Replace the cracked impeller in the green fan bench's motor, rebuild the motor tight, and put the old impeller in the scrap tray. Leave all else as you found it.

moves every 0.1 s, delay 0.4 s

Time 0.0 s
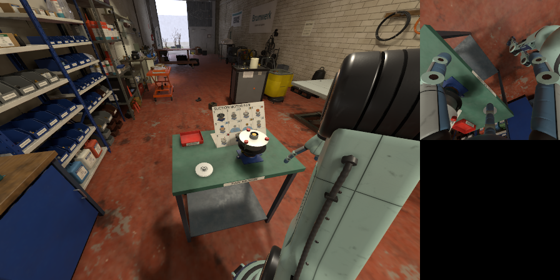C537 R599612347500600499419499441142t500418647i571541647m429541647e546517286

hold
B504501496
B514504484
B528507468
B540510454
B550512443
B557513437
B560513433
B558513434
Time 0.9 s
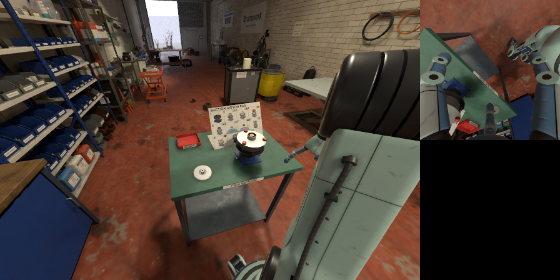C537 R599612347499600500419499441142t500418647i571541647m429541647e547517286

B553512439
B546511448
B534508461
B521505475
B508502490
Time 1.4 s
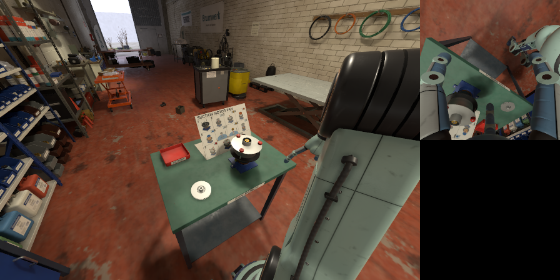C537 R599612347499600499419499441142t500418647i571541647m429541647e549517284

hold
hold
hold
hold
hold
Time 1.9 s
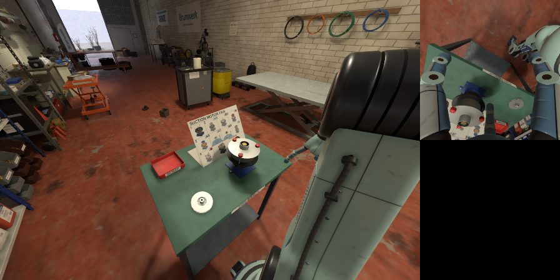C537 R599612347500600499419499441142t500418647i571541647m429541647e546517286

hold
R499499500500501500500t500501500i499500500m501500500
R493493504500508500500t500512500i490494500m510494500
R485488509501515500500
R472488517501519500500t500510499i491495499m509495499
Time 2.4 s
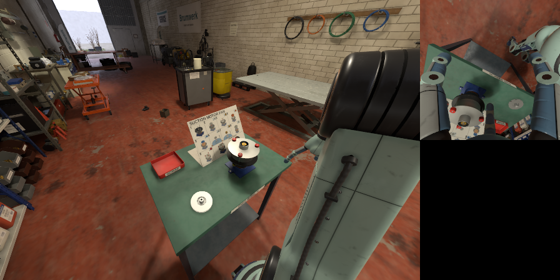C537 R599612347500600499419499441142t500418647i571541647m429541647e546517286

R461490523500519500500t500507499i491495499m509495499
R456493526500519500500t500506500i490495500m510495500
R454496527500519501500t500505500i490494500m510494500
R454499527500519501500t500506500i489494500m511494500
R455500527500519501500t500507500i490494500m510494500
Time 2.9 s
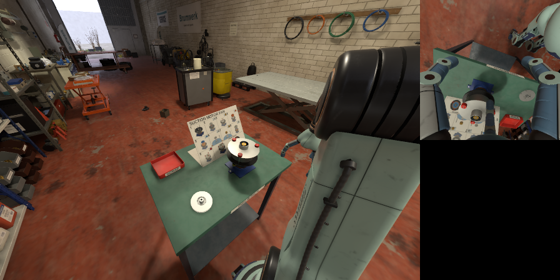C537 R590608353500600500408500461121t500431647i559534647m441534647e543517285

R454501528501520501500t500508500i490494500m510494500
R454501528501520501500t500509500i490494500m510494500
R454503527501519501500t500509500i490494500m510494500
R456506526501519501500t500509500i490494500m510494500
R459509525500519501500t500511500i490494500m510494500
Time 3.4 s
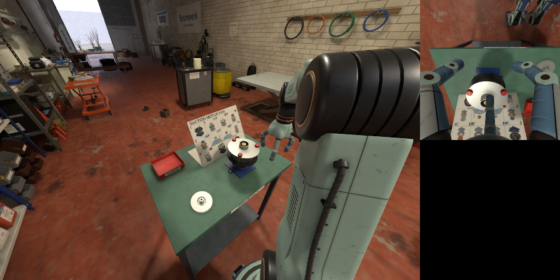C537 R566606367501600499400501495090t500442646i543525647m457525647e539518288

R464513522500519502500t500512500i489494500m511494500
R475515515501519501500t500512500i496497500m504497500
R488513507501518501500t500512500i495497500m505497500
R496507502501511501500i499500500m501499500
Rt500509497i485491494m515491494
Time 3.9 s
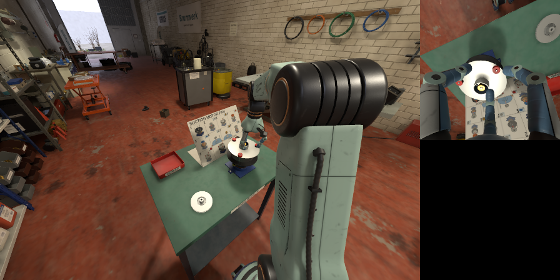C537 R542609381501600499405501531057t500457647i529517647m471517647e535521297

Rt500504500i499499500m501500500
R500500500500500500500t500510497i488493495m512493495
Rt500521491i478488486m522488486
Rt500498501i505503502m495503502
hold
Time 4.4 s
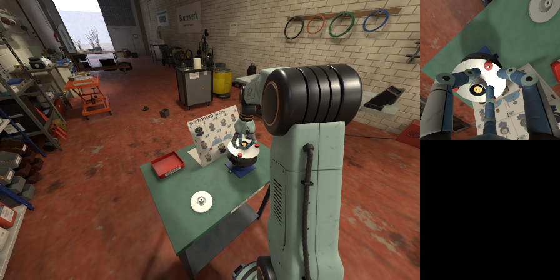C537 R537614384500600500413500550029t500473645i518510644m482510644e533524301

hold
hold
R502509502500508500500t500500501i501501501m499501501
R504519504500516500500
R503527503500519500500
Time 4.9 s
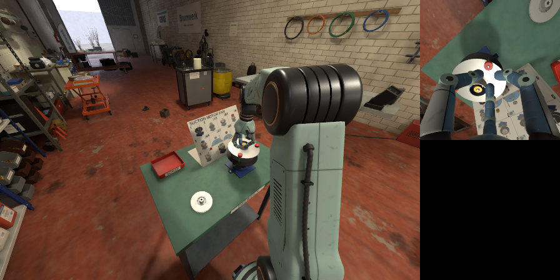C537 R537614384500600500414500550028t500476646i518510645m482510645e533523301

R501530501500519501500t500501500
R500526500500520501500
R500518500500522500500
R500510500500532500500
R500504500501544500500
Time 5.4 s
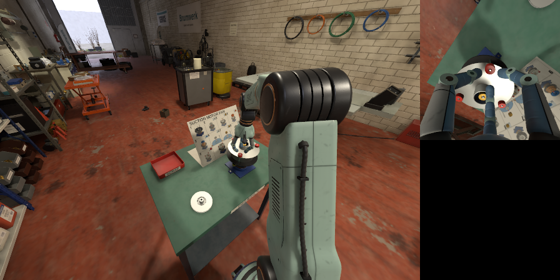C537 R538623385500600500427500568033t500475647i521512647m479512647e533525304

R500500500500550500500
R500499500500551500500
R500500500500551501500
R500501500500551501500
R500501500500551500500
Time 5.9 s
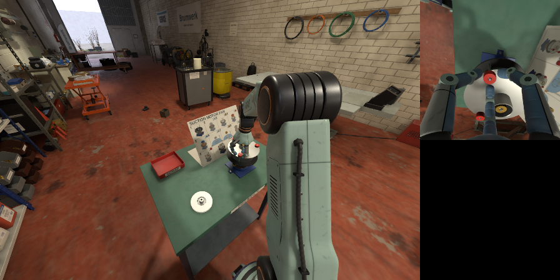C537 R538630385500600500480500598033t500476647i521512647m479512647e533527307

R500500500500551500500
R500500500500552500500
R500500500500552500500
R500500500501551500500
R500500500501548501500
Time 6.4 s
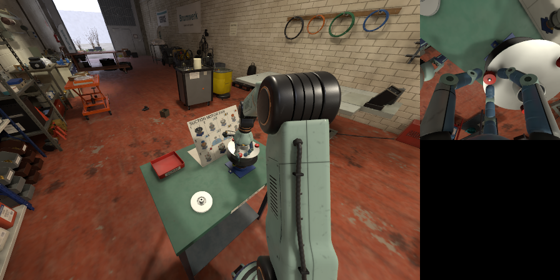C537 R538630385500600500569500573033t500476647i521512647m479512647e533527308

R500500499500530501500
R500500500500510500500
hold
R500500500500500500500t500505500i495497500m505497500
hold
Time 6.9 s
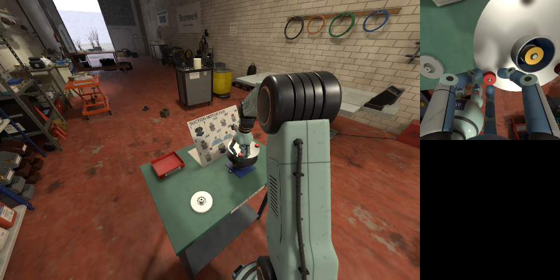C537 R538630385500600500599500490033t500476647i521512647m479512647e533527308

Rt500505500i495497500m505497500
Rt500505500i495497500m505497500
Rt500501500i495497500m501499500
Rt500503499i496498498m505497498
Rt500508496i490494494m511494494
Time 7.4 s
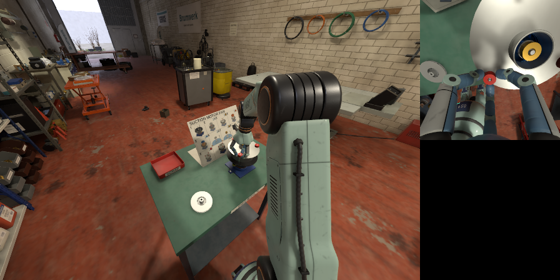C537 R538630385500600500599500486024t500480647i517510647m483510647e533527308

Rt500510495i488493492m513492492
Ri488493493m513493493
Rm512493494
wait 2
R500500500500477500500
R500500500500454499500
R500500500500446499500t500510496m513493493
R500500500500445500500t500511495i487492493m515492492
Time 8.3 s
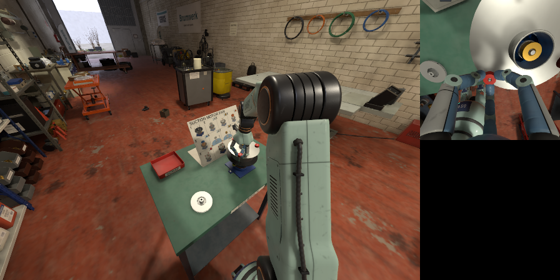C537 R538630385500600500599500486019t500482646i515508646m485509647e533527308

R500500500500445500500t500512494i485491491m516491491
R500500500500445500500t500513494i484490491m517491491
R500499500500445499500
R500499500500445499500
R500500500500445500500
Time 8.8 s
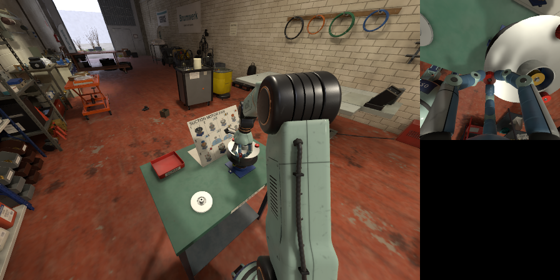C537 R538630385500600500587500548019t500482646i514509646m485509647e534527308

R501500500500445500500
R501499500500445499500
R500500500500445499500
R500500500500445499500
R501499500500446500500
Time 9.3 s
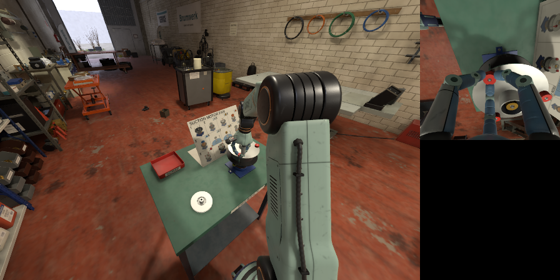C537 R538630385500600500493500600019t500482646i514508646m485509647e534527308

R501500500500445500500
R500500500500445499500
R500500500500445499500
R500500501500446499500
R500500501500446500500
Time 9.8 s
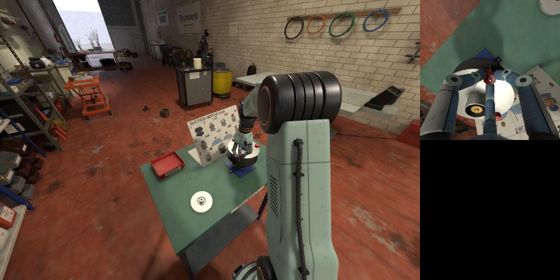C537 R538630385500600500416500554019t500482646i515509647m485509647e534527308

R500500500500444500500t500509496i488492493m513493493
R500500500500445499500t500503499i496497498m504497498
R500500500500452499500t500499500i501501500m499500500
R500500500500491500500t500497500i503502500m497502500
R500500501501532501500t500495500i504502500m496503500
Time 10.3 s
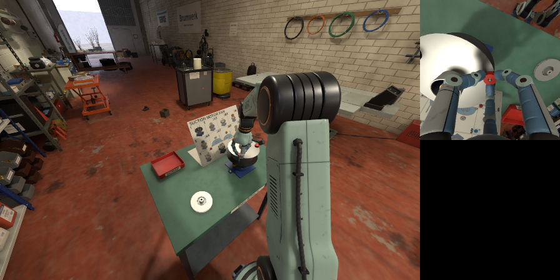C537 R538630385500600500415500448019t500482646i515509647m485509647e534527308

R500500500501551501500
R500500500500555500500t500499500m498501500
R500500500499555500500t500500499i502501500m498501500
R500500500500555501500t500499500m499500500
R500500500500555501500t500499500
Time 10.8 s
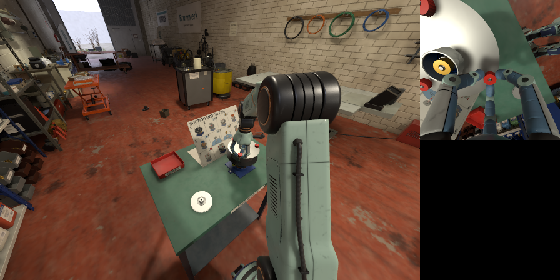C537 R538630385500600500439500421026t500479646i518510647m482511647e533527308

R500500500500554500500
R500500500500555500500
R500500500500556501500
R500500500500555501500
R500500500500555500500
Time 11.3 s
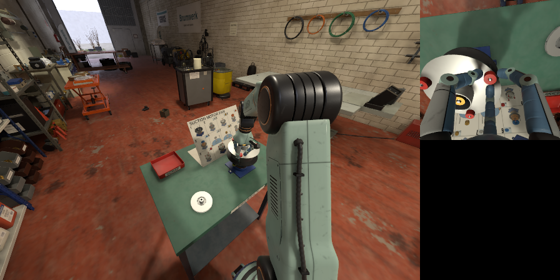C537 R538630385500600500401500511031t500477646i521512647m480512647e534527308

R500500500500555500500
R500500500500555501500
R500500500500555501500
R500500500500554501500
R500500500500555500500
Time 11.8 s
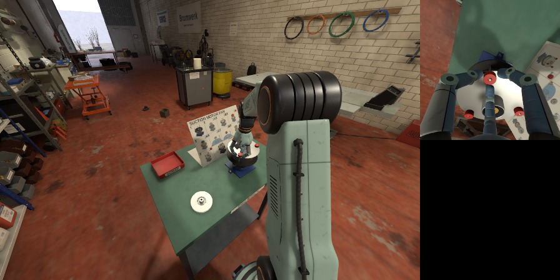C537 R538630385500600500459500591031t500477646i521512647m479512647e533527307

R500500500500555500500
R500500500500555501500
R500500500500555501500
R500500500500555500500
R500500500500555500500
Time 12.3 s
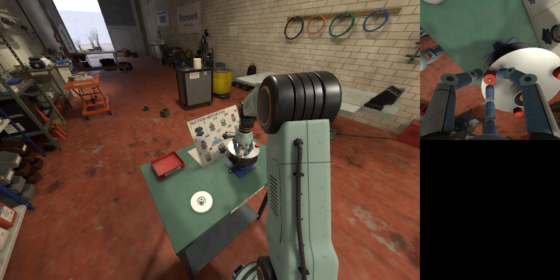C537 R538630385500600500557500582031t500477646i521512647m479512647e533527308

R500500500500555500500
R500500500500555500500
R500500500500554500500
R500500500500555500500t500504501i495497500m505497500
R500500500500555500500
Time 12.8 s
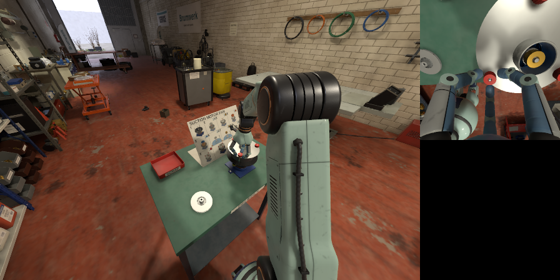C537 R538630385500600500600500493031t500477646i521512647m479512647e533527308

R500500500501552500500t500505500i495497500m505497500
R500500500501533500500t500506500i495497500m505497500
Rt500502499i498499499m502498499
Rt500506497i492496496m508494496
Rt500510495i486493492m513491492
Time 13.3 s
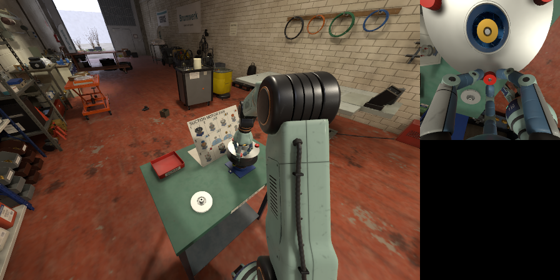C537 R538630385500600499546499411025t500479647i518510647m483510647e533527308

R500500500500496500500i487494493
R500499500500477500500
R500499500500457500500
R500499500500447500500i487493494m513492493
R500499500500445499500t500511495i486492493m515491492
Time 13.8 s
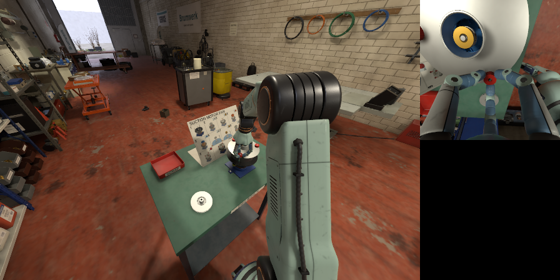C537 R538630385500600500519500402020t500482647i516508647m484510647e533527308

R500499500500445499500t500512494i484492491m516490490
R500499500500445500500t500513494i484491491m517490490
R500499500500445500500
R500499500500445499500
R500499500500445499500
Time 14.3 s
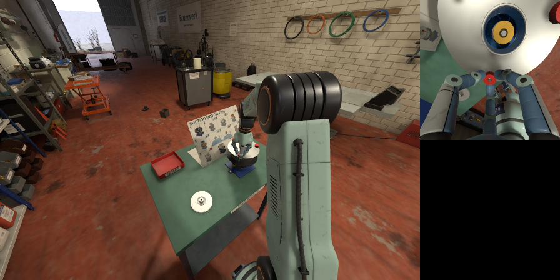C537 R538630385500600500580500441020t500482647i515508647m484509647e533527307

R500499500500445500500
R500499500500445500500
R500499500500445499500
R500499500500444499500
R501499500500445500500
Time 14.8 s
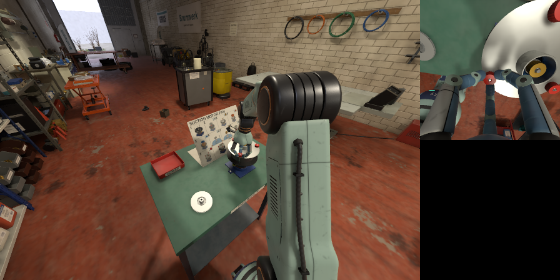C537 R538630385501600500596499529019t500482646i515508646m485509647e533527307

R501499500500445500500
R500499500500445499500
R500499500500445499500
R500499500500445499500
R501499500500445499500i483492490
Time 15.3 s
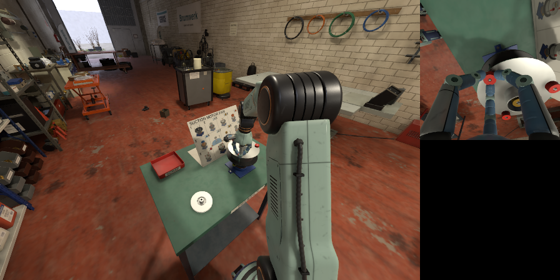C537 R538630385500600500514500599019t500482646i515508646m485509647e534527307

R500499500500445499500
R500499501500446500500
R500499501500445500500
R500499500500444499500
R500499500500444499500
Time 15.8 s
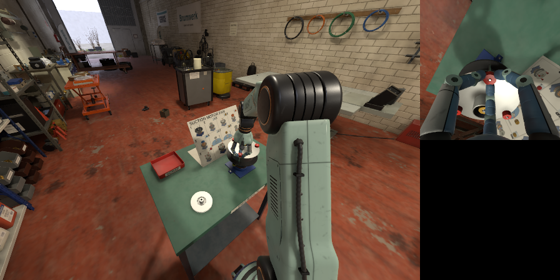C537 R538630385500600500422500563019t500483646i515508646m485510647e533527307

R500499501500445500500
R500499501500445500500t500509496i487494494m513492493
R500499500500445499500t500503499i495498498m504497498
R500499500500452499500t500499500i501500500m499500500
R500500500500491500500t500497500i503501500m498501500
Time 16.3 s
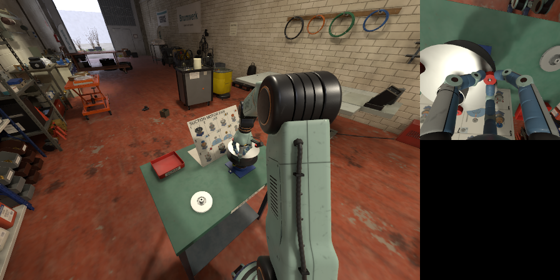C537 R538630385500600500406500466019t500483646i515509646m485509647e533527308

R500500500500532501500t500495500i504502500m496502500
R500500500500552501500
R500500500500555500500
R500500500500555500500
R500500500500555500500
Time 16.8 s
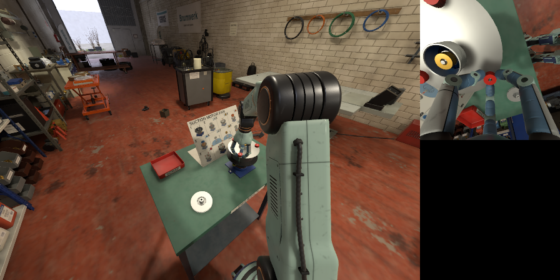C537 R538629385500600500454500411023t500481647i517510647m483511647e533527308

R500500500500555501500
R500500500500554501500i501500500
R500500500500555500500
R500500500500556500500
R500500500500555501500
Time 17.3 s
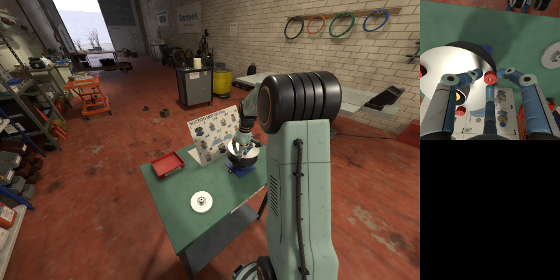C537 R538629385500600500400500491031t500477647i520511647m480512647e533527308

R500500500500555501500
R500500500500555501500
R500500500500555500500
R500500500500555500500
R500500500500555501500
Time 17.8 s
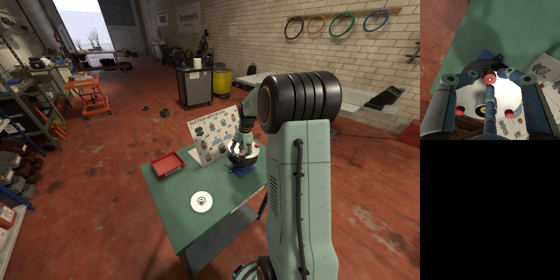C537 R538629385500600500441500581031t500477647i521511647m480512647e534527307

R500500500500554501500
R500500500500555500500
R500500500500555500500
R500500500500555501500
R500500500500554501500
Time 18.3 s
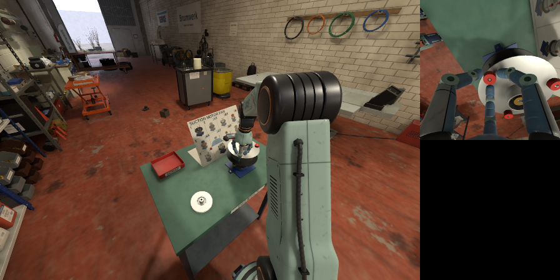C537 R538629385500600500539500592031t500477647i521511647m480512647e534527307

R500500500500554500500
R500500500500555500500
R500500500500555500500
R500500500500555500500
R500500500500556500500t500506500i495498500m505497500
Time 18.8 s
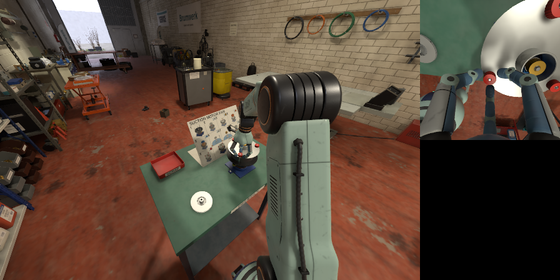C537 R538629385500600500599500515031t500477647i521511647m480512647e534527308

R500500500500555500500
R500500500500552500500t500506500i495497500m505497500
R500500500500532500500t500501499i495497499m506496499
R500500500500511500500t500500499i497498499m501499499
Rt500507497i493497496m507495496
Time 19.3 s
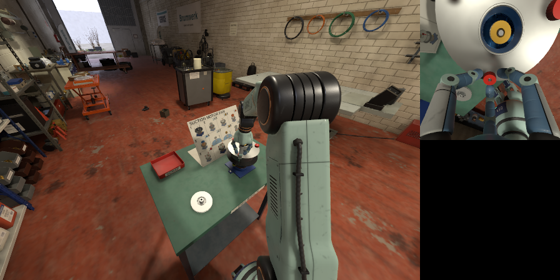C537 R538630385500600500563500423029t500478647i520511647m480512647e533527308

Rt500512495i487494493m513491492
R500500500501496500500
R500499500501477500500t500510496
R500499500500456500500i489493494
R500499500500447500500t500510496i489492494m514492493
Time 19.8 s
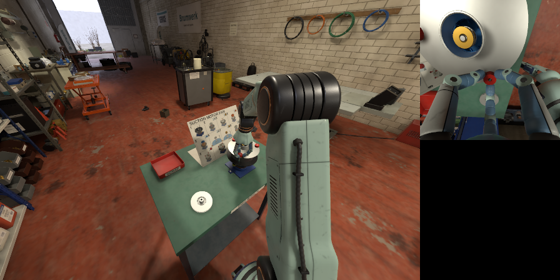C537 R538630385500600499518499402021t500481647i516509647m484510647e533527308

R500499500500446499500t500512495i487491493m516492492
R500499500500445499500t500513494i486490492m517491491
R500499500500445500500t500514493i485490491m518491490
R500499500500445500500
R500499500500445499500t500513494
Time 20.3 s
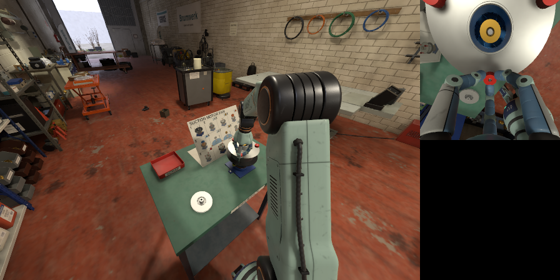C537 R538630385500600500558500419019t500483646i515509646m484509647e533527307

R500499500500445499500
R501499500500445500500
R501499500500445500500
R501499500500444499500
R501499500500445499500
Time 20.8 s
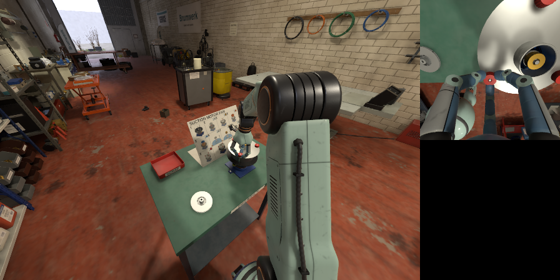C537 R538630385500600500598500518019t500483646i514509646m484509647e533527307

R501499500500446500500
R501499500500445500500
R501499500500444499500
R500499501500444499500
R500499501500444499500
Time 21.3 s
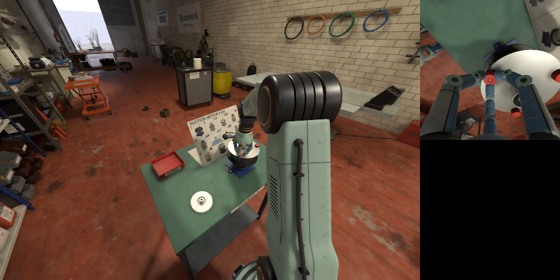C537 R538629385500600500535500594019t500483647i515509646m485509647e534527307

R501499501500445500500
R500499501500446500500
R500499501500446499500i485489491
R500499500500444499500
R500499500500445500500
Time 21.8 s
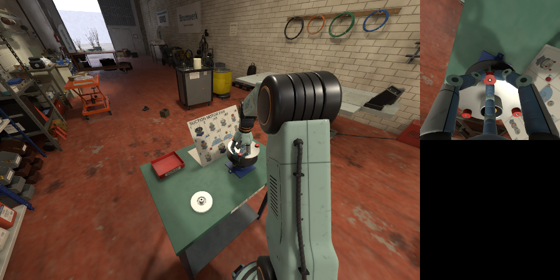C537 R538629385500600500437500578019t500483647i515509646m485509647e533527308

R500499500500445500500
R500499500500445500500
R500499500500445500500t500510495i488492493m513493493
R500499500500445500500t500504498i496497498m505497498
R500499500501452499500t500499500i501500500m499501500
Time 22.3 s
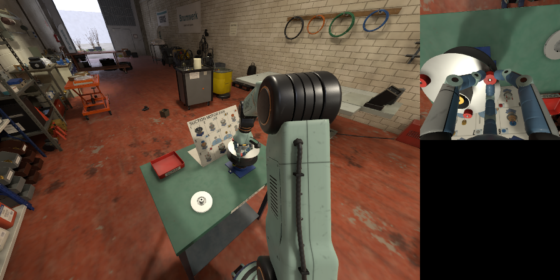C537 R538629385500600500401500486019t500483647i515508646m485509647e534527308

R500499500501490500500t500497500i503501500m497502500
R500500500500532500500t500495500i504502500m496502500
R500500500500552500500t500495500i504503500m496502500
R500500500500555501500i503502500
R500500500500554501500t500499500
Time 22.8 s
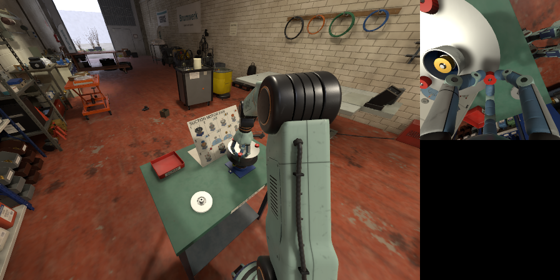C537 R538629385500600500457500410021t500482647i516509647m484510647e533527307

R500501500500555501500
R500500500500555500500
R500500500500555500500
R500500500500555501500
R500500500500555501500
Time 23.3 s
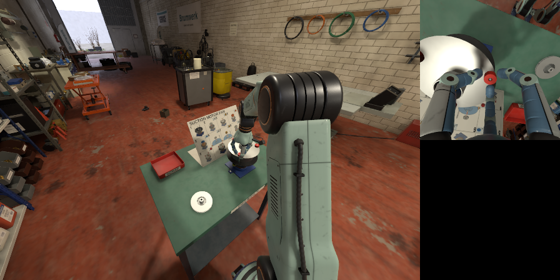C537 R538629385500600500405500470032t500476647i521512647m479512647e534527307

R500500500500555501500
R500500500500555501500
R500500500500554501500
R500500500500555500500
R500500500500555500500
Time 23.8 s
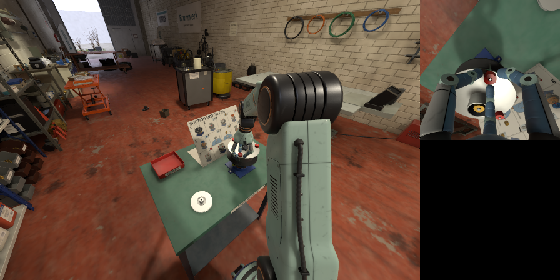C537 R538629385500600500419500559032t500476647i521512647m479512647e534527307

R500500500500556501500
R500500500500555501500
R500500500500554501500
R500500500500555501500
R500500500500555500500
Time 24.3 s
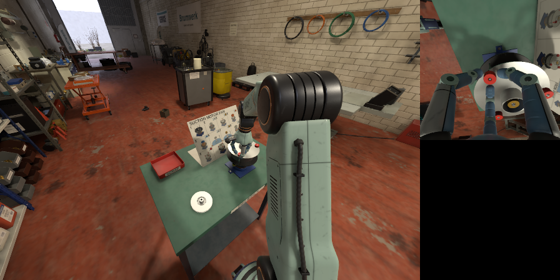C537 R538629385500600500519500598032t500476647i521512647m479512647e533527307

R500500500500554500500
R500500500500555500500
R500500500500556501500
R500500500500555501500
R500500500500555500500
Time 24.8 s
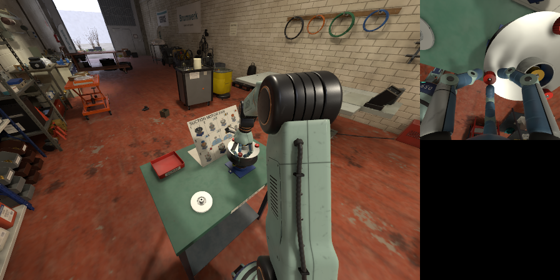C537 R538629385500600500594500534032t500476647i521512647m479512647e533527307

R500500500500555500500t500505500i496498500m505497499
R500500500500555500500
R500500500500551500500t500505500i496498500m505497500
R500500500500531500500t500505500i496498500m504497500
R500500500500511500500t500501500i496498500m499500500
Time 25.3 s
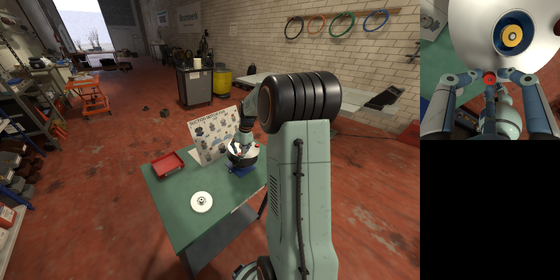C537 R538629385500600500577500437032t500476647i521512647m479512647e533527308

R500500500500502500500i498499500
Rt500506497i494497497m508495496
Rt500511495i489494494m513492494
R500500500500496500500
R500499500500477500500t500510496i489494494
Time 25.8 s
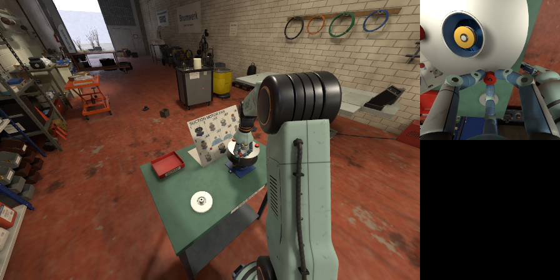C537 R538629385500600500519500402022t500482647i516509647m483510647e534527308

R500499500500456500500m512493494
R500500500500447500500i489493494m513493494
R500500500500445500500t500512495i487491493m515492493
R500499500500445499500t500513494i486491492m516491492
R500499500500445499500t500514493i485490491m517490491
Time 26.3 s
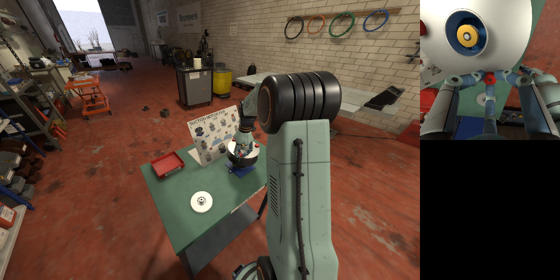C537 R538629385500600500532500405019t500483647i515509646m484509646e533527308

R500500500500444500500
R501500500500445500500
R501499500500445500500
R500499500500445500500
R500500500500445500500
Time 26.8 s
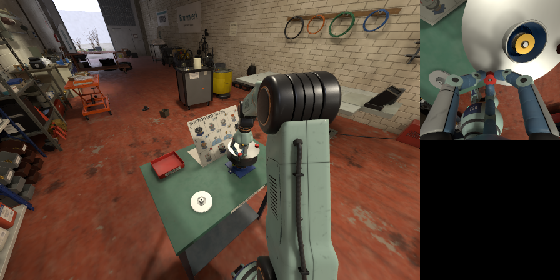C537 R538629385501600500595499467019t500483647i515509646m485509647e533527308

R501499500500445500500
R501499500500445499500
R500500500500446499500
R500500500500445500500
R500499500500445500500
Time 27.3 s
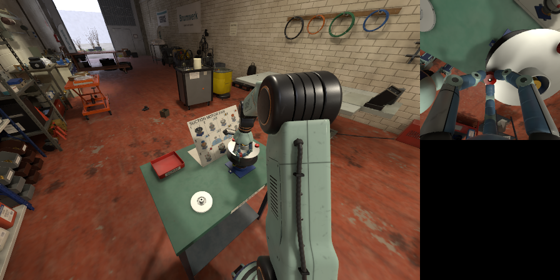C537 R538629385500600500569500572019t500483647i515508646m485509646e533527307

R500499500500444500500
R500500501500445499500
R500500501500445499500
R500499500500445500500
R500499500500445500500
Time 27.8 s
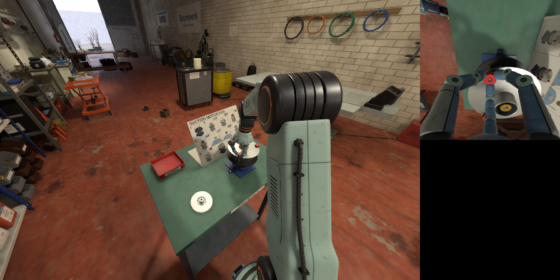C537 R538629385500600500474500597019t500483647i515508646m485509647e533527307

R500500500500445499500
R500500500500445499500
R500499500500445500500
R500499500500445500500
R500500500500445499500t500510496i488493494m512492494
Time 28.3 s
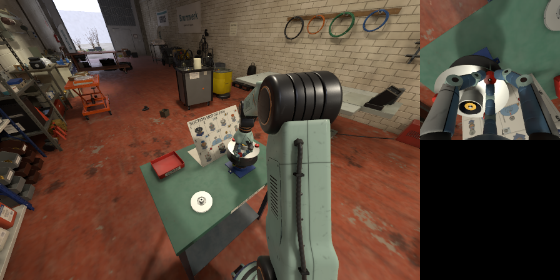C537 R538629385500600500404500527019t500483647i515508646m485509647e533527307

R500500500500445499500t500503499i496497498m504497498
R500499500500453500500t500499500i501500500m499501500
R500500500500491500500t500497500i503501500m498502500
R500500500500532500500t500495500i504502500m496503500
R500500500500551500500t500495500i505503500m496502500
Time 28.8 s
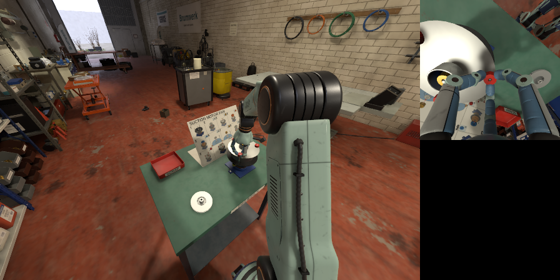C537 R538629385500600500428500431019t500483647i515508646m485509647e533527307

R500500500500555501500i503502500
R500500500500555501500
R500500500500555500500i500501500
R500500500500554500500
R500500500500555501500
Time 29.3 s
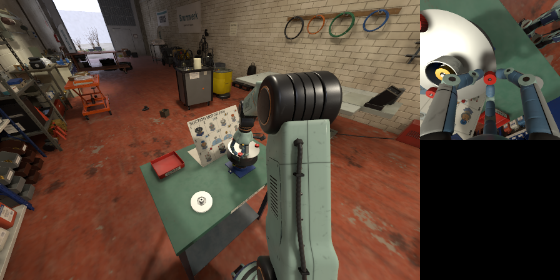C537 R538629385500600500425500434029t500477647i520510647m481512647e533527307

R500500500500555501500
R500500500500555500500
R500500500500555500500
R500500500500555501500
R500500500500555501500
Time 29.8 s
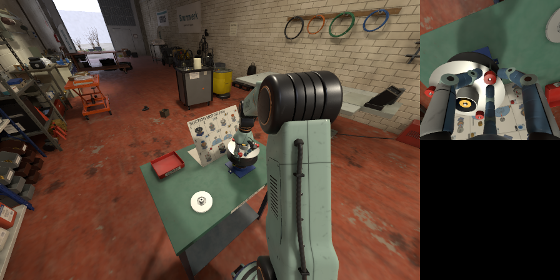C537 R538629385500600500405500531032t500476647i521512647m479512647e534527307

R500500500500556501500
R500500500500555500500
R500500500500554500500
R500500500500554501500
R500500500500555501500
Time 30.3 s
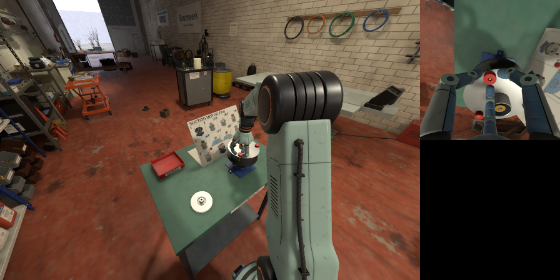C537 R538629385500600500478500598032t500476647i521512647m479512647e533527307

R500500500500555500500
R500500500500555500500
R500500500500555501500
R500500500500555501500
R500500500500555500500
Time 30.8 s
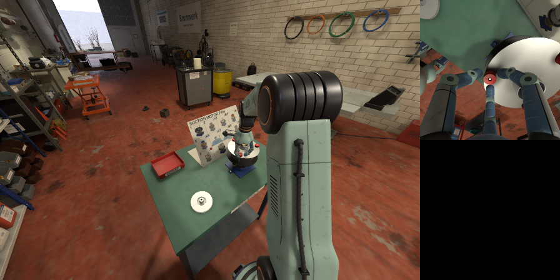C537 R538629385500600500572500569032t500476647i521512647m479512647e533527307

R500500500500554500500
R500500500500555500500
R500500500500555500500t500506500i496497500m505497500
R500500500500555500500
R500500500500551500500t500506500i496498500m505497500
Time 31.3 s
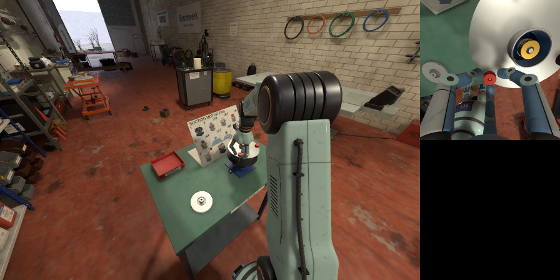C537 R538629385500600500596500473032t500476647i521512647m479512647e533527307

R500500500500532500500t500506499i495498500m505496499
Rt500501499i495498500m501499499
Rt500504498i497498498m504497498
R500500500500500500500t500509496i491495495m511493495
Rt500512495i489494493m514491493
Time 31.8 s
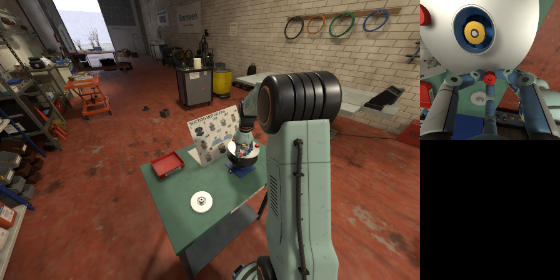C537 R538629385500600499529499404023t500481647i517510647m483510647e533527307

R500500500500496500500i489494494
R500499500500477500500
R500499500500457500500
R500500500501447500500t500511495i488493494m514491493
R500500500501445500500t500513494i486492492m516490491
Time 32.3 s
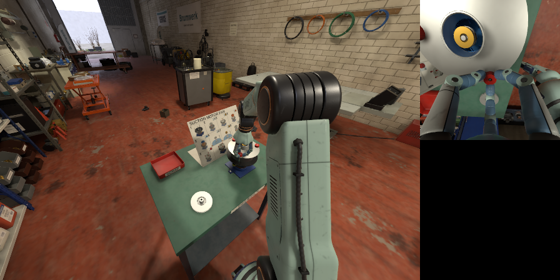C537 R538629385500600499519499402020t500482647i516509646m485510647e533527308

R500499500500445499500t500514494i485491492m517489490
R500499500500445499500i484491491
R500499500500445500500
R501499500500445500500
R501500500500445499500
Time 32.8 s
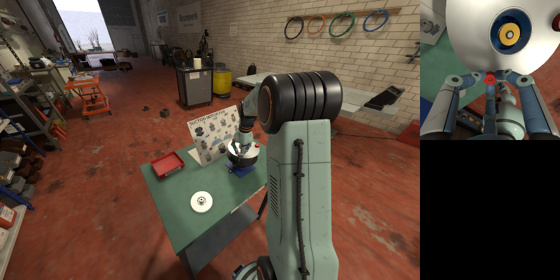C537 R538629385500600500586500449019t500483647i515509646m485509647e533527307

R500500500500445499500
R500499500500445500500
R501499500500445500500
R501499500500444499500
R500499500500445499500
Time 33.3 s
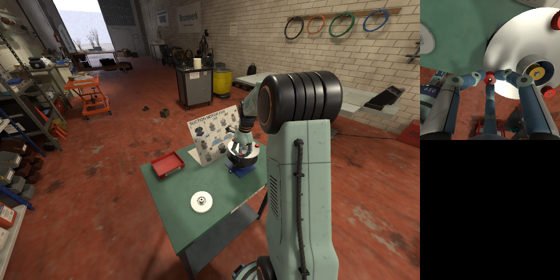C537 R538629385500600500588500547019t500483647i515509646m485509647e534527307

R500500501500445500500
R500500501500445500500
R500499500500445499500
R500499500500445499500
R500500500500445500500
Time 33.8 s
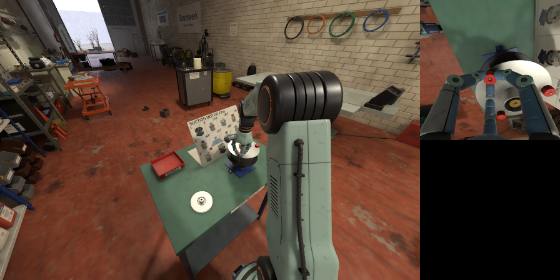C537 R538629385500600500505500600019t500483647i515509646m485509647e533527307

R500499500500445500500
R500499500500445500500
R500499501500445499500
R500500500500446499500
R500500500500445500500
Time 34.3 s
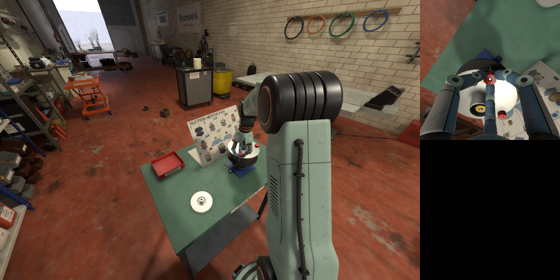C537 R538629385500600500416500555019t500483647i515509646m485509647e533527307

R500499500500445500500
R500499500500445499500
R500499500500446499500
R500499500500449500500
R500499500500468500500
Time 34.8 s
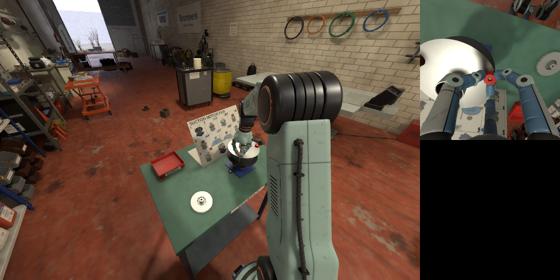C537 R538629385500600500410499456019t500483647i515508646m485510647e534527307

hold
hold
R500500500500500500500
hold
R500499500500501500500
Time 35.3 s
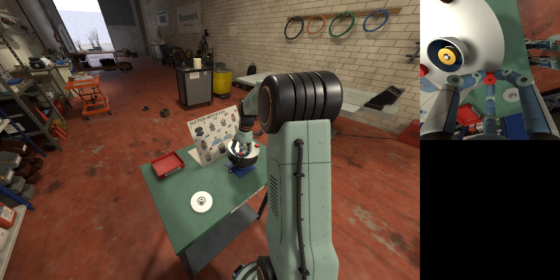C537 R538628385500600500469500405019t500483647i515508646m485510647e533527307

R500491500500508500500
R500482498500516500500
R497478489500519500500
R493480478500519500500
R489492463500519500500
R486506454500519501500
R486521454500519501500
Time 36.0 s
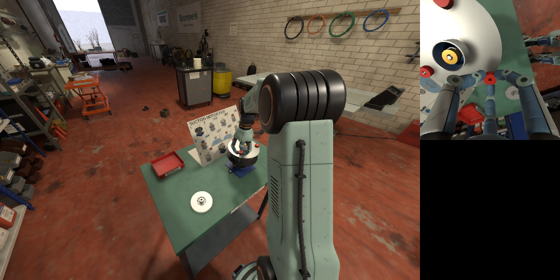C537 R538624385500600500458500409019t500483647i515508646m485510647e533526305

R487534460499519500500
R490544470499519500500
R493550479499519500500
R495553485500519501500
R497554490500519501500
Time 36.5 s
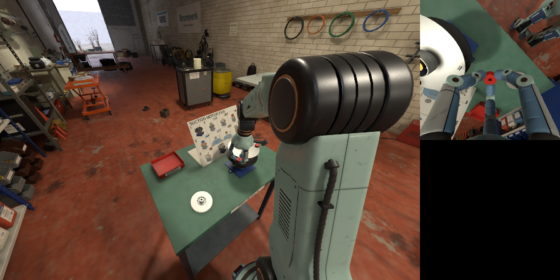C537 R532624366500600501428500430019t500483647i515508646m485510647e531518289

R499553494500519500500
R499551497500519500500
R499540499500519500500
R500528500500519500500
R500516500501519500500
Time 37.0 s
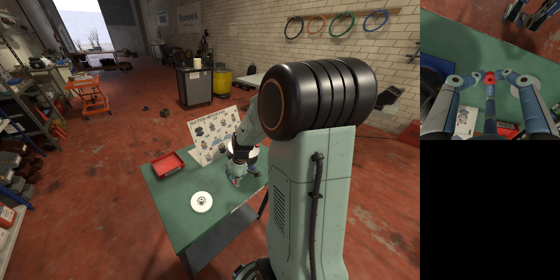C537 R528650354500600500408500460019t500483647i515508646m485510647e530522297

R500509500501518500500
R500504500500511500500
hold
Rt500513493m515487490
hold
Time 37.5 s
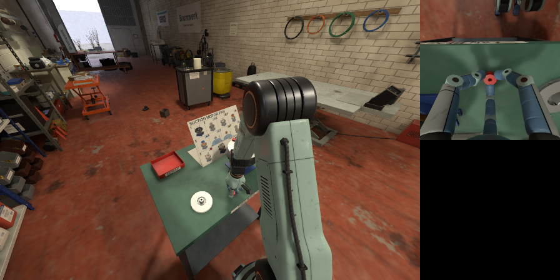C537 R528670353500600500400500495019t500483647i515508646m485510647e528530311

R500500500500500500500
hold
hold
hold
Rt500512495i486493493m513490493
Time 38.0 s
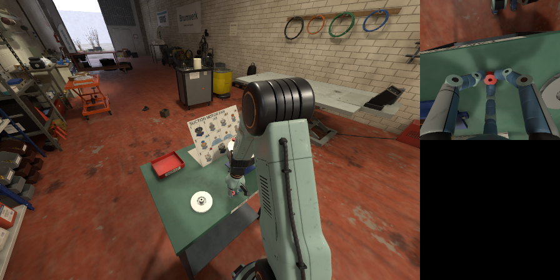C537 R528670354500600500400500505019t500483646i516508646m486510646e528530312

Rt500505498i494497497m506496497
Rt500499500i501500500m499500500
Rt500497500i502501500m498501500
Rt500496500i504502500m496502500
Rt500495500i504503500m495502500
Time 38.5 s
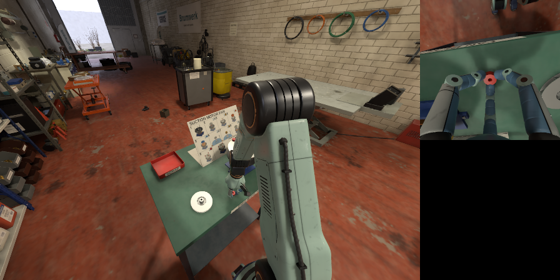C537 R528670354500600500400500505019t500483647i516508646m485509647e528530312

Rm495502500
Rt500497500i501502500m497501500
Rt500498500
Rt500499500
Rt500501500
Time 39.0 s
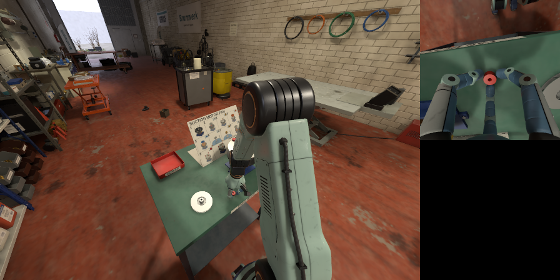C537 R528670354500600500400500505029t500477647i520511646m481512647e528530312

Rt500501500
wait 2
R500494500500506501500
R500484499500514501500t500498500i502501500m498501500
R502469499500518500500
R504455500500519500500
R507448503500520500500
R511447506500519500500
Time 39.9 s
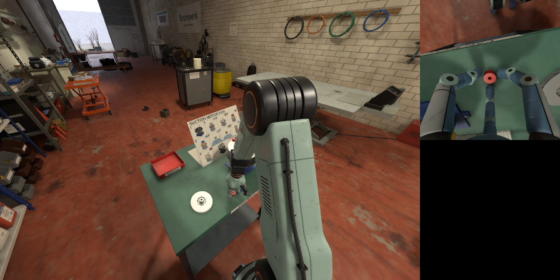C537 R528668353500600500401500512032t500476647i521512646m479512647e528530311

R517448510499519500500
R522450513499519500500
R528456518499519500500
R532462524500519500500
R535469530500519500500
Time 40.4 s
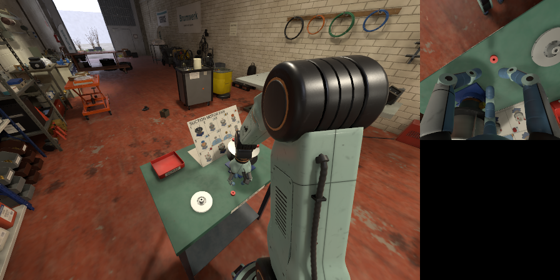C537 R532643355500600501411499546036t500474647i522513646m477513647e531520294

R536475535499519500500
R534481541500519500500
R531487546500519499500
R527492549500519499500
R522496552500519500500
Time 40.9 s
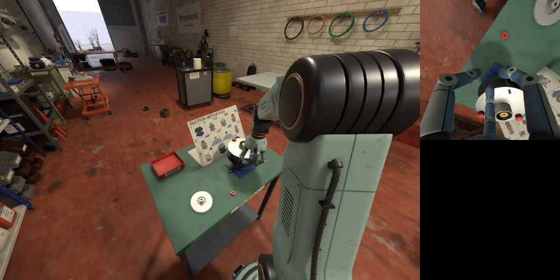C537 R548622368499600500434499575036t500474647i522513646m477513647e534518290

R517503551501519500500
R512509548501519499500
R507513533501519499500
R502516518501519500500
R500511506501512500500
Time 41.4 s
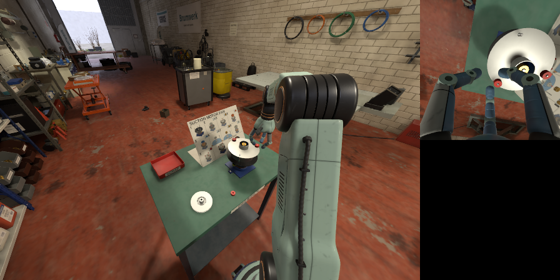C537 R563616393499600499464500593036t500474647i522513646m477513647e542528309

R500504501501505500500
R500500500
hold
hold
R500509499500507500500t500502499i498499499m502499499
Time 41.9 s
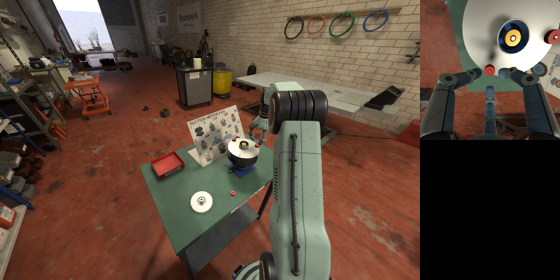C537 R566622405500600499493501600036t500474647i522513646m477513647e546539323

R500517499500516500500t500506498i493496497m507496497
R500517500500519500500t500503499i497498499m503498499
R501513500500521500500t500506498i493496497m508495497
R501507499500529500500t500497501i503502502m497501502
R500503500500539500500
R500501500500544501500t500496502i505503503m495503502
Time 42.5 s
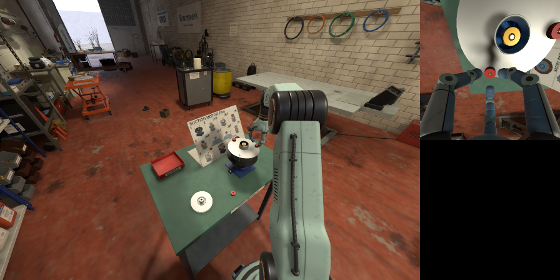C537 R566626405500600500505500600031t500476646i520512645m480512646e546539323

R500501500500545501500i502501501
R500500500500545500500
R500500500500544500500
R500500500501544500500
R500501500501545500500
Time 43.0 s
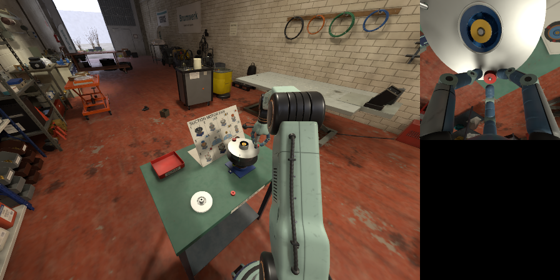C537 R566629405500600500561500579032t500476646i521512646m479511646e546540324

R500500500500545500500
R500500500500541500500
R500500500500526500500
R500500500500509500500
hold
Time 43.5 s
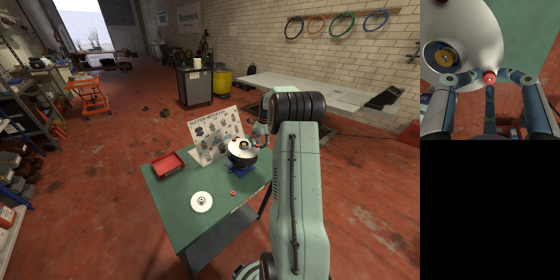C537 R566630405500600500599500516033t500475647i521512647m479512646e546540324

Rt500505500i496497500m504498500
hold
Rt500506500i495497500m504498500
Rt500505500i495498500m504498500
Rt500501500i495498500m504498500
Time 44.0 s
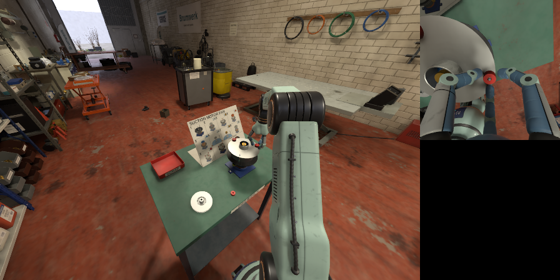C537 R566630405501600500595499468033t500475647i521512647m479512646e546540324

Rt500500499i499500499m504497500
Rt500505498i495497497m504497498
Rt500511496i489493494m510494495
Rt500514494i485491492m513493492
Rt500511495i488493494m511494494
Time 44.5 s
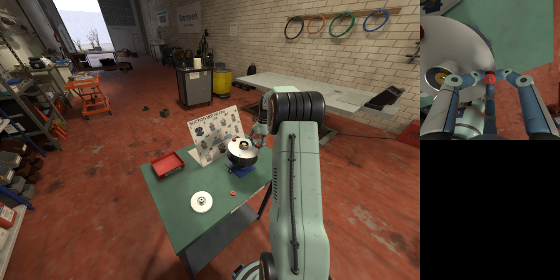C537 R566630405501600500595499469022t500480647i516509647m484509647e546540324

hold
R500500500
Rm510493494
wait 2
R500500500500478500500
R500500500500455500500t500511495i487493493m511492494
R500500500500446500500i487491493m513493493
R500500499500445500500t500513494i486490492m515493492
R500500499500445499500t500514494i485489491m516492491
R501500500500444499500
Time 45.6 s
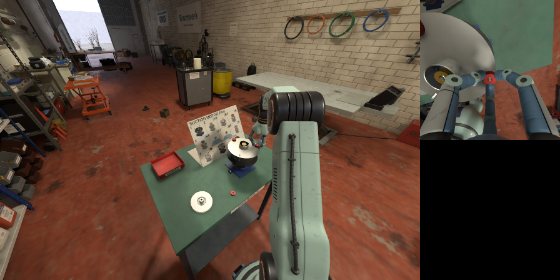C537 R566630405500600500598500481019t500482647i515509646m484509646e546540324

R501499500499445500500
R501500500499445500500
R501500500500445499500
R500499500501445499500
R500500500500446500500
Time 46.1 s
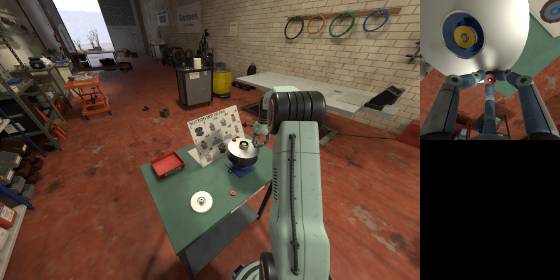C537 R566630405500600501567499574019t500483647i514509646m484508646e546540324

R501500500500445500500
R501500500500444499500
R500500500500445499500i485488491m516492491
R500500500500445499500
R500500500500445499500
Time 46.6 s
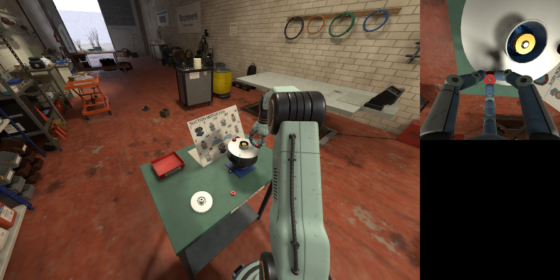C537 R566630405500600500471500596019t500483647i514509646m484508646e546540324

R500500500500445500500
R500500500500445500500
R500500500500445499500
R500500500500445499500t500510496i489491494m512494494
R500500500500445500500t500504498i496497498m504498498
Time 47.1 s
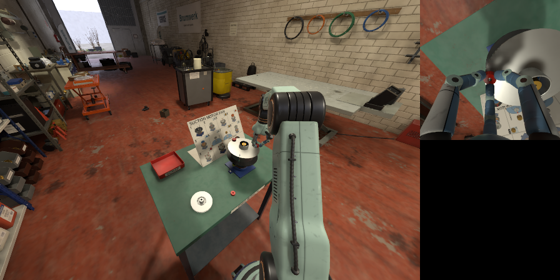C537 R566630405500600500403500524019t500483647i515509646m485509646e546540324

R500500500500452500500t500499500i501501500m499501500
R500500500500491500500t500497500i503502500m497502500
R500500500500532500500t500495500i505502500m496503500
R500500500500551500500t500495499i505502500m496503500
R500500500500554500500i503501500m498501500
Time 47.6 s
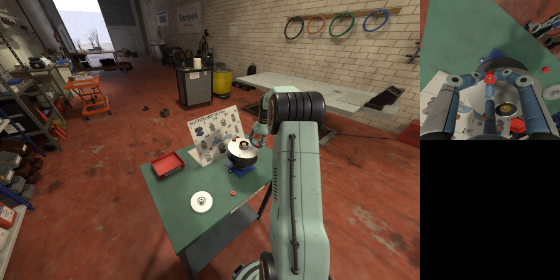C537 R566630405500600500429500429019t500482647i515509646m484509646e546540324

R500500500500556501500t500499500
R500500500500555501500
R500500500500555500500
R500500500500555500500
R500500500500555500500
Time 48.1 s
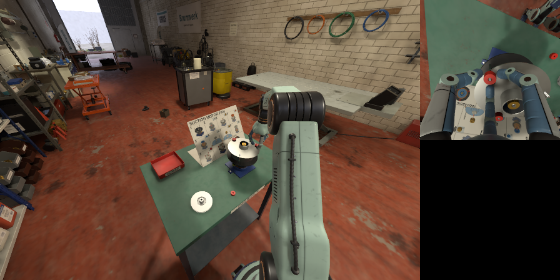C537 R566630405500600500405500467031t500476646i520512646m479512646e546540324

R500500500500554501500
R500500500500554501500
R500500500500555500500
R500500500500556500500
R500500500500555500500
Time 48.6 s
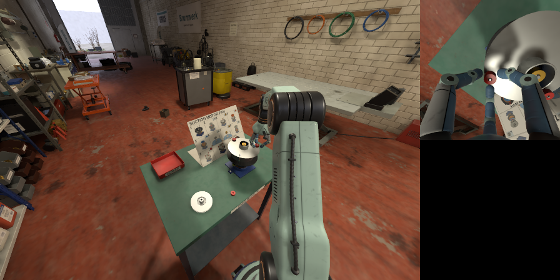C537 R566630405500600500424500565031t500476647i520512646m479512646e546540324

R500500500500555501500
R500500500501555501500
R500500500501554500500
R500500500500555500500
R500500500500555501500
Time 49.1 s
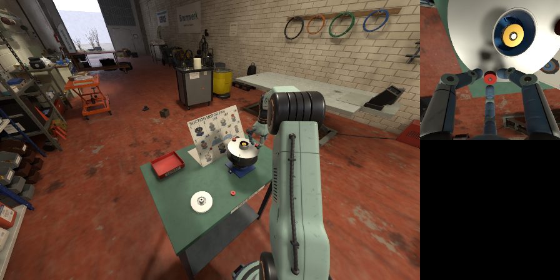C537 R566629405500600500517500599031t500476647i520512646m479512646e546540324

R500500500500554501500
R500500500500554500500
R500500500500555500500
R500500500500555500500
R500500500500555501500
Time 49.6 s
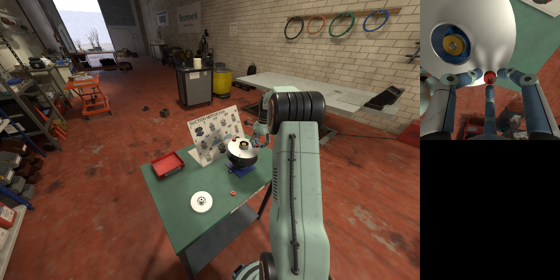C537 R566630405500600500593500536031t500476647i520512646m479512646e546540324

R500500500500554501500
R500500500500555500500t500505500i496498500m504498500
R500500500500555500500
R500500500500551500500t500505500i496498500
R500500500500533500500t500505500i496497500m504498500
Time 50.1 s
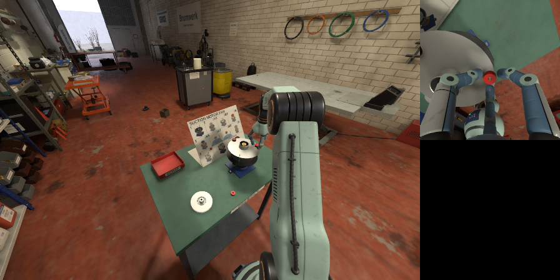C537 R566630405500600500579500439031t500476647i520512646m479512646e546540324

R500500500t500500499i496497500m504498500
Rt500499499i499500500m501499500
R500500500500500500500t500507497i493497496m505496497
Rt500513496i488494493m511493494
R500500500500496500500t500511496i488493494
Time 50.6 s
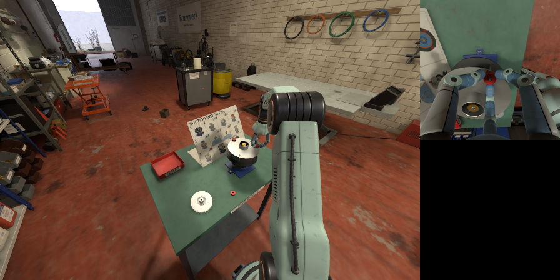C537 R566630405500600500502500400022t500481647i517510647m483510646e546540324

R500500500500477500500
R500500499500456499500m511494494
R500500499500447499500t500510496i488492494m512494494
R500500500500445500500t500512495i487492493m514493493
R500500500500445500500t500513494i485491492m515492492
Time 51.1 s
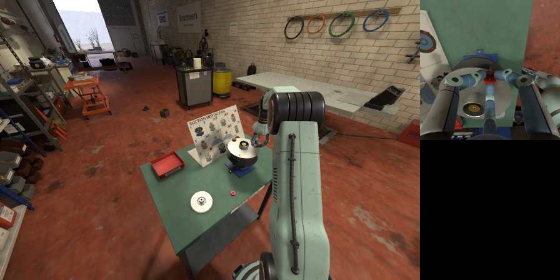C537 R566630405500600500503500400019t500483647i515509646m484509646e546540324

R500500499500445500500i484490491
R500500499500445499500t500513494
R501500500500445499500
R501500500500445500500
R501500500499445500500
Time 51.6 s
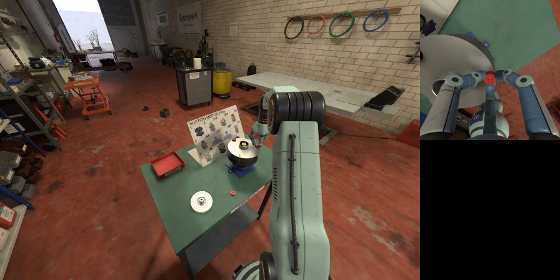C537 R566630405500600500587500451019t500483647i515509646m485509646e546540324

R501500500500445499500
R500500500500445499500
R500500500500445499500
R501500500500444500500
R501500500500445500500
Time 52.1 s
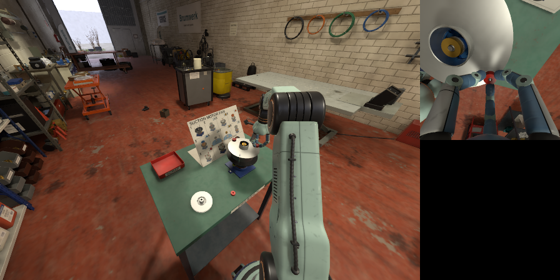C537 R566629405500600500587500550019t500483647i515509646m485509646e546540324

R501500500500445499500
R500500500500445499500
R500500500500445499500
R501500500500445500500t500514493i485491491m516492491
R500500500500445500500
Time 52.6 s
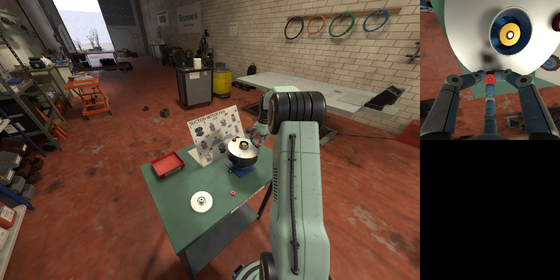C537 R566629405500600500501500600019t500483647i515509646m485509646e546540324

R500500501500445499500
R500500501500445499500
R500500500500445499500
R500500500500445500500
R500500500500445500500
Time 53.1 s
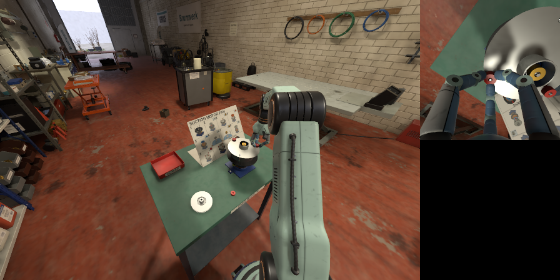C537 R566629405499600500415499553019t500484646i515509646m485510646e546540324

R500500500500445499500t500510495i488493494m512494494
R499499500500445499500t500503498i496497498m504498498
R499500500500452500500t500499500i501500500m499500500
R500500500500490500500t500497500i503502500m498502500
R500500500500532500500t500496500i504502500m496503500
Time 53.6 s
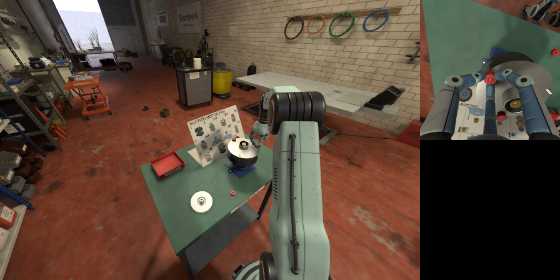C537 R566629405500600500411500454019t500484646i515509646m485510646e546540324

R500500500500552500500
R500500500500555500500t500497500m498501500
R500500500500555500500m499500500
R500500500500555501500
R500500500500555501500t500499500i501500500
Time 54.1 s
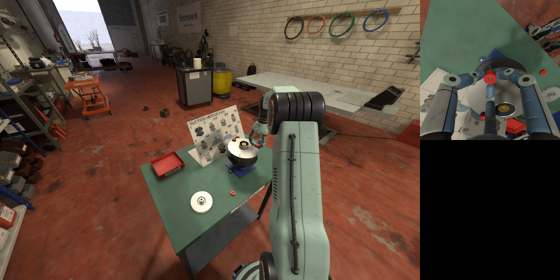C537 R566629405500600500420500440027t500479646i518511647m482512646e546540324

R500500500500554500500
R500500500500555500500m499500500
R500500500500556500500
R500500500500555501500
R500500500501555501500
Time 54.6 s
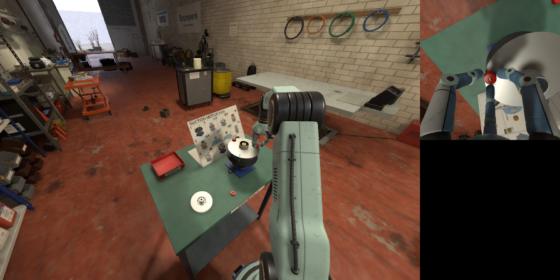C537 R566629405500600500404500528030t500477646i520512647m480512646e546540324

R501500500500555500500
R500500500500554500500
R500500500500555501500
R500500499500555501500
R500500500500555500500
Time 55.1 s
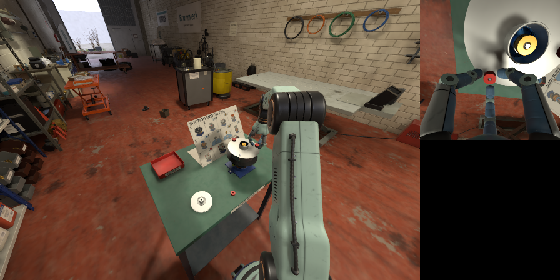C537 R566629405500600500486500599031t500476646i521512647m479512646e546540324

R500500500500555500500
R500500500500556500500
R500500500501555500500
R500500500501555500500
R500500500500555501500
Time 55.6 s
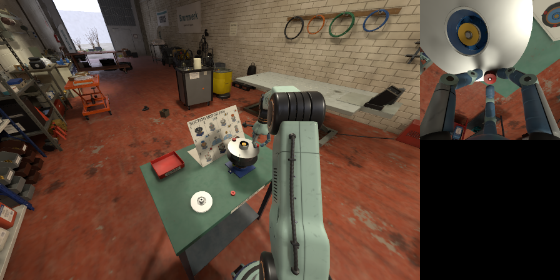C537 R566629405500600500577500564031t500476646i521512647m479512646e546540324

R500500500500555501500
R500500500500555500500
R500500500500555500500
R500500500500555500500t500505500i495498500m504498500
R500500500500555500500
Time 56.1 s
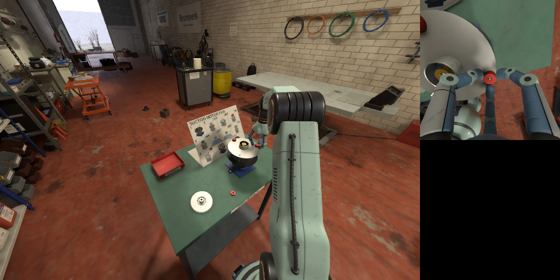C537 R566629405500600500594500466031t500476646i521512647m479512646e546540324

R500500500501552500500t500505500i495497500m504498500
R500500500501532500500t500505500i495497500m504497500
Rt500501500i499499500m500499500
Rt500505497i493497496m506496497
Rt500510495i487494492m512492493
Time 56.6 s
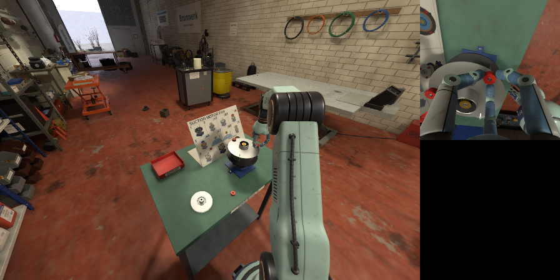C537 R566629405500600500520500402024t500480647i517510647m482511646e546540324

R500500500500496500500t500513494i483491490m516490491
R500499500500477500500i484492491
R500499500500457500500
R499499500500447500500t500510495i486493493m513492493
R499499500500445499500t500512495i485491492m515491492
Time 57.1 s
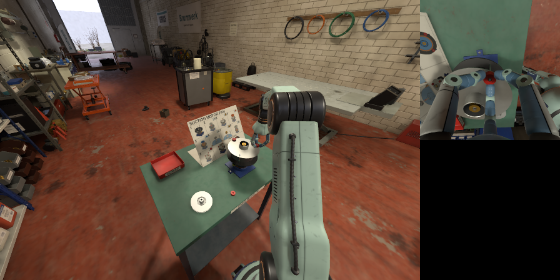C537 R566629405500600500502500400020t500482646i515508646m484510646e546540324

R500499499500445499500
R500499499499444500500
R500500500499445500500t500512494m514491492
R500500500500445500500
R500499499500445499500
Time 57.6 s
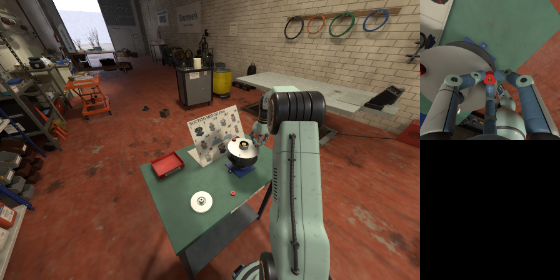C537 R566629405500600500576500435019t500483646i515509646m484510646e546540324

R500499499500445499500
R500499499500446500500
R501499499500445500500
R501499500500445500500
R501499500500445499500
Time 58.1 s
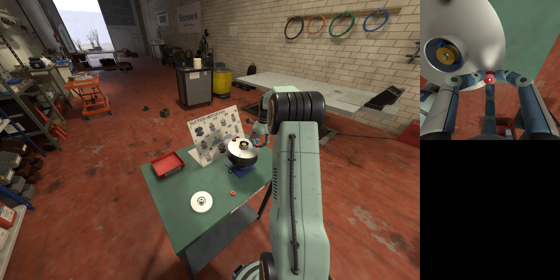C537 R566629405501600500595499532019t500483646i515508646m485509646e546540324

R501500500500445499500
R500499500500445499500
R501499500500445500500
R501500500500445500500
R501499500500445499500
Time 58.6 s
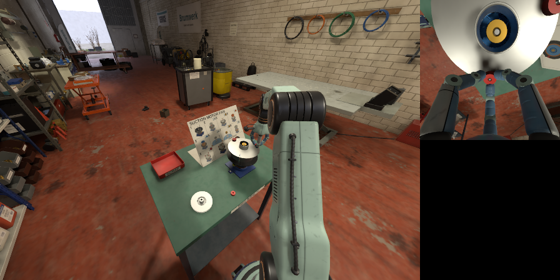C537 R566629405500600500522500598019t500483646i515508646m485509646e546540324

R500499500500445499500i484492491
R500500500500445499500
R501499500500445499500
R500499500500445499500
R500500501500446500500
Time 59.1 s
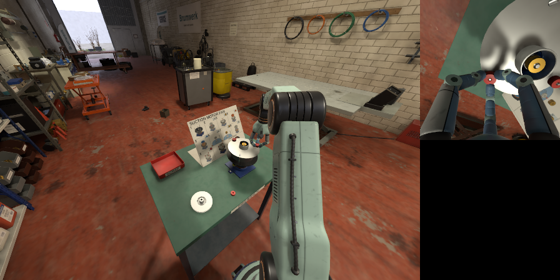C537 R566629405500600500428500569019t500483646i515508646m485510646e546540324

R500499500500445500500
R500499500500445499500t500509496i488494494m511493494
R500500500500445499500t500503499i496498498m504498498
R500499500500453500500t500499500i501500500m499500500
R500499500500491500500t500497500i503501500m498501500
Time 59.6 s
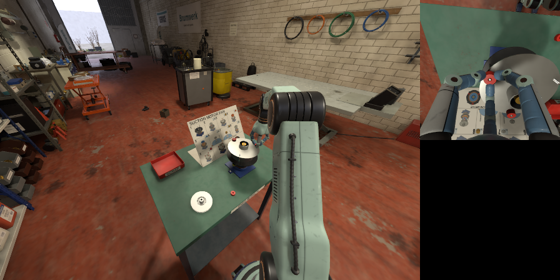C537 R566629405499600500404499473019t500483646i515509646m484509646e546540324

R500500500500531500500t500496500i503502500m497502500
R500500500500551500500
R500500500500555501500i503502500m499501500
R500500500500555501500t500499500m499500500
R500500500500555500500t500499500
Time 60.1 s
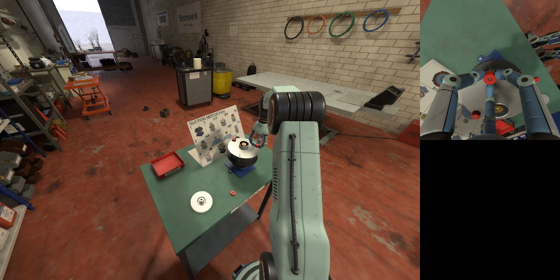C537 R566629405500600500433500426024t500480646i517510646m482510646e546540324

R500500500500555500500m499500500
R500500500500555500500
R500500500500555501500
R500501500500555501500
R500500500500555500500
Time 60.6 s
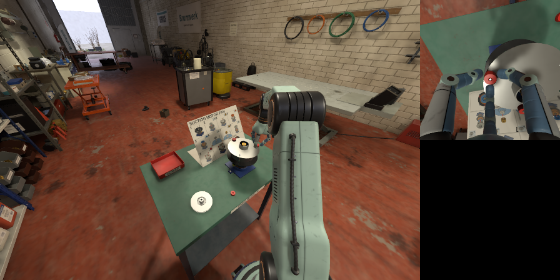C537 R566629405500600500402500519030t500477646i520512646m480511646e546540324

R500500500500555500500
R500500500500556501500
R500500500500555501500
R500500500500555500500
R500500500500554500500
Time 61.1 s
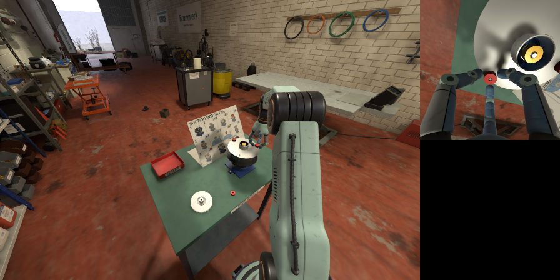C537 R566629405500600500465500594031t500477647i520512646m480512646e546540324

R500500500500555500500
R500500500501555500500
R500500500501555501500
R500500500500555501500
R500500500500554500500
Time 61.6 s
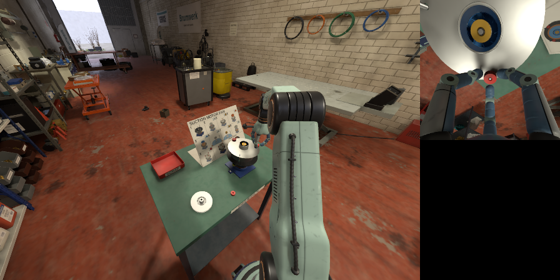C537 R566629405500600500563500578031t500477647i520512646m480512646e546540324

R500500500500555500500
R500500500500555501500
R500500500500555501500
R500500500500555500500
R500500500500555500500t500505500i496497500m504498500
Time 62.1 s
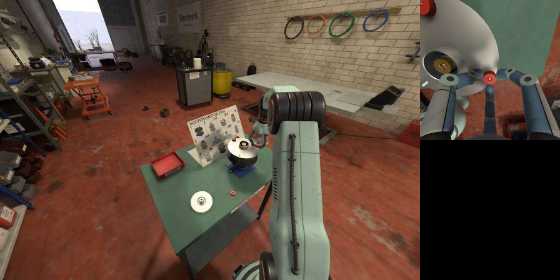C537 R566629405500600500599500486031t500477647i520512646m480512646e546540324

R500500500500554500500
R500500500500550500500t500505500i496497500
R500500500500532500500t500501500i496498500m504498500
R500500500500512500500i496498500m504498500
Rt500504498i496498498m503497498
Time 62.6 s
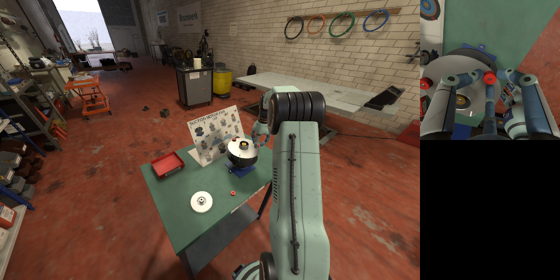C537 R566629405500600500539500408027t500479647i519511647m481511646e546540324

Rt500510496i490495495m509494495
R500500500500496500500t500514494i484492491m515491491
R500500500500477500500t500514494i484492491m515491491
R500500500500457500500t500513494
R500499500500447499500i486491491
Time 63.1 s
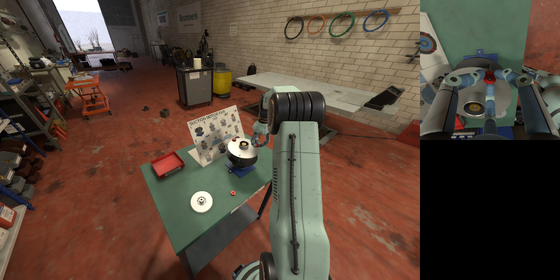C537 R566629405500600500501500400021t500481647i516508647m484510647e546540324

R500499499500445499500i486490491
R500499499500444500500
R500499499500445500500
R500499499500445500500
R500499499500445499500
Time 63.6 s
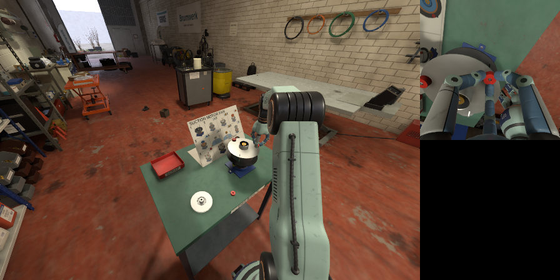C537 R566629405501600500560500420019t500483646i514509646m484508646e546540324

R500500499500445499500
R500499499500446500500
R501499500499445500500
R501499500500445499500
R500499499500446499500
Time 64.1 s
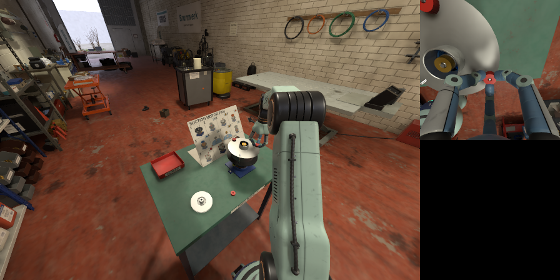C537 R566629405500600500599500511019t500483646i515509646m484508646e546540324

R501499499500445499500
R501500500500445500500
R501499500500445500500i486489491m515493492
R501499500500445499500
R501500500500445499500
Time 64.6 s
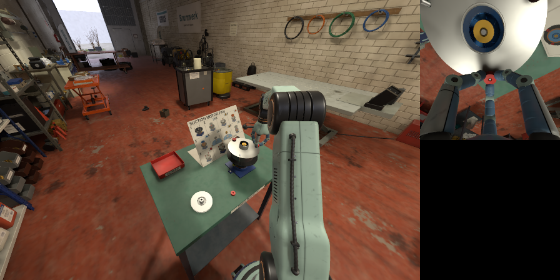C537 R566629405500600500542500591019t500483646i515509646m484509646e546540324

R500499500500445499500
R500499500500445500500
R500499500500445500500
R500499500500445499500
R500500500500445499500
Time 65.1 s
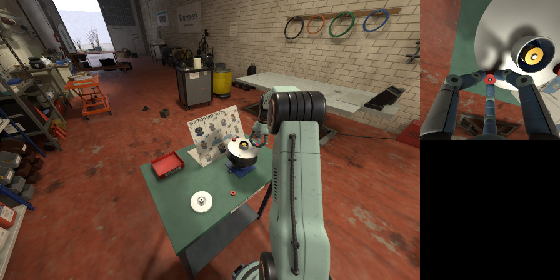C537 R566629405500600500443500582019t500483646i515508646m485509646e546540324

R500500500500445499500
R500499500500445500500
R500499500500445500500t500509496i489492494m511494494
R500500500500445499500t500503498i496497498m504498498
R500499500500453499500t500499500i501500500m499501500
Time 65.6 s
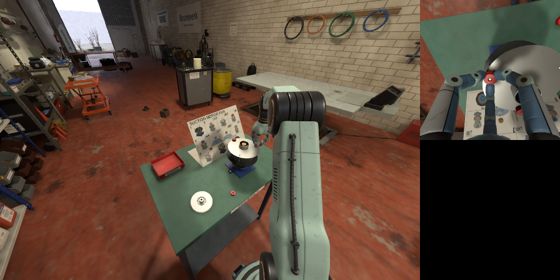C537 R566629405500600500400500504019t500483646i515508646m485509646e546540324

R500499500500491500500t500497500i503501500m498502500
R500500500500532501500t500496500i504502500m497502500
R500500500500551501500t500497500
R500500500500555500500m499500500
R500500500500555500500t500499500i501501500m499500500
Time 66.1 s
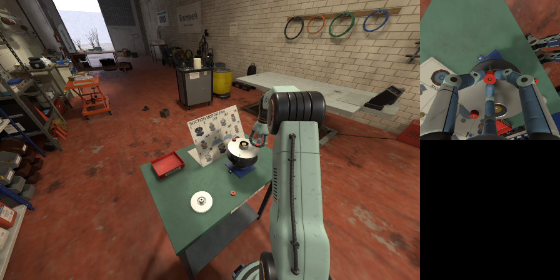C537 R566629405500600500443500418022t500481646i516509646m483510646e546540324

R500500500500555500500t500499500i501501500
R500500500500556501500t500499500m499501500
R500500500500555501500
R500500500500555500500
R500500500500555500500
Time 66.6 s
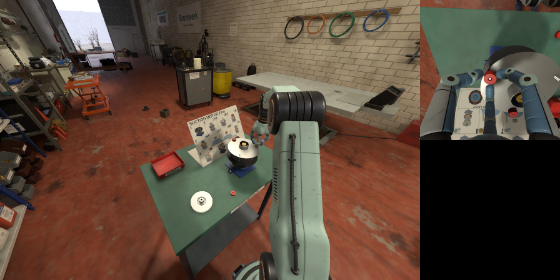C537 R566629405500600500400500498029t500477646i520511646m481511646e546540324

R500500500500555501500
R500500500500555501500
R500500500500555500500
R500500500500555500500
R500500500500555501500
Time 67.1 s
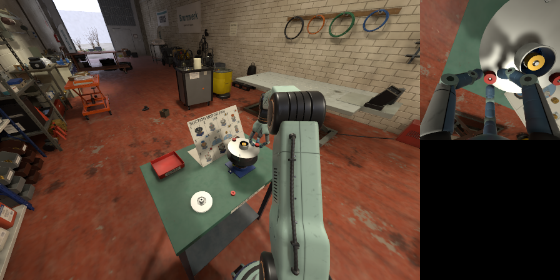C537 R566629405500600500447500585031t500477646i520512646m480512646e546540324

R500500500500555501500
R500500500500555500500
R500500500500555500500
R500500500501555500500
R500501500501555500500
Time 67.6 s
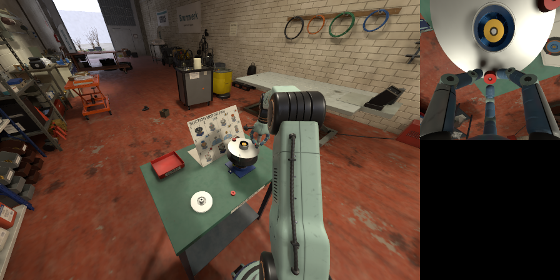C537 R566629405500600500546500589031t500477646i520512646m480512646e546540324

R500500500500555501500
R500500500500555501500
R500500500500555500500
R500500500500555500500
R500500500500555500500
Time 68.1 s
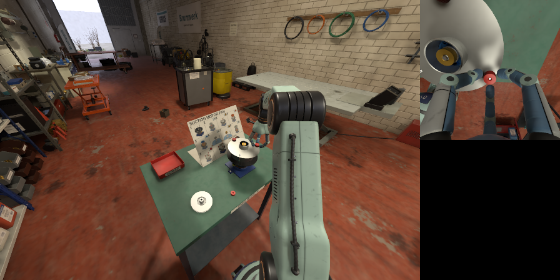C537 R566629405500600500600500507031t500477646i520512646m480512646e546540324

R500500500500555500500t500505500i496498500m503498500
R500500500500555500500
R500500500501551501500t500505500
R500500500501532500500t500501500i496498500m503498500
R500500500500511500500t500499500i496498500m503498500
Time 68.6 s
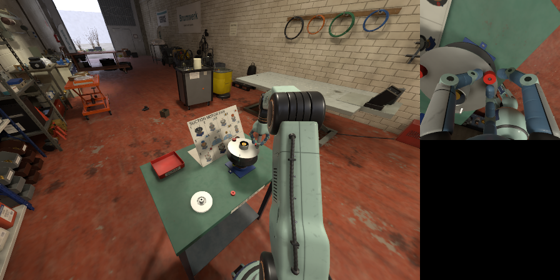C537 R566629405500600500557499418031t500477646i520512646m480512646e546540324

Ri496498500m503498500
R500500500t500506498i495497497m504497498
R500500500500496500500t500511495i489494493m510494494
R500500500500477500500t500514494i484491490m516491491
R500500500500457500500t500509496i489494494m510494494
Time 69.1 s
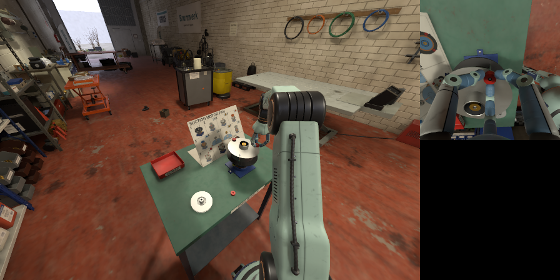C537 R566629405500600500501500400022t500480647i516509647m483510647e546540324

R500499500500447499500i489493494m511494494
R500499500500445499500t500510495i488492493m513494493
R500500499500445499500t500512495i487491492m515493492
R500499499500445500500i486491492
R500499499500445500500
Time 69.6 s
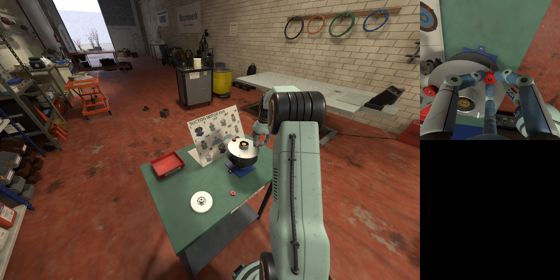C537 R566629405500600500543500410019t500482646i514509646m484509646e546540324

R500499500500444499500t500512494
R500499500500444499500
R500499500499445500500
R501499499499445500500
R501499499500445499500
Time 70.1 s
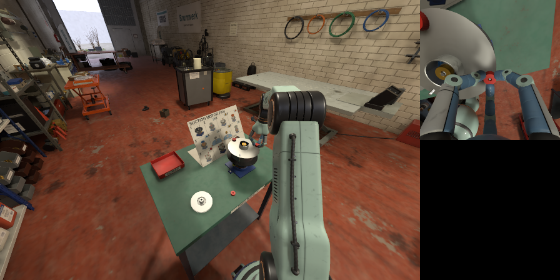C537 R566629405500600500600500490019t500483646i515509646m485509645e546540324

R501499500500445499500
R501499500500445500500
R501500500500445500500
R501499500500445499500
R500499500500445499500
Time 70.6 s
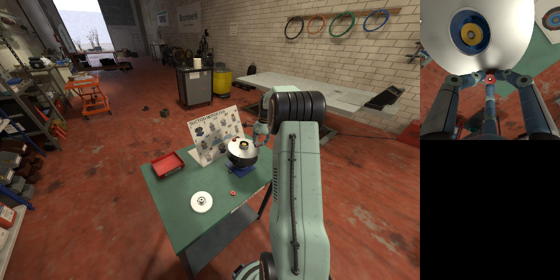C537 R566629405500600500559500581019t500483646i515509646m485509645e546540324

R500499500500445500500
R501499500500446500500
R501500500500445499500
R500499500500445499500
R500499500500445500500
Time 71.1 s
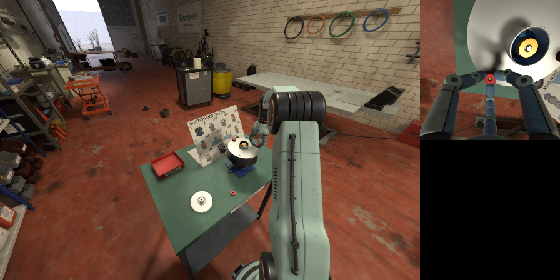C537 R566629405500600500461500592019t500483646i515509646m485509645e546540324

R500500500500445500500
R500500500500445499500i484492492
R500499500500445499500
R500499500500446500500
R500499500500445500500
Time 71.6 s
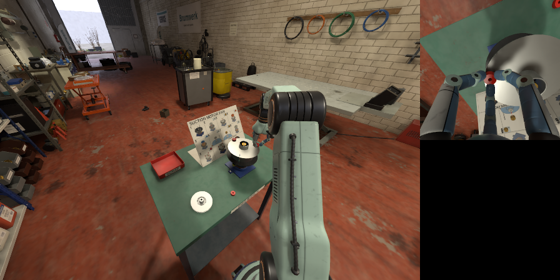C537 R566629405499600500401500514019t500483646i515509646m485510645e546540324

R500499500500448499500
R500499500500468499500
R500500500500488500500
Rt500510496i487493493m512494494
R500500500t500508497i489495495m510496496
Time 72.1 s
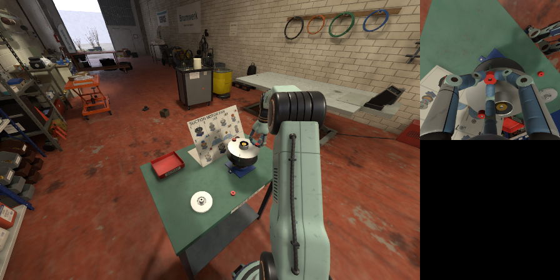C537 R566628405500600500436500423019t500483646i515509646m485510645e546540324

R500498500500502500500
R499491500500509500500m510495495
R499482499500515500500
R494476496500518500500
R487475493500519500500
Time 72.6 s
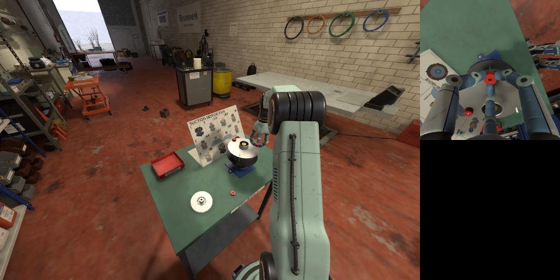C537 R566628405500600500452500412019t500483646i515509646m485510646e546540324

R474484487500519500500i488493494m512494495
R463494481500519500500t500510495i487493492m513493493
R455500477500519501500t500511494i485492491m515492492
R453500475500519501500t500512494i484492491
R453500475499519501500
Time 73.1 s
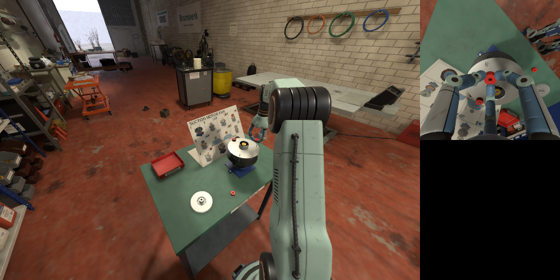C537 R562618403500600500429500430019t500483646i515510646m484510646e544536320

R452500475499520501500t500511495i485491492m516492492
R452500475499519501500
R453501475500519500500
R455505476500519500500
R457512478499519501500
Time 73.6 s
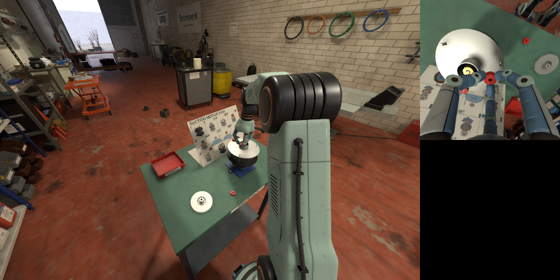C537 R537617390500600500408500460019t500484646i514510646m485510646e534527308

R464526482499519502500
R473539486500519501500
R481548491500519501500
R487551494500519501500
R492553496500520501500i484492492m515492492
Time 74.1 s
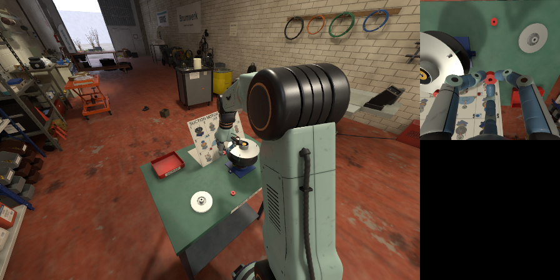C537 R513621377500600500400500495019t500484646i515509646m485511646e527523299

R495552498500519501500
R497552499500519500500
R499549500500519500500
R500538500500519501500
R500527499500519501500
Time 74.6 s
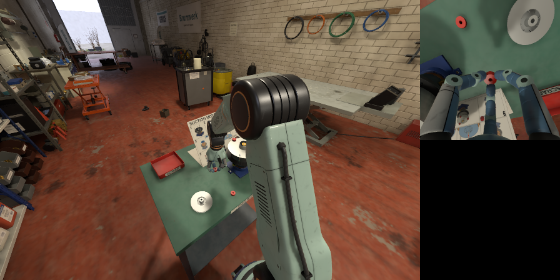C537 R505648373500600500405500531019t500484646i515510646m485511646e522528307

R500516499501519500500
R500509500501517500500t500507497i488495494m510494495
R500504501500511500500
Rt500508496i487495494
Rt500510495i486494493m512493493
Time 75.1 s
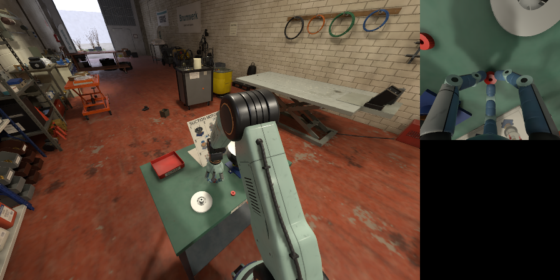C537 R504668373500600499420500560019t500484646i515510646m485511646e518538319

Rt500511495i484493492m514492492
R500500500500500500500m515491492
hold
hold
hold
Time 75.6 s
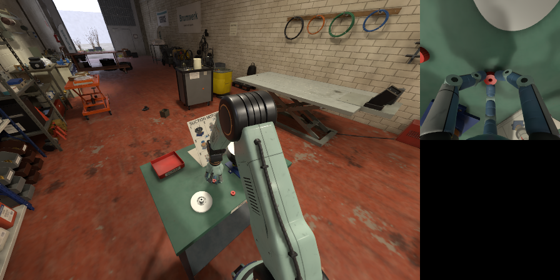C537 R504670373500600500431500573019t500484645i515510646m485511646e517539320

R500500500
hold
hold
hold
Rm515492492
Rt500505498i492496497m507496497
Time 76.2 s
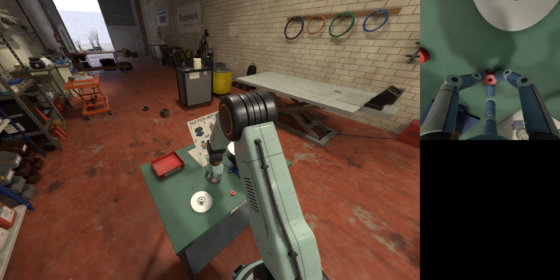C537 R504670373500600500431500573019t500484646i514510646m485510646e517539320

Rt500499500i501500500m499500500
Rt500498500i502501500m498501500
Rt500496500i503502500m497502500
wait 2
Rt500498500i502501500m499500500
Rt500498500i502500500m499500500
Rt500498500i502500500
Rm499500500
Ri501500500
hold
Rt500499500
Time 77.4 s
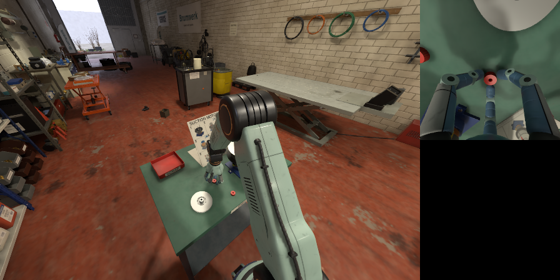C537 R504670373500600500431500573029t500478646i519512646m481512646e517539320

R500495500500505500500
R500487500500512500500t500497500i502501500m498501500
R500475501500517500500
R500462502500519500500
R499453504500519500500
R497451507500519500500
R496452513500519500500
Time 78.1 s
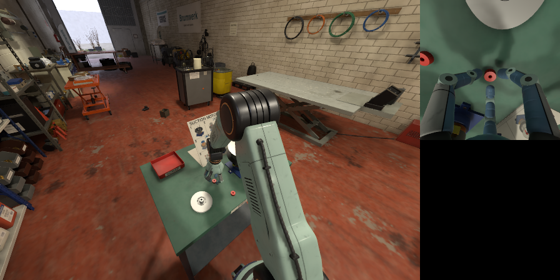C537 R504667373500600500438500578032t500476646i521512646m480513646e518538318

R495453519499519500500
R494457526499519500500
R494461532500520500500
R497467537500519500500
R501471542500519500500
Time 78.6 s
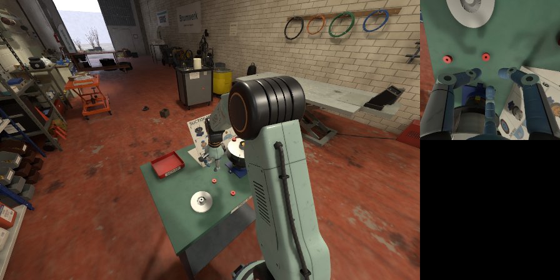C537 R503641378500600501473499596036t500474646i522513646m478513646e521529308

R508478544500519500500
R516483544500519501500
R525488540500519501500
R533492535501519500500
R540496528501519500500
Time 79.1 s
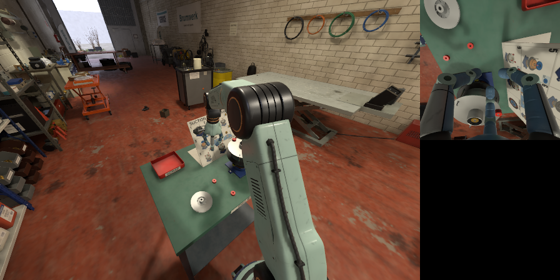C537 R501623394500600500505500600036t500474646i522513646m478513646e521533314

R545499522500519500500
R546504516500519500500
R542510510501519499500
R530513505501519499500
R515513502500519500500
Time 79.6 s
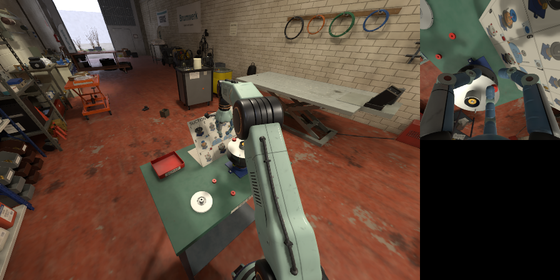C537 R518616415500600500544500590036t500474646i522513646m478513646e527545328

R505510501500513500500
R501505500500506500500
R500501500
hold
R500500500
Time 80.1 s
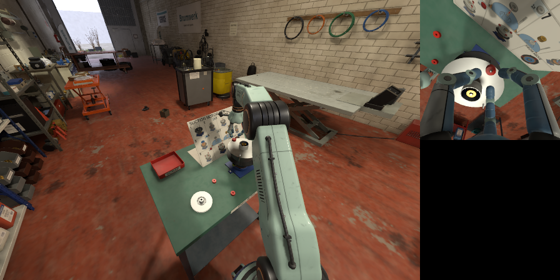C537 R534621419500600500572500569036t500474646i522513646m478513646e534549332

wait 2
R501510500500508500500t500499500i500499500
R501519500500516500500t500503499i495497498m504497498
R501519501500519500500t500502500i499499500m501499500
R500514501500520500500t500503499i495497498m504497498
R500508500500526500500t500507498i490494496m510494497
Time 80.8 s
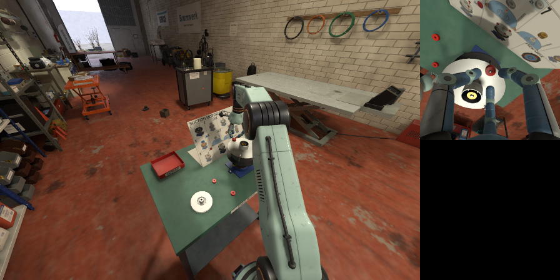C537 R535622419500600500575500566036t500474646i522513646m478513646e534549333

R500502500500532500500t500500501i499499500m501499500
R500499500500535500500t500503500i495497499m504498499
R500500499500533500500t500496502i506505503m494503503
R500500499501521500500m493503503
Ri507506502
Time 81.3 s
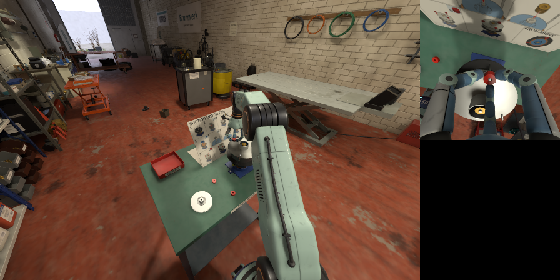C537 R535630419500600500596500529022t500479644i516509644m484509644e534551334

R500499500500501500500i502501500m498501500
Rt500505500i495497499m506497499
Ri495497499m506497499
Rt500505500i495497500m505497500
Rt500505500i496498500m504498500
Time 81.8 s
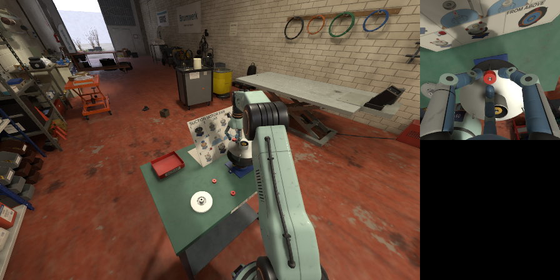C537 R535630419500600500600500491035t500476647i523513647m478513647e534550333

Rt500500499i496498500m504498500
Rt500499500i496497500m505497500
Rt500505498i496497498m504497498
Rt500511496i490494494m510494494
Rt500516493i485492490m515492490
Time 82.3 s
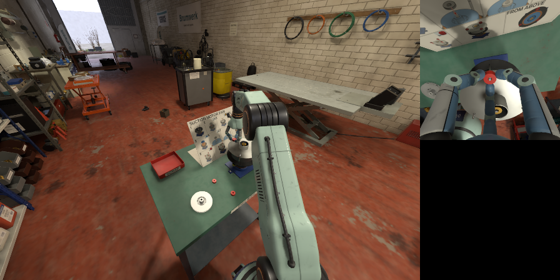C537 R535630419500600500600500491022t500481647i517510647m484509647e534550333

Ri484491491m516491491
R500500500i485491492
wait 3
R500500500500477500500
R500500500500454500500
R500500500500446499500
R500500500500445499500
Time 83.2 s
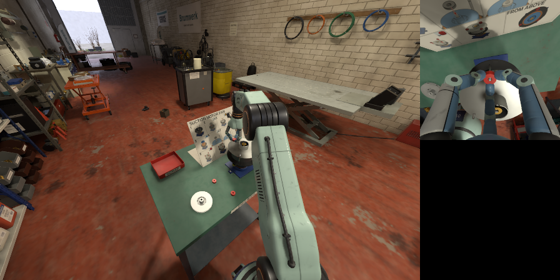C537 R535630419500600500600500491019t500482646i515509646m485508646e534551333

R500500500500445500500
R500500500500445500500t500513494i486489491
R500500500500445499500
R500500500500445499500
R500500500500445500500
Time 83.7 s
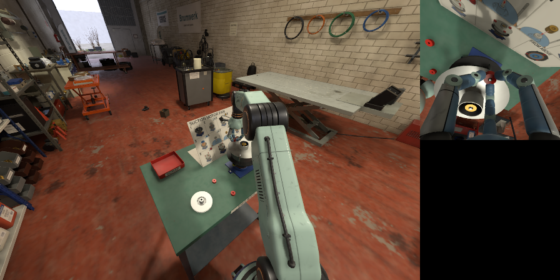C537 R535630419500600500573500569019t500483646i515510646m485509646e534550333

R500500500500445500500
R500500500500445499500
R500500500500445499500
R500500499500445499500
R500500499500446500500
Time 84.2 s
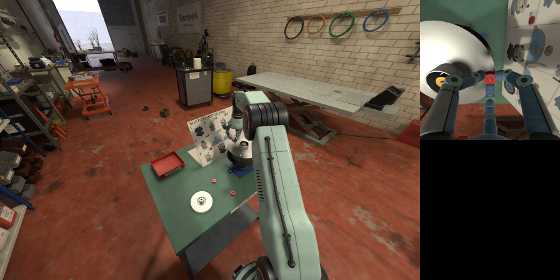C537 R535630419500600500478500598019t500483646i515509646m485509646e534550333

R500500500500445500500
R500500500500445499500
R500500499500445499500
R500500499500445499500
R501500500500445499500i486490492m516490490
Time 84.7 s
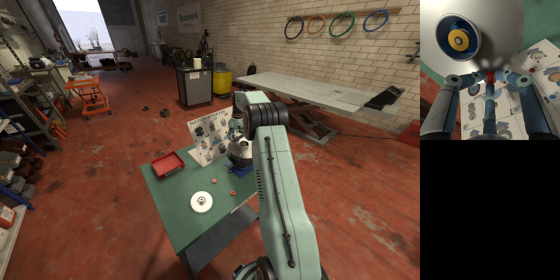C537 R535630419499600500405499531019t500483646i515509646m485509646e534550333

R501500500500445500500t500510496i490492494m513493493
R500500500500445500500t500503499i496497498m504497498
R500500500500453499500t500499500i501500500m499501500
R500500500500491499500t500497500i503501500m497502500
R500500500500532500500t500496500i504502500m497502500
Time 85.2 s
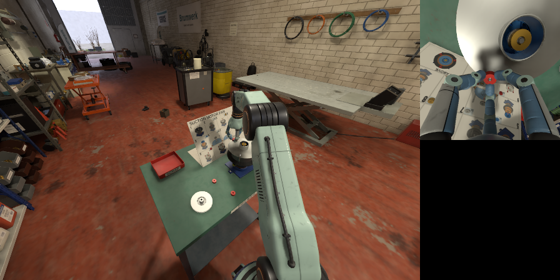C537 R535630419500600500424500435019t500483646i515509646m485508646e534551334

R501500500500551501500
R501500500500555501500i502501500m497502500
R500500500500555500500t500499500
R499500500500556500500t500499500
R499500500500555501500i501500501
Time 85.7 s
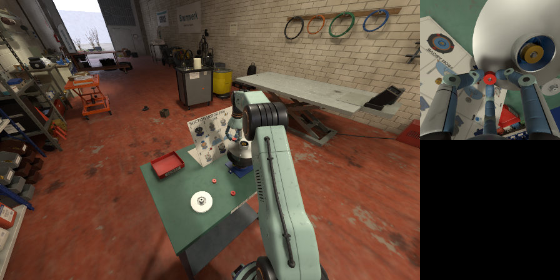C537 R535630419500600500436500423026t500478647i518511646m482510647e534551334

R500500500500555501500
R501500500500555501500
R500500500500555500500
R500500500500555500500
R500500500500555501500
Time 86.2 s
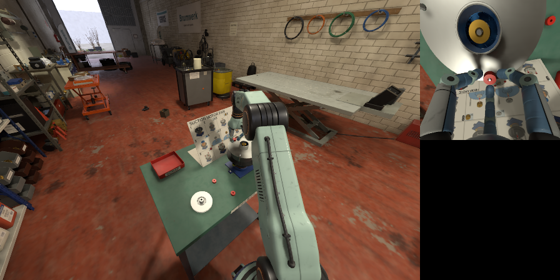C537 R535630419500600500401500516031t500477647i520512647m479512647e534551333

R500500500500555501500
R500500500500555501500
R500500500500555501500
R500500500500554500500
R500500500500555500500
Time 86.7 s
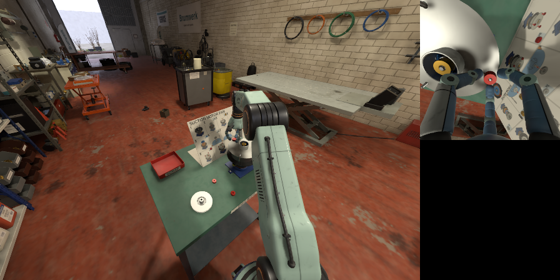C537 R535630419500600500463500593031t500477647i520512647m479512647e534550333

R500500500500555501500
R500500500500556501500
R500500500500555500500
R500500500500554500500
R500500500500555501500
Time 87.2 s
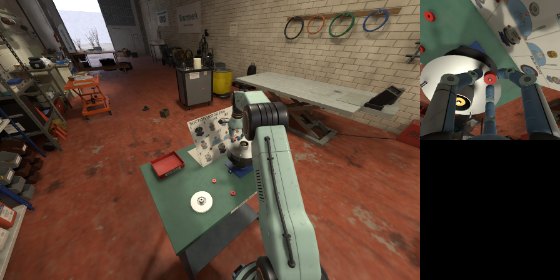C537 R535630419500600500560500580031t500477647i520512647m479512647e534550333

R500500500500555501500
R500500500500555500500
R500500500500555500500
R500500500500555500500t500505500i495497500m504497500
R500500500500555500500
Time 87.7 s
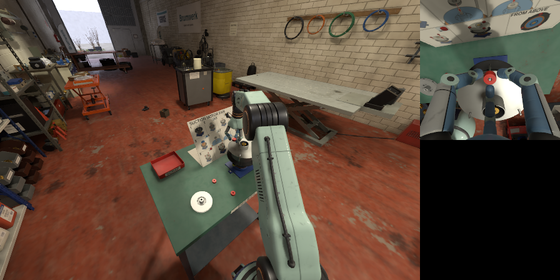C537 R535630419500600500599500489031t500477647i520512647m479512647e534551334

R500500500500551500500t500505500i495497500m504497500
R500500500500532500500t500501500i495497500m505498500
Rt500501499i498499499m501500499
R500500500500502500500t500506497i492496496m507496497
Rt500512495i486494492m512492493
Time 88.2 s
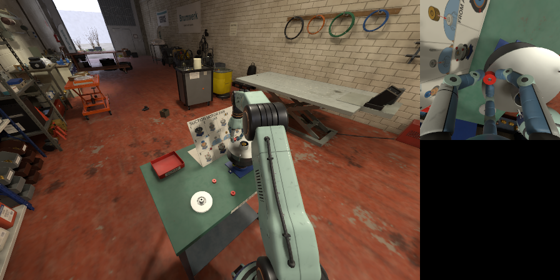C537 R535630419500600500542500409023t500480647i517509647m482510647e534551334

Rt500515494i482492490m516490491
R500499499500496500500m516490491
R500499499500477500500t500513494
R500499499500456500500
R500499499500446500500i484491491
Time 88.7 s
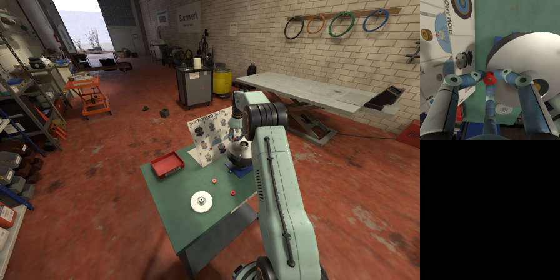C537 R535630419500600500524500403020t500482646i515508647m484510646e534551334

R499499499500444500500
R499499499500445499500
R500499499500445499500i485489491
R500499499500445500500
R500499499500444500500
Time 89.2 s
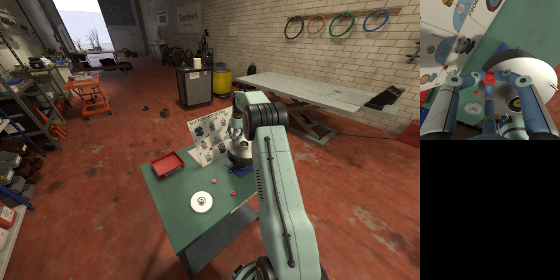C537 R535630419500600500577500437019t500482647i514509646m483508646e534551333

R500499499500444500500
R500499499500444499500
R501499499500445499500
R501499499500445500500m517493491
R501499499500445500500
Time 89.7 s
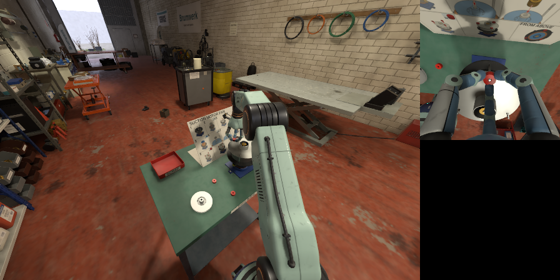C537 R535630419500600500594500533019t500482646i514509646m484508646e534551333

R501499499500445499500
R501499500500445499500
R501499500500445499500
R501499500500445500500
R501499500500445500500
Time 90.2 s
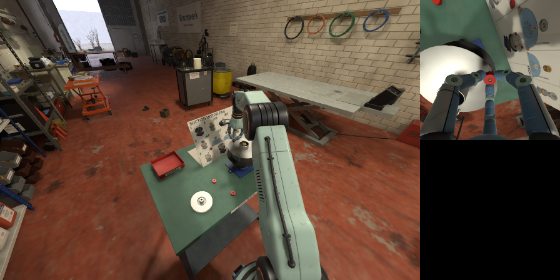C537 R535630419500600500519500598019t500483646i515509647m484509646e534550333

R501499500500445499500
R501499500500445499500
R500499500500445499500
R500499500500445500500
R500499500500445500500
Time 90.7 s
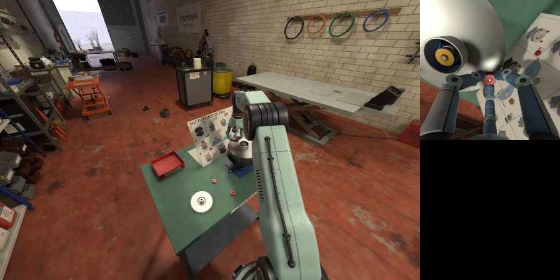C537 R535630419499600500426500567019t500483646i515509647m484509646e535550333

R500499500500444499500
R500499500501445499500
R500499500500445500500t500509496i489491494m513493494
R500499500500445500500t500503499i496497498m504498498
R500499500500452500500t500499500i501501500m499501500
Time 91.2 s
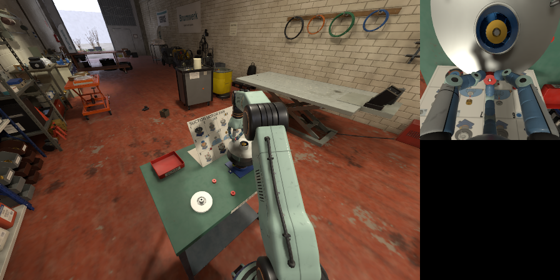C537 R535630419500600500404500471019t500483646i514509647m484509646e534551334

R500499500500491500500t500497500i503502500m498502500
R500500500500532500500t500496500i504502500m496503500
R500500500500551500500
R500500500500555500500i503502500m498501500
R500500500500555500500t500499500
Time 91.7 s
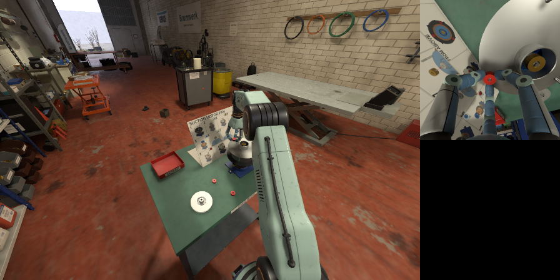C537 R535630419500600500464500407022t500481647i516510647m482509647e534551334

R500500500500555501500
R500500500500555501500t500499500i501500500
R500500500500556500500
R499500500500555500500
R499500500500554501500
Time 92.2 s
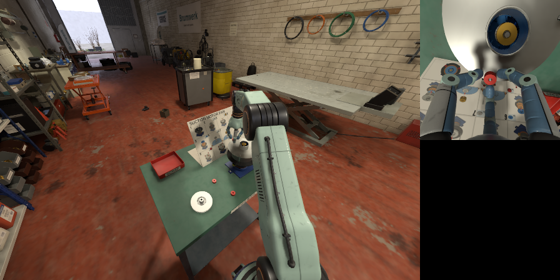C537 R535629419500600500403500475031t500477647i520512647m479512647e534551334

R500500500500555501500
R501501500500555500500
R500501500500554500500
R500500500500555501500
R500500500500555501500
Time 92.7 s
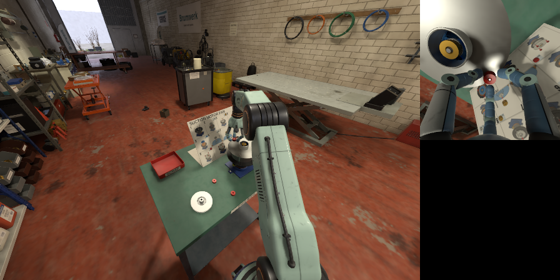C537 R535629419500600500429500570031t500476647i521512647m479512647e534550333

R500500500500556501500
R500500500500555500500
R500499500500555500500
R500500500500555501500
R500500500500555501500
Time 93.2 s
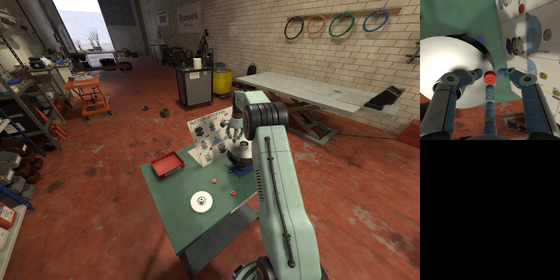C537 R535630419500600500523500597031t500476647i521512647m479512647e534551333

R500500500500555500500
R500500500500555500500
R500500500500555500500
R500500500500555500500
R500500500500555500500
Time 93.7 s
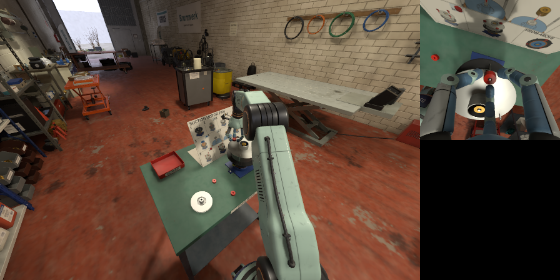C537 R535630419500600500595500530031t500476647i521512647m479512647e534551334

R500500500501555500500t500506500i495497500m505498500
R500500500501555500500
R500500500500551501500t500506500i495497500m505497500
R500500500500532501500t500501500i495497500m505497500
R500500500500511500500t500502499i498499499m501499499
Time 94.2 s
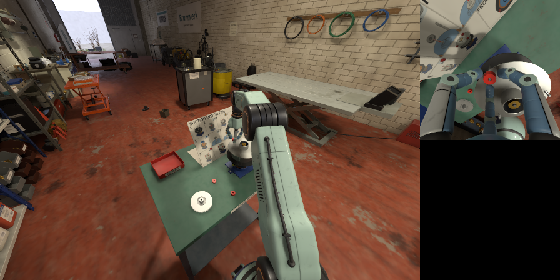C537 R535630419500600500574499433031t500477647i520512647m479512647e534551334

Rt500507497i492496496m507495496
R500500500t500512494i486493492m512492492
R500500500500496500500t500515493i482491490m516490491
R500499500500477500500
R500499499500457500500
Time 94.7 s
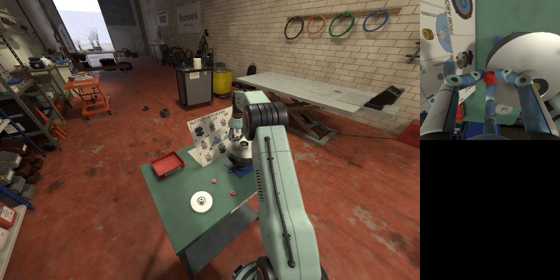C537 R535630419500600500524500403021t500481647i516509647m484510647e534551334

R500499499500447499500i484491491
R500499499500445499500
R500499499500445500500
R500499499500445500500
R500499499500444500500
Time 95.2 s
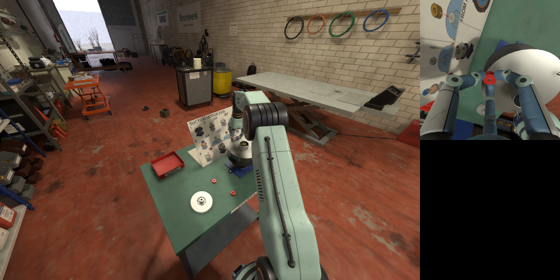C537 R535630419500600500562500422019t500483646i515509646m485509646e534551333

R500499499500445499500
R501499499500446499500
R501499499500445500500
R501499500500445500500
R501499500500445499500
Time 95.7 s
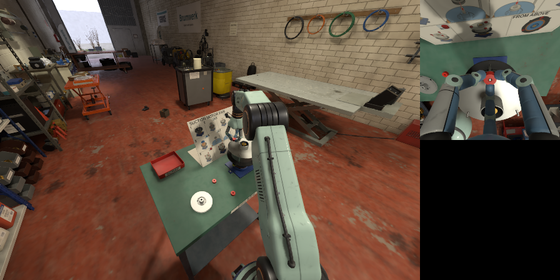C537 R535630419500600500599500514019t500483646i515509647m485509646e534550333

R501499499500445499500
R501499500500444499500i484490491
R501499500500446500500
R501499500500446500500
R501499500500445499500
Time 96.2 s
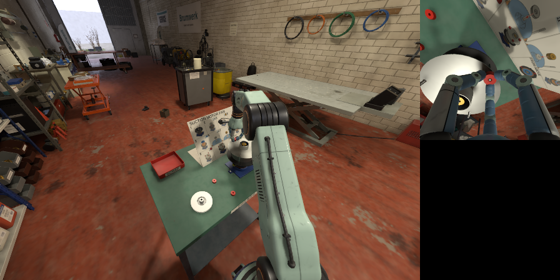C537 R535630419500600500549500587019t500483646i515509647m485509646e534550333

R500499500500445499500
R500499500500445499500
R500499500500445499500
R500499500500445500500
R500499500500445500500
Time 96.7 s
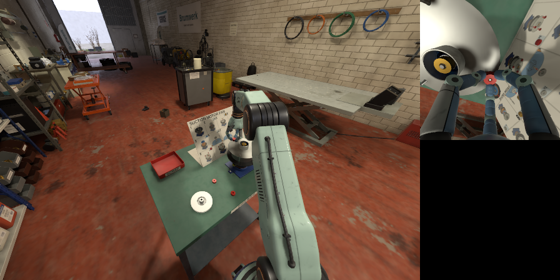C537 R535630419500600500441500581019t500483646i515509647m485509646e534550333

R500499500500444499500
R500499500500444499500
R500499500500445500500
R500499500500445500500t500510495i488492493m513493493
R500499500500445499500t500503499i496497498m504497498
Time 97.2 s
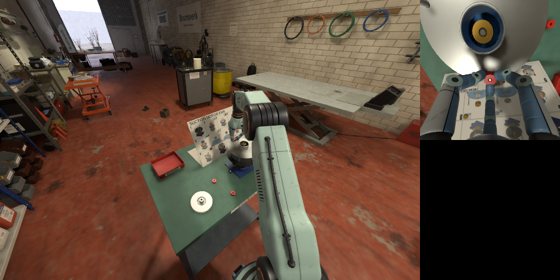C537 R535630419500600500400500491019t500483646i515509647m485509646e534551333

R500499500500453499500t500499500i501501500m499500500
R500499500500491500500t500497500i503502500m497502500
R500500500501531501500t500495500i504502500m496503500
R500500500501551501500t500495500i505502500m496503500
R500500499500555500500t500497500i503502500m498501500
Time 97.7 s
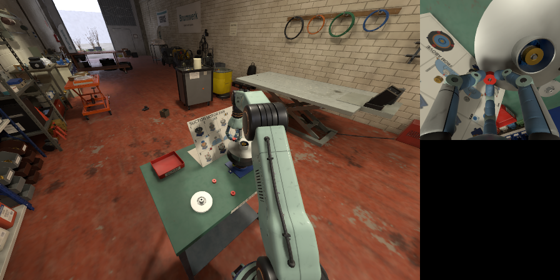C537 R535629419500600499455500410020t500482647i515509647m484509646e534551334

R500500500499556500500i502501500
R500500500500555501500
R500500500500555501500
R500500500500554500500
R500501500500555500500
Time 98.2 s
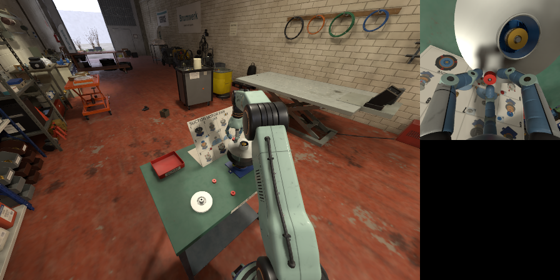C537 R535629419500600500411500455031t500476647i520512647m479512647e534550333

R500500500500555501500
R500500500500555501500
R500500500500555501500
R500500500500555501500
R500500500500555500500
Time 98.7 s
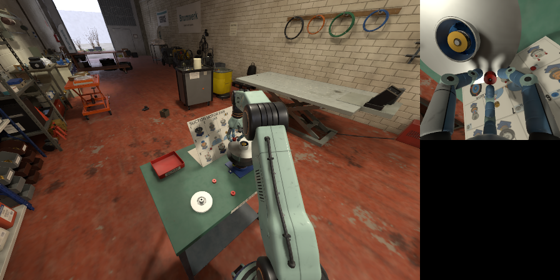C537 R535629419500600500416500554032t500476647i521512647m479512647e534550333

R500500500500554500500
R500500500500555501500
R500500500500555501500
R500500500500555501500
R500500500500555500500
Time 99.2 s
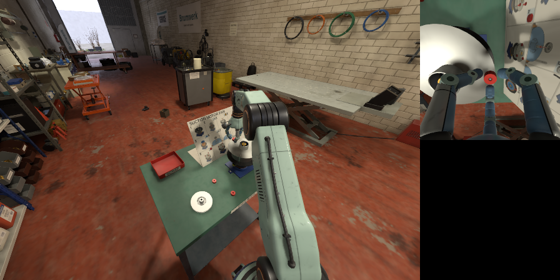C537 R535629419500600500503500600032t500476647i521512647m479512647e534550333

R500500500500556500500
R500500500500555501500
R500500500500554501500
R500500500500555500500
R500500500500555500500
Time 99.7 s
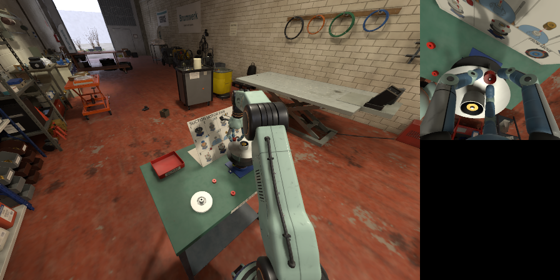C537 R535629419500600500588500548032t500476647i521512647m479512647e534550333

R500500500500555500500
R500500500500555500500t500505500i495497500m504497500
R500500500500555500500
R500500500500551500500t500505500i495497500m504498500
R500500500500532500500t500503500i495497500m505498500
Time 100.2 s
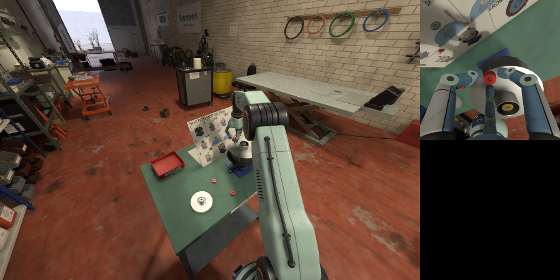C537 R535629419500600500586500450032t500476647i521512647m479512647e534551334

R500500500500511500500t500501499i498499499m501500499
Rt500506497i492496496m506495496
Rt500511495i487493492m512492493
R500500500500496500500t500514493i483491490m516489491
R500499500500477500500t500513494
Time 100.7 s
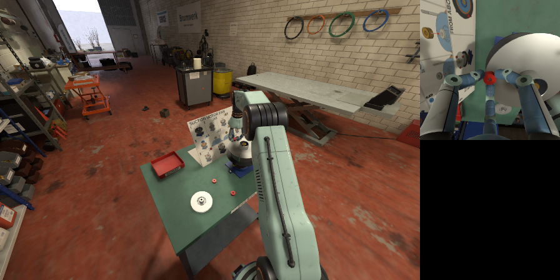C537 R535629419500600499525499403022t500481647i517509648m483510647e534551334

R500499500500456500500
R500499500500447500500
R500499499501446500500
R500499499501445500500
R500499499500445499500
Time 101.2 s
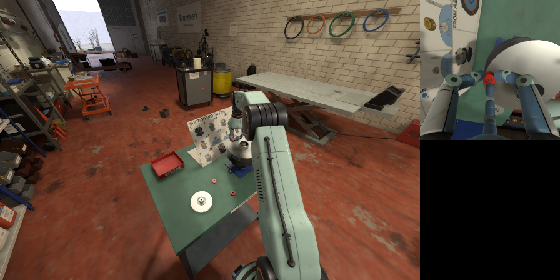C537 R535630419500600499546499411019t500482646i515509646m484509646e534551334

R500499500500445499500
R500499499500445500500
R500499499500445500500
R500499499500445499500
R500499499500445499500
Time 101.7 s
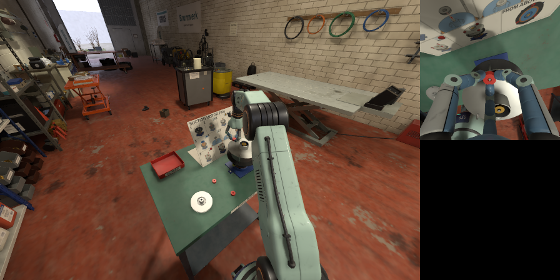C537 R535630419500600500600500493019t500482646i515508646m485509646e534550333

R500499499500445499500
R500499499499445500500
R501499499499446500500
R501499499500445499500
R501499499500445499500
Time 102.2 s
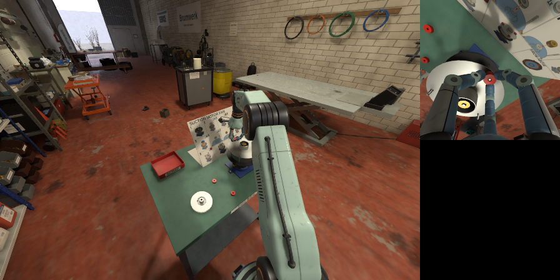C537 R535629419500600501557499582019t500482646i515509646m485509646e534550333

R501499500500445500500
R501499500500445500500
R501499500500445499500
R501499500500445499500
R501499500500445500500
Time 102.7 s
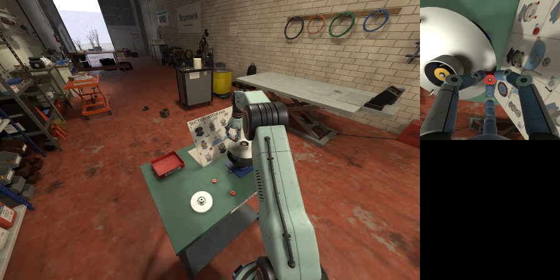C537 R535629419500600500459500591019t500482646i515509646m484509646e534550333

R501499500500445500500
R500499500500445499500
R500499500500445499500
R500499500500445500500
R500499500500445500500t500509496i489492494m512493494
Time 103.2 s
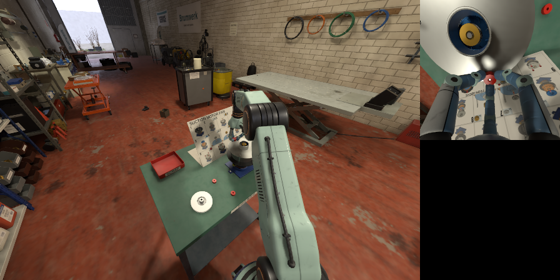C537 R535629419500600500401500511019t500483646i515509646m484509646e535551333

R500499500501445500500t500503499i496497498m504497498
R500499500501453500500t500499500i501501500m499500500
R500499500500491500500t500497500i502502500m497501500
R500500500500532500500t500496500i503502500m497502500
R500500500500551500500
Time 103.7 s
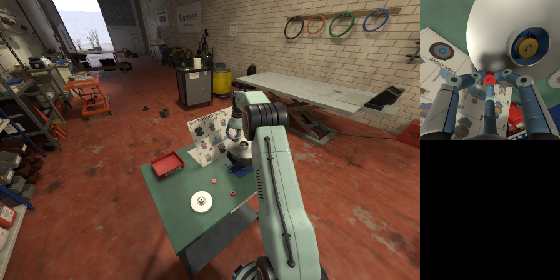C537 R535629419500600499439499420019t500482646i515509646m484509646e534551334

R500500500500555500500i503501500
R500500500500555500500m499501500
R500500500500554501500t500499500
R500500500500555501500
R500500500500555501500
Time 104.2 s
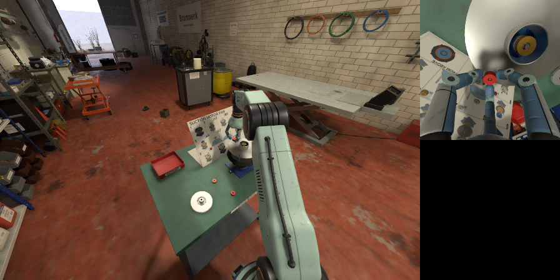C537 R535629419500600500421500438028t500477647i518511647m481511646e534550333

R500500500500556501500
R500500500499555501500
R500501500499555500500
R500501500500554500500
R500500500500555500500
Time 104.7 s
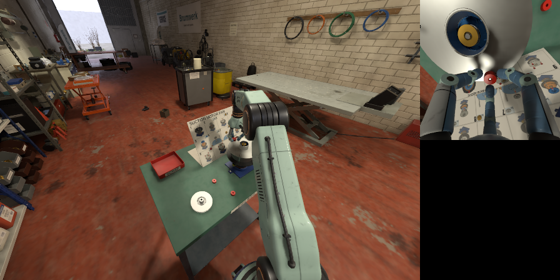C537 R535629419500600501407500536031t500476647i520511646m480512646e534550333

R500499500500555501500
R500500500500554501500
R500500500500555500500
R500500500500555500500
R500500500500555500500
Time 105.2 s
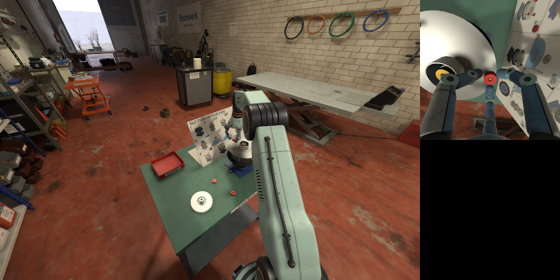C537 R535629419500600500483500599031t500476647i520511646m480512646e534551334

R500500500501554501500
R500500500501555501500
R500499500500555500500
R500500500499555500500
R500500500500556501500
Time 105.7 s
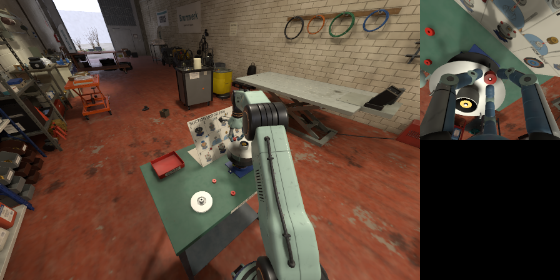C537 R535629419500600500576500566031t500476647i520511646m480512646e534551334

R500500500500555500500
R500500500500555500500
R500500500500555500500t500505500i496498500m504498500
R500500500500554500500
R500500500500552500500t500505500i496498500m504498500
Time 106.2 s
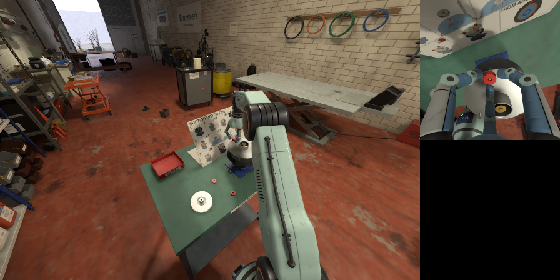C537 R535629419500600500595500469031t500476647i520511646m480512646e534551333

R500500500500532500500t500505500i496497500m504497500
R500500500500512500500t500500499i496497500m504497500
Rt500504498i495498498m504497498
Rt500509496i489495494m510494494
R500500500501496500500t500514493i484492490m515491490
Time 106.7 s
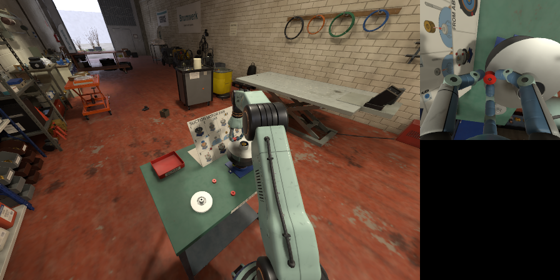C537 R535629419500600499528499404023t500481647i517510647m483510647e534551334

R500500500501477500500t500514494m515491491
R500499500500456500500i485491491
R500499500499446500500
R500499500500445499500
R500499499500445499500
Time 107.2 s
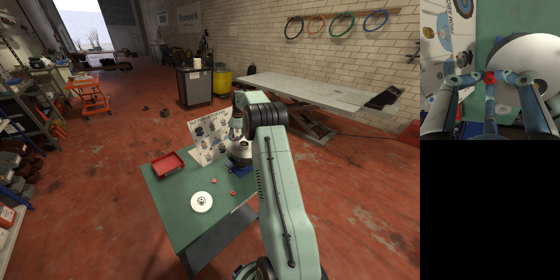C537 R535629419500600500530500405019t500482646i515509646m485509646e534550333

R500499499500445500500
R500499500500445500500
R500499499500445500500
R500499499500445499500
R500499499500445499500
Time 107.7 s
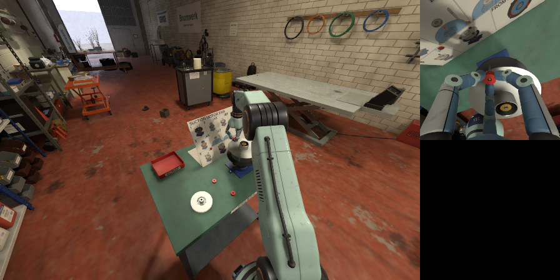C537 R535629419501600500596499473019t500482646i514509646m485508646e534550333

R500499499500445500500i486489491m516493491
R501499499500445500500
R501499500500446499500
R500499500500445499500
R500499500500445500500
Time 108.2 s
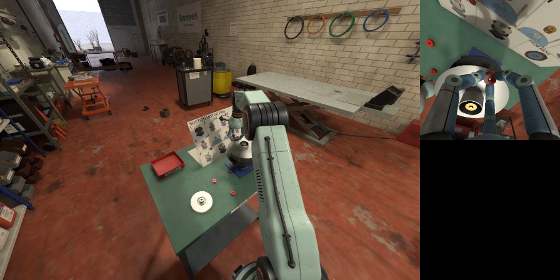C537 R535629419500600500572500569019t500483646i514509646m485509646e534550333

R500499500500445500500
R500499500500445499500
R500499500500445499500
R500499500500445499500
R500499500500445500500
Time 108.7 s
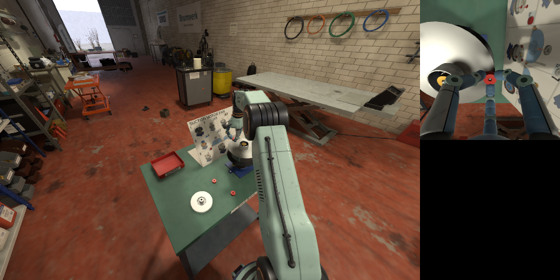C537 R535629419499600500479500598019t500483646i515509646m485509646e534550333

R500499500500444500500
R500499500500445499500
R500499499500445499500
R500499499500445500500m514491492
R500499500500445500500
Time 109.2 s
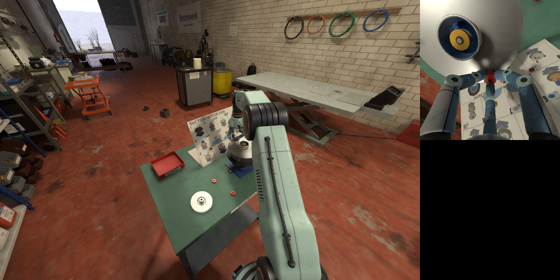C537 R535629419499600500405500532019t500483646i515509646m485509646e534551334

R500499500500445500500
R500499500500445499500
R500499500500449499500
R500500500500467500500i484491491
hold
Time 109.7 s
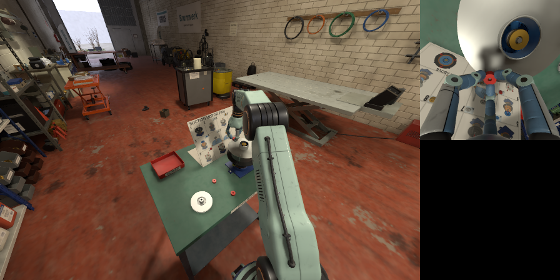C537 R535628419500600500424500435019t500483646i515508646m485509646e534551334

hold
hold
R500490500500508500500
R499481499500516500500
R494475494500519500500
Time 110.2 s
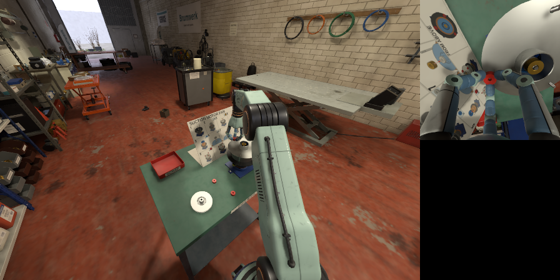C537 R535628419500600499474499403019t500483646i515509646m485509646e534551334

R487476488500519500500
R475484479500519500500
R466494471500519500500
R460499466500519500500
R458501465500519501500
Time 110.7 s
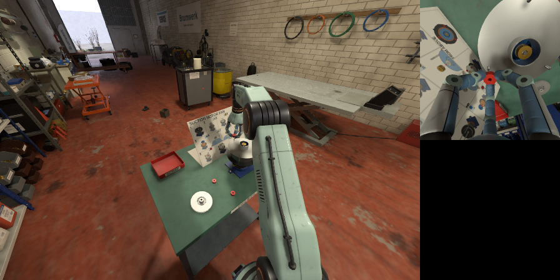C537 R533620418500600500453500412019t500483646i515509646m485509646e534549332

R459505466499519501500
R461511468499519501500
R466524472499520500500
R473537477500520500500
R481546485500519501500
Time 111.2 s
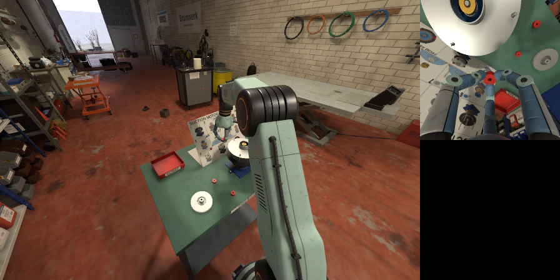C537 R514618401500600501425500434019t500483646i515509646m485509646e526536318

R487551490500519501500
R492552493499519501500
R494553495500519501500
R496553498500519500500
R498549499500519500500
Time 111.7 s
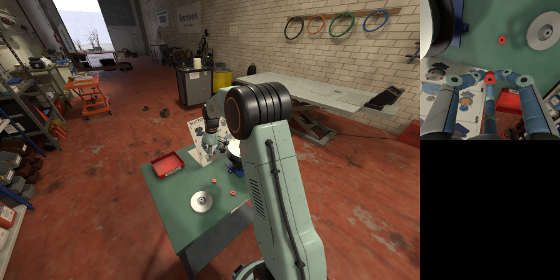C537 R499636389500600500406500465019t500483646i515509646m485509646e520533313

R499539500500519500500
R500527500501519501500
R500516500501519501500
R500509500500517500500
R500504500500510500500
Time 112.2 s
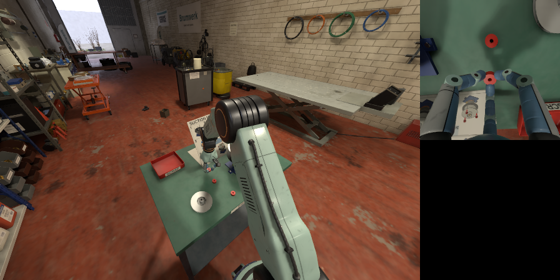C537 R496664387500600499400500501019t500483646i515509646m485509646e515543323

hold
R500500500500501500500
hold
hold
Rt500510496i488493494m511493495
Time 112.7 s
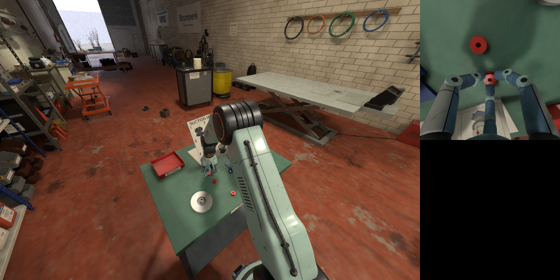C537 R496670387500600500404500528019t500483646i515509646m485509646e514547326

Rt500503498i496497498m504498498
Rt500499500i501500500m499500500
Rt500497500i503501500m498501500
Rt500496500i504502500m497502500
hold
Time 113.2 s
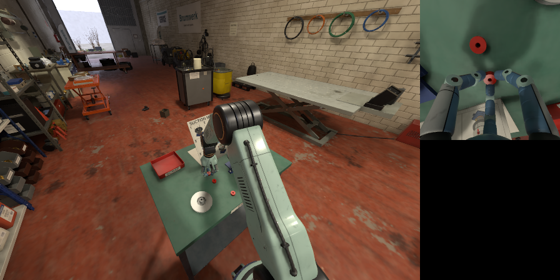C537 R496670387500600500404500528019t500482647i515509646m485509646e514547326

Rt500497500
Rm498501500
Ri501501500
hold
hold
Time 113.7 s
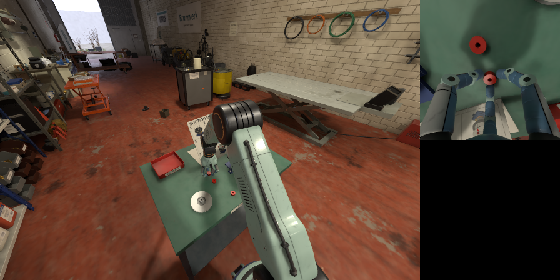C537 R496670387500600500404500528028t500477647i519511646m481511646e514547326

R500492500500504500500i501500500m499500500
R501481500500507500500t500494500i506503500m494503500
R501466499500508500500t500483500i515509500m485509500
R501454500500509500500t500484500i514508500
R503447501500509500500
R505445501500509500500m496502500
R508445502499509500500
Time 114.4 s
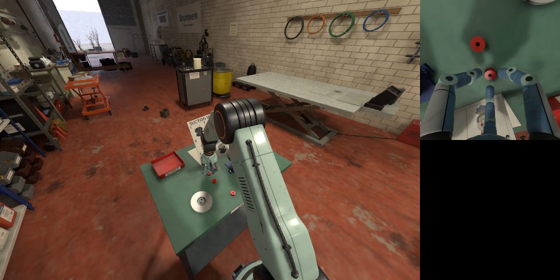C537 R496665387500600500406500535038t500473647i523513646m477513646e515545325

R511446503499509500500
R516448505500508500500
R522451507500508500500
R533460511499509500500
R541471514499509500500
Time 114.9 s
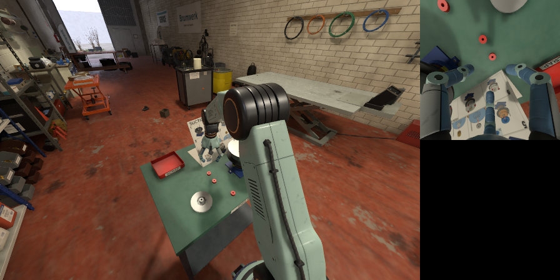C537 R498638388500600500413500549065t500459647i535520646m465520646e519534314

R548485516500509499500
R552495517500509499500
R553500518500508500500
R551501517500508500500
R545505515500509499500
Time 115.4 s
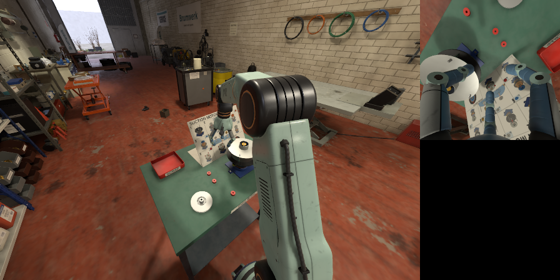C537 R516614393499600500423499564066t500459647i535520646m465520646e526529309

R536509512500509499500
R521513507500509499500
R509515503501508499500
R502510501501505500500
R500503500500502500500
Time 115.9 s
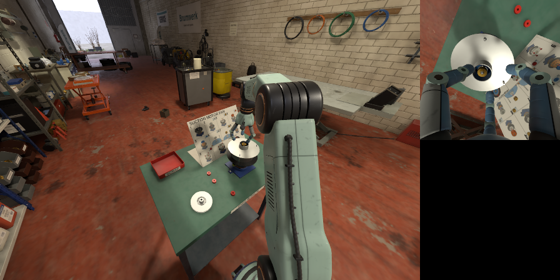C537 R542615402499600500434500575066t500459647i535520646m465520646e535533316

hold
hold
hold
R500510499
R501520499
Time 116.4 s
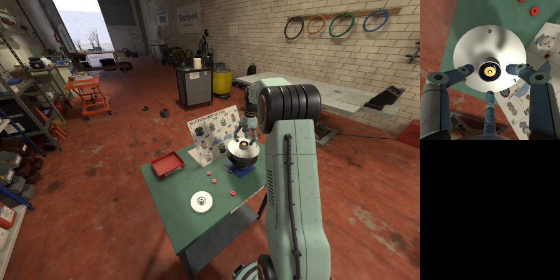C537 R546620403500600500442500582066t500459647i535520646m465520646e538535319

R501520500
R500514501
R500508500
hold
hold
Rt500505500i496498500m504498500
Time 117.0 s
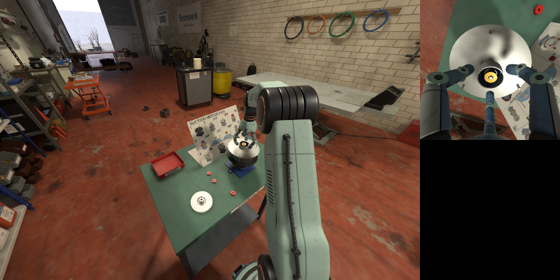C537 R546626403500600500442500581066t500459647i535520646m465520646e538536320

hold
Rt500505500i496498500m504498500
Rt500505500i496498500m504497500
Rt500505500i496498500m504497500
Rt500505500i496498500m504498500
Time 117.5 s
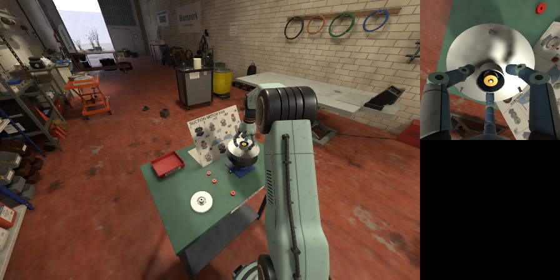C537 R546628403500600500442500581062t500462647i534520646m467519647e538537321

Rt500505500i496497500m504498500
Rt500504498i495497498m506497498
Rt500512496i484491494m516491494
Rt500520492i475485488m525485488
Rt500522491i473484487m527484487
Rm526485487
hold
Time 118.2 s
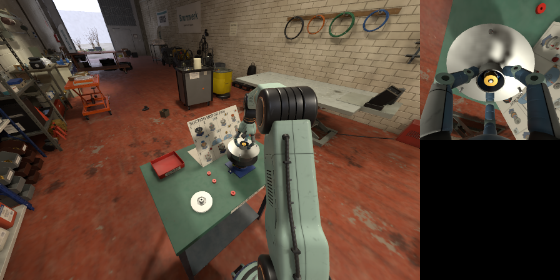C537 R546628403500600500442500581048t500469646i528517646m472516646e538537321

hold
R500492500
R500484500
R500474500
R500465499
R500454499
R501449499
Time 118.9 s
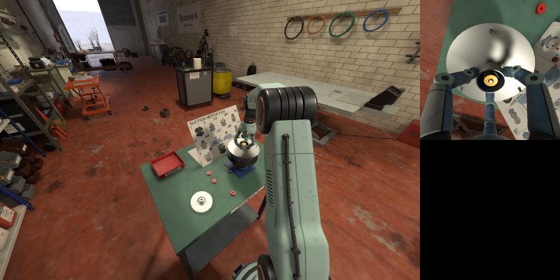C537 R546628403500600500442500581046t500470646i528516646m473515646e538536320

R509456501
R521468504
R536484506
R547495508
R553501508
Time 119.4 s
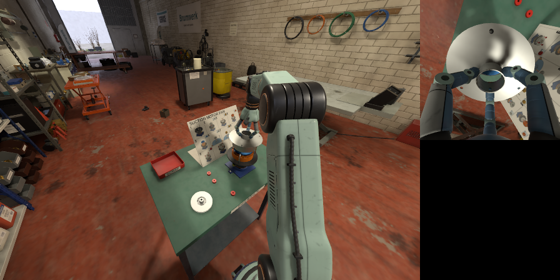C537 R547607403500600500442500582046t500470646i528517646m473515646e538533317

R553505508
R550512508
R547521508
R540532507
R533539506
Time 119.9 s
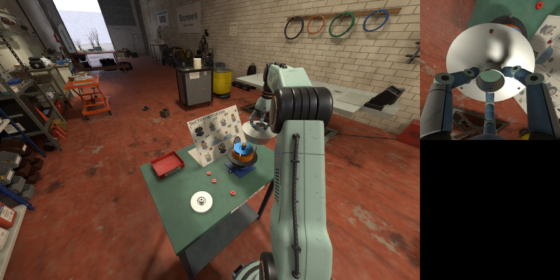C537 R567598406499600500442500581046t500470646i528517646m473515646e547538321

R525545504
R519549503
R513551503
R509551502
R505551501
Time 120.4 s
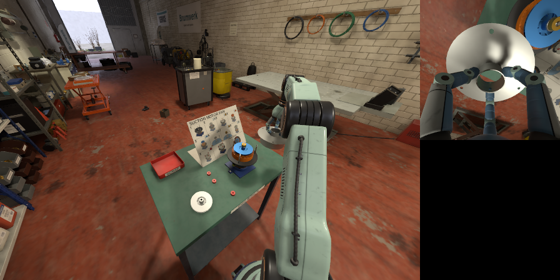C537 R590612410499600500442500581046t500470646i528517646m473515646e559548329

R503548500
R501538500
R500525500
R499515500
R499508500
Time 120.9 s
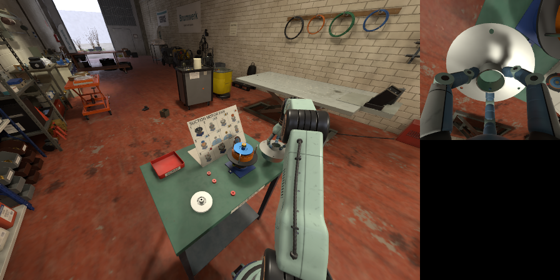C537 R597640411499600500442500581046t500470646i528517646m473515646e564556334

R500503500
R500500500
hold
hold
R500500500
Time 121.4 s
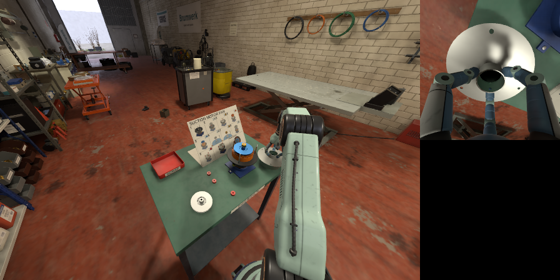C537 R597653411500600500442500582046t500470646i528517646m473515646e564561336

R500502500
R500503500
R500499500i475483487
hold
hold
hold
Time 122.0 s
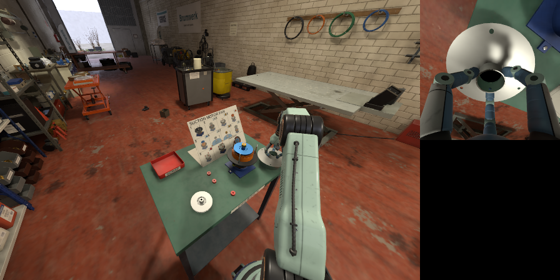C537 R598654411500600500442500582046t500470646i528517646m473515646e565561336

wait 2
R500500500t500514495i482489493m517490493
Rt500503499i496497499m504498499
Rt500498500i501501500m499501500
Rt500497500i503502500m497502500
Rt500494500i505503500m495503500
Rt500493500i505503500m494503500
Rt500495500i503501500m496502500
Rt500498500i501500500
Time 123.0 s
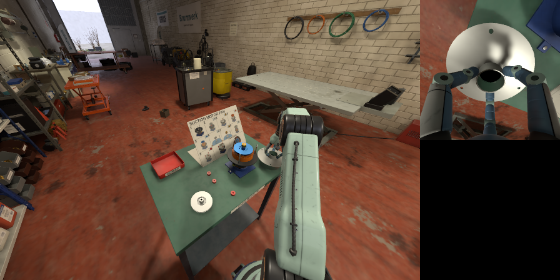C537 R598654411500600500442500582050t500468646i530517646m472516646e565561336

hold
hold
R500489499500508500500
R499475499500516500500t500505500i495497500m505497500
R497463499500519500500t500511500i490494500m510494500
R494456499500519500500t500511500i490494500m510494500
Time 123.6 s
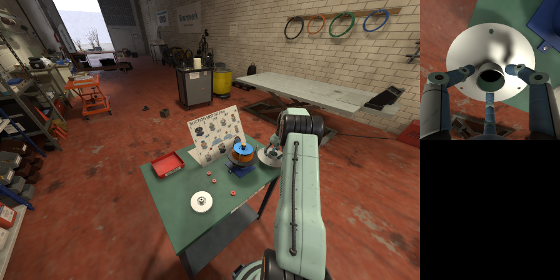C537 R598654411500600500442500582062t500461646i534520646m466519646e565561336

R488453498500519500500t500503499i496498499m504498499
R481454497500519500500t500503500i497498500m503498500
R472459495500519500500t500503500i496498499m504498499
R465466494500519501500t500509498i489494497m511494497
R459473493499519501500t500501500i498499500m502499500
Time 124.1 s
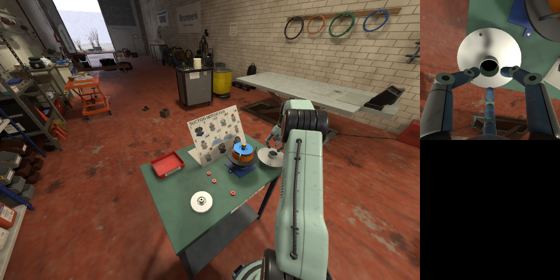C537 R596640411500600500465500594044t500470646i526515647m474515647e563555333

R454481493499519501500i502501501m497501501
R452488493500519500500m495503502
R451492492500519500500i503502501
R450497492500519501500
R452503492500519501500
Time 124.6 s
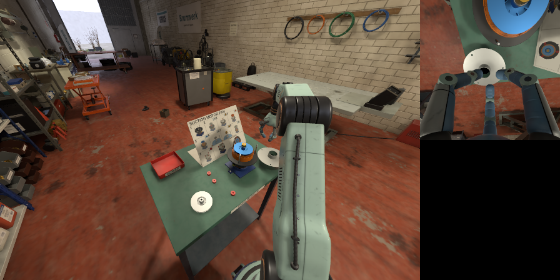C537 R578618408500600500504500600029t500476645i519511645m481511645e553543326

R461512494500519501500
R472520496500519501500
R486521498500519501500
R496518499500519501500
R500514500500519501500
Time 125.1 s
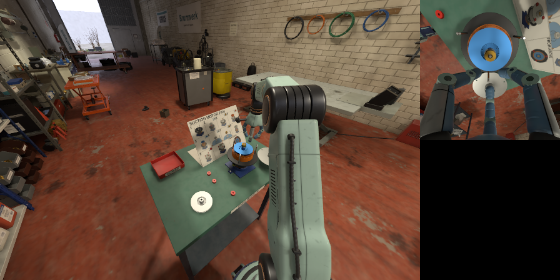C537 R552617404501600501539499592037t500474646i523513646m477513647e541535319

R500509500500521500500
R500504500500528500500
R500502500500535501500
R501501500500539501500
R501500501500539500500
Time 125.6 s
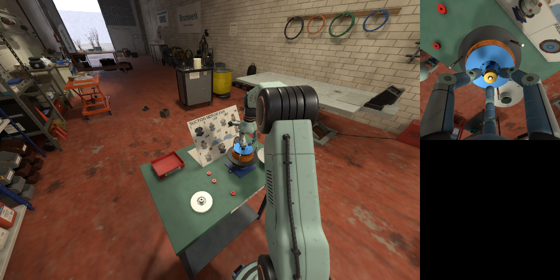C537 R546626403500600500570500572037t500474646i523513646m477513647e538536320

R500499500500540500500
R500500500500537500500
R500500500500523500500
hold
hold
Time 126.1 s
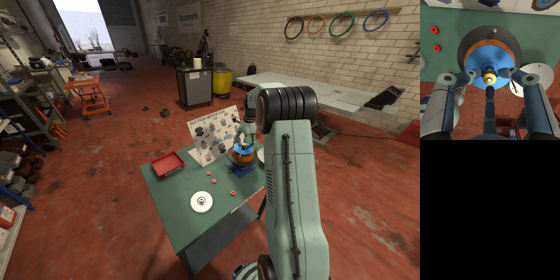C537 R546627403500600500599500513037t500474646i523513646m477513647e538537321

Rt500504500i496498500m504498500
hold
Rt500504500i496498500m504497500
Rt500504500i496498500m504497500
Rt500504500i496498500m504497500
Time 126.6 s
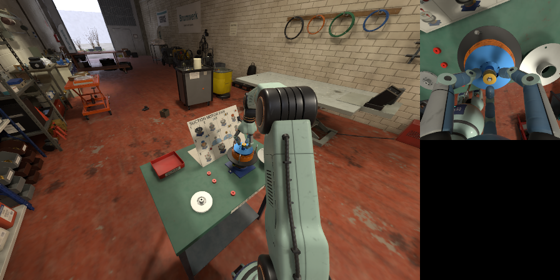C537 R546627403500600500599500485036t500474646i523513646m477513647e538537321

Rt500504500i496497500m504498500
Rt500499500i496497500m505498500
Rt500502499i497498498m504498498
Rt500508497i491495495m509495495
Rt500513494i485492491m515492491
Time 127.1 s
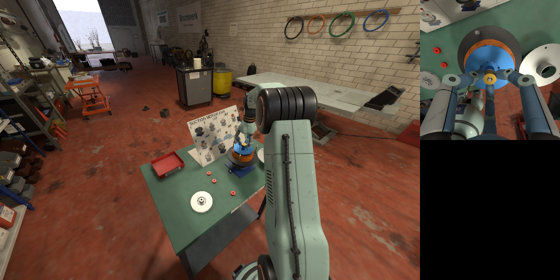C537 R546627403500600500599500485023t500480646i517510647m483509647e538537321

Rt500513494i484491491m516491491
Rm515491491
Ri485491492
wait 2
R500499500500478500500
R500499500500455500500
R500499500500446500500
R500499500500445500500
R500500500500446499500
R500500499500446499500
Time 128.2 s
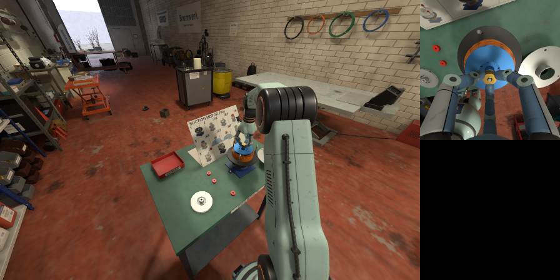C537 R546627403500600500600500498020t500481646i515510646m485508646e538537321

R500499499500445500500
R500499499500445500500
R500499499500445500500i486489491
R500499499500445499500
R500500499500445499500
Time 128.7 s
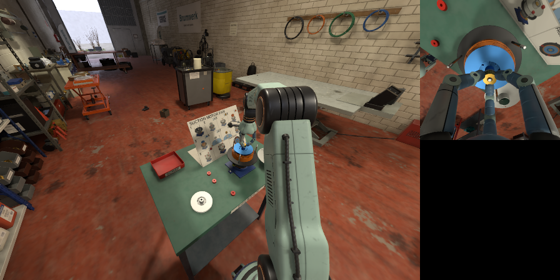C537 R546627403500600500555500584020t500482646i515510646m485508646e538536321

R501499499500445499500
R501499499500446500500
R501499499499445500500
R501499499500445499500
R501499499500446499500
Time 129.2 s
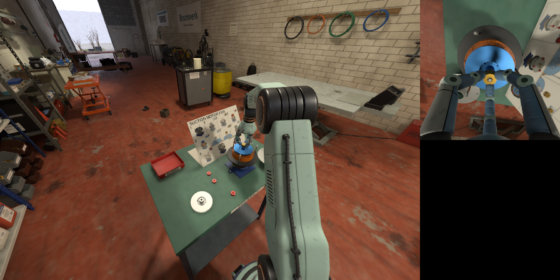C537 R546627403500600500456500590020t500482646i515509646m485508646e538536320

R501499499500445499500
R501499499500445499500
R501499499500446499500
R501499500500446500500t500508496i490492494m513493493
R501499500500445500500t500503499i497497498m504498498
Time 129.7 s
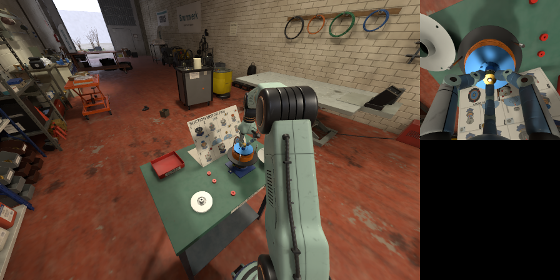C537 R546627403500600500401500510020t500482646i515510646m485508646e538536321

R501499500500453499500t500499500i501501500m499501500
R501500500500491499500t500497500i503501500m497502500
R501500500500532500500t500497500i503501500
R501500499500551501500
R500500500500554501500t500499500
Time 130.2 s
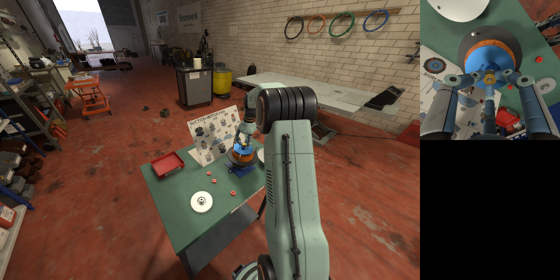C537 R546627403499600500440499420021t500481646i515510646m484509646e538537321

R500500500500556500500t500501500
R500500500500556500500t500501500
R500500500500555500500
R500500500500555501500m499501500
R500500500500554501500t500499500i501500500
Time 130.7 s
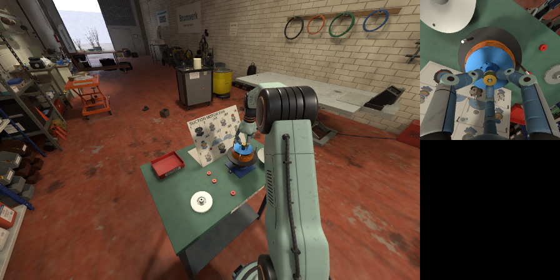C537 R546627403500600500411500454028t500478646i518511646m481511647e538536321

R500500500500555500500t500498500
R500500500500556500500i502500500
R499500500500555501500
R500500500500555501500
R500500500500555500500t500499501
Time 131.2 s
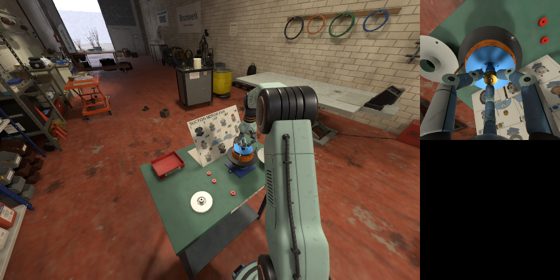C537 R546627403500600500415500553028t500479646i519511646m480511647e538536321

R500500500500554500500i500500501
R500500500500555501500
R500500500500555501500
R500500500500555500500
R500500500500555500500
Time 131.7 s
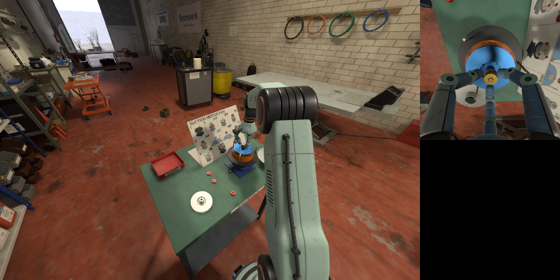C537 R546627403500600500503500600031t500477646i520511646m480512647e538536321

R500500500500555500500
R500500500500554500500
R500500500501555500500
R500500500501555500500
R500500500500555501500
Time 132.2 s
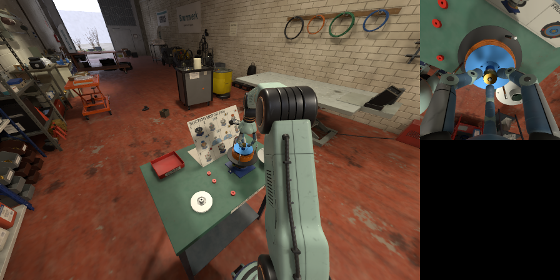C537 R546627403500600500588500548031t500476647i520511647m480512647e538536321

R500500500500555501500
R500500500500555500500t500506500i495497500m504498500
R500500500500555500500
R500500500500551500500t500506500i495497500m504497500
R500500500500532500500t500501499i494497499m504497500
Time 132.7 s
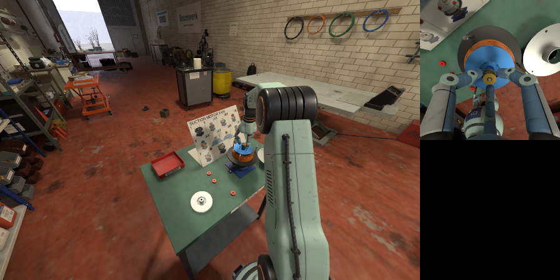C537 R546627403500600500587500450031t500476647i520511647m480512647e538536321

R500500500500512500500t500504498i495498498m503498498
Rt500509496i490495495m509494495
Rt500514494i484492491m515491492
R500500500500496500500t500515493i483491490m516490491
R500500500500477500500
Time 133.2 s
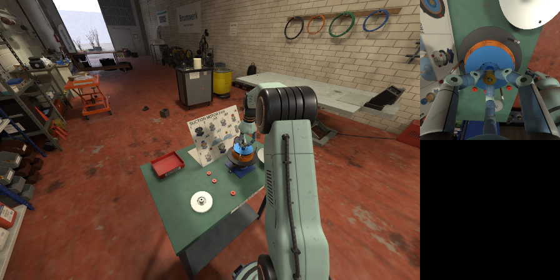C537 R546627403500600500516500401023t500480648i516509648m483510647e538537321

R500499500500456500500
R500499500500447500500i485490491m516492491
R500499499500446500500i485489491m517492491
R500499499500445499500
R500499499500445499500
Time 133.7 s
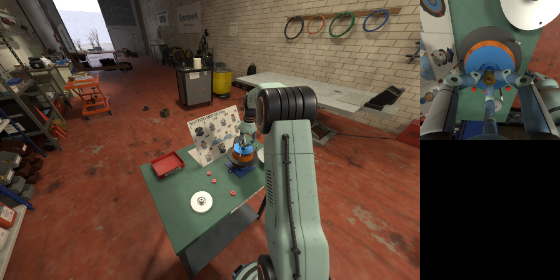C537 R546627403500600500528500404020t500482646i514509646m484509646e538537321

R500499499500444500500
R500499499500444500500
R500499499500445500500
R501499499500446500500
R501499499500445499500
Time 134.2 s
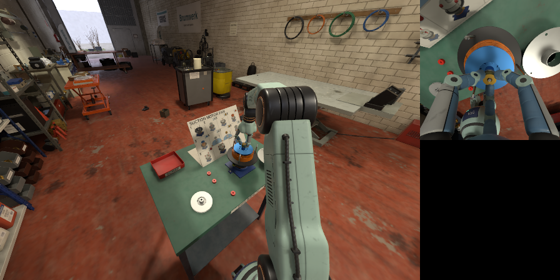C537 R546627403501600500596499473020t500482646i515509647m484509646e538536320

R501499499500445499500
R501499499500445499500
R501499499500445500500
R501499499500445500500
R501499499500445499500
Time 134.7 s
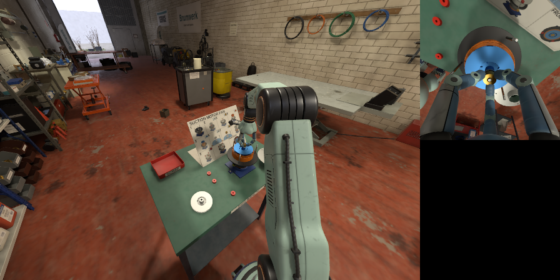C537 R546627403500600500573500569020t500482646i515509647m485509646e538536320

R501499499500446499500
R501499500500445499500
R501499500500445499500
R501499500500445499500
R501499500500444499500t500512495i484488490
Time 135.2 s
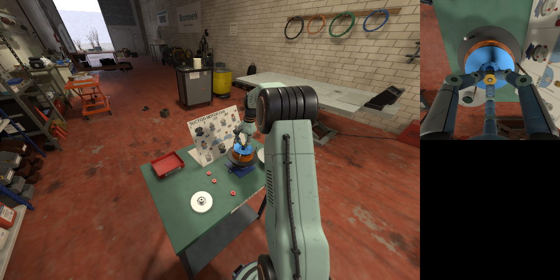C537 R546627403499600500488499599020t500482646i515509647m485509646e538536320

R501499500500445499500
R501499500500446500500
R501500500500445500500
R501500500500444499500
R501499500500445499500t500510496i488491493m512493494
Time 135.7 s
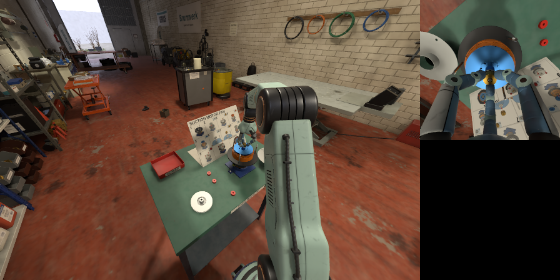C537 R546627403500600500405500530020t500482646i515509647m485510646e538536320

R501499500500445499500t500503499i496497498m504498498
R501500500500453500500t500499500i501501500m499501500
R500500500500490500500t500497500i503501500m498501500
R500500500500531500500t500495500i505502500m497502500
R500500500500551500500
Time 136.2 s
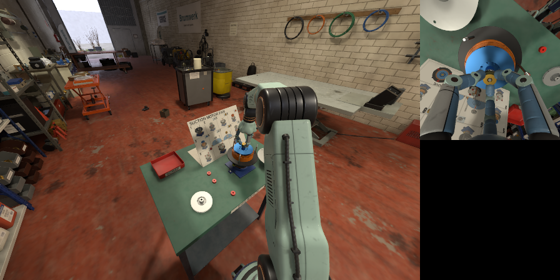C537 R546627403500600500425500434020t500482647i515509647m484509646e538537321

R500500500500555501500
R500500500500556501500
R500500500500555500500
R500500500500555500500
R499500500500555500500
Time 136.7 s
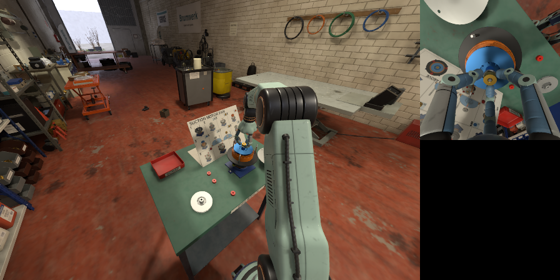C537 R546626403500600500422500437029t500477647i519511647m480512647e538537321

R500500500500555501500
R500500500500555501500
R500500500500555500500
R500500500500554500500
R500500500500555501500
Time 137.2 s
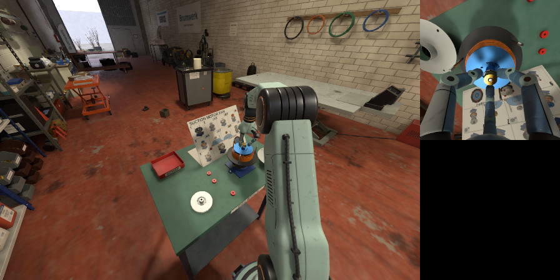C537 R546626403500600500406500535031t500476647i520512647m480512647e538536321

R500500500500556501500
R500500500500555500500
R500500500500555500500
R500500500500555501500
R500500500500555501500
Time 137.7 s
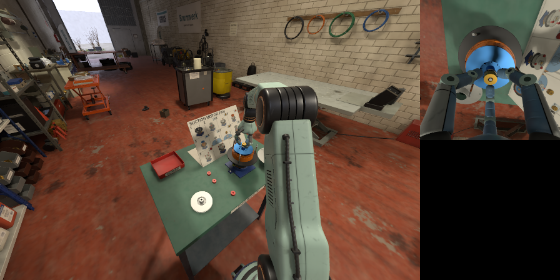C537 R546626403500600500482500598031t500476647i520512647m480512647e538536320

R500500500500555500500
R500500500500554500500
R500500500501554500500
R500500500501555500500
R500500500500556501500
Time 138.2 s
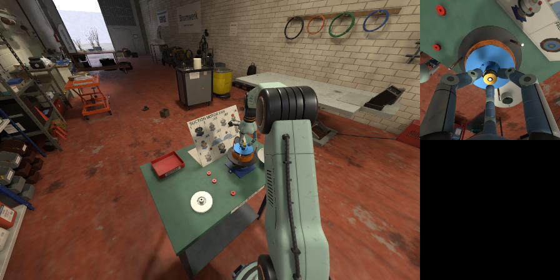C537 R546626403500600500576500565031t500476647i520512647m480512647e538536321

R500500500500555501500
R500500500500555500500
R500500500500555500500t500506500i495497500m505497500
R500500500500555500500
R500500500500551500500t500506500i495497500m505497500
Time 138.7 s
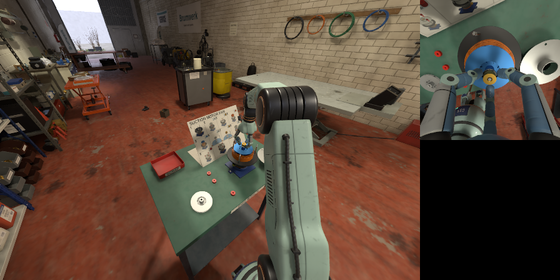C537 R546626403500600500595500469031t500476647i520512647m480512647e538536321

R500500500500531500500t500501499i495497499m501499499
R500500500500512500500t500505498i495498498m505496498
Rt500510495i489495494m511492494
Rt500513494i485493491m515490491
R500500500500496500500
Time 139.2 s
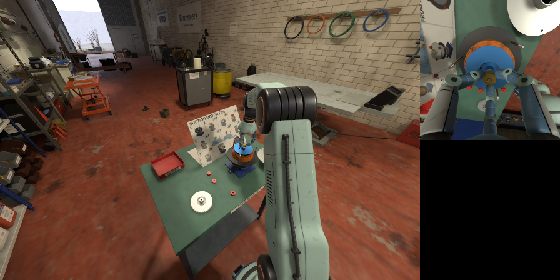C537 R546626403500600500525500403023t500480648i517509647m483511647e538536321

R500499500500477500500m515490492
R500499500500456500500t500512495
R500499499500447500500t500513494i485492492m516490491
R500499499500445500500t500514494i485491491m517490490
R500499499500445500500
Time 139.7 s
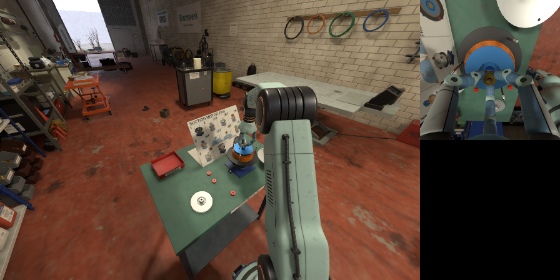C537 R546627403500600500516500401020t500482646i515509646m484510646e538537321

R500499499500445499500
R500499499500444499500
R500499499500444500500
R501499499500445500500
R501499499500445499500
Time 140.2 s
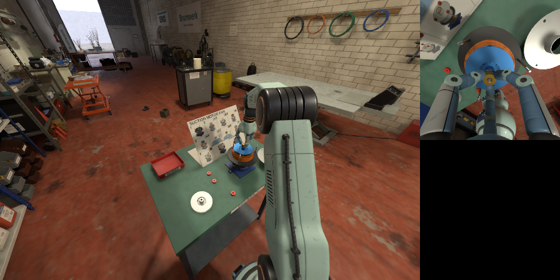C537 R546627403500600500589500454020t500482647i515508646m485509646e538536320

R501499499500445499500
R501499499500445500500i483492491m515489491
R501499499500445500500
R501499499500445499500
R501499500500445499500
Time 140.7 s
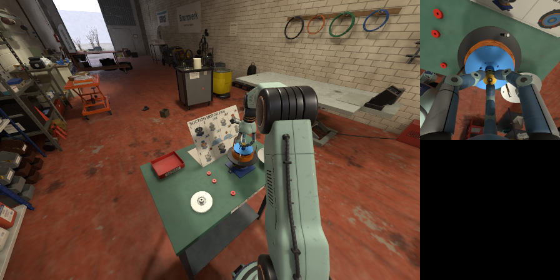C537 R546627403500600500585500553020t500482647i515508646m485510646e538536320

R501499500500445499500
R501499500500445499500
R501499500500445499500
R501499500500445500500
R501499500500445500500
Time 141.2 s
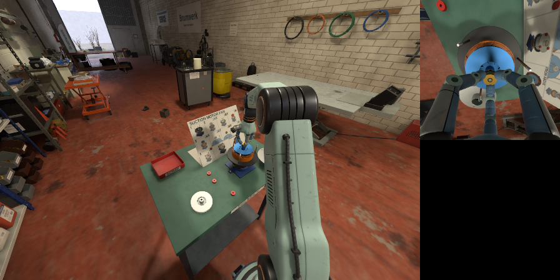C537 R546627403500600500498500600020t500483647i515509646m485510646e538536320

R501499500500445499500
R501499500500445499500
R501499500500445500500
R500499500500445500500
R500499500500445499500
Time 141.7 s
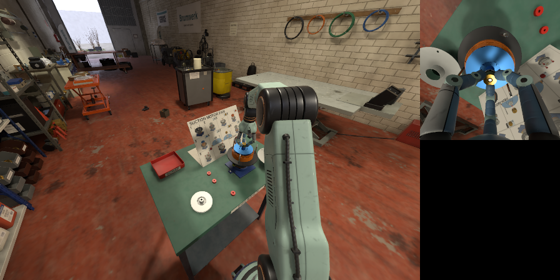C537 R546626403499600500419500559020t500483646i515509646m484510646e538536320

R500499500500445499500t500509496i488492494m513492494
R500499500500445500500t500503499i496497498m505497498
R500499500500452500500t500499500i501501500m499501500
R500500500500491500500t500497500i503502500m498502500
R500500500500532500500t500496500i504502500m497502500
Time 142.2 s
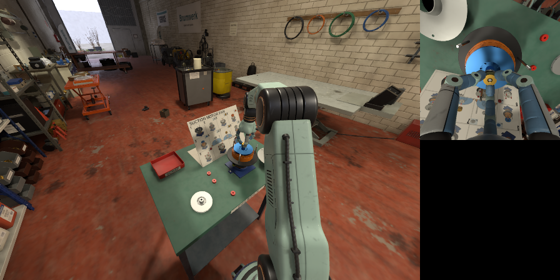C537 R546626403500600500413500451020t500483646i515510646m484510647e538537321

R500500499500551500500
R500500499500555500500t500497500
R500500500500555501500i502500500
R500500501500555501500
R500500500500555500500
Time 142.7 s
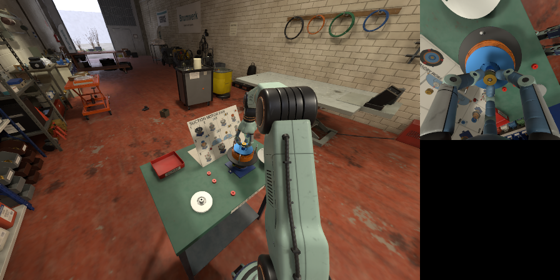C537 R546626403500600500436500423026t500479647i517511647m482512647e538537321

R500500500500555500500
R500500500500554500500
R500500500500555501500
R500500500500555501500
R500500500500555500500
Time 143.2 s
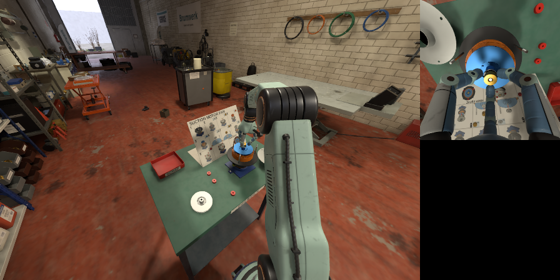C537 R546626403500600500401500516031t500476647i520512647m480512647e538536320

R500500500500555500500
R500500500500555501500
R500500500500555501500
R500500500500554500500
R500500500500555500500
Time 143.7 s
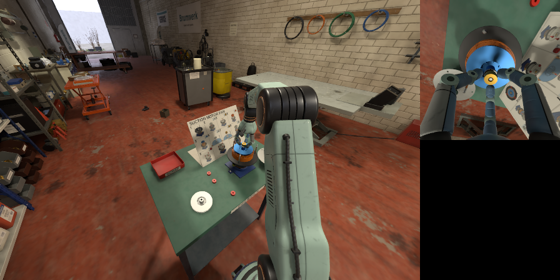C537 R546626403500600500462500593031t500476647i520512647m480512647e538536320

R500500500500555500500
R500500500500555500500
R500500500501554501500
R500500500501555501500
R500500500500555500500
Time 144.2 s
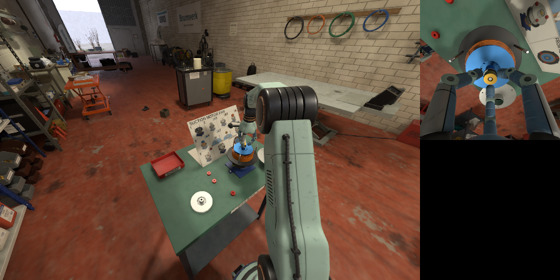C537 R546626403500600500552500586031t500476647i520512647m480512647e538536320

R500500500500555500500
R500500500500554501500
R500500500500555501500
R500500500500555500500t500506500i495497500m505496500
R500500500500555500500
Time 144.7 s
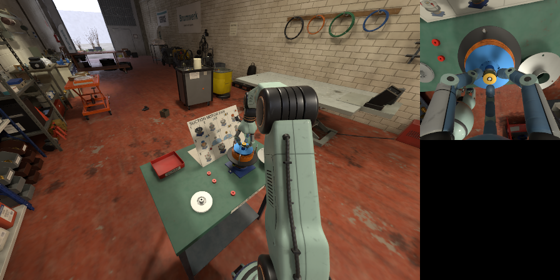C537 R546626403500600500599500489031t500476647i520512647m480512647e538536320

R500500500500551500500t500506500m505496500
R500500500500532500500t500500499i495497500m506496499
R500500500500511500500t500505498i496498498m505497497
Rt500510496i490495495m511493494
R500500500500500500500t500515494i484492491m516490490
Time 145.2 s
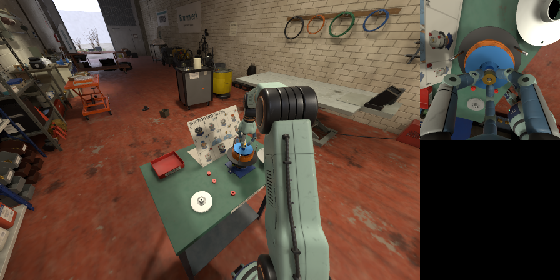C537 R546626403500600500542500409024t500480647i517510647m483510647e538536320

R501500500500496500500t500512495i487493493m513492492
R501499500500477500500t500510495i489494494m512492493
R500499500500457500500
R500499500500448500500t500511495i488492493m515492492
R500499499500445499500t500513494i487491492m517491491
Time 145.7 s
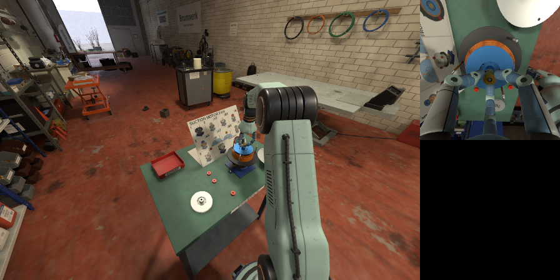C537 R546626403500600500515500401020t500482647i515509647m485509647e538536320

R500499499500445499500t500514494i485490491m518491490
R500499499500445500500
R500499499500445500500i485490491
R500499499500446500500
R500499499500445499500
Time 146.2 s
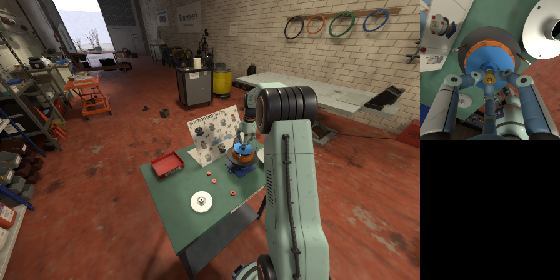C537 R546626403500600500578500437020t500482647i515509646m484508647e538536320

R501499499500444499500
R501499499500446500500
R501499499500445500500
R501499499500445499500
R501499499500445499500
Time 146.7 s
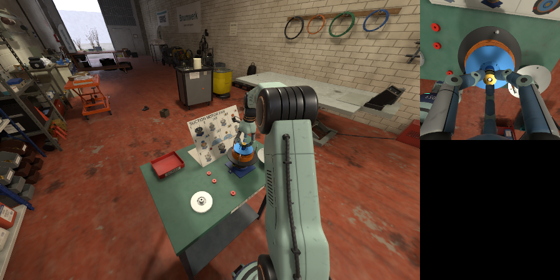C537 R546626403500600500594500535020t500482647i515509646m485509647e538536320

R501499500500446499500
R501499500500445499500
R501499500500444499500
R501499500500445500500
R501499500500445500500
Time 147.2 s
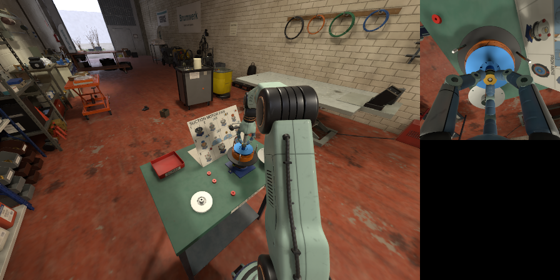C537 R546626403500600500519500598020t500482647i515509646m485510647e538536320

R501499500500445499500
R501499500500445499500
R500499500500445499500
R501499500500445499500i484488490
R501499499500445500500
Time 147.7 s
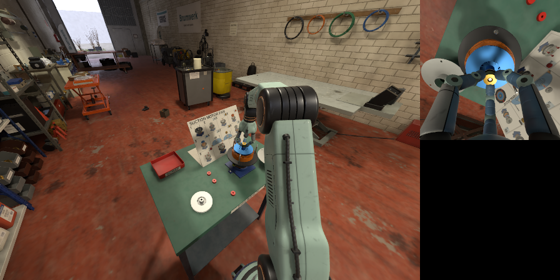C537 R546626403499600500425499567020t500483647i515509646m485510647e538536320

R500499499500445500500
R500499500500445499500t500510495i488491493m513492493
R500499500500445499500t500503499i496497498m505497498
R501499500500453500500t500499500i501501500m499501500
R501499500500491500500t500497500i503502500m498502500
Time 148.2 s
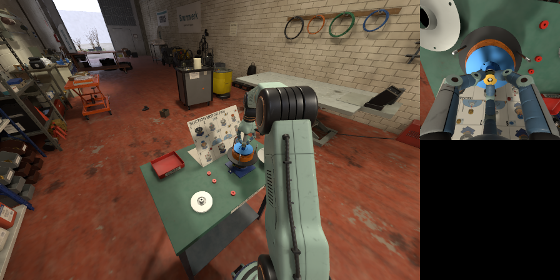C537 R546626403500600500405500470020t500483647i515509646m485510647e538536320

R500500499500532500500t500495500i505502500m497503500
R500500499500551500500m498502499
R500500500500555501500t500498500i502501500
R500500500500555501500i501500500
R500500500500555500500m499500500
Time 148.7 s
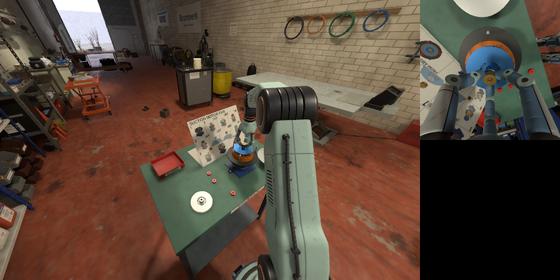C537 R547626403500600500450500413024t500480647i516511646m482511647e538536321

R500500500500555500500
R499500500500555501500
R500500500500555501500
R500500500500555500500
R500500500500555500500
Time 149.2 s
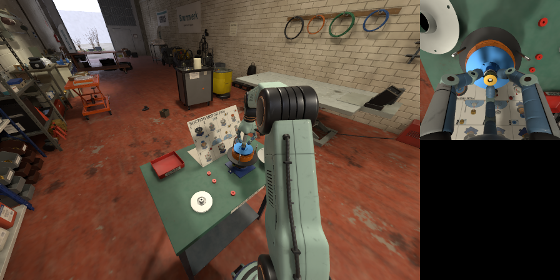C537 R546626403500600500401500485031t500477647i520512646m480513647e538536320

R500500500500555501500t500499500
R500500500500555501500
R500500500500554500500
R500500500500554500500
R500500500500555501500
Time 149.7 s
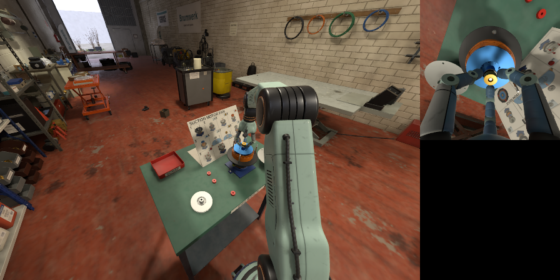C537 R546626403500600500444500583031t500477647i520512646m480512647e538536320

R500500500500556501500
R500500500500555500500
R500500500500555500500
R500500500500555500500
R500500500500555500500
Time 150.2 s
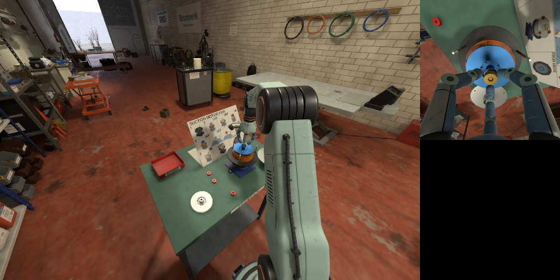C537 R546626403500600500542500591031t500476647i520512646m480512647e538536320

R500500500501554501500
R500500500501555501500
R500500500500555500500
R500500500500555500500
R500500500500555500500t500506500i496498500m504497500
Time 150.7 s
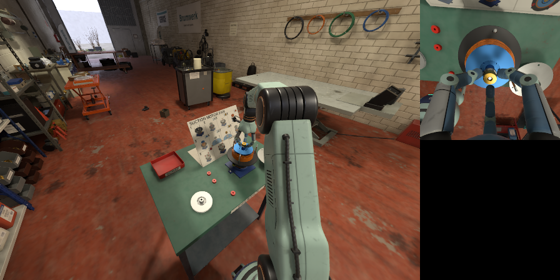C537 R546626403500600500598500520031t500476647i520512646m480512647e538536320

R500500500500555501500
R500500500500552501500t500506500i496498500m504497500
R500500500500532500500t500501499i496497500m504497500
Rt500500499i496497500m500499500
Rt500503499i499499499m502499499
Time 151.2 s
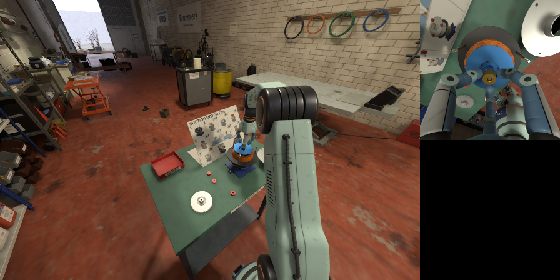C537 R546626403500600500560500420030t500477647i520511646m480512647e538536320

R500500500500500500500t500509497i493497496m508495496
Rt500513495i489494493m513493493
R500500500500496500500i489494494
R500500500500477500500m512492494
R500499500500457500500
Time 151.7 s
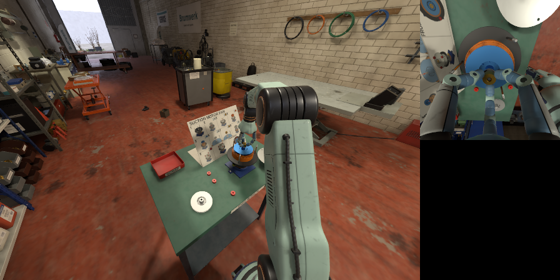C537 R546626403500600500515500401023t500480647i516509647m483510647e538536320

R500499500500447499500t500511495i488493494m513492493
R500500499500445499500t500513494i487492493m515491492
R500500499500445500500t500514494i485491492m517490491
R501499499500445500500
R501499500500445499500m516490491
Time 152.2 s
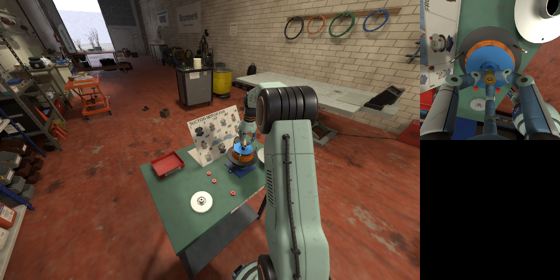C537 R546626403500600500555500416020t500482647i515509646m484509646e538536320

R500500500500446499500
R500500499500445500500
R501499499500445500500
R501499500500445499500
R500500499500445499500
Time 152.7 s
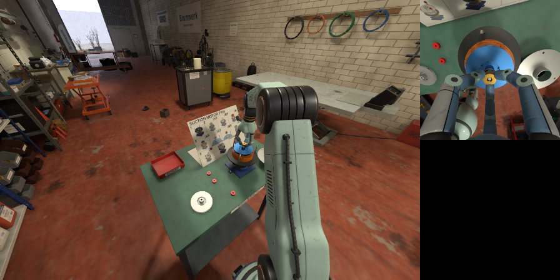C537 R546626403500600500600500504020t500482647i515509646m485509646e538536320

R501500499500445499500
R501499500500445499500i484490491m515490491
R501499500500445499500
R501500500499445500500
R501500500499445500500
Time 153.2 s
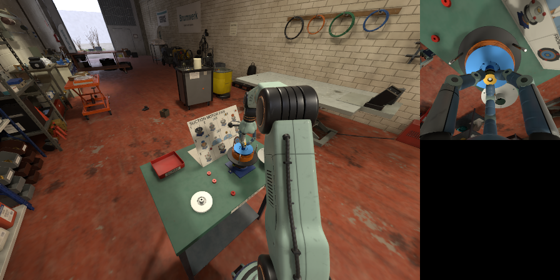C537 R546626403500600501548500588020t500482647i515509646m485510646e538536320

R501499500500445499500
R501499499501445499500
R501500499500444500500
R501500500500445500500
R500499500500445499500
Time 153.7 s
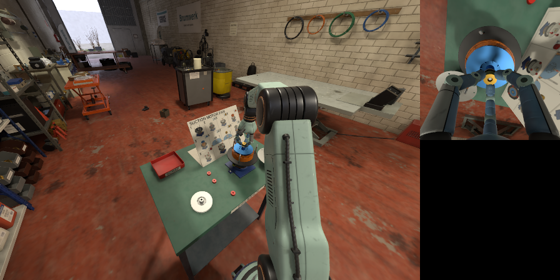C537 R546626403499600500458500591020t500482647i516509646m485510646e538536320

R500499500500444499500
R500499500500445499500
R500499500500446500500
R500499500500445500500
R500499500500445499500
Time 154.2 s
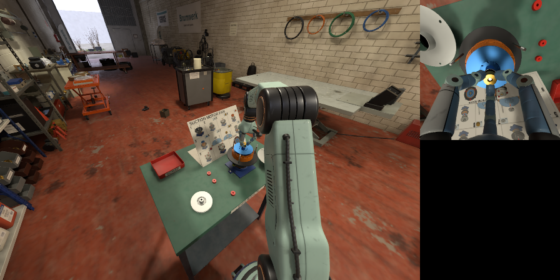C537 R546626403500600500400500500020t500483647i515509646m484510646e538536320

R500499500500449499500
R500499499500468500500
R500500500500488500500
R500500500
hold
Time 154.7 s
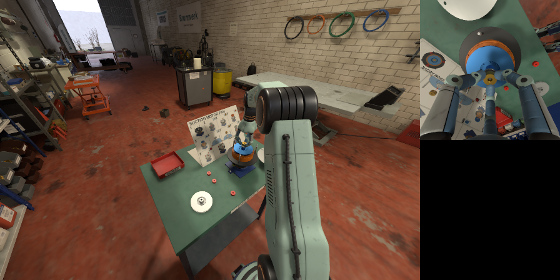C537 R546625403500600500439500420020t500483647i515509646m485510646e538536320

R500498500500502500500i484491491m515488491
R500491500500509500500
R500483498500515500500
R495478490500518500500
R489477480500519501500
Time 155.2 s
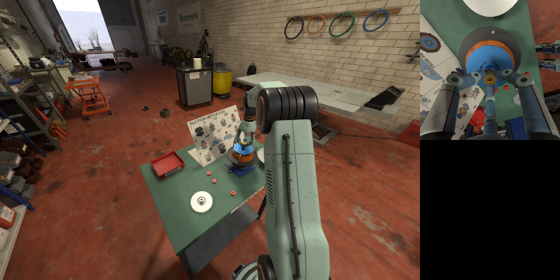C537 R546625403500600500465500406020t500482647i515509646m485510646e538536320

R483484467500520501500
R478493457500520500500
R476500454500519500500
R476504454499519500500t500513494m516490491
R476509455499519500500
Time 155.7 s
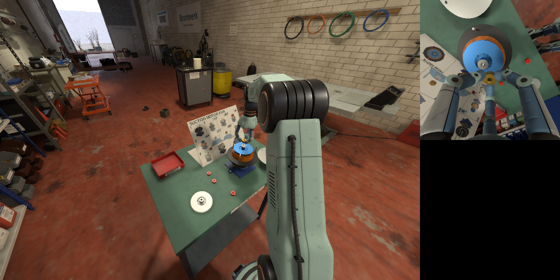C537 R543616397500600500439500421020t500482647i515509646m484509646e536532315

R476513456499518501500
R477518457499519501500
R479523458499519500500
R480529462499519500500
R482534466500519501500
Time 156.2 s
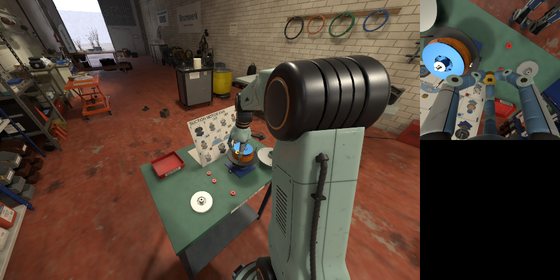C537 R530618372500600500415500448020t500482647i515509646m484509646e531520294

R485540472500519501500
R488544477499519501500
R491547483499519501500
R493550488500519500500
R495550493500519500500
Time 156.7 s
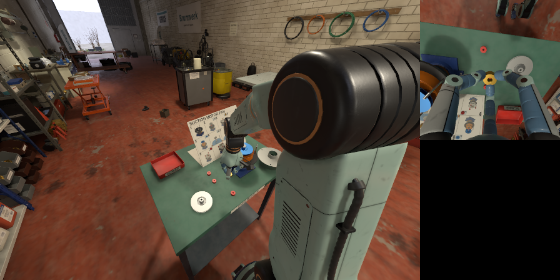C537 R519633352500600501402500481020t500482647i515509646m484510646e529517283

R497547496500519501500
R499538498500519501500
R500526500501519500500
R501516500501519500500
R501509499500518500500
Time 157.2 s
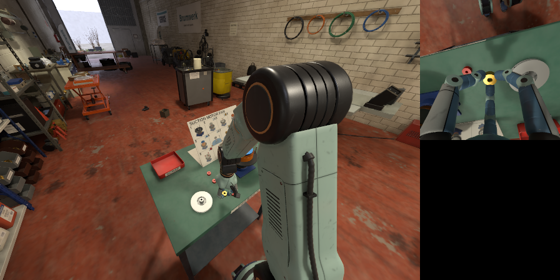C537 R515659344500600499402500517020t500482647i515509646m484510646e525522296

R500504499500511500500
hold
hold
R500500500500500500500
hold
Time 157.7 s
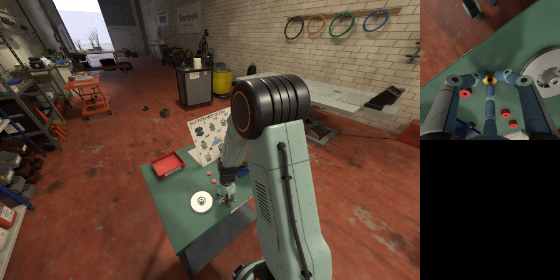C537 R515670344500600500413500549019t500483647i515509646m484510646e522528307

hold
hold
R500500500
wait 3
Rt500512495
Rt500506497i492495496m508495496
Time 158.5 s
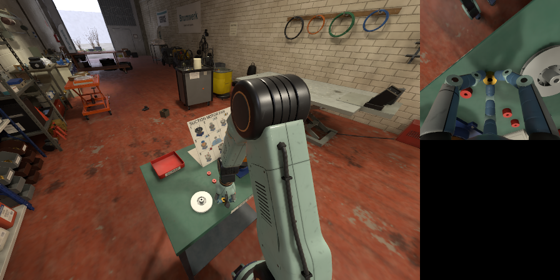C537 R515670344500600500414500551019t500483647i515509646m484510646e522528307

Rt500499500i501500500m500501500
Rt500498500i502501500m498501500
Rt500496500i503502500m496502500
Rt500494500i505503500m495502500
hold
Rt500497500i503501500m498501500
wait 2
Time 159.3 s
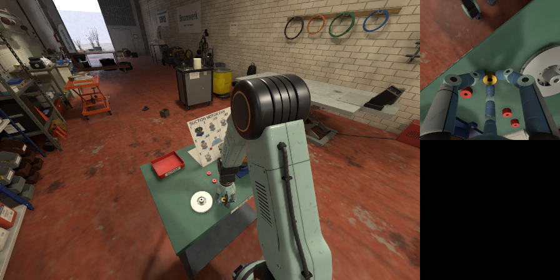C537 R515670344500600500414500550024t500480647i517510646m483511647e522528307

R500499500
R500492500500502500500
R500483500500504501500t500497500i503501500m498501500
R501469501500505501500
R502456502500504500500t500498500i502501500m498501500
R503450505500504500500
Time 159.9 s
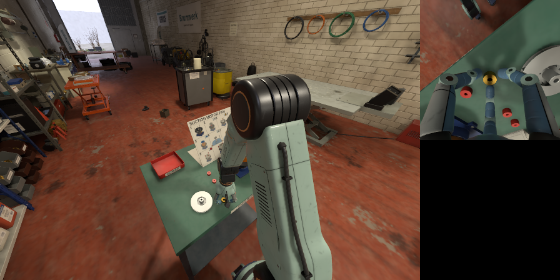C537 R515669344500600500414500551034t500475647i521512646m479513647e522528307

R505449510499505500500
R508451516499505499500
R511454521499505499500
R514457526500504500500
R516461532500504500500
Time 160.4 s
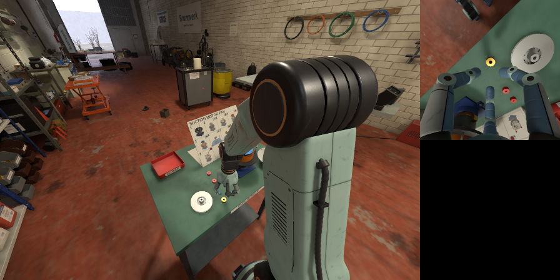C537 R516648346499600501418499558039t500472647i524513646m476514647e526520292

R519467537500505500500
R521474541500505500500
R523480544500505499500
R524485545500505499500
R524490546500504500500
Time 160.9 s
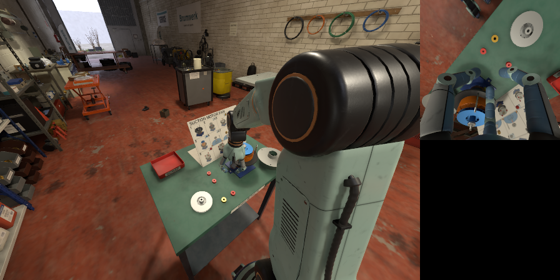C537 R523625359499600500424499565039t500472647i524513646m476514647e530517284

R524494547500504500500
R524498547500505500500
R524502545501505499500
R520512538501505499500
R513522527501504500500
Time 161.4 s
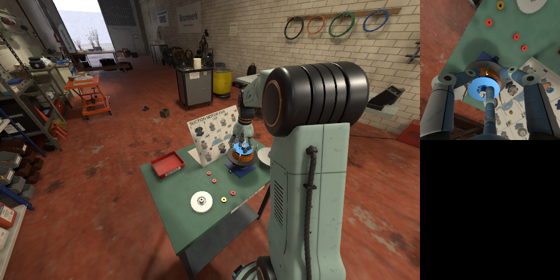C537 R536616383499600500430500571039t500472647i524513646m476514647e532522299

R507527514501504500500
R502526504501505500500
R500520500501505500500
R500514500501504500500
R500506500
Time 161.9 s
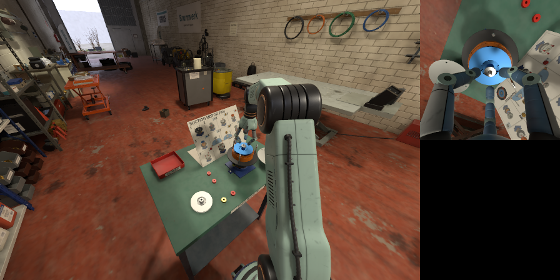C537 R546622403500600499436500577039t500472647i524513646m476514647e538535318

R500502499500501500500
hold
R500500500t500506500i496498500m504497500
hold
Rt500506500i496498500m505497500
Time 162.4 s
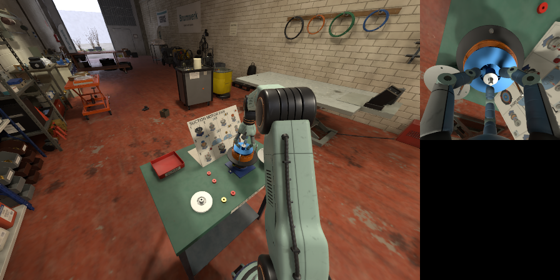C537 R546630403500600500441500581039t500472647i524513646m476514647e538537321

Rt500506500i496498500m505497500
Rt500506500i496498500m505497500
Rt500503500i496498500m505497500
Rt500503498i496497498m505497497
Rt500507496i491495495m509495495
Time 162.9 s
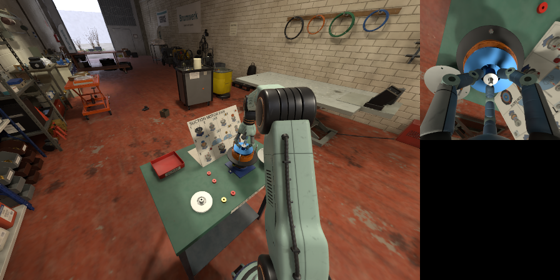C537 R546630403500600500442500581028t500479647i520511646m481511647e538537321

Rt500510495i487493493m513493493
hold
hold
hold
R500493500m513495494
R500486500
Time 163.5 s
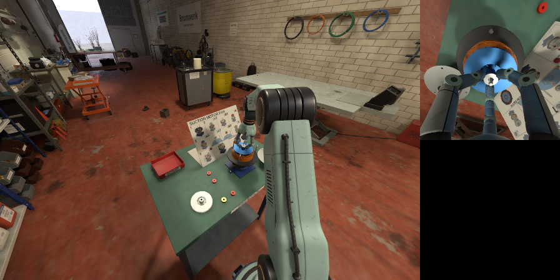C537 R546630403500600500442500581023t500482646i518510646m483509647e538537321

R500481500
R499478498
R494475489
R488476477
R481485464
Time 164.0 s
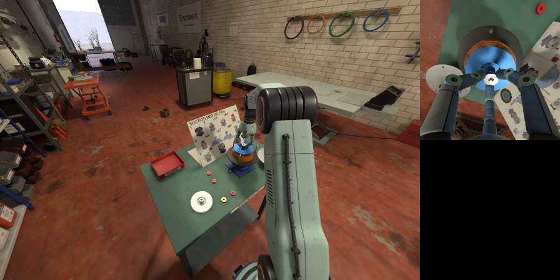C537 R546627403500600500442500581022t500482646i518510646m483509647e538536320

R477494455
R475501451
R475505452
R475509453
R475513453
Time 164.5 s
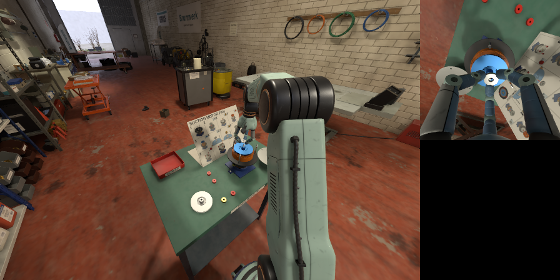C537 R542616394500600501442499581022t500482646i518510646m483509647e535528310

R476519454
R478525458m514496493
R480532463
R483539467
R486545473
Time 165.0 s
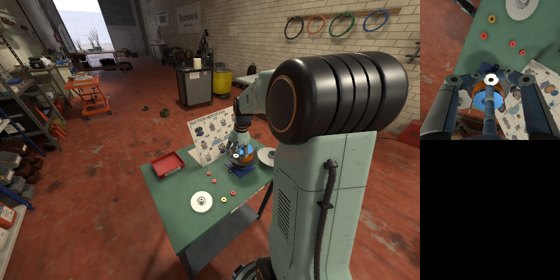C537 R528619368500600501442499581022t500482646i518510646m483509647e531518289

R489548480m512495494
R493549487
R496546493
R498534496
R499522498
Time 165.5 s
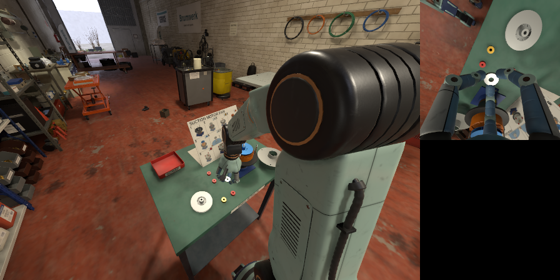C537 R518635349500600500442500581022t500483646i519510646m484510646e528517284

R500510499
Ri486495494
hold
hold
hold
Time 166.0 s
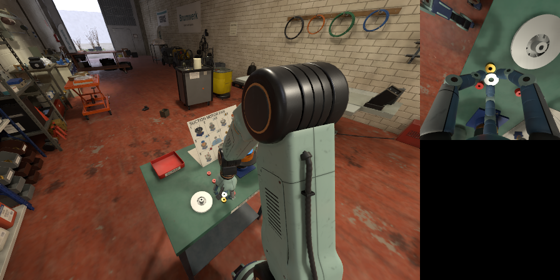C537 R516658344500600500442500581022t500483646i519510646m484510646e524523297

R501507500
R502515500
R502518500
R501518500
R500514500
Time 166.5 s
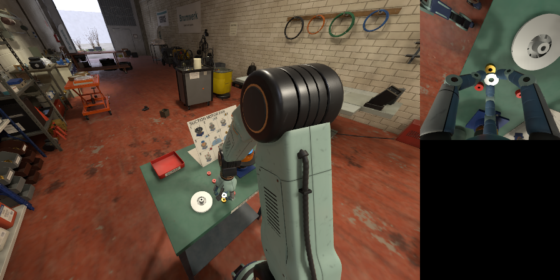C537 R516660344500600500442500581022t500483646i518511646m483510646e524523298

R500508500
R500503500
hold
hold
R500501500t500503498i493497497m507497497
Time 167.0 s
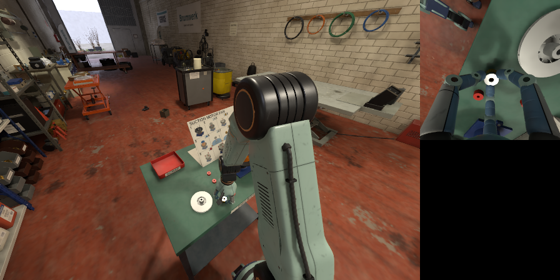C537 R516668344500600500442500581022t500483646i518511646m483510646e523527305

Rt500499500i500499500m501500500
Rt500498500i502501500m498501500
Rt500496500i503502500m497502500
Rt500496500i503502500m497502500
hold
Rt500497500i501500500m498501500
Rt500497500
hold
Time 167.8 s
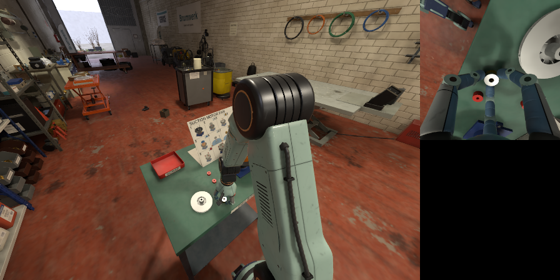C537 R516669344500600500442500581027t500480646i521512646m481511646e522528306

hold
hold
R500491500
R500481500i499500500m501499500
R501468501t500503499i494497498m505497498
R502457503t500499500i499500500m500499500
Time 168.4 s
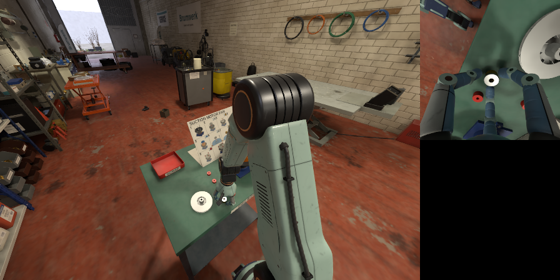C537 R516669344500600500442500581034t500475646i522513646m479513646e522528306

R503450506t500500501m498501501
R505450510t500499501
R508451516
R511454521
R514457527
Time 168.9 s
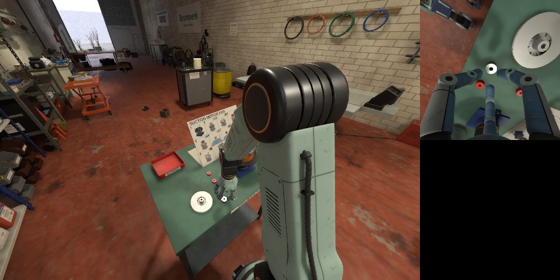C537 R517656344500600500442499581030t500476646i519511646m481511645e525521295

R516463532
R519470537
R521475541
R522481543
R522486545
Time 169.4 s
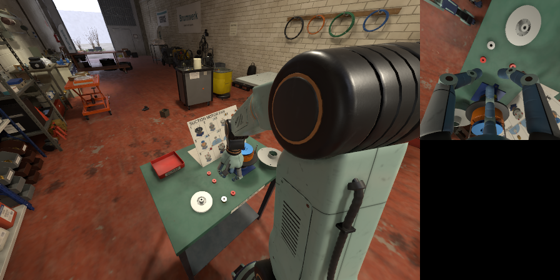C537 R521630354499600500442499581034t500475647i521513646m478513647e530517283

R523490546
R524494547
R523499547
R523503545
R519512537
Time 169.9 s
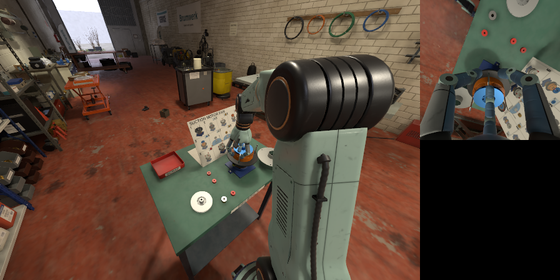C537 R533617376499600500442500581034t500475647i521513646m478513647e532521295

R513521527
R506528514
R502531504
R500525500
R500516499
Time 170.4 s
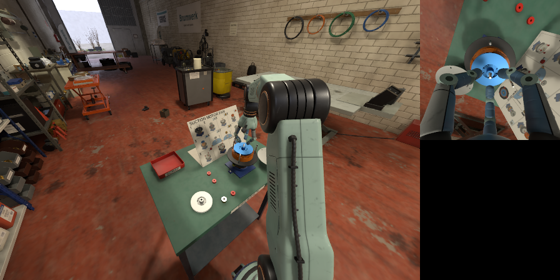C537 R545618399499600499442500581034t500475647i521513646m478513647e537533316

R500507500
hold
hold
Rt500505500i496498500m505497500
hold
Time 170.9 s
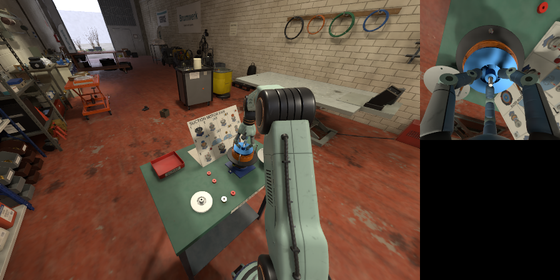C537 R546631403500600500442500581034t500475647i521513646m478513647e538538322

Rt500505500i496497500m505497500
Rt500505500i496497500m505497500
Rt500505500i496497500m505497500
Rt500505500i496498500m505497500
Rt500501500i499500500m502499499
Rt500508496i490494494m511494493
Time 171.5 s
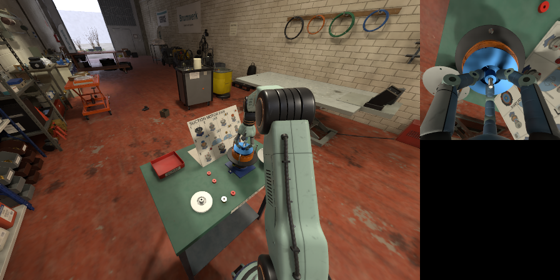C537 R546631403500600500442500581026t500479647i518511646m482510647e538538322

Rt500516491i480488487m521488486
Rt500521487i474485481m526485481
Rt500520488i474485482m525486482
Rt500519489
Ri475484483m526488483
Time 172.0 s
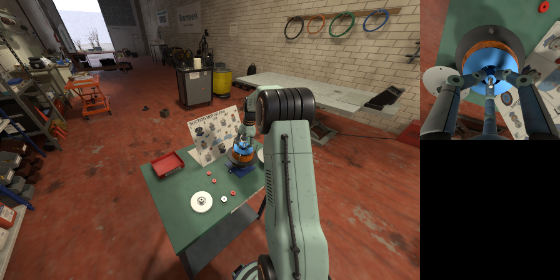C537 R546631403500600500442500581016t500484647i515509646m487507646e538538322

Rt500513494i482487489m520492489
Rt500512494i483488489m519492489
Ri482488489
Rt500513493
R500498500
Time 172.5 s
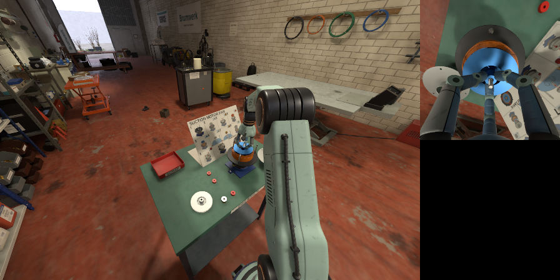C537 R546631403500600500442500581014t500486645i514509646m487506646e538538322

R500488499
R500476499
R500468499
R498466499t500514493i481487488m520492489
R489469497t500516491i478486485m523491486
R478476493t500518490i476484483m525489484
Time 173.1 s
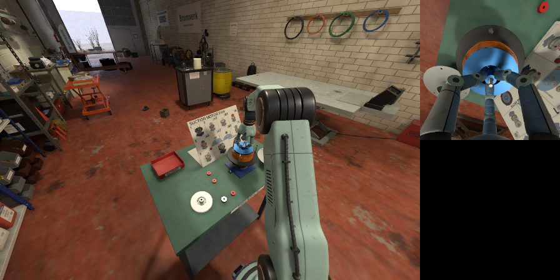C537 R546629403500600500442500581015t500485646i515509646m487507646e538537321

R465485489t500519489i475484482m526488483
R455493485
R451499484
R450502484
R450505484
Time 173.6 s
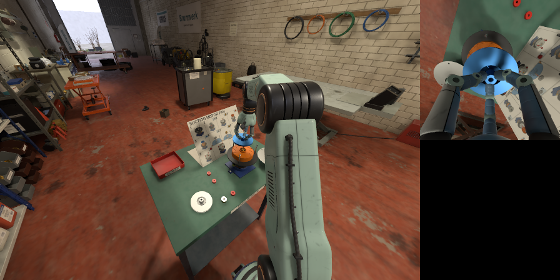C537 R542613402500600500442500581014t500486646i515508646m488507646e536533316

R451507484
R452511484
R453515485m525489484
R455519486
R457523486
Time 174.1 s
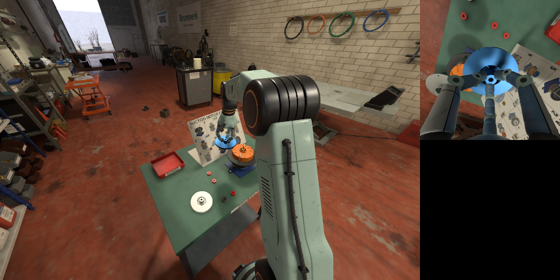C537 R516613393500600500442500581014t500486646i515508646m488507646e527529309

R460529487
R463534489
R468539490
R474542492
R481546494
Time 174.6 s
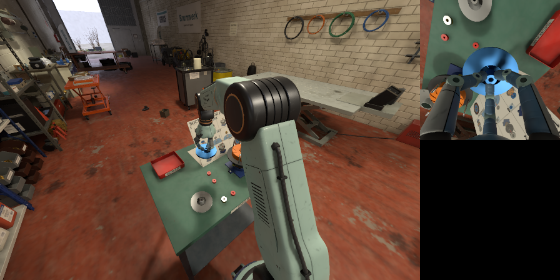C537 R491622385501600500442500581014t500486646i515508646m488507646e518530308

R486549496
R491549497
R495546499
R498537500i474484481m525490484
R500527499
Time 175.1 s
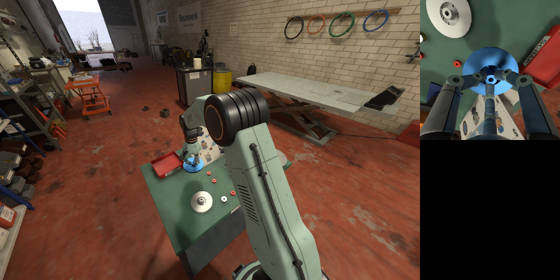C537 R475644380501600500442500581014t500486646i515508646m488507646e509537313

R500516499
R500509500
R500504500
hold
hold
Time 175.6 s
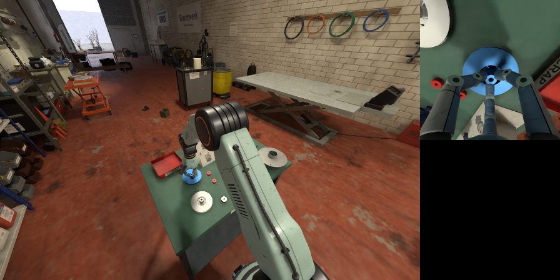C537 R472666379500600500442500581014t500486645i515508646m488507646e504546321

Rt500510495i486491492m514495493
Rt500499500i499500500m501500500
Rt500498500i502501500m498501500
R500501500t500496500i503502500m497502500
Rt500494500i505503500m494504500
Rt500493500i505503500m493504500
Rt500494501i502501500m495503500
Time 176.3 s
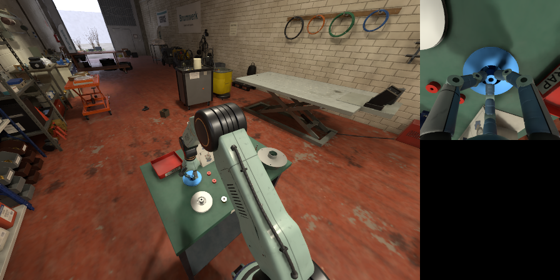C537 R472668379500600500442500581016t500485646i516509646m487507646e503547322

Rt500496501
Rt500498501
hold
hold
R500492500
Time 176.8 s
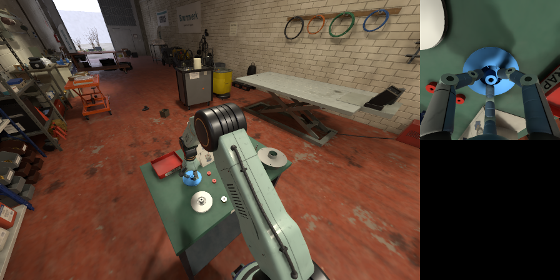C537 R472668379500600500442500581030t500477646i521512646m480511646e503547322

R500481500t500491500i506504500m494503500
R501467500t500481500i516509500m484509500
R501456500t500472500i526515500m475514500
R503450500t500467500i531518500m469518500
R505449501t500468500i532519500m468519500
R507448502
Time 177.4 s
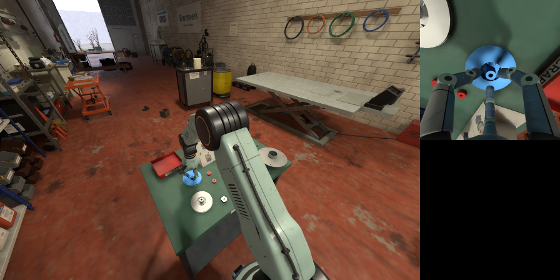C537 R472663379500600500442500581040t500471647i523514646m476514646e504545320

R510450503t500488499
R515451505
R521454507
R530463510
R539475513
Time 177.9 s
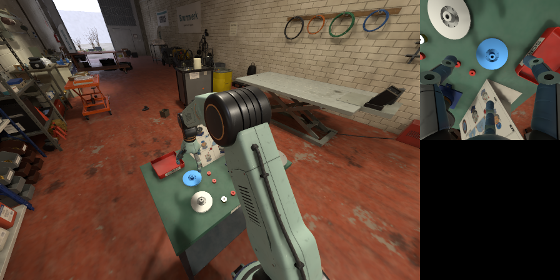C537 R475635380500600501442499581133t500426647i564538647m435538647e510535311

R545487515
R548496516
R550499516
R550500516
R549501516
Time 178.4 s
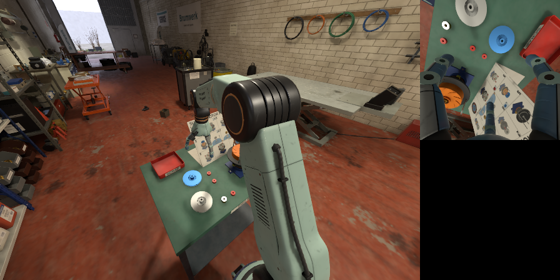C537 R491616385499600500442499581137t500423646i566539647m434539647e518529306

R550501516
R549500516
R549500516
R548501516
R544502514
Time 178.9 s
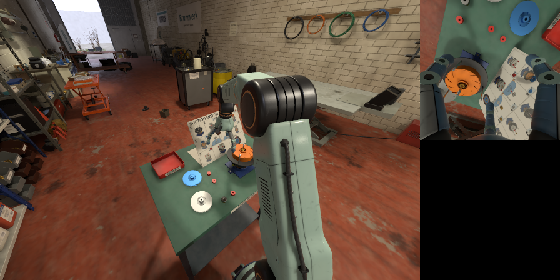C537 R517615394499600500442500581138t500423646i566539647m434539647e527529310

R533511511
R521523507
R509537504
R502545501
R500541500
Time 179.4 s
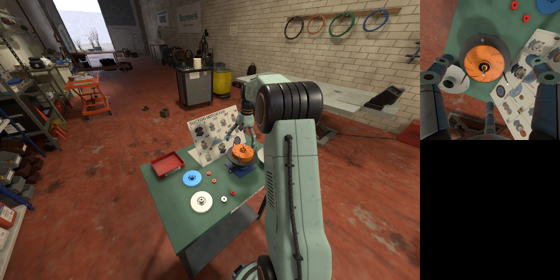C537 R543616402499600500442500581138t500423646i566539647m434539647e536533316

R500532500
R500522500
R500514500
R500506500
hold
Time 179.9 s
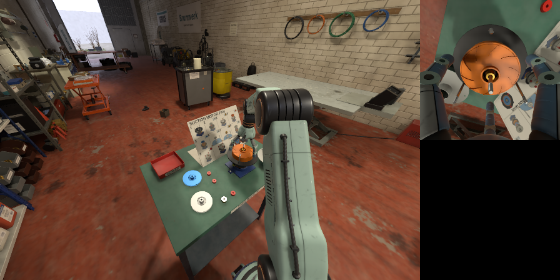C537 R546636403499600500442500581138t500423646i566539647m434539647e538538323

hold
Rt500506500i496498500m504498500
hold
Rt500505500i497498500m503498500
Rt500502500i497498500m503498500
Rt500502500i497498500m503498500
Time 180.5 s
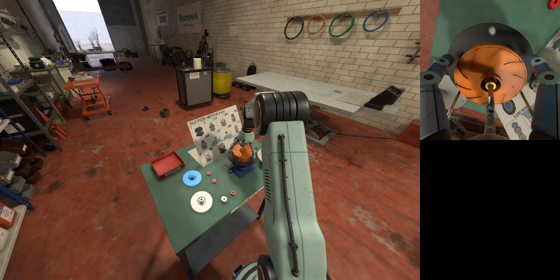C537 R546641403500600500442500581137t500423646i566538647m434539647e538540325

Ri497498500m503498500
Rt500503500i501500500m499500500
Rt500502501i495497501m504497501
Rt500509502i485491502m514492502
Rt500516502i476486502m524486502
Rt500517501i476486501m524486501
Rt500517501m524487501
Ri476487501
hold
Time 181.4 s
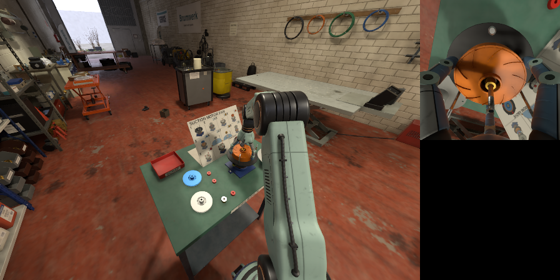C537 R546641403500600500442500581121t500431647i560534647m441534647e538540325

hold
R500491500
R500481500
R500473500
R500470500
R500470499
R500469499
R500470499
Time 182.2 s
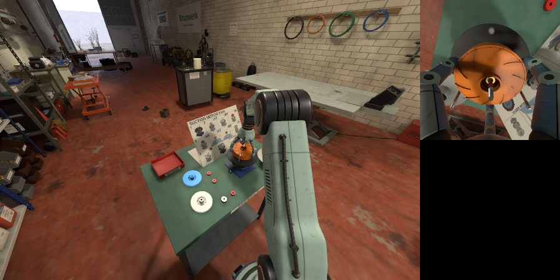C537 R546636403500600500442500581120t500432647i559534647m441534647e538539323

R498470499
R489473495
R477477490
R464484484
R454492479
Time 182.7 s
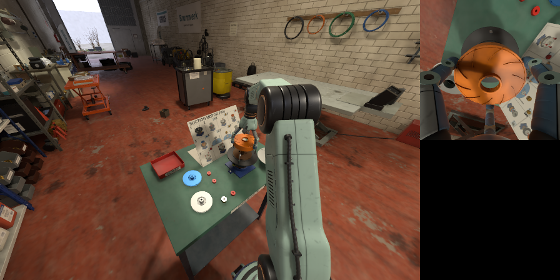C537 R546619403500600500442500581120t500432647i559534647m441534647e538535319

R450497477
R450500477
R451502478
R450503477
R451504477
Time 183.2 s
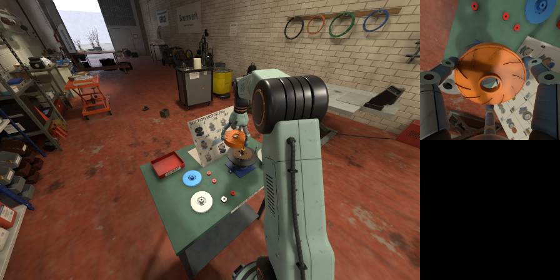C537 R529611395500600500442500581120t500432647i559534647m441534647e532529311

R451505478m524488501
R452507478
R451509478
R451512478
R452515478
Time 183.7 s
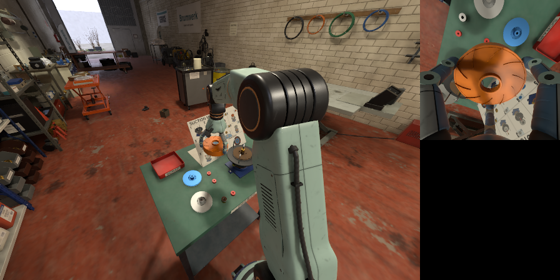C537 R505612384500600500442500581120t500432647i559534647m441534647e524525302

R454518479
R455520480
R457525481
R459530482
R463536483
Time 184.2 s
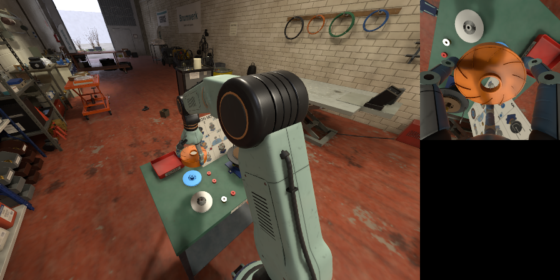C537 R476619371501600500442500581120t500432647i559534647m441534647e516525299

R468540486
R474545489
R480548492
R487550494
R493548497
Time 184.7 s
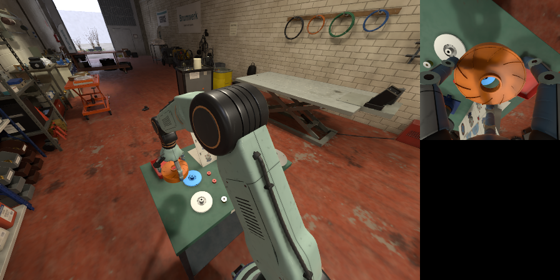C537 R454635361501600500442500581120t500432647i559534647m441534647e505531302

R497539499500500501500
R500527500
R501516500
R501509500
R500504500
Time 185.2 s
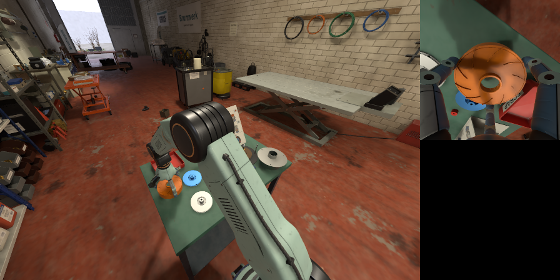C537 R446661358501600500442500581120t500432647i559534647m441534647e494542309

R500501500t500516501i475487501m525488501
hold
hold
R500500500
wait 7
Rt500511501i482491502m517492502
Rt500503501i495497501m505498501
Rt500499500i501501500m499501500
Rt500497500i503502500m497502500
Rt500494500i504502500m496503500
Rt500493500i505503500m494503500
Rt500496500i503501500m497501500
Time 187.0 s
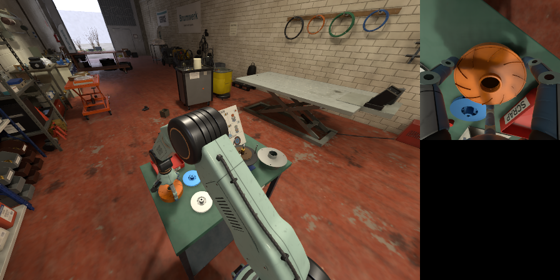C537 R446667358500600500442500581123t500431647i560535647m440535647e491546311

hold
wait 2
R500497500
R500485500
R501470500t500506500i495498500m504498500
R503458501t500512500i490495500m509495500
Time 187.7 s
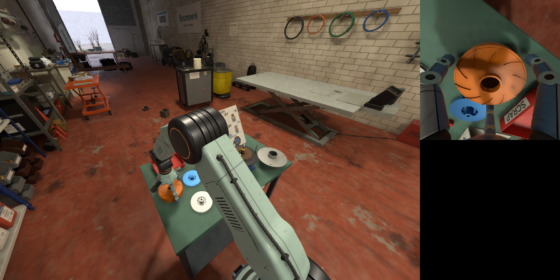C537 R446667358500600500442500581136t500424647i566538647m434538647e491546311

R507451503t500511499i491495499m509495499
R514451506t500507499i491495499m508495499
R521454509t500504500i491494500m509495500
R528458512t500504500i489494500m510494500
R533463515t500506500i489494500m510494500
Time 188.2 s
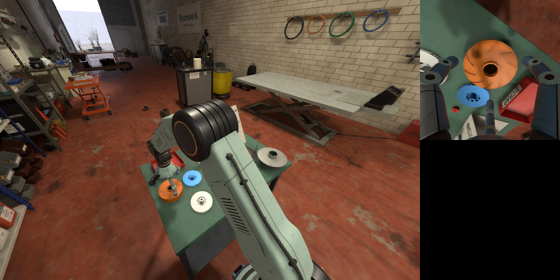C537 R447653358500600500442499581120t500433647i559534647m441534647e495540308

R537469517t500508500i490494500m510494500
R541474519t500508500i490494500m510494500
R543479520t500508500i490494500m510494500
R545482520t500508500i490494500m510494500
R545485521t500511500i490494500m511494500
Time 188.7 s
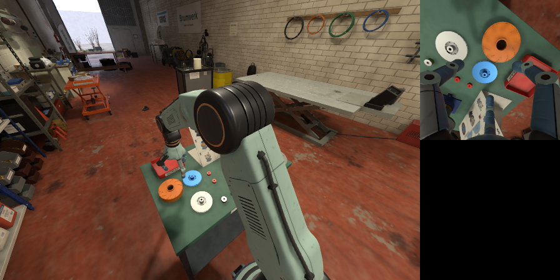C537 R461630364499600500442499581091t500442647i544526646m455526647e507530301

R546488521t500512500i490494500m511494500
R547491521t500512500i490494500m511494500
R547492521t500512500i496497500m505497500
R547494522t500512500i495497500m505497500
R547495522t500504499i498499499m502499499
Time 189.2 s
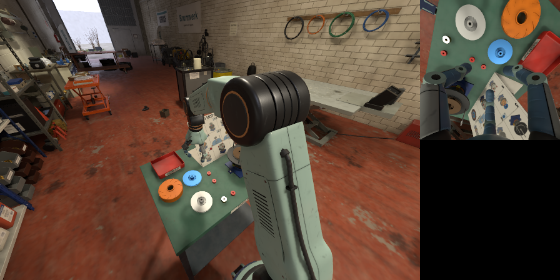C537 R485619375499600500442499581058t500456647i529517647m470517647e517526300

R548497522t500503499i492496498m508495498
R548498522t500505500i499499500m501499500
R548499522t500504500i497498499m503498499
R547501521t500508498i493496497m508496497
R547503521t500501500i499500500m501500500
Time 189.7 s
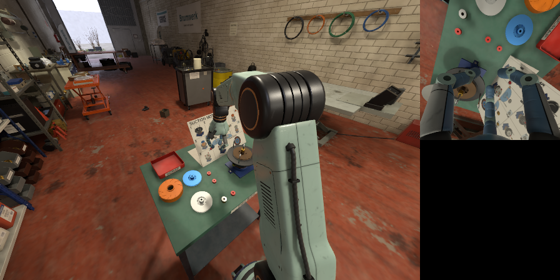C537 R508616386499600500442500581035t500472647i521512647m479512647e525526304

R546506521t500500501i503502502m496502502
R538512518m494503502
R527519513
R514528507i502501500
R505534502501500499500
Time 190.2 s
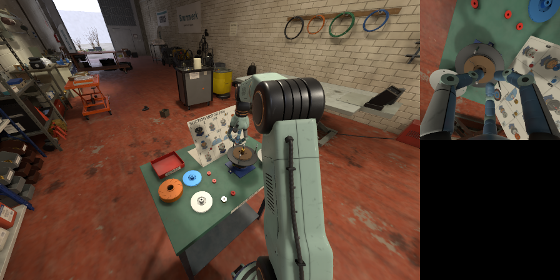C537 R536616398499600500442500581022t500478646i515509645m485509645e533531313

R500532500
R499526500
R500518500
R500512500
hold
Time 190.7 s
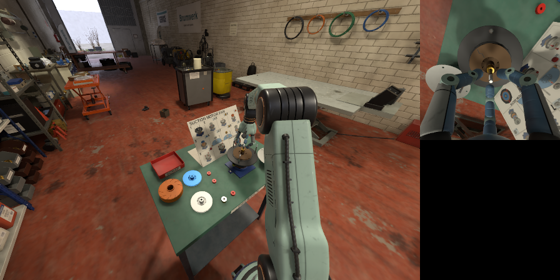C537 R547630403499600500442500581030t500477647i520511646m480511647e538537321

R500502500
R500500500
Rt500505500i496498500m504498500
hold
Rt500505500i496498500m504498500
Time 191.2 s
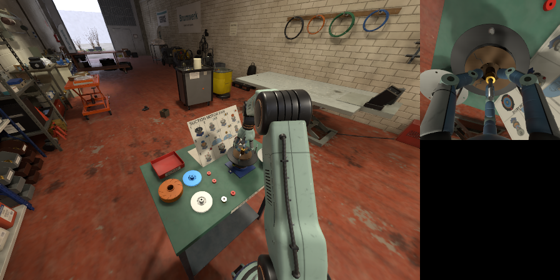C537 R546637403500600500442500581030t500477647i520511646m480511647e538539323

Rt500505500i496498500m505497500
Rt500505500i496498500
Rt500505500i496498500m505497500
Rt500501500i496497500m505497500
Rt500503498i497498498m504498498
Rt500507496i492495495m509495494
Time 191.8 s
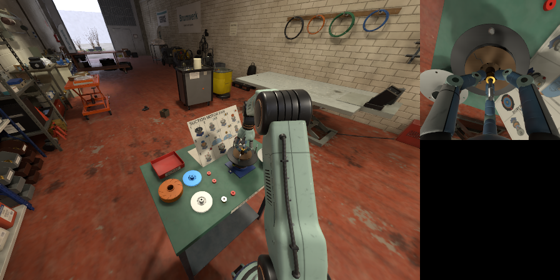C537 R546637403500600500442500581017t500484647i515509647m486508647e538539323

Rt500512494i487493492m513493491
Ri486492492m513493492
hold
hold
hold
R500491500t500507497i491494495m509496496
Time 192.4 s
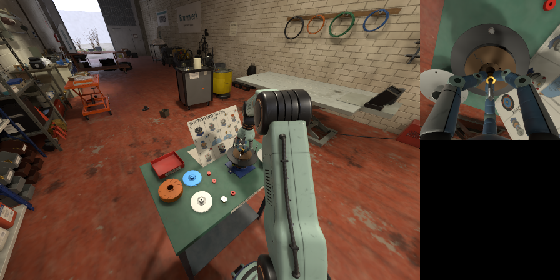C537 R546637403500600500442500581012t500487646i513508646m488506646e538539323

R500481500
R500474499
R500472500
R500470500
R499471498
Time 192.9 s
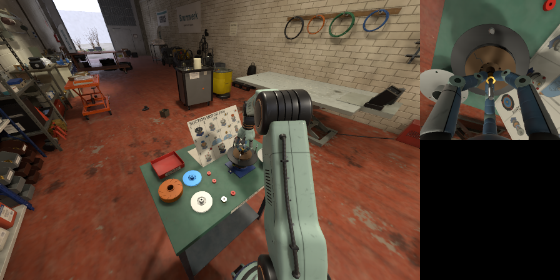C537 R546636403500600500442500581012t500487646i513508646m488506646e538539323

R494472491
R487475482
R478485471
R472496463i490493494m510496494
R469505459t500508496i489493494m511496494
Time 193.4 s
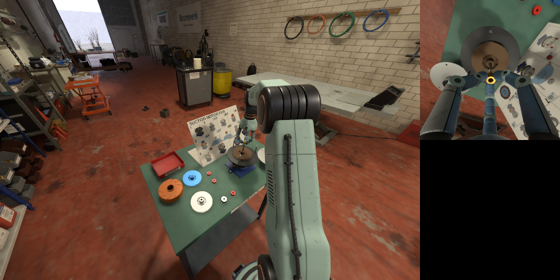C537 R546622403500600500442499581012t500487646i513508646m488506646e538535319

R469511459t500509495i488492493m512495493
R471518461t500510495i487492492m513494493
R473524464
R476532468
R479538472
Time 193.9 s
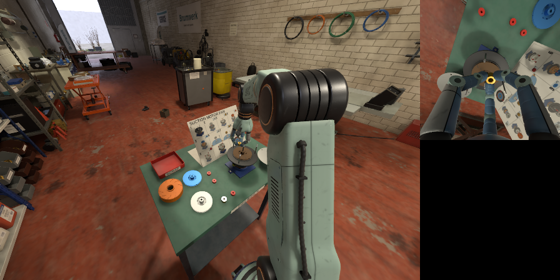C537 R536614389500600501442499581012t500487646i513508646m488506646e532525303

R484543478
R487547483
R490550488
R493551491
R496551494
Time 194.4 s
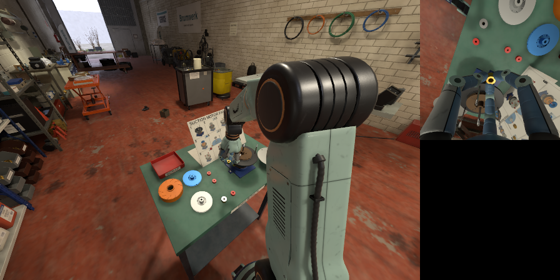C537 R520630368500600501442500581012t500487646i513508646m489506646e528521294

R498548497
R499537499
R500527500
R500516500
R500509500
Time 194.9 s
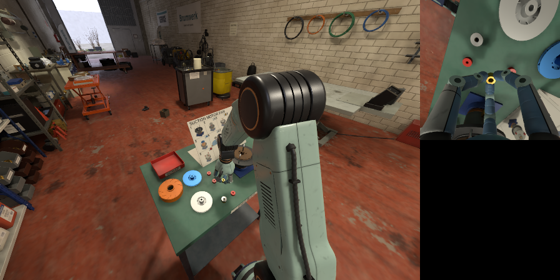C537 R516654362500600500442500581012t500487646i513508646m489506646e524527306

R500504500
R500501500
hold
hold
Rt500505498i493496497m507497497
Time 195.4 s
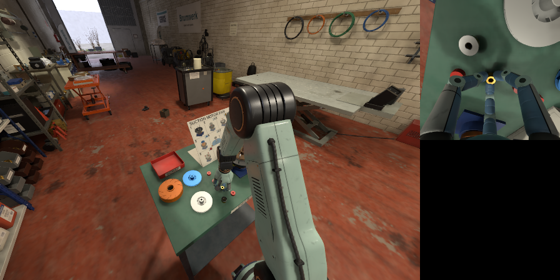C537 R515670361500600500442500581012t500487646i513508646m489506646e522533315

Rt500501500i499500500m501500500
Rt500498500i502501500m498501500
Rt500496500i503502500m497502500
Rt500493500i505502500m495503500
Rt500493500i505502500m495503500
Rt500493500i505502500
Rt500495501i504502501
Rt500496501i503502501
Rt500499500i498499499m502499499
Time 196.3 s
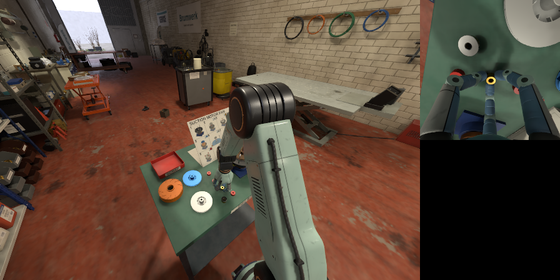C537 R515670361500600500442500581019t500484646i516510646m485508646e522533315

Rt500505498i492496497m508496497
Rt500510496i487493494m513493494
Rt500510497i489494495
R500495500t500511495i486492492m513492492
R500486500t500505498i493496497m506497497
R500473500t500502499i497498499m503499499
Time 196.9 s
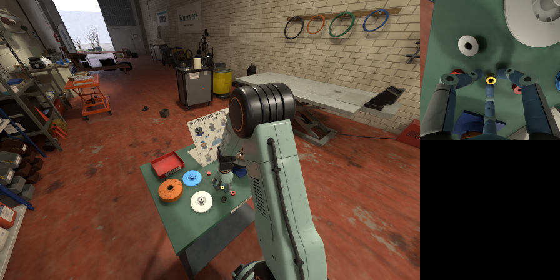C537 R515670361500600500442500581024t500478646i518510645m484509645e522534315

R501460500t500499500i501500500m500501500
R502451502t500497500i502501500m498501500
R504447505t500497500i502501500m497502500
R506446508m498501500
R509448511t500498501i502502501m496503501
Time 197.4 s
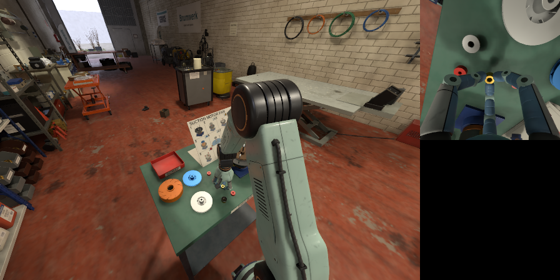C537 R515664361500600500442500581013t500484644i513508644m489506643e523530310

R512450516t500497502i504503502m494504502
R516454522t500496502i505503502m494504502
R521461528m495503502
R526468534t500498501i503501501
R529479539t500498500i502501501m498501501
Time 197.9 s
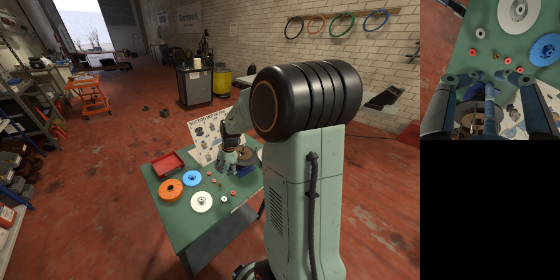C537 R518636364500600501442499581020t500480644i515509644m486508644e527521295

R531488543
R532496545t500499500
R533500545
R528507538
R521518529
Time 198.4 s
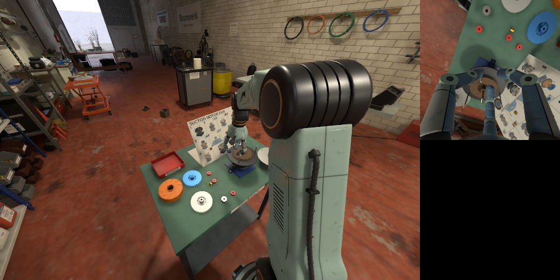C537 R530616380499600500442500581032t500476646i521512646m479512646e531522299

R513530517
R505541507
R501543502
R500537500
R500527500
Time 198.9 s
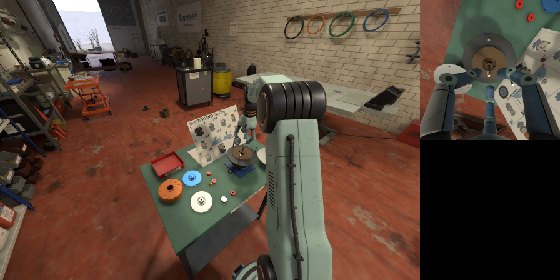C537 R545619401499600500442500581033t500475646i521512647m479512646e537534317

R500517500
R500509500
hold
hold
Rt500505500i496498500m504498500
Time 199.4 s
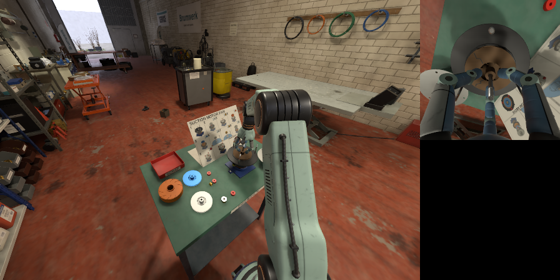C537 R546638403500600500442500581033t500475646i521512647m479512646e538540324

hold
Rt500505500i496497500m504498500
Rt500505500i496497500m504498500
Rt500505500i496497500m504498500
Rt500505500i495498500m504497500
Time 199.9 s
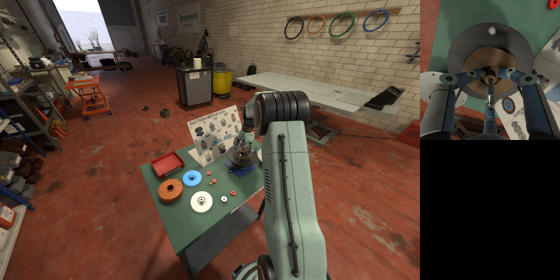C537 R546641403500600500442500581032t500476646i521512647m479512646e538540325

Rt500499500i499500500m504497500
Rt500504498i495497497m504497498
Rt500512494i485491491m514492492
Rt500517492i480488488m519490488
hold
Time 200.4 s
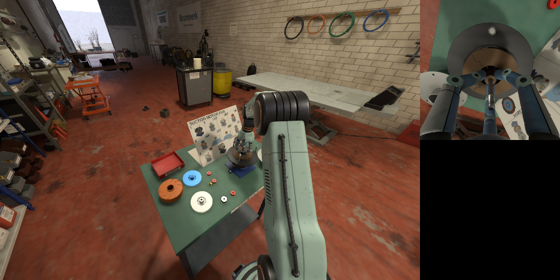C537 R546641403500600500442500581019t500483647i515509647m485509647e538540324

Rt500514493
hold
hold
R500491500
R500482500
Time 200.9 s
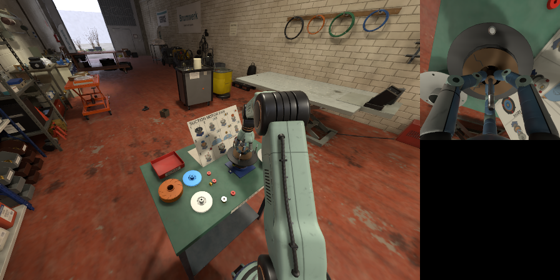C537 R546641403500600500442500581015t500485646i514508646m487507646e538540324

R500475499
R500473499
R500471500t500515492i480487487m519491488
R500471500t500517491i478486485m522490486
R500472499t500519490i475484483m524488484
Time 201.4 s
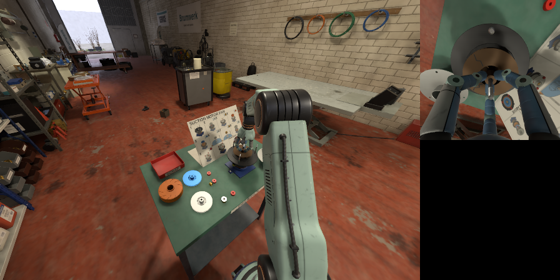C537 R546636403500600500442499581015t500485646i514508646m487507646e538539323

R498472499t500520489i474484482m524488484
R488475496
R476479493t500519489i474484481
R462485489
R452492487
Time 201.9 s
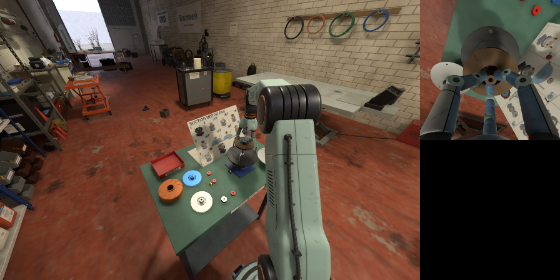C537 R546622403500600501442499581014t500485646i514508646m487507646e538535319

R447496487
R447499489
R447500491
R447502492
R446503493
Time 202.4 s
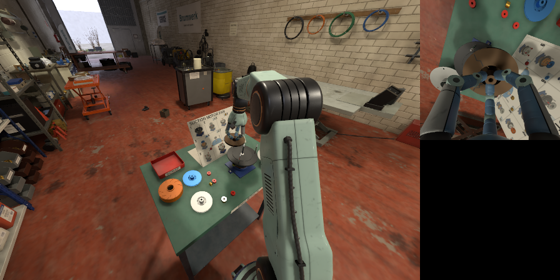C537 R528612398500600501442500581014t500486646i514508646m487507646e532531313

R446504495
R446505497
R447507499i474483481m525489483
R447509501
R447511502
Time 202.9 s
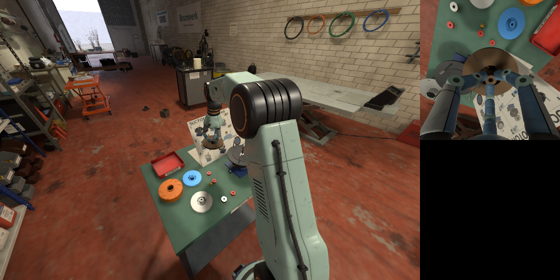C537 R499612394501600500442500581014t500486646i514508646m487507646e522531311

R447513503500500501500
R449516505
R451520507
R452523508
R455528508
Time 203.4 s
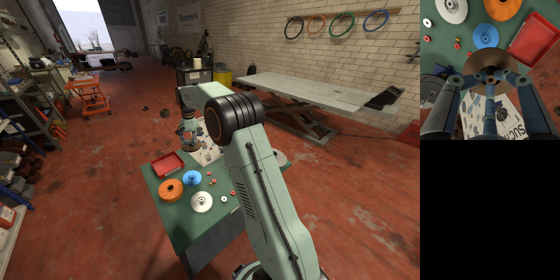C537 R470617394501600500442500581014t500486646i515508646m488508645e510539316

R459533509
R464539509
R471543508
R480546506
R487543504t501519489i474484481m524489484
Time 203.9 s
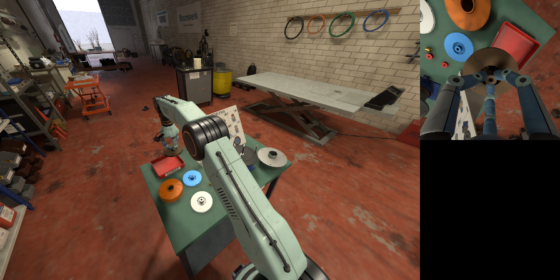C537 R444630398501600500442501581014t500486646i515508646m488508645e495558325

R494532503
R498522501
R500510501
R500502500
hold
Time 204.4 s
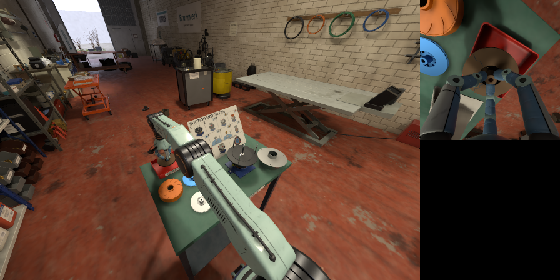C537 R432653400500600500442500581014t500486646i515508646m488508645e485582331

hold
hold
R501507503
R501515504
R501521503
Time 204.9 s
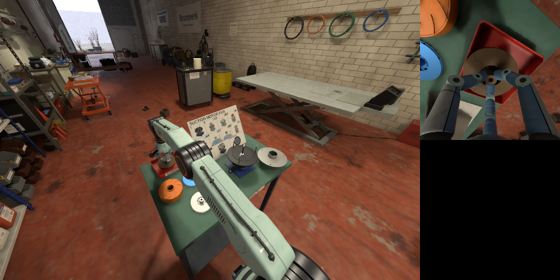C537 R432657401500600500442500581014t500486646i515508646m488508645e484585332

R500521502
R500517500
R500511500
hold
hold
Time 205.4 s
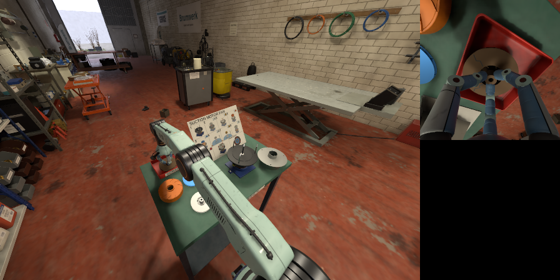C537 R432663402500600500442500581014t500486646i515508646m488508645e484588332

hold
hold
R500500500t501510495i485491492m513494493
Rt500501500i499500500m501500500
Rt500498500i502501500m498501500
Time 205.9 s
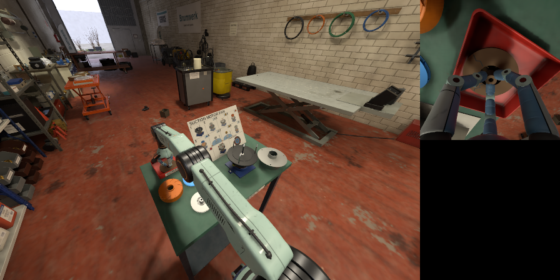C537 R432667402500600500442500581014t500486646i515508646m488508645e484591333

Rt500496500i503502500m497502500
Rt500493499i505503499m495503499
Rt500493500m494503500
Ri503502500
hold
Rm499500501
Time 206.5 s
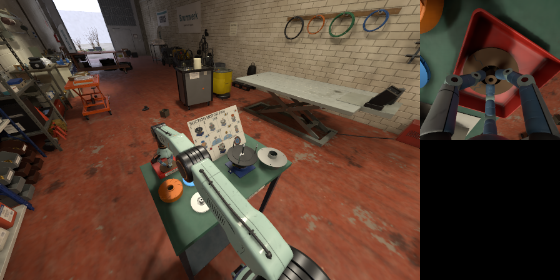C537 R432667402500600500442500581021t500482646i518510647m485510646e484591333

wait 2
R500487500
R501475499t500499500m499500500
R509473491
R518480481
R528486470
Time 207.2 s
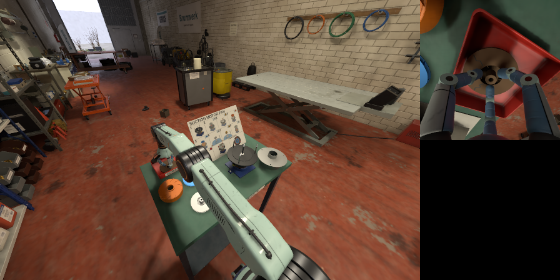C537 R432667402500600500442500581032t500476646i521512646m479512647e484591333

R536491462
R539495459
R540497458
R539499458
R539500458
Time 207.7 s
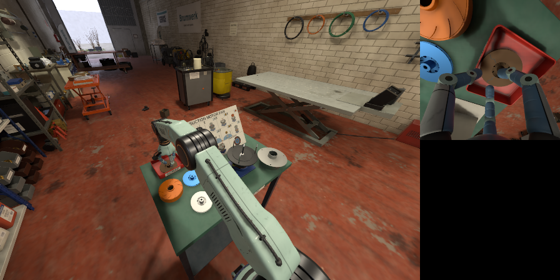C537 R439656394500600501442499581033t500475646i521512646m479512647e489567327

R539502458
R540503458
R540504458
R538505460
R536509462
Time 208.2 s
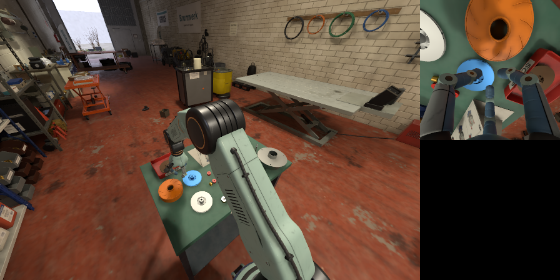C537 R460654372499600501442498581033t500475646i521512646m478512647e501540313

R533512466
R522513477
R511513488
R504509496
hold
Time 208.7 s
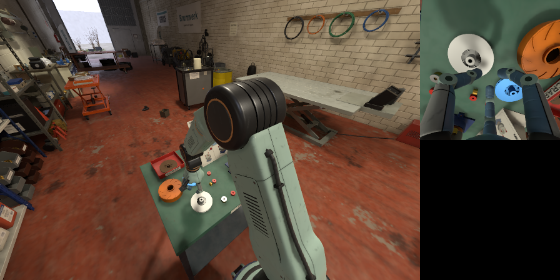C537 R481657350499600501442499581033t500475646i521512646m478512647e511528301

hold
hold
R500500500
hold
hold
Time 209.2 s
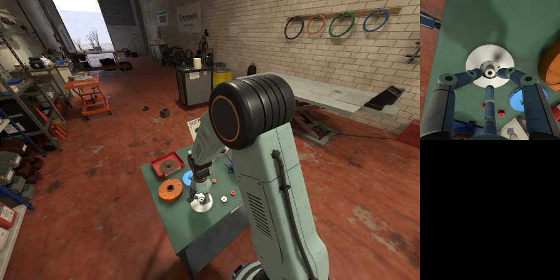C537 R488662343500600500442500581033t500475646i521512646m478512647e513527300

R500507499
R500514499
R499515500
R499511500
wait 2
R501500500
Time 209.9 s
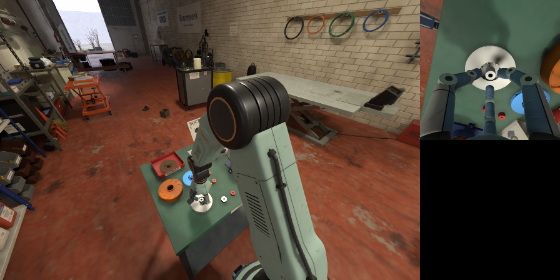C537 R487665343500600500442500581033t500475646i521512646m478512647e511528302

Rt500504500i496498500m505498500
hold
Rt500504500i496498500m505498500
Rt500504501i496498500m505497500
Rt500504501i496498500m505497500
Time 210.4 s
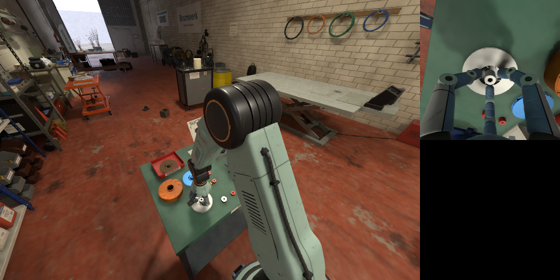C537 R487668343500600500442500581033t500475646i521512646m478512647e510530304

Rt500505500i496497500m505497500
Rt500506500i500499500m501499500
Rt500502499i498499499m503498498
Rt500509495i488493493m513493492
Rt500516491i477488486m522487486
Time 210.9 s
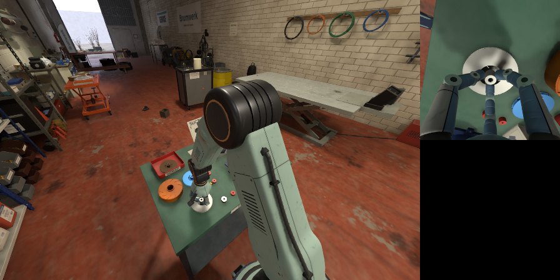C537 R488668343500600500442500581021t500481647i516509647m485509647e510530304

Rt500521488i472485481m527485481
hold
Rm526487482
Rt500519489
hold
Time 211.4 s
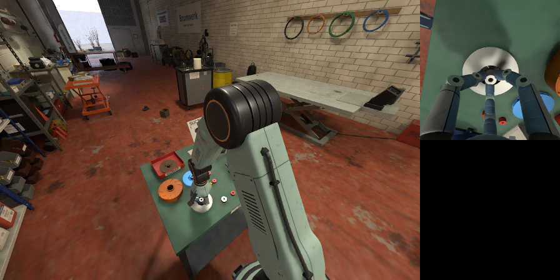C537 R488668343500600500442500581016t500485646i515508646m487507646e510530304

hold
R500493500
R500484500
R501470501i474484481m527488482
R502459502
R506452505
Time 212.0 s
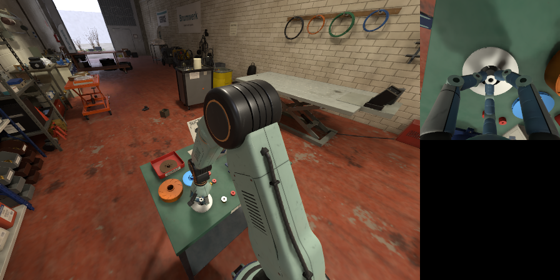C537 R488667343500600500442500581014t500486646i514509646m487506646e510530304

R510450509
R514451514
R517454518
R522458523
R526464527
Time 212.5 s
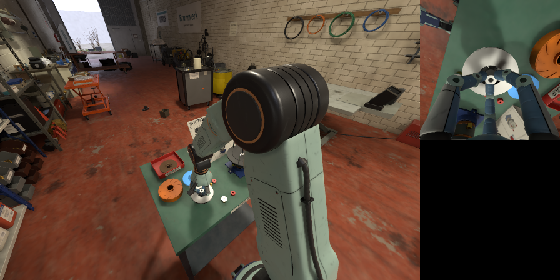C537 R489648345500600501442499581014t500486646i515508646m488507646e517522293

R529469530
R532473533
R533479534i473485482m527489483
R535483536
R536487537
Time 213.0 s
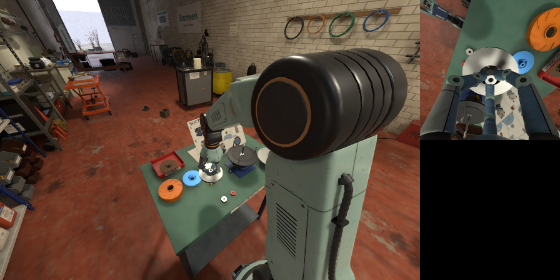C537 R501625356499600500442499581014t500486646i515508646m488507646e525518285

R537490537
R536493537
R536495538
R537498538
R537501538
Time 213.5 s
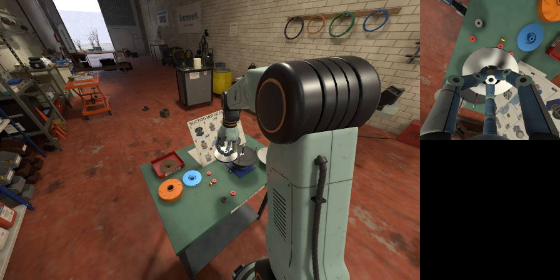C537 R519615376499600500442500581014t500486645i515508646m488507646e528520293

R533506534
R529510530t500518490i472486481
R519513520
R509513509
R502508502
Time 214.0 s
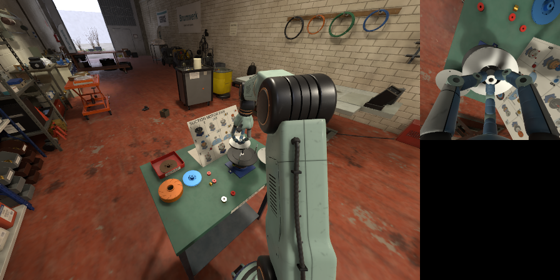C537 R539613396499600500442500581014t500486645i515508646m488507646e534528310

hold
hold
hold
hold
R500501500
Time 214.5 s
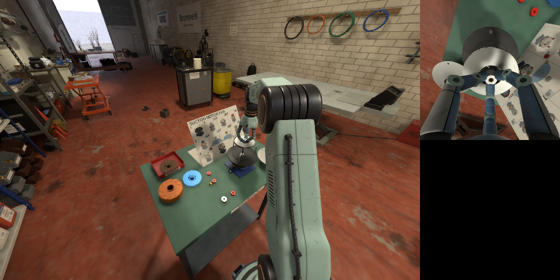C537 R546619403499600500442500581014t500486645i515509646m488508646e538535319

R501503501
R502504501
R501504500
R500505500
R500505500
R500505500
R500505500
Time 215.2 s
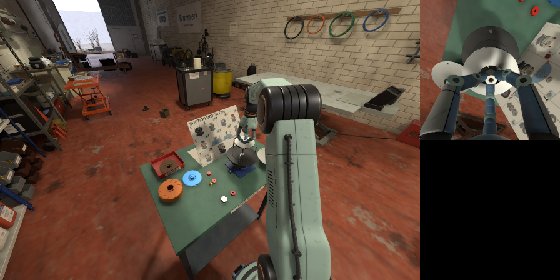C537 R547620403499600500442500581014t500486645i515509646m488508646e538535319

R500504500
Rt501517491i472485480m527489482
hold
hold
R500509500
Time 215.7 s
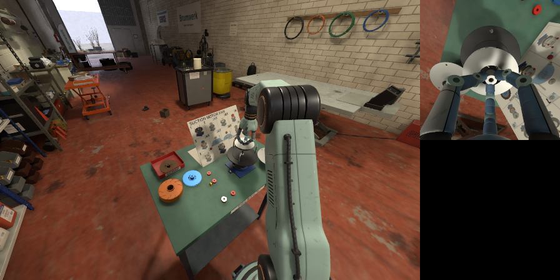C537 R547623403499600500442500581014t500486645i515509646m488508646e538536320

R500518500
R500523500
R500525500
R500526500
R501524500
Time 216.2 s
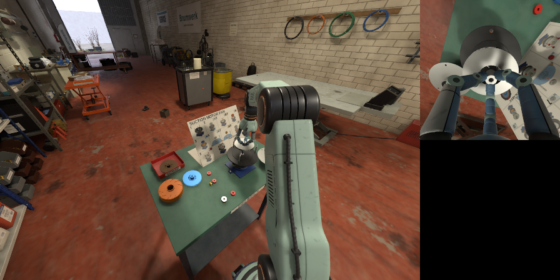C537 R547625403499600500442500581014t500486646i515509646m488508646e538536320

R501518500
R500510500
R500504500t501517491i471486479
hold
hold
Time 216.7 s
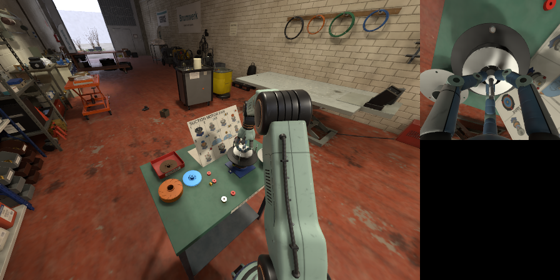C537 R547638403499600500442500581014t500486646i515509646m488508646e538540324

R500501500t500509496i484492492m515494493
Rt500501500i500500501m501500500
Rt500498500i502501500m498501500
Rt500496500i503502500m497502500
Rt500493499i505503499m493504499
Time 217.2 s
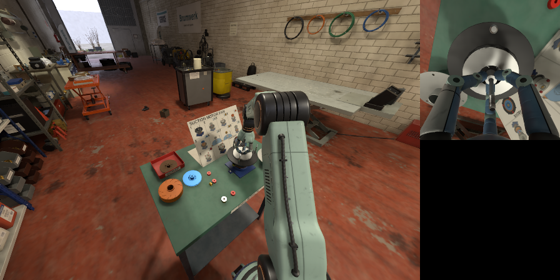C537 R547641403499600500442500581014t500486646i515509646m488508646e538540325

Rt500491500i505503499m492504499
Rt500491501m493503500
Rt500492502i504502501m495502501
Rt500495501i502501501
Rt500506498i492495497m509495497
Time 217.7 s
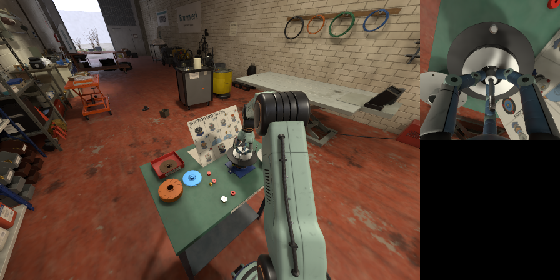C537 R547641403499600500442500581022t500482645i518510646m485510646e538540325

Rt500515494i482489491m519489491
Rt500521491i475486485m525486485
Rt500495503i506503503m493504503
Rt500490505i507505504m490507505
R501498500t500489505i508506504m489508505
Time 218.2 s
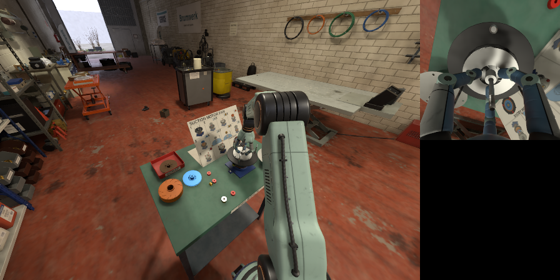C537 R547641403500600500442500581032t500475646i520512646m480511646e538540325

R500488500i504503502m495504502
R500475500m497502500
R500459500t500501499i499499499m501499499
R499451498t500504499i497498499m502498499
R494456492i498499499
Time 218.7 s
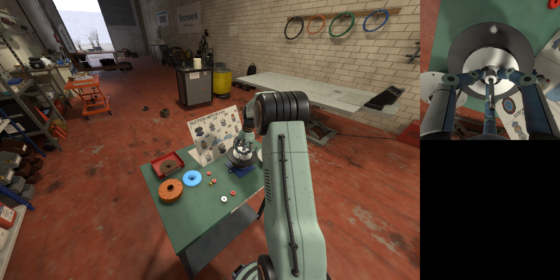C537 R547641403500600500442500581031t500477647i520512647m480512647e538540325

R488470483i499499500m502499500
R479484472
R472494463
R469500459
R469504459
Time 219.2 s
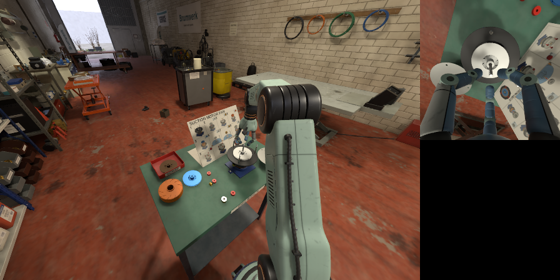C537 R546621402500600501442499581032t500476647i520512647m479512646e537534318

R470510460
R472517463
R475527466
R479535471
R483541478
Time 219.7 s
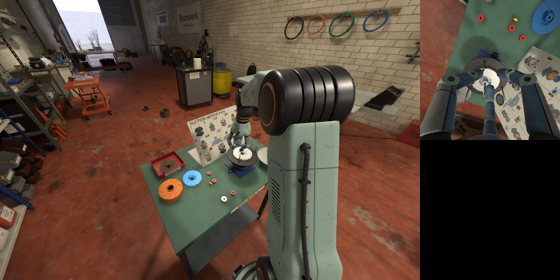C537 R531617383500600501442499581030t500477647i520511647m480512647e532523301

R486546483
R490549488
R494549492
R496547495
R498542497
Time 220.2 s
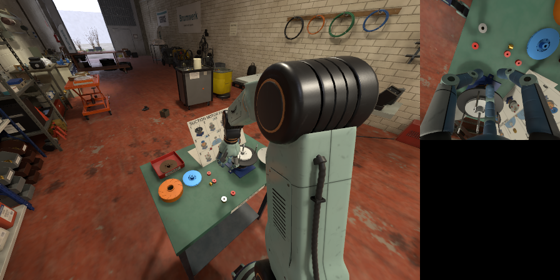C537 R519633366500600500442500581030t500477647i520511647m480512647e528521294

R499531498
R499519499
R500509500
R500503500
hold
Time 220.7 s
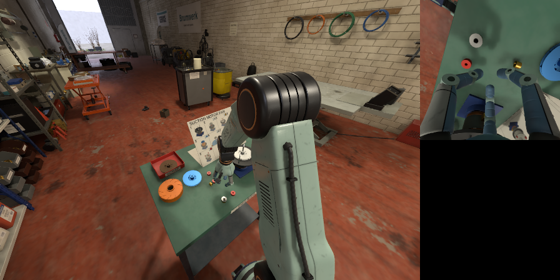C537 R515658361500600500442500581030t500477647i520511647m480512647e524528307

hold
hold
R494497492
R489496484
R489499483
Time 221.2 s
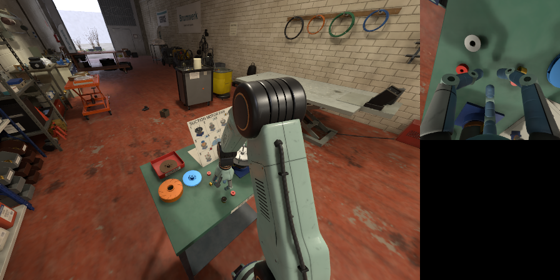C537 R515664361500600500442500581030t500477647i520511647m480512647e523530310

R491503487
R495503493
hold
hold
hold
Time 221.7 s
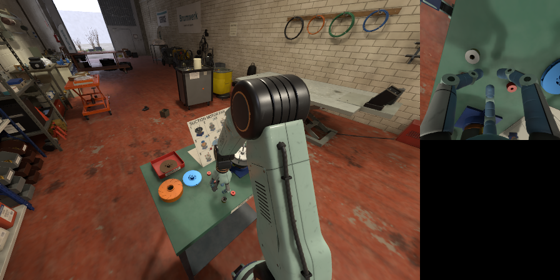C537 R511663355500600500442500581030t500477647i520511647m480512647e522528307

hold
R494498492
R489496484
R488498484
R491503487
R495503493
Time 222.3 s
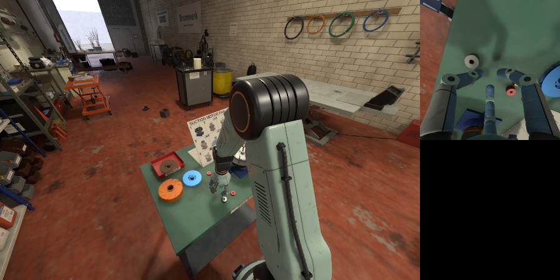C537 R510664354500600500442500581030t500477647i520511647m480512647e521528306

hold
R500500500
hold
hold
R500500502500493500500t500488500i510506500m490506500
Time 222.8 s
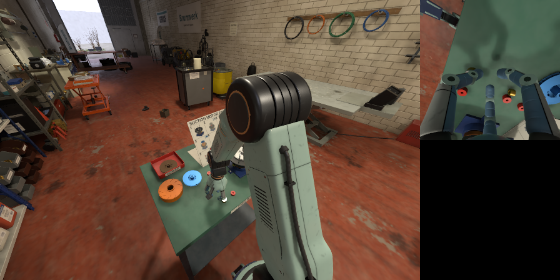C537 R506663347500600500442500581030t500477647i520511647m480512647e519527303

R499500505500485500500t500487500i511507500m489506500
R498500507500482500500
R498500508500482500500
R498500509500482500500m498501500
R498500510500482500500
R497500513500482500500
R496500515500483499500
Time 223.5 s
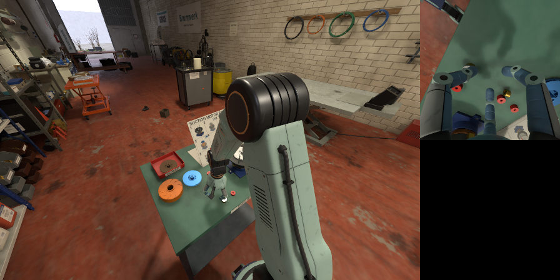C537 R505663349500600500428500570052t500465647i529517647m471517647e519527304

R496500515500483499500
R497500514500482500500
R497500513500482500500
R497500511501482500500
R498500510501482500500
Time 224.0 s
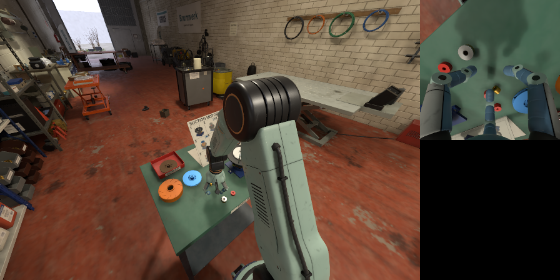C537 R504663355500600500409500542056t500464647i531518647m469518647e518529307

R498500508500482500500
R499500506500483500500
R499500505500483500500
R499500504500482500500
R499500503500483500500
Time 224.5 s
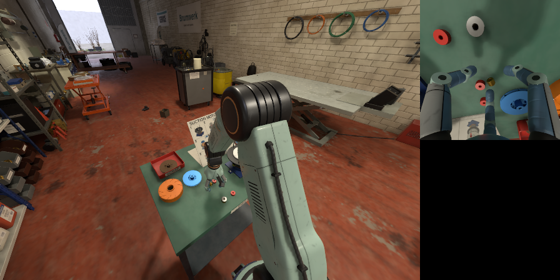C537 R502663362500600500400500509056t500464647i531518647m469518647e518532311

R500500502500490500500
hold
hold
hold
hold
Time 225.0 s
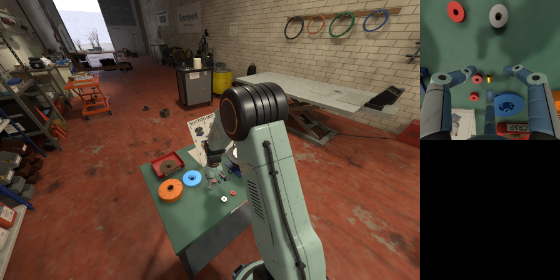C537 R502663365500600500402500479056t500464647i531518647m469518647e517533312

R500503500
R501507500
R501509500
R501509500
R501508499
R501506499
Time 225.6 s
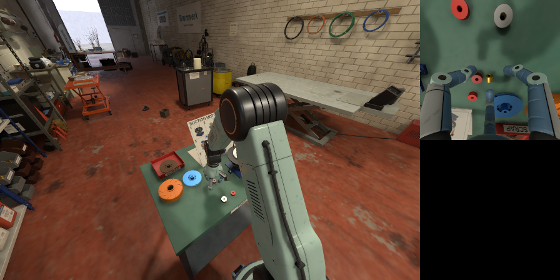C537 R502664365500600499403500474056t500464647i531518647m469518647e517533313

R501503498
R502501498
R503499498
R503498497
R502498497
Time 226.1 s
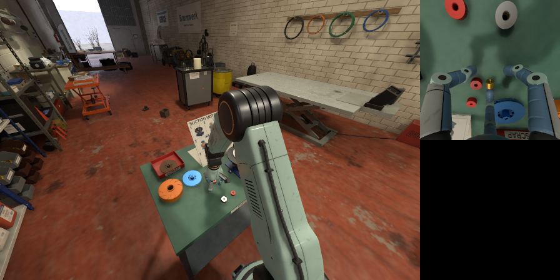C537 R502668364500600499403500474056t500464647i531518647m469518647e517535315

R502498498
R502498498
R503498497
R503499497
R502499498
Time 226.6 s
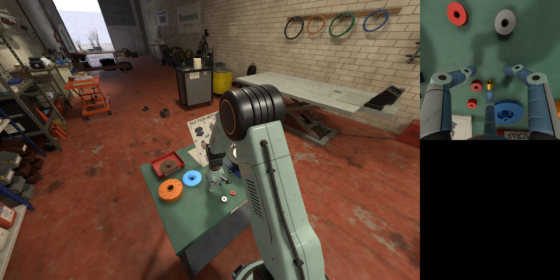C537 R504668363500600500403500474056t500464647i531518647m469518647e517534314

R502499498
R503498497
R504498496
R504499497
R503499497
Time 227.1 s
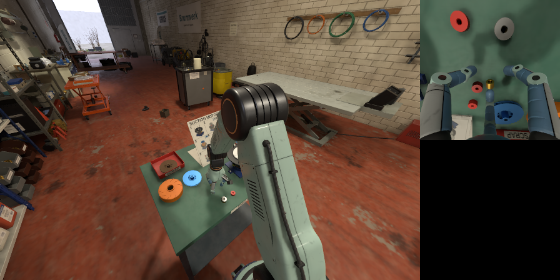C537 R505667362500600500403500474056t500464647i531518647m469518647e518533313

R503498497t500501500i499499500
R502496498t500507498i492495498m508496498
R500494500t500513496i484491495m516491495
R497494503t500519493i477487490m523487490
R494495506t500501502i500500502m500500502
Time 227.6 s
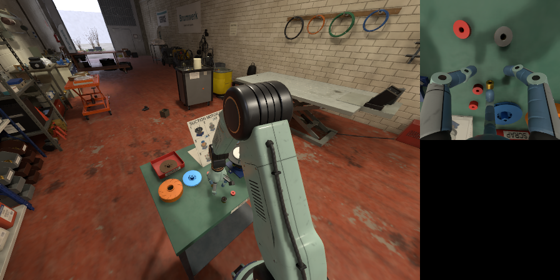C537 R506666360500600500403500474056t500464647i531518647m469518647e519532312

R492497508t500497504i503502505m496502505
R491498508t500497504m494503506
R492499507t500504498i495497498m505497498
R494500505t500515494i482489491m518490491
R497501503t500500501i501500501m499501501
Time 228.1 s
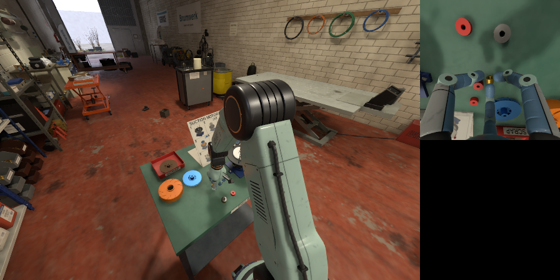C537 R505663362500600499403500474025t500477644i516510643m483510643e519531310

Rt500496503i507504503
R500500501
Rm496502501
hold
hold
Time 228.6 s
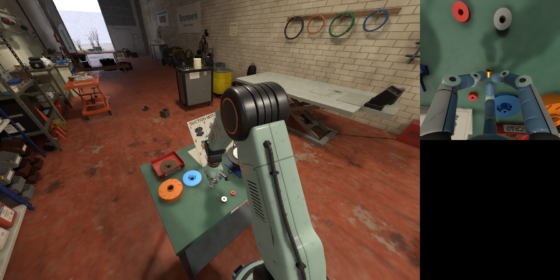C537 R502663364500600499403500474016t500482645i512507644m487508644e518533312

hold
R500500500500523500500t500499500i501501500m499501500
R500500500500546500500
R500500500500555500500i501500500
R500500500500555500500
R500500500500555501500
R500500500500555501500
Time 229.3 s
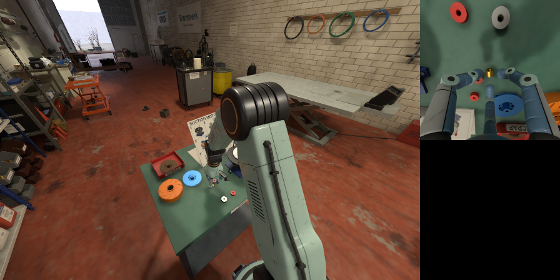C537 R502663365500600499401500487030t500477647i520512646m480511646e518533312

R500500500500555500500
R500500500500553500500
R498500502500540500500
R497500503500527501500
R496502504500520501500
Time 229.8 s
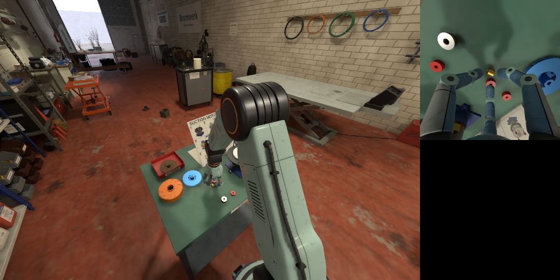C537 R502663365500600500430500571032t500476647i521512646m480512646e518533312

R496503505500519500500
R496504504500519500500
R498506502500517500500
R499508500500510500500
R499510500
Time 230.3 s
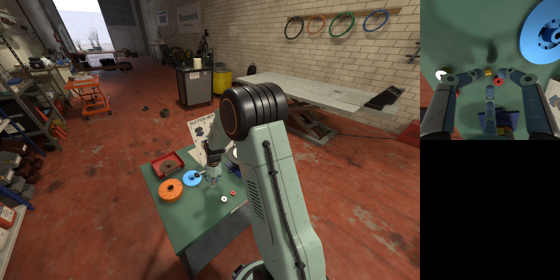C537 R501664366500600500501500600032t500476647i521512646m480512646e517533313

R500509500
R500507500500500500500
R500505500
R500503500
hold
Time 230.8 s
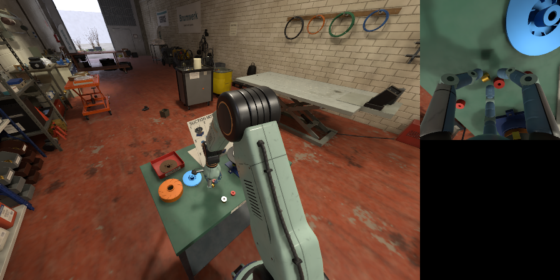C537 R500667367500600500525500597032t500476647i521512646m480512646e516536315

hold
Rt500506500i496498500m504497500
hold
Rt500506500i496498500m504497500
Rt500504500i496498500m504498500
Ri496498500m504498500
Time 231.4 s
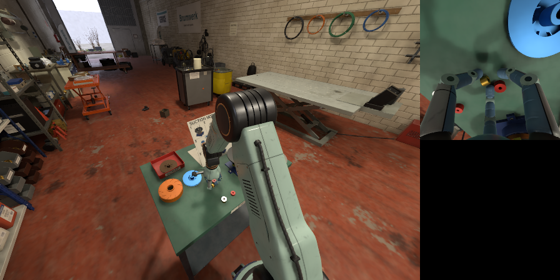C537 R500670367500600500525500597032t500476647i521512646m480512646e515537317

Rt500502499i499499499m502499499
Rt500505497i496498497m505496496
Rt500508496i492496496m509494495
Ri493496497
Rm507493496
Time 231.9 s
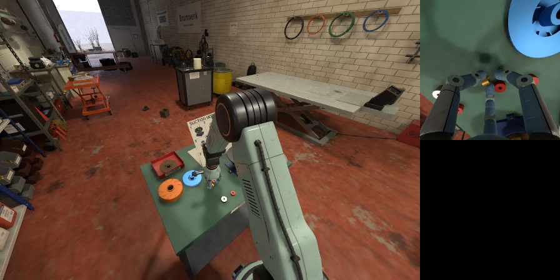C537 R500670367500600500525500597019t500483647i515509647m484509647e515537317

Rm506492496
Rm505491496
hold
hold
R500499499503500503500
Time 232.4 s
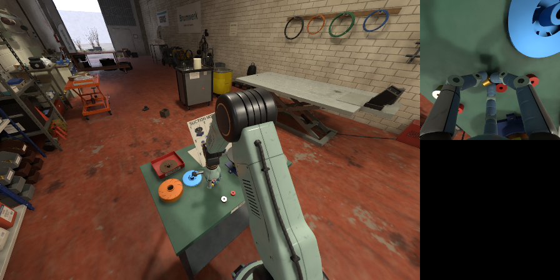C537 R500670367500600500525500597011t500485646i508505643m487510646e515537317

R501498499506500506500
R502497497509500510500
R503496497511500512500
R503497497511500511500
R503498498509500509500m505491496
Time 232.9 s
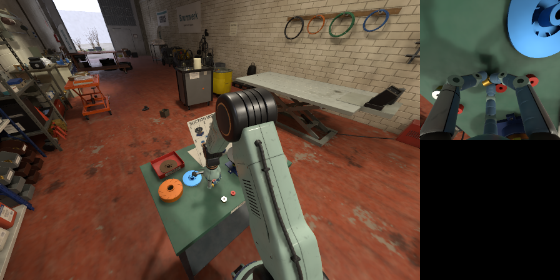C537 R500670367498600502525499597010t500485646i507504642m487510646e516536316

R502499498507500508500
R502499498507500508500
R502499498508500508500
R503499499509499508500
R503499499509499509500
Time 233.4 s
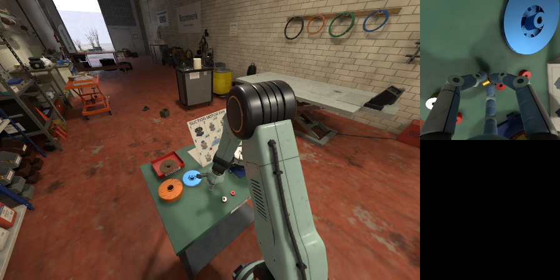C537 R501668366480596519526486595010t500485646i507504642m487510646e521532312

R503500498511500511500
R504500498513500513500
R505500498514500513500m505490496
R505501497514500513500
R505502496514500514500
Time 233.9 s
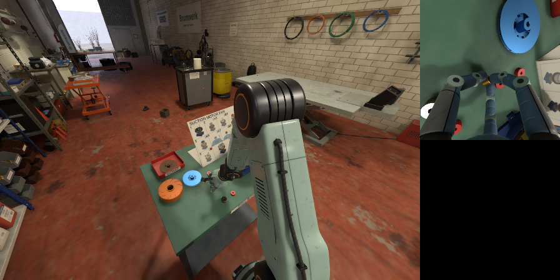C537 R502668365466589532529477593010t500485646i507504642m486509646e524531312

R504502496513500514500
R504503497512500513500
R503503497511499511500
R502502498507499507500
R500500499
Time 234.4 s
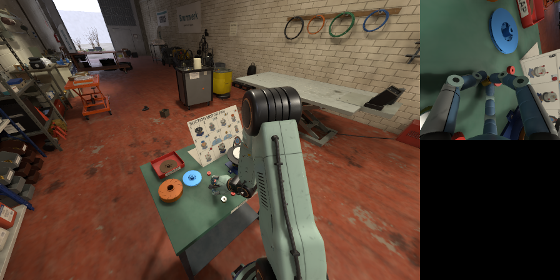C537 R503667364447567552537463585011t500485646i507504642m486508646e531538322

hold
hold
hold
hold
R500501500
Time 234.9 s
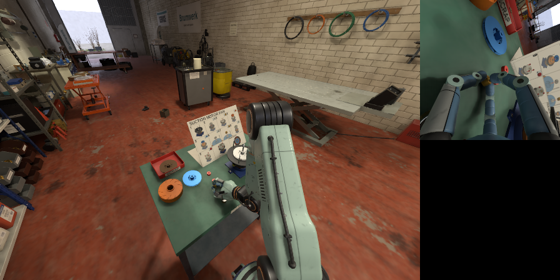C537 R504667363438550561543457579011t500485646i507504642m485508646e536549333

R500502500t500505498m504494497
R500502500t500502499m501498499
Rt500499500i501501500m499500500
Rt500497500i503502500m498501500
Rt500495500i505503501m496502500
Rt500493500i509505503m494503500
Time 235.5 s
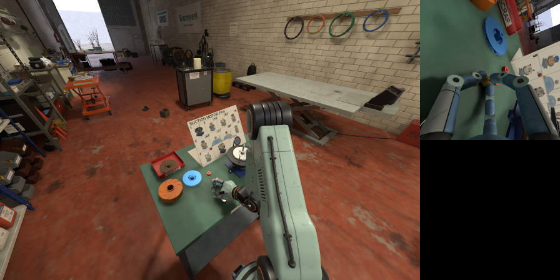C537 R504668363438550560543457579011t500485646i507504642m485508646e536550333

Ri509505503m496502500
Ri508504503
Ri505503502
Ri503502501
hold
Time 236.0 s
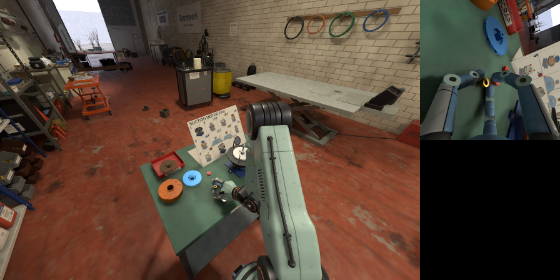C537 R504668363438550560543457579022t500479646i512507643m481511646e536550333

hold
R500497500
R500495500499500499500
R500493500495500495500
R499491500490500490500
R499491500488500488500
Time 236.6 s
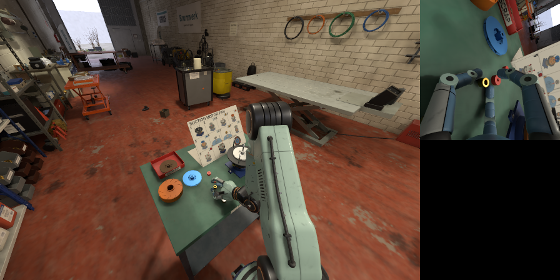C537 R504668363438550560543457579032t500476647i520512646m479512646e536550333

R499492501488500487500
R499494501488500487500
R499495500487501487500
R499498500487501488500
R499499501487500488500t500501500
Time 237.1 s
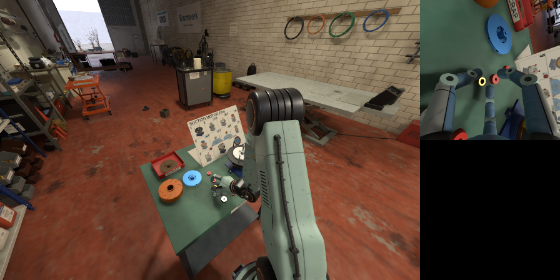C537 R504664363446566552537463585032t500476647i520512646m479512646e533538322

R499499501488500488500t500504499i495497499m504498499
R499499500489500488500t500501500i500499500m500501500
R499500500489500489500m501500500
R499500500491500491500i502501501
R499500500491500491500
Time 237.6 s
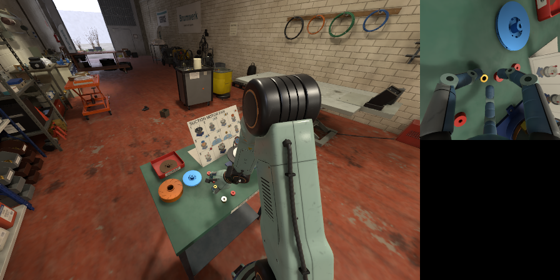C537 R504663362464587534530476592031t500476646i520512646m479512646e527528309

R500500500490500490500
R500501500489500489500m500500501
R501501500489501488500
R501500501488501487500
R501500501491500489500
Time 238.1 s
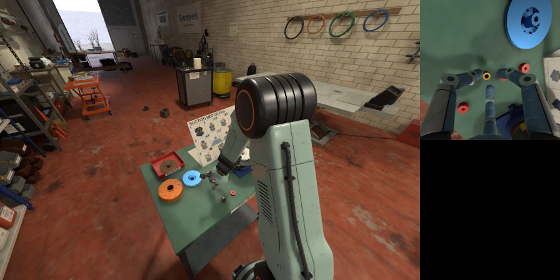C537 R504663362480596518526487596030t500477646i520511647m480512646e524528306

R501500500496500495500
hold
hold
hold
R500502501
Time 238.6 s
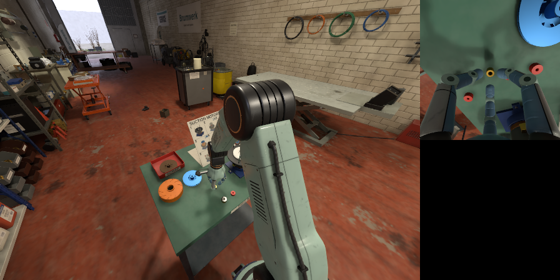C537 R505663362500600500524500597030t500477646i520511647m480512647e519531310

R501509501
R502515501
R501516500
R500512500
R500506500
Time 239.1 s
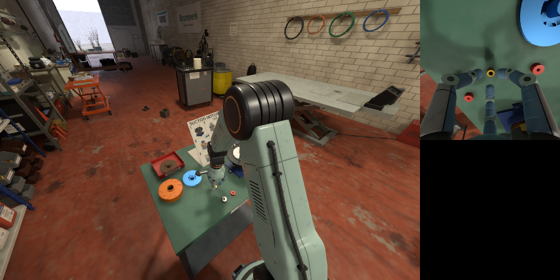C537 R505664362500600500525500597030t500477646i520511647m480512647e519531311

hold
hold
Rt500505500i495497500m505497500
hold
Rt500505500i495497500m505497500
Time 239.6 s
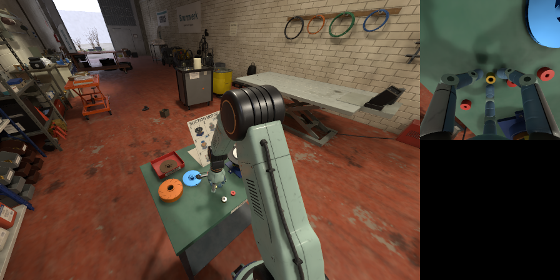C537 R505670362500600500525500597030t500477646i520511647m480512647e518535315

Rt500505500i495497500m505497500
Rt500505500i495497500m505497500
Rt500505500i494497499m505497499
Rt500502499i496498498m503498498
Rt500506497i491495495m508495495
Rt500509495i487492492m513493492
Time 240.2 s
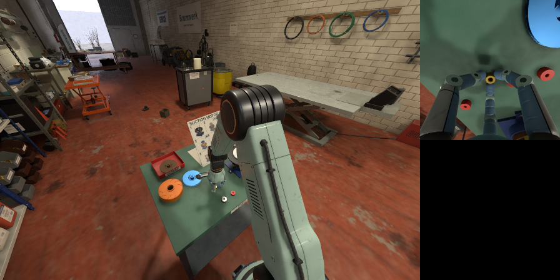C537 R505670362500600500525500597019t500483647i515508647m485509647e518535315

Rt500511494i485492491m514492492
Rm514493492
hold
Ri486491492
hold
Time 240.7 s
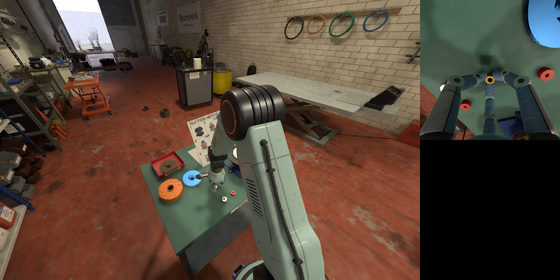C537 R505670362500600500525500597012t500486647i513507647m488506646e518535315

hold
R500493500500495500500
R500484500500491500500
R501471500500489499500
R502459501500488499500
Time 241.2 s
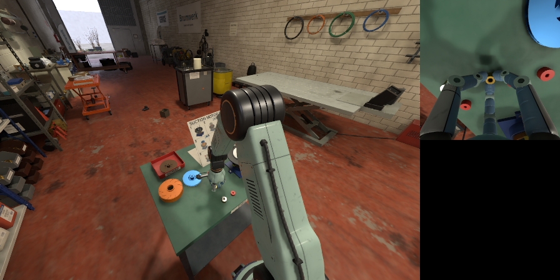C537 R505670362500600500525500597012t500486646i512507647m488506646e518535315

R504451503500488500500
R507448506500489500500m514494493
R511449511500489500500
R514451514499488500500
R519454519499488499500
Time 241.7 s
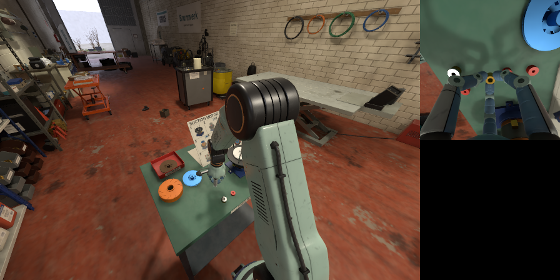C537 R506658363500600501509499600012t500486646i512507647m488506646e520529307

R523459523500489499500
R527465527500489499500
R531471530499489499500
R534479534500489500500
R536484537500488500500
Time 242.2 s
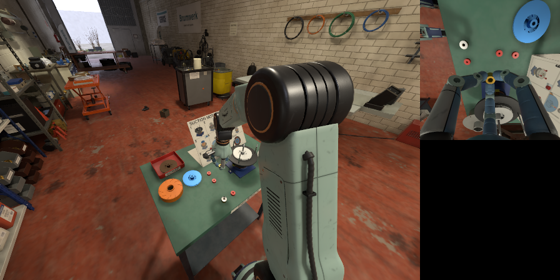C537 R512631369500600500487500599012t500486646i513507647m489507646e526522296

R537490537500488499500
R537496536500489499500
R535503535501489499500
R530510530501489500500
R519514519501488500500
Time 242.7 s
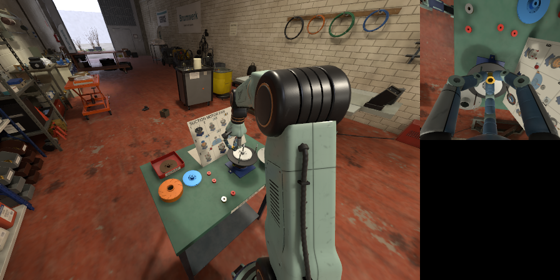C537 R529616386499600500466500594012t500486646i513507647m489507646e531525304

R508514509501489499500
R502508502501494499500i486490491m514495493
hold
hold
hold
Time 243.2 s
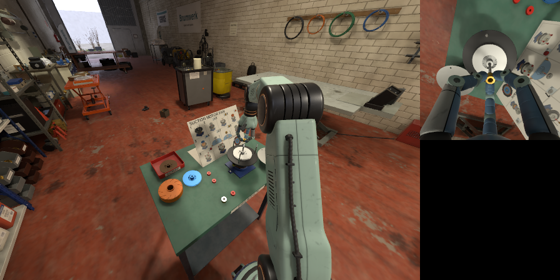C537 R546619402499600500447500585012t500486646i513507647m489507646e538534318

Ri484492491m512494494
hold
hold
R500502500
R500503500
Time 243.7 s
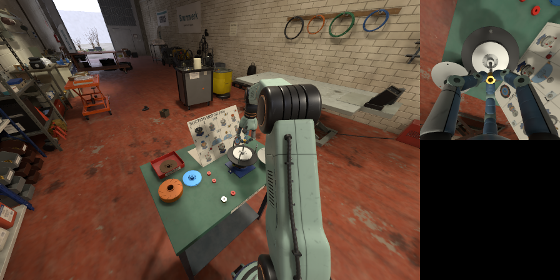C537 R547621403500600500442500582012t500486646i514506647m490507646e538535319

R501504500
R501505500
R500505500t500509496m512493493
R500505500
R500505500
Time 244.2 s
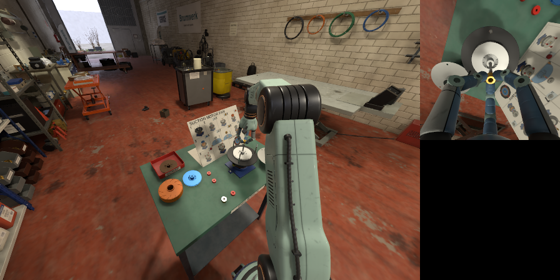C537 R547621403500600500442500582012t500487646i513507647m489507646e538535319

R500505500
R500505500
hold
hold
hold
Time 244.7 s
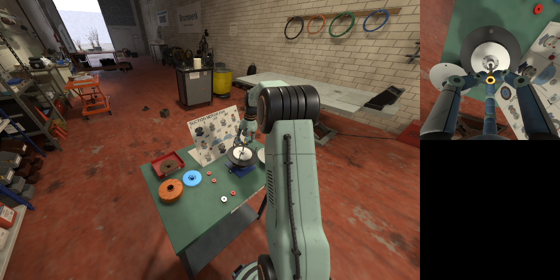C537 R547624403500600500442500582012t500486646i513507647m489507646e538536320

R500508500
R500517500
R501523500
R501525499
R500519500
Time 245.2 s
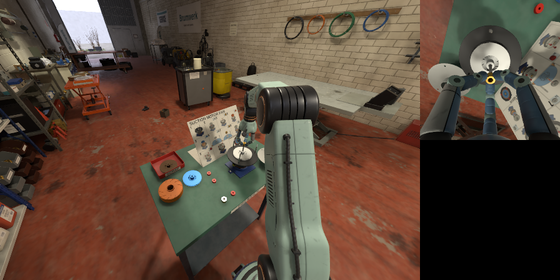C537 R547626403500600501442499582012t500486646i513507647m489507646e538536320

R500511500
R501505499
hold
hold
R500500500t500507497i488493493m509495495
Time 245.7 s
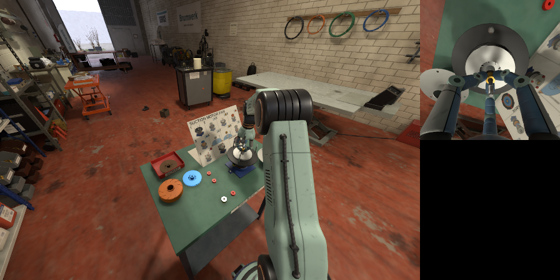C537 R547636403500600500442500582012t500486646i513507647m489507646e538539323

Rt500502499i496498498m503498499
Rt500499500i501501500m499501500
Rt500497500i503501500m497502500
Rt500495500i504502500m496502500
Rt500494500i505503500m494503500
Rt500496500i503502500m496502500
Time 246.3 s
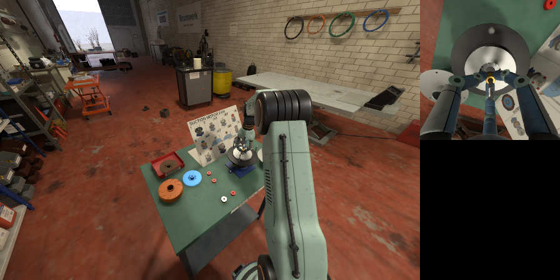C537 R547637403500600500442500582013t500486646i513507647m488507647e538539323

hold
Ri500500499
hold
hold
R500490500
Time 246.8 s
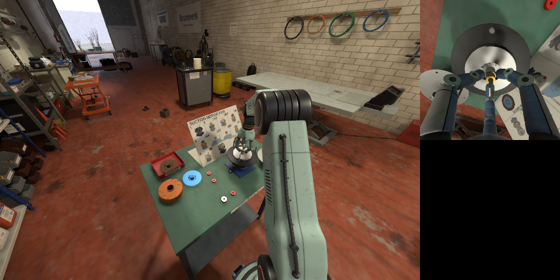C537 R547637403500600500442500582025t500479646i519510647m483510647e538539323

R500477500
R500466499
R499462498t500494500i505503500m494503500
R489467494t500482500i515509500m484509500
R476475489t500471500i525515500m475514500
R462485483t500465500i531518500m469518500
R453492479t500463500i533519500m467519500
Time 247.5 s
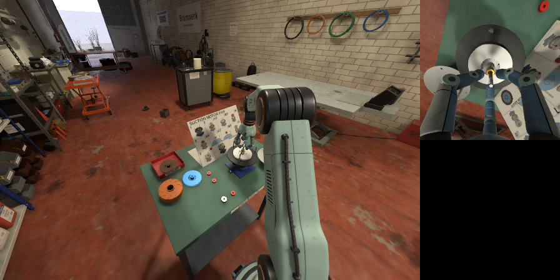C537 R547629403500600501442499582026t500479646i519510646m482511647e538537321

R450497478t500477500i525515499m475515499
R450499478t500485499
R450501477i506503499
R450502477i502501500
R449503477t500499500
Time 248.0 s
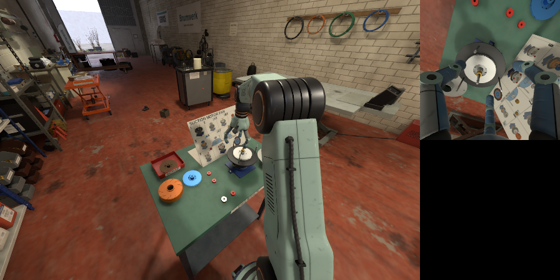C537 R532617396500600501442500582106t500437647i552530648m448530648e532530312

R450505477499499501500
R450507477
R450508478
R450510478
R451513478
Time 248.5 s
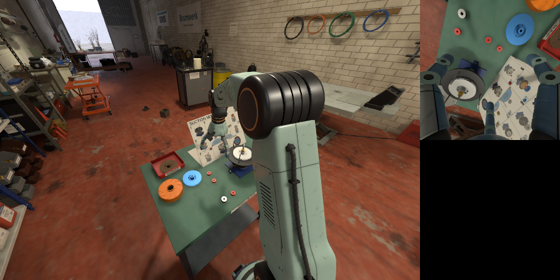C537 R507617385501600501442500582138t500423647i567539646m434538647e523526303

R452517478
R453520479
R455524480
R457529481
R462536483
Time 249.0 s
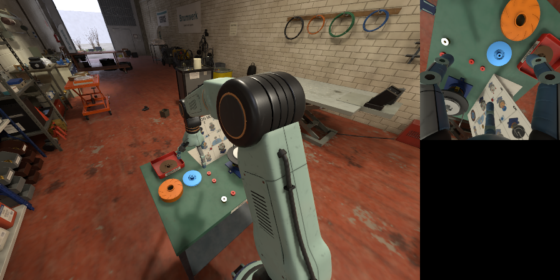C537 R480621373501600500442500581138t500423647i567539647m434539647e515526300

R469541486
R477545490
R485544494
R493534497
R498522498
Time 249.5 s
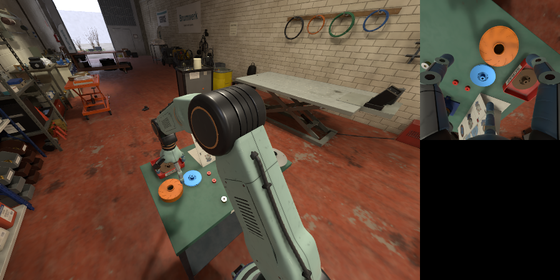C537 R453637361501600500442500581138t500423647i567539647m434539647e503532303

R500510499
hold
hold
hold
hold
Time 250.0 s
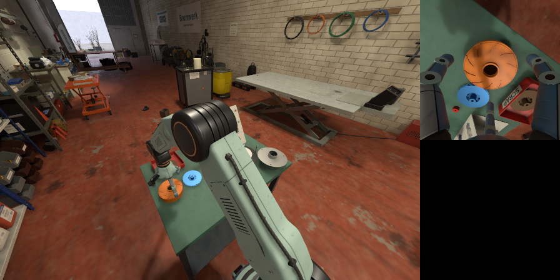C537 R446656358501600500442500581138t500423647i567539647m434539647e494541308

R500512500
R500524500
R499525501
R499518501
R500509500
hold
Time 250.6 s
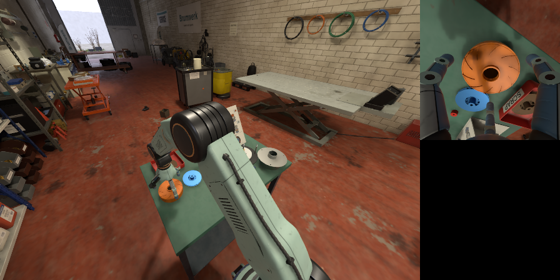C537 R446659358500600500442500581138t500423647i567539647m434539647e493542309

hold
Rt500506500i495497500m504497500
hold
Rm504497500
Rt500502500i496498500m504498500
Rt500502500i496498500m504498500
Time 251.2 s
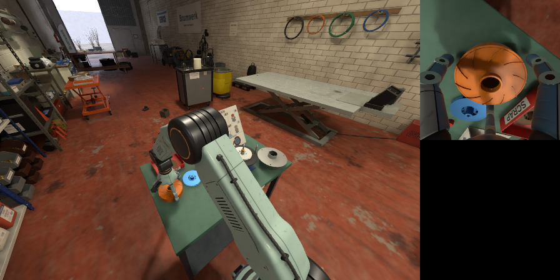C537 R446667358500600500442500581138t500423647i567539647m434539647e491546311

Rt500502500i499500500m504498500
Rt500503500i501501500m500501500
Rt500502501i494497501m505498501
Rt500509502i484491502m514492502
Rt500515501i475486501m524486501
Rt500518501i474485501m526485501
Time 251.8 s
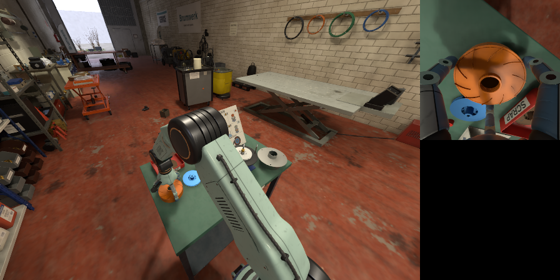C537 R446667358500600500441500581124t500430647i561535646m440534646e491546311

Ri475486501m525486501
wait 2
R500493500
R500484500
R502471500
R505459501
R510451504
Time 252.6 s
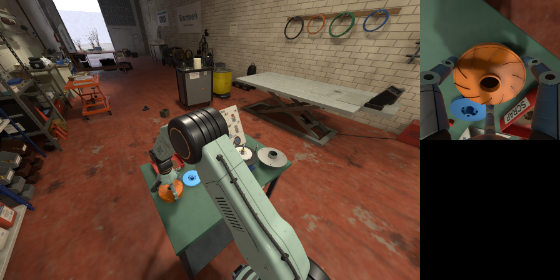C537 R446667358500600500441500581120t500432647i559534647m441533647e491546311

R515450507
R522453510
R527457512
R532461514
R536466516
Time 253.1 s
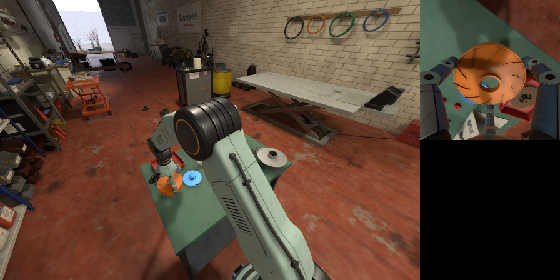C537 R448650358500600500442500581120t500432647i559534647m441533647e497537306

R540470519
R542475519
R545479520
R545483521
R546486521m526487501
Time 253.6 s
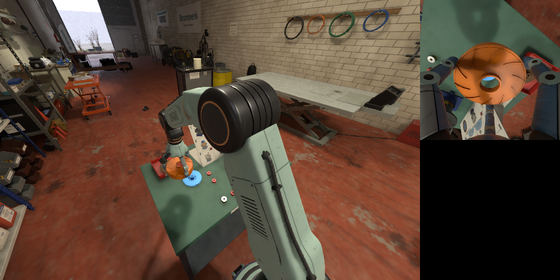C537 R463627365500600500441500581120t500432647i559534647m441533647e510528300

R547488522
R547490522
R548492522
R548494521
R548496522
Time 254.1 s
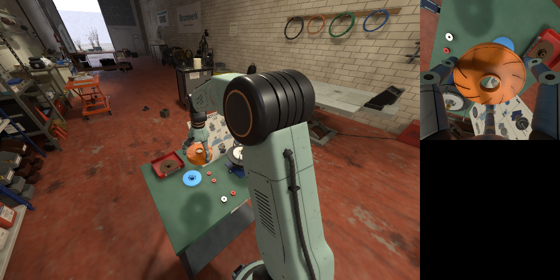C537 R488616376499600500441500581120t500432647i559534647m441533647e519525300

R547498522
R548498522
R549500522
R548502522
R543506520
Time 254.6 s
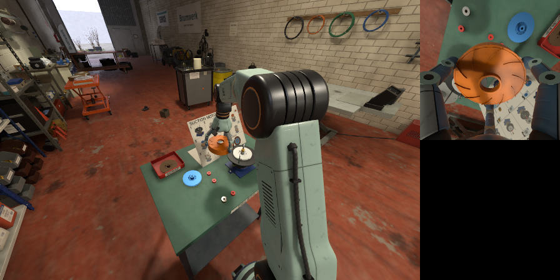C537 R511613387499600500442500581120t500432647i559534647m441534647e526526305

R537510517
R525512511
R513512506
R504507502
hold
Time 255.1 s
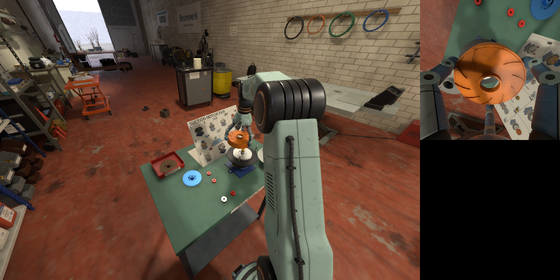C537 R539613400499600499442500581120t500432647i559534647m441534647e535532315

hold
hold
hold
R500509500
R500520501
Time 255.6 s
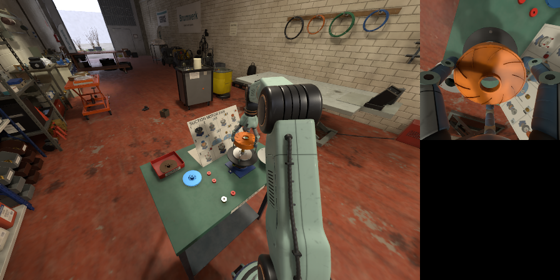C537 R547618403499600500442500581120t500432647i559534647m441534647e538535319

R500527501
R500528501
R500530500
R500529500
R500523500
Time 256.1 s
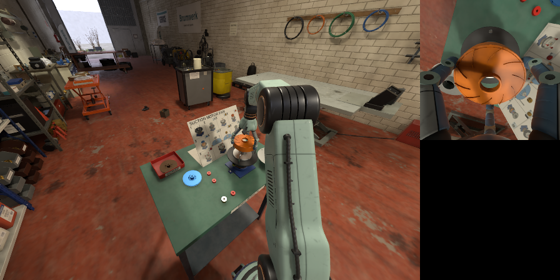C537 R546624403500600500442500581120t500432647i559534647m441534647e538536320

R500516500
R500508499
hold
hold
R500500500
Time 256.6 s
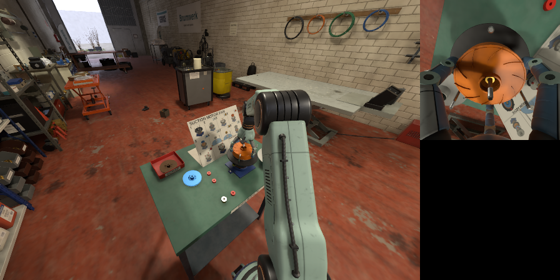C537 R546638403500600500442500581120t500432647i559534647m441534647e538539324

R500502501
R500503500i474487501m525487501
R500503500
R500503500
R500504500
R500503500
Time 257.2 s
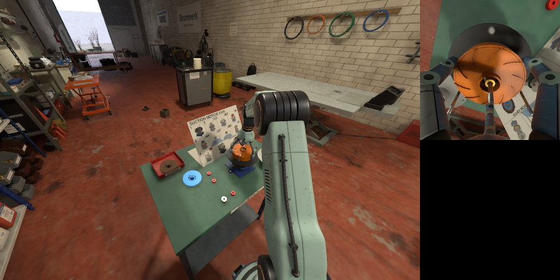C537 R546640403500600500442500581120t500432647i559534647m441534647e538540325

R500503500
R500500500
hold
hold
hold
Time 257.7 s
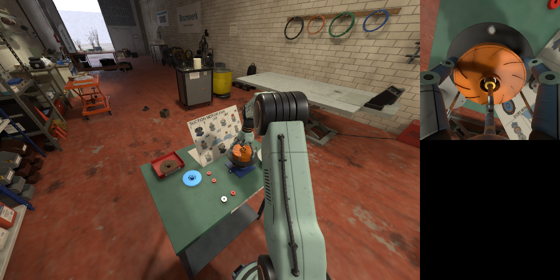C537 R546641403500600500442500581120t500432647i559534647m441534647e538541325

hold
hold
Rt500509501i486492502m514493502
Rt500501500i499499500m501499500
Rt500498500i502501500m498501500
Rt500496500i503502500m497502500
Rt500493500i506503500m494503500
hold
Rt500497500i503501500m498502500
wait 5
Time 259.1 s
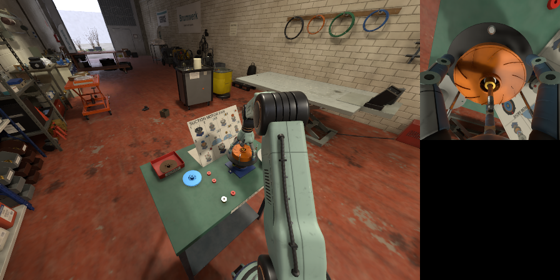C537 R546641403500600500442500581137t500424647i566538646m434538647e538541325

R500487500
R500473500
R500459499
R499451498t500506500i494497500m505497500
R491456497t500512500i489494500m510494500
R480469494t500511500i489494500m510494500
R466484489t500507500i490494500m510494500
R455495485t500504500i489494500m510494500
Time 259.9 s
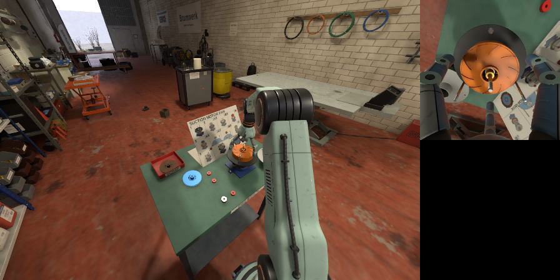C537 R546634403500600500442500581136t500424647i566538646m434538647e538537322

R451500484t500504500i489494500m510494500
R450500484t500506499i490494500m510494500
R450500484t500508499i490494500m510494500
R450500483t500509500i490494500m510494500
R451500484t500509500i490494500m510494500
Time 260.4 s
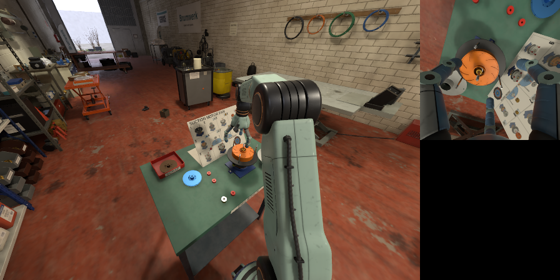C537 R533617399500600500442500581104t500437647i551529647m449530647e532532314

R450501484t500509500i490494500m510494500
R451507484t500511500i489494500m511494500
R453514485t500512500i489494500m511494500
R458524486t500512500i495498500m505497500
R462532488t500512500i496498500m505497500
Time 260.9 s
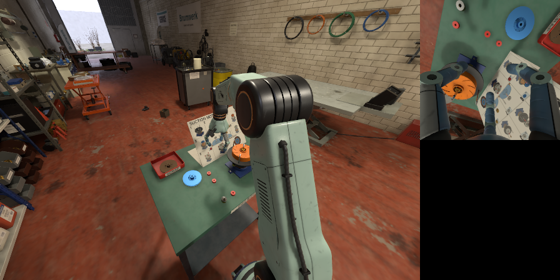C537 R506616390500600500442500581073t500449647i535520647m464521647e523529308

R469539491t500512500
R477545493t500503499i493496498m507496498
R484548495t500504500i499499500m501499500
R488549496t500505499i494496498m506496498
R492548498t500511497i489493495m512493495
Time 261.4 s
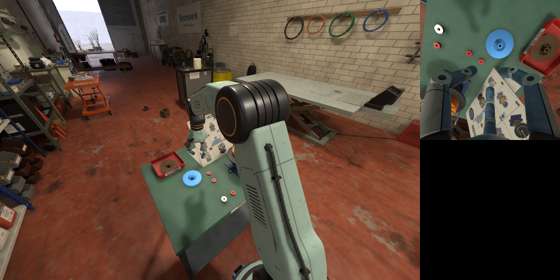C537 R481626382501600500442500581043t500467647i524514647m476514647e514531308

R496542499t500501501i502501501m498501501
R499532499
R500520500
R500509500t500498500
hold
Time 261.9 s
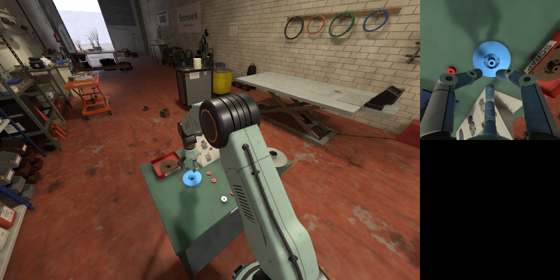C537 R473652379500600500442501581023t500478645i516509644m484509645e507540316

hold
hold
hold
R499508500
R498514499
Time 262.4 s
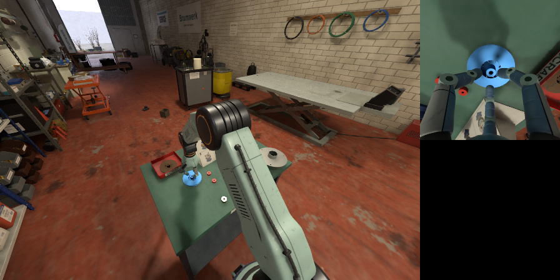C537 R472662379500600500442500581033t500475647i521512647m479512647e504544319

R498515499
R499510500
R500505500
hold
hold
Rt500505500i495497500m505497500
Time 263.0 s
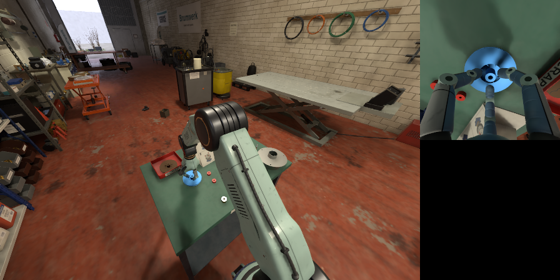C537 R472666379500600500442500581033t500475646i521512647m479512647e503546321

hold
Rt500505500i495497500m505497500
Rt500505500i495497499m505497499
Rt500505500i495497500m505497500
Rt500505500i495497500m505497500
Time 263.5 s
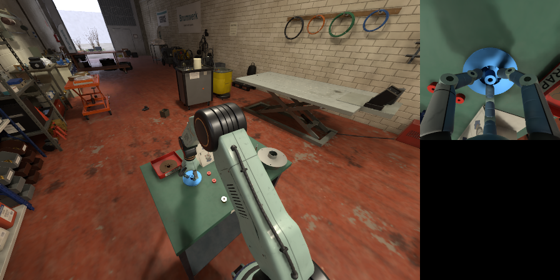C537 R472668379500600500442500581029t500477647i519511647m481511647e503547321

Rt500503499i495498498m505497498
Rt500511495i485492491m515492491
R500501500t500518489i476487483m524487483
Rt500520488i474485481m526486481
hold
hold
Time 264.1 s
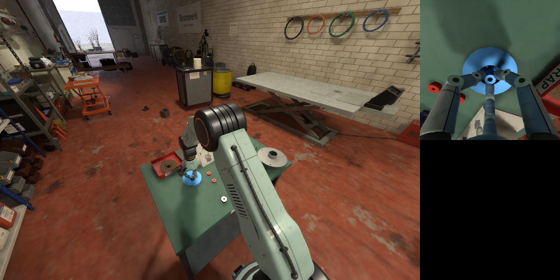C537 R472667379500600500442500581018t500483647i515508648m485508648e503547321

hold
hold
R500493500
R500484500
R502469500
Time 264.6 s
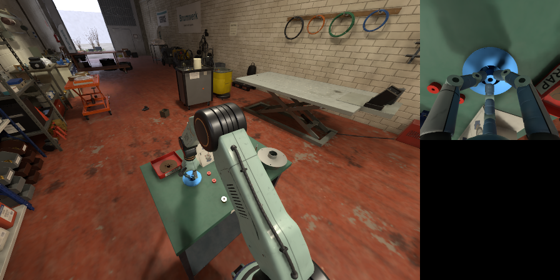C537 R472668379500600500442500581014t500485646i514507646m487507646e503547321

R504456501
R508449502
R513447504
R520448507
R527452509m526488483
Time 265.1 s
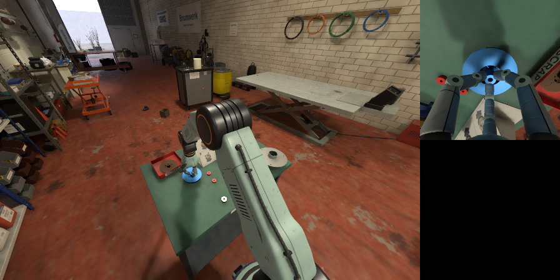C537 R472658379500600500442500581014t500485646i514508646m487507646e505543319

R533458510
R538462512
R543468514
R547474516
R549480516
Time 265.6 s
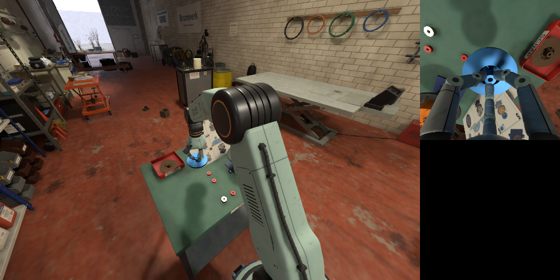C537 R483631383500600500442499581014t500485646i514508646m487507646e513533310

R550485516
R551489517
R553492518
R554496518
R552499516t500518490i474485481m526489483
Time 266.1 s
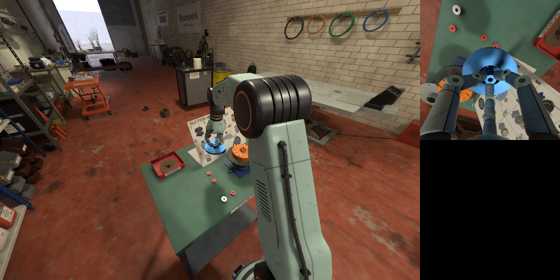C537 R507616390499600500442500581014t500485646i514508646m487507646e523529308

R549504516
R543509514
R528513509
R513514504
R504508502
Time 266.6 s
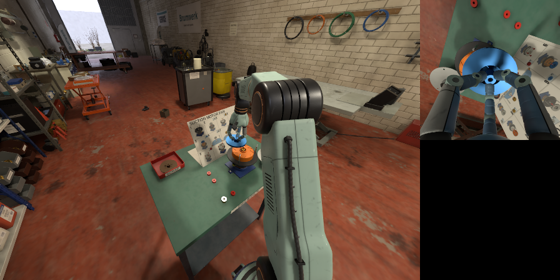C537 R536613400499600500442500581014t500485646i514508646m487507646e533531314

R501503501
hold
hold
hold
R500501500
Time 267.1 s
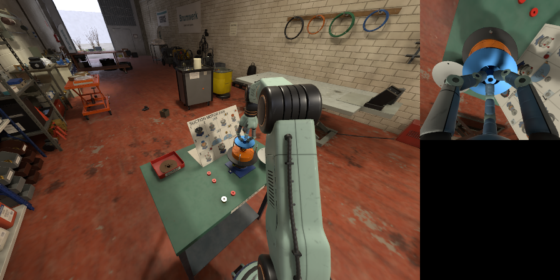C537 R547619403499600500442500581014t500485646i514508646m487507646e538535319

R500503500
R500504500
R500504500
R500505500
R500505500
R500505500
R500505500
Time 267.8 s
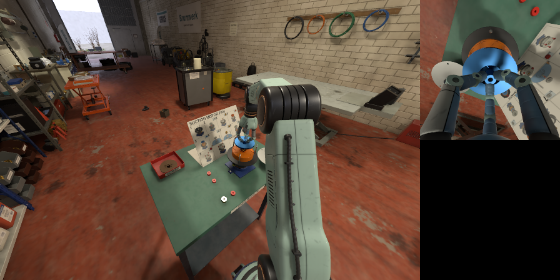C537 R546620403500600500442500581014t500485646i514508646m487507646e538535319

R500503500i474484480m526490483
hold
hold
R500511500
R500521500
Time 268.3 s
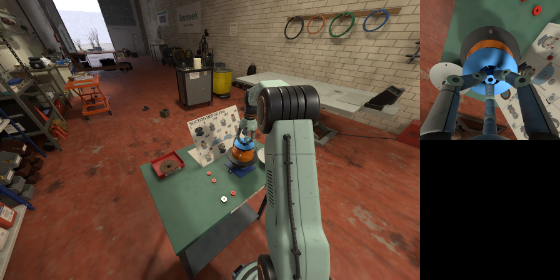C537 R546623403500600500442500581014t500485646i514508647m487507646e538536320

R500522500i472487480m524486483
R500515500t501517491i470491480m522483483
Rt501516491i470493481m520481484
R500502500
Rt501517491i469494481m521481483
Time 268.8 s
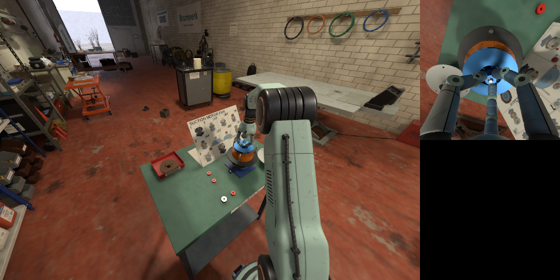C537 R546629403500600500442500581014t500486645i516503646m491512646e538537321

hold
Rt501513494i478492487m517486489
Rt500504498i492498497m506495497
Rt500499500i501500500m500501500
Rt500497500i503501500m498502500
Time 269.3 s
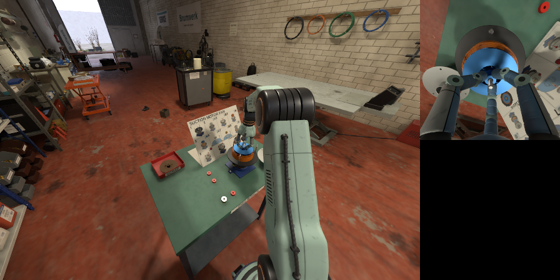C537 R546632403500600500442500581014t500486645i515504645m489511646e538538322

Rt500495500i504502500m497502500
Rt500492500i505506500m492502500
Rt500494501i503507501m493500500
hold
Rm497499501
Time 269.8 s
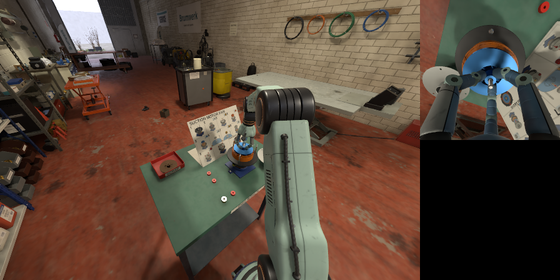C537 R546632403500600500442500581020t500483646i518504646m487513646e538538322

Rt500499500i500502500m498499500
hold
hold
hold
R500494500
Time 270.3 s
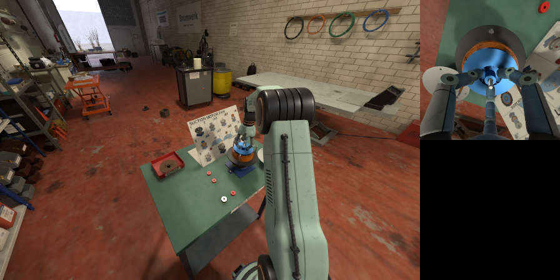C537 R546632403500600500442500581031t500476646i520511646m480513647e538538322

R500487500t500500501
R500479500
R499475497t500497500i504502500m497502500
R495474489
R489476477i503501500
R482484464
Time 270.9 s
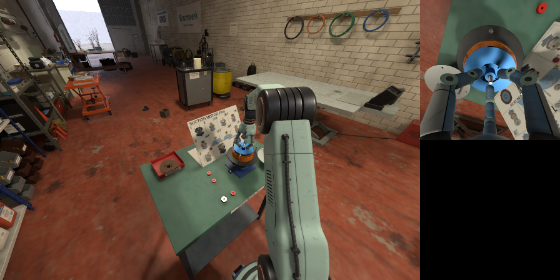C537 R546628403500600500442500581032t500476647i520512646m479512646e538537321

R477494455
R475502451
R474506450
R475510451
R476514452
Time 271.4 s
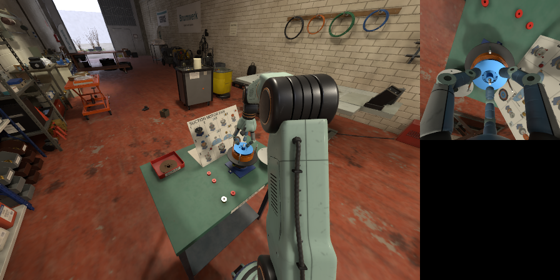C537 R541617391500600501442499581039t500473647i524514646m476514646e535529310

R477521455
R478527458
R481534463
R483540467
R487546474
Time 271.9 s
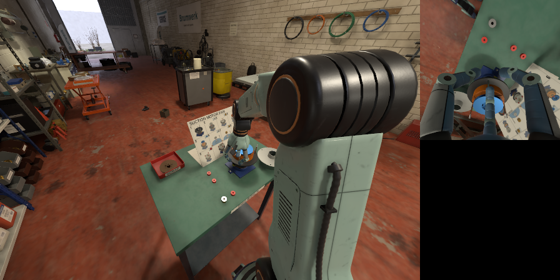C537 R527622365500600501442499581039t500473647i524513646m476514646e531518289

R490550481
R493550488
R496546492
R498535496
R499522499
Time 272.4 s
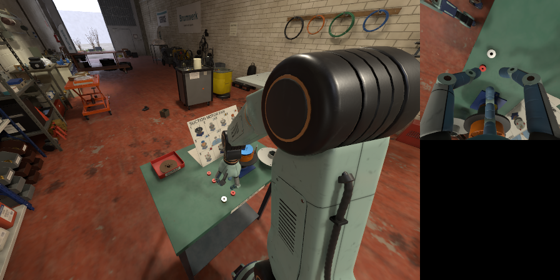C537 R518643347500600500442500581039t500473647i524513646m476514646e528517286

R500510500
hold
hold
R500500500
hold
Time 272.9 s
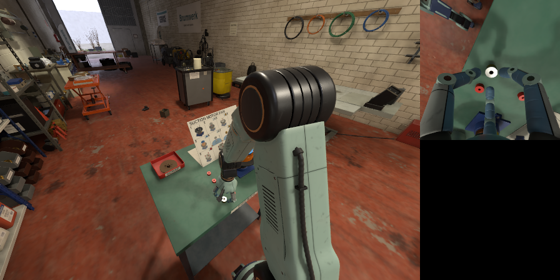C537 R516662344500600500442500581039t500473647i524513646m476514646e524524300

hold
R499507501
R498514501
R498514501
R499511501
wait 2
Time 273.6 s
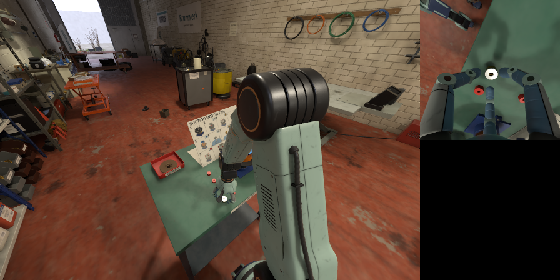C537 R516665344500600500442500581039t500473647i524513646m476514646e524525302

hold
Rt500505500i496498500m504498500
hold
Rt500505500i496498500m504498500
Rt500505500i496498500m504498500
Rt500505500i496498500m504498500
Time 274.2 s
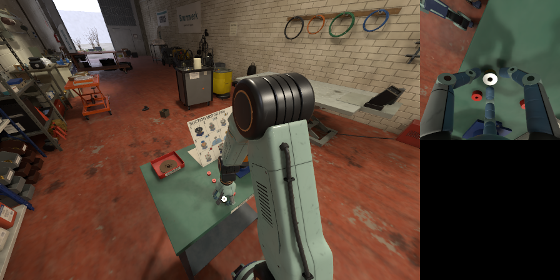C537 R516668344500600500442500581039t500473647i524513646m476514646e522527306

Rt500505500i496498500m504498500
Rt500501500i499499500m501499500
Rt500504498i494497497m505497497
R500501500t500508496i490494495m510494495
Rt500510495i488493493m512493493
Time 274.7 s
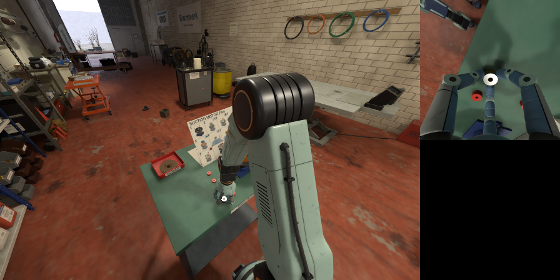C537 R516668344500600500442500581026t500480647i519511647m481511647e522527306

Rm512494494
hold
Ri490493495m511494495
hold
hold
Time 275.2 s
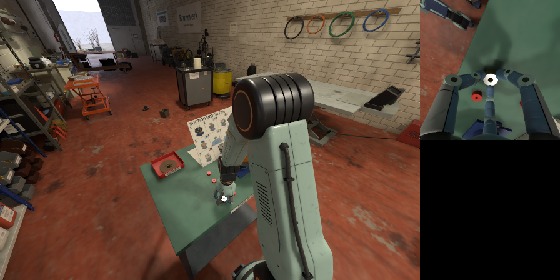C537 R516668344500600500442500581023t500482646i517510646m483510646e522527306

R500493500
R500484500
R501469501
R502456503
R504449506
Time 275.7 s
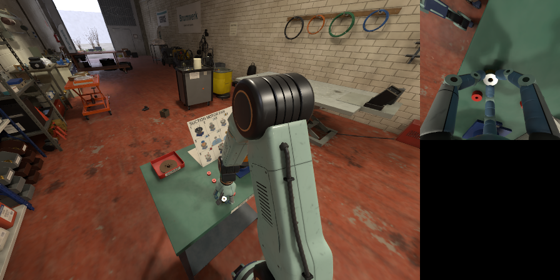C537 R516668344500600500442500581022t500482646i517510646m483510646e522527306

R506448511
R510449518
R513453525
R516458532
R519463537
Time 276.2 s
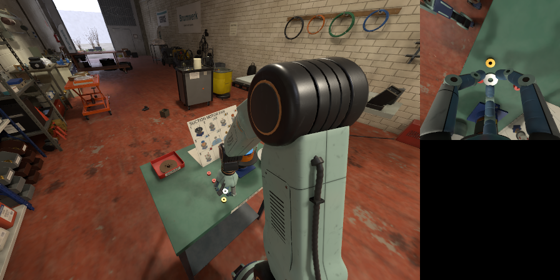C537 R517650346500600500442499581022t500482646i517510646m483510646e526520291

R521471541
R523478545
R524484548
R525488549
R525493549
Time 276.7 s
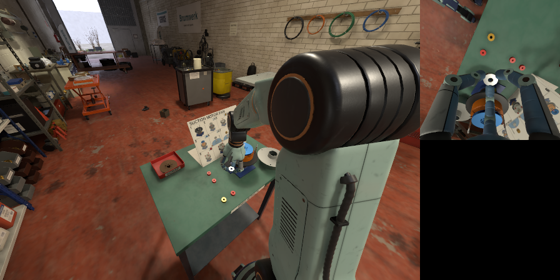C537 R524626360499600500442500581022t500482646i517510646m483510646e530517286

R525498548
R524504546
R521510541
R514514527
R507514513
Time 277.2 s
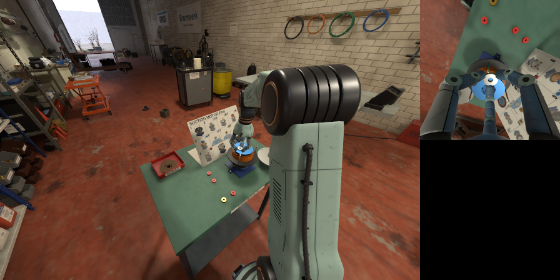C537 R537617385499600499442500581022t500482646i517510646m483510646e533525304

R501509503
hold
hold
hold
hold
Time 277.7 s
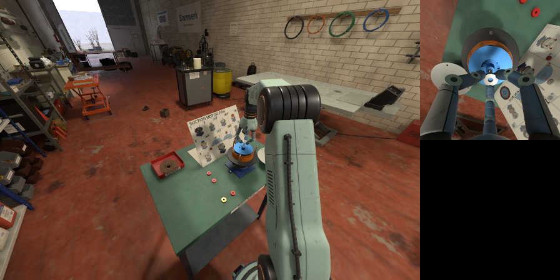C537 R546622403499600499442500581022t500482646i517510646m483510646e538536319

R501501500
R501502499
R501504499
R500505500
R500506500
R500505500
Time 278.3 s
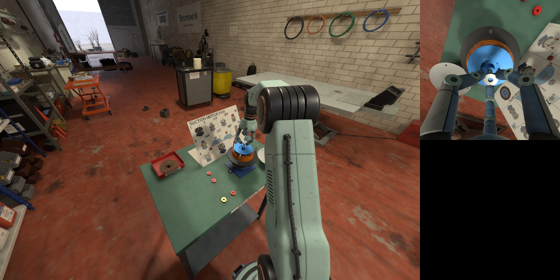C537 R547623403500600500442500581022t500482646i517510646m483510646e538536320

R500505500
R500505500
R500506500
R500506500
R500506500
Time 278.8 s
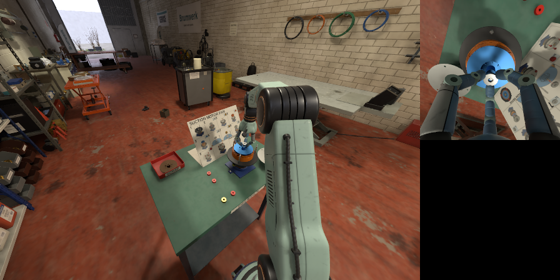C537 R547626403500600500442500581022t500482646i517510646m483510646e538536320

R500505500m512495495
R500505500
R500505500
R500504500
hold
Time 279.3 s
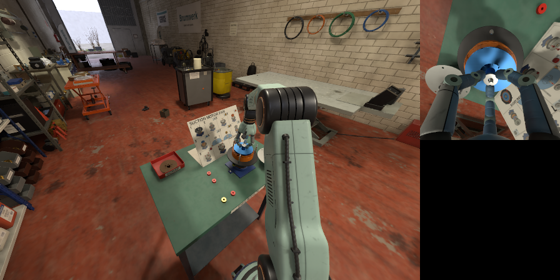C537 R547629403500600500442500581022t500482646i517510646m483510646e538537321

R500500500
hold
hold
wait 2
Ri489495495m511493494
Rt500507497i491496496m509494496
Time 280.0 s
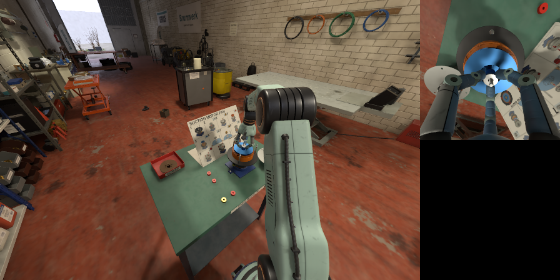C537 R547630403500600500442500581022t500483646i517510646m483511646e538537321

Rt500502499i497498499m503498499
Rt500499500i501500500m500501500
Rt500497500i503501500m498502500
Rt500496500i503501500m497502500
hold
Rt500497500
Rt500497500i501501500m499500500
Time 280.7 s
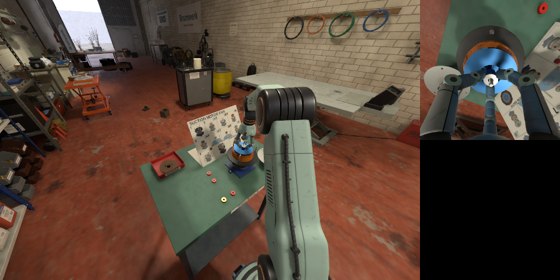C537 R547630403500600500442500581024t500481646i518511646m482511646e538537321

Rm499500500
hold
hold
R500485500500492500500
R499471498500484500500t500498500i502501500m498500500
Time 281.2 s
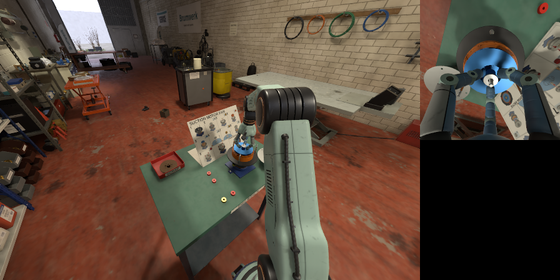C537 R547630403500600500442500581032t500476646i521512646m479513646e538537321

R494468488500481500500
R488474477500481499500
R481484464500481499500
R476494454500481500500
R474502450499481500500
R475506451499481500500
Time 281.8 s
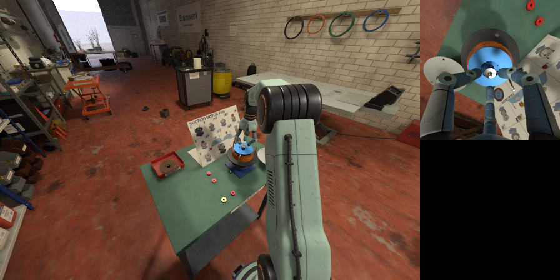C537 R545621401499600500427500569036t500474646i522513646m477513646e537534317

R475511452499481500500
R475516453499481500500
R476522455499481500500
R478528458499481500500
R481535463499481501500
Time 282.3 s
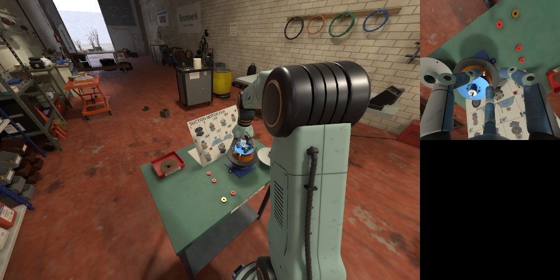C537 R533618377500600501408500538037t500473646i523513646m477513646e532521297

R483542469499481501500
R487547476500481500500
R490550481500481500500
R493550488500481500500
R496547493500481500500
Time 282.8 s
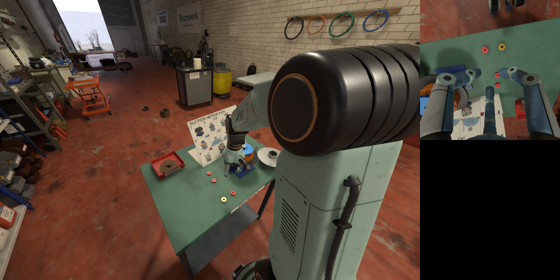C537 R521631354500600500400500503037t500473646i523513646m477513646e529517284

R498536497500481501500
R499523498500483501500
R500510500501490500500
hold
hold
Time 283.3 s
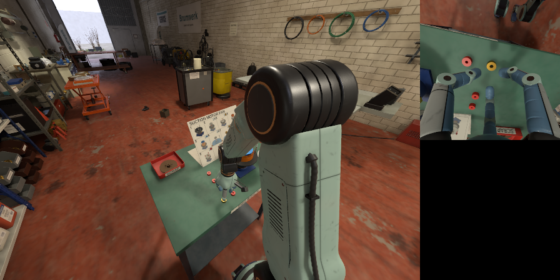C537 R516658344500600500405500467037t500473646i523513646m477513646e525522297

R500499500500500500500
hold
R500500500
hold
hold
R500508500
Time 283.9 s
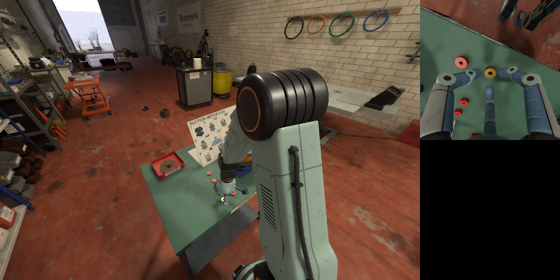C537 R516664344500600500412500452037t500473646i523513646m477513646e523525302

R499515499
R499515500
R500510500
R500505500
hold
R500500500
Rt500504500i497498500m504498500
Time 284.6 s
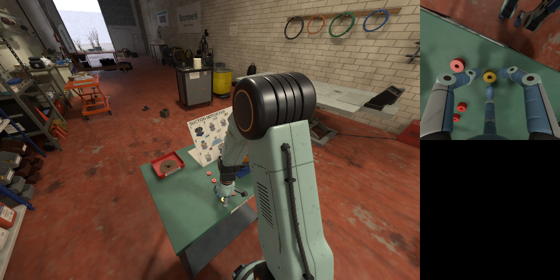C537 R515668344500600500412500452037t500473646i523513646m477513646e522527305

hold
Ri497498500m504498500
Rt500504500i497498500m504498500
Ri497498500m504498500
Rt500504500i496498500m504498500
Rt500504500m504498500
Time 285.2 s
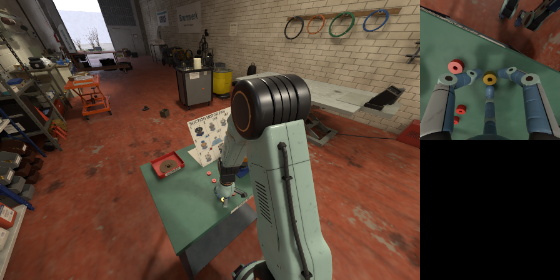C537 R515670344500600500412500452032t500476646i521512646m479512646e522528307

Rt500499500i496498500m499500500
Rt500501499i497499499m504498498
Rt500507497i491495496m510494495
Rt500510496i490494494m513493494
hold
Rt500508497m511494495
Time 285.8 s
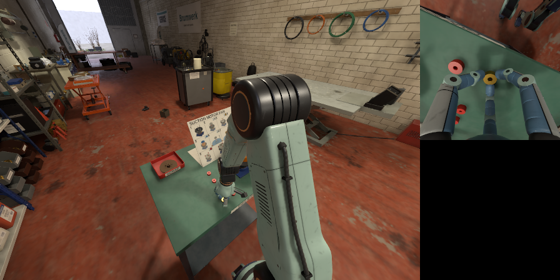C537 R515670344500600500412500452023t500480647i517510647m483510647e522528307

Ri490495495
Rm510493495
hold
hold
R500493500500498500500
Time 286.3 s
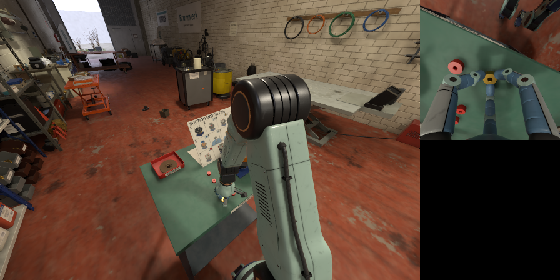C537 R515670344500600500412500452020t500481646i516509646m485509646e522528307

R500484500500496500500
R501472500500495500500
R502460502500495500500
R503453505499496500500t500509496i490494495m511493494
R504451508499495500500t500510496i488493494m513492493
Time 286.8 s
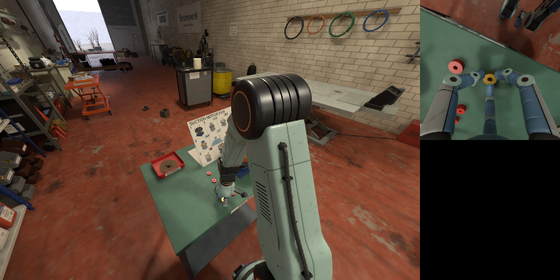C537 R515669344500600500413500451020t500481646i516509646m485509646e522527306

R507451513500495500500t500511495i486492493m514491492
R510454518500496500500t500512494i486492492m515491491
R512457524499495499500
R515461529499495499500
R517466534500495500500
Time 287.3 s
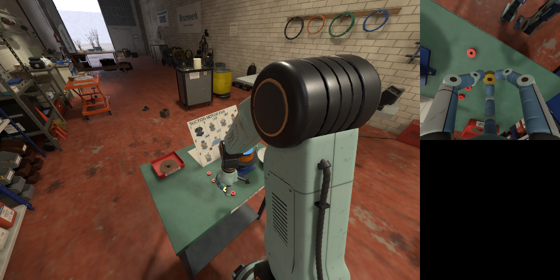C537 R516650346500600500417500444020t500481646i516509646m485509646e527519289

R519471537500495500500
R521478540500496499500
R522483543500496499500
R523487545500495500500
R523491545501495500500
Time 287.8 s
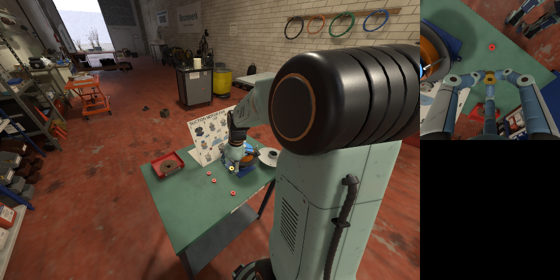C537 R524625360500600500423500436020t500482646i516509646m485509646e530517285

R523496545501496500500
R523499544501496500500
R521505540501495499500
R518511535501495499500
R511514522501495500500
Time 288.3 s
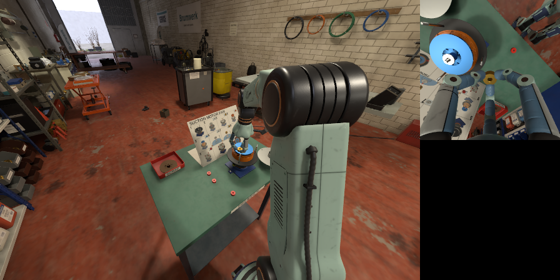C537 R536616383500600499429499430020t500482646i516509646m485509646e533523301

R505513510500496500500
R501507502t500509496i488494494m512491494
R500502500501499500500t500507497i490495496m509493495
R500500500
hold
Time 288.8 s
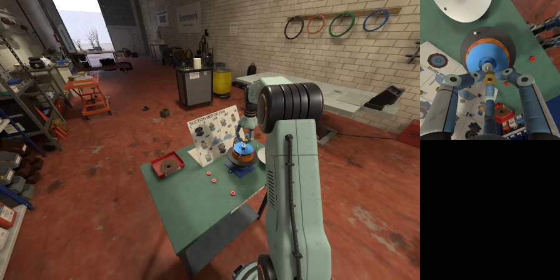C537 R546619402500600499435499424020t500482646i516509646m485509646e538535318

hold
hold
R499501500
R499502500
R499504500
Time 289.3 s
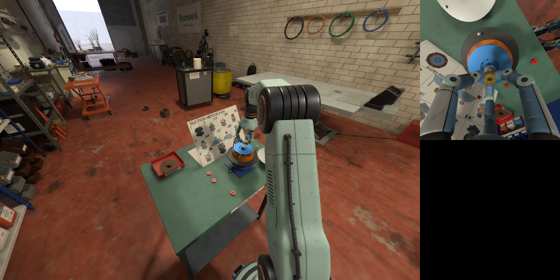C537 R546621403500600500437500422020t500481646i516509646m485508646e538535319

R499505500
R500505500
R500504500
R500504500
R500505500
R500505500
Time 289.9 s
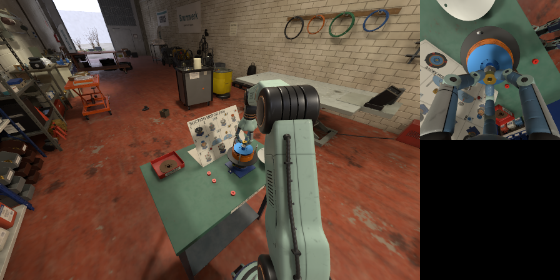C537 R546623403500600500437500422020t500481646i516509646m485508646e538536320

R500505500
R500503500
R500502500i491494495
Rt500510496i489493494m511493494
Rt500511495i488492493m513492493
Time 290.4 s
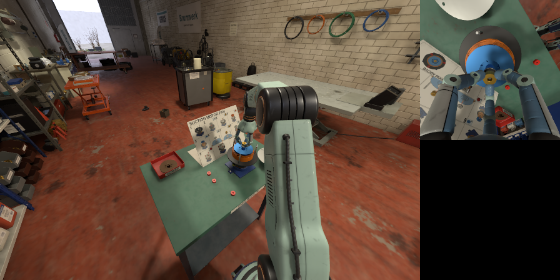C537 R546625403500600500437500422020t500481646i516509646m485508646e538536320

Rt500512494i486491492m515491492
R500502500500512500500
R500502500500532500500
R500501500500547500500i486492492
R500501500499552501500
R500502500500552501500
R501502500500552500500
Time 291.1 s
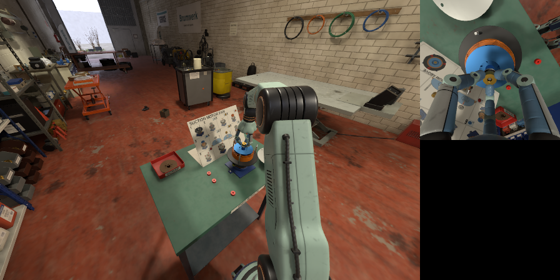C537 R546626403500600500432500427020t500482646i516508646m485509646e538536320

R500501499500553500500
R500501500500553501500
R500501499500552501500
R500501499500552501500
R500502500499553501500
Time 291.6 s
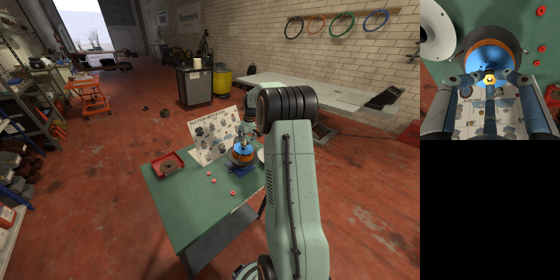C537 R546626403500600500400500510020t500482645i516508645m485509646e538536320

R500501499499553501500i486493493m514489492
R500501499500552500500
R500502499500552500500
R500501500500552501500
R500501500500552501500
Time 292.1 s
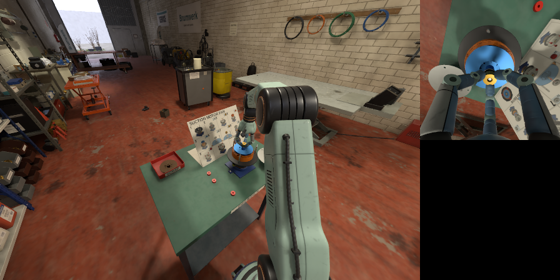C537 R546626403500600501444499583020t500482645i516508645m485509646e538536320

R500502500500552501500
R499502500500551500500
R500501500500552500500
R500501500500552501500
R500502500500552501500
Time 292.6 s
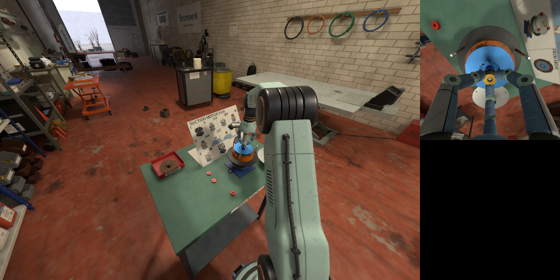C537 R546626403500600500547500588020t500482645i516509646m485508646e538536321

R500502500500552500500
R500501500500552500500
R500501500500552500500
R500501500500552501500
R500501500500552501500
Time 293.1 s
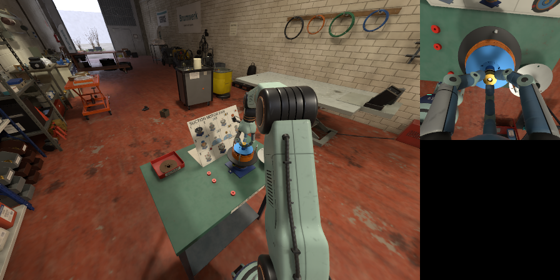C537 R546626403500600500599500512020t500482645i516509646m485508646e538536321

R500502500500552500500t500506498i493496497m507495497
R500502500500552500500t500501500i499500500m501500500
R500501500500527500500t500498500i502501500m498501500
R500502501500485500500t500497500i502502500m497501500
R500502501500456499500
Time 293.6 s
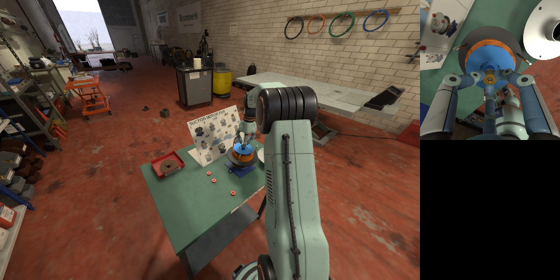C537 R546626403500600500565500424020t500482645i516509646m485508646e538537321

R500500500500446499500
R500499500500445500500t500501500
R500500500500445500500t500501500i501500500m498501500
R500500500500445500500t500499500i501501500m498502500
R500500500500445500500i501501500
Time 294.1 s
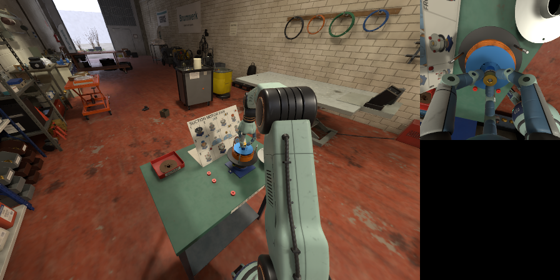C537 R546627403500600500555500416026t500479646i518510646m482510646e538537321

R500500500500445500500i501501500
R500500500500445499500t500499500
R500500500500445499500
R500500500500445500500
R501500500500446500500
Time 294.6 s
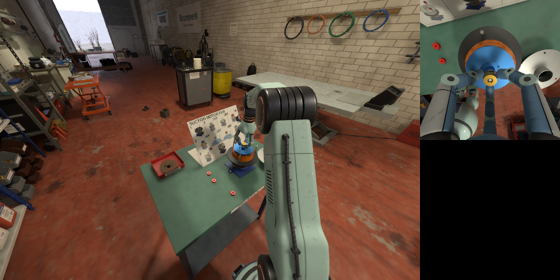C537 R546627403500600500600500504029t500478646i519511646m480511646e538537321

R501499500500446500500
R500499500500445500500
R500500500500444499500
R500500500500445499500
R500500500500445499500
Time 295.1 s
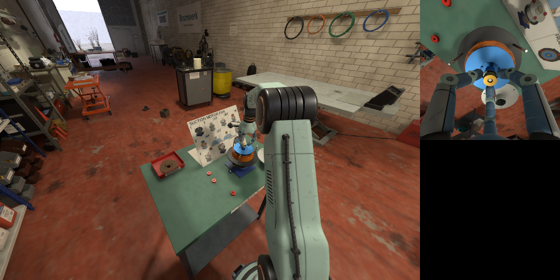C537 R546627403500600500548500588030t500477646i520511646m480512646e538536320

R500500500500445500500
R500500500500445500500
R500500500500445499500
R500500500500445499500
R499500500500445499500
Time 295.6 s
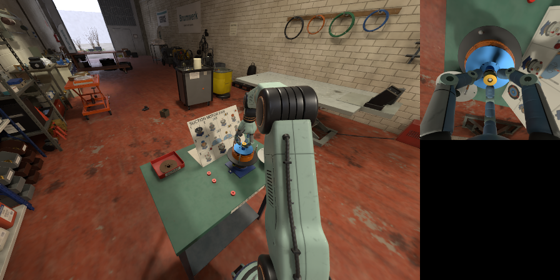C537 R546626403500600500449500586030t500477646i520511646m480512646e538536320

R500500500500445499500
R500500500500445500500
R500500500500445500500
R500500500500445499500t500503500i497498500m504498500
R500500500500445499500
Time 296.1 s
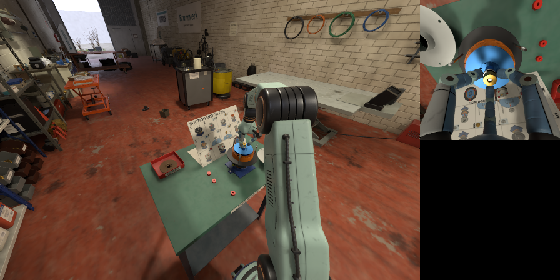C537 R546626403500600500401500511030t500477646i520511646m480512646e538536320

R500500500500458500500t500503501i497498501m504498500
R500500500500479500500t500503501i497498501m504497500
Rt500504500i496498500m504497500
Rt500501499i498499499m502499499
Rt500506497i492495496m508496496
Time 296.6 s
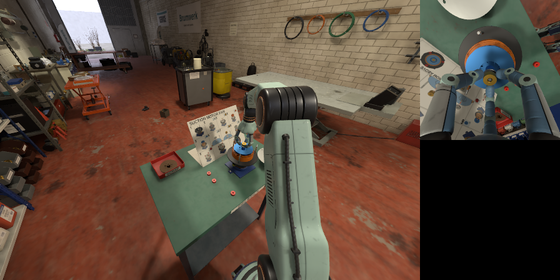C537 R546626403500600500448500414026t500479646i518510646m482511647e538536321

R500501500500513500500t500511495i486492492m514492492
R500500500500535500500t500513494i483490490m517491490
R500500500500550500500t500510495i486493492m514492492
R500500500500554501500t500509496i488494494m512493494
R500500500500555501500t500510496i486493493m513492493
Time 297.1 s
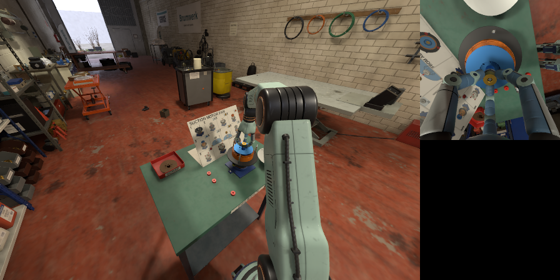C537 R546626403500600500465500406022t500481646i517509647m484509647e538536321

R500500500500555500500t500512495i484492492m515491492
R500500500500555500500i484492491m516490491
R500500500500555501500
R500500500500555501500
R500500500500555500500
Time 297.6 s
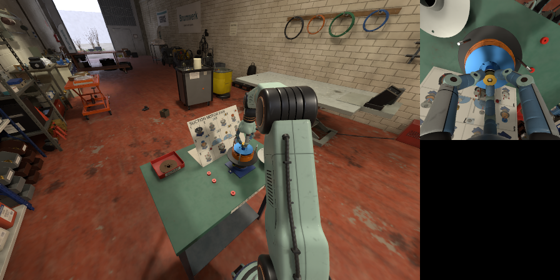C537 R546627403500600500406500465020t500482646i516509646m485509646e538536321

R500499500500555500500
R500499500500555501500
R500500500500555501500
R500500500500555501500
R500500500500555500500
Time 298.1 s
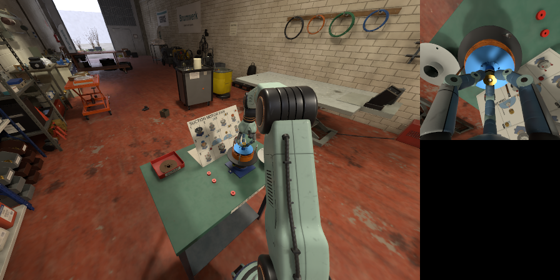C537 R546627403500600500422500562020t500482646i516509646m485509646e538536321

R500500500500555500500
R500500500500555501500
R500500500501556501500
R500500500501555500500
R500499500500554500500
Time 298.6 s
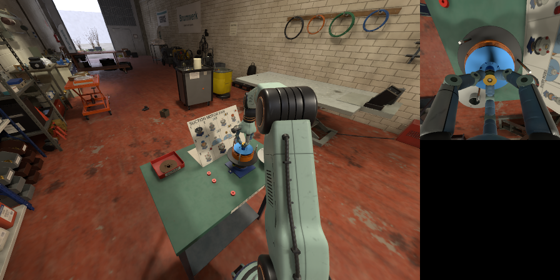C537 R546627403500600500513500599020t500482646i516509646m485509646e538537321

R500499500500555501500
R500500500500555501500
R500500500500556500500
R500500500500555500500
R500500500500555500500
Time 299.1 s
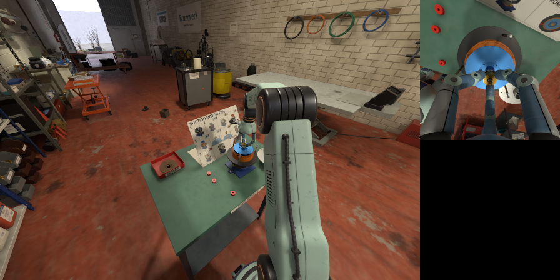C537 R546627403500600500592500540020t500482646i516509646m485509646e538537321

R500499500500555500500
R500500500500555500500t500506497i492496496m508495496
R500500500500555500500t500501500i499500500m501500500
R500500500500530500500t500498500i502501500m498501500
R500500500500486500500t500496500i503502500m497502500
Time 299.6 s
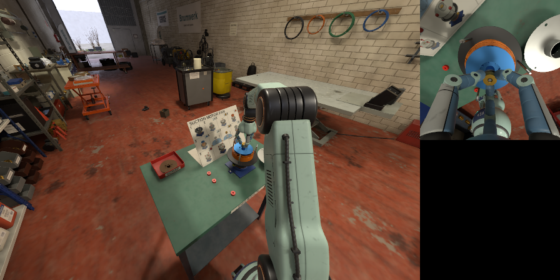C537 R546627403500600500581500442020t500482646i516509646m485509646e538537321

R500500500500456500500
R500500500500446500500m498501500
R500500500500445499500t500499500i502501500m498501500
R500500500500444499500t500499500
R500500500500445500500
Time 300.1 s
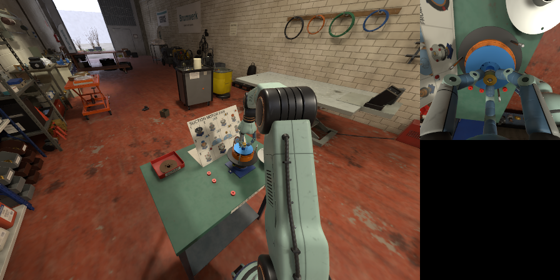C537 R546627403500600500537500407025t500479646i518510646m482510647e538537321

R500500500500445500500
R500500500500445500500
R500500500500445500500
R500500500500446500500
R500500500500445499500
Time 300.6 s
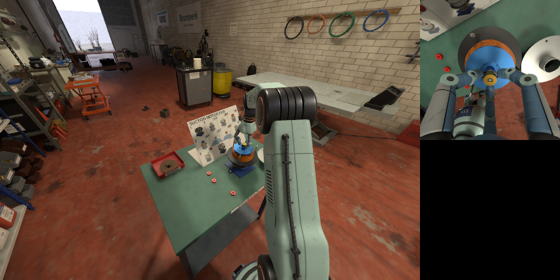C537 R546627403500600500599500484031t500477646i520512646m480512647e538537321

R500500500500445499500
R500500500500445500500
R500500500500445500500
R500500500500445499500
R500500500500445499500
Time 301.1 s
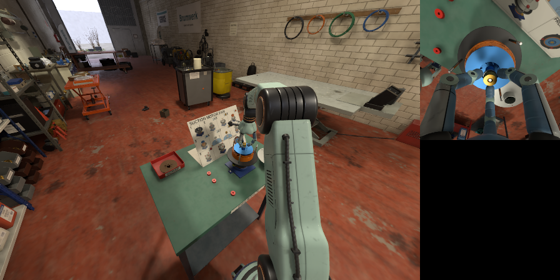C537 R546627403500600500565500576031t500477646i520512646m480512647e538536320

R500500500500445500500
R500500500499445500500
R500500500500445499500
R500500500500446499500
R500500500500445499500
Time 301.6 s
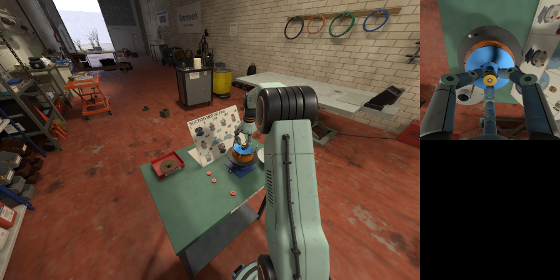C537 R546627403500600501467500595031t500477646i520512646m480512647e538536320

R500500500500445500500
R500500500500446500500
R500500500500445499500
R500500500500445499500
R500500500500445500500t500505500i496498500m504497500
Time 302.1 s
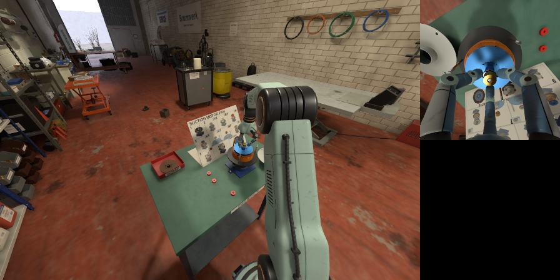C537 R546627403500600500402500520031t500477646i520512646m480512647e538536321

R500500500500445500500
R500500500500458499500t500505500i496498500m504497500
R500500500500479499500t500499500i496498500m505498500
Rt500501499i499499499m502500499
Rt500506497i493495496m508497496
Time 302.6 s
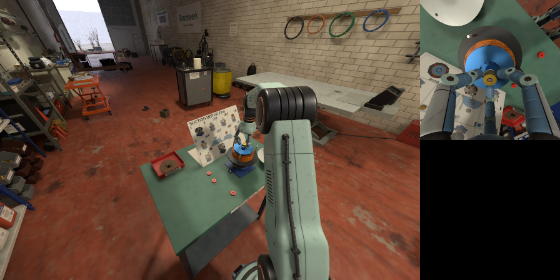C537 R546627403500600500425500434031t500477646i520512646m480512647e538537321

Rt500512495i487492493m514494493
R500500500500512501500t500514494i484490491m517492491
R500500500500534501500
R500500500500550500500
R500499499500555500500t500512495m514490492
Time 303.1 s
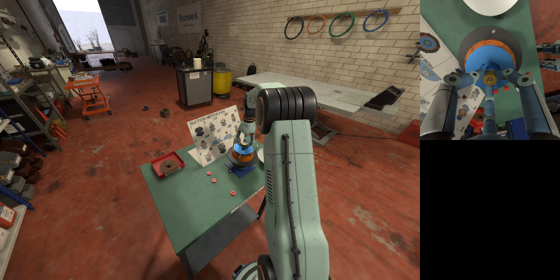C537 R546627403500600500465500406023t500480646i517510646m483509647e538537321

R500499499500555500500
R501500499500555501500
R500500499500555501500
R500499499500555500500
R500500500500555500500
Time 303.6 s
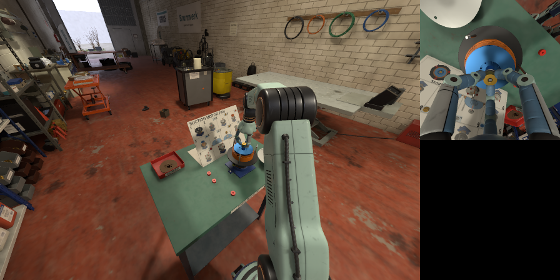C537 R546627403500600500416500446020t500482646i517508646m485509646e538537321

R500500500500555501500i484493491m514490491
R500499500500555501500
R500500500500555501500
R500500500500555500500
R500499500500555500500
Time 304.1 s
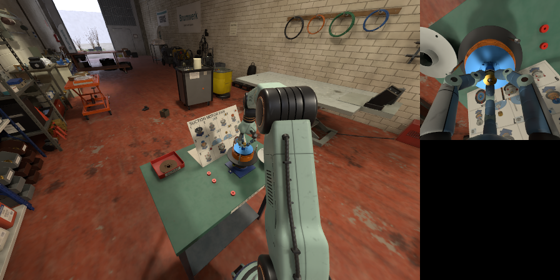C537 R546627403500600500410500544020t500482646i516508646m485509646e538537321

R500500500500555501500
R500500500501555501500
R500499500500555500500
R499499500500555500500
R500500500500555500500i483493492m513489492
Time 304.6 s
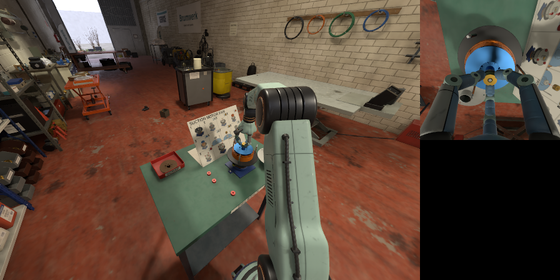C537 R546627403500600500492500600020t500482646i516509646m485509646e538537321

R500499500501555501500
R500499500501555501500
R500500500500555500500
R500500500500554500500
R500500500500555500500
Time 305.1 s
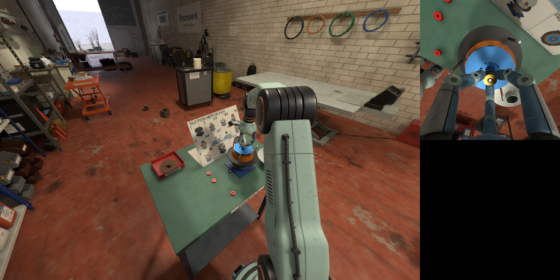C537 R546627403500600500582500558020t500482646i516509646m485509646e538537321

R500500500500556500500
R500500500500555500500
R500499500500555501500t500506497i492496496m508495496
R500499500500554501500t500499500i500499500m501500500
R500500500500530500500t500498500i502501500m498501500
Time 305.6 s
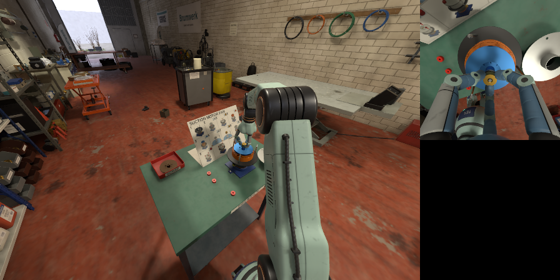C537 R546627403500600500591500459020t500482646i516509646m484508646e538537321

R500500500500487499500t500496500i503502500m496501500
R500500500500456499500
R500500500500446500500
R500500500500445500500i501501500m499501500
R500500500500446500500t500499500i501501500m499501500
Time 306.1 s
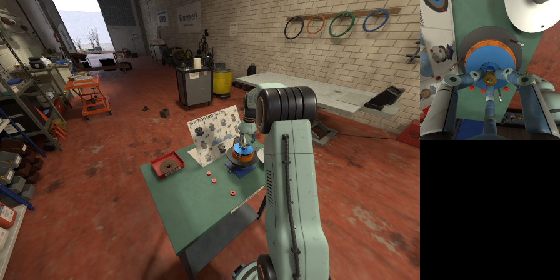C537 R546627403500600500526500403023t500480646i517509647m483510647e538537321

R500500500500445499500m500501500
R500500500500445499500m500501500
R500500500500444500500
R500500500500445500500
R500500500500445500500
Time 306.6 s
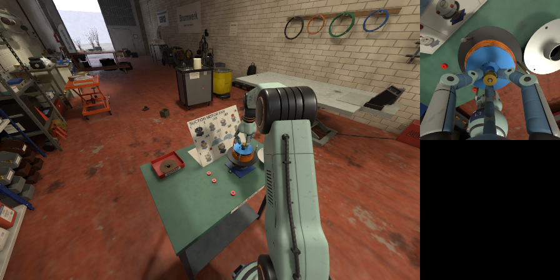C537 R546627403500600500593500464030t500477646i520511646m480511646e538537321

R500500500500445500500
R500500500500445499500
R500500500500445499500
R500500500500446499500
R501500500500445500500
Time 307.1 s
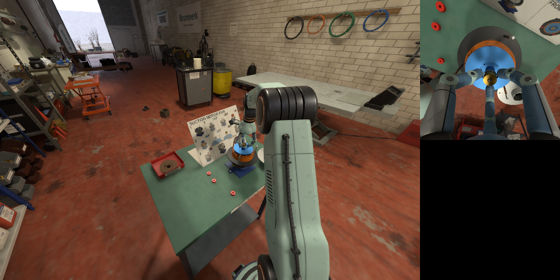C537 R546627403500600500579500562031t500476646i520512646m480511646e538536321

R500500500499445500500
R500500500499445499500
R500500500500445499500
R500500500500445500500
R500500500500445500500
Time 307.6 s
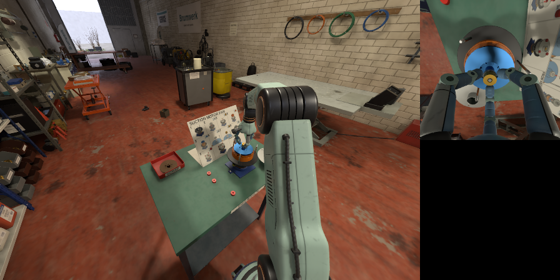C537 R546627403500600501488499599031t500476646i520512646m480511646e538536320

R500500500500445499500
R500500500500445499500
R500500500500446500500
R500500500500445500500
R500500500500444499500
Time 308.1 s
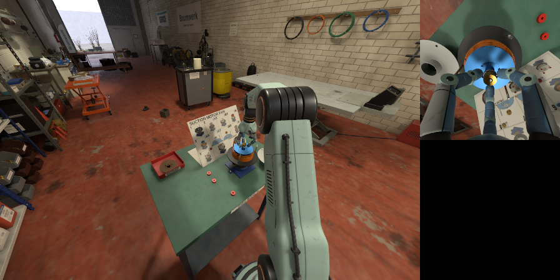C537 R546627403500600500409500541031t500476646i520512646m480511646e538537321

R500500500500445499500t500504500i496498500m504498500
R500500500500446500500
R500500500500457500500t500504500i496498500m504498500
R500500500500479500500t500504500i496497500m504498500
Rt500505500i496497500m501500500
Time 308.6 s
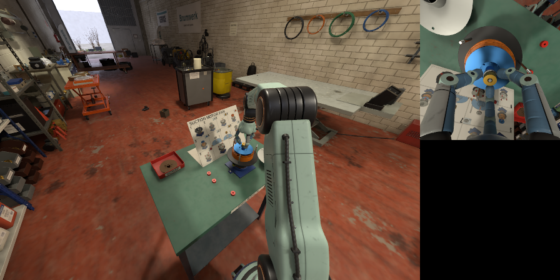C537 R546627403500600500419500442031t500476646i520512646m480511646e538537321

Rt500502499i497497498m504498498
Rt500507496i490494494m511494494
R500501500500512500500t500508495i489493493m513493493
R500500500500534500500
R500500500500550500500
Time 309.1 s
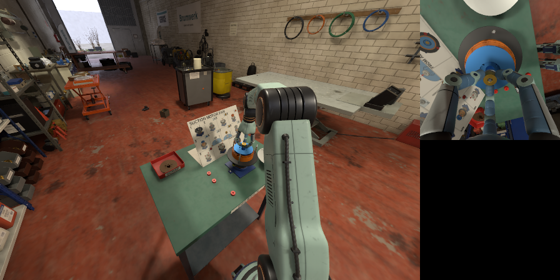C537 R546627403500600500465500406022t500481647i516510647m483510647e538537321

R500500500500554500500t500509496i488494494m512493494
R500499500500554501500t500510496i486493493m513492493
R500499500500556501500t500511495i485492492m515491492
R500500500500556500500t500512495i484492492
R500500500500555500500m515490492
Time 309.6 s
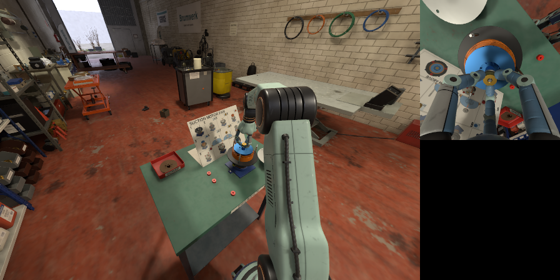C537 R546627403500600500422500438020t500482646i516509646m485509646e538537321

R500499500500555500500
R500500500500555501500
R500500500500554501500
R500500500500555500500
R500500500500555500500
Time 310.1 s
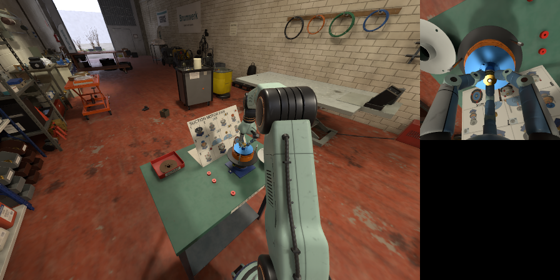C537 R546627403500600500407500536020t500482646i515509646m485509646e538537321

R500500500500555501500
R500500500500555501500
R500500500500555500500
R500500500500555500500
R500500500500555500500
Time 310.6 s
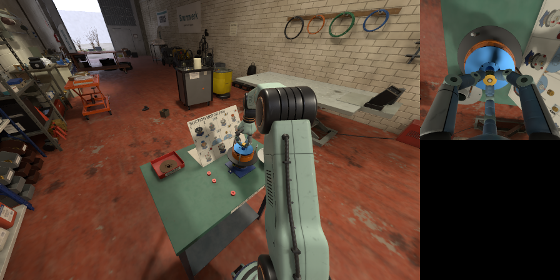C537 R546627403500600500482500598020t500482646i515509646m484509646e538537321

R500500500500555501500
R500500500501555501500
R500500500501555500500
R500500500500555500500
R500500500500555500500
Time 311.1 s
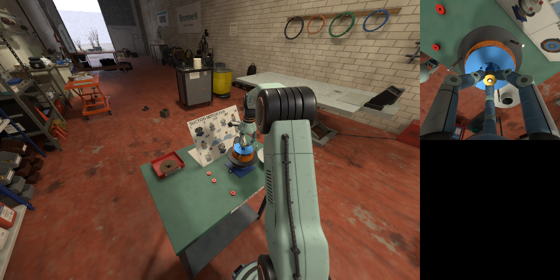C537 R546627403500600500575500566020t500482646i515509646m484509646e538537321

R500500500500555501500
R500500500500555501500
R500500500500555500500
R500500500500555500500t500506497i492496496m508495496
R500500500500555500500t500501500i500500501m501500500
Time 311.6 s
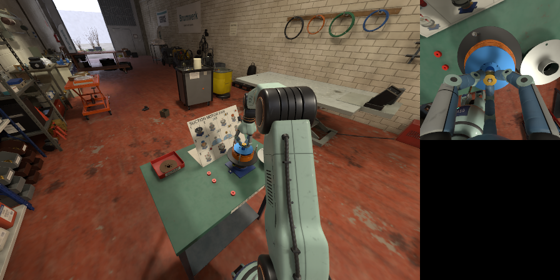C537 R546627403500600500595500469020t500482646i515509646m484509646e538537321

R500500500500530500500t500498500i502501500m498501500
R500500500500487500500t500496500i503502500m497502500
R500500500500456500500
R500500500500446500500m498501500
R500500500500445499500i502501500m498501500
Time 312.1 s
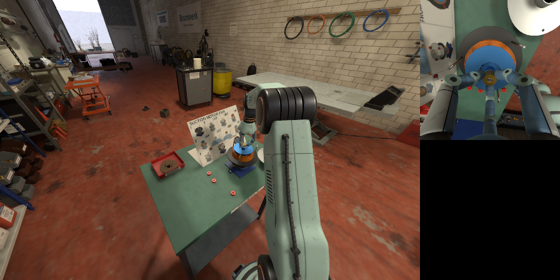C537 R546627403500600500532500405021t500481646i516509647m484509646e538537321

R500500500500445499500t500499500
R500500500500445500500
R500500500500445500500
R500500500500445500500
R500500500500445500500
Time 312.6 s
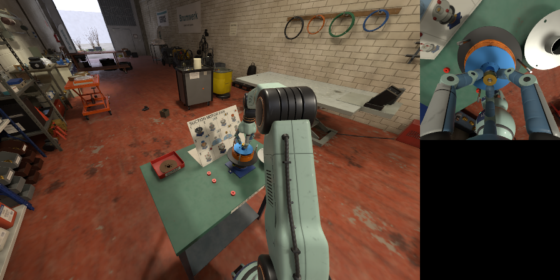C537 R546627403501600500589499454029t500477646i519511647m480511646e538537321

R500500500500446500500
R500500500500446499500
R500500500500445499500
R500500500500445500500
R500500500500445500500
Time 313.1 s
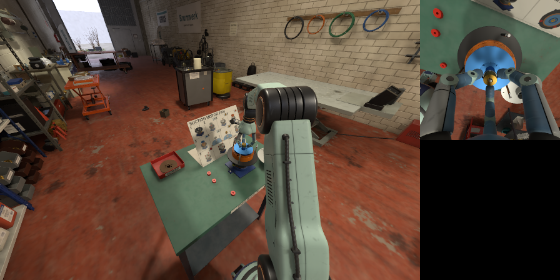C537 R546627403500600500585500553031t500477646i520512647m480512647e538537321

R500500500500445499500
R500500500500445499500
R500500500500445499500
R500500500500445499500
R500500500499445500500
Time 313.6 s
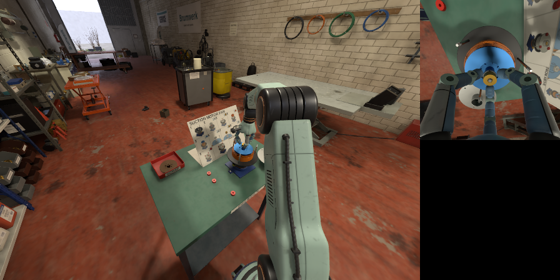C537 R546627403500600501498499600031t500477646i520512647m480512647e538536321

R500500500499445500500
R500500500500445499500
R500500500500445499500
R500500500500445500500
R500500500500445500500
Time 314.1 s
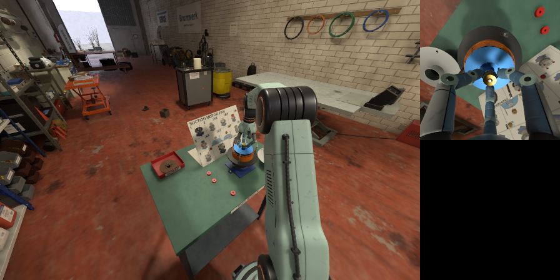C537 R546627403499600500413500550031t500477646i520512647m480512647e538537321

R500500500500445500500
R500500500500445499500t500504500i496498500m504498500
R500500500500445499500
R500500500500457500500t500504500i496498500m504498500
R500500500500480500500t500504500i496497500m504497500
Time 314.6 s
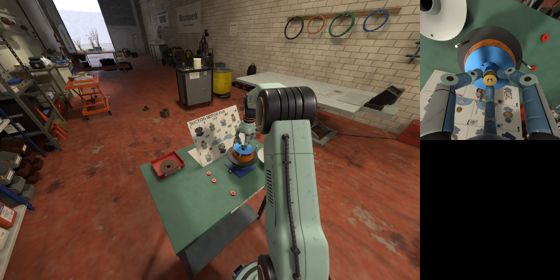C537 R546627403500600500413500451031t500477646i520512647m480512647e538537321

R500500500500495500500t500501500i499499499m501499499
Rt500505498i493495496m508496496
Rt500510495i487492492m514493492
R500500500501512500500t500516492i480488488m521489488
R500500500501532500500t500520490i475486484m525486484
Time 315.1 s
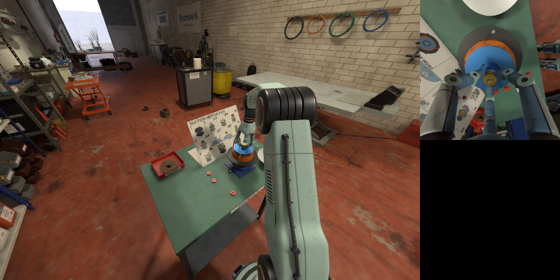C537 R546627403500600499465500406023t500481647i517510647m483510647e538537321

R500499500500546501500t500519490i475486484
R500499500500551501500
R500499500500552500500m524486484
R500499500500551500500
R500499500500551501500
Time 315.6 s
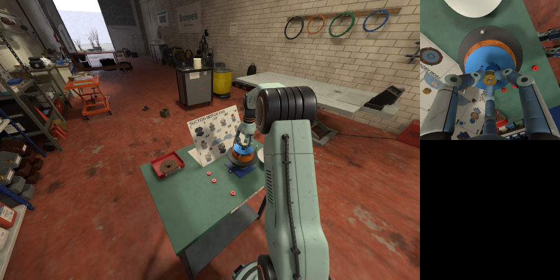C537 R546627403500600500438500421019t500482646i516509646m485509646e538537321

R500499500500551501500
R500499500500551500500
R500499500500551500500
R500499500500552501500
R500499500500551501500
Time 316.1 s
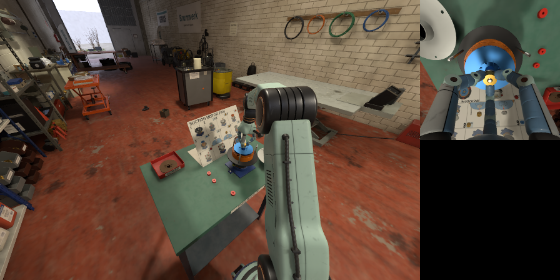C537 R546628403500600500400500506019t500482646i515509646m485509646e538537321

R500499500500551501500
R500499500500551500500
R500499500500551500500
R500499500500551500500
R500499500501551501500
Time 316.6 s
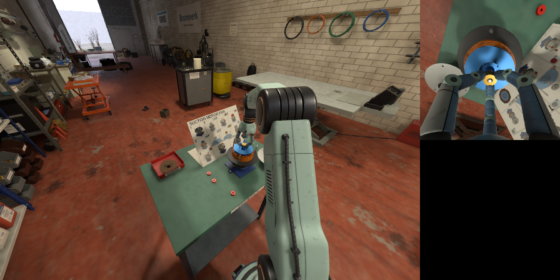C537 R546628403500600500448500585019t500482646i515509646m485509646e538537321

R500499500501551501500
R500499500500548500500
R500499500500540500500
R500499500500535500500
R500499500500534500500t500519489i475488484m523485484
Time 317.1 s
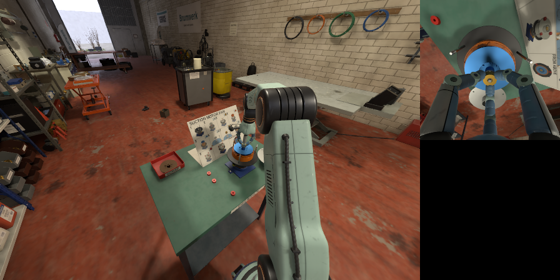C537 R546628403500600500531500595019t500482646i515509646m485509646e538537321

R500499500500534500500
R500499500501534500500
R500499500501534500500i473490484m521481485
R500499500500533501500t500516492i476493487m516481487
R500499500500526501500t500517491i474494486m517479486
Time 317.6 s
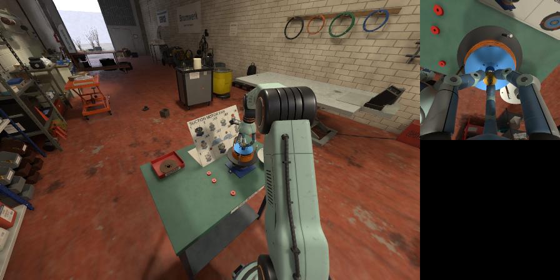C537 R546628403500600500591500542020t500482646i516507646m486511646e538537321

R500499500500513500500t500518490i471494484m519478484
Rm519477484
Ri471495484m518477484
hold
hold
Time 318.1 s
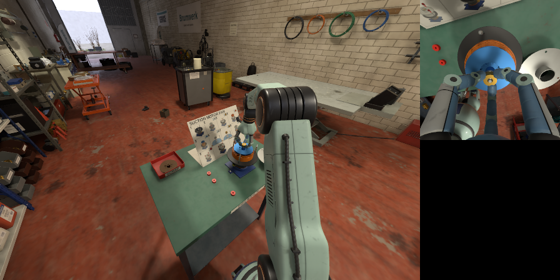C537 R546628403500600500599500489019t500483645i517505646m487512646e538537321

R500500500500500500500
Ri471495484m518477484
hold
hold
hold
Rt501518491i473493484m520480484
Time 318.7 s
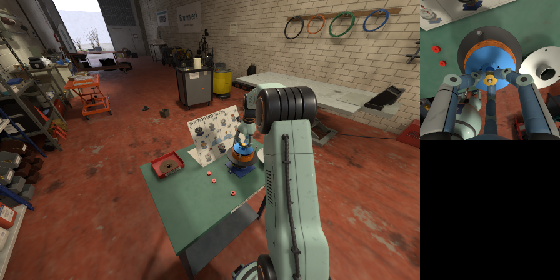C537 R546628403500600500599500489019t500483645i516507646m486511646e538537321

Rt500509496i487496494m510490494
Rt500499500i500499500m500501500
Rt500498500i502501500m498501500
Rt500496500i503502500m497501500
hold
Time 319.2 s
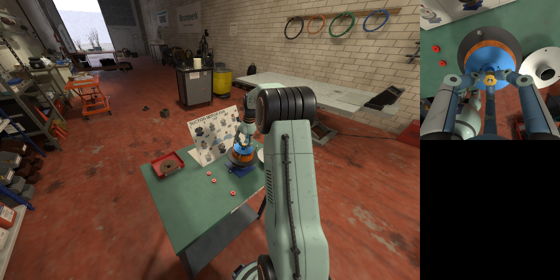C537 R546628403500600500599500489019t500483645i515508646m485510646e538537321

Rt500499500
Rt500499500i502502500m498501500
Rm497501500
Rt500498501
Ri501501501
hold
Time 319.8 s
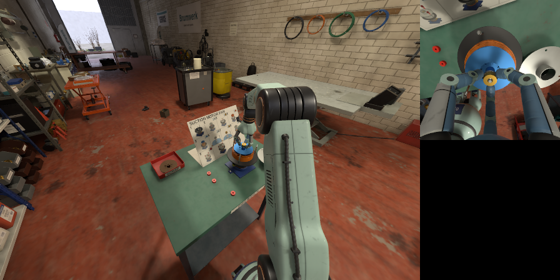C537 R546628403500600500599500488027t500478646i519510646m482512646e538537321

Rt500499500
Ri500501500
hold
hold
R500501500
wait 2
R500500500500497500500
R500500500500479500500
R500500500500460500500
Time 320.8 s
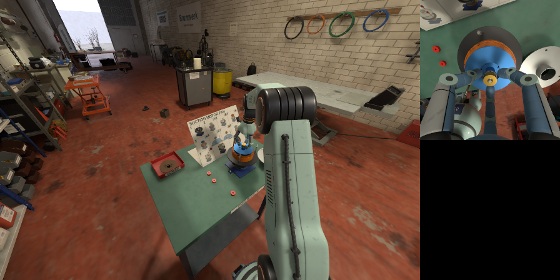C537 R546628403500600500599500488033t500476646i521512647m480513646e538537321

R500500500500451500500
R500500500500449500500
R500500500500449500500
R500498500500451499500
R500490500500462499500
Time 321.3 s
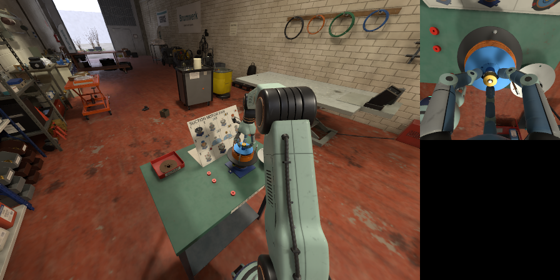C537 R546628403500600500596500528033t500476646i521512647m479513646e538537321

R502480500500474500500t500494501i505503500m494503501
R513475502500480500500t500483501i514508500m485508501
R526477504500481500500t500485500
R540485506499481500500
R550494508499481500500
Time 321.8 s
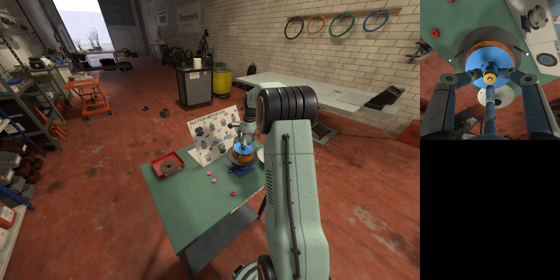C537 R546625403500600500545500589033t500475646i521513647m479513646e538536320

R554503509500481499500
R554508508500481499500
R552514508500481499500
R551521508500481499500
R544531507501481499500
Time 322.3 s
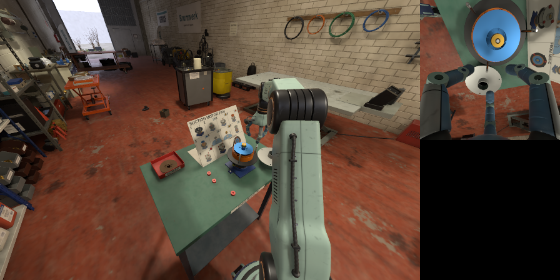C537 R565617406499600500510500600065t500459647i535520647m465520647e545538322

R536539506501481500500
R525544505500481500500
R515543503500481499500
R507535502501481499500
R502522500501482499500
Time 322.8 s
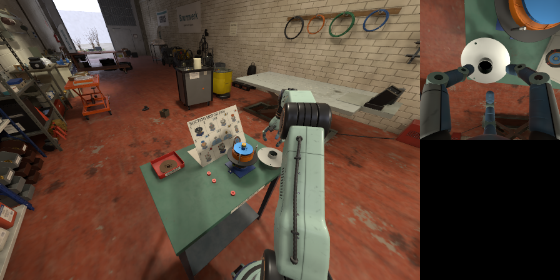C537 R591629410500600500474500597065t500459647i535520647m465521647e558549330

R500510500500489499500
R500503500
hold
hold
hold
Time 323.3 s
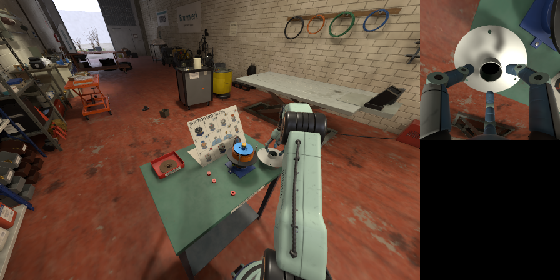C537 R597646411500600500443500582065t500459647i535520647m465521647e564558335

R499510501
R499519502
R499520501
R500514500
R500507500
hold
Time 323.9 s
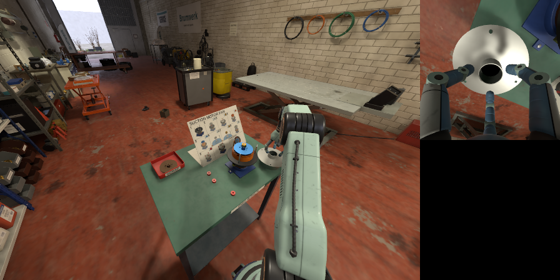C537 R597649411500600500443501582065t500459647i535520647m465521647e564559335

hold
Rt500505500i495497500m505497500
hold
Rt500505500i495497500m505497500
Rt500505500i495497500m505497500
Rt500505500i495497500m505497500
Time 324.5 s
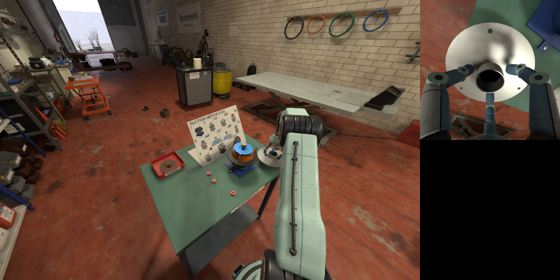C537 R597655411500600500443501582065t500459647i535520647m465521647e564561337

Rt500505500i495497500m505497500
Rt500501499i498499499m502499499
Rt500509497i488493495m511493495
Rt500517494i478487490m521487490
Rt500523491i472483485m528484485
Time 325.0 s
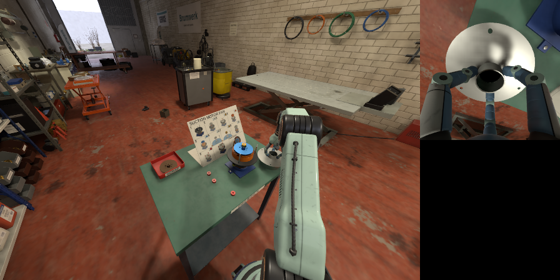C537 R597654411500600500443501582050t500467647i529517647m472517647e564561337

hold
Ri473484486m527485486
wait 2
R500487500
R500474500
R499460499
R498452499
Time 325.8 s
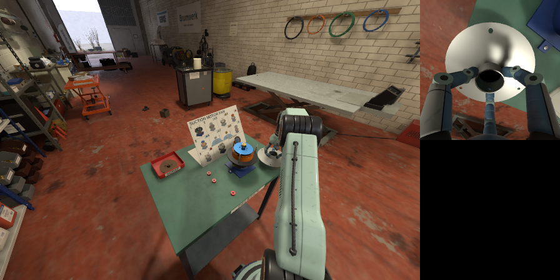C537 R597655411500600499443501582046t500468646i527516646m474515646e564561337

R496448499
R493448498500499501500
R489450498
R485451497500500500500
R479454496
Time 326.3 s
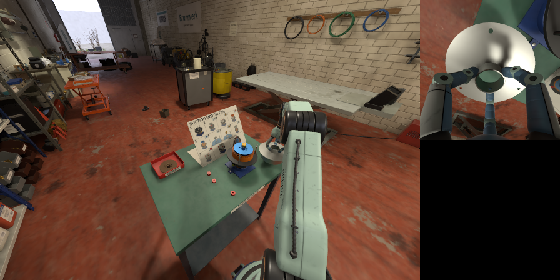C537 R597639411500600500443500582046t500468646i527516646m474515646e563556334

R473457495
R466463494i473483486
R460470493
R454480492
R451488492
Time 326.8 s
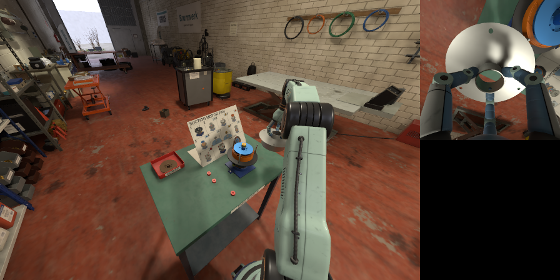C537 R590613410500600500442500582046t500468646i527516646m474515646e559548329

R449494492
R451499492
R456505492
R464510494
R478512496
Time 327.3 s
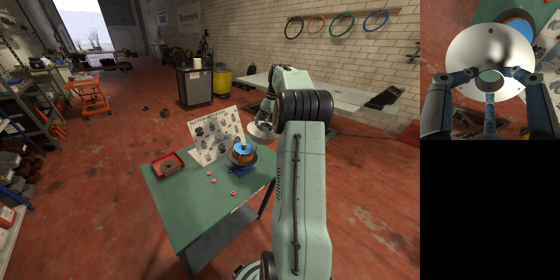C537 R570600407500600500442500582046t500468646i527516646m474515646e547538322

R491512498500499501500
R498508500i474482486m526486487
hold
R500499500
hold
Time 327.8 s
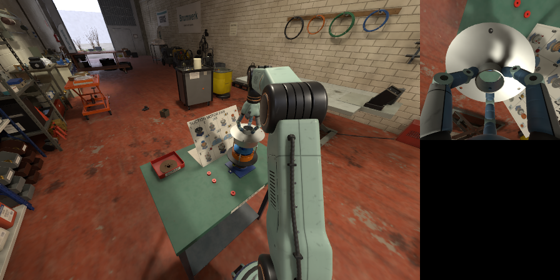C537 R547603403501600500442500582046t500468646i527516646m474515646e538533317

hold
hold
R500507500
R500516501
R500523501
R501525500
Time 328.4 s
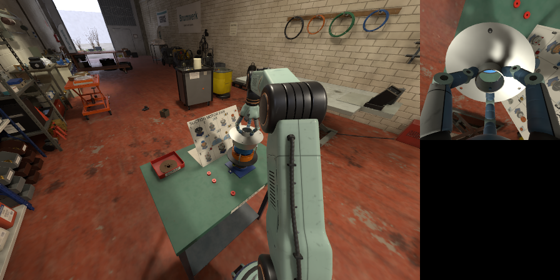C537 R546605403500600500441500581046t500468646i528515646m475515646e538533317

R500526500500501500500
R500525500
R500520500
R500512500
R500505500
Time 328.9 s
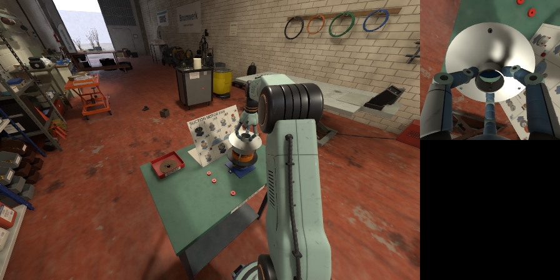C537 R546616403500600500442500581046t500468646i528515646m475515646e538534318

hold
hold
hold
R500501500
R500503500i473483486m525485487
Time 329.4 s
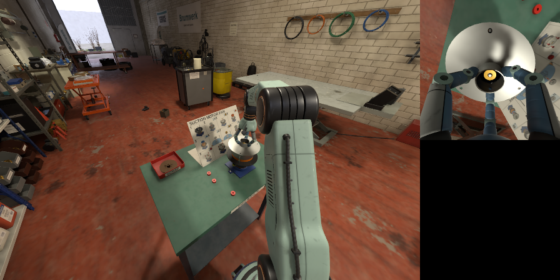C537 R546624403500600500442500582046t500468646i528515646m475515646e538536320

R500504500
R500504500
R500505499
R500505499
R500504500
R500504500
R500504500
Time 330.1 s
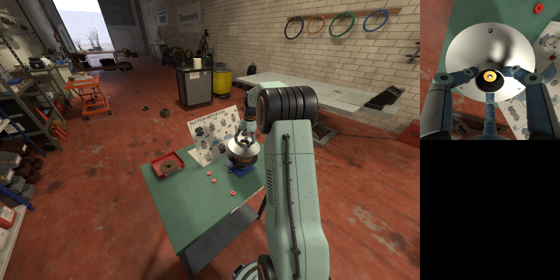C537 R546625404500600500442500582046t500468646i527515646m474515646e538536321

R500504500
hold
R500499500
hold
hold
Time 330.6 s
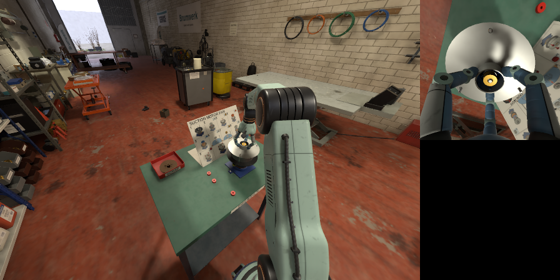C537 R546628403500600500442500582046t500468646i527516646m474515646e538537321

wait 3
R500500500t500519493i477485489m522487490
Rt500508498i490493497m509494497
Rt500499500i501500500m499500500
Rt500497500i502501500m498501500
Rt500496500i504502500m497502500
Rt500494500i505503500m493504500
Rt500496500
Rm496502500
hold
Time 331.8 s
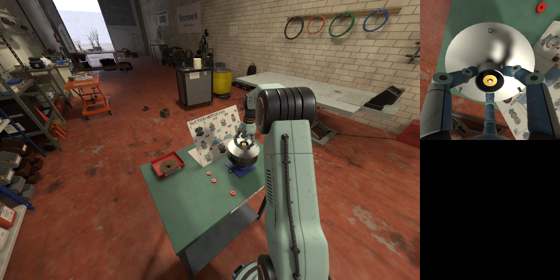C537 R546628403500600500442500582050t500466646i529517647m472516647e538537321

hold
R500488500500493500500
R500475498500486500500t500505500i494497500m505497500
R497472490500483500500t500512500i489494500m511494500
R493475480500483500500t500512500
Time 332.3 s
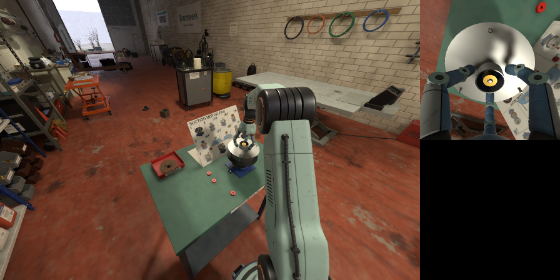C537 R546628403500600500442500582062t500461646i534519647m466519647e538537321

R488485467500483499500t500503500i495497499m505497499
R484495457500483499500t500510497i486492495m513492495
R482503453499483500500t500504499i495497498m505497498
R483508453499483500500t500511497i487493495m513493495
R484515456499484500500t500497502i505503503m495503503
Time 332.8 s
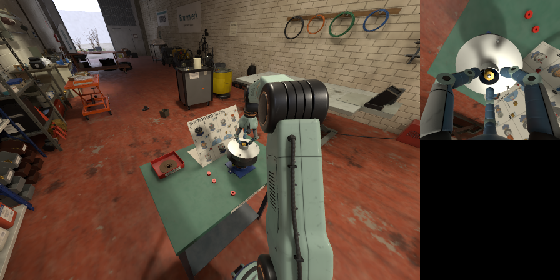C537 R544617397500600501423500564041t500472646i525514647m475514647e537532315

R484521458499484500500
R486528461499483500500
R488534466499483500500m497502501
R490540472499483500500
R491543478500483500500i501500500
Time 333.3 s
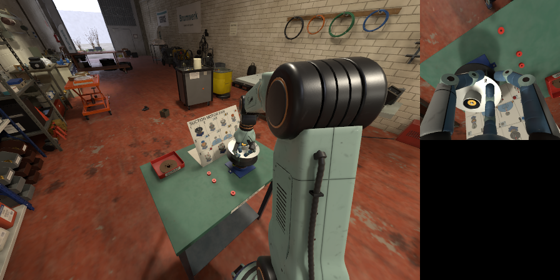C537 R535621373500600500407500536025t500478645i517510645m483510645e532521295

R493547483500483500500
R495548488500484500500
R497546493500483500500
R499541496500483500500
R500530498500483500500
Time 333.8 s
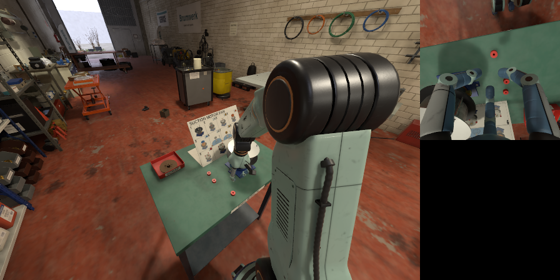C537 R529642357500600500400500505035t500474647i522513647m478513647e530519291

R500519499500485500500
R500508499500491500500
hold
R500500500
hold
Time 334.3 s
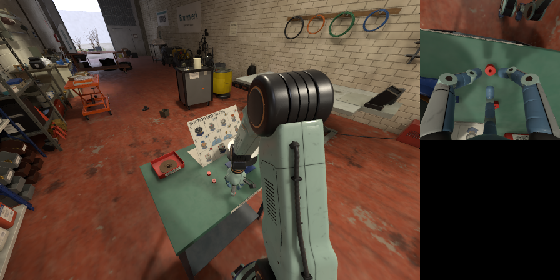C537 R528662354500600500404500473036t500474647i523513647m478513647e528526305

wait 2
R500507500
R500514500
R500515501
R500511500
R500505500
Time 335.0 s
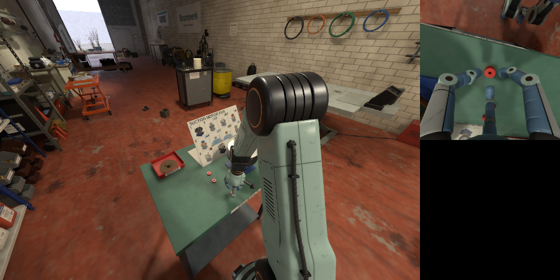C537 R528664353500600500405500469036t500474647i523513647m478513647e528527307

hold
hold
Rt500505500i495497500m504497500
hold
Rt500506500i495497500m505497500
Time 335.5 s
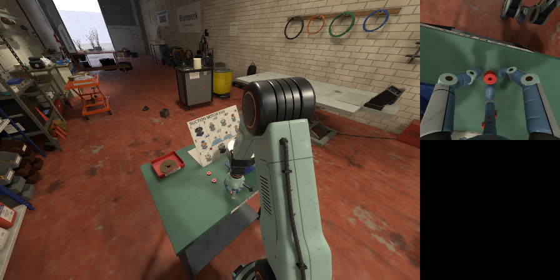C537 R528670354500600500405500469036t500474647i523513647m478513647e528530312

Rt500505500i495497500m505497500
Rt500505500i495497500m505498500
Ri497499500m505497500
Rt500504498i495497497m505497497
R500501500t500509495i488493493m511494493
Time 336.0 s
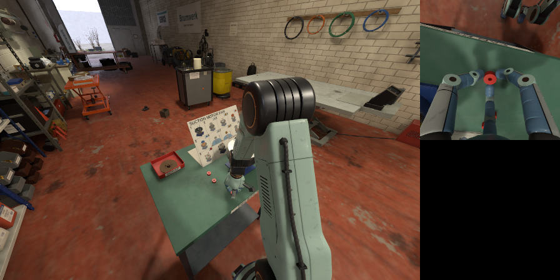C537 R528670354500600500405500469024t500480647i518510647m482510647e528530312

Rt500513493i483490490m516491490
Ri483490490m516491491
hold
hold
hold
hold
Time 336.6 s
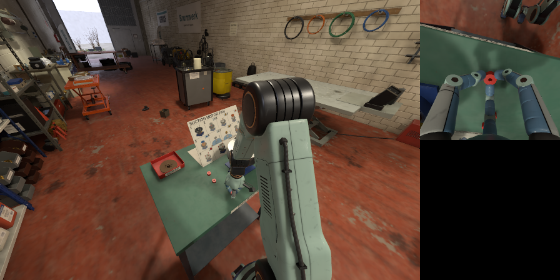C537 R528670353500600500405500469019t500483646i515509647m485509646e528530312

R500493500500496500500
R500484500500492500500
R500471500500490500500
R500460501500490500500
R501452503500491500500
R502451505500491500500
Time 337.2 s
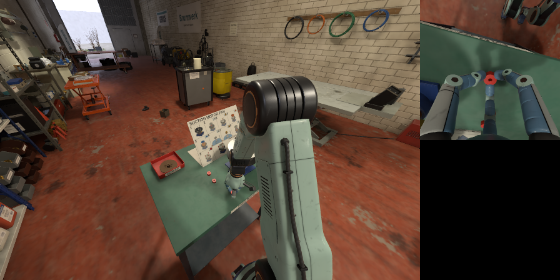C537 R528668353500600500406500465019t500483646i515509646m485509646e528530311

R503450508500491500500
R503451511500491500500
R505452516499491500500
R507455522499490500500
R509461530500490500500
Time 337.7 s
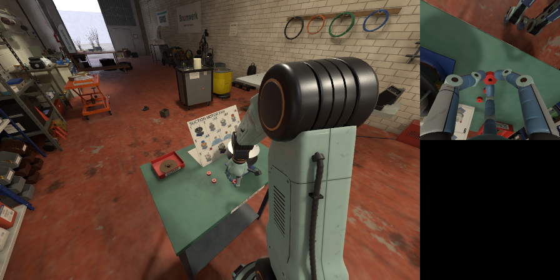C537 R529644355500600500414500449019t500483646i515509646m485509646e530521295

R511468536500491500500
R512479542500491499500
R513491545500491499500
R511506537500491500500
R508517524500490500500
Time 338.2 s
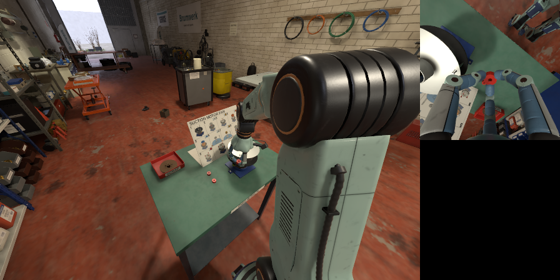C537 R532620367500600501425500434019t500483646i515509646m485509646e531518288

R504519511501491500500
R501515503501492500500
R499508500500495500500
R499503500500498500500
hold
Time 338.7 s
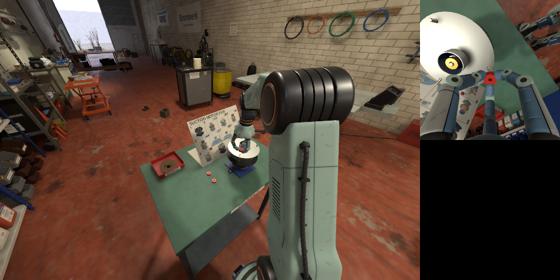C537 R538620384500600499436500423019t500483646i515509646m485509646e533525303

hold
hold
R500501500
R501503500
R501504500
R500505500
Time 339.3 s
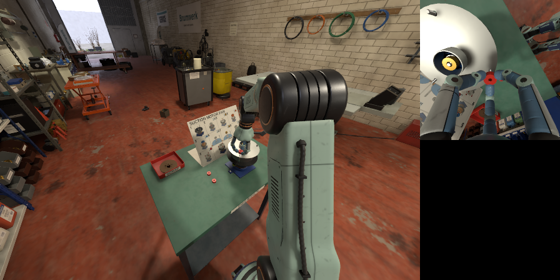C537 R538624385500600500442500418019t500483646i515509646m485509646e533526306

R500505500
R500505500
R500505500
R500505500
R500505501
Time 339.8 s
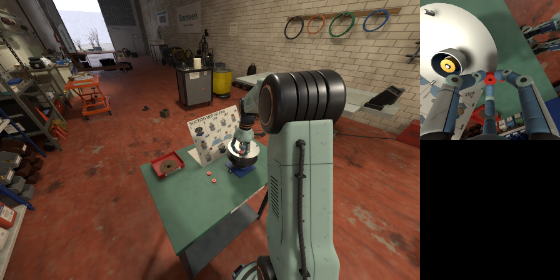C537 R538626385500600500442500418019t500483646i515509646m485509646e533526306

R500505501
R500504500
hold
hold
R500501500500521500500
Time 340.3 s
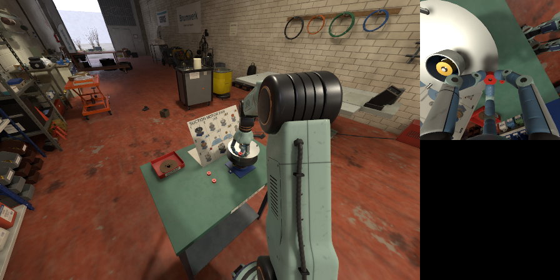C537 R538629385500600500442500418019t500483646i515509646m485509646e534527307

R500501500500543500500
R500501500500552500500
R500501500500553501500
R500501501500553501500
R500501501500553500500
R500501501500553500500
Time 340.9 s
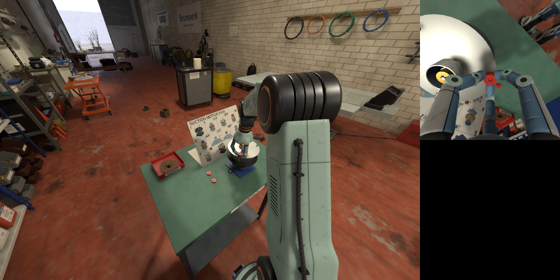C537 R538629385500600500427500432018t500483646i515509646m485509646e533527308

R500501500500553501500
R500501500500553501500
R500501501500553500500m514490492
R500501501500553500500
R500501501500553501500
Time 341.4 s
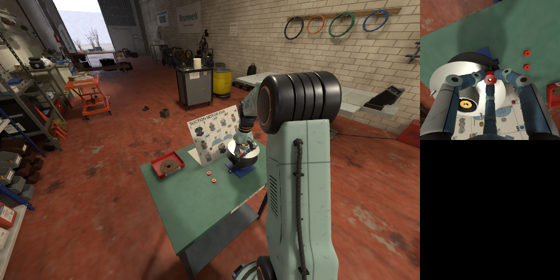C537 R538629385500600500405500532019t500483646i516508646m485509646e533527308

R500501501500553501500
R500501500500553500500
R500501500500552500500
R500501501500552501500
R500501501500553501500
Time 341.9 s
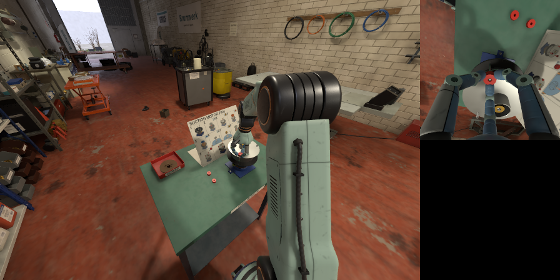C537 R538629385500600500475500597019t500483646i515508646m485508646e534527308

R500501500500553500500
R500501500500553500500
R500501501501553500500
R500501501501553500500
R500501500500553501500
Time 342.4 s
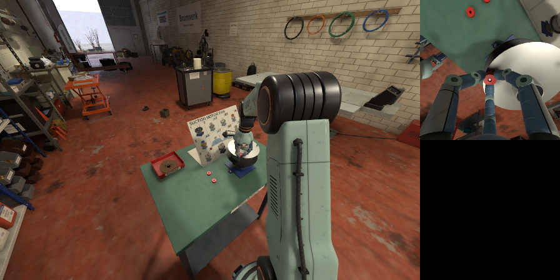C537 R538629385500600500566501575019t500483646i515508646m485508646e533527308

R500501500500553501500
R500501501500553500500
R500501500500553500500
R500501500500553500500t500510496i488493494m512493494
R500501501500552500500t500503498i496498498m504498498
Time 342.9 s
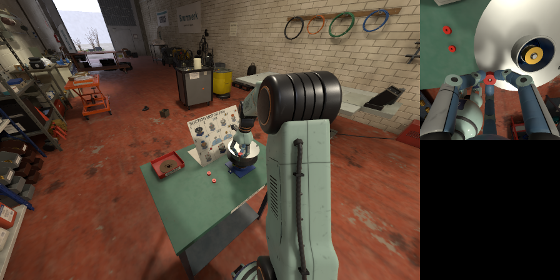C537 R538629385500600500599500487019t500483646i515508646m485508646e534527308

R500501501500545500500t500499500i501501500m499500500
R500501500500507500500t500497500i502501500m497501500
R500501500500467500500t500495500i503502500m496501500
R500501500500449500500
R500500500500445500500t500498500i502501500m498501500
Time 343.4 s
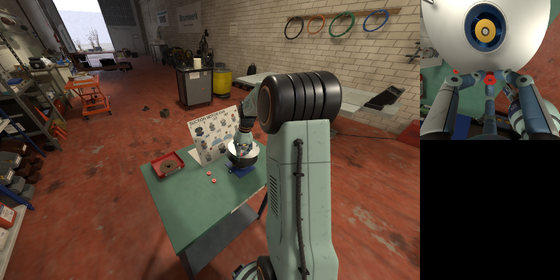C537 R538629385500600500543500410019t500483646i515509646m484509646e533527308

R500500500500445500500t500499500i502501500m499501500
R500500500500444499500
R500500500500445499500m500501500
R500500500500446500500
R500500500500445500500
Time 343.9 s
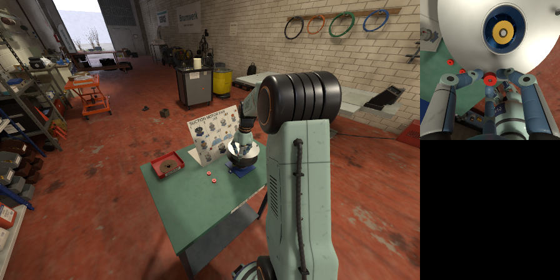C537 R538630385500600500580500440028t500477646i519511646m480510646e533527308

R500500500500445500500
R500500500500444500500
R500500500500445499500
R500500500500445499500
R500500500500446500500
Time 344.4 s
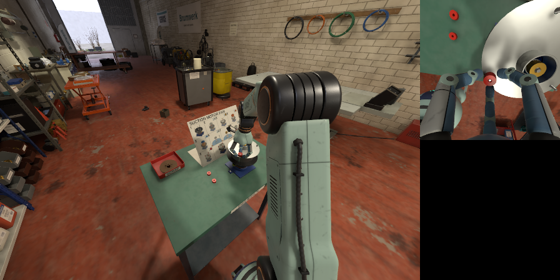C537 R538630385500600500593500537030t500477646i520511647m480511646e533527308

R500500500500445500500
R500500500500444499500
R500500500500445499500
R500500500500445499500
R500500500500445499500
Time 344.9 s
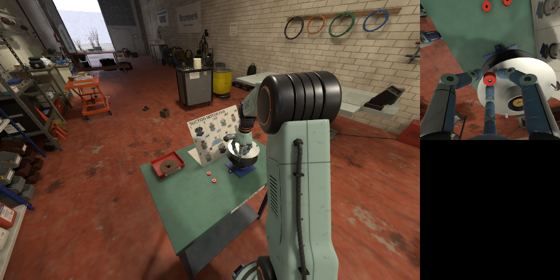C537 R538630385500600500526500597030t500477646i520511647m480511646e533527308

R500500500500446500500
R500500500499445500500
R500500500500445499500
R500500500500445499500
R500499500500444499500
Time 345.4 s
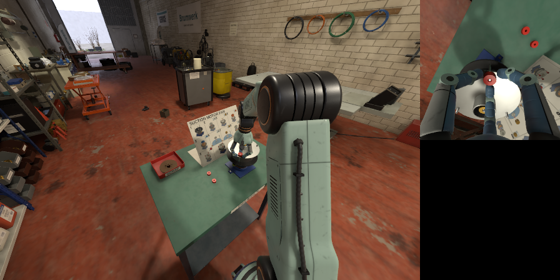C537 R538630385500600500423500564030t500477646i520511647m480511646e533527307

R500500500500445500500
R500500500500446500500t500504500i496498500m504498500
R500500500500445499500
R500500500500448499500t500504500i496498500m504498500
R500500500500468500500t500504500i496498500m504498500
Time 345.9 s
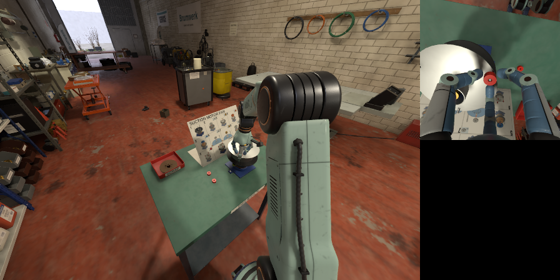C537 R538630385500600500406500466030t500477646i520511647m480511646e533527308

R500500500500488500500t500499500i499499499m501500499
Rt500504498i493495496m507496496
Rt500509496i487492493m513493493
R500500501500504500500t500510495i486491492m514492493
R500499501500523501500t500509496i487492493m513493494
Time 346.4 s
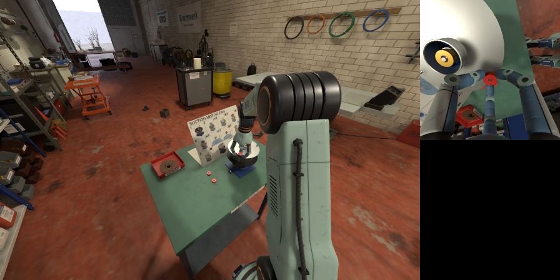C537 R538630385500600500467500406023t500481646i517510647m483509647e533527308

R500499500500544501500i486492493
R501499500500553500500t500510495i484492491m514491492
R500500500500555500500
R500500500500555500500
R500499500500555500500i485491492
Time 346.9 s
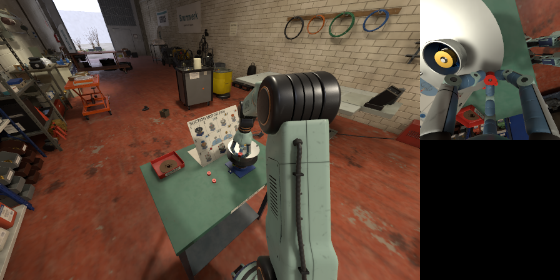C537 R538630385500600500462500407019t500482645i516509646m485509646e533527308

R500499500500555500500
R500499500500555501500
R500499500500556501500
R500499500500555500500
R500499500500555500500
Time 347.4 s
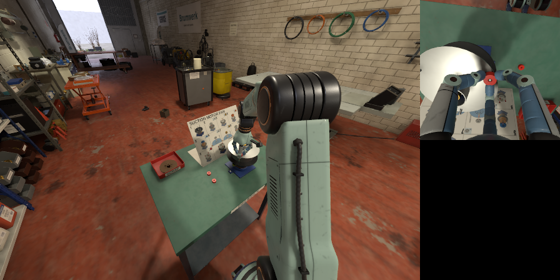C537 R538630385500600500400500491019t500482645i515509646m485508646e533527308

R500500500500555501500
R500500500500555501500
R500499500500555500500
R500499500500555500500
R500499500500555501500
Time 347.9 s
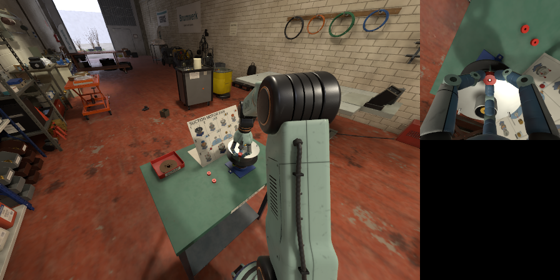C537 R538630385500600500441500581019t500482646i515509646m485508646e533527308

R500499500500555501500
R500499500500555500500
R499499500500554500500
R499499500501555500500
R500499500501555500500
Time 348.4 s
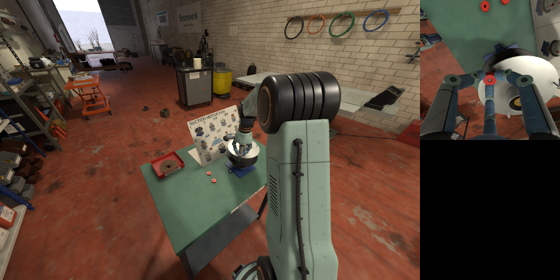C537 R538630385500600500539501592019t500482646i515509646m485508646e534527308

R500499500500555501500
R500500501500555501500
R500500501500555500500
R499499501500555500500
R499499501500555500500t500508497i489494495m512494494
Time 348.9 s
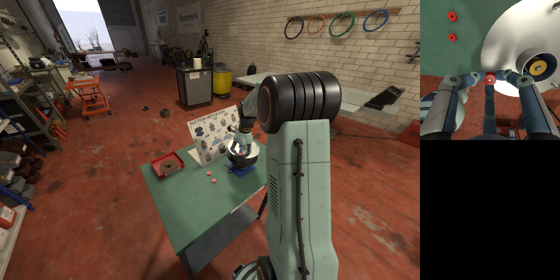C537 R538630385500600500599500514019t500482645i515509646m485508646e533527308

R500499501500555500500t500503499i496498498m504498498
R500500501500548500500t500499500i501500500m499500500
R500500500500509500500t500496500i502501500m497501500
R500500500500468500500i502501500
R500500500500449500500
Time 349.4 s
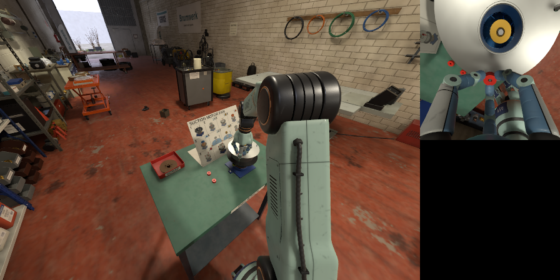C537 R538630385500600500563500422019t500482645i515509646m485508646e533527308

R500500500500445500500t500500499
R500500500500445500500t500500501i502501500m499501500
R500500500500445500500t500499501
R500500500500445499500m498502500
R500500500501445499500t500499500i501500500
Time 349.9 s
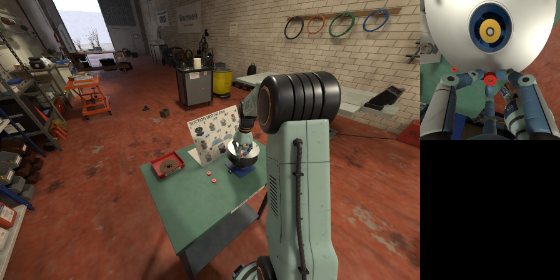C537 R538630385500600500566500425026t500478646i518511646m481510646e533527308

R500500500500445500500t500499500i501500500
R500500500500446500500t500499500i501500500
R500500500500445500500
R500500500500444500500
R500500500500445499500
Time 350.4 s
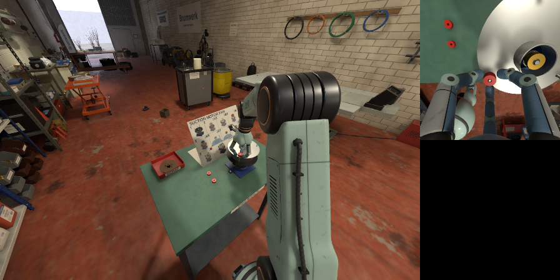C537 R538630385500600500598500518030t500478646i519512647m480511646e533527308

R500500500500445499500
R500500500500445499500
R500500500500445500500
R500500500499445500500
R500500500500446499500
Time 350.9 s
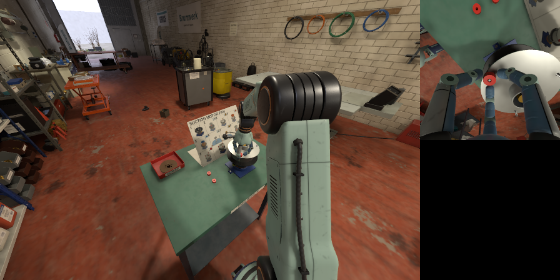C537 R538630385500600500535500594031t500477646i520512647m479512646e533527308

R500500500500446499500
R500500500500445499500
R500500500500444500500
R500500500500445500500
R500500500500445499500
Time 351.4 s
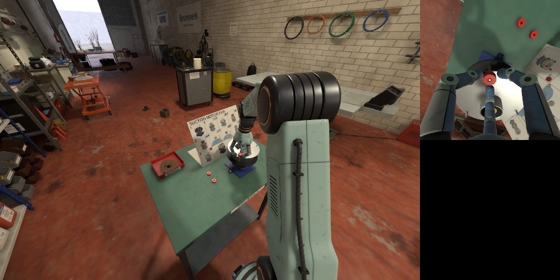C537 R538630385500600500437500578031t500477646i520512647m479512646e533527308

R500500500500446499500
R500500500500445500500
R500500500500445500500t500504500i496497500m504498500
R500500500500445499500
R500500500500449499500t500504500i496497500
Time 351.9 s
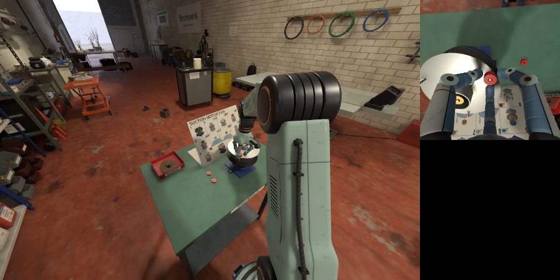C537 R538630385500600500401500486031t500477646i520512647m479512646e533527308

R500500500500469500500t500504500i495498500m504498500
R500500500500488500500t500505500i500500499
Rt500501500i498498499m500500501
Rt500505498i493494496m506497497
R500500500500504500500t500508496i487491494m511494494
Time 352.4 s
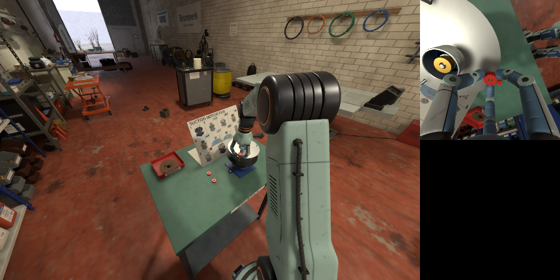C537 R538630385500600500459500409024t500480646i517510647m483510646e533527308

R500500500500523500500t500509496m512494494
R500500500500544500500t500509496
R500500500500554501500t500509495i487493493m511493494
R500500500500555501500t500510495i484493492m511491493
R500500500500555500500t500512494i482493491m512490492
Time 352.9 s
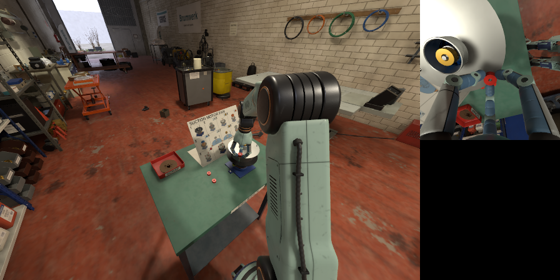C537 R538630385500600500467500406021t500482647i516510647m484509646e533527308

R500499500500555500500m513490492
R500499500500554500500i482492491
R500500500500555501500
R500499500500555501500
R500499500500555500500
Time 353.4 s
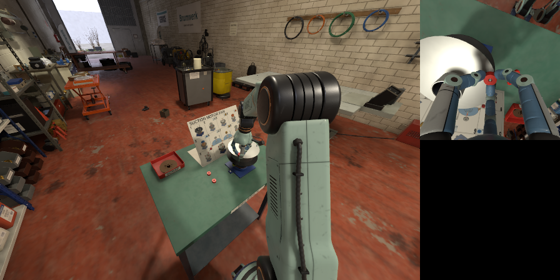C537 R538630385500600500404500471019t500482646i516508646m485509646e533527308

R500500500500555500500
R500499500500556500500
R500499500500555501500
R500500500501555501500
R500499500500554500500
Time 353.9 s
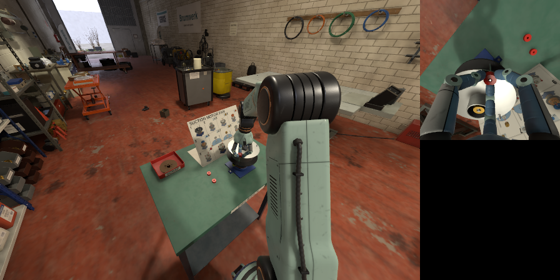C537 R538630385500600500425500567019t500482646i516508646m485509646e533527308

R500499501500555500500
R500499501500555500500
R500499500500555500500t500513494i483494491m513490492
R500500500500555501500
R500499500501555501500
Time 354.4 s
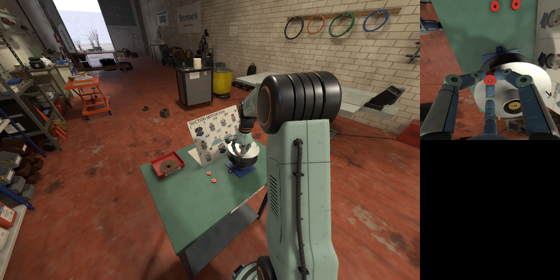C537 R538630385500600500520500598019t500482646i516508647m485509646e533527308

R500499500501555500500
R500499500500555500500
R500499500500556500500
R500499500500556500500
R500499500500555501500
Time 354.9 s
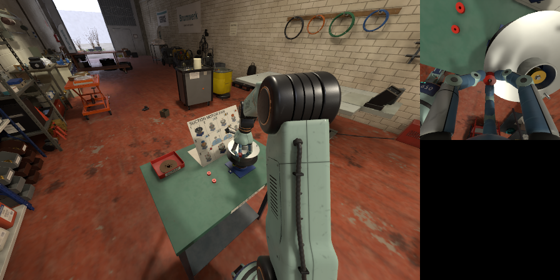C537 R538630385499600500594501534019t500482646i515509646m484508646e534527308

R500499500500555501500t500509496i488494494m511493494
R500499500500555500500t500503498i496498498m504497498
R500499500500548500500t500499500i501500500m499500500
R500499500500510500500t500497500i502502500m497501500
R500500500500468500500t500496500i503502500m496501500
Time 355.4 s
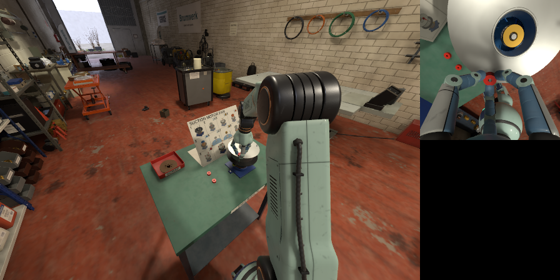C537 R538630385500600500577500437019t500483646i515509646m484508646e534527308

R500500500500448499500
R500500500500445499500i503501500m499501500
R500500500500446500500t500499500m500501500
R500500500500446500500t500499500m500501500
R500500500500445500500
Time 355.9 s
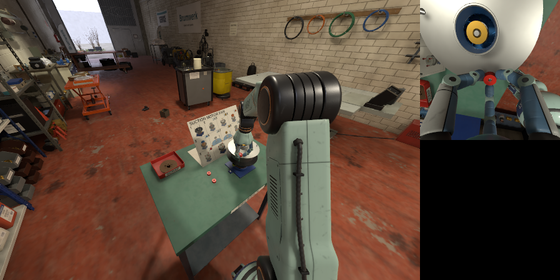C537 R538630385500600500549500413026t500479646i517511647m481510646e533527308

R500500500500444500500m499501500
R500500500500445499500
R500500500500445499500
R500500500500445500500
R500500500500445500500
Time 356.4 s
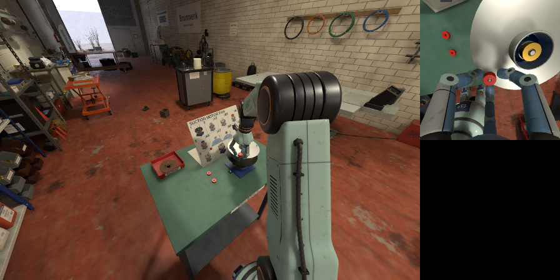C537 R538630385500600500600500497030t500477646i520512647m480511646e533527308

R500500500500445499500
R500500500500444499500
R500500500500444500500
R500500500500446500500
R500500500500445499500
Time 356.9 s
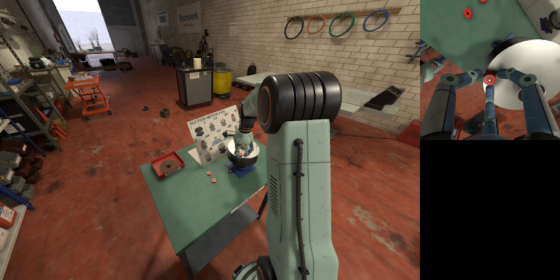C537 R538630385500600500554500584031t500477646i520512647m479512646e534527308

R500500500500445499500
R500500500500445499500
R500501500500446499500
R500500500500446499500
R500500500500445499500
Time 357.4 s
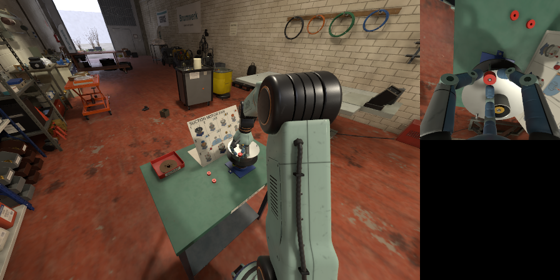C537 R538630385500600500455500589031t500477646i520512647m479512646e533527307

R500500500500445500500
R500500500499445500500
R500500500500445499500
R500500500500445499500t500504500i496497500m504498500
R500500500500446500500
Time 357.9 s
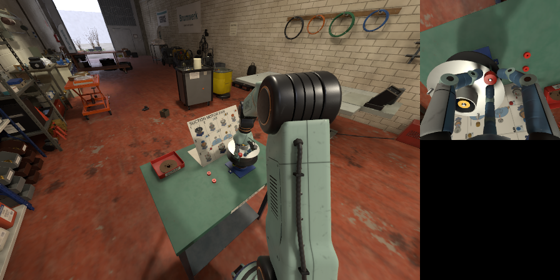C537 R538630385500600500400500507031t500477646i520512647m479512646e533527308

R500500500500449500500t500504500i495497500
R500500500500468500500t500504500i495497499m504498500
Rt500504500i500500499m504498500
R500500500500498500500t500499500i499499499m501500500
Rt500504498i492495497m506497497
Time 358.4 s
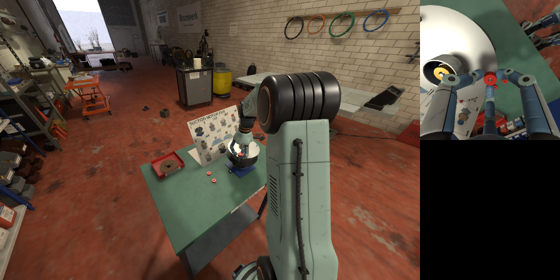C537 R538630385500600500443500418025t500480646i518510647m482511646e534527308

R500500500t500508496i487492494m511494494
R500500500500504500500t500509496
R500500501500523500500
R500500501500544500500
R500499500500553500500i487493493m511493494
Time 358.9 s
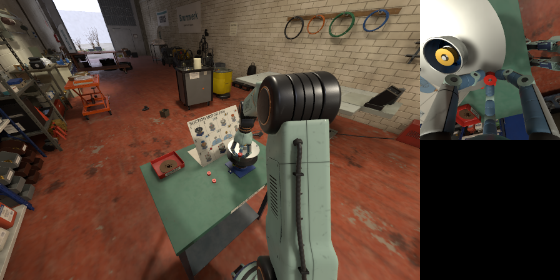C537 R538630385500600500469500405021t500481646i516510647m484509647e534527308

R500499500500555500500t500510496i485492492m512492493
R500500501500556500500t500511495i484491491m514491492
R500500501501555500500i483490491
R500499500501555501500m514491492
R500499500500555501500t500512494
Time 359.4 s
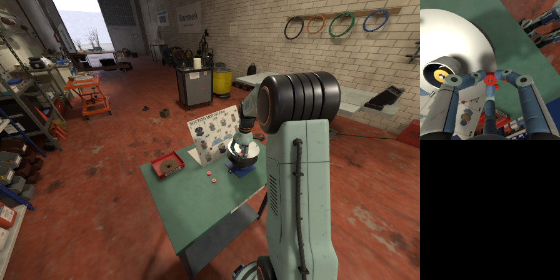C537 R538630385500600500424500435019t500483646i515509647m485509646e533527308

R500500501500555501500
R500499501500555500500
R500499500500555500500
R500500500500556501500i482492490m513491492
R500499500500555501500
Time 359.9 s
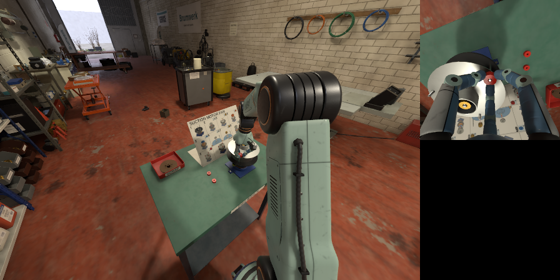C537 R538630385500600500405500531019t500483646i515508647m485509646e533527308

R500499501500555500500
R500499501500555500500
R500499500500555500500
R500499500500556501500
R500499500501555501500
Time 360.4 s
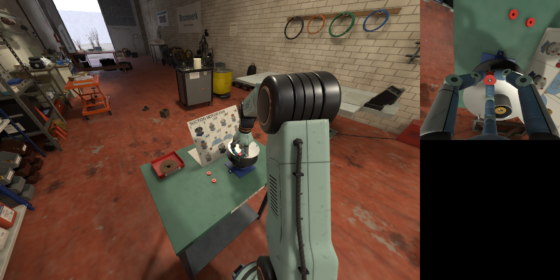C537 R538630385500600500469500595019t500483646i515508647m485509646e533527308

R500499500501555500500i484491491m515492492
R500499500500555500500
R500499500500555500500
R500499500500554500500
R500499500500555501500
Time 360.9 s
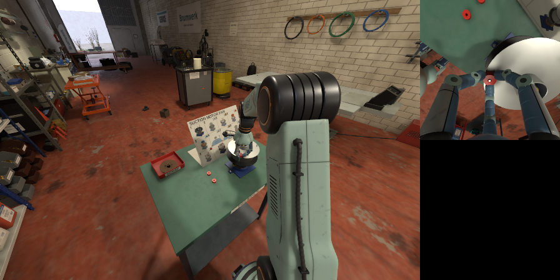C537 R538630385499600500573500569019t500482646i514509646m484508646e533527308

R500499500500555501500
R500499500500555500500
R500499500500555500500t500509496i488493494m511493494
R500499500500555500500t500503499i496498498m504498498
R500499500500548500500t500499500i501501500m499500500
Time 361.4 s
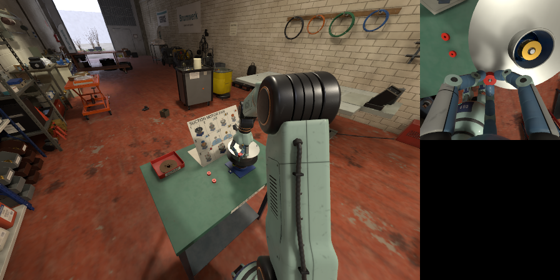C537 R538630385500600500596500472019t500483646i515509646m485509646e533527308

R500499500500509500500t500497500i502502500m497501500
R500499500500468500500t500496500i503502500m497501500
R500500500500449500500
R500501500500446500500i503501500
R500501500500445500500t500499500m499501500
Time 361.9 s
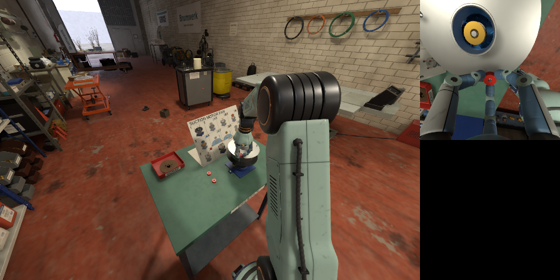C537 R538630385500600500530500405021t500482646i516509647m484510646e533527308

R500500500500445499500t500499500
R500500500500445499500t500499500m499501500
R500500500500445500500
R500500500500445500500t500499500
R500500500500445500500
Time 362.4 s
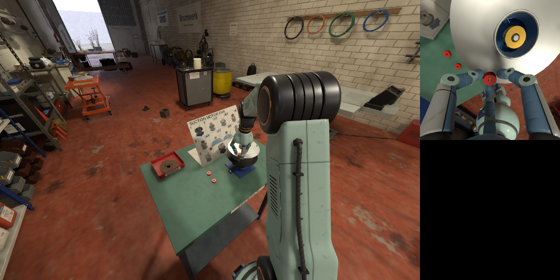C537 R538630385500600500590500457029t500478646i520511647m481511646e534527308

R500500500500445500500
R500500500500445500500
R500500500500445499500
R500500500500445499500
R500500500500445499500
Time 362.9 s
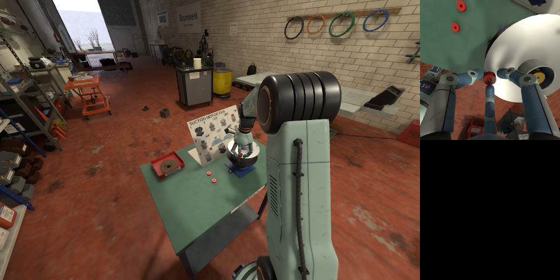C537 R538630385500600500583500556031t500476646i520511647m480512646e533527308

R500500500500445500500
R500500500500445500500
R500500500500444499500
R500500500500444499500
R500500500500445499500
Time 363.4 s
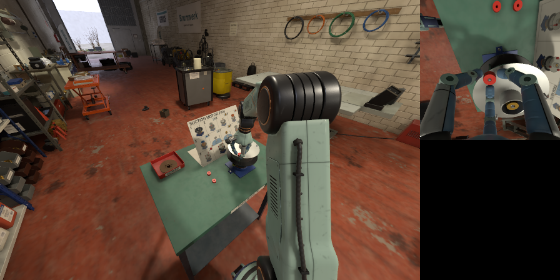C537 R538630385500600500495500600031t500476646i520511647m480512646e533527308

R500500500500446499500
R500500500500445499500
R500500500500445500500
R500500500500445500500
R500500500500445499500
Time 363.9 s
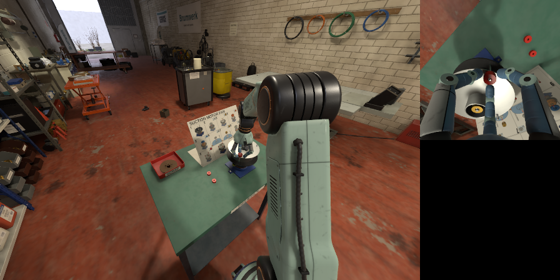C537 R538630385500600500411500546031t500476646i520511647m480512646e533527308

R500500500500446499500t500504500i495497499m504498500
R500500500500445499500i495497499
R500500500500449500500t500504500i495497500
R500500500500468500500t500504500i501500500m504498500
Rt500504500m504498500
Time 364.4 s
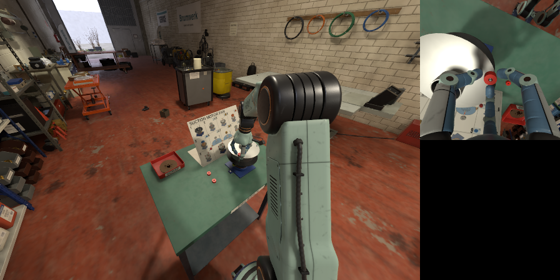C537 R538630385500600500415500448031t500476646i520511647m480512646e533527308

R500500500500498500500t500501499i497497498m502499499
R500500500t500504497i491495496m507496496
R500500500t500507496i488493495m510494494
R500500500500504500500t500510496i487493494m513492493
R500499500500522500500t500512495i484491492m516491491
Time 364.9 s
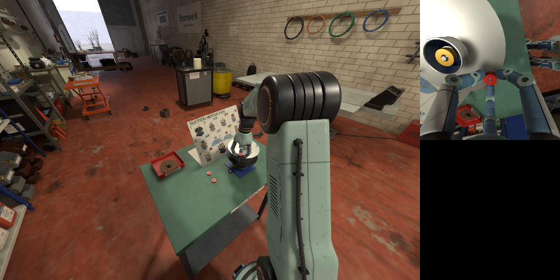C537 R538630385500600500468500405022t500482647i517510647m484510647e533527308

R500499500500540500500
R500499500500549500500t500512494i482491490m517490490
R500499500500551500500t500514493i480489488m519488488
R500499500500550501500t500516492i478488487m521487487
R500499501500551501500t500517491i477488485m522486485
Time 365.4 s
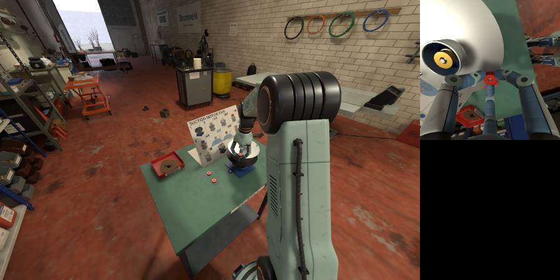C537 R538630385500600500456500410019t500483646i516508646m485509646e533527308

R500499501500551500500i477488486
R500499500500551500500
R500499500500551500500
R500499500500550500500
R500499501500550501500
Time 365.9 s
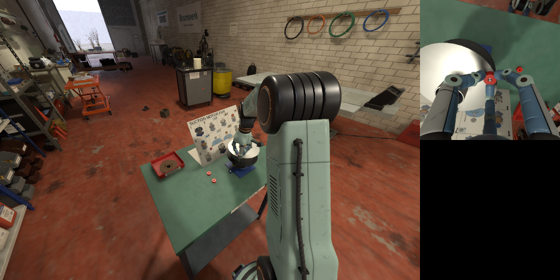C537 R538630385500600500402500482018t500483646i515508646m485509646e534527308

R500499501501551501500
R500499500500551500500
R500499500500551500500
R500499501500551500500
R500499500500551501500
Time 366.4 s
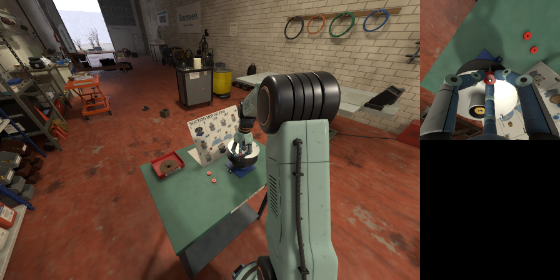C537 R538630385500600500422501563018t500483646i515508646m485508646e533527308

R500499500501550501500
R500499500500549500500
R500499500500544500500
R500499500500539500500
R500499500500537500500t500515492i480490488m519489488
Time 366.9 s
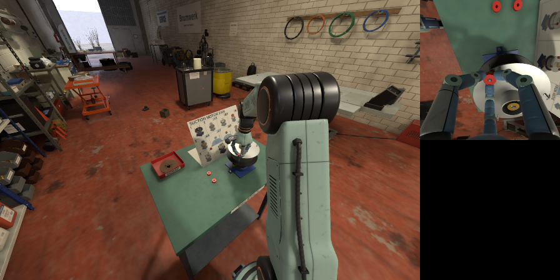C537 R538630385500600499516501599018t500483646i515508646m485508646e533527308

R500499500500537500500t500511494i484492491m515491491
R500499500501536500500
R500499500501535500500m515490491
R500499500500536501500
R500499501500534501500
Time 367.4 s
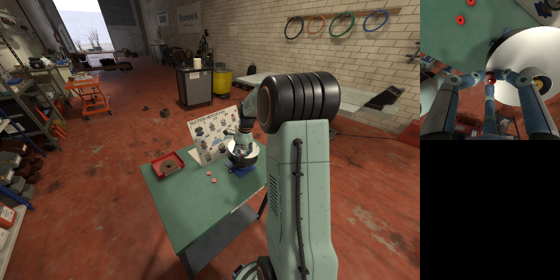C537 R538630385500600500582500557018t500483646i515508646m485508646e533527308

R500499501500522500500t500514493i480493489m516487489
Rt500516493i477494488m518484488
Rt500517491i475494486m519482485
Ri474494486m519481485
R500499500t500513494i480495490m516487490
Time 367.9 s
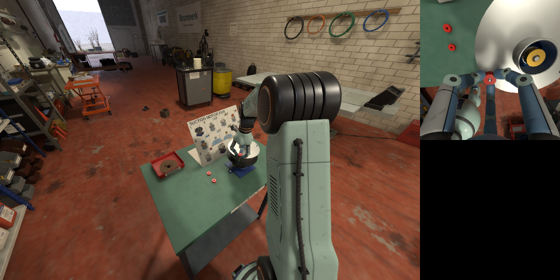C537 R538630385500600500600500494019t500482645i516505646m486511646e534527308

Rt500504498i493499497m506495497
Rt500499500i501501500m500501500
Rt500497500i503502500m497501500
Rt500496500i503502500m497501500
hold
Rt500499500i502502500
Rt500499500i501503500m498500500
Ri501503500m498500500
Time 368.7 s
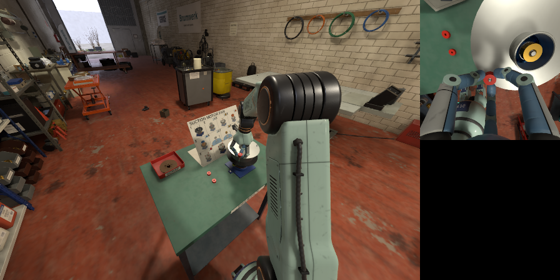C537 R538630385500600500599500488022t500481646i518506646m485512646e533527308

Rt500498501i500503500m498499500
hold
Rm499500500
Rm499500500
R500498500500499500500
R500491500500492500500
R499484499500485500500t500498500i502502500m498501500
R495479491500481500500
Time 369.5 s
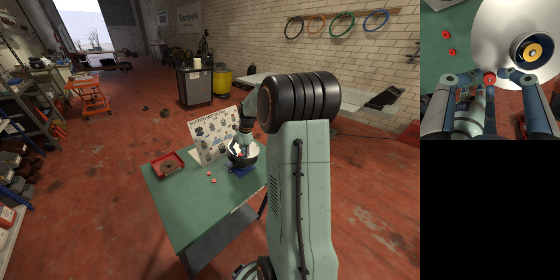C537 R538630385500600500599500488031t500476647i520511646m480512646e533527308

R490479483500481500500
R480487474500481500500
R470497468500481500500
R462507472499481500500
R459515482499481500500
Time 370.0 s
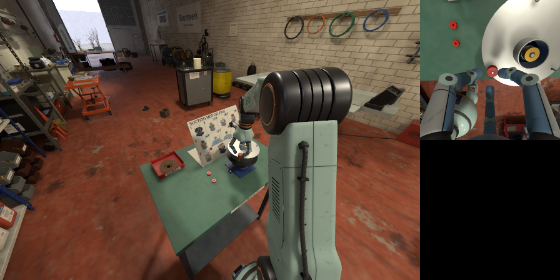C537 R536623383500600500599500510035t500474647i522513646m478513646e533525304

R460525493499481500500
R464532500500481500500
R470538504500481501500
R477542506500481501500
R484547506500481501500
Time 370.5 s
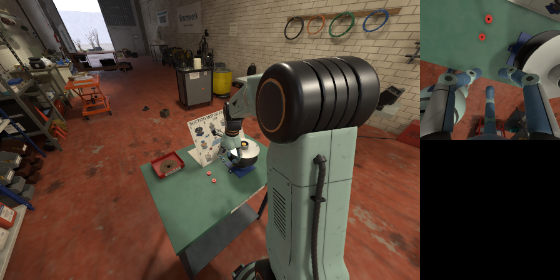C537 R518625370500600500589500545036t500474647i522513646m478513646e529520294

R489547505500481500500
R494544504501481500500
R496540502501481501500
R498529500500481501500
R500518500500482500500
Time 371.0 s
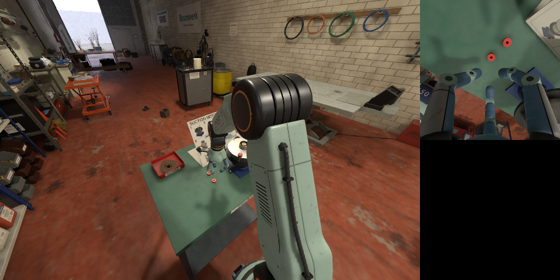C537 R505648372500600499568500573036t500474647i522513646m478513646e522528306

R500508500501489500500
hold
hold
hold
hold
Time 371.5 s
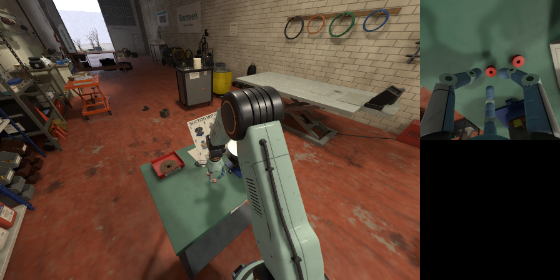C537 R504664373500600500539500592036t500474647i522513646m478513646e518536316

R500507501500492500500
R500514502500484500500
R500515502500481500500
R500511501500482500500
R500506499500489500500
hold
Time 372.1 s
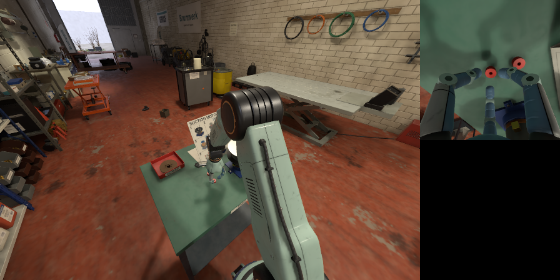C537 R504665373500600500534500594036t500474647i522513646m478513646e518537317

hold
Rt500505500i497498500m504498500
hold
Rt500505500i497498500m504498500
Rt500505500i497498500m504497500
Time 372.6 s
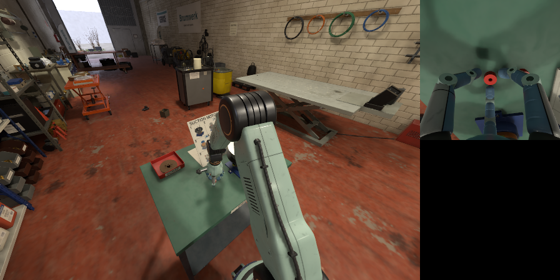C537 R504670373500600500510500600036t500474647i522513646m478513646e517539320

Rt500505500i497498500m504497500
Rt500505500i497498500m504497500
Rt500501500i499499500m501500500
Rt500505498i494497498m506497497
Rt500510495i488493494m512493493
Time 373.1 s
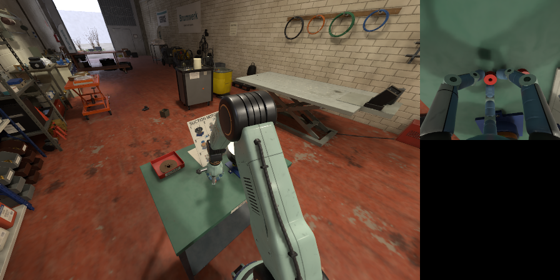C537 R504670373500600500510500599024t500481647i519511646m483510647e517539320

Rt500513493i484491491m517490490
hold
Rm515491491
Rt500507497i490495495m511493495
hold
Ri489495495
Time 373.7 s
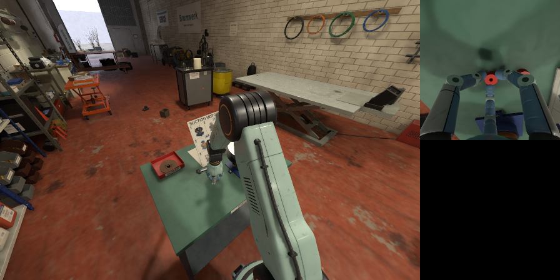C537 R504670373500600500510500599019t500484646i517510646m485509646e517539320

hold
hold
R500493500500492500500
R500484500500484500500
R500471500500481499500
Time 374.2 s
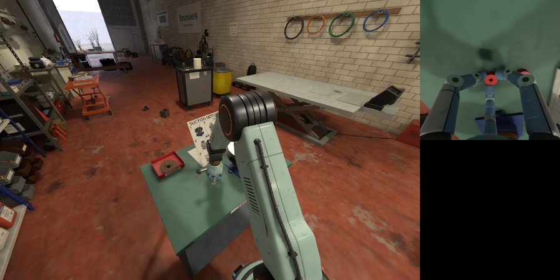C537 R504670373500600500510500599020t500484646i517510646m484509646e517539320

R501460500500481499500t500509496i489494495m512494494
R502453500500481500500t500510495i487493493m514493492
R503450501500481500500t500511494i486492492m515492491
R505450502499481500500t500512494i485491492m516491491
R506449503499481499500
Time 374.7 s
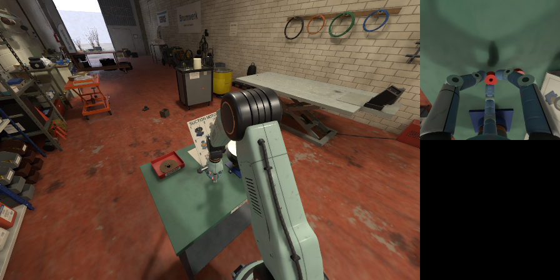C537 R504663373500600500491500600020t500484646i517510646m484509646e518536316

R510450505500481499500t500511495i484492492m515491492
R514452507500481500500
R521457510499481500500
R528463515499481499500
R536478519500481499500
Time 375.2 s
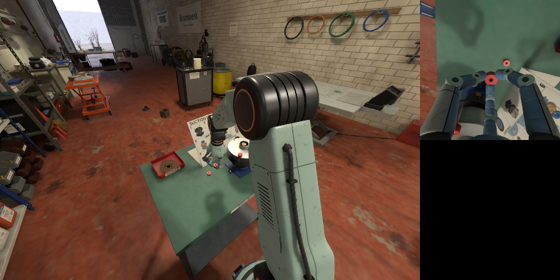C537 R506636374500600500457500590019t500484646i517509646m485509646e523526303

R542491522500481499500
R545498524500481499500
R546500524500481499500
R546501523500481499500
R545500523500481500500
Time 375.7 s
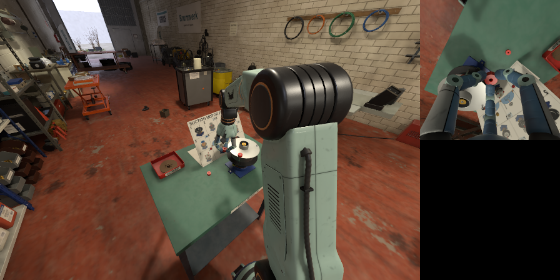C537 R516616380500600500430500571019t500484646i517509646m485509646e528523299

R545500524501481500500i484494492m515490492
R545501524501481499500
R542501521500481499500
R538502519500480499500
R527512514501480499500
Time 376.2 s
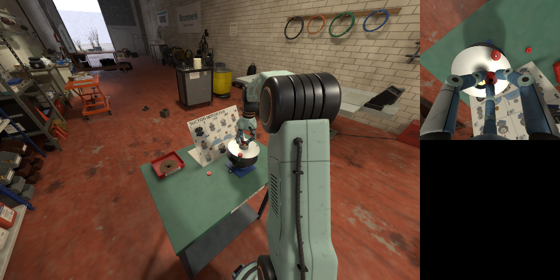C537 R543615394499600499408500539019t500484646i517509646m485509646e536529310

R515521508501481499500
R506521503501481499500i486491492m517493491
R501516501500482499500
R499508500500489500500
hold
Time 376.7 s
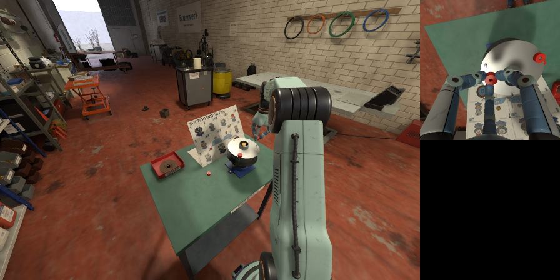C537 R564617404500600499400500503019t500484646i516511646m484508646e545537321

hold
hold
hold
R501500500
R502501500i486490492m518494491
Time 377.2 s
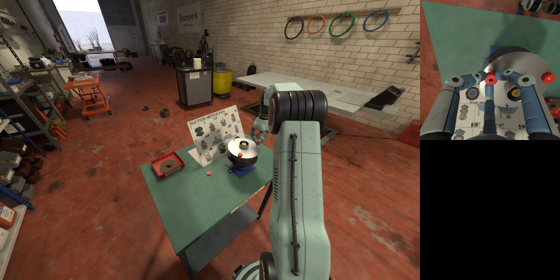C537 R566624405500600500402500479019t500485646i516510645m484508646e546539323

R502502500
R501503500
R501504500
R500505500t500507497i489496495m511494494
R500505501i488497495
R500505501m510493494
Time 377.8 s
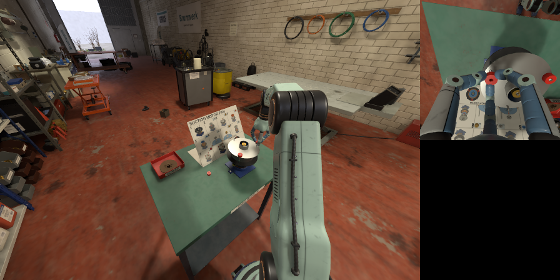C537 R566624405500600500402500479019t500484646i517509645m485509646e546539323

R500505500
R500504499
R500504500
R500505500
R500504500
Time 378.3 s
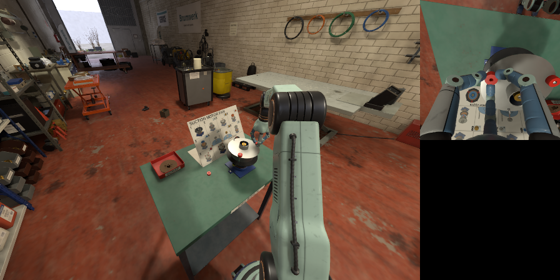C537 R566627405500600500402500479020t500484646i517510646m485510646e547540324

R500502500
Ri488494495m513493494
hold
hold
hold
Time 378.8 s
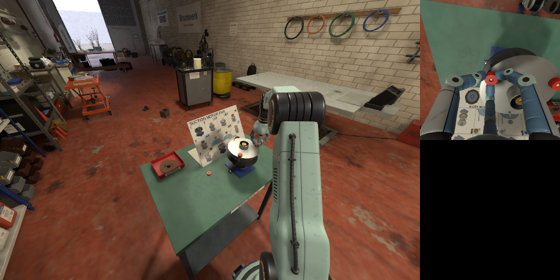C537 R566629405500600500402500479020t500484646i517510646m485510646e547540324

R500501500i489495495m512493494
R500502500
hold
R500500500t500508496i487494494m513493493
Rt500510496i485494493m515492492
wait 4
R500500500500504500500t500509496i486494494m514492493
R500500500500523500500t500507497i489495495m512494494
R500501500500543500500
R500501500500552500500t500507496i488495494m512492494
R500500500500554500500t500509496i486494493m513491493
R500500500500555501500t500510495i484494492m514490492
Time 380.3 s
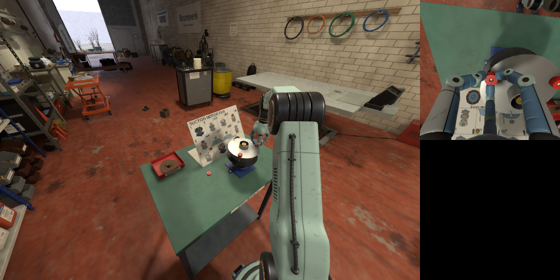C537 R566629405500600500401500486019t500484646i517510646m485510646e547540324

R500501500501555501500t500511495i483493492
R500501501501555500500i483494492m514490492
R500500501500555500500
R500500501500555501500
R500501502500555501500
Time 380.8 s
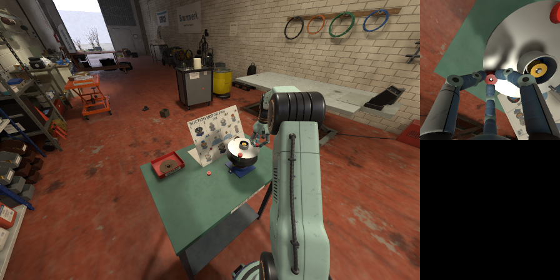C537 R566629405500600500426500567019t500484646i517509646m486510646e547540324

R500500502500555500500
R500500501500555500500
R501501501501554500500
R501501501501554500500
R501500501500555500500
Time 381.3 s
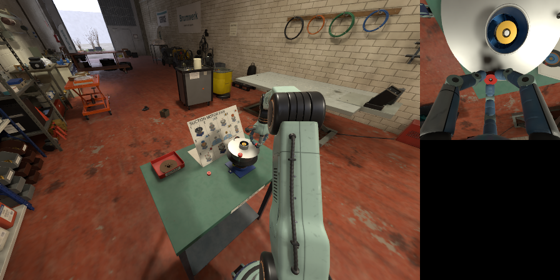C537 R566629405500600500529501596019t500483646i517509646m485508646e546540324

R501500502500555501500
R501501501501555501500
R501501501501555500500
R501500501500555500500
R501500501500554500500
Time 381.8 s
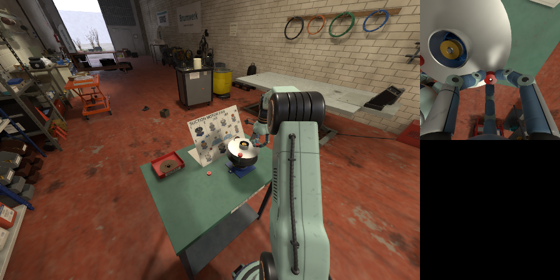C537 R566629405500600499597500525019t500483646i516509645m485508646e546540324

R501501500500555500500
R501501500500554500500t500509496i489495495m512494494
R501500500500554500500t500503498i496498498m504498498
R500500500500547500500t500499500i501501500m499500500
R500501500500510500500t500497500i502502500m497501500
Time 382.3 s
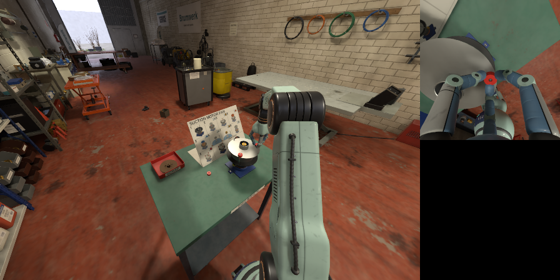C537 R566629405500600500571500430019t500483646i516509645m484508646e546540324

R500501500500468500500t500496500i503503500m496502500
R500500500500449500500
R500500500500445500500t500497500i501500500
R500500500500445499500t500498500
R500500500500445499500t500498500m500501500
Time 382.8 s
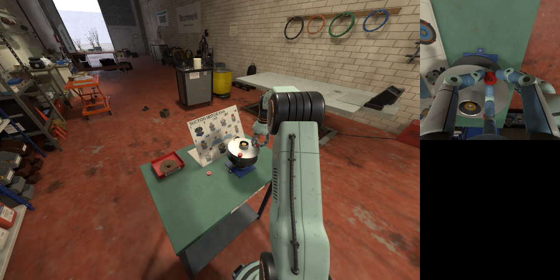C537 R566629405500600500523500403024t500481647i518511646m482509646e546540324

R500500500500445500500i501500501m500501500
R500500500500445500500
R500500500500445500500
R500500500500445499500
R500500500500444499500
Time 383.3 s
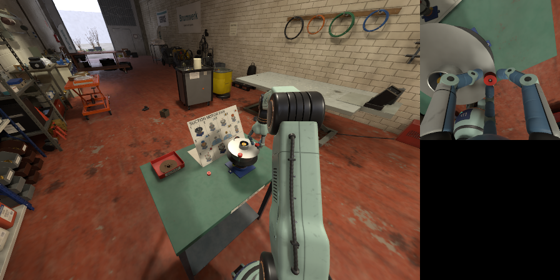C537 R566630405500600500595500469030t500477647i520511646m480511646e546540324

R500500500500445500500
R500500500499445500500
R501500500500445499500
R500500500500445499500
R500500500500445500500
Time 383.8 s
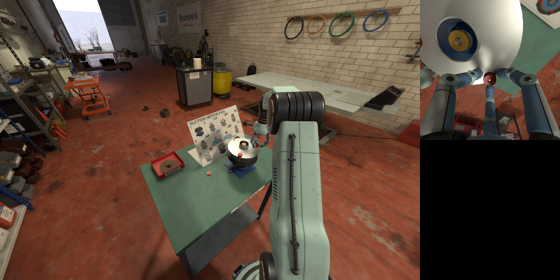C537 R566630405500600500575500566031t500476647i521511647m480512646e546540324

R500500500499445500500
R500500500500445499500
R500500500500445499500
R500500500500446500500
R500500500500445500500
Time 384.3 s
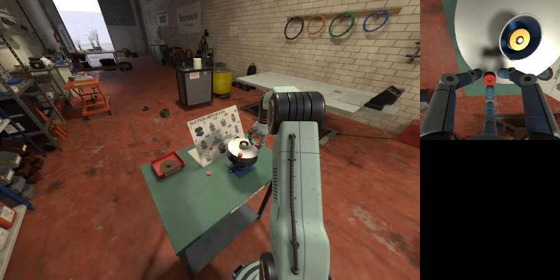C537 R566630405500600500482500598031t500476647i521511647m480512646e546540324

R500500500500445499500
R500500500500445499500
R500500500500445499500
R500500500500445499500
R500500500500445500500t500505500i495498500m504498500
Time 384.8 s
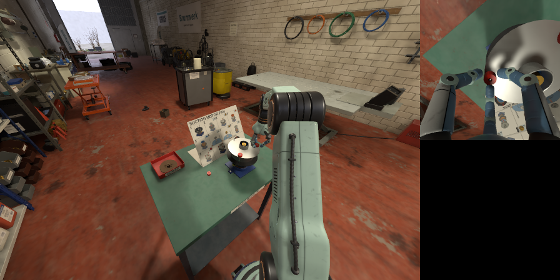C537 R566630405500600500410500545031t500476647i521511647m480512646e546540324

R500500500500445500500
R500500500500448499500t500505500i495498500m504498500
R500500500500468499500t500505500m504497500
Rt500505500i500499499m504497500
R500500500t500502499i496496498m503499499
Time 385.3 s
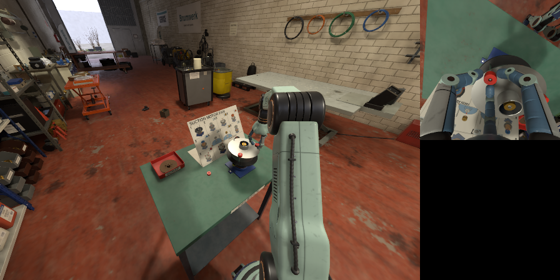C537 R566630405500600500422500438027t500479647i519511647m481511646e546540324

R500500500500500500500t500506496i490493495m509496495
Rt500509495i487491493m512494493
R500500500500504500500i488492494
R500500500500523500500
R500499500500543501500i488493494
R500499500500553501500t500509496i487494494m511493494
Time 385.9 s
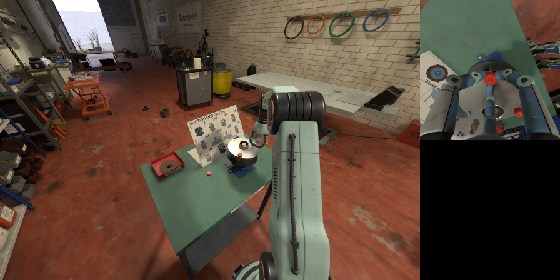C537 R566630405500600500451500413020t500483646i516510647m484509646e546540324

R500500500500555500500t500511495i485493492m512492493
R500500500500555500500t500512494i483492491m514491492
R500499500500555501500
R500499500500554501500i483492491
R499499500500554500500
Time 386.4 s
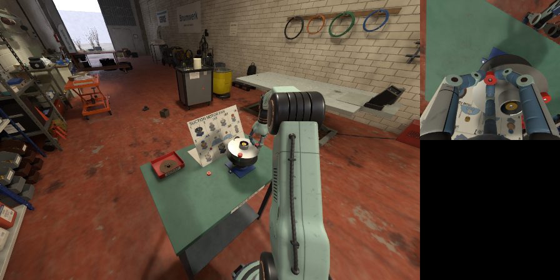C537 R566630405500600500409500460019t500483646i516509646m485509646e546540324

R499499500500555500500
R499499500500556501500
R500499500500555501500
R500499500500555500500
R500499500500555500500
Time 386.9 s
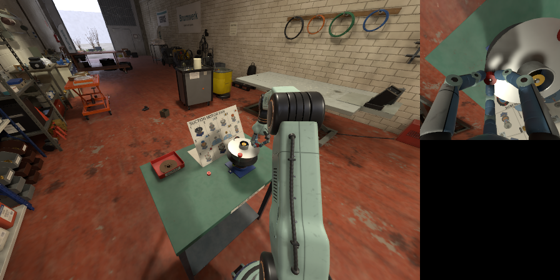C537 R566630405500600500412500548019t500483646i515509646m485509646e546540324

R500499500501555500500
R500499500501555500500
R500499501500555501500
R500500501500555501500
R500499500500555500500
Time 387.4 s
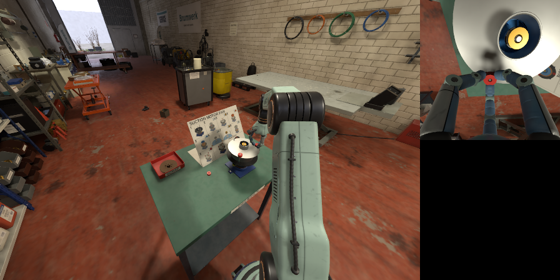C537 R566630405500600499497501600019t500483646i515509646m485509646e546540324

R500499500500555500500
R500500500500555500500m515491491
R500499500501555500500
R500499500501555500500
R500499500500555501500
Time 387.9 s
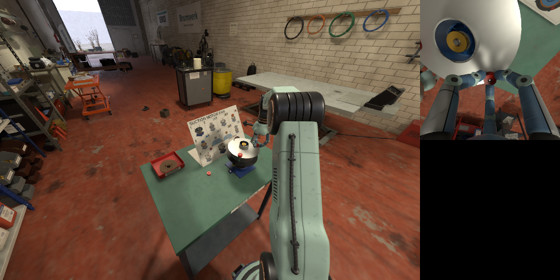C537 R566630405500600500589500545019t500483646i515509646m485509646e546540324

R500499500500555501500
R500499500500555500500
R500499500500555500500t500510496i488494494m512493494
R500499500500555500500t500503499i496498498m504498498
R500499500500547500500t500499500i501500500m499500500
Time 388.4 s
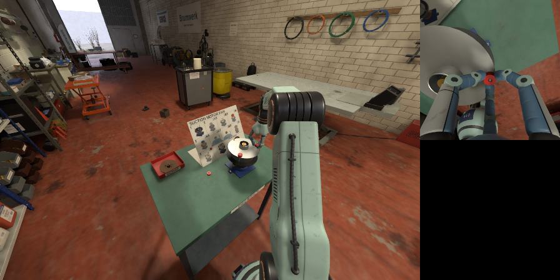C537 R566630405500600500584500446019t500483646i515509646m485508646e546540324

R500500500500509500500t500497500i502502500m497501500
R500500500500468500500t500496500i503502500m496502500
R500500500500449500500
R500500500500445499500
R500500500500445499500t500499500i502501500
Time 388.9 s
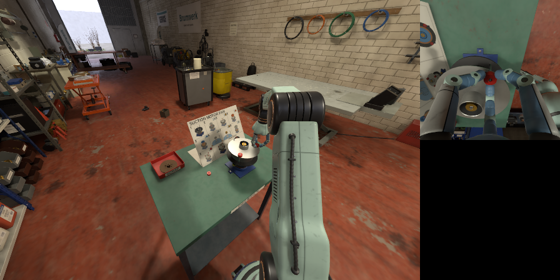C537 R566630405500600500510500401022t500481647i517510647m483510646e546540324

R500500500500445500500t500499500
R500500500500445500500t500499500
R500500500500444500500t500499500
R500500500500445500500
R500500500500445499500
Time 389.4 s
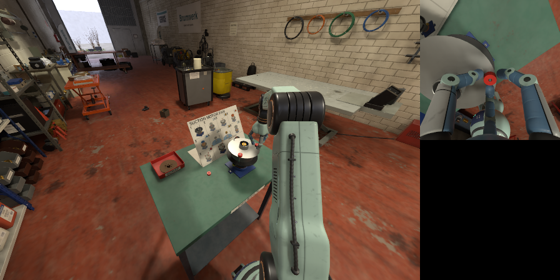C537 R566630405500600500587500450029t500478647i520512647m480511646e546540324

R500500500500445499500
R500500500500446500500
R500500500499445500500
R500500500500444499500
R500500500500445499500
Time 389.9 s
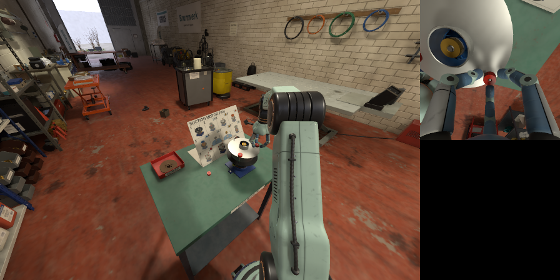C537 R566630405500600500587500549031t500477647i520512647m480511646e546540324

R500500500500445500500
R500500500500445500500
R500500500500445499500
R500500500500445499500
R500500500499446499500
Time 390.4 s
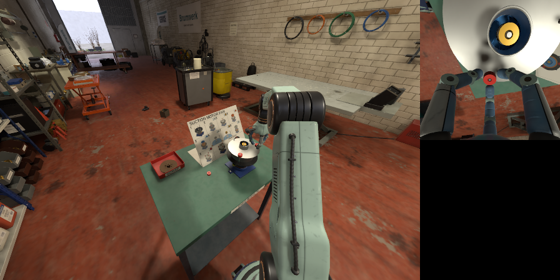C537 R566630405500600500503500600031t500477647i520512647m480511646e546540324

R500500500499445499500
R500500500500445500500
R500500500500445500500
R500500500500445500500
R500500500500445499500
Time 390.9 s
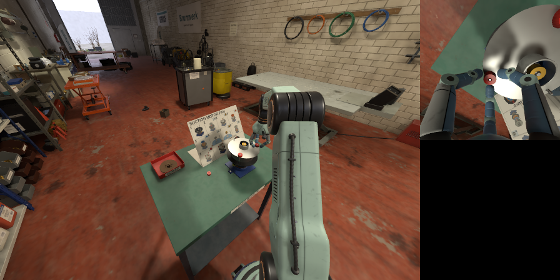C537 R566630405500600500416500553031t500477647i520512647m480511646e546540324

R500500500500445499500t500505500i496497500m504498500
R500500500500445500500
R500500500500449500500t500505500i496497500m504498500
R500500500500468500500t500505500i495497500m504498500
R500500500500488500500t500502499i497498499m503499499
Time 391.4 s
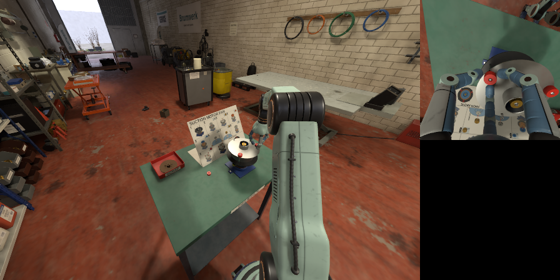C537 R566630405500600500411500455030t500477647i520512647m480511646e546540324

Rt500506497i491495495m509495496
Rt500511494i485491491m515492491
R500500500500504500500t500513494i484490491m517491491
R500500500500523500500t500512494
R500500500500544500500m515492491
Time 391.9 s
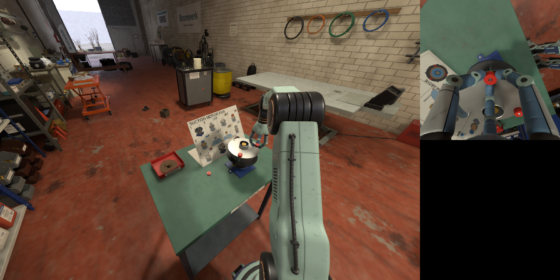C537 R566630405500600500452500412022t500482647i516510647m483509647e546540324

R500499500500553500500
R500499500500555500500
R500500500500555500500
R500500500500554500500
R500499500500555501500
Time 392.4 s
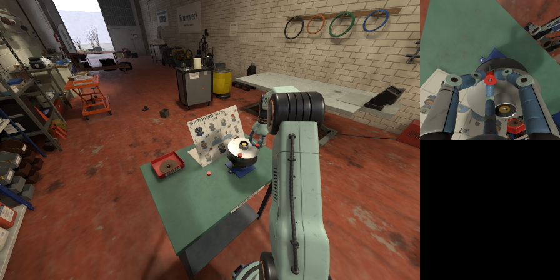C537 R566630405500600500419500441019t500483646i516509646m485509646e546540324

R499499500501555501500
R499499500501555500500
R499499500500555500500
R500500500500556501500
R500500500500555501500
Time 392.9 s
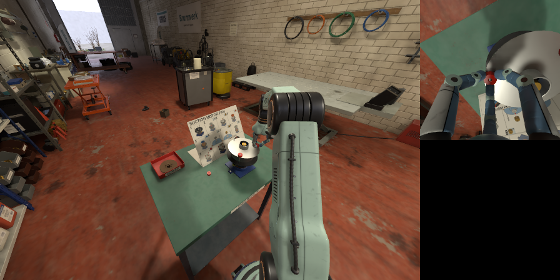C537 R566630405500600500404500530019t500483646i516509646m485509646e546540324

R500499500500555501500
R499499500500555500500
R499499500500555500500
R500499500500555500500
R500499500501555501500
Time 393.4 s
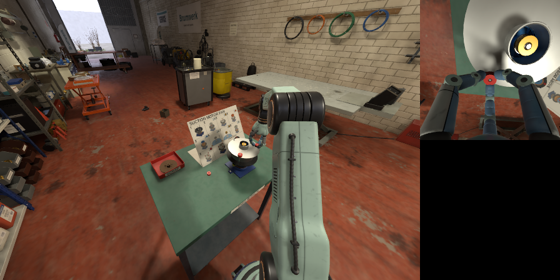C537 R566630405500600500486500599019t500483646i516509646m485509646e546540324

R500499500501555500500
R500499500500555500500
R500499501500555501500i484492491m514491492
R500499501500556501500
R500499500500555500500
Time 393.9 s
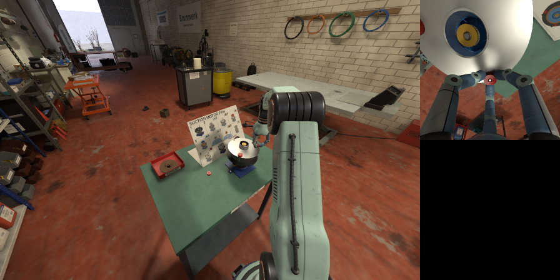C537 R566630405500600500578500562019t500483646i515509646m485509646e546540324

R500499500500555500500
R500499500500555500500
R500499500500555500500
R500499500500555500500t500509496i489493494m512494494
R500499500501555500500t500503499i496497498m504498498
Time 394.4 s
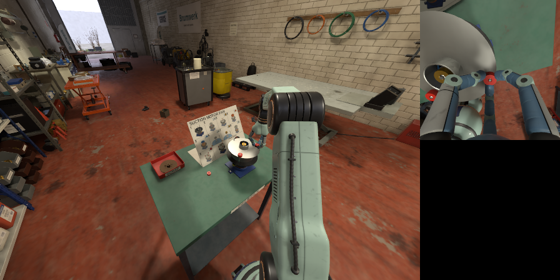C537 R566630405500600500594500465019t500483646i515509646m484508646e546540324

R500499500500547500500t500499500i501501500m499500500
R500499500500509500500t500497500i502502500m497501500
R500500500500468500500t500496500i503502500m497501500
R500500500500449500500
R500500500500445499500m499501500
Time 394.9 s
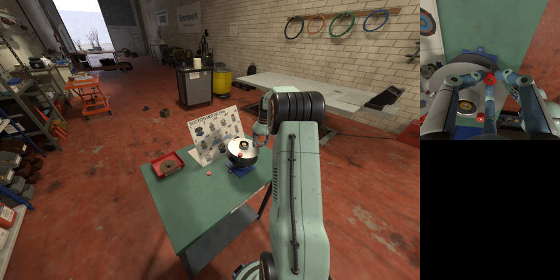C537 R566630405500600500519500402021t500482646i516509646m484509646e546540324

R500500500500445499500t500499500i502501500m499501500
R500500500500445500500t500499500m499501500
R500501500500446500500t500499500i501500500m499501500
R500501500500446500500
R500500500500445499500
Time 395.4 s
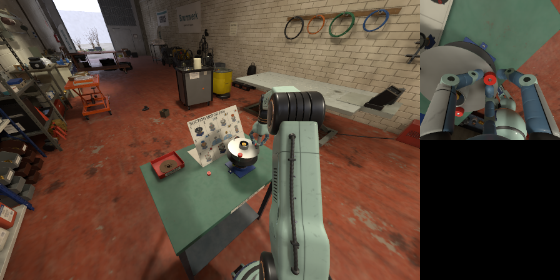C537 R566630405500600500575500434028t500478646i519512647m481510646e546540324

R500500500500445499500m500501500
R500500500500445500500
R500500500499445500500
R500500500500445499500
R500500500500445499500
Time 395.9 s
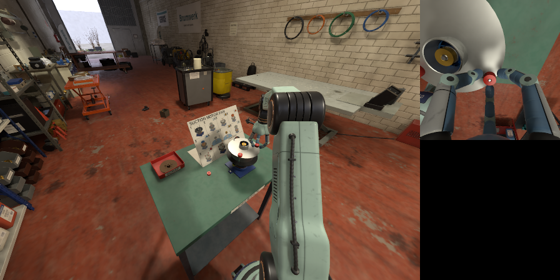C537 R566630405500600500595500530031t500477646i520512647m480511646e546540324

R500499500500445500500
R500500500499445500500
R500500500500444499500
R500500500500445499500
R500500500500445499500
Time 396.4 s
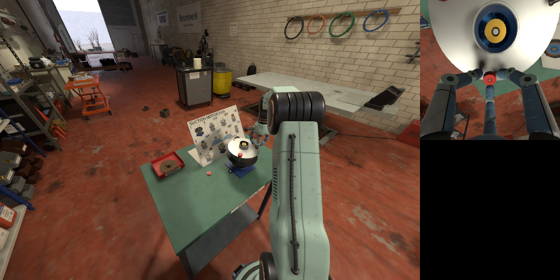C537 R566630405500600500524500597031t500477646i520512647m480512646e546540324

R500500500500444500500
R500500500500445500500
R500500500500446499500
R500500500500445499500
R500500500500445499500
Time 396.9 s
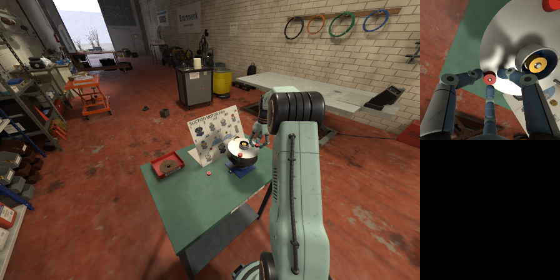C537 R566630405500600500428500569031t500477646i520512647m480512646e546540324

R500500500500445499500
R500500500500445499500t500505500i496497500m504498500
R500500500500445500500
R500500500499449500500t500505500i496498500m504498500
R500500500500468499500t500505500i495498500m504497500
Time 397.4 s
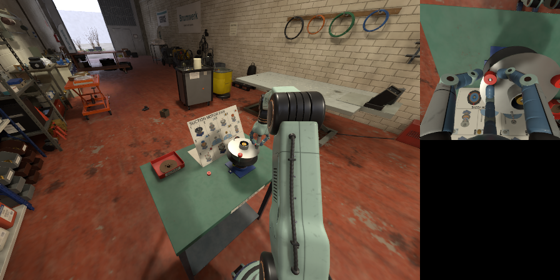C537 R566630405500600500403500474031t500477646i520512647m480512646e546540324

Rt500499500i499500500m501499500
R500500499500498500500t500504498i494495496m506497497
Rt500510495i488491493m512494494
Rt500514493i484489490m516492491
R500500500500504500500t500509496i490493495m511495495
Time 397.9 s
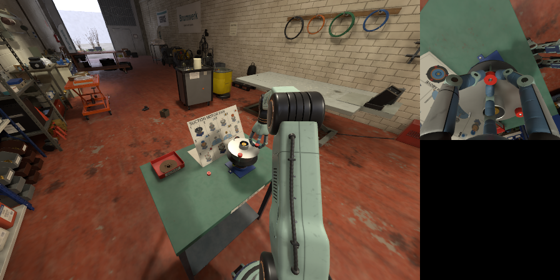C537 R566630405500600500451500413022t500482647i517511647m483509647e546540324

R500500500500523500500
R500499500500544500500
R500499500500553501500t500509496i488493494m511494494
R500500500500554501500t500510496i486493493m511492494
R500500500500555500500t500512495i484493492m512491493
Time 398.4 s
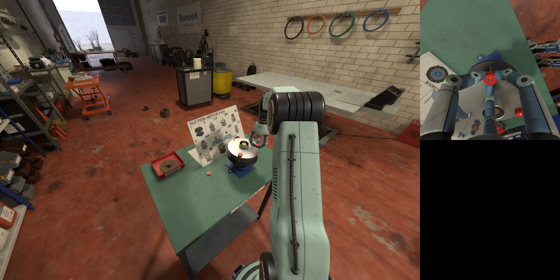C537 R566630405500600500450500414020t500482646i516509646m484509646e546540324

R500499500500555500500t500512494i483492491m513490492
R500499500500555501500
R500499500500556501500
R499499500500555500500
R499499500500555500500
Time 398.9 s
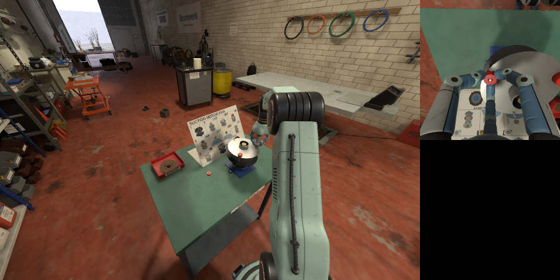C537 R566630405500600500400500498019t500483646i516508646m486510646e546540324

R500499500500555500500
R500499500501555500500
R500499500501555500500
R500499500500556501500i483493491m513490492
R500499500500556501500
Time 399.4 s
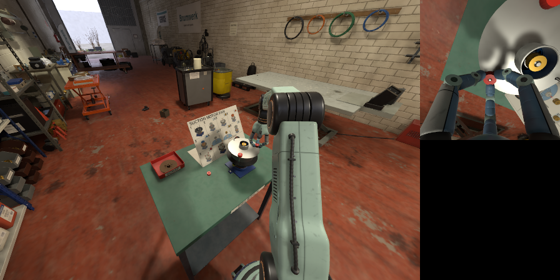C537 R566630405500600500448500585019t500482646i516508646m485509646e546540324

R499499500500555501500
R499499500501554500500
R500499500500555500500
R500499500500555500500
R500499500500555501500
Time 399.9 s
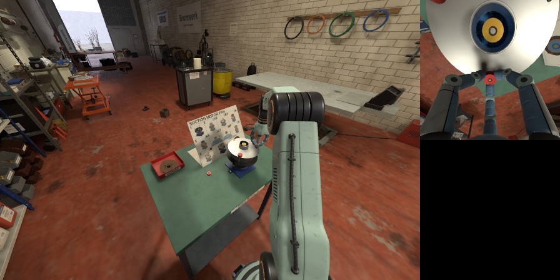C537 R566630405500600500547500588019t500482646i516508646m485509646e546540324

R500499500501555500500
R500499500500555500500
R500499500500555500500
R500499500500555500500
R500499500501556500500
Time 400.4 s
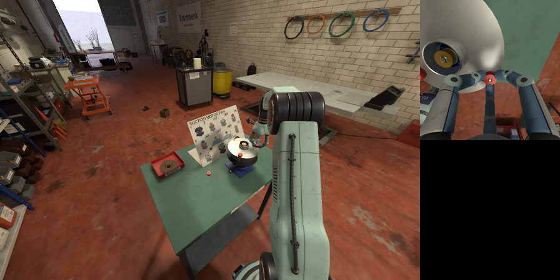C537 R566630405500600500600500506019t500482646i515509646m485509646e546540324

R500499500501556501500t500509496i488494494m510493495
R500499500500555501500t500503498i496498498m504497498
R500499500500547500500t500499500i501501500m499500500
R500499500500509500500t500497500i502502500m497501500
R500499500500468500500t500496500i503502500m497501500
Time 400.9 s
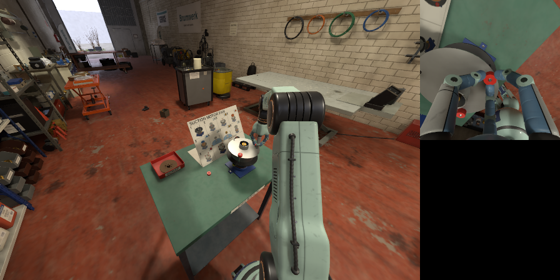C537 R566630405500600500556500417019t500483646i516509646m485509646e546540324

R500500500500449499500
R500500500500445499500i502501500
R500500500500444500500m499501500
R500501500500445500500t500499500i501501500m499501500
R500501500500445499500m499501500
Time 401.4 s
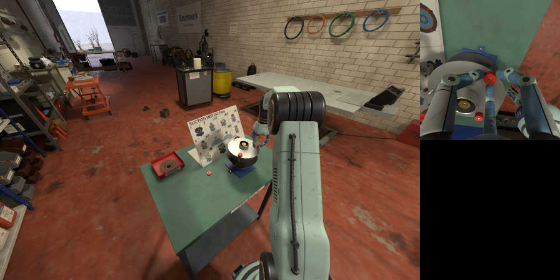C537 R566630405500600500541500409026t500478646i519510646m482510646e546540324

R500500500500445499500m499501500
R500499500500445500500
R500500500499445500500
R500500500499446499500
R500500500500445499500
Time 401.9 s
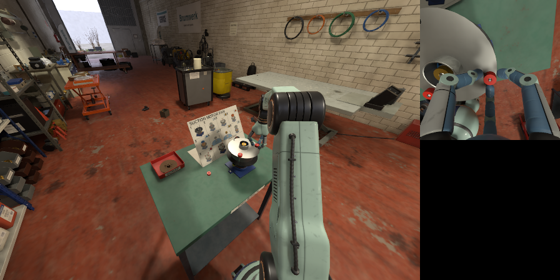C537 R566630405500600500599500489030t500477646i520512647m480512646e546540324

R500500500500445500500
R500500500500446500500
R500500500500445500500
R500500500500445499500
R500500500500445499500
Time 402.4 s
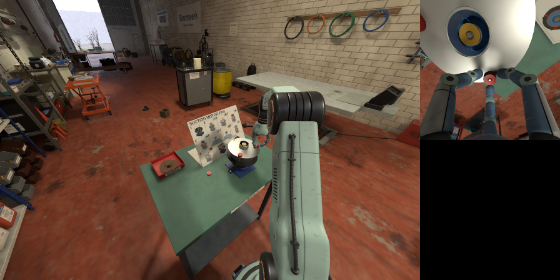C537 R566630405500600500560500580031t500477646i520512647m480512646e546540324

R500500500500445500500
R500500500499445500500
R500500500500445499500
R500500500500445499500
R500500500500445499500
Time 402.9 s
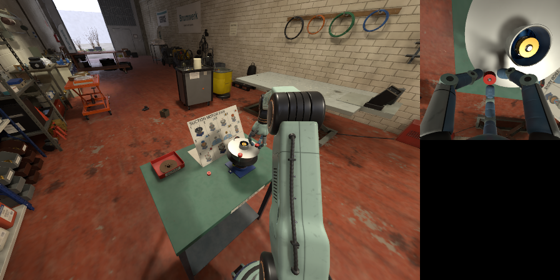C537 R566630405500600500462500593031t500477646i520512647m480512646e546540324

R500500500500445500500
R500500500500445500500
R500500500500445499500
R500500500500445499500t500504500i496498500m503498500
R500500500500445499500
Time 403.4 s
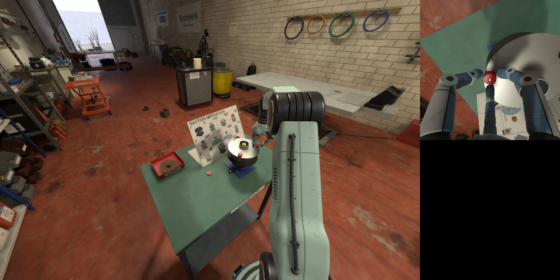C537 R566630405500600500401500515031t500477646i520512647m480512646e546540324

R500500500500449500500i496497500m503498500
R500500500500469500500t500504500i496497500m504498500
R500500500500489500500i499500500
Rt500499500m504498500
Rt500503498i493496496m505497497
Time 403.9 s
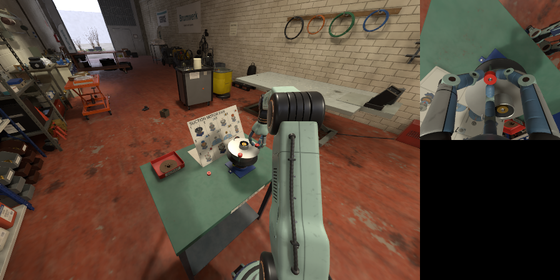C537 R566630405500600500429500430026t500480646i518511647m482511646e546540324

R500500500500504500500t500508496i487492493m510494494
R500500500500522500500t500513494i482489490m515491491
R500500500500542500500
R500499500500551500500t500513494i482489490m516491491
R500499500500553500500t500515493i480488488m518489489
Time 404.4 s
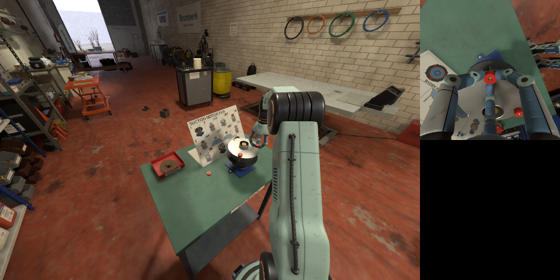C537 R566630405500600500451500413021t500481646i516510646m485509646e546540324

R500499500500553500500t500517491i478487486m520488487
R500499500500553501500t500518491i477487485m521487486
R500499500500553501500
R500499500500554500500
R500499500500554500500
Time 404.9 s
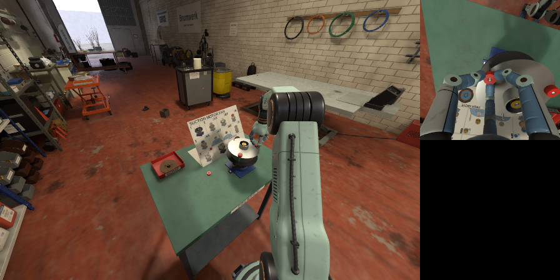C537 R566630405500600500403500476018t500482646i515508646m486509646e546540324

R500499500501553500500
R500499500501553501500
R500499500500553501500
R500499500500553501500
R500499500500553500500
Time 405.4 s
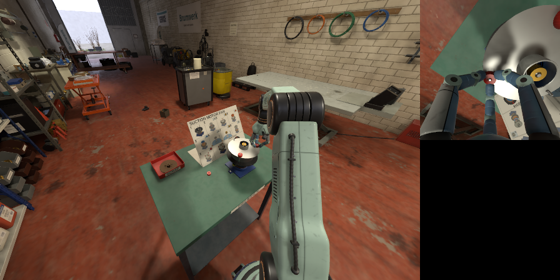C537 R566630405500600500427500569018t500483646i515508646m486508646e546540324

R500499500500553500500
R499499500500553500500
R500499500501553501500
R500499500501553501500
R499499500500553500500
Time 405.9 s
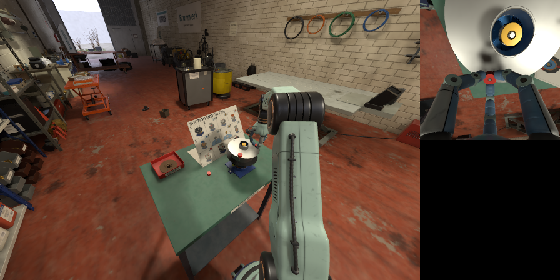C537 R566630405500600500518500598018t500483646i515508646m486509646e546540324

R499499500500552500500
R500499500500545500500
R500499500500538500500
R500499501500534500500t500515492i480489488m518488489
R500499501501533500500t500512494i483491491m514490492
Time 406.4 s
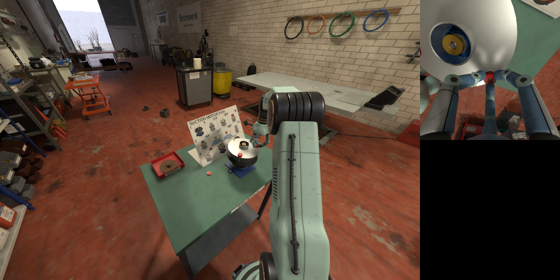C537 R566630405500600500592500538018t500483646i515508646m486509646e546540324

R500499500501534500500t500513494i482491490m515489491
R500499500500534501500t500515492i480489488m518488488
R500499501500533501500t500517491i477488486m519486487
R500499501500533500500t500518491i475488485m520485486
R500499501500534500500i475489485m519484486
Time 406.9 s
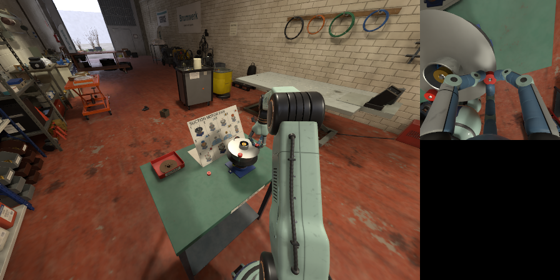C537 R566630405500600500597500476018t500483646i515508646m486509646e546540324

R500499501500531500500
R501499501500519500500
R500499500500507500500i473492485m517480487
Ri474494485m517479486
hold
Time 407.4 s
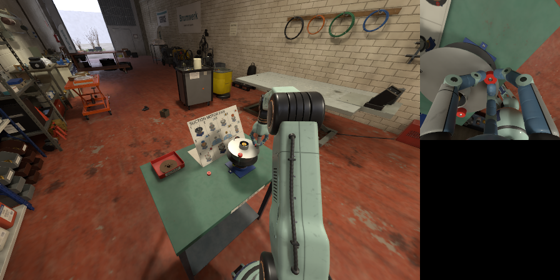C537 R566630405500600500560500420018t500483646i517506646m488511645e546540324

Rt500513494i479496490m515486490
Rt500505498i493499497m505494497
Rt500499500i501500500m499500500
Rt500497500i502501500m497501500
Rt500496500i503502500m496502500
hold
Rm498501500
Ri501502500m498499500
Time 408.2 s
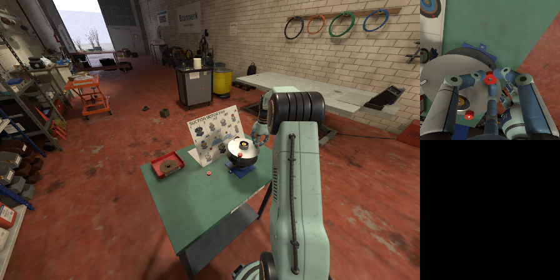C537 R566630405500600500551500414020t500483646i517505647m487513646e546540324

Rt500499500i501503500m497498500
Rt500498501i500504500
Rm497498501
hold
Ri500501500
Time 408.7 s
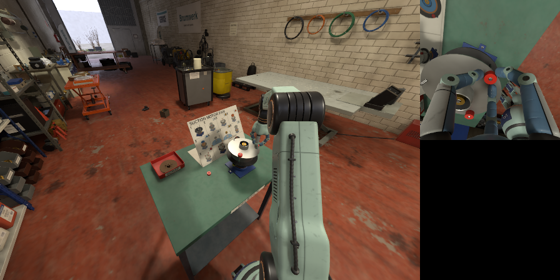C537 R566630405500600500550500414028t500478646i521508647m483515646e546540324

R500499500500499500500
R500492500500492500500
R499483499500485500500t500498500i502501500m498501500
R492478493500482500500
R481477485500481500500
R468484477500481500500
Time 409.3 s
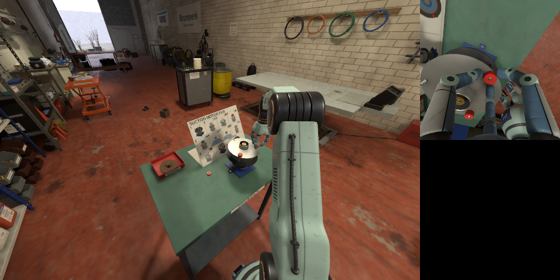C537 R566630405500600500551500414032t500476647i521512647m479512647e546540324

R459493473500481500500
R454499473500481500500
R451500476500481500500
R450502480499481500500
R449504484499481500500
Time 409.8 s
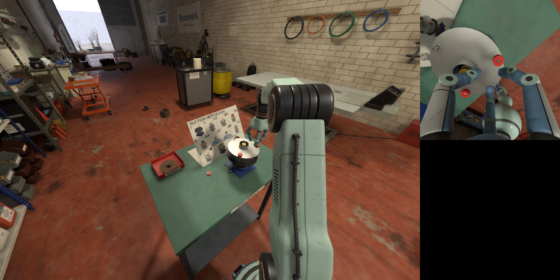C537 R558620399500600500576500434036t500474647i523513647m477513647e542533317

R448508489500481500500
R449513493500481501500
R450520497499481501500
R454528499499481501500
R460535502500481501500
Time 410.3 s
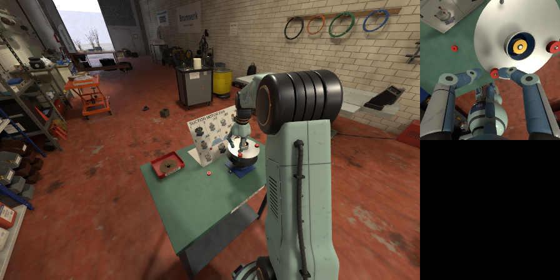C537 R531620387501600500594500466036t500474647i523513647m477513647e531526306

R466541503500481501500
R475546504500481500500
R481549504500481500500
R488549503501481501500
R493546501501481501500
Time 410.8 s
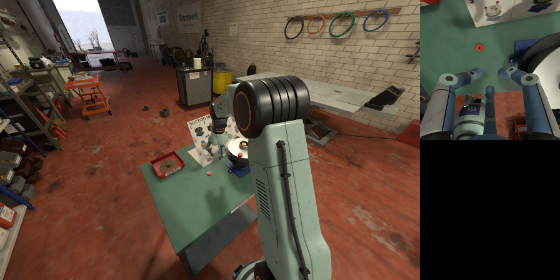C537 R506633386500600500600500501036t500474647i523513647m477513647e522530310

R497533500500481501500
R499520500500482500500
R500510500501489500500
R500503500
hold
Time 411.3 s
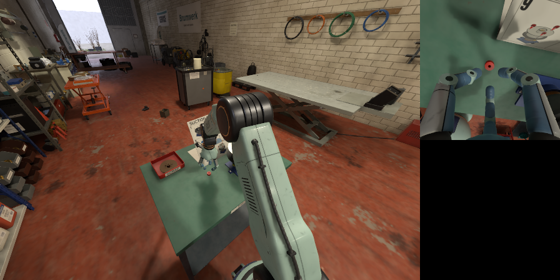C537 R496659387500600500593500537036t500474647i523513647m477513647e516541321

hold
hold
R500507500500492500500
R500515500500484500500
R500515500500481500500
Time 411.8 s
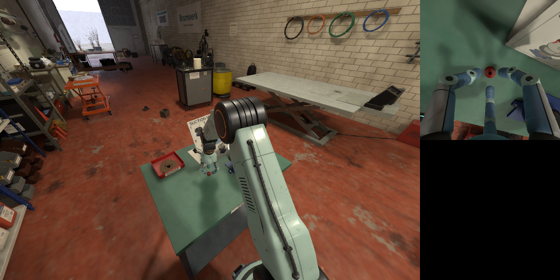C537 R496664387500600500585500552036t500474647i523513647m477513647e515544324

R500511500500482500500
R500506500500489500500
R500502500
hold
Rt500506500i495498500m505497500
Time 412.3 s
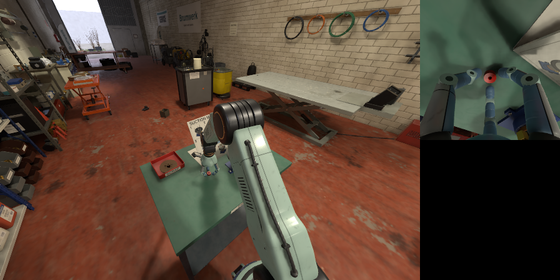C537 R496669387500600500572500570036t500474647i523513647m477513647e514546326

hold
Rt500506500i495497500m505497500
Rt500506500i495497500m505497500
Rt500506500i495497500m505497500
Rt500501500i497499500m503499500
Rt500505497i493496496m507496496
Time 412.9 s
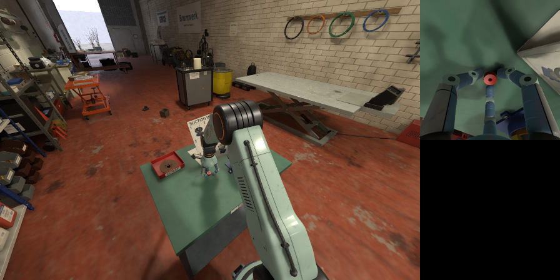C537 R496670387500600500567500574031t500477647i521512647m479512647e514547326

Rt500510494i487492492m513492492
Rt500514493i483490490m517490490
hold
hold
hold
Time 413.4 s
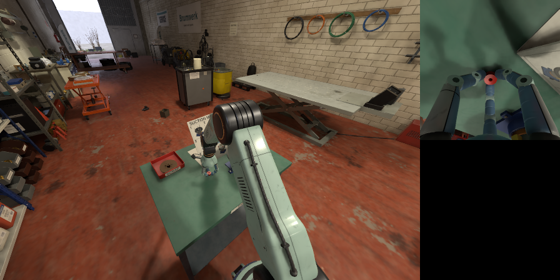C537 R496670387500600500567500574021t500482648i517510648m483510648e514547326

R500493500500492500500
R500484500500484500500
R501471500500481500500
R501460500500481500500
R502452501500480500500
R503449502500480499500
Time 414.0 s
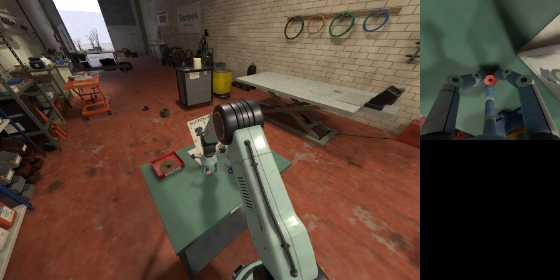C537 R496669387500600500564500577019t500484646i515509646m484509646e514546326

R505449503499481499500
R507450505499481500500
R510452508500482500500
R514453512500481499500
R520457517500481499500
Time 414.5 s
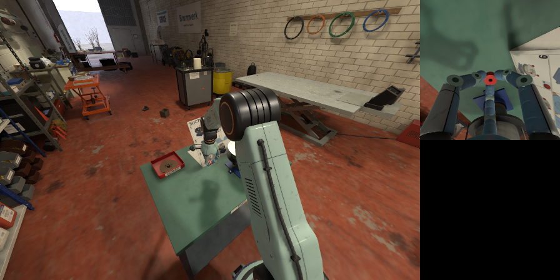C537 R497645388500600500528500596019t500484646i515509646m484509646e517537317

R526465522499481500500
R532479528499481500500
R537491532500481499500
R539498533500481499500
R539500533500481499500
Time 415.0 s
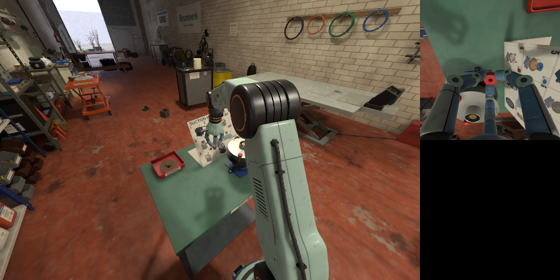C537 R505620394500600500493500600019t500484646i515509646m484509646e522531312

R538501532501481500500
R534503529501481500500
R524512521501481499500
R514521513500481499500
R506521506500481499500
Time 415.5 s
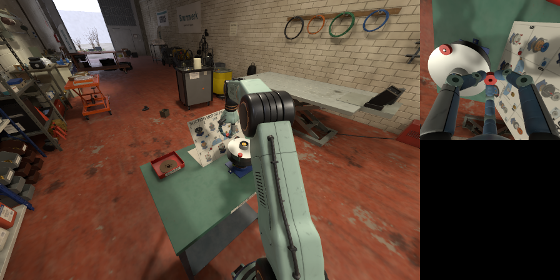C537 R525615411500600499458501591019t500484646i515509646m484509646e529540324

R502516502501479500500
R500508499501467500500
R500502499500453499500
R499500500500446499500
R499500501500445500500
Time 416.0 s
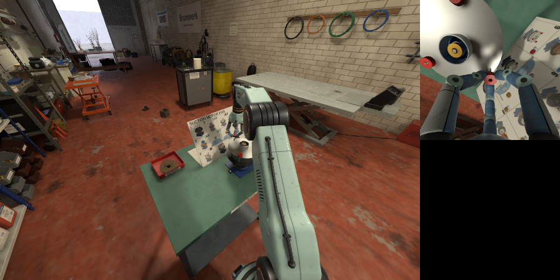C537 R535623419500600499428501570019t500484646i515509646m484509646e534550333

R500500500500446500500
R501500500500449499500
R500500500500468499500
R499500500500488500500
hold
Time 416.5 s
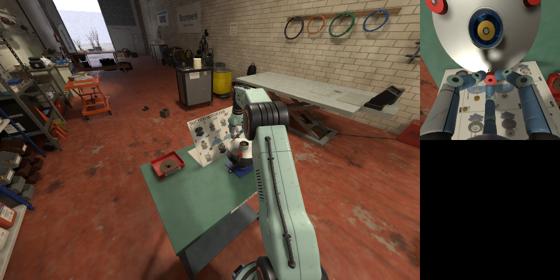C537 R535624419500600500401500486019t500484646i515509646m484509646e534550333

hold
hold
R501501500
R501503500
R501505500
R501505500
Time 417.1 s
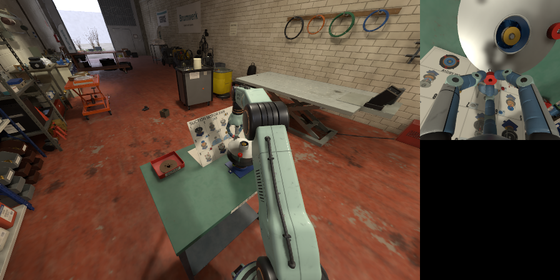C537 R535624419500600500414500450019t500484646i515509646m484509646e534550333

R500505500
R500505500
R500505500
R500505500
R500505500
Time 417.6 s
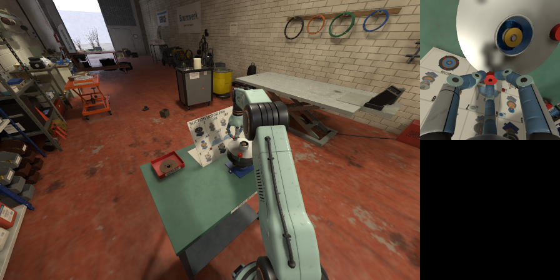C537 R535626419500600500413500450019t500484646i515509646m484509646e534550333

R500505500
R500504500
hold
hold
R500502500500521500500
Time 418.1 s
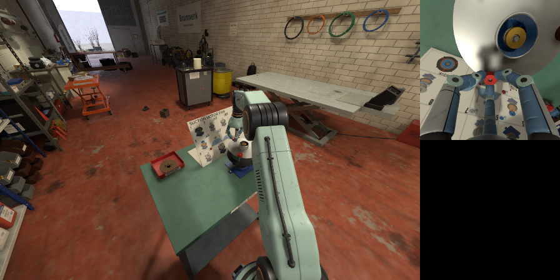C537 R535629419500600500413500450019t500484646i515509646m484509646e534551334

R500502500500543500500i485490491
R500502500500551501500
R500502500500551501500
R500502500500552501500
R500502500500552500500
R500502500500553500500
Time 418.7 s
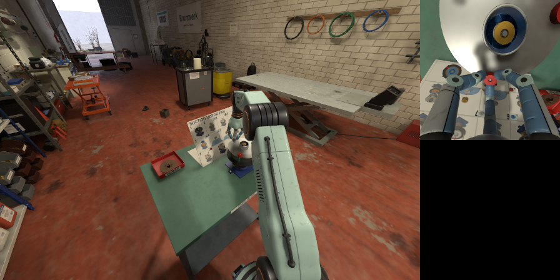C537 R535630419500600500402500479018t500484646i515508646m485509646e534551334

R500502501500552501500
R500502501500552501500
R500502501500552501500
R500502501500551501500i483492491m514490491
R500502501500552501500
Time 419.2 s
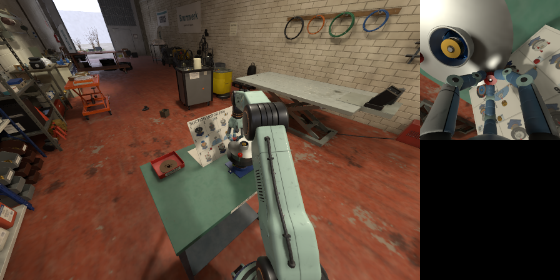C537 R535630419501600500426500568018t500484646i516508646m485509646e534550334

R500502501500552500500
R500501501500552500500
R500501501500552501500
R500502501500552501500
R500502501500552500500
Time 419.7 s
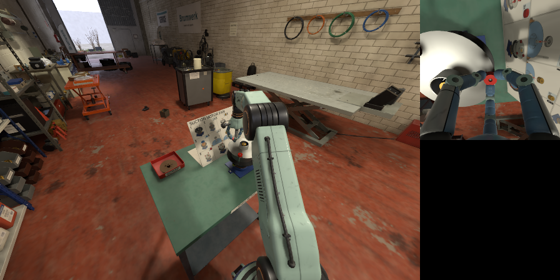C537 R535630419500600500513500599018t500483646i516508646m485509646e534551334

R500501501500551500500
R501501500500552501500
R501502500500552501500
R501502500500552500500
R500501500500552500500
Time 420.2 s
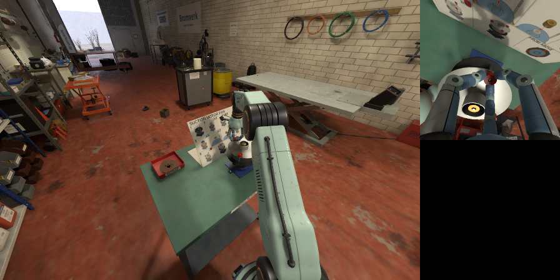C537 R535630419500600500589500546018t500483646i516508646m485509646e534551334

R500501500500552500500i483493491m514490492
R501502500500552500500t500510496i487494494m511492495
R501502500500552500500t500503498i496498498m504497498
R500501500500545501500t500499500i501500500m500501500
R500502500500508500500t500497500i503501500m498502500
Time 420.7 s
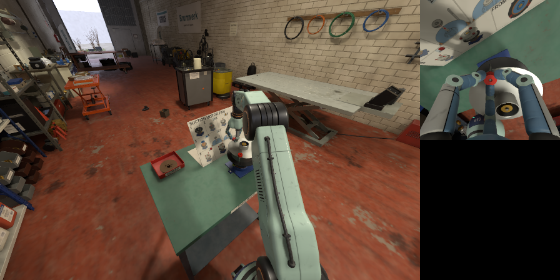C537 R535630419500600500589500454018t500483646i516508646m485509646e534551334

R500502500499468499500t500496500i504502500m496502500
R500501500499449499500i503502500
R500499500500445500500t500497500m498501500
R500499500500445500500
R500500500500445500500i500501500
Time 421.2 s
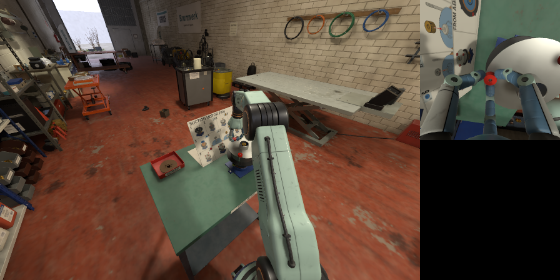C537 R535630419500600501538501408022t500481647i517509646m483510646e534550333

R500500500500445500500t500499500m499500500
R501500500500445500500
R500500500500445500500
R500500500500445499500
R500500500500445499500m500501500
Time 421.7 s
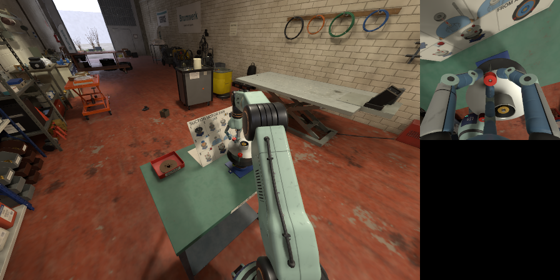C537 R535630419500600500598500482030t500477647i520511646m481511646e534551334

R500500500500445500500
R500500500500445500500
R500500500500445500500
R500500500500445499500
R500500500500445499500
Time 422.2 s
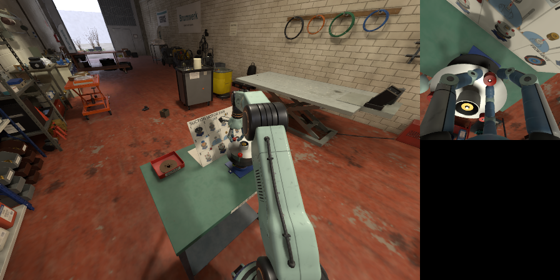C537 R535630419500600500565500576031t500476647i520511646m480511646e534551334

R500499500500445499500
R500500500500445500500
R500500500500445500500
R500500500500445499500
R500500500500445499500
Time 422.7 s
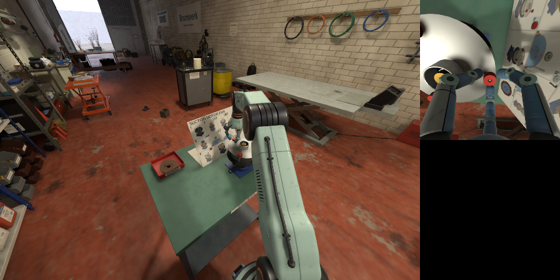C537 R535630419500600500469500595031t500476647i520511646m480512646e534551334

R500500500500445499500
R500500500500445499500
R500500500500445499500
R500500500500444500500
R500500500500446500500t500505500i496498500m504497500
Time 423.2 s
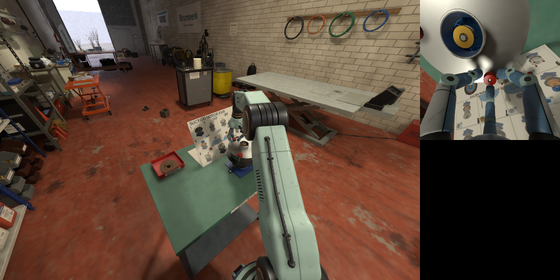C537 R535630419500600500403500523031t500476647i520511646m480512646e534551334

R500500500500446499500
R500500500500449499500t500505500i496498500
R500500500500468500500t500505500i496498500m504498500
R500500500500488500500t500501499i499499499m501500499
Rt500506497i493495496m508496496
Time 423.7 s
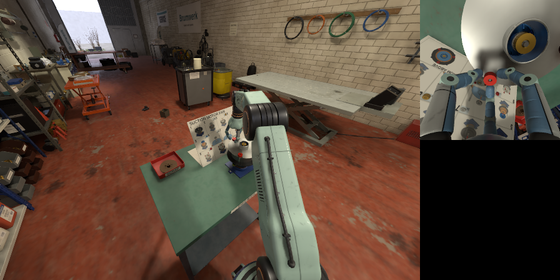C537 R535630419500600500431500428029t500477647i519511646m481512646e534551334

Rt500510495i487492493m514493493
R500500500500504500500t500513494i484490491m516491491
R500499500500523500500
R500499500500544500500m515492492
R500499500500553501500
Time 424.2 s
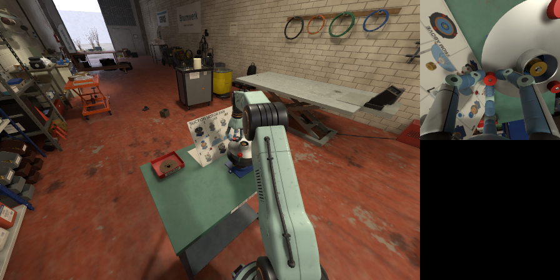C537 R535630419500600500473500404022t500482647i516510646m483509646e534551334

R500499500500555501500
R500499500500555500500
R500499500500555500500
R500499500500555500500
R500499500500555501500
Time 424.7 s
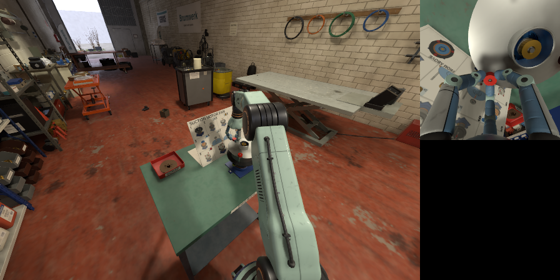C537 R535630419500600500427500431019t500483646i516509646m485509646e534551334

R500499500500555501500
R500499500500555500500
R500499500500554500500
R500499500500555501500
R500499500500555501500
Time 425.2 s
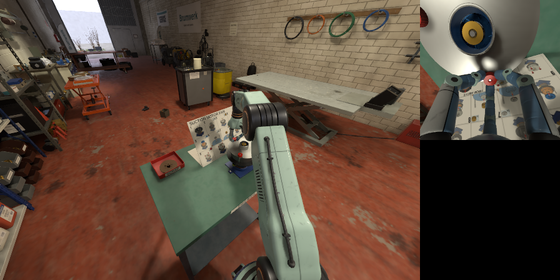C537 R535630419500600500404500527019t500483646i516509646m485509646e534551334

R500499500500556500500
R499499500500555500500
R500499500501555500500i484492492m514491492
R500499500501555501500
R500499500500555501500
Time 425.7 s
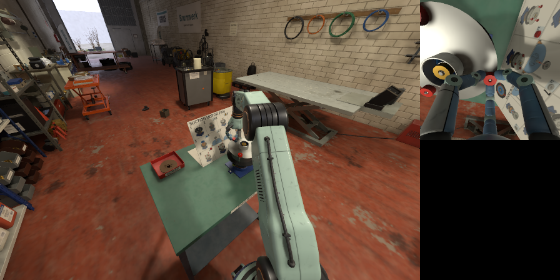C537 R535630419500600500473500596019t500483646i516509646m485509646e534551334

R500499500500555501500
R500499500500555500500
R500499500500556500500
R500499500500555500500
R500499500500554500500
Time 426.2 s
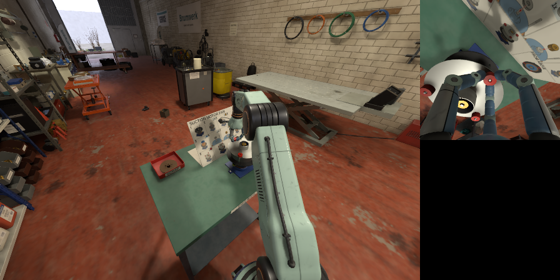C537 R535630419500600500569500572019t500483646i515509646m484508646e534551334

R500499500500555500500
R500499500500555501500
R500499500501555501500t500509496i489493494m511494494
R500499500500554500500t500503498i496498498m504498498
R500499500500547500500t500499500i501501500m499500500
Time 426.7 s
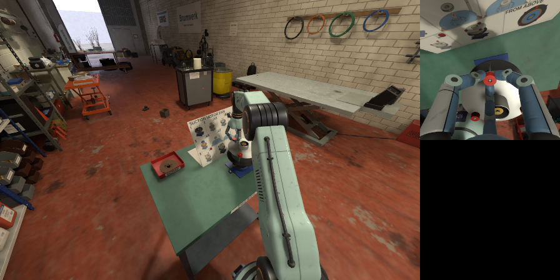C537 R535630419500600500598500478019t500483646i515509646m484508646e534551334

R500500500500510500500t500497500i502502500m497501500
R500500500500469500500t500496500i503502500m497501500
R500500500500449499500
R500500500500444499500t500498500i502501500m499501500
R500500499500444500500t500499500i502500500m499501500
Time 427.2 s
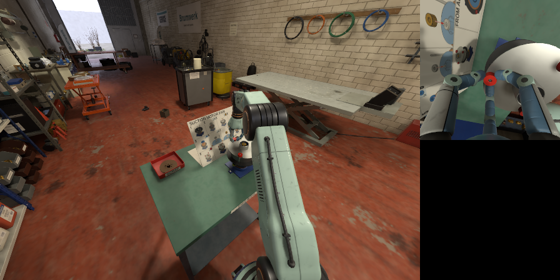C537 R535630419500600500536500407022t500481646i516510646m483509646e534551334

R500500500500445500500t500499500m499501500
R500500500500445499500i501500500
R500501500500445499500
R500500500500445500500
R500500500500445500500
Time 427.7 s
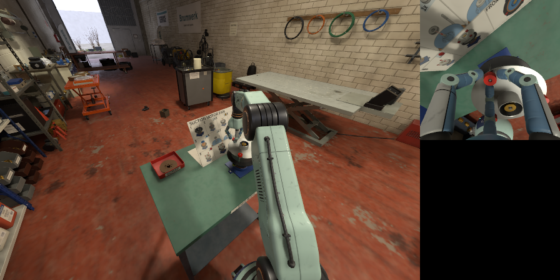C537 R535630419500600500593500463029t500477646i519512646m480511646e534551334

R500500500500445500500
R500500500500446499500
R500500500500446499500
R500500500500445499500
R500500500499445500500
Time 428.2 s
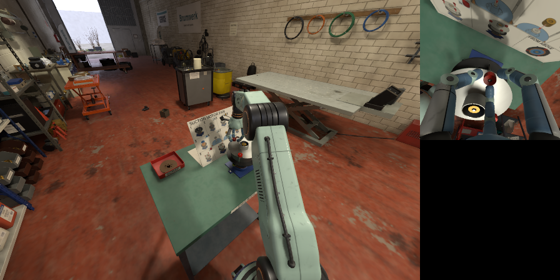C537 R535630419500600500579500561030t500477646i520512646m480511646e534551333

R500500500499445500500
R500500500500446499500
R500500500501446499500
R500500500500445500500
R500500500500444500500
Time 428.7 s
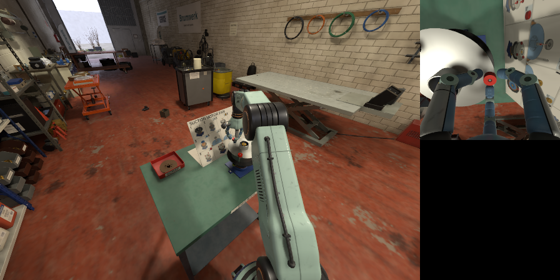C537 R535630419500600500488500599030t500477646i520512646m480511646e534551334

R500500500500445499500
R500499500500445499500
R500500500500445499500
R500500500500445500500
R500500500500446500500
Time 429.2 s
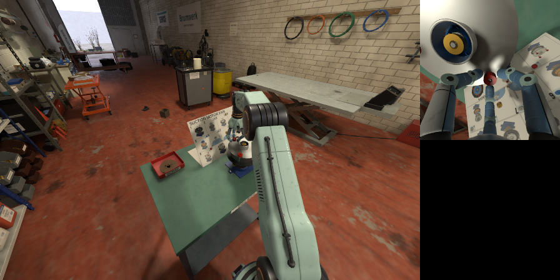C537 R535630419500600500409500541030t500477646i520512646m480511646e534551334

R500500500500446499500t500504500i496498500m504498500
R500500500500445499500
R500500500500449500500t500504500i496498500
R500500500500468500500t500504500i496497500m504498500
Rt500502500i500499500m504498500
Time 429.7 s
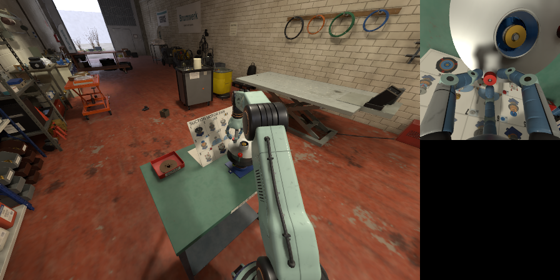C537 R535630419500600500418500443030t500477646i520512646m480511646e534551334

Rt500504498i495496497m506498497
Rt500508496i488493494m511495494
R500500500500504500500t500509496i488493494m511495494
R500500500500523500500
R500500500500543500500
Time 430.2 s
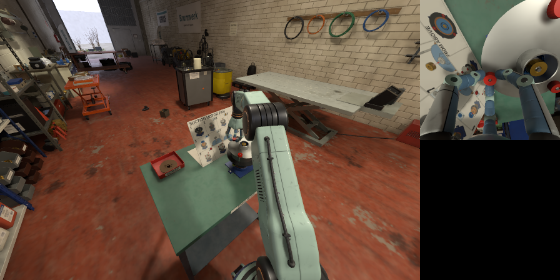C537 R535630419500600500473500404022t500481647i516510647m483509647e534551334

R500500500500552500500t500508496i488494493m510493494
R500500500500555501500t500510495i486493492m512492493
R500499500500556501500t500511495i484493492m513491493
R500499500500556500500i484493492
R500499500500555500500t500511495
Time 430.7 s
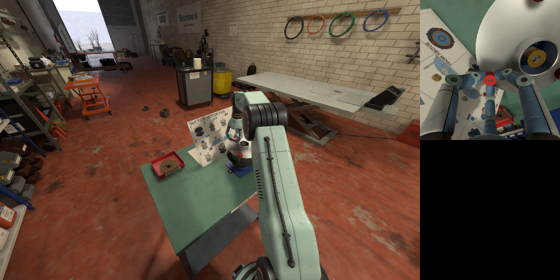C537 R535630419500600500452500412020t500482646i516508646m485509646e534551334

R500499500500555500500m513491492
R500499500500555501500
R500499500500555501500
R500499500500555500500
R500499500500554500500
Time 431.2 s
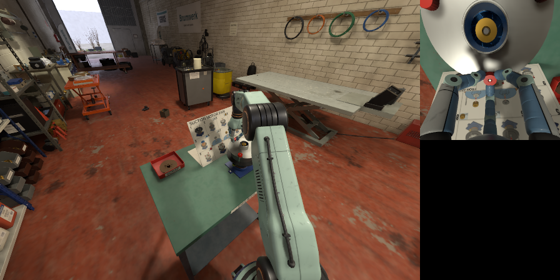C537 R535630419500600500400500506019t500482646i516508646m485509646e534551334

R500499500500555501500
R500499500500555501500
R500499500500556500500
R499499500500556500500
R500499500501555500500
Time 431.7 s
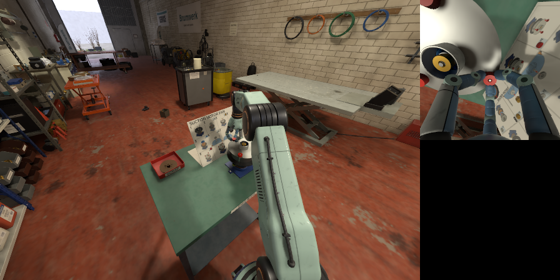C537 R535630419500600500454500589019t500482646i516508646m485509646e534551334

R500499500501554501500
R500499500500555501500
R500499500500556501500i484494492m513490492
R500499500500555500500
R500499500500555500500
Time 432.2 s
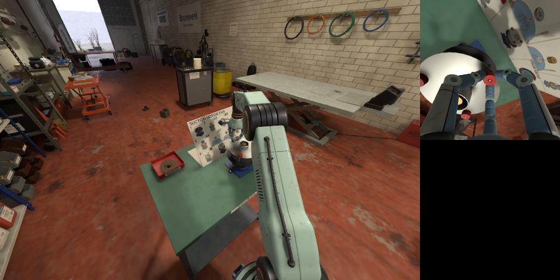C537 R535630419500600500553500585019t500482646i515508646m485509646e534551334

R500499500500555500500
R500499500500555500500
R500499500500555500500
R500499500500555501500t500508496i488494494m510493494
R500499500500555501500t500503499i496498498m504498498
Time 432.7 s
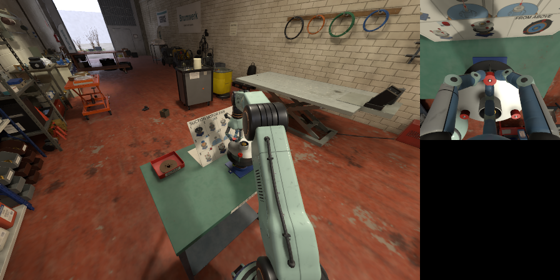C537 R535630419500600500600500509019t500482646i515509646m485508646e534551334

R500499500500547500500t500499500i501501500m499500500
R499499500500509499500t500497500i503502500m498501500
R500499500500469499500t500497500m497501500
R500500500500449500500
R500501500500445500500
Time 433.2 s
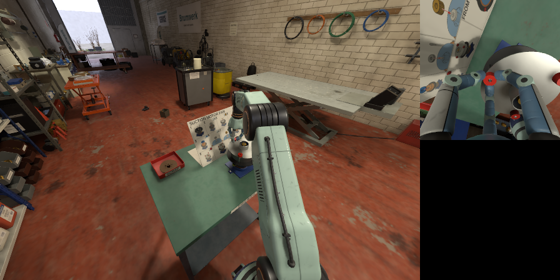C537 R535630419499600500550500413020t500482646i515509646m484509646e534551334

R500501500500445500500t500499500i502501500m499501500
R500500500500445500500t500498500
R500500500500446500500m499501500
R500500500500445499500
R500500500500445499500i501500501
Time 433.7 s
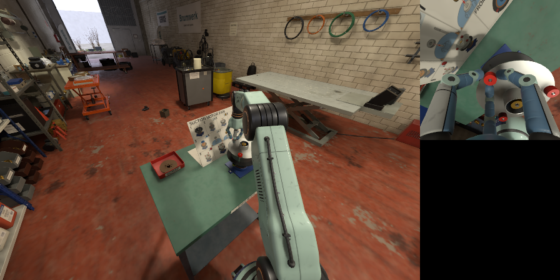C537 R535630419500600500583500444027t500479646i518511646m481510646e534551334

R500500500500445500500
R500500500500445500500
R500500500500445500500m500501501
R500500500500445500500
R500500500500445499500
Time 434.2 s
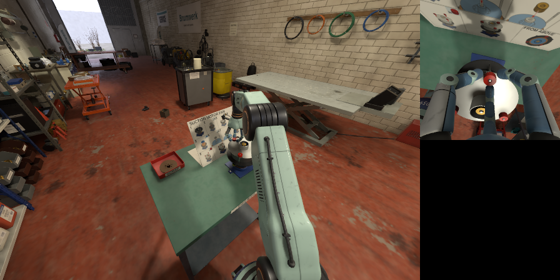C537 R535630419500600500591500543030t500477646i520512646m480511646e534551334

R500500500500445499500
R500500500500445500500
R500500500500446500500
R500500500500445499500
R500500500500445499500
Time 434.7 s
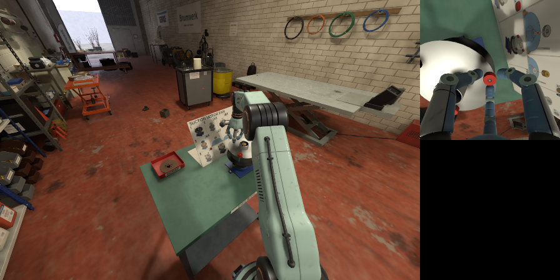C537 R535630419500600500510500600031t500477646i521512647m480512647e534551334

R500500500500445499500
R500500500500445499500
R500500500500445500500
R500500500500444500500i500500499
R500500500500445499500
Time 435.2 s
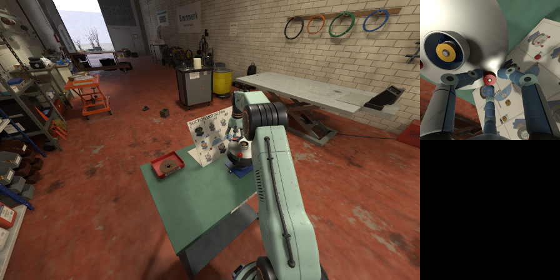C537 R535630419500600500420500560031t500477646i520512647m480512647e534551334

R500500500500446499500
R500500500500446499500t500504500i497498500m505497499
R500500500500445500500m505497500
R500500500500449500500t500504501m505497500
R500500500500468500500t500504500i496498500m504497500
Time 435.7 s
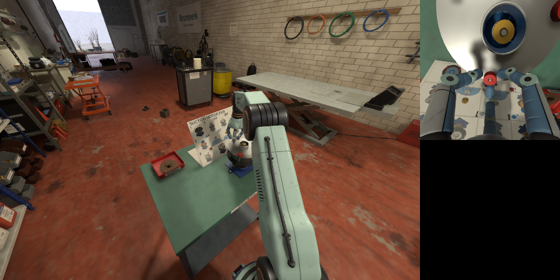C537 R535630419500600500408500461031t500477646i520512646m480512647e534551334

Rt500505500i496498500m501500499
Rt500501500i500499500m502499499
R500500499500500500500t500505498i494496497m509496496
R500500499t500509495i489493494m514493493
R500500500500504500500t500510495i489493494
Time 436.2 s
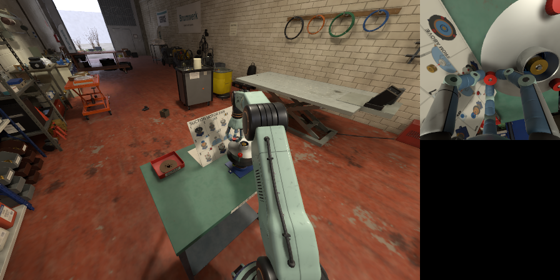C537 R535630419500600500472500404022t500481647i517510646m484509647e534551334

R500500500500523500500
R500500500500543500500i489494494
R501500500500553500500t500510495i487494493m513492493
R500500499500555500500t500512494i486493492m515491492
R500499499500555500500t500513494i485492492m516490491
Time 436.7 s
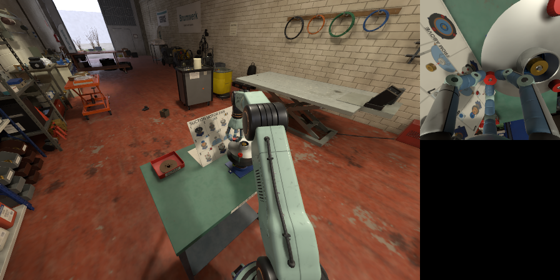C537 R535630419500600500467500406019t500483646i516509646m485508646e534551334

R500499500500555501500
R500499500500555501500
R500499499500555500500
R500499499500556500500
R500499500500555501500
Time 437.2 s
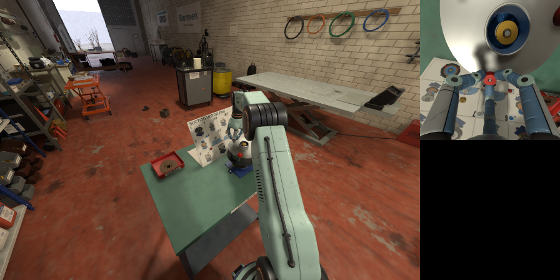C537 R535630419500600500406500466019t500483646i516509646m485508646e534551334

R500499500500555501500
R499499500500555501500
R499499500500555500500
R499499500500555500500
R499499500500555501500
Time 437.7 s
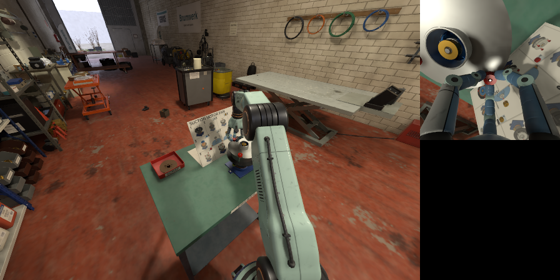C537 R535630419500600500422500563019t500483646i516509646m485508646e534551334

R499499500500555501500
R499499500500555500500
R499499500501555500500
R500499500501554501500
R500499500500555501500
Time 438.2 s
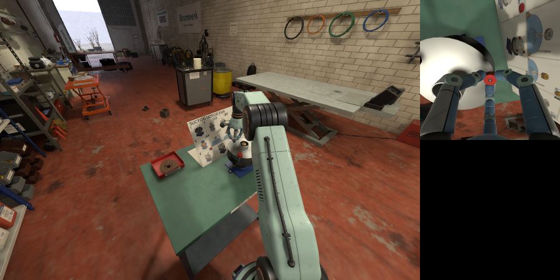C537 R535630419500600500515500599019t500483646i516509646m485508646e534551334

R500499501500555500500
R500499501500554500500
R500499501501555501500
R500499501501556501500
R500499500500555500500
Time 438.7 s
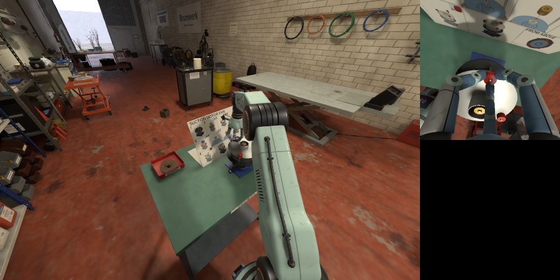C537 R535630419500600500596500529019t500483646i516509646m485508646e534551334

R500499500500555500500t500509496i488494494m512492494
R500499500500555500500t500503498i496498498m504497498
R501499500500548500500t500499500i501501500m499500500
R501500500500509500500t500497500i502502500m497502500
R500500500500468500500t500496500i503502500m496502500
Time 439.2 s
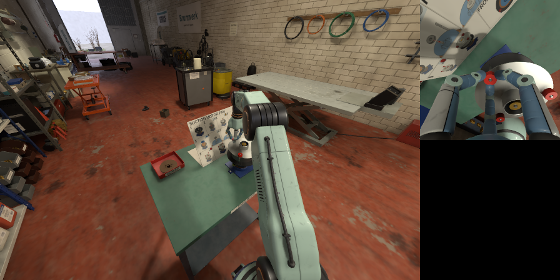C537 R535630419500600500574500433019t500483646i516509646m485508646e534551334

R500500500500449500500i503502500
R500500500500445500500i501501500m497502500
R500500500500445499500t500499500i501500500
R500500500500445499500t500499500i501500500
R500500500500445500500
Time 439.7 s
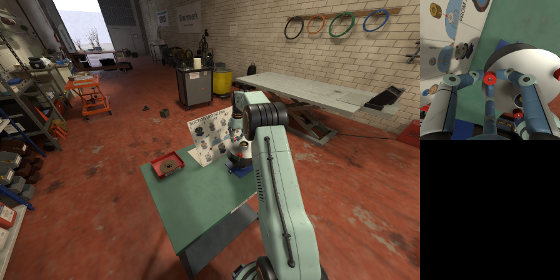C537 R535630419500600500562500422027t500479647i519511646m482510647e534551334

R500500500500446500500t500499500
R500500500500445500500
R500500500500445500500
R500500500500445500500
R500500500500445499500
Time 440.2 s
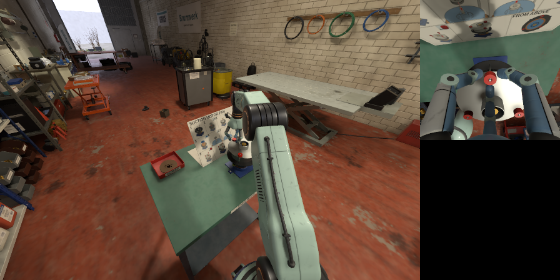C537 R535630419500600500599500513031t500477647i520511646m479512647e534551334

R500500500500445499500
R500500500500445500500
R500500500500446500500
R500500500500446499500
R500500500500444499500
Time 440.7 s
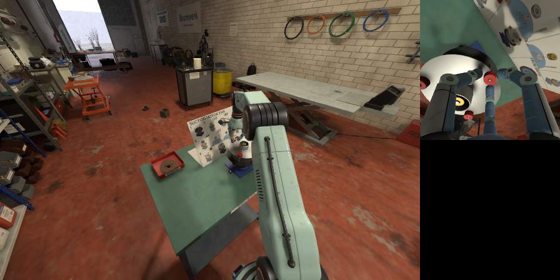C537 R535630419500600500539500592031t500476647i520511646m479512647e534551334

R500500500500445499500
R500500500500445500500
R500500500500445500500
R500500500500445499500
R500500500500445499500
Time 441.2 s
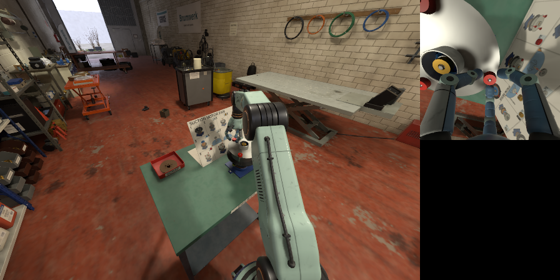C537 R535630419500600500442500581031t500476647i520511646m479512647e534551334

R500500500500445499500
R500500500500445499500
R500500500500445499500
R500500500500445500500t500505500i496498500m505497500
R500500500500446500500
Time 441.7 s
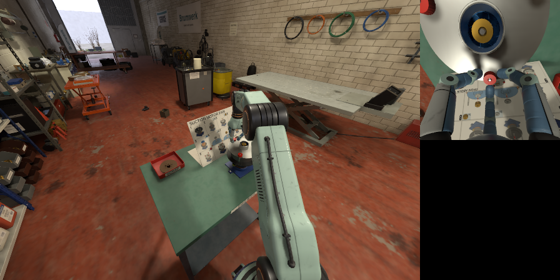C537 R535630419500600500400500491031t500476647i520511646m479512647e534551334

R500500500500449499500t500505500
R500500500500468499500t500505500i496498500m505497500
R500500500500489500500t500500499i496498500m501500500
Rt500504498i495497498m507497497
Rt500509496i489493494m513494493
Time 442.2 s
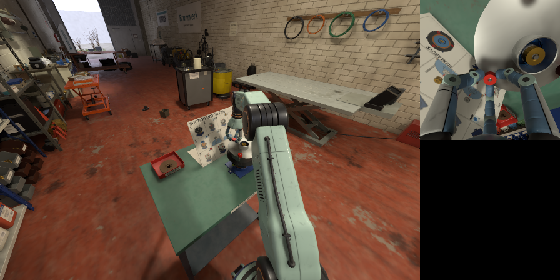C537 R535630419500600500456500410024t500480647i518510646m483510647e534551334

R500500500500504500500t500512495i487491492m516493491
R500500500500522500500t500513494i485491491m518492490
R500500500500541500500
R500500500500550500500t500514494i483491490m518490490
R500499500500552501500t500515492i481489488m520489488
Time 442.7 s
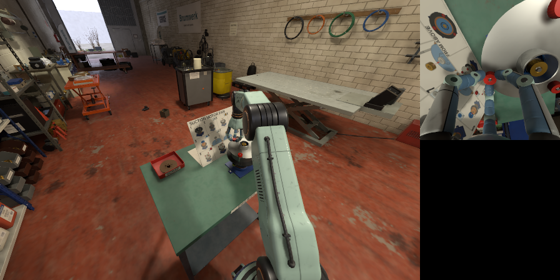C537 R535630419500600500473500404020t500482646i516509646m484508647e534551334

R500499500500553501500t500517491i479488486m522488486
R500499500500552500500t500518490i478488485m524488485
R500499500500552500500
R500499500500553501500t500517491
R500499499500552501500
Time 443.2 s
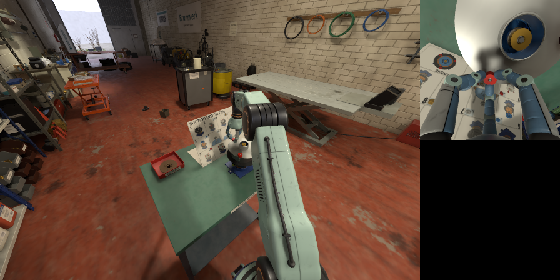C537 R535630419500600500417500444019t500483646i516509646m485508646e534551334

R499499500500551500500
R499499500500552500500
R499499500500553501500
R500499500500553501500
R500499500500552500500
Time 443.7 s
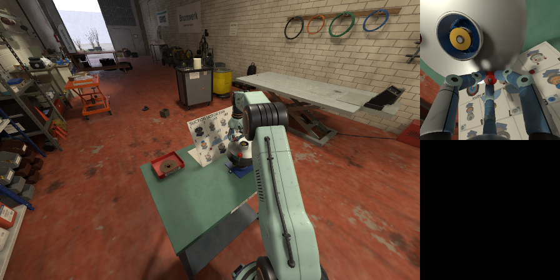C537 R535630419500600500411500546018t500483646i515509646m485508646e534551334

R499499500500552500500
R499499500500552501500
R500499500500552501500
R500499500500552500500
R500499500501553500500
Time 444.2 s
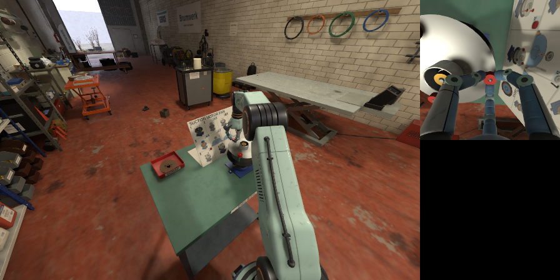C537 R535630419500600500489500599018t500483646i515509646m485508646e534551334

R500499500501551500500
R500499500500544501500m523486485
R500499501500538501500t500515493i480490489m519487488
R500499501500534500500t500513494i482492490m517489490
R500499501500534500500
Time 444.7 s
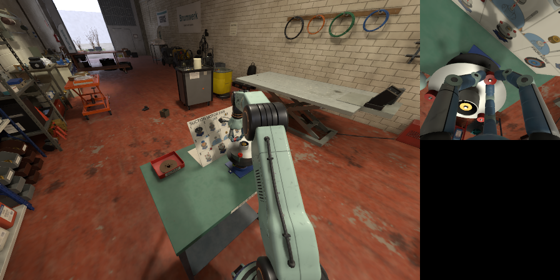C537 R535630419500600500570500572018t500483646i515509646m485509646e534551334

R500499501501534500500t500515492i479491488m519488488
R500499500501534500500t500517491i477491486m520485486
R500499500500533500500t500518491i475492486m520482485
R500499501500533500500t500517491
R500499500500533500500i474494485m518480485
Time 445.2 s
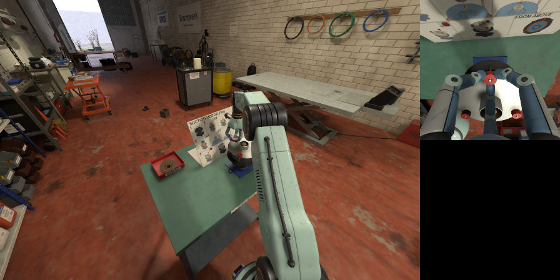C537 R535630419500600500600500501019t500483646i516507646m486510646e534551334

R500499500500532500500
R501499500500520500500i473496485m517478485
hold
R500500500500499500500i472498485m516477485
Rm515476485
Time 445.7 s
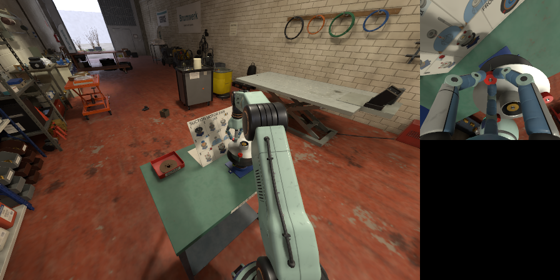C537 R535630419500600500582500443018t500483646i517505645m488512646e534551334

hold
R500500500500501500500t501517491i472499485m515475485
hold
Rt501515493i475499488m517481487
Rt500506497i490498496m507492496
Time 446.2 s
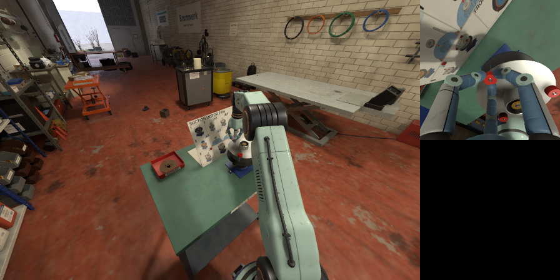C537 R535630419500600500576500435018t500483646i517505645m488512646e534551334

Rt500499500i501499500m500501500
Rt500497500i502501500m498501500
Rt500496500i503502500m496502500
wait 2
Ri500501500m498500500
Rm498500500
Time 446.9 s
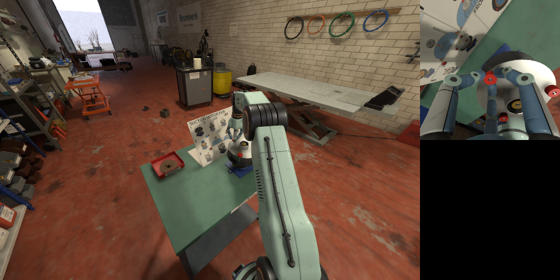C537 R535630419500600500576500435022t500481646i519506646m487513646e534551334

Rm498500500
Rm499500500
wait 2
R500490500500492500500
R500479499500484500500t500494500i505504500m494503500
R501465496501481500500t500482501i515511501m483508501
R501456491500481500500t500471501i525517501m473513501
R502454482500481500500t500464500i531520500m467516500
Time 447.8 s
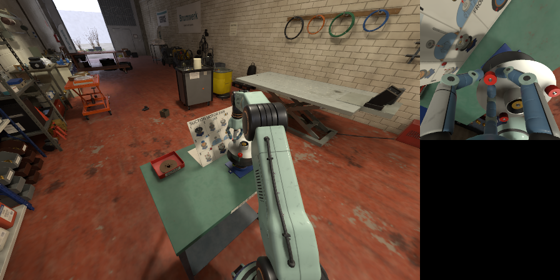C537 R535630419500600500576500435028t500478646i520508646m483514646e534551334

R504459473500481499500t500462500i533521500m466518500
R506464463500481499500t500470499i528517499m471515499
R507472457499481500500t500483499
R507479452499481500500t500493499
R508485450499481500500
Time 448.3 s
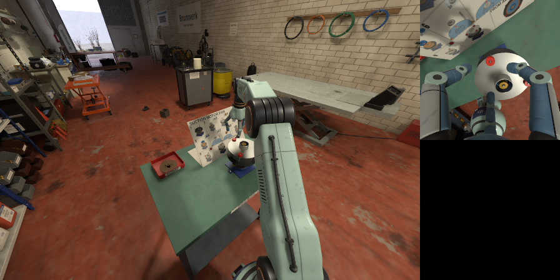C537 R535612415500600501593500463084t500449648i543523647m458526647e534544328

R508490448499481500500
R508494448499481500500
R507498448499481499500
R507501448499481499500
R508505450499481500500
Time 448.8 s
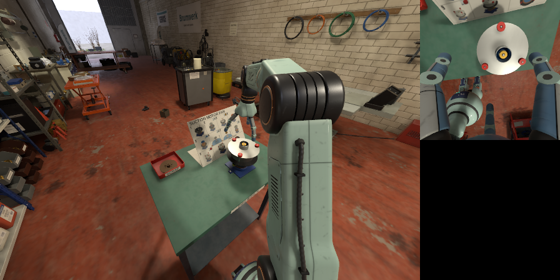C537 R539597392500600501600500499142t500418647i571541646m429541646e534525305

R507509456499482500500
R505513470499481500500
R502514484499482499500
R501510495499489499500
hold
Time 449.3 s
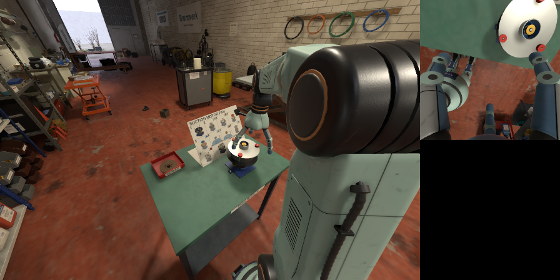C537 R543597364500600501594500534142t500418646i571541646m429541646e533515279

hold
hold
hold
hold
hold
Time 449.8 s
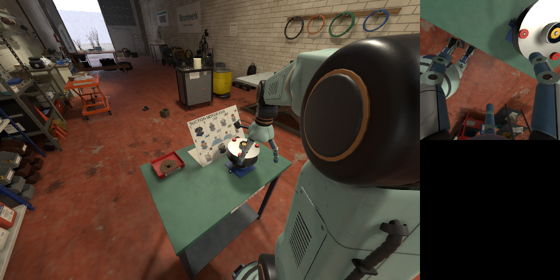C537 R544602355500600501583499556142t500418646i571541646m429541646e532514272

hold
hold
hold
hold
hold
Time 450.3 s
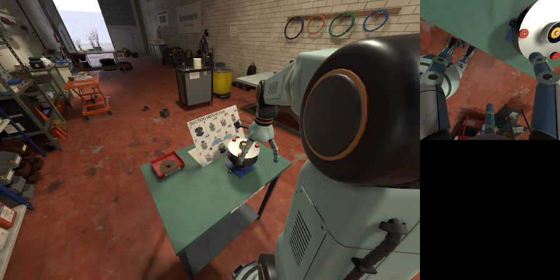C537 R544602355500600500583500556142t500418646i571541646m429541646e532514272

hold
hold
hold
hold
hold
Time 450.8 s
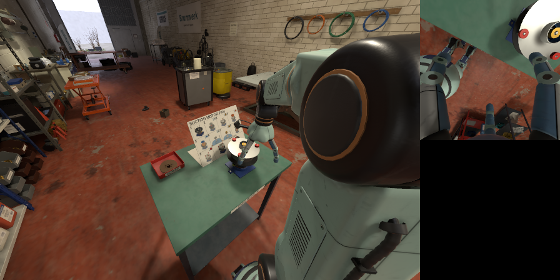C537 R544602355500600500583500556142t500418646i571541646m429541646e532514272

done
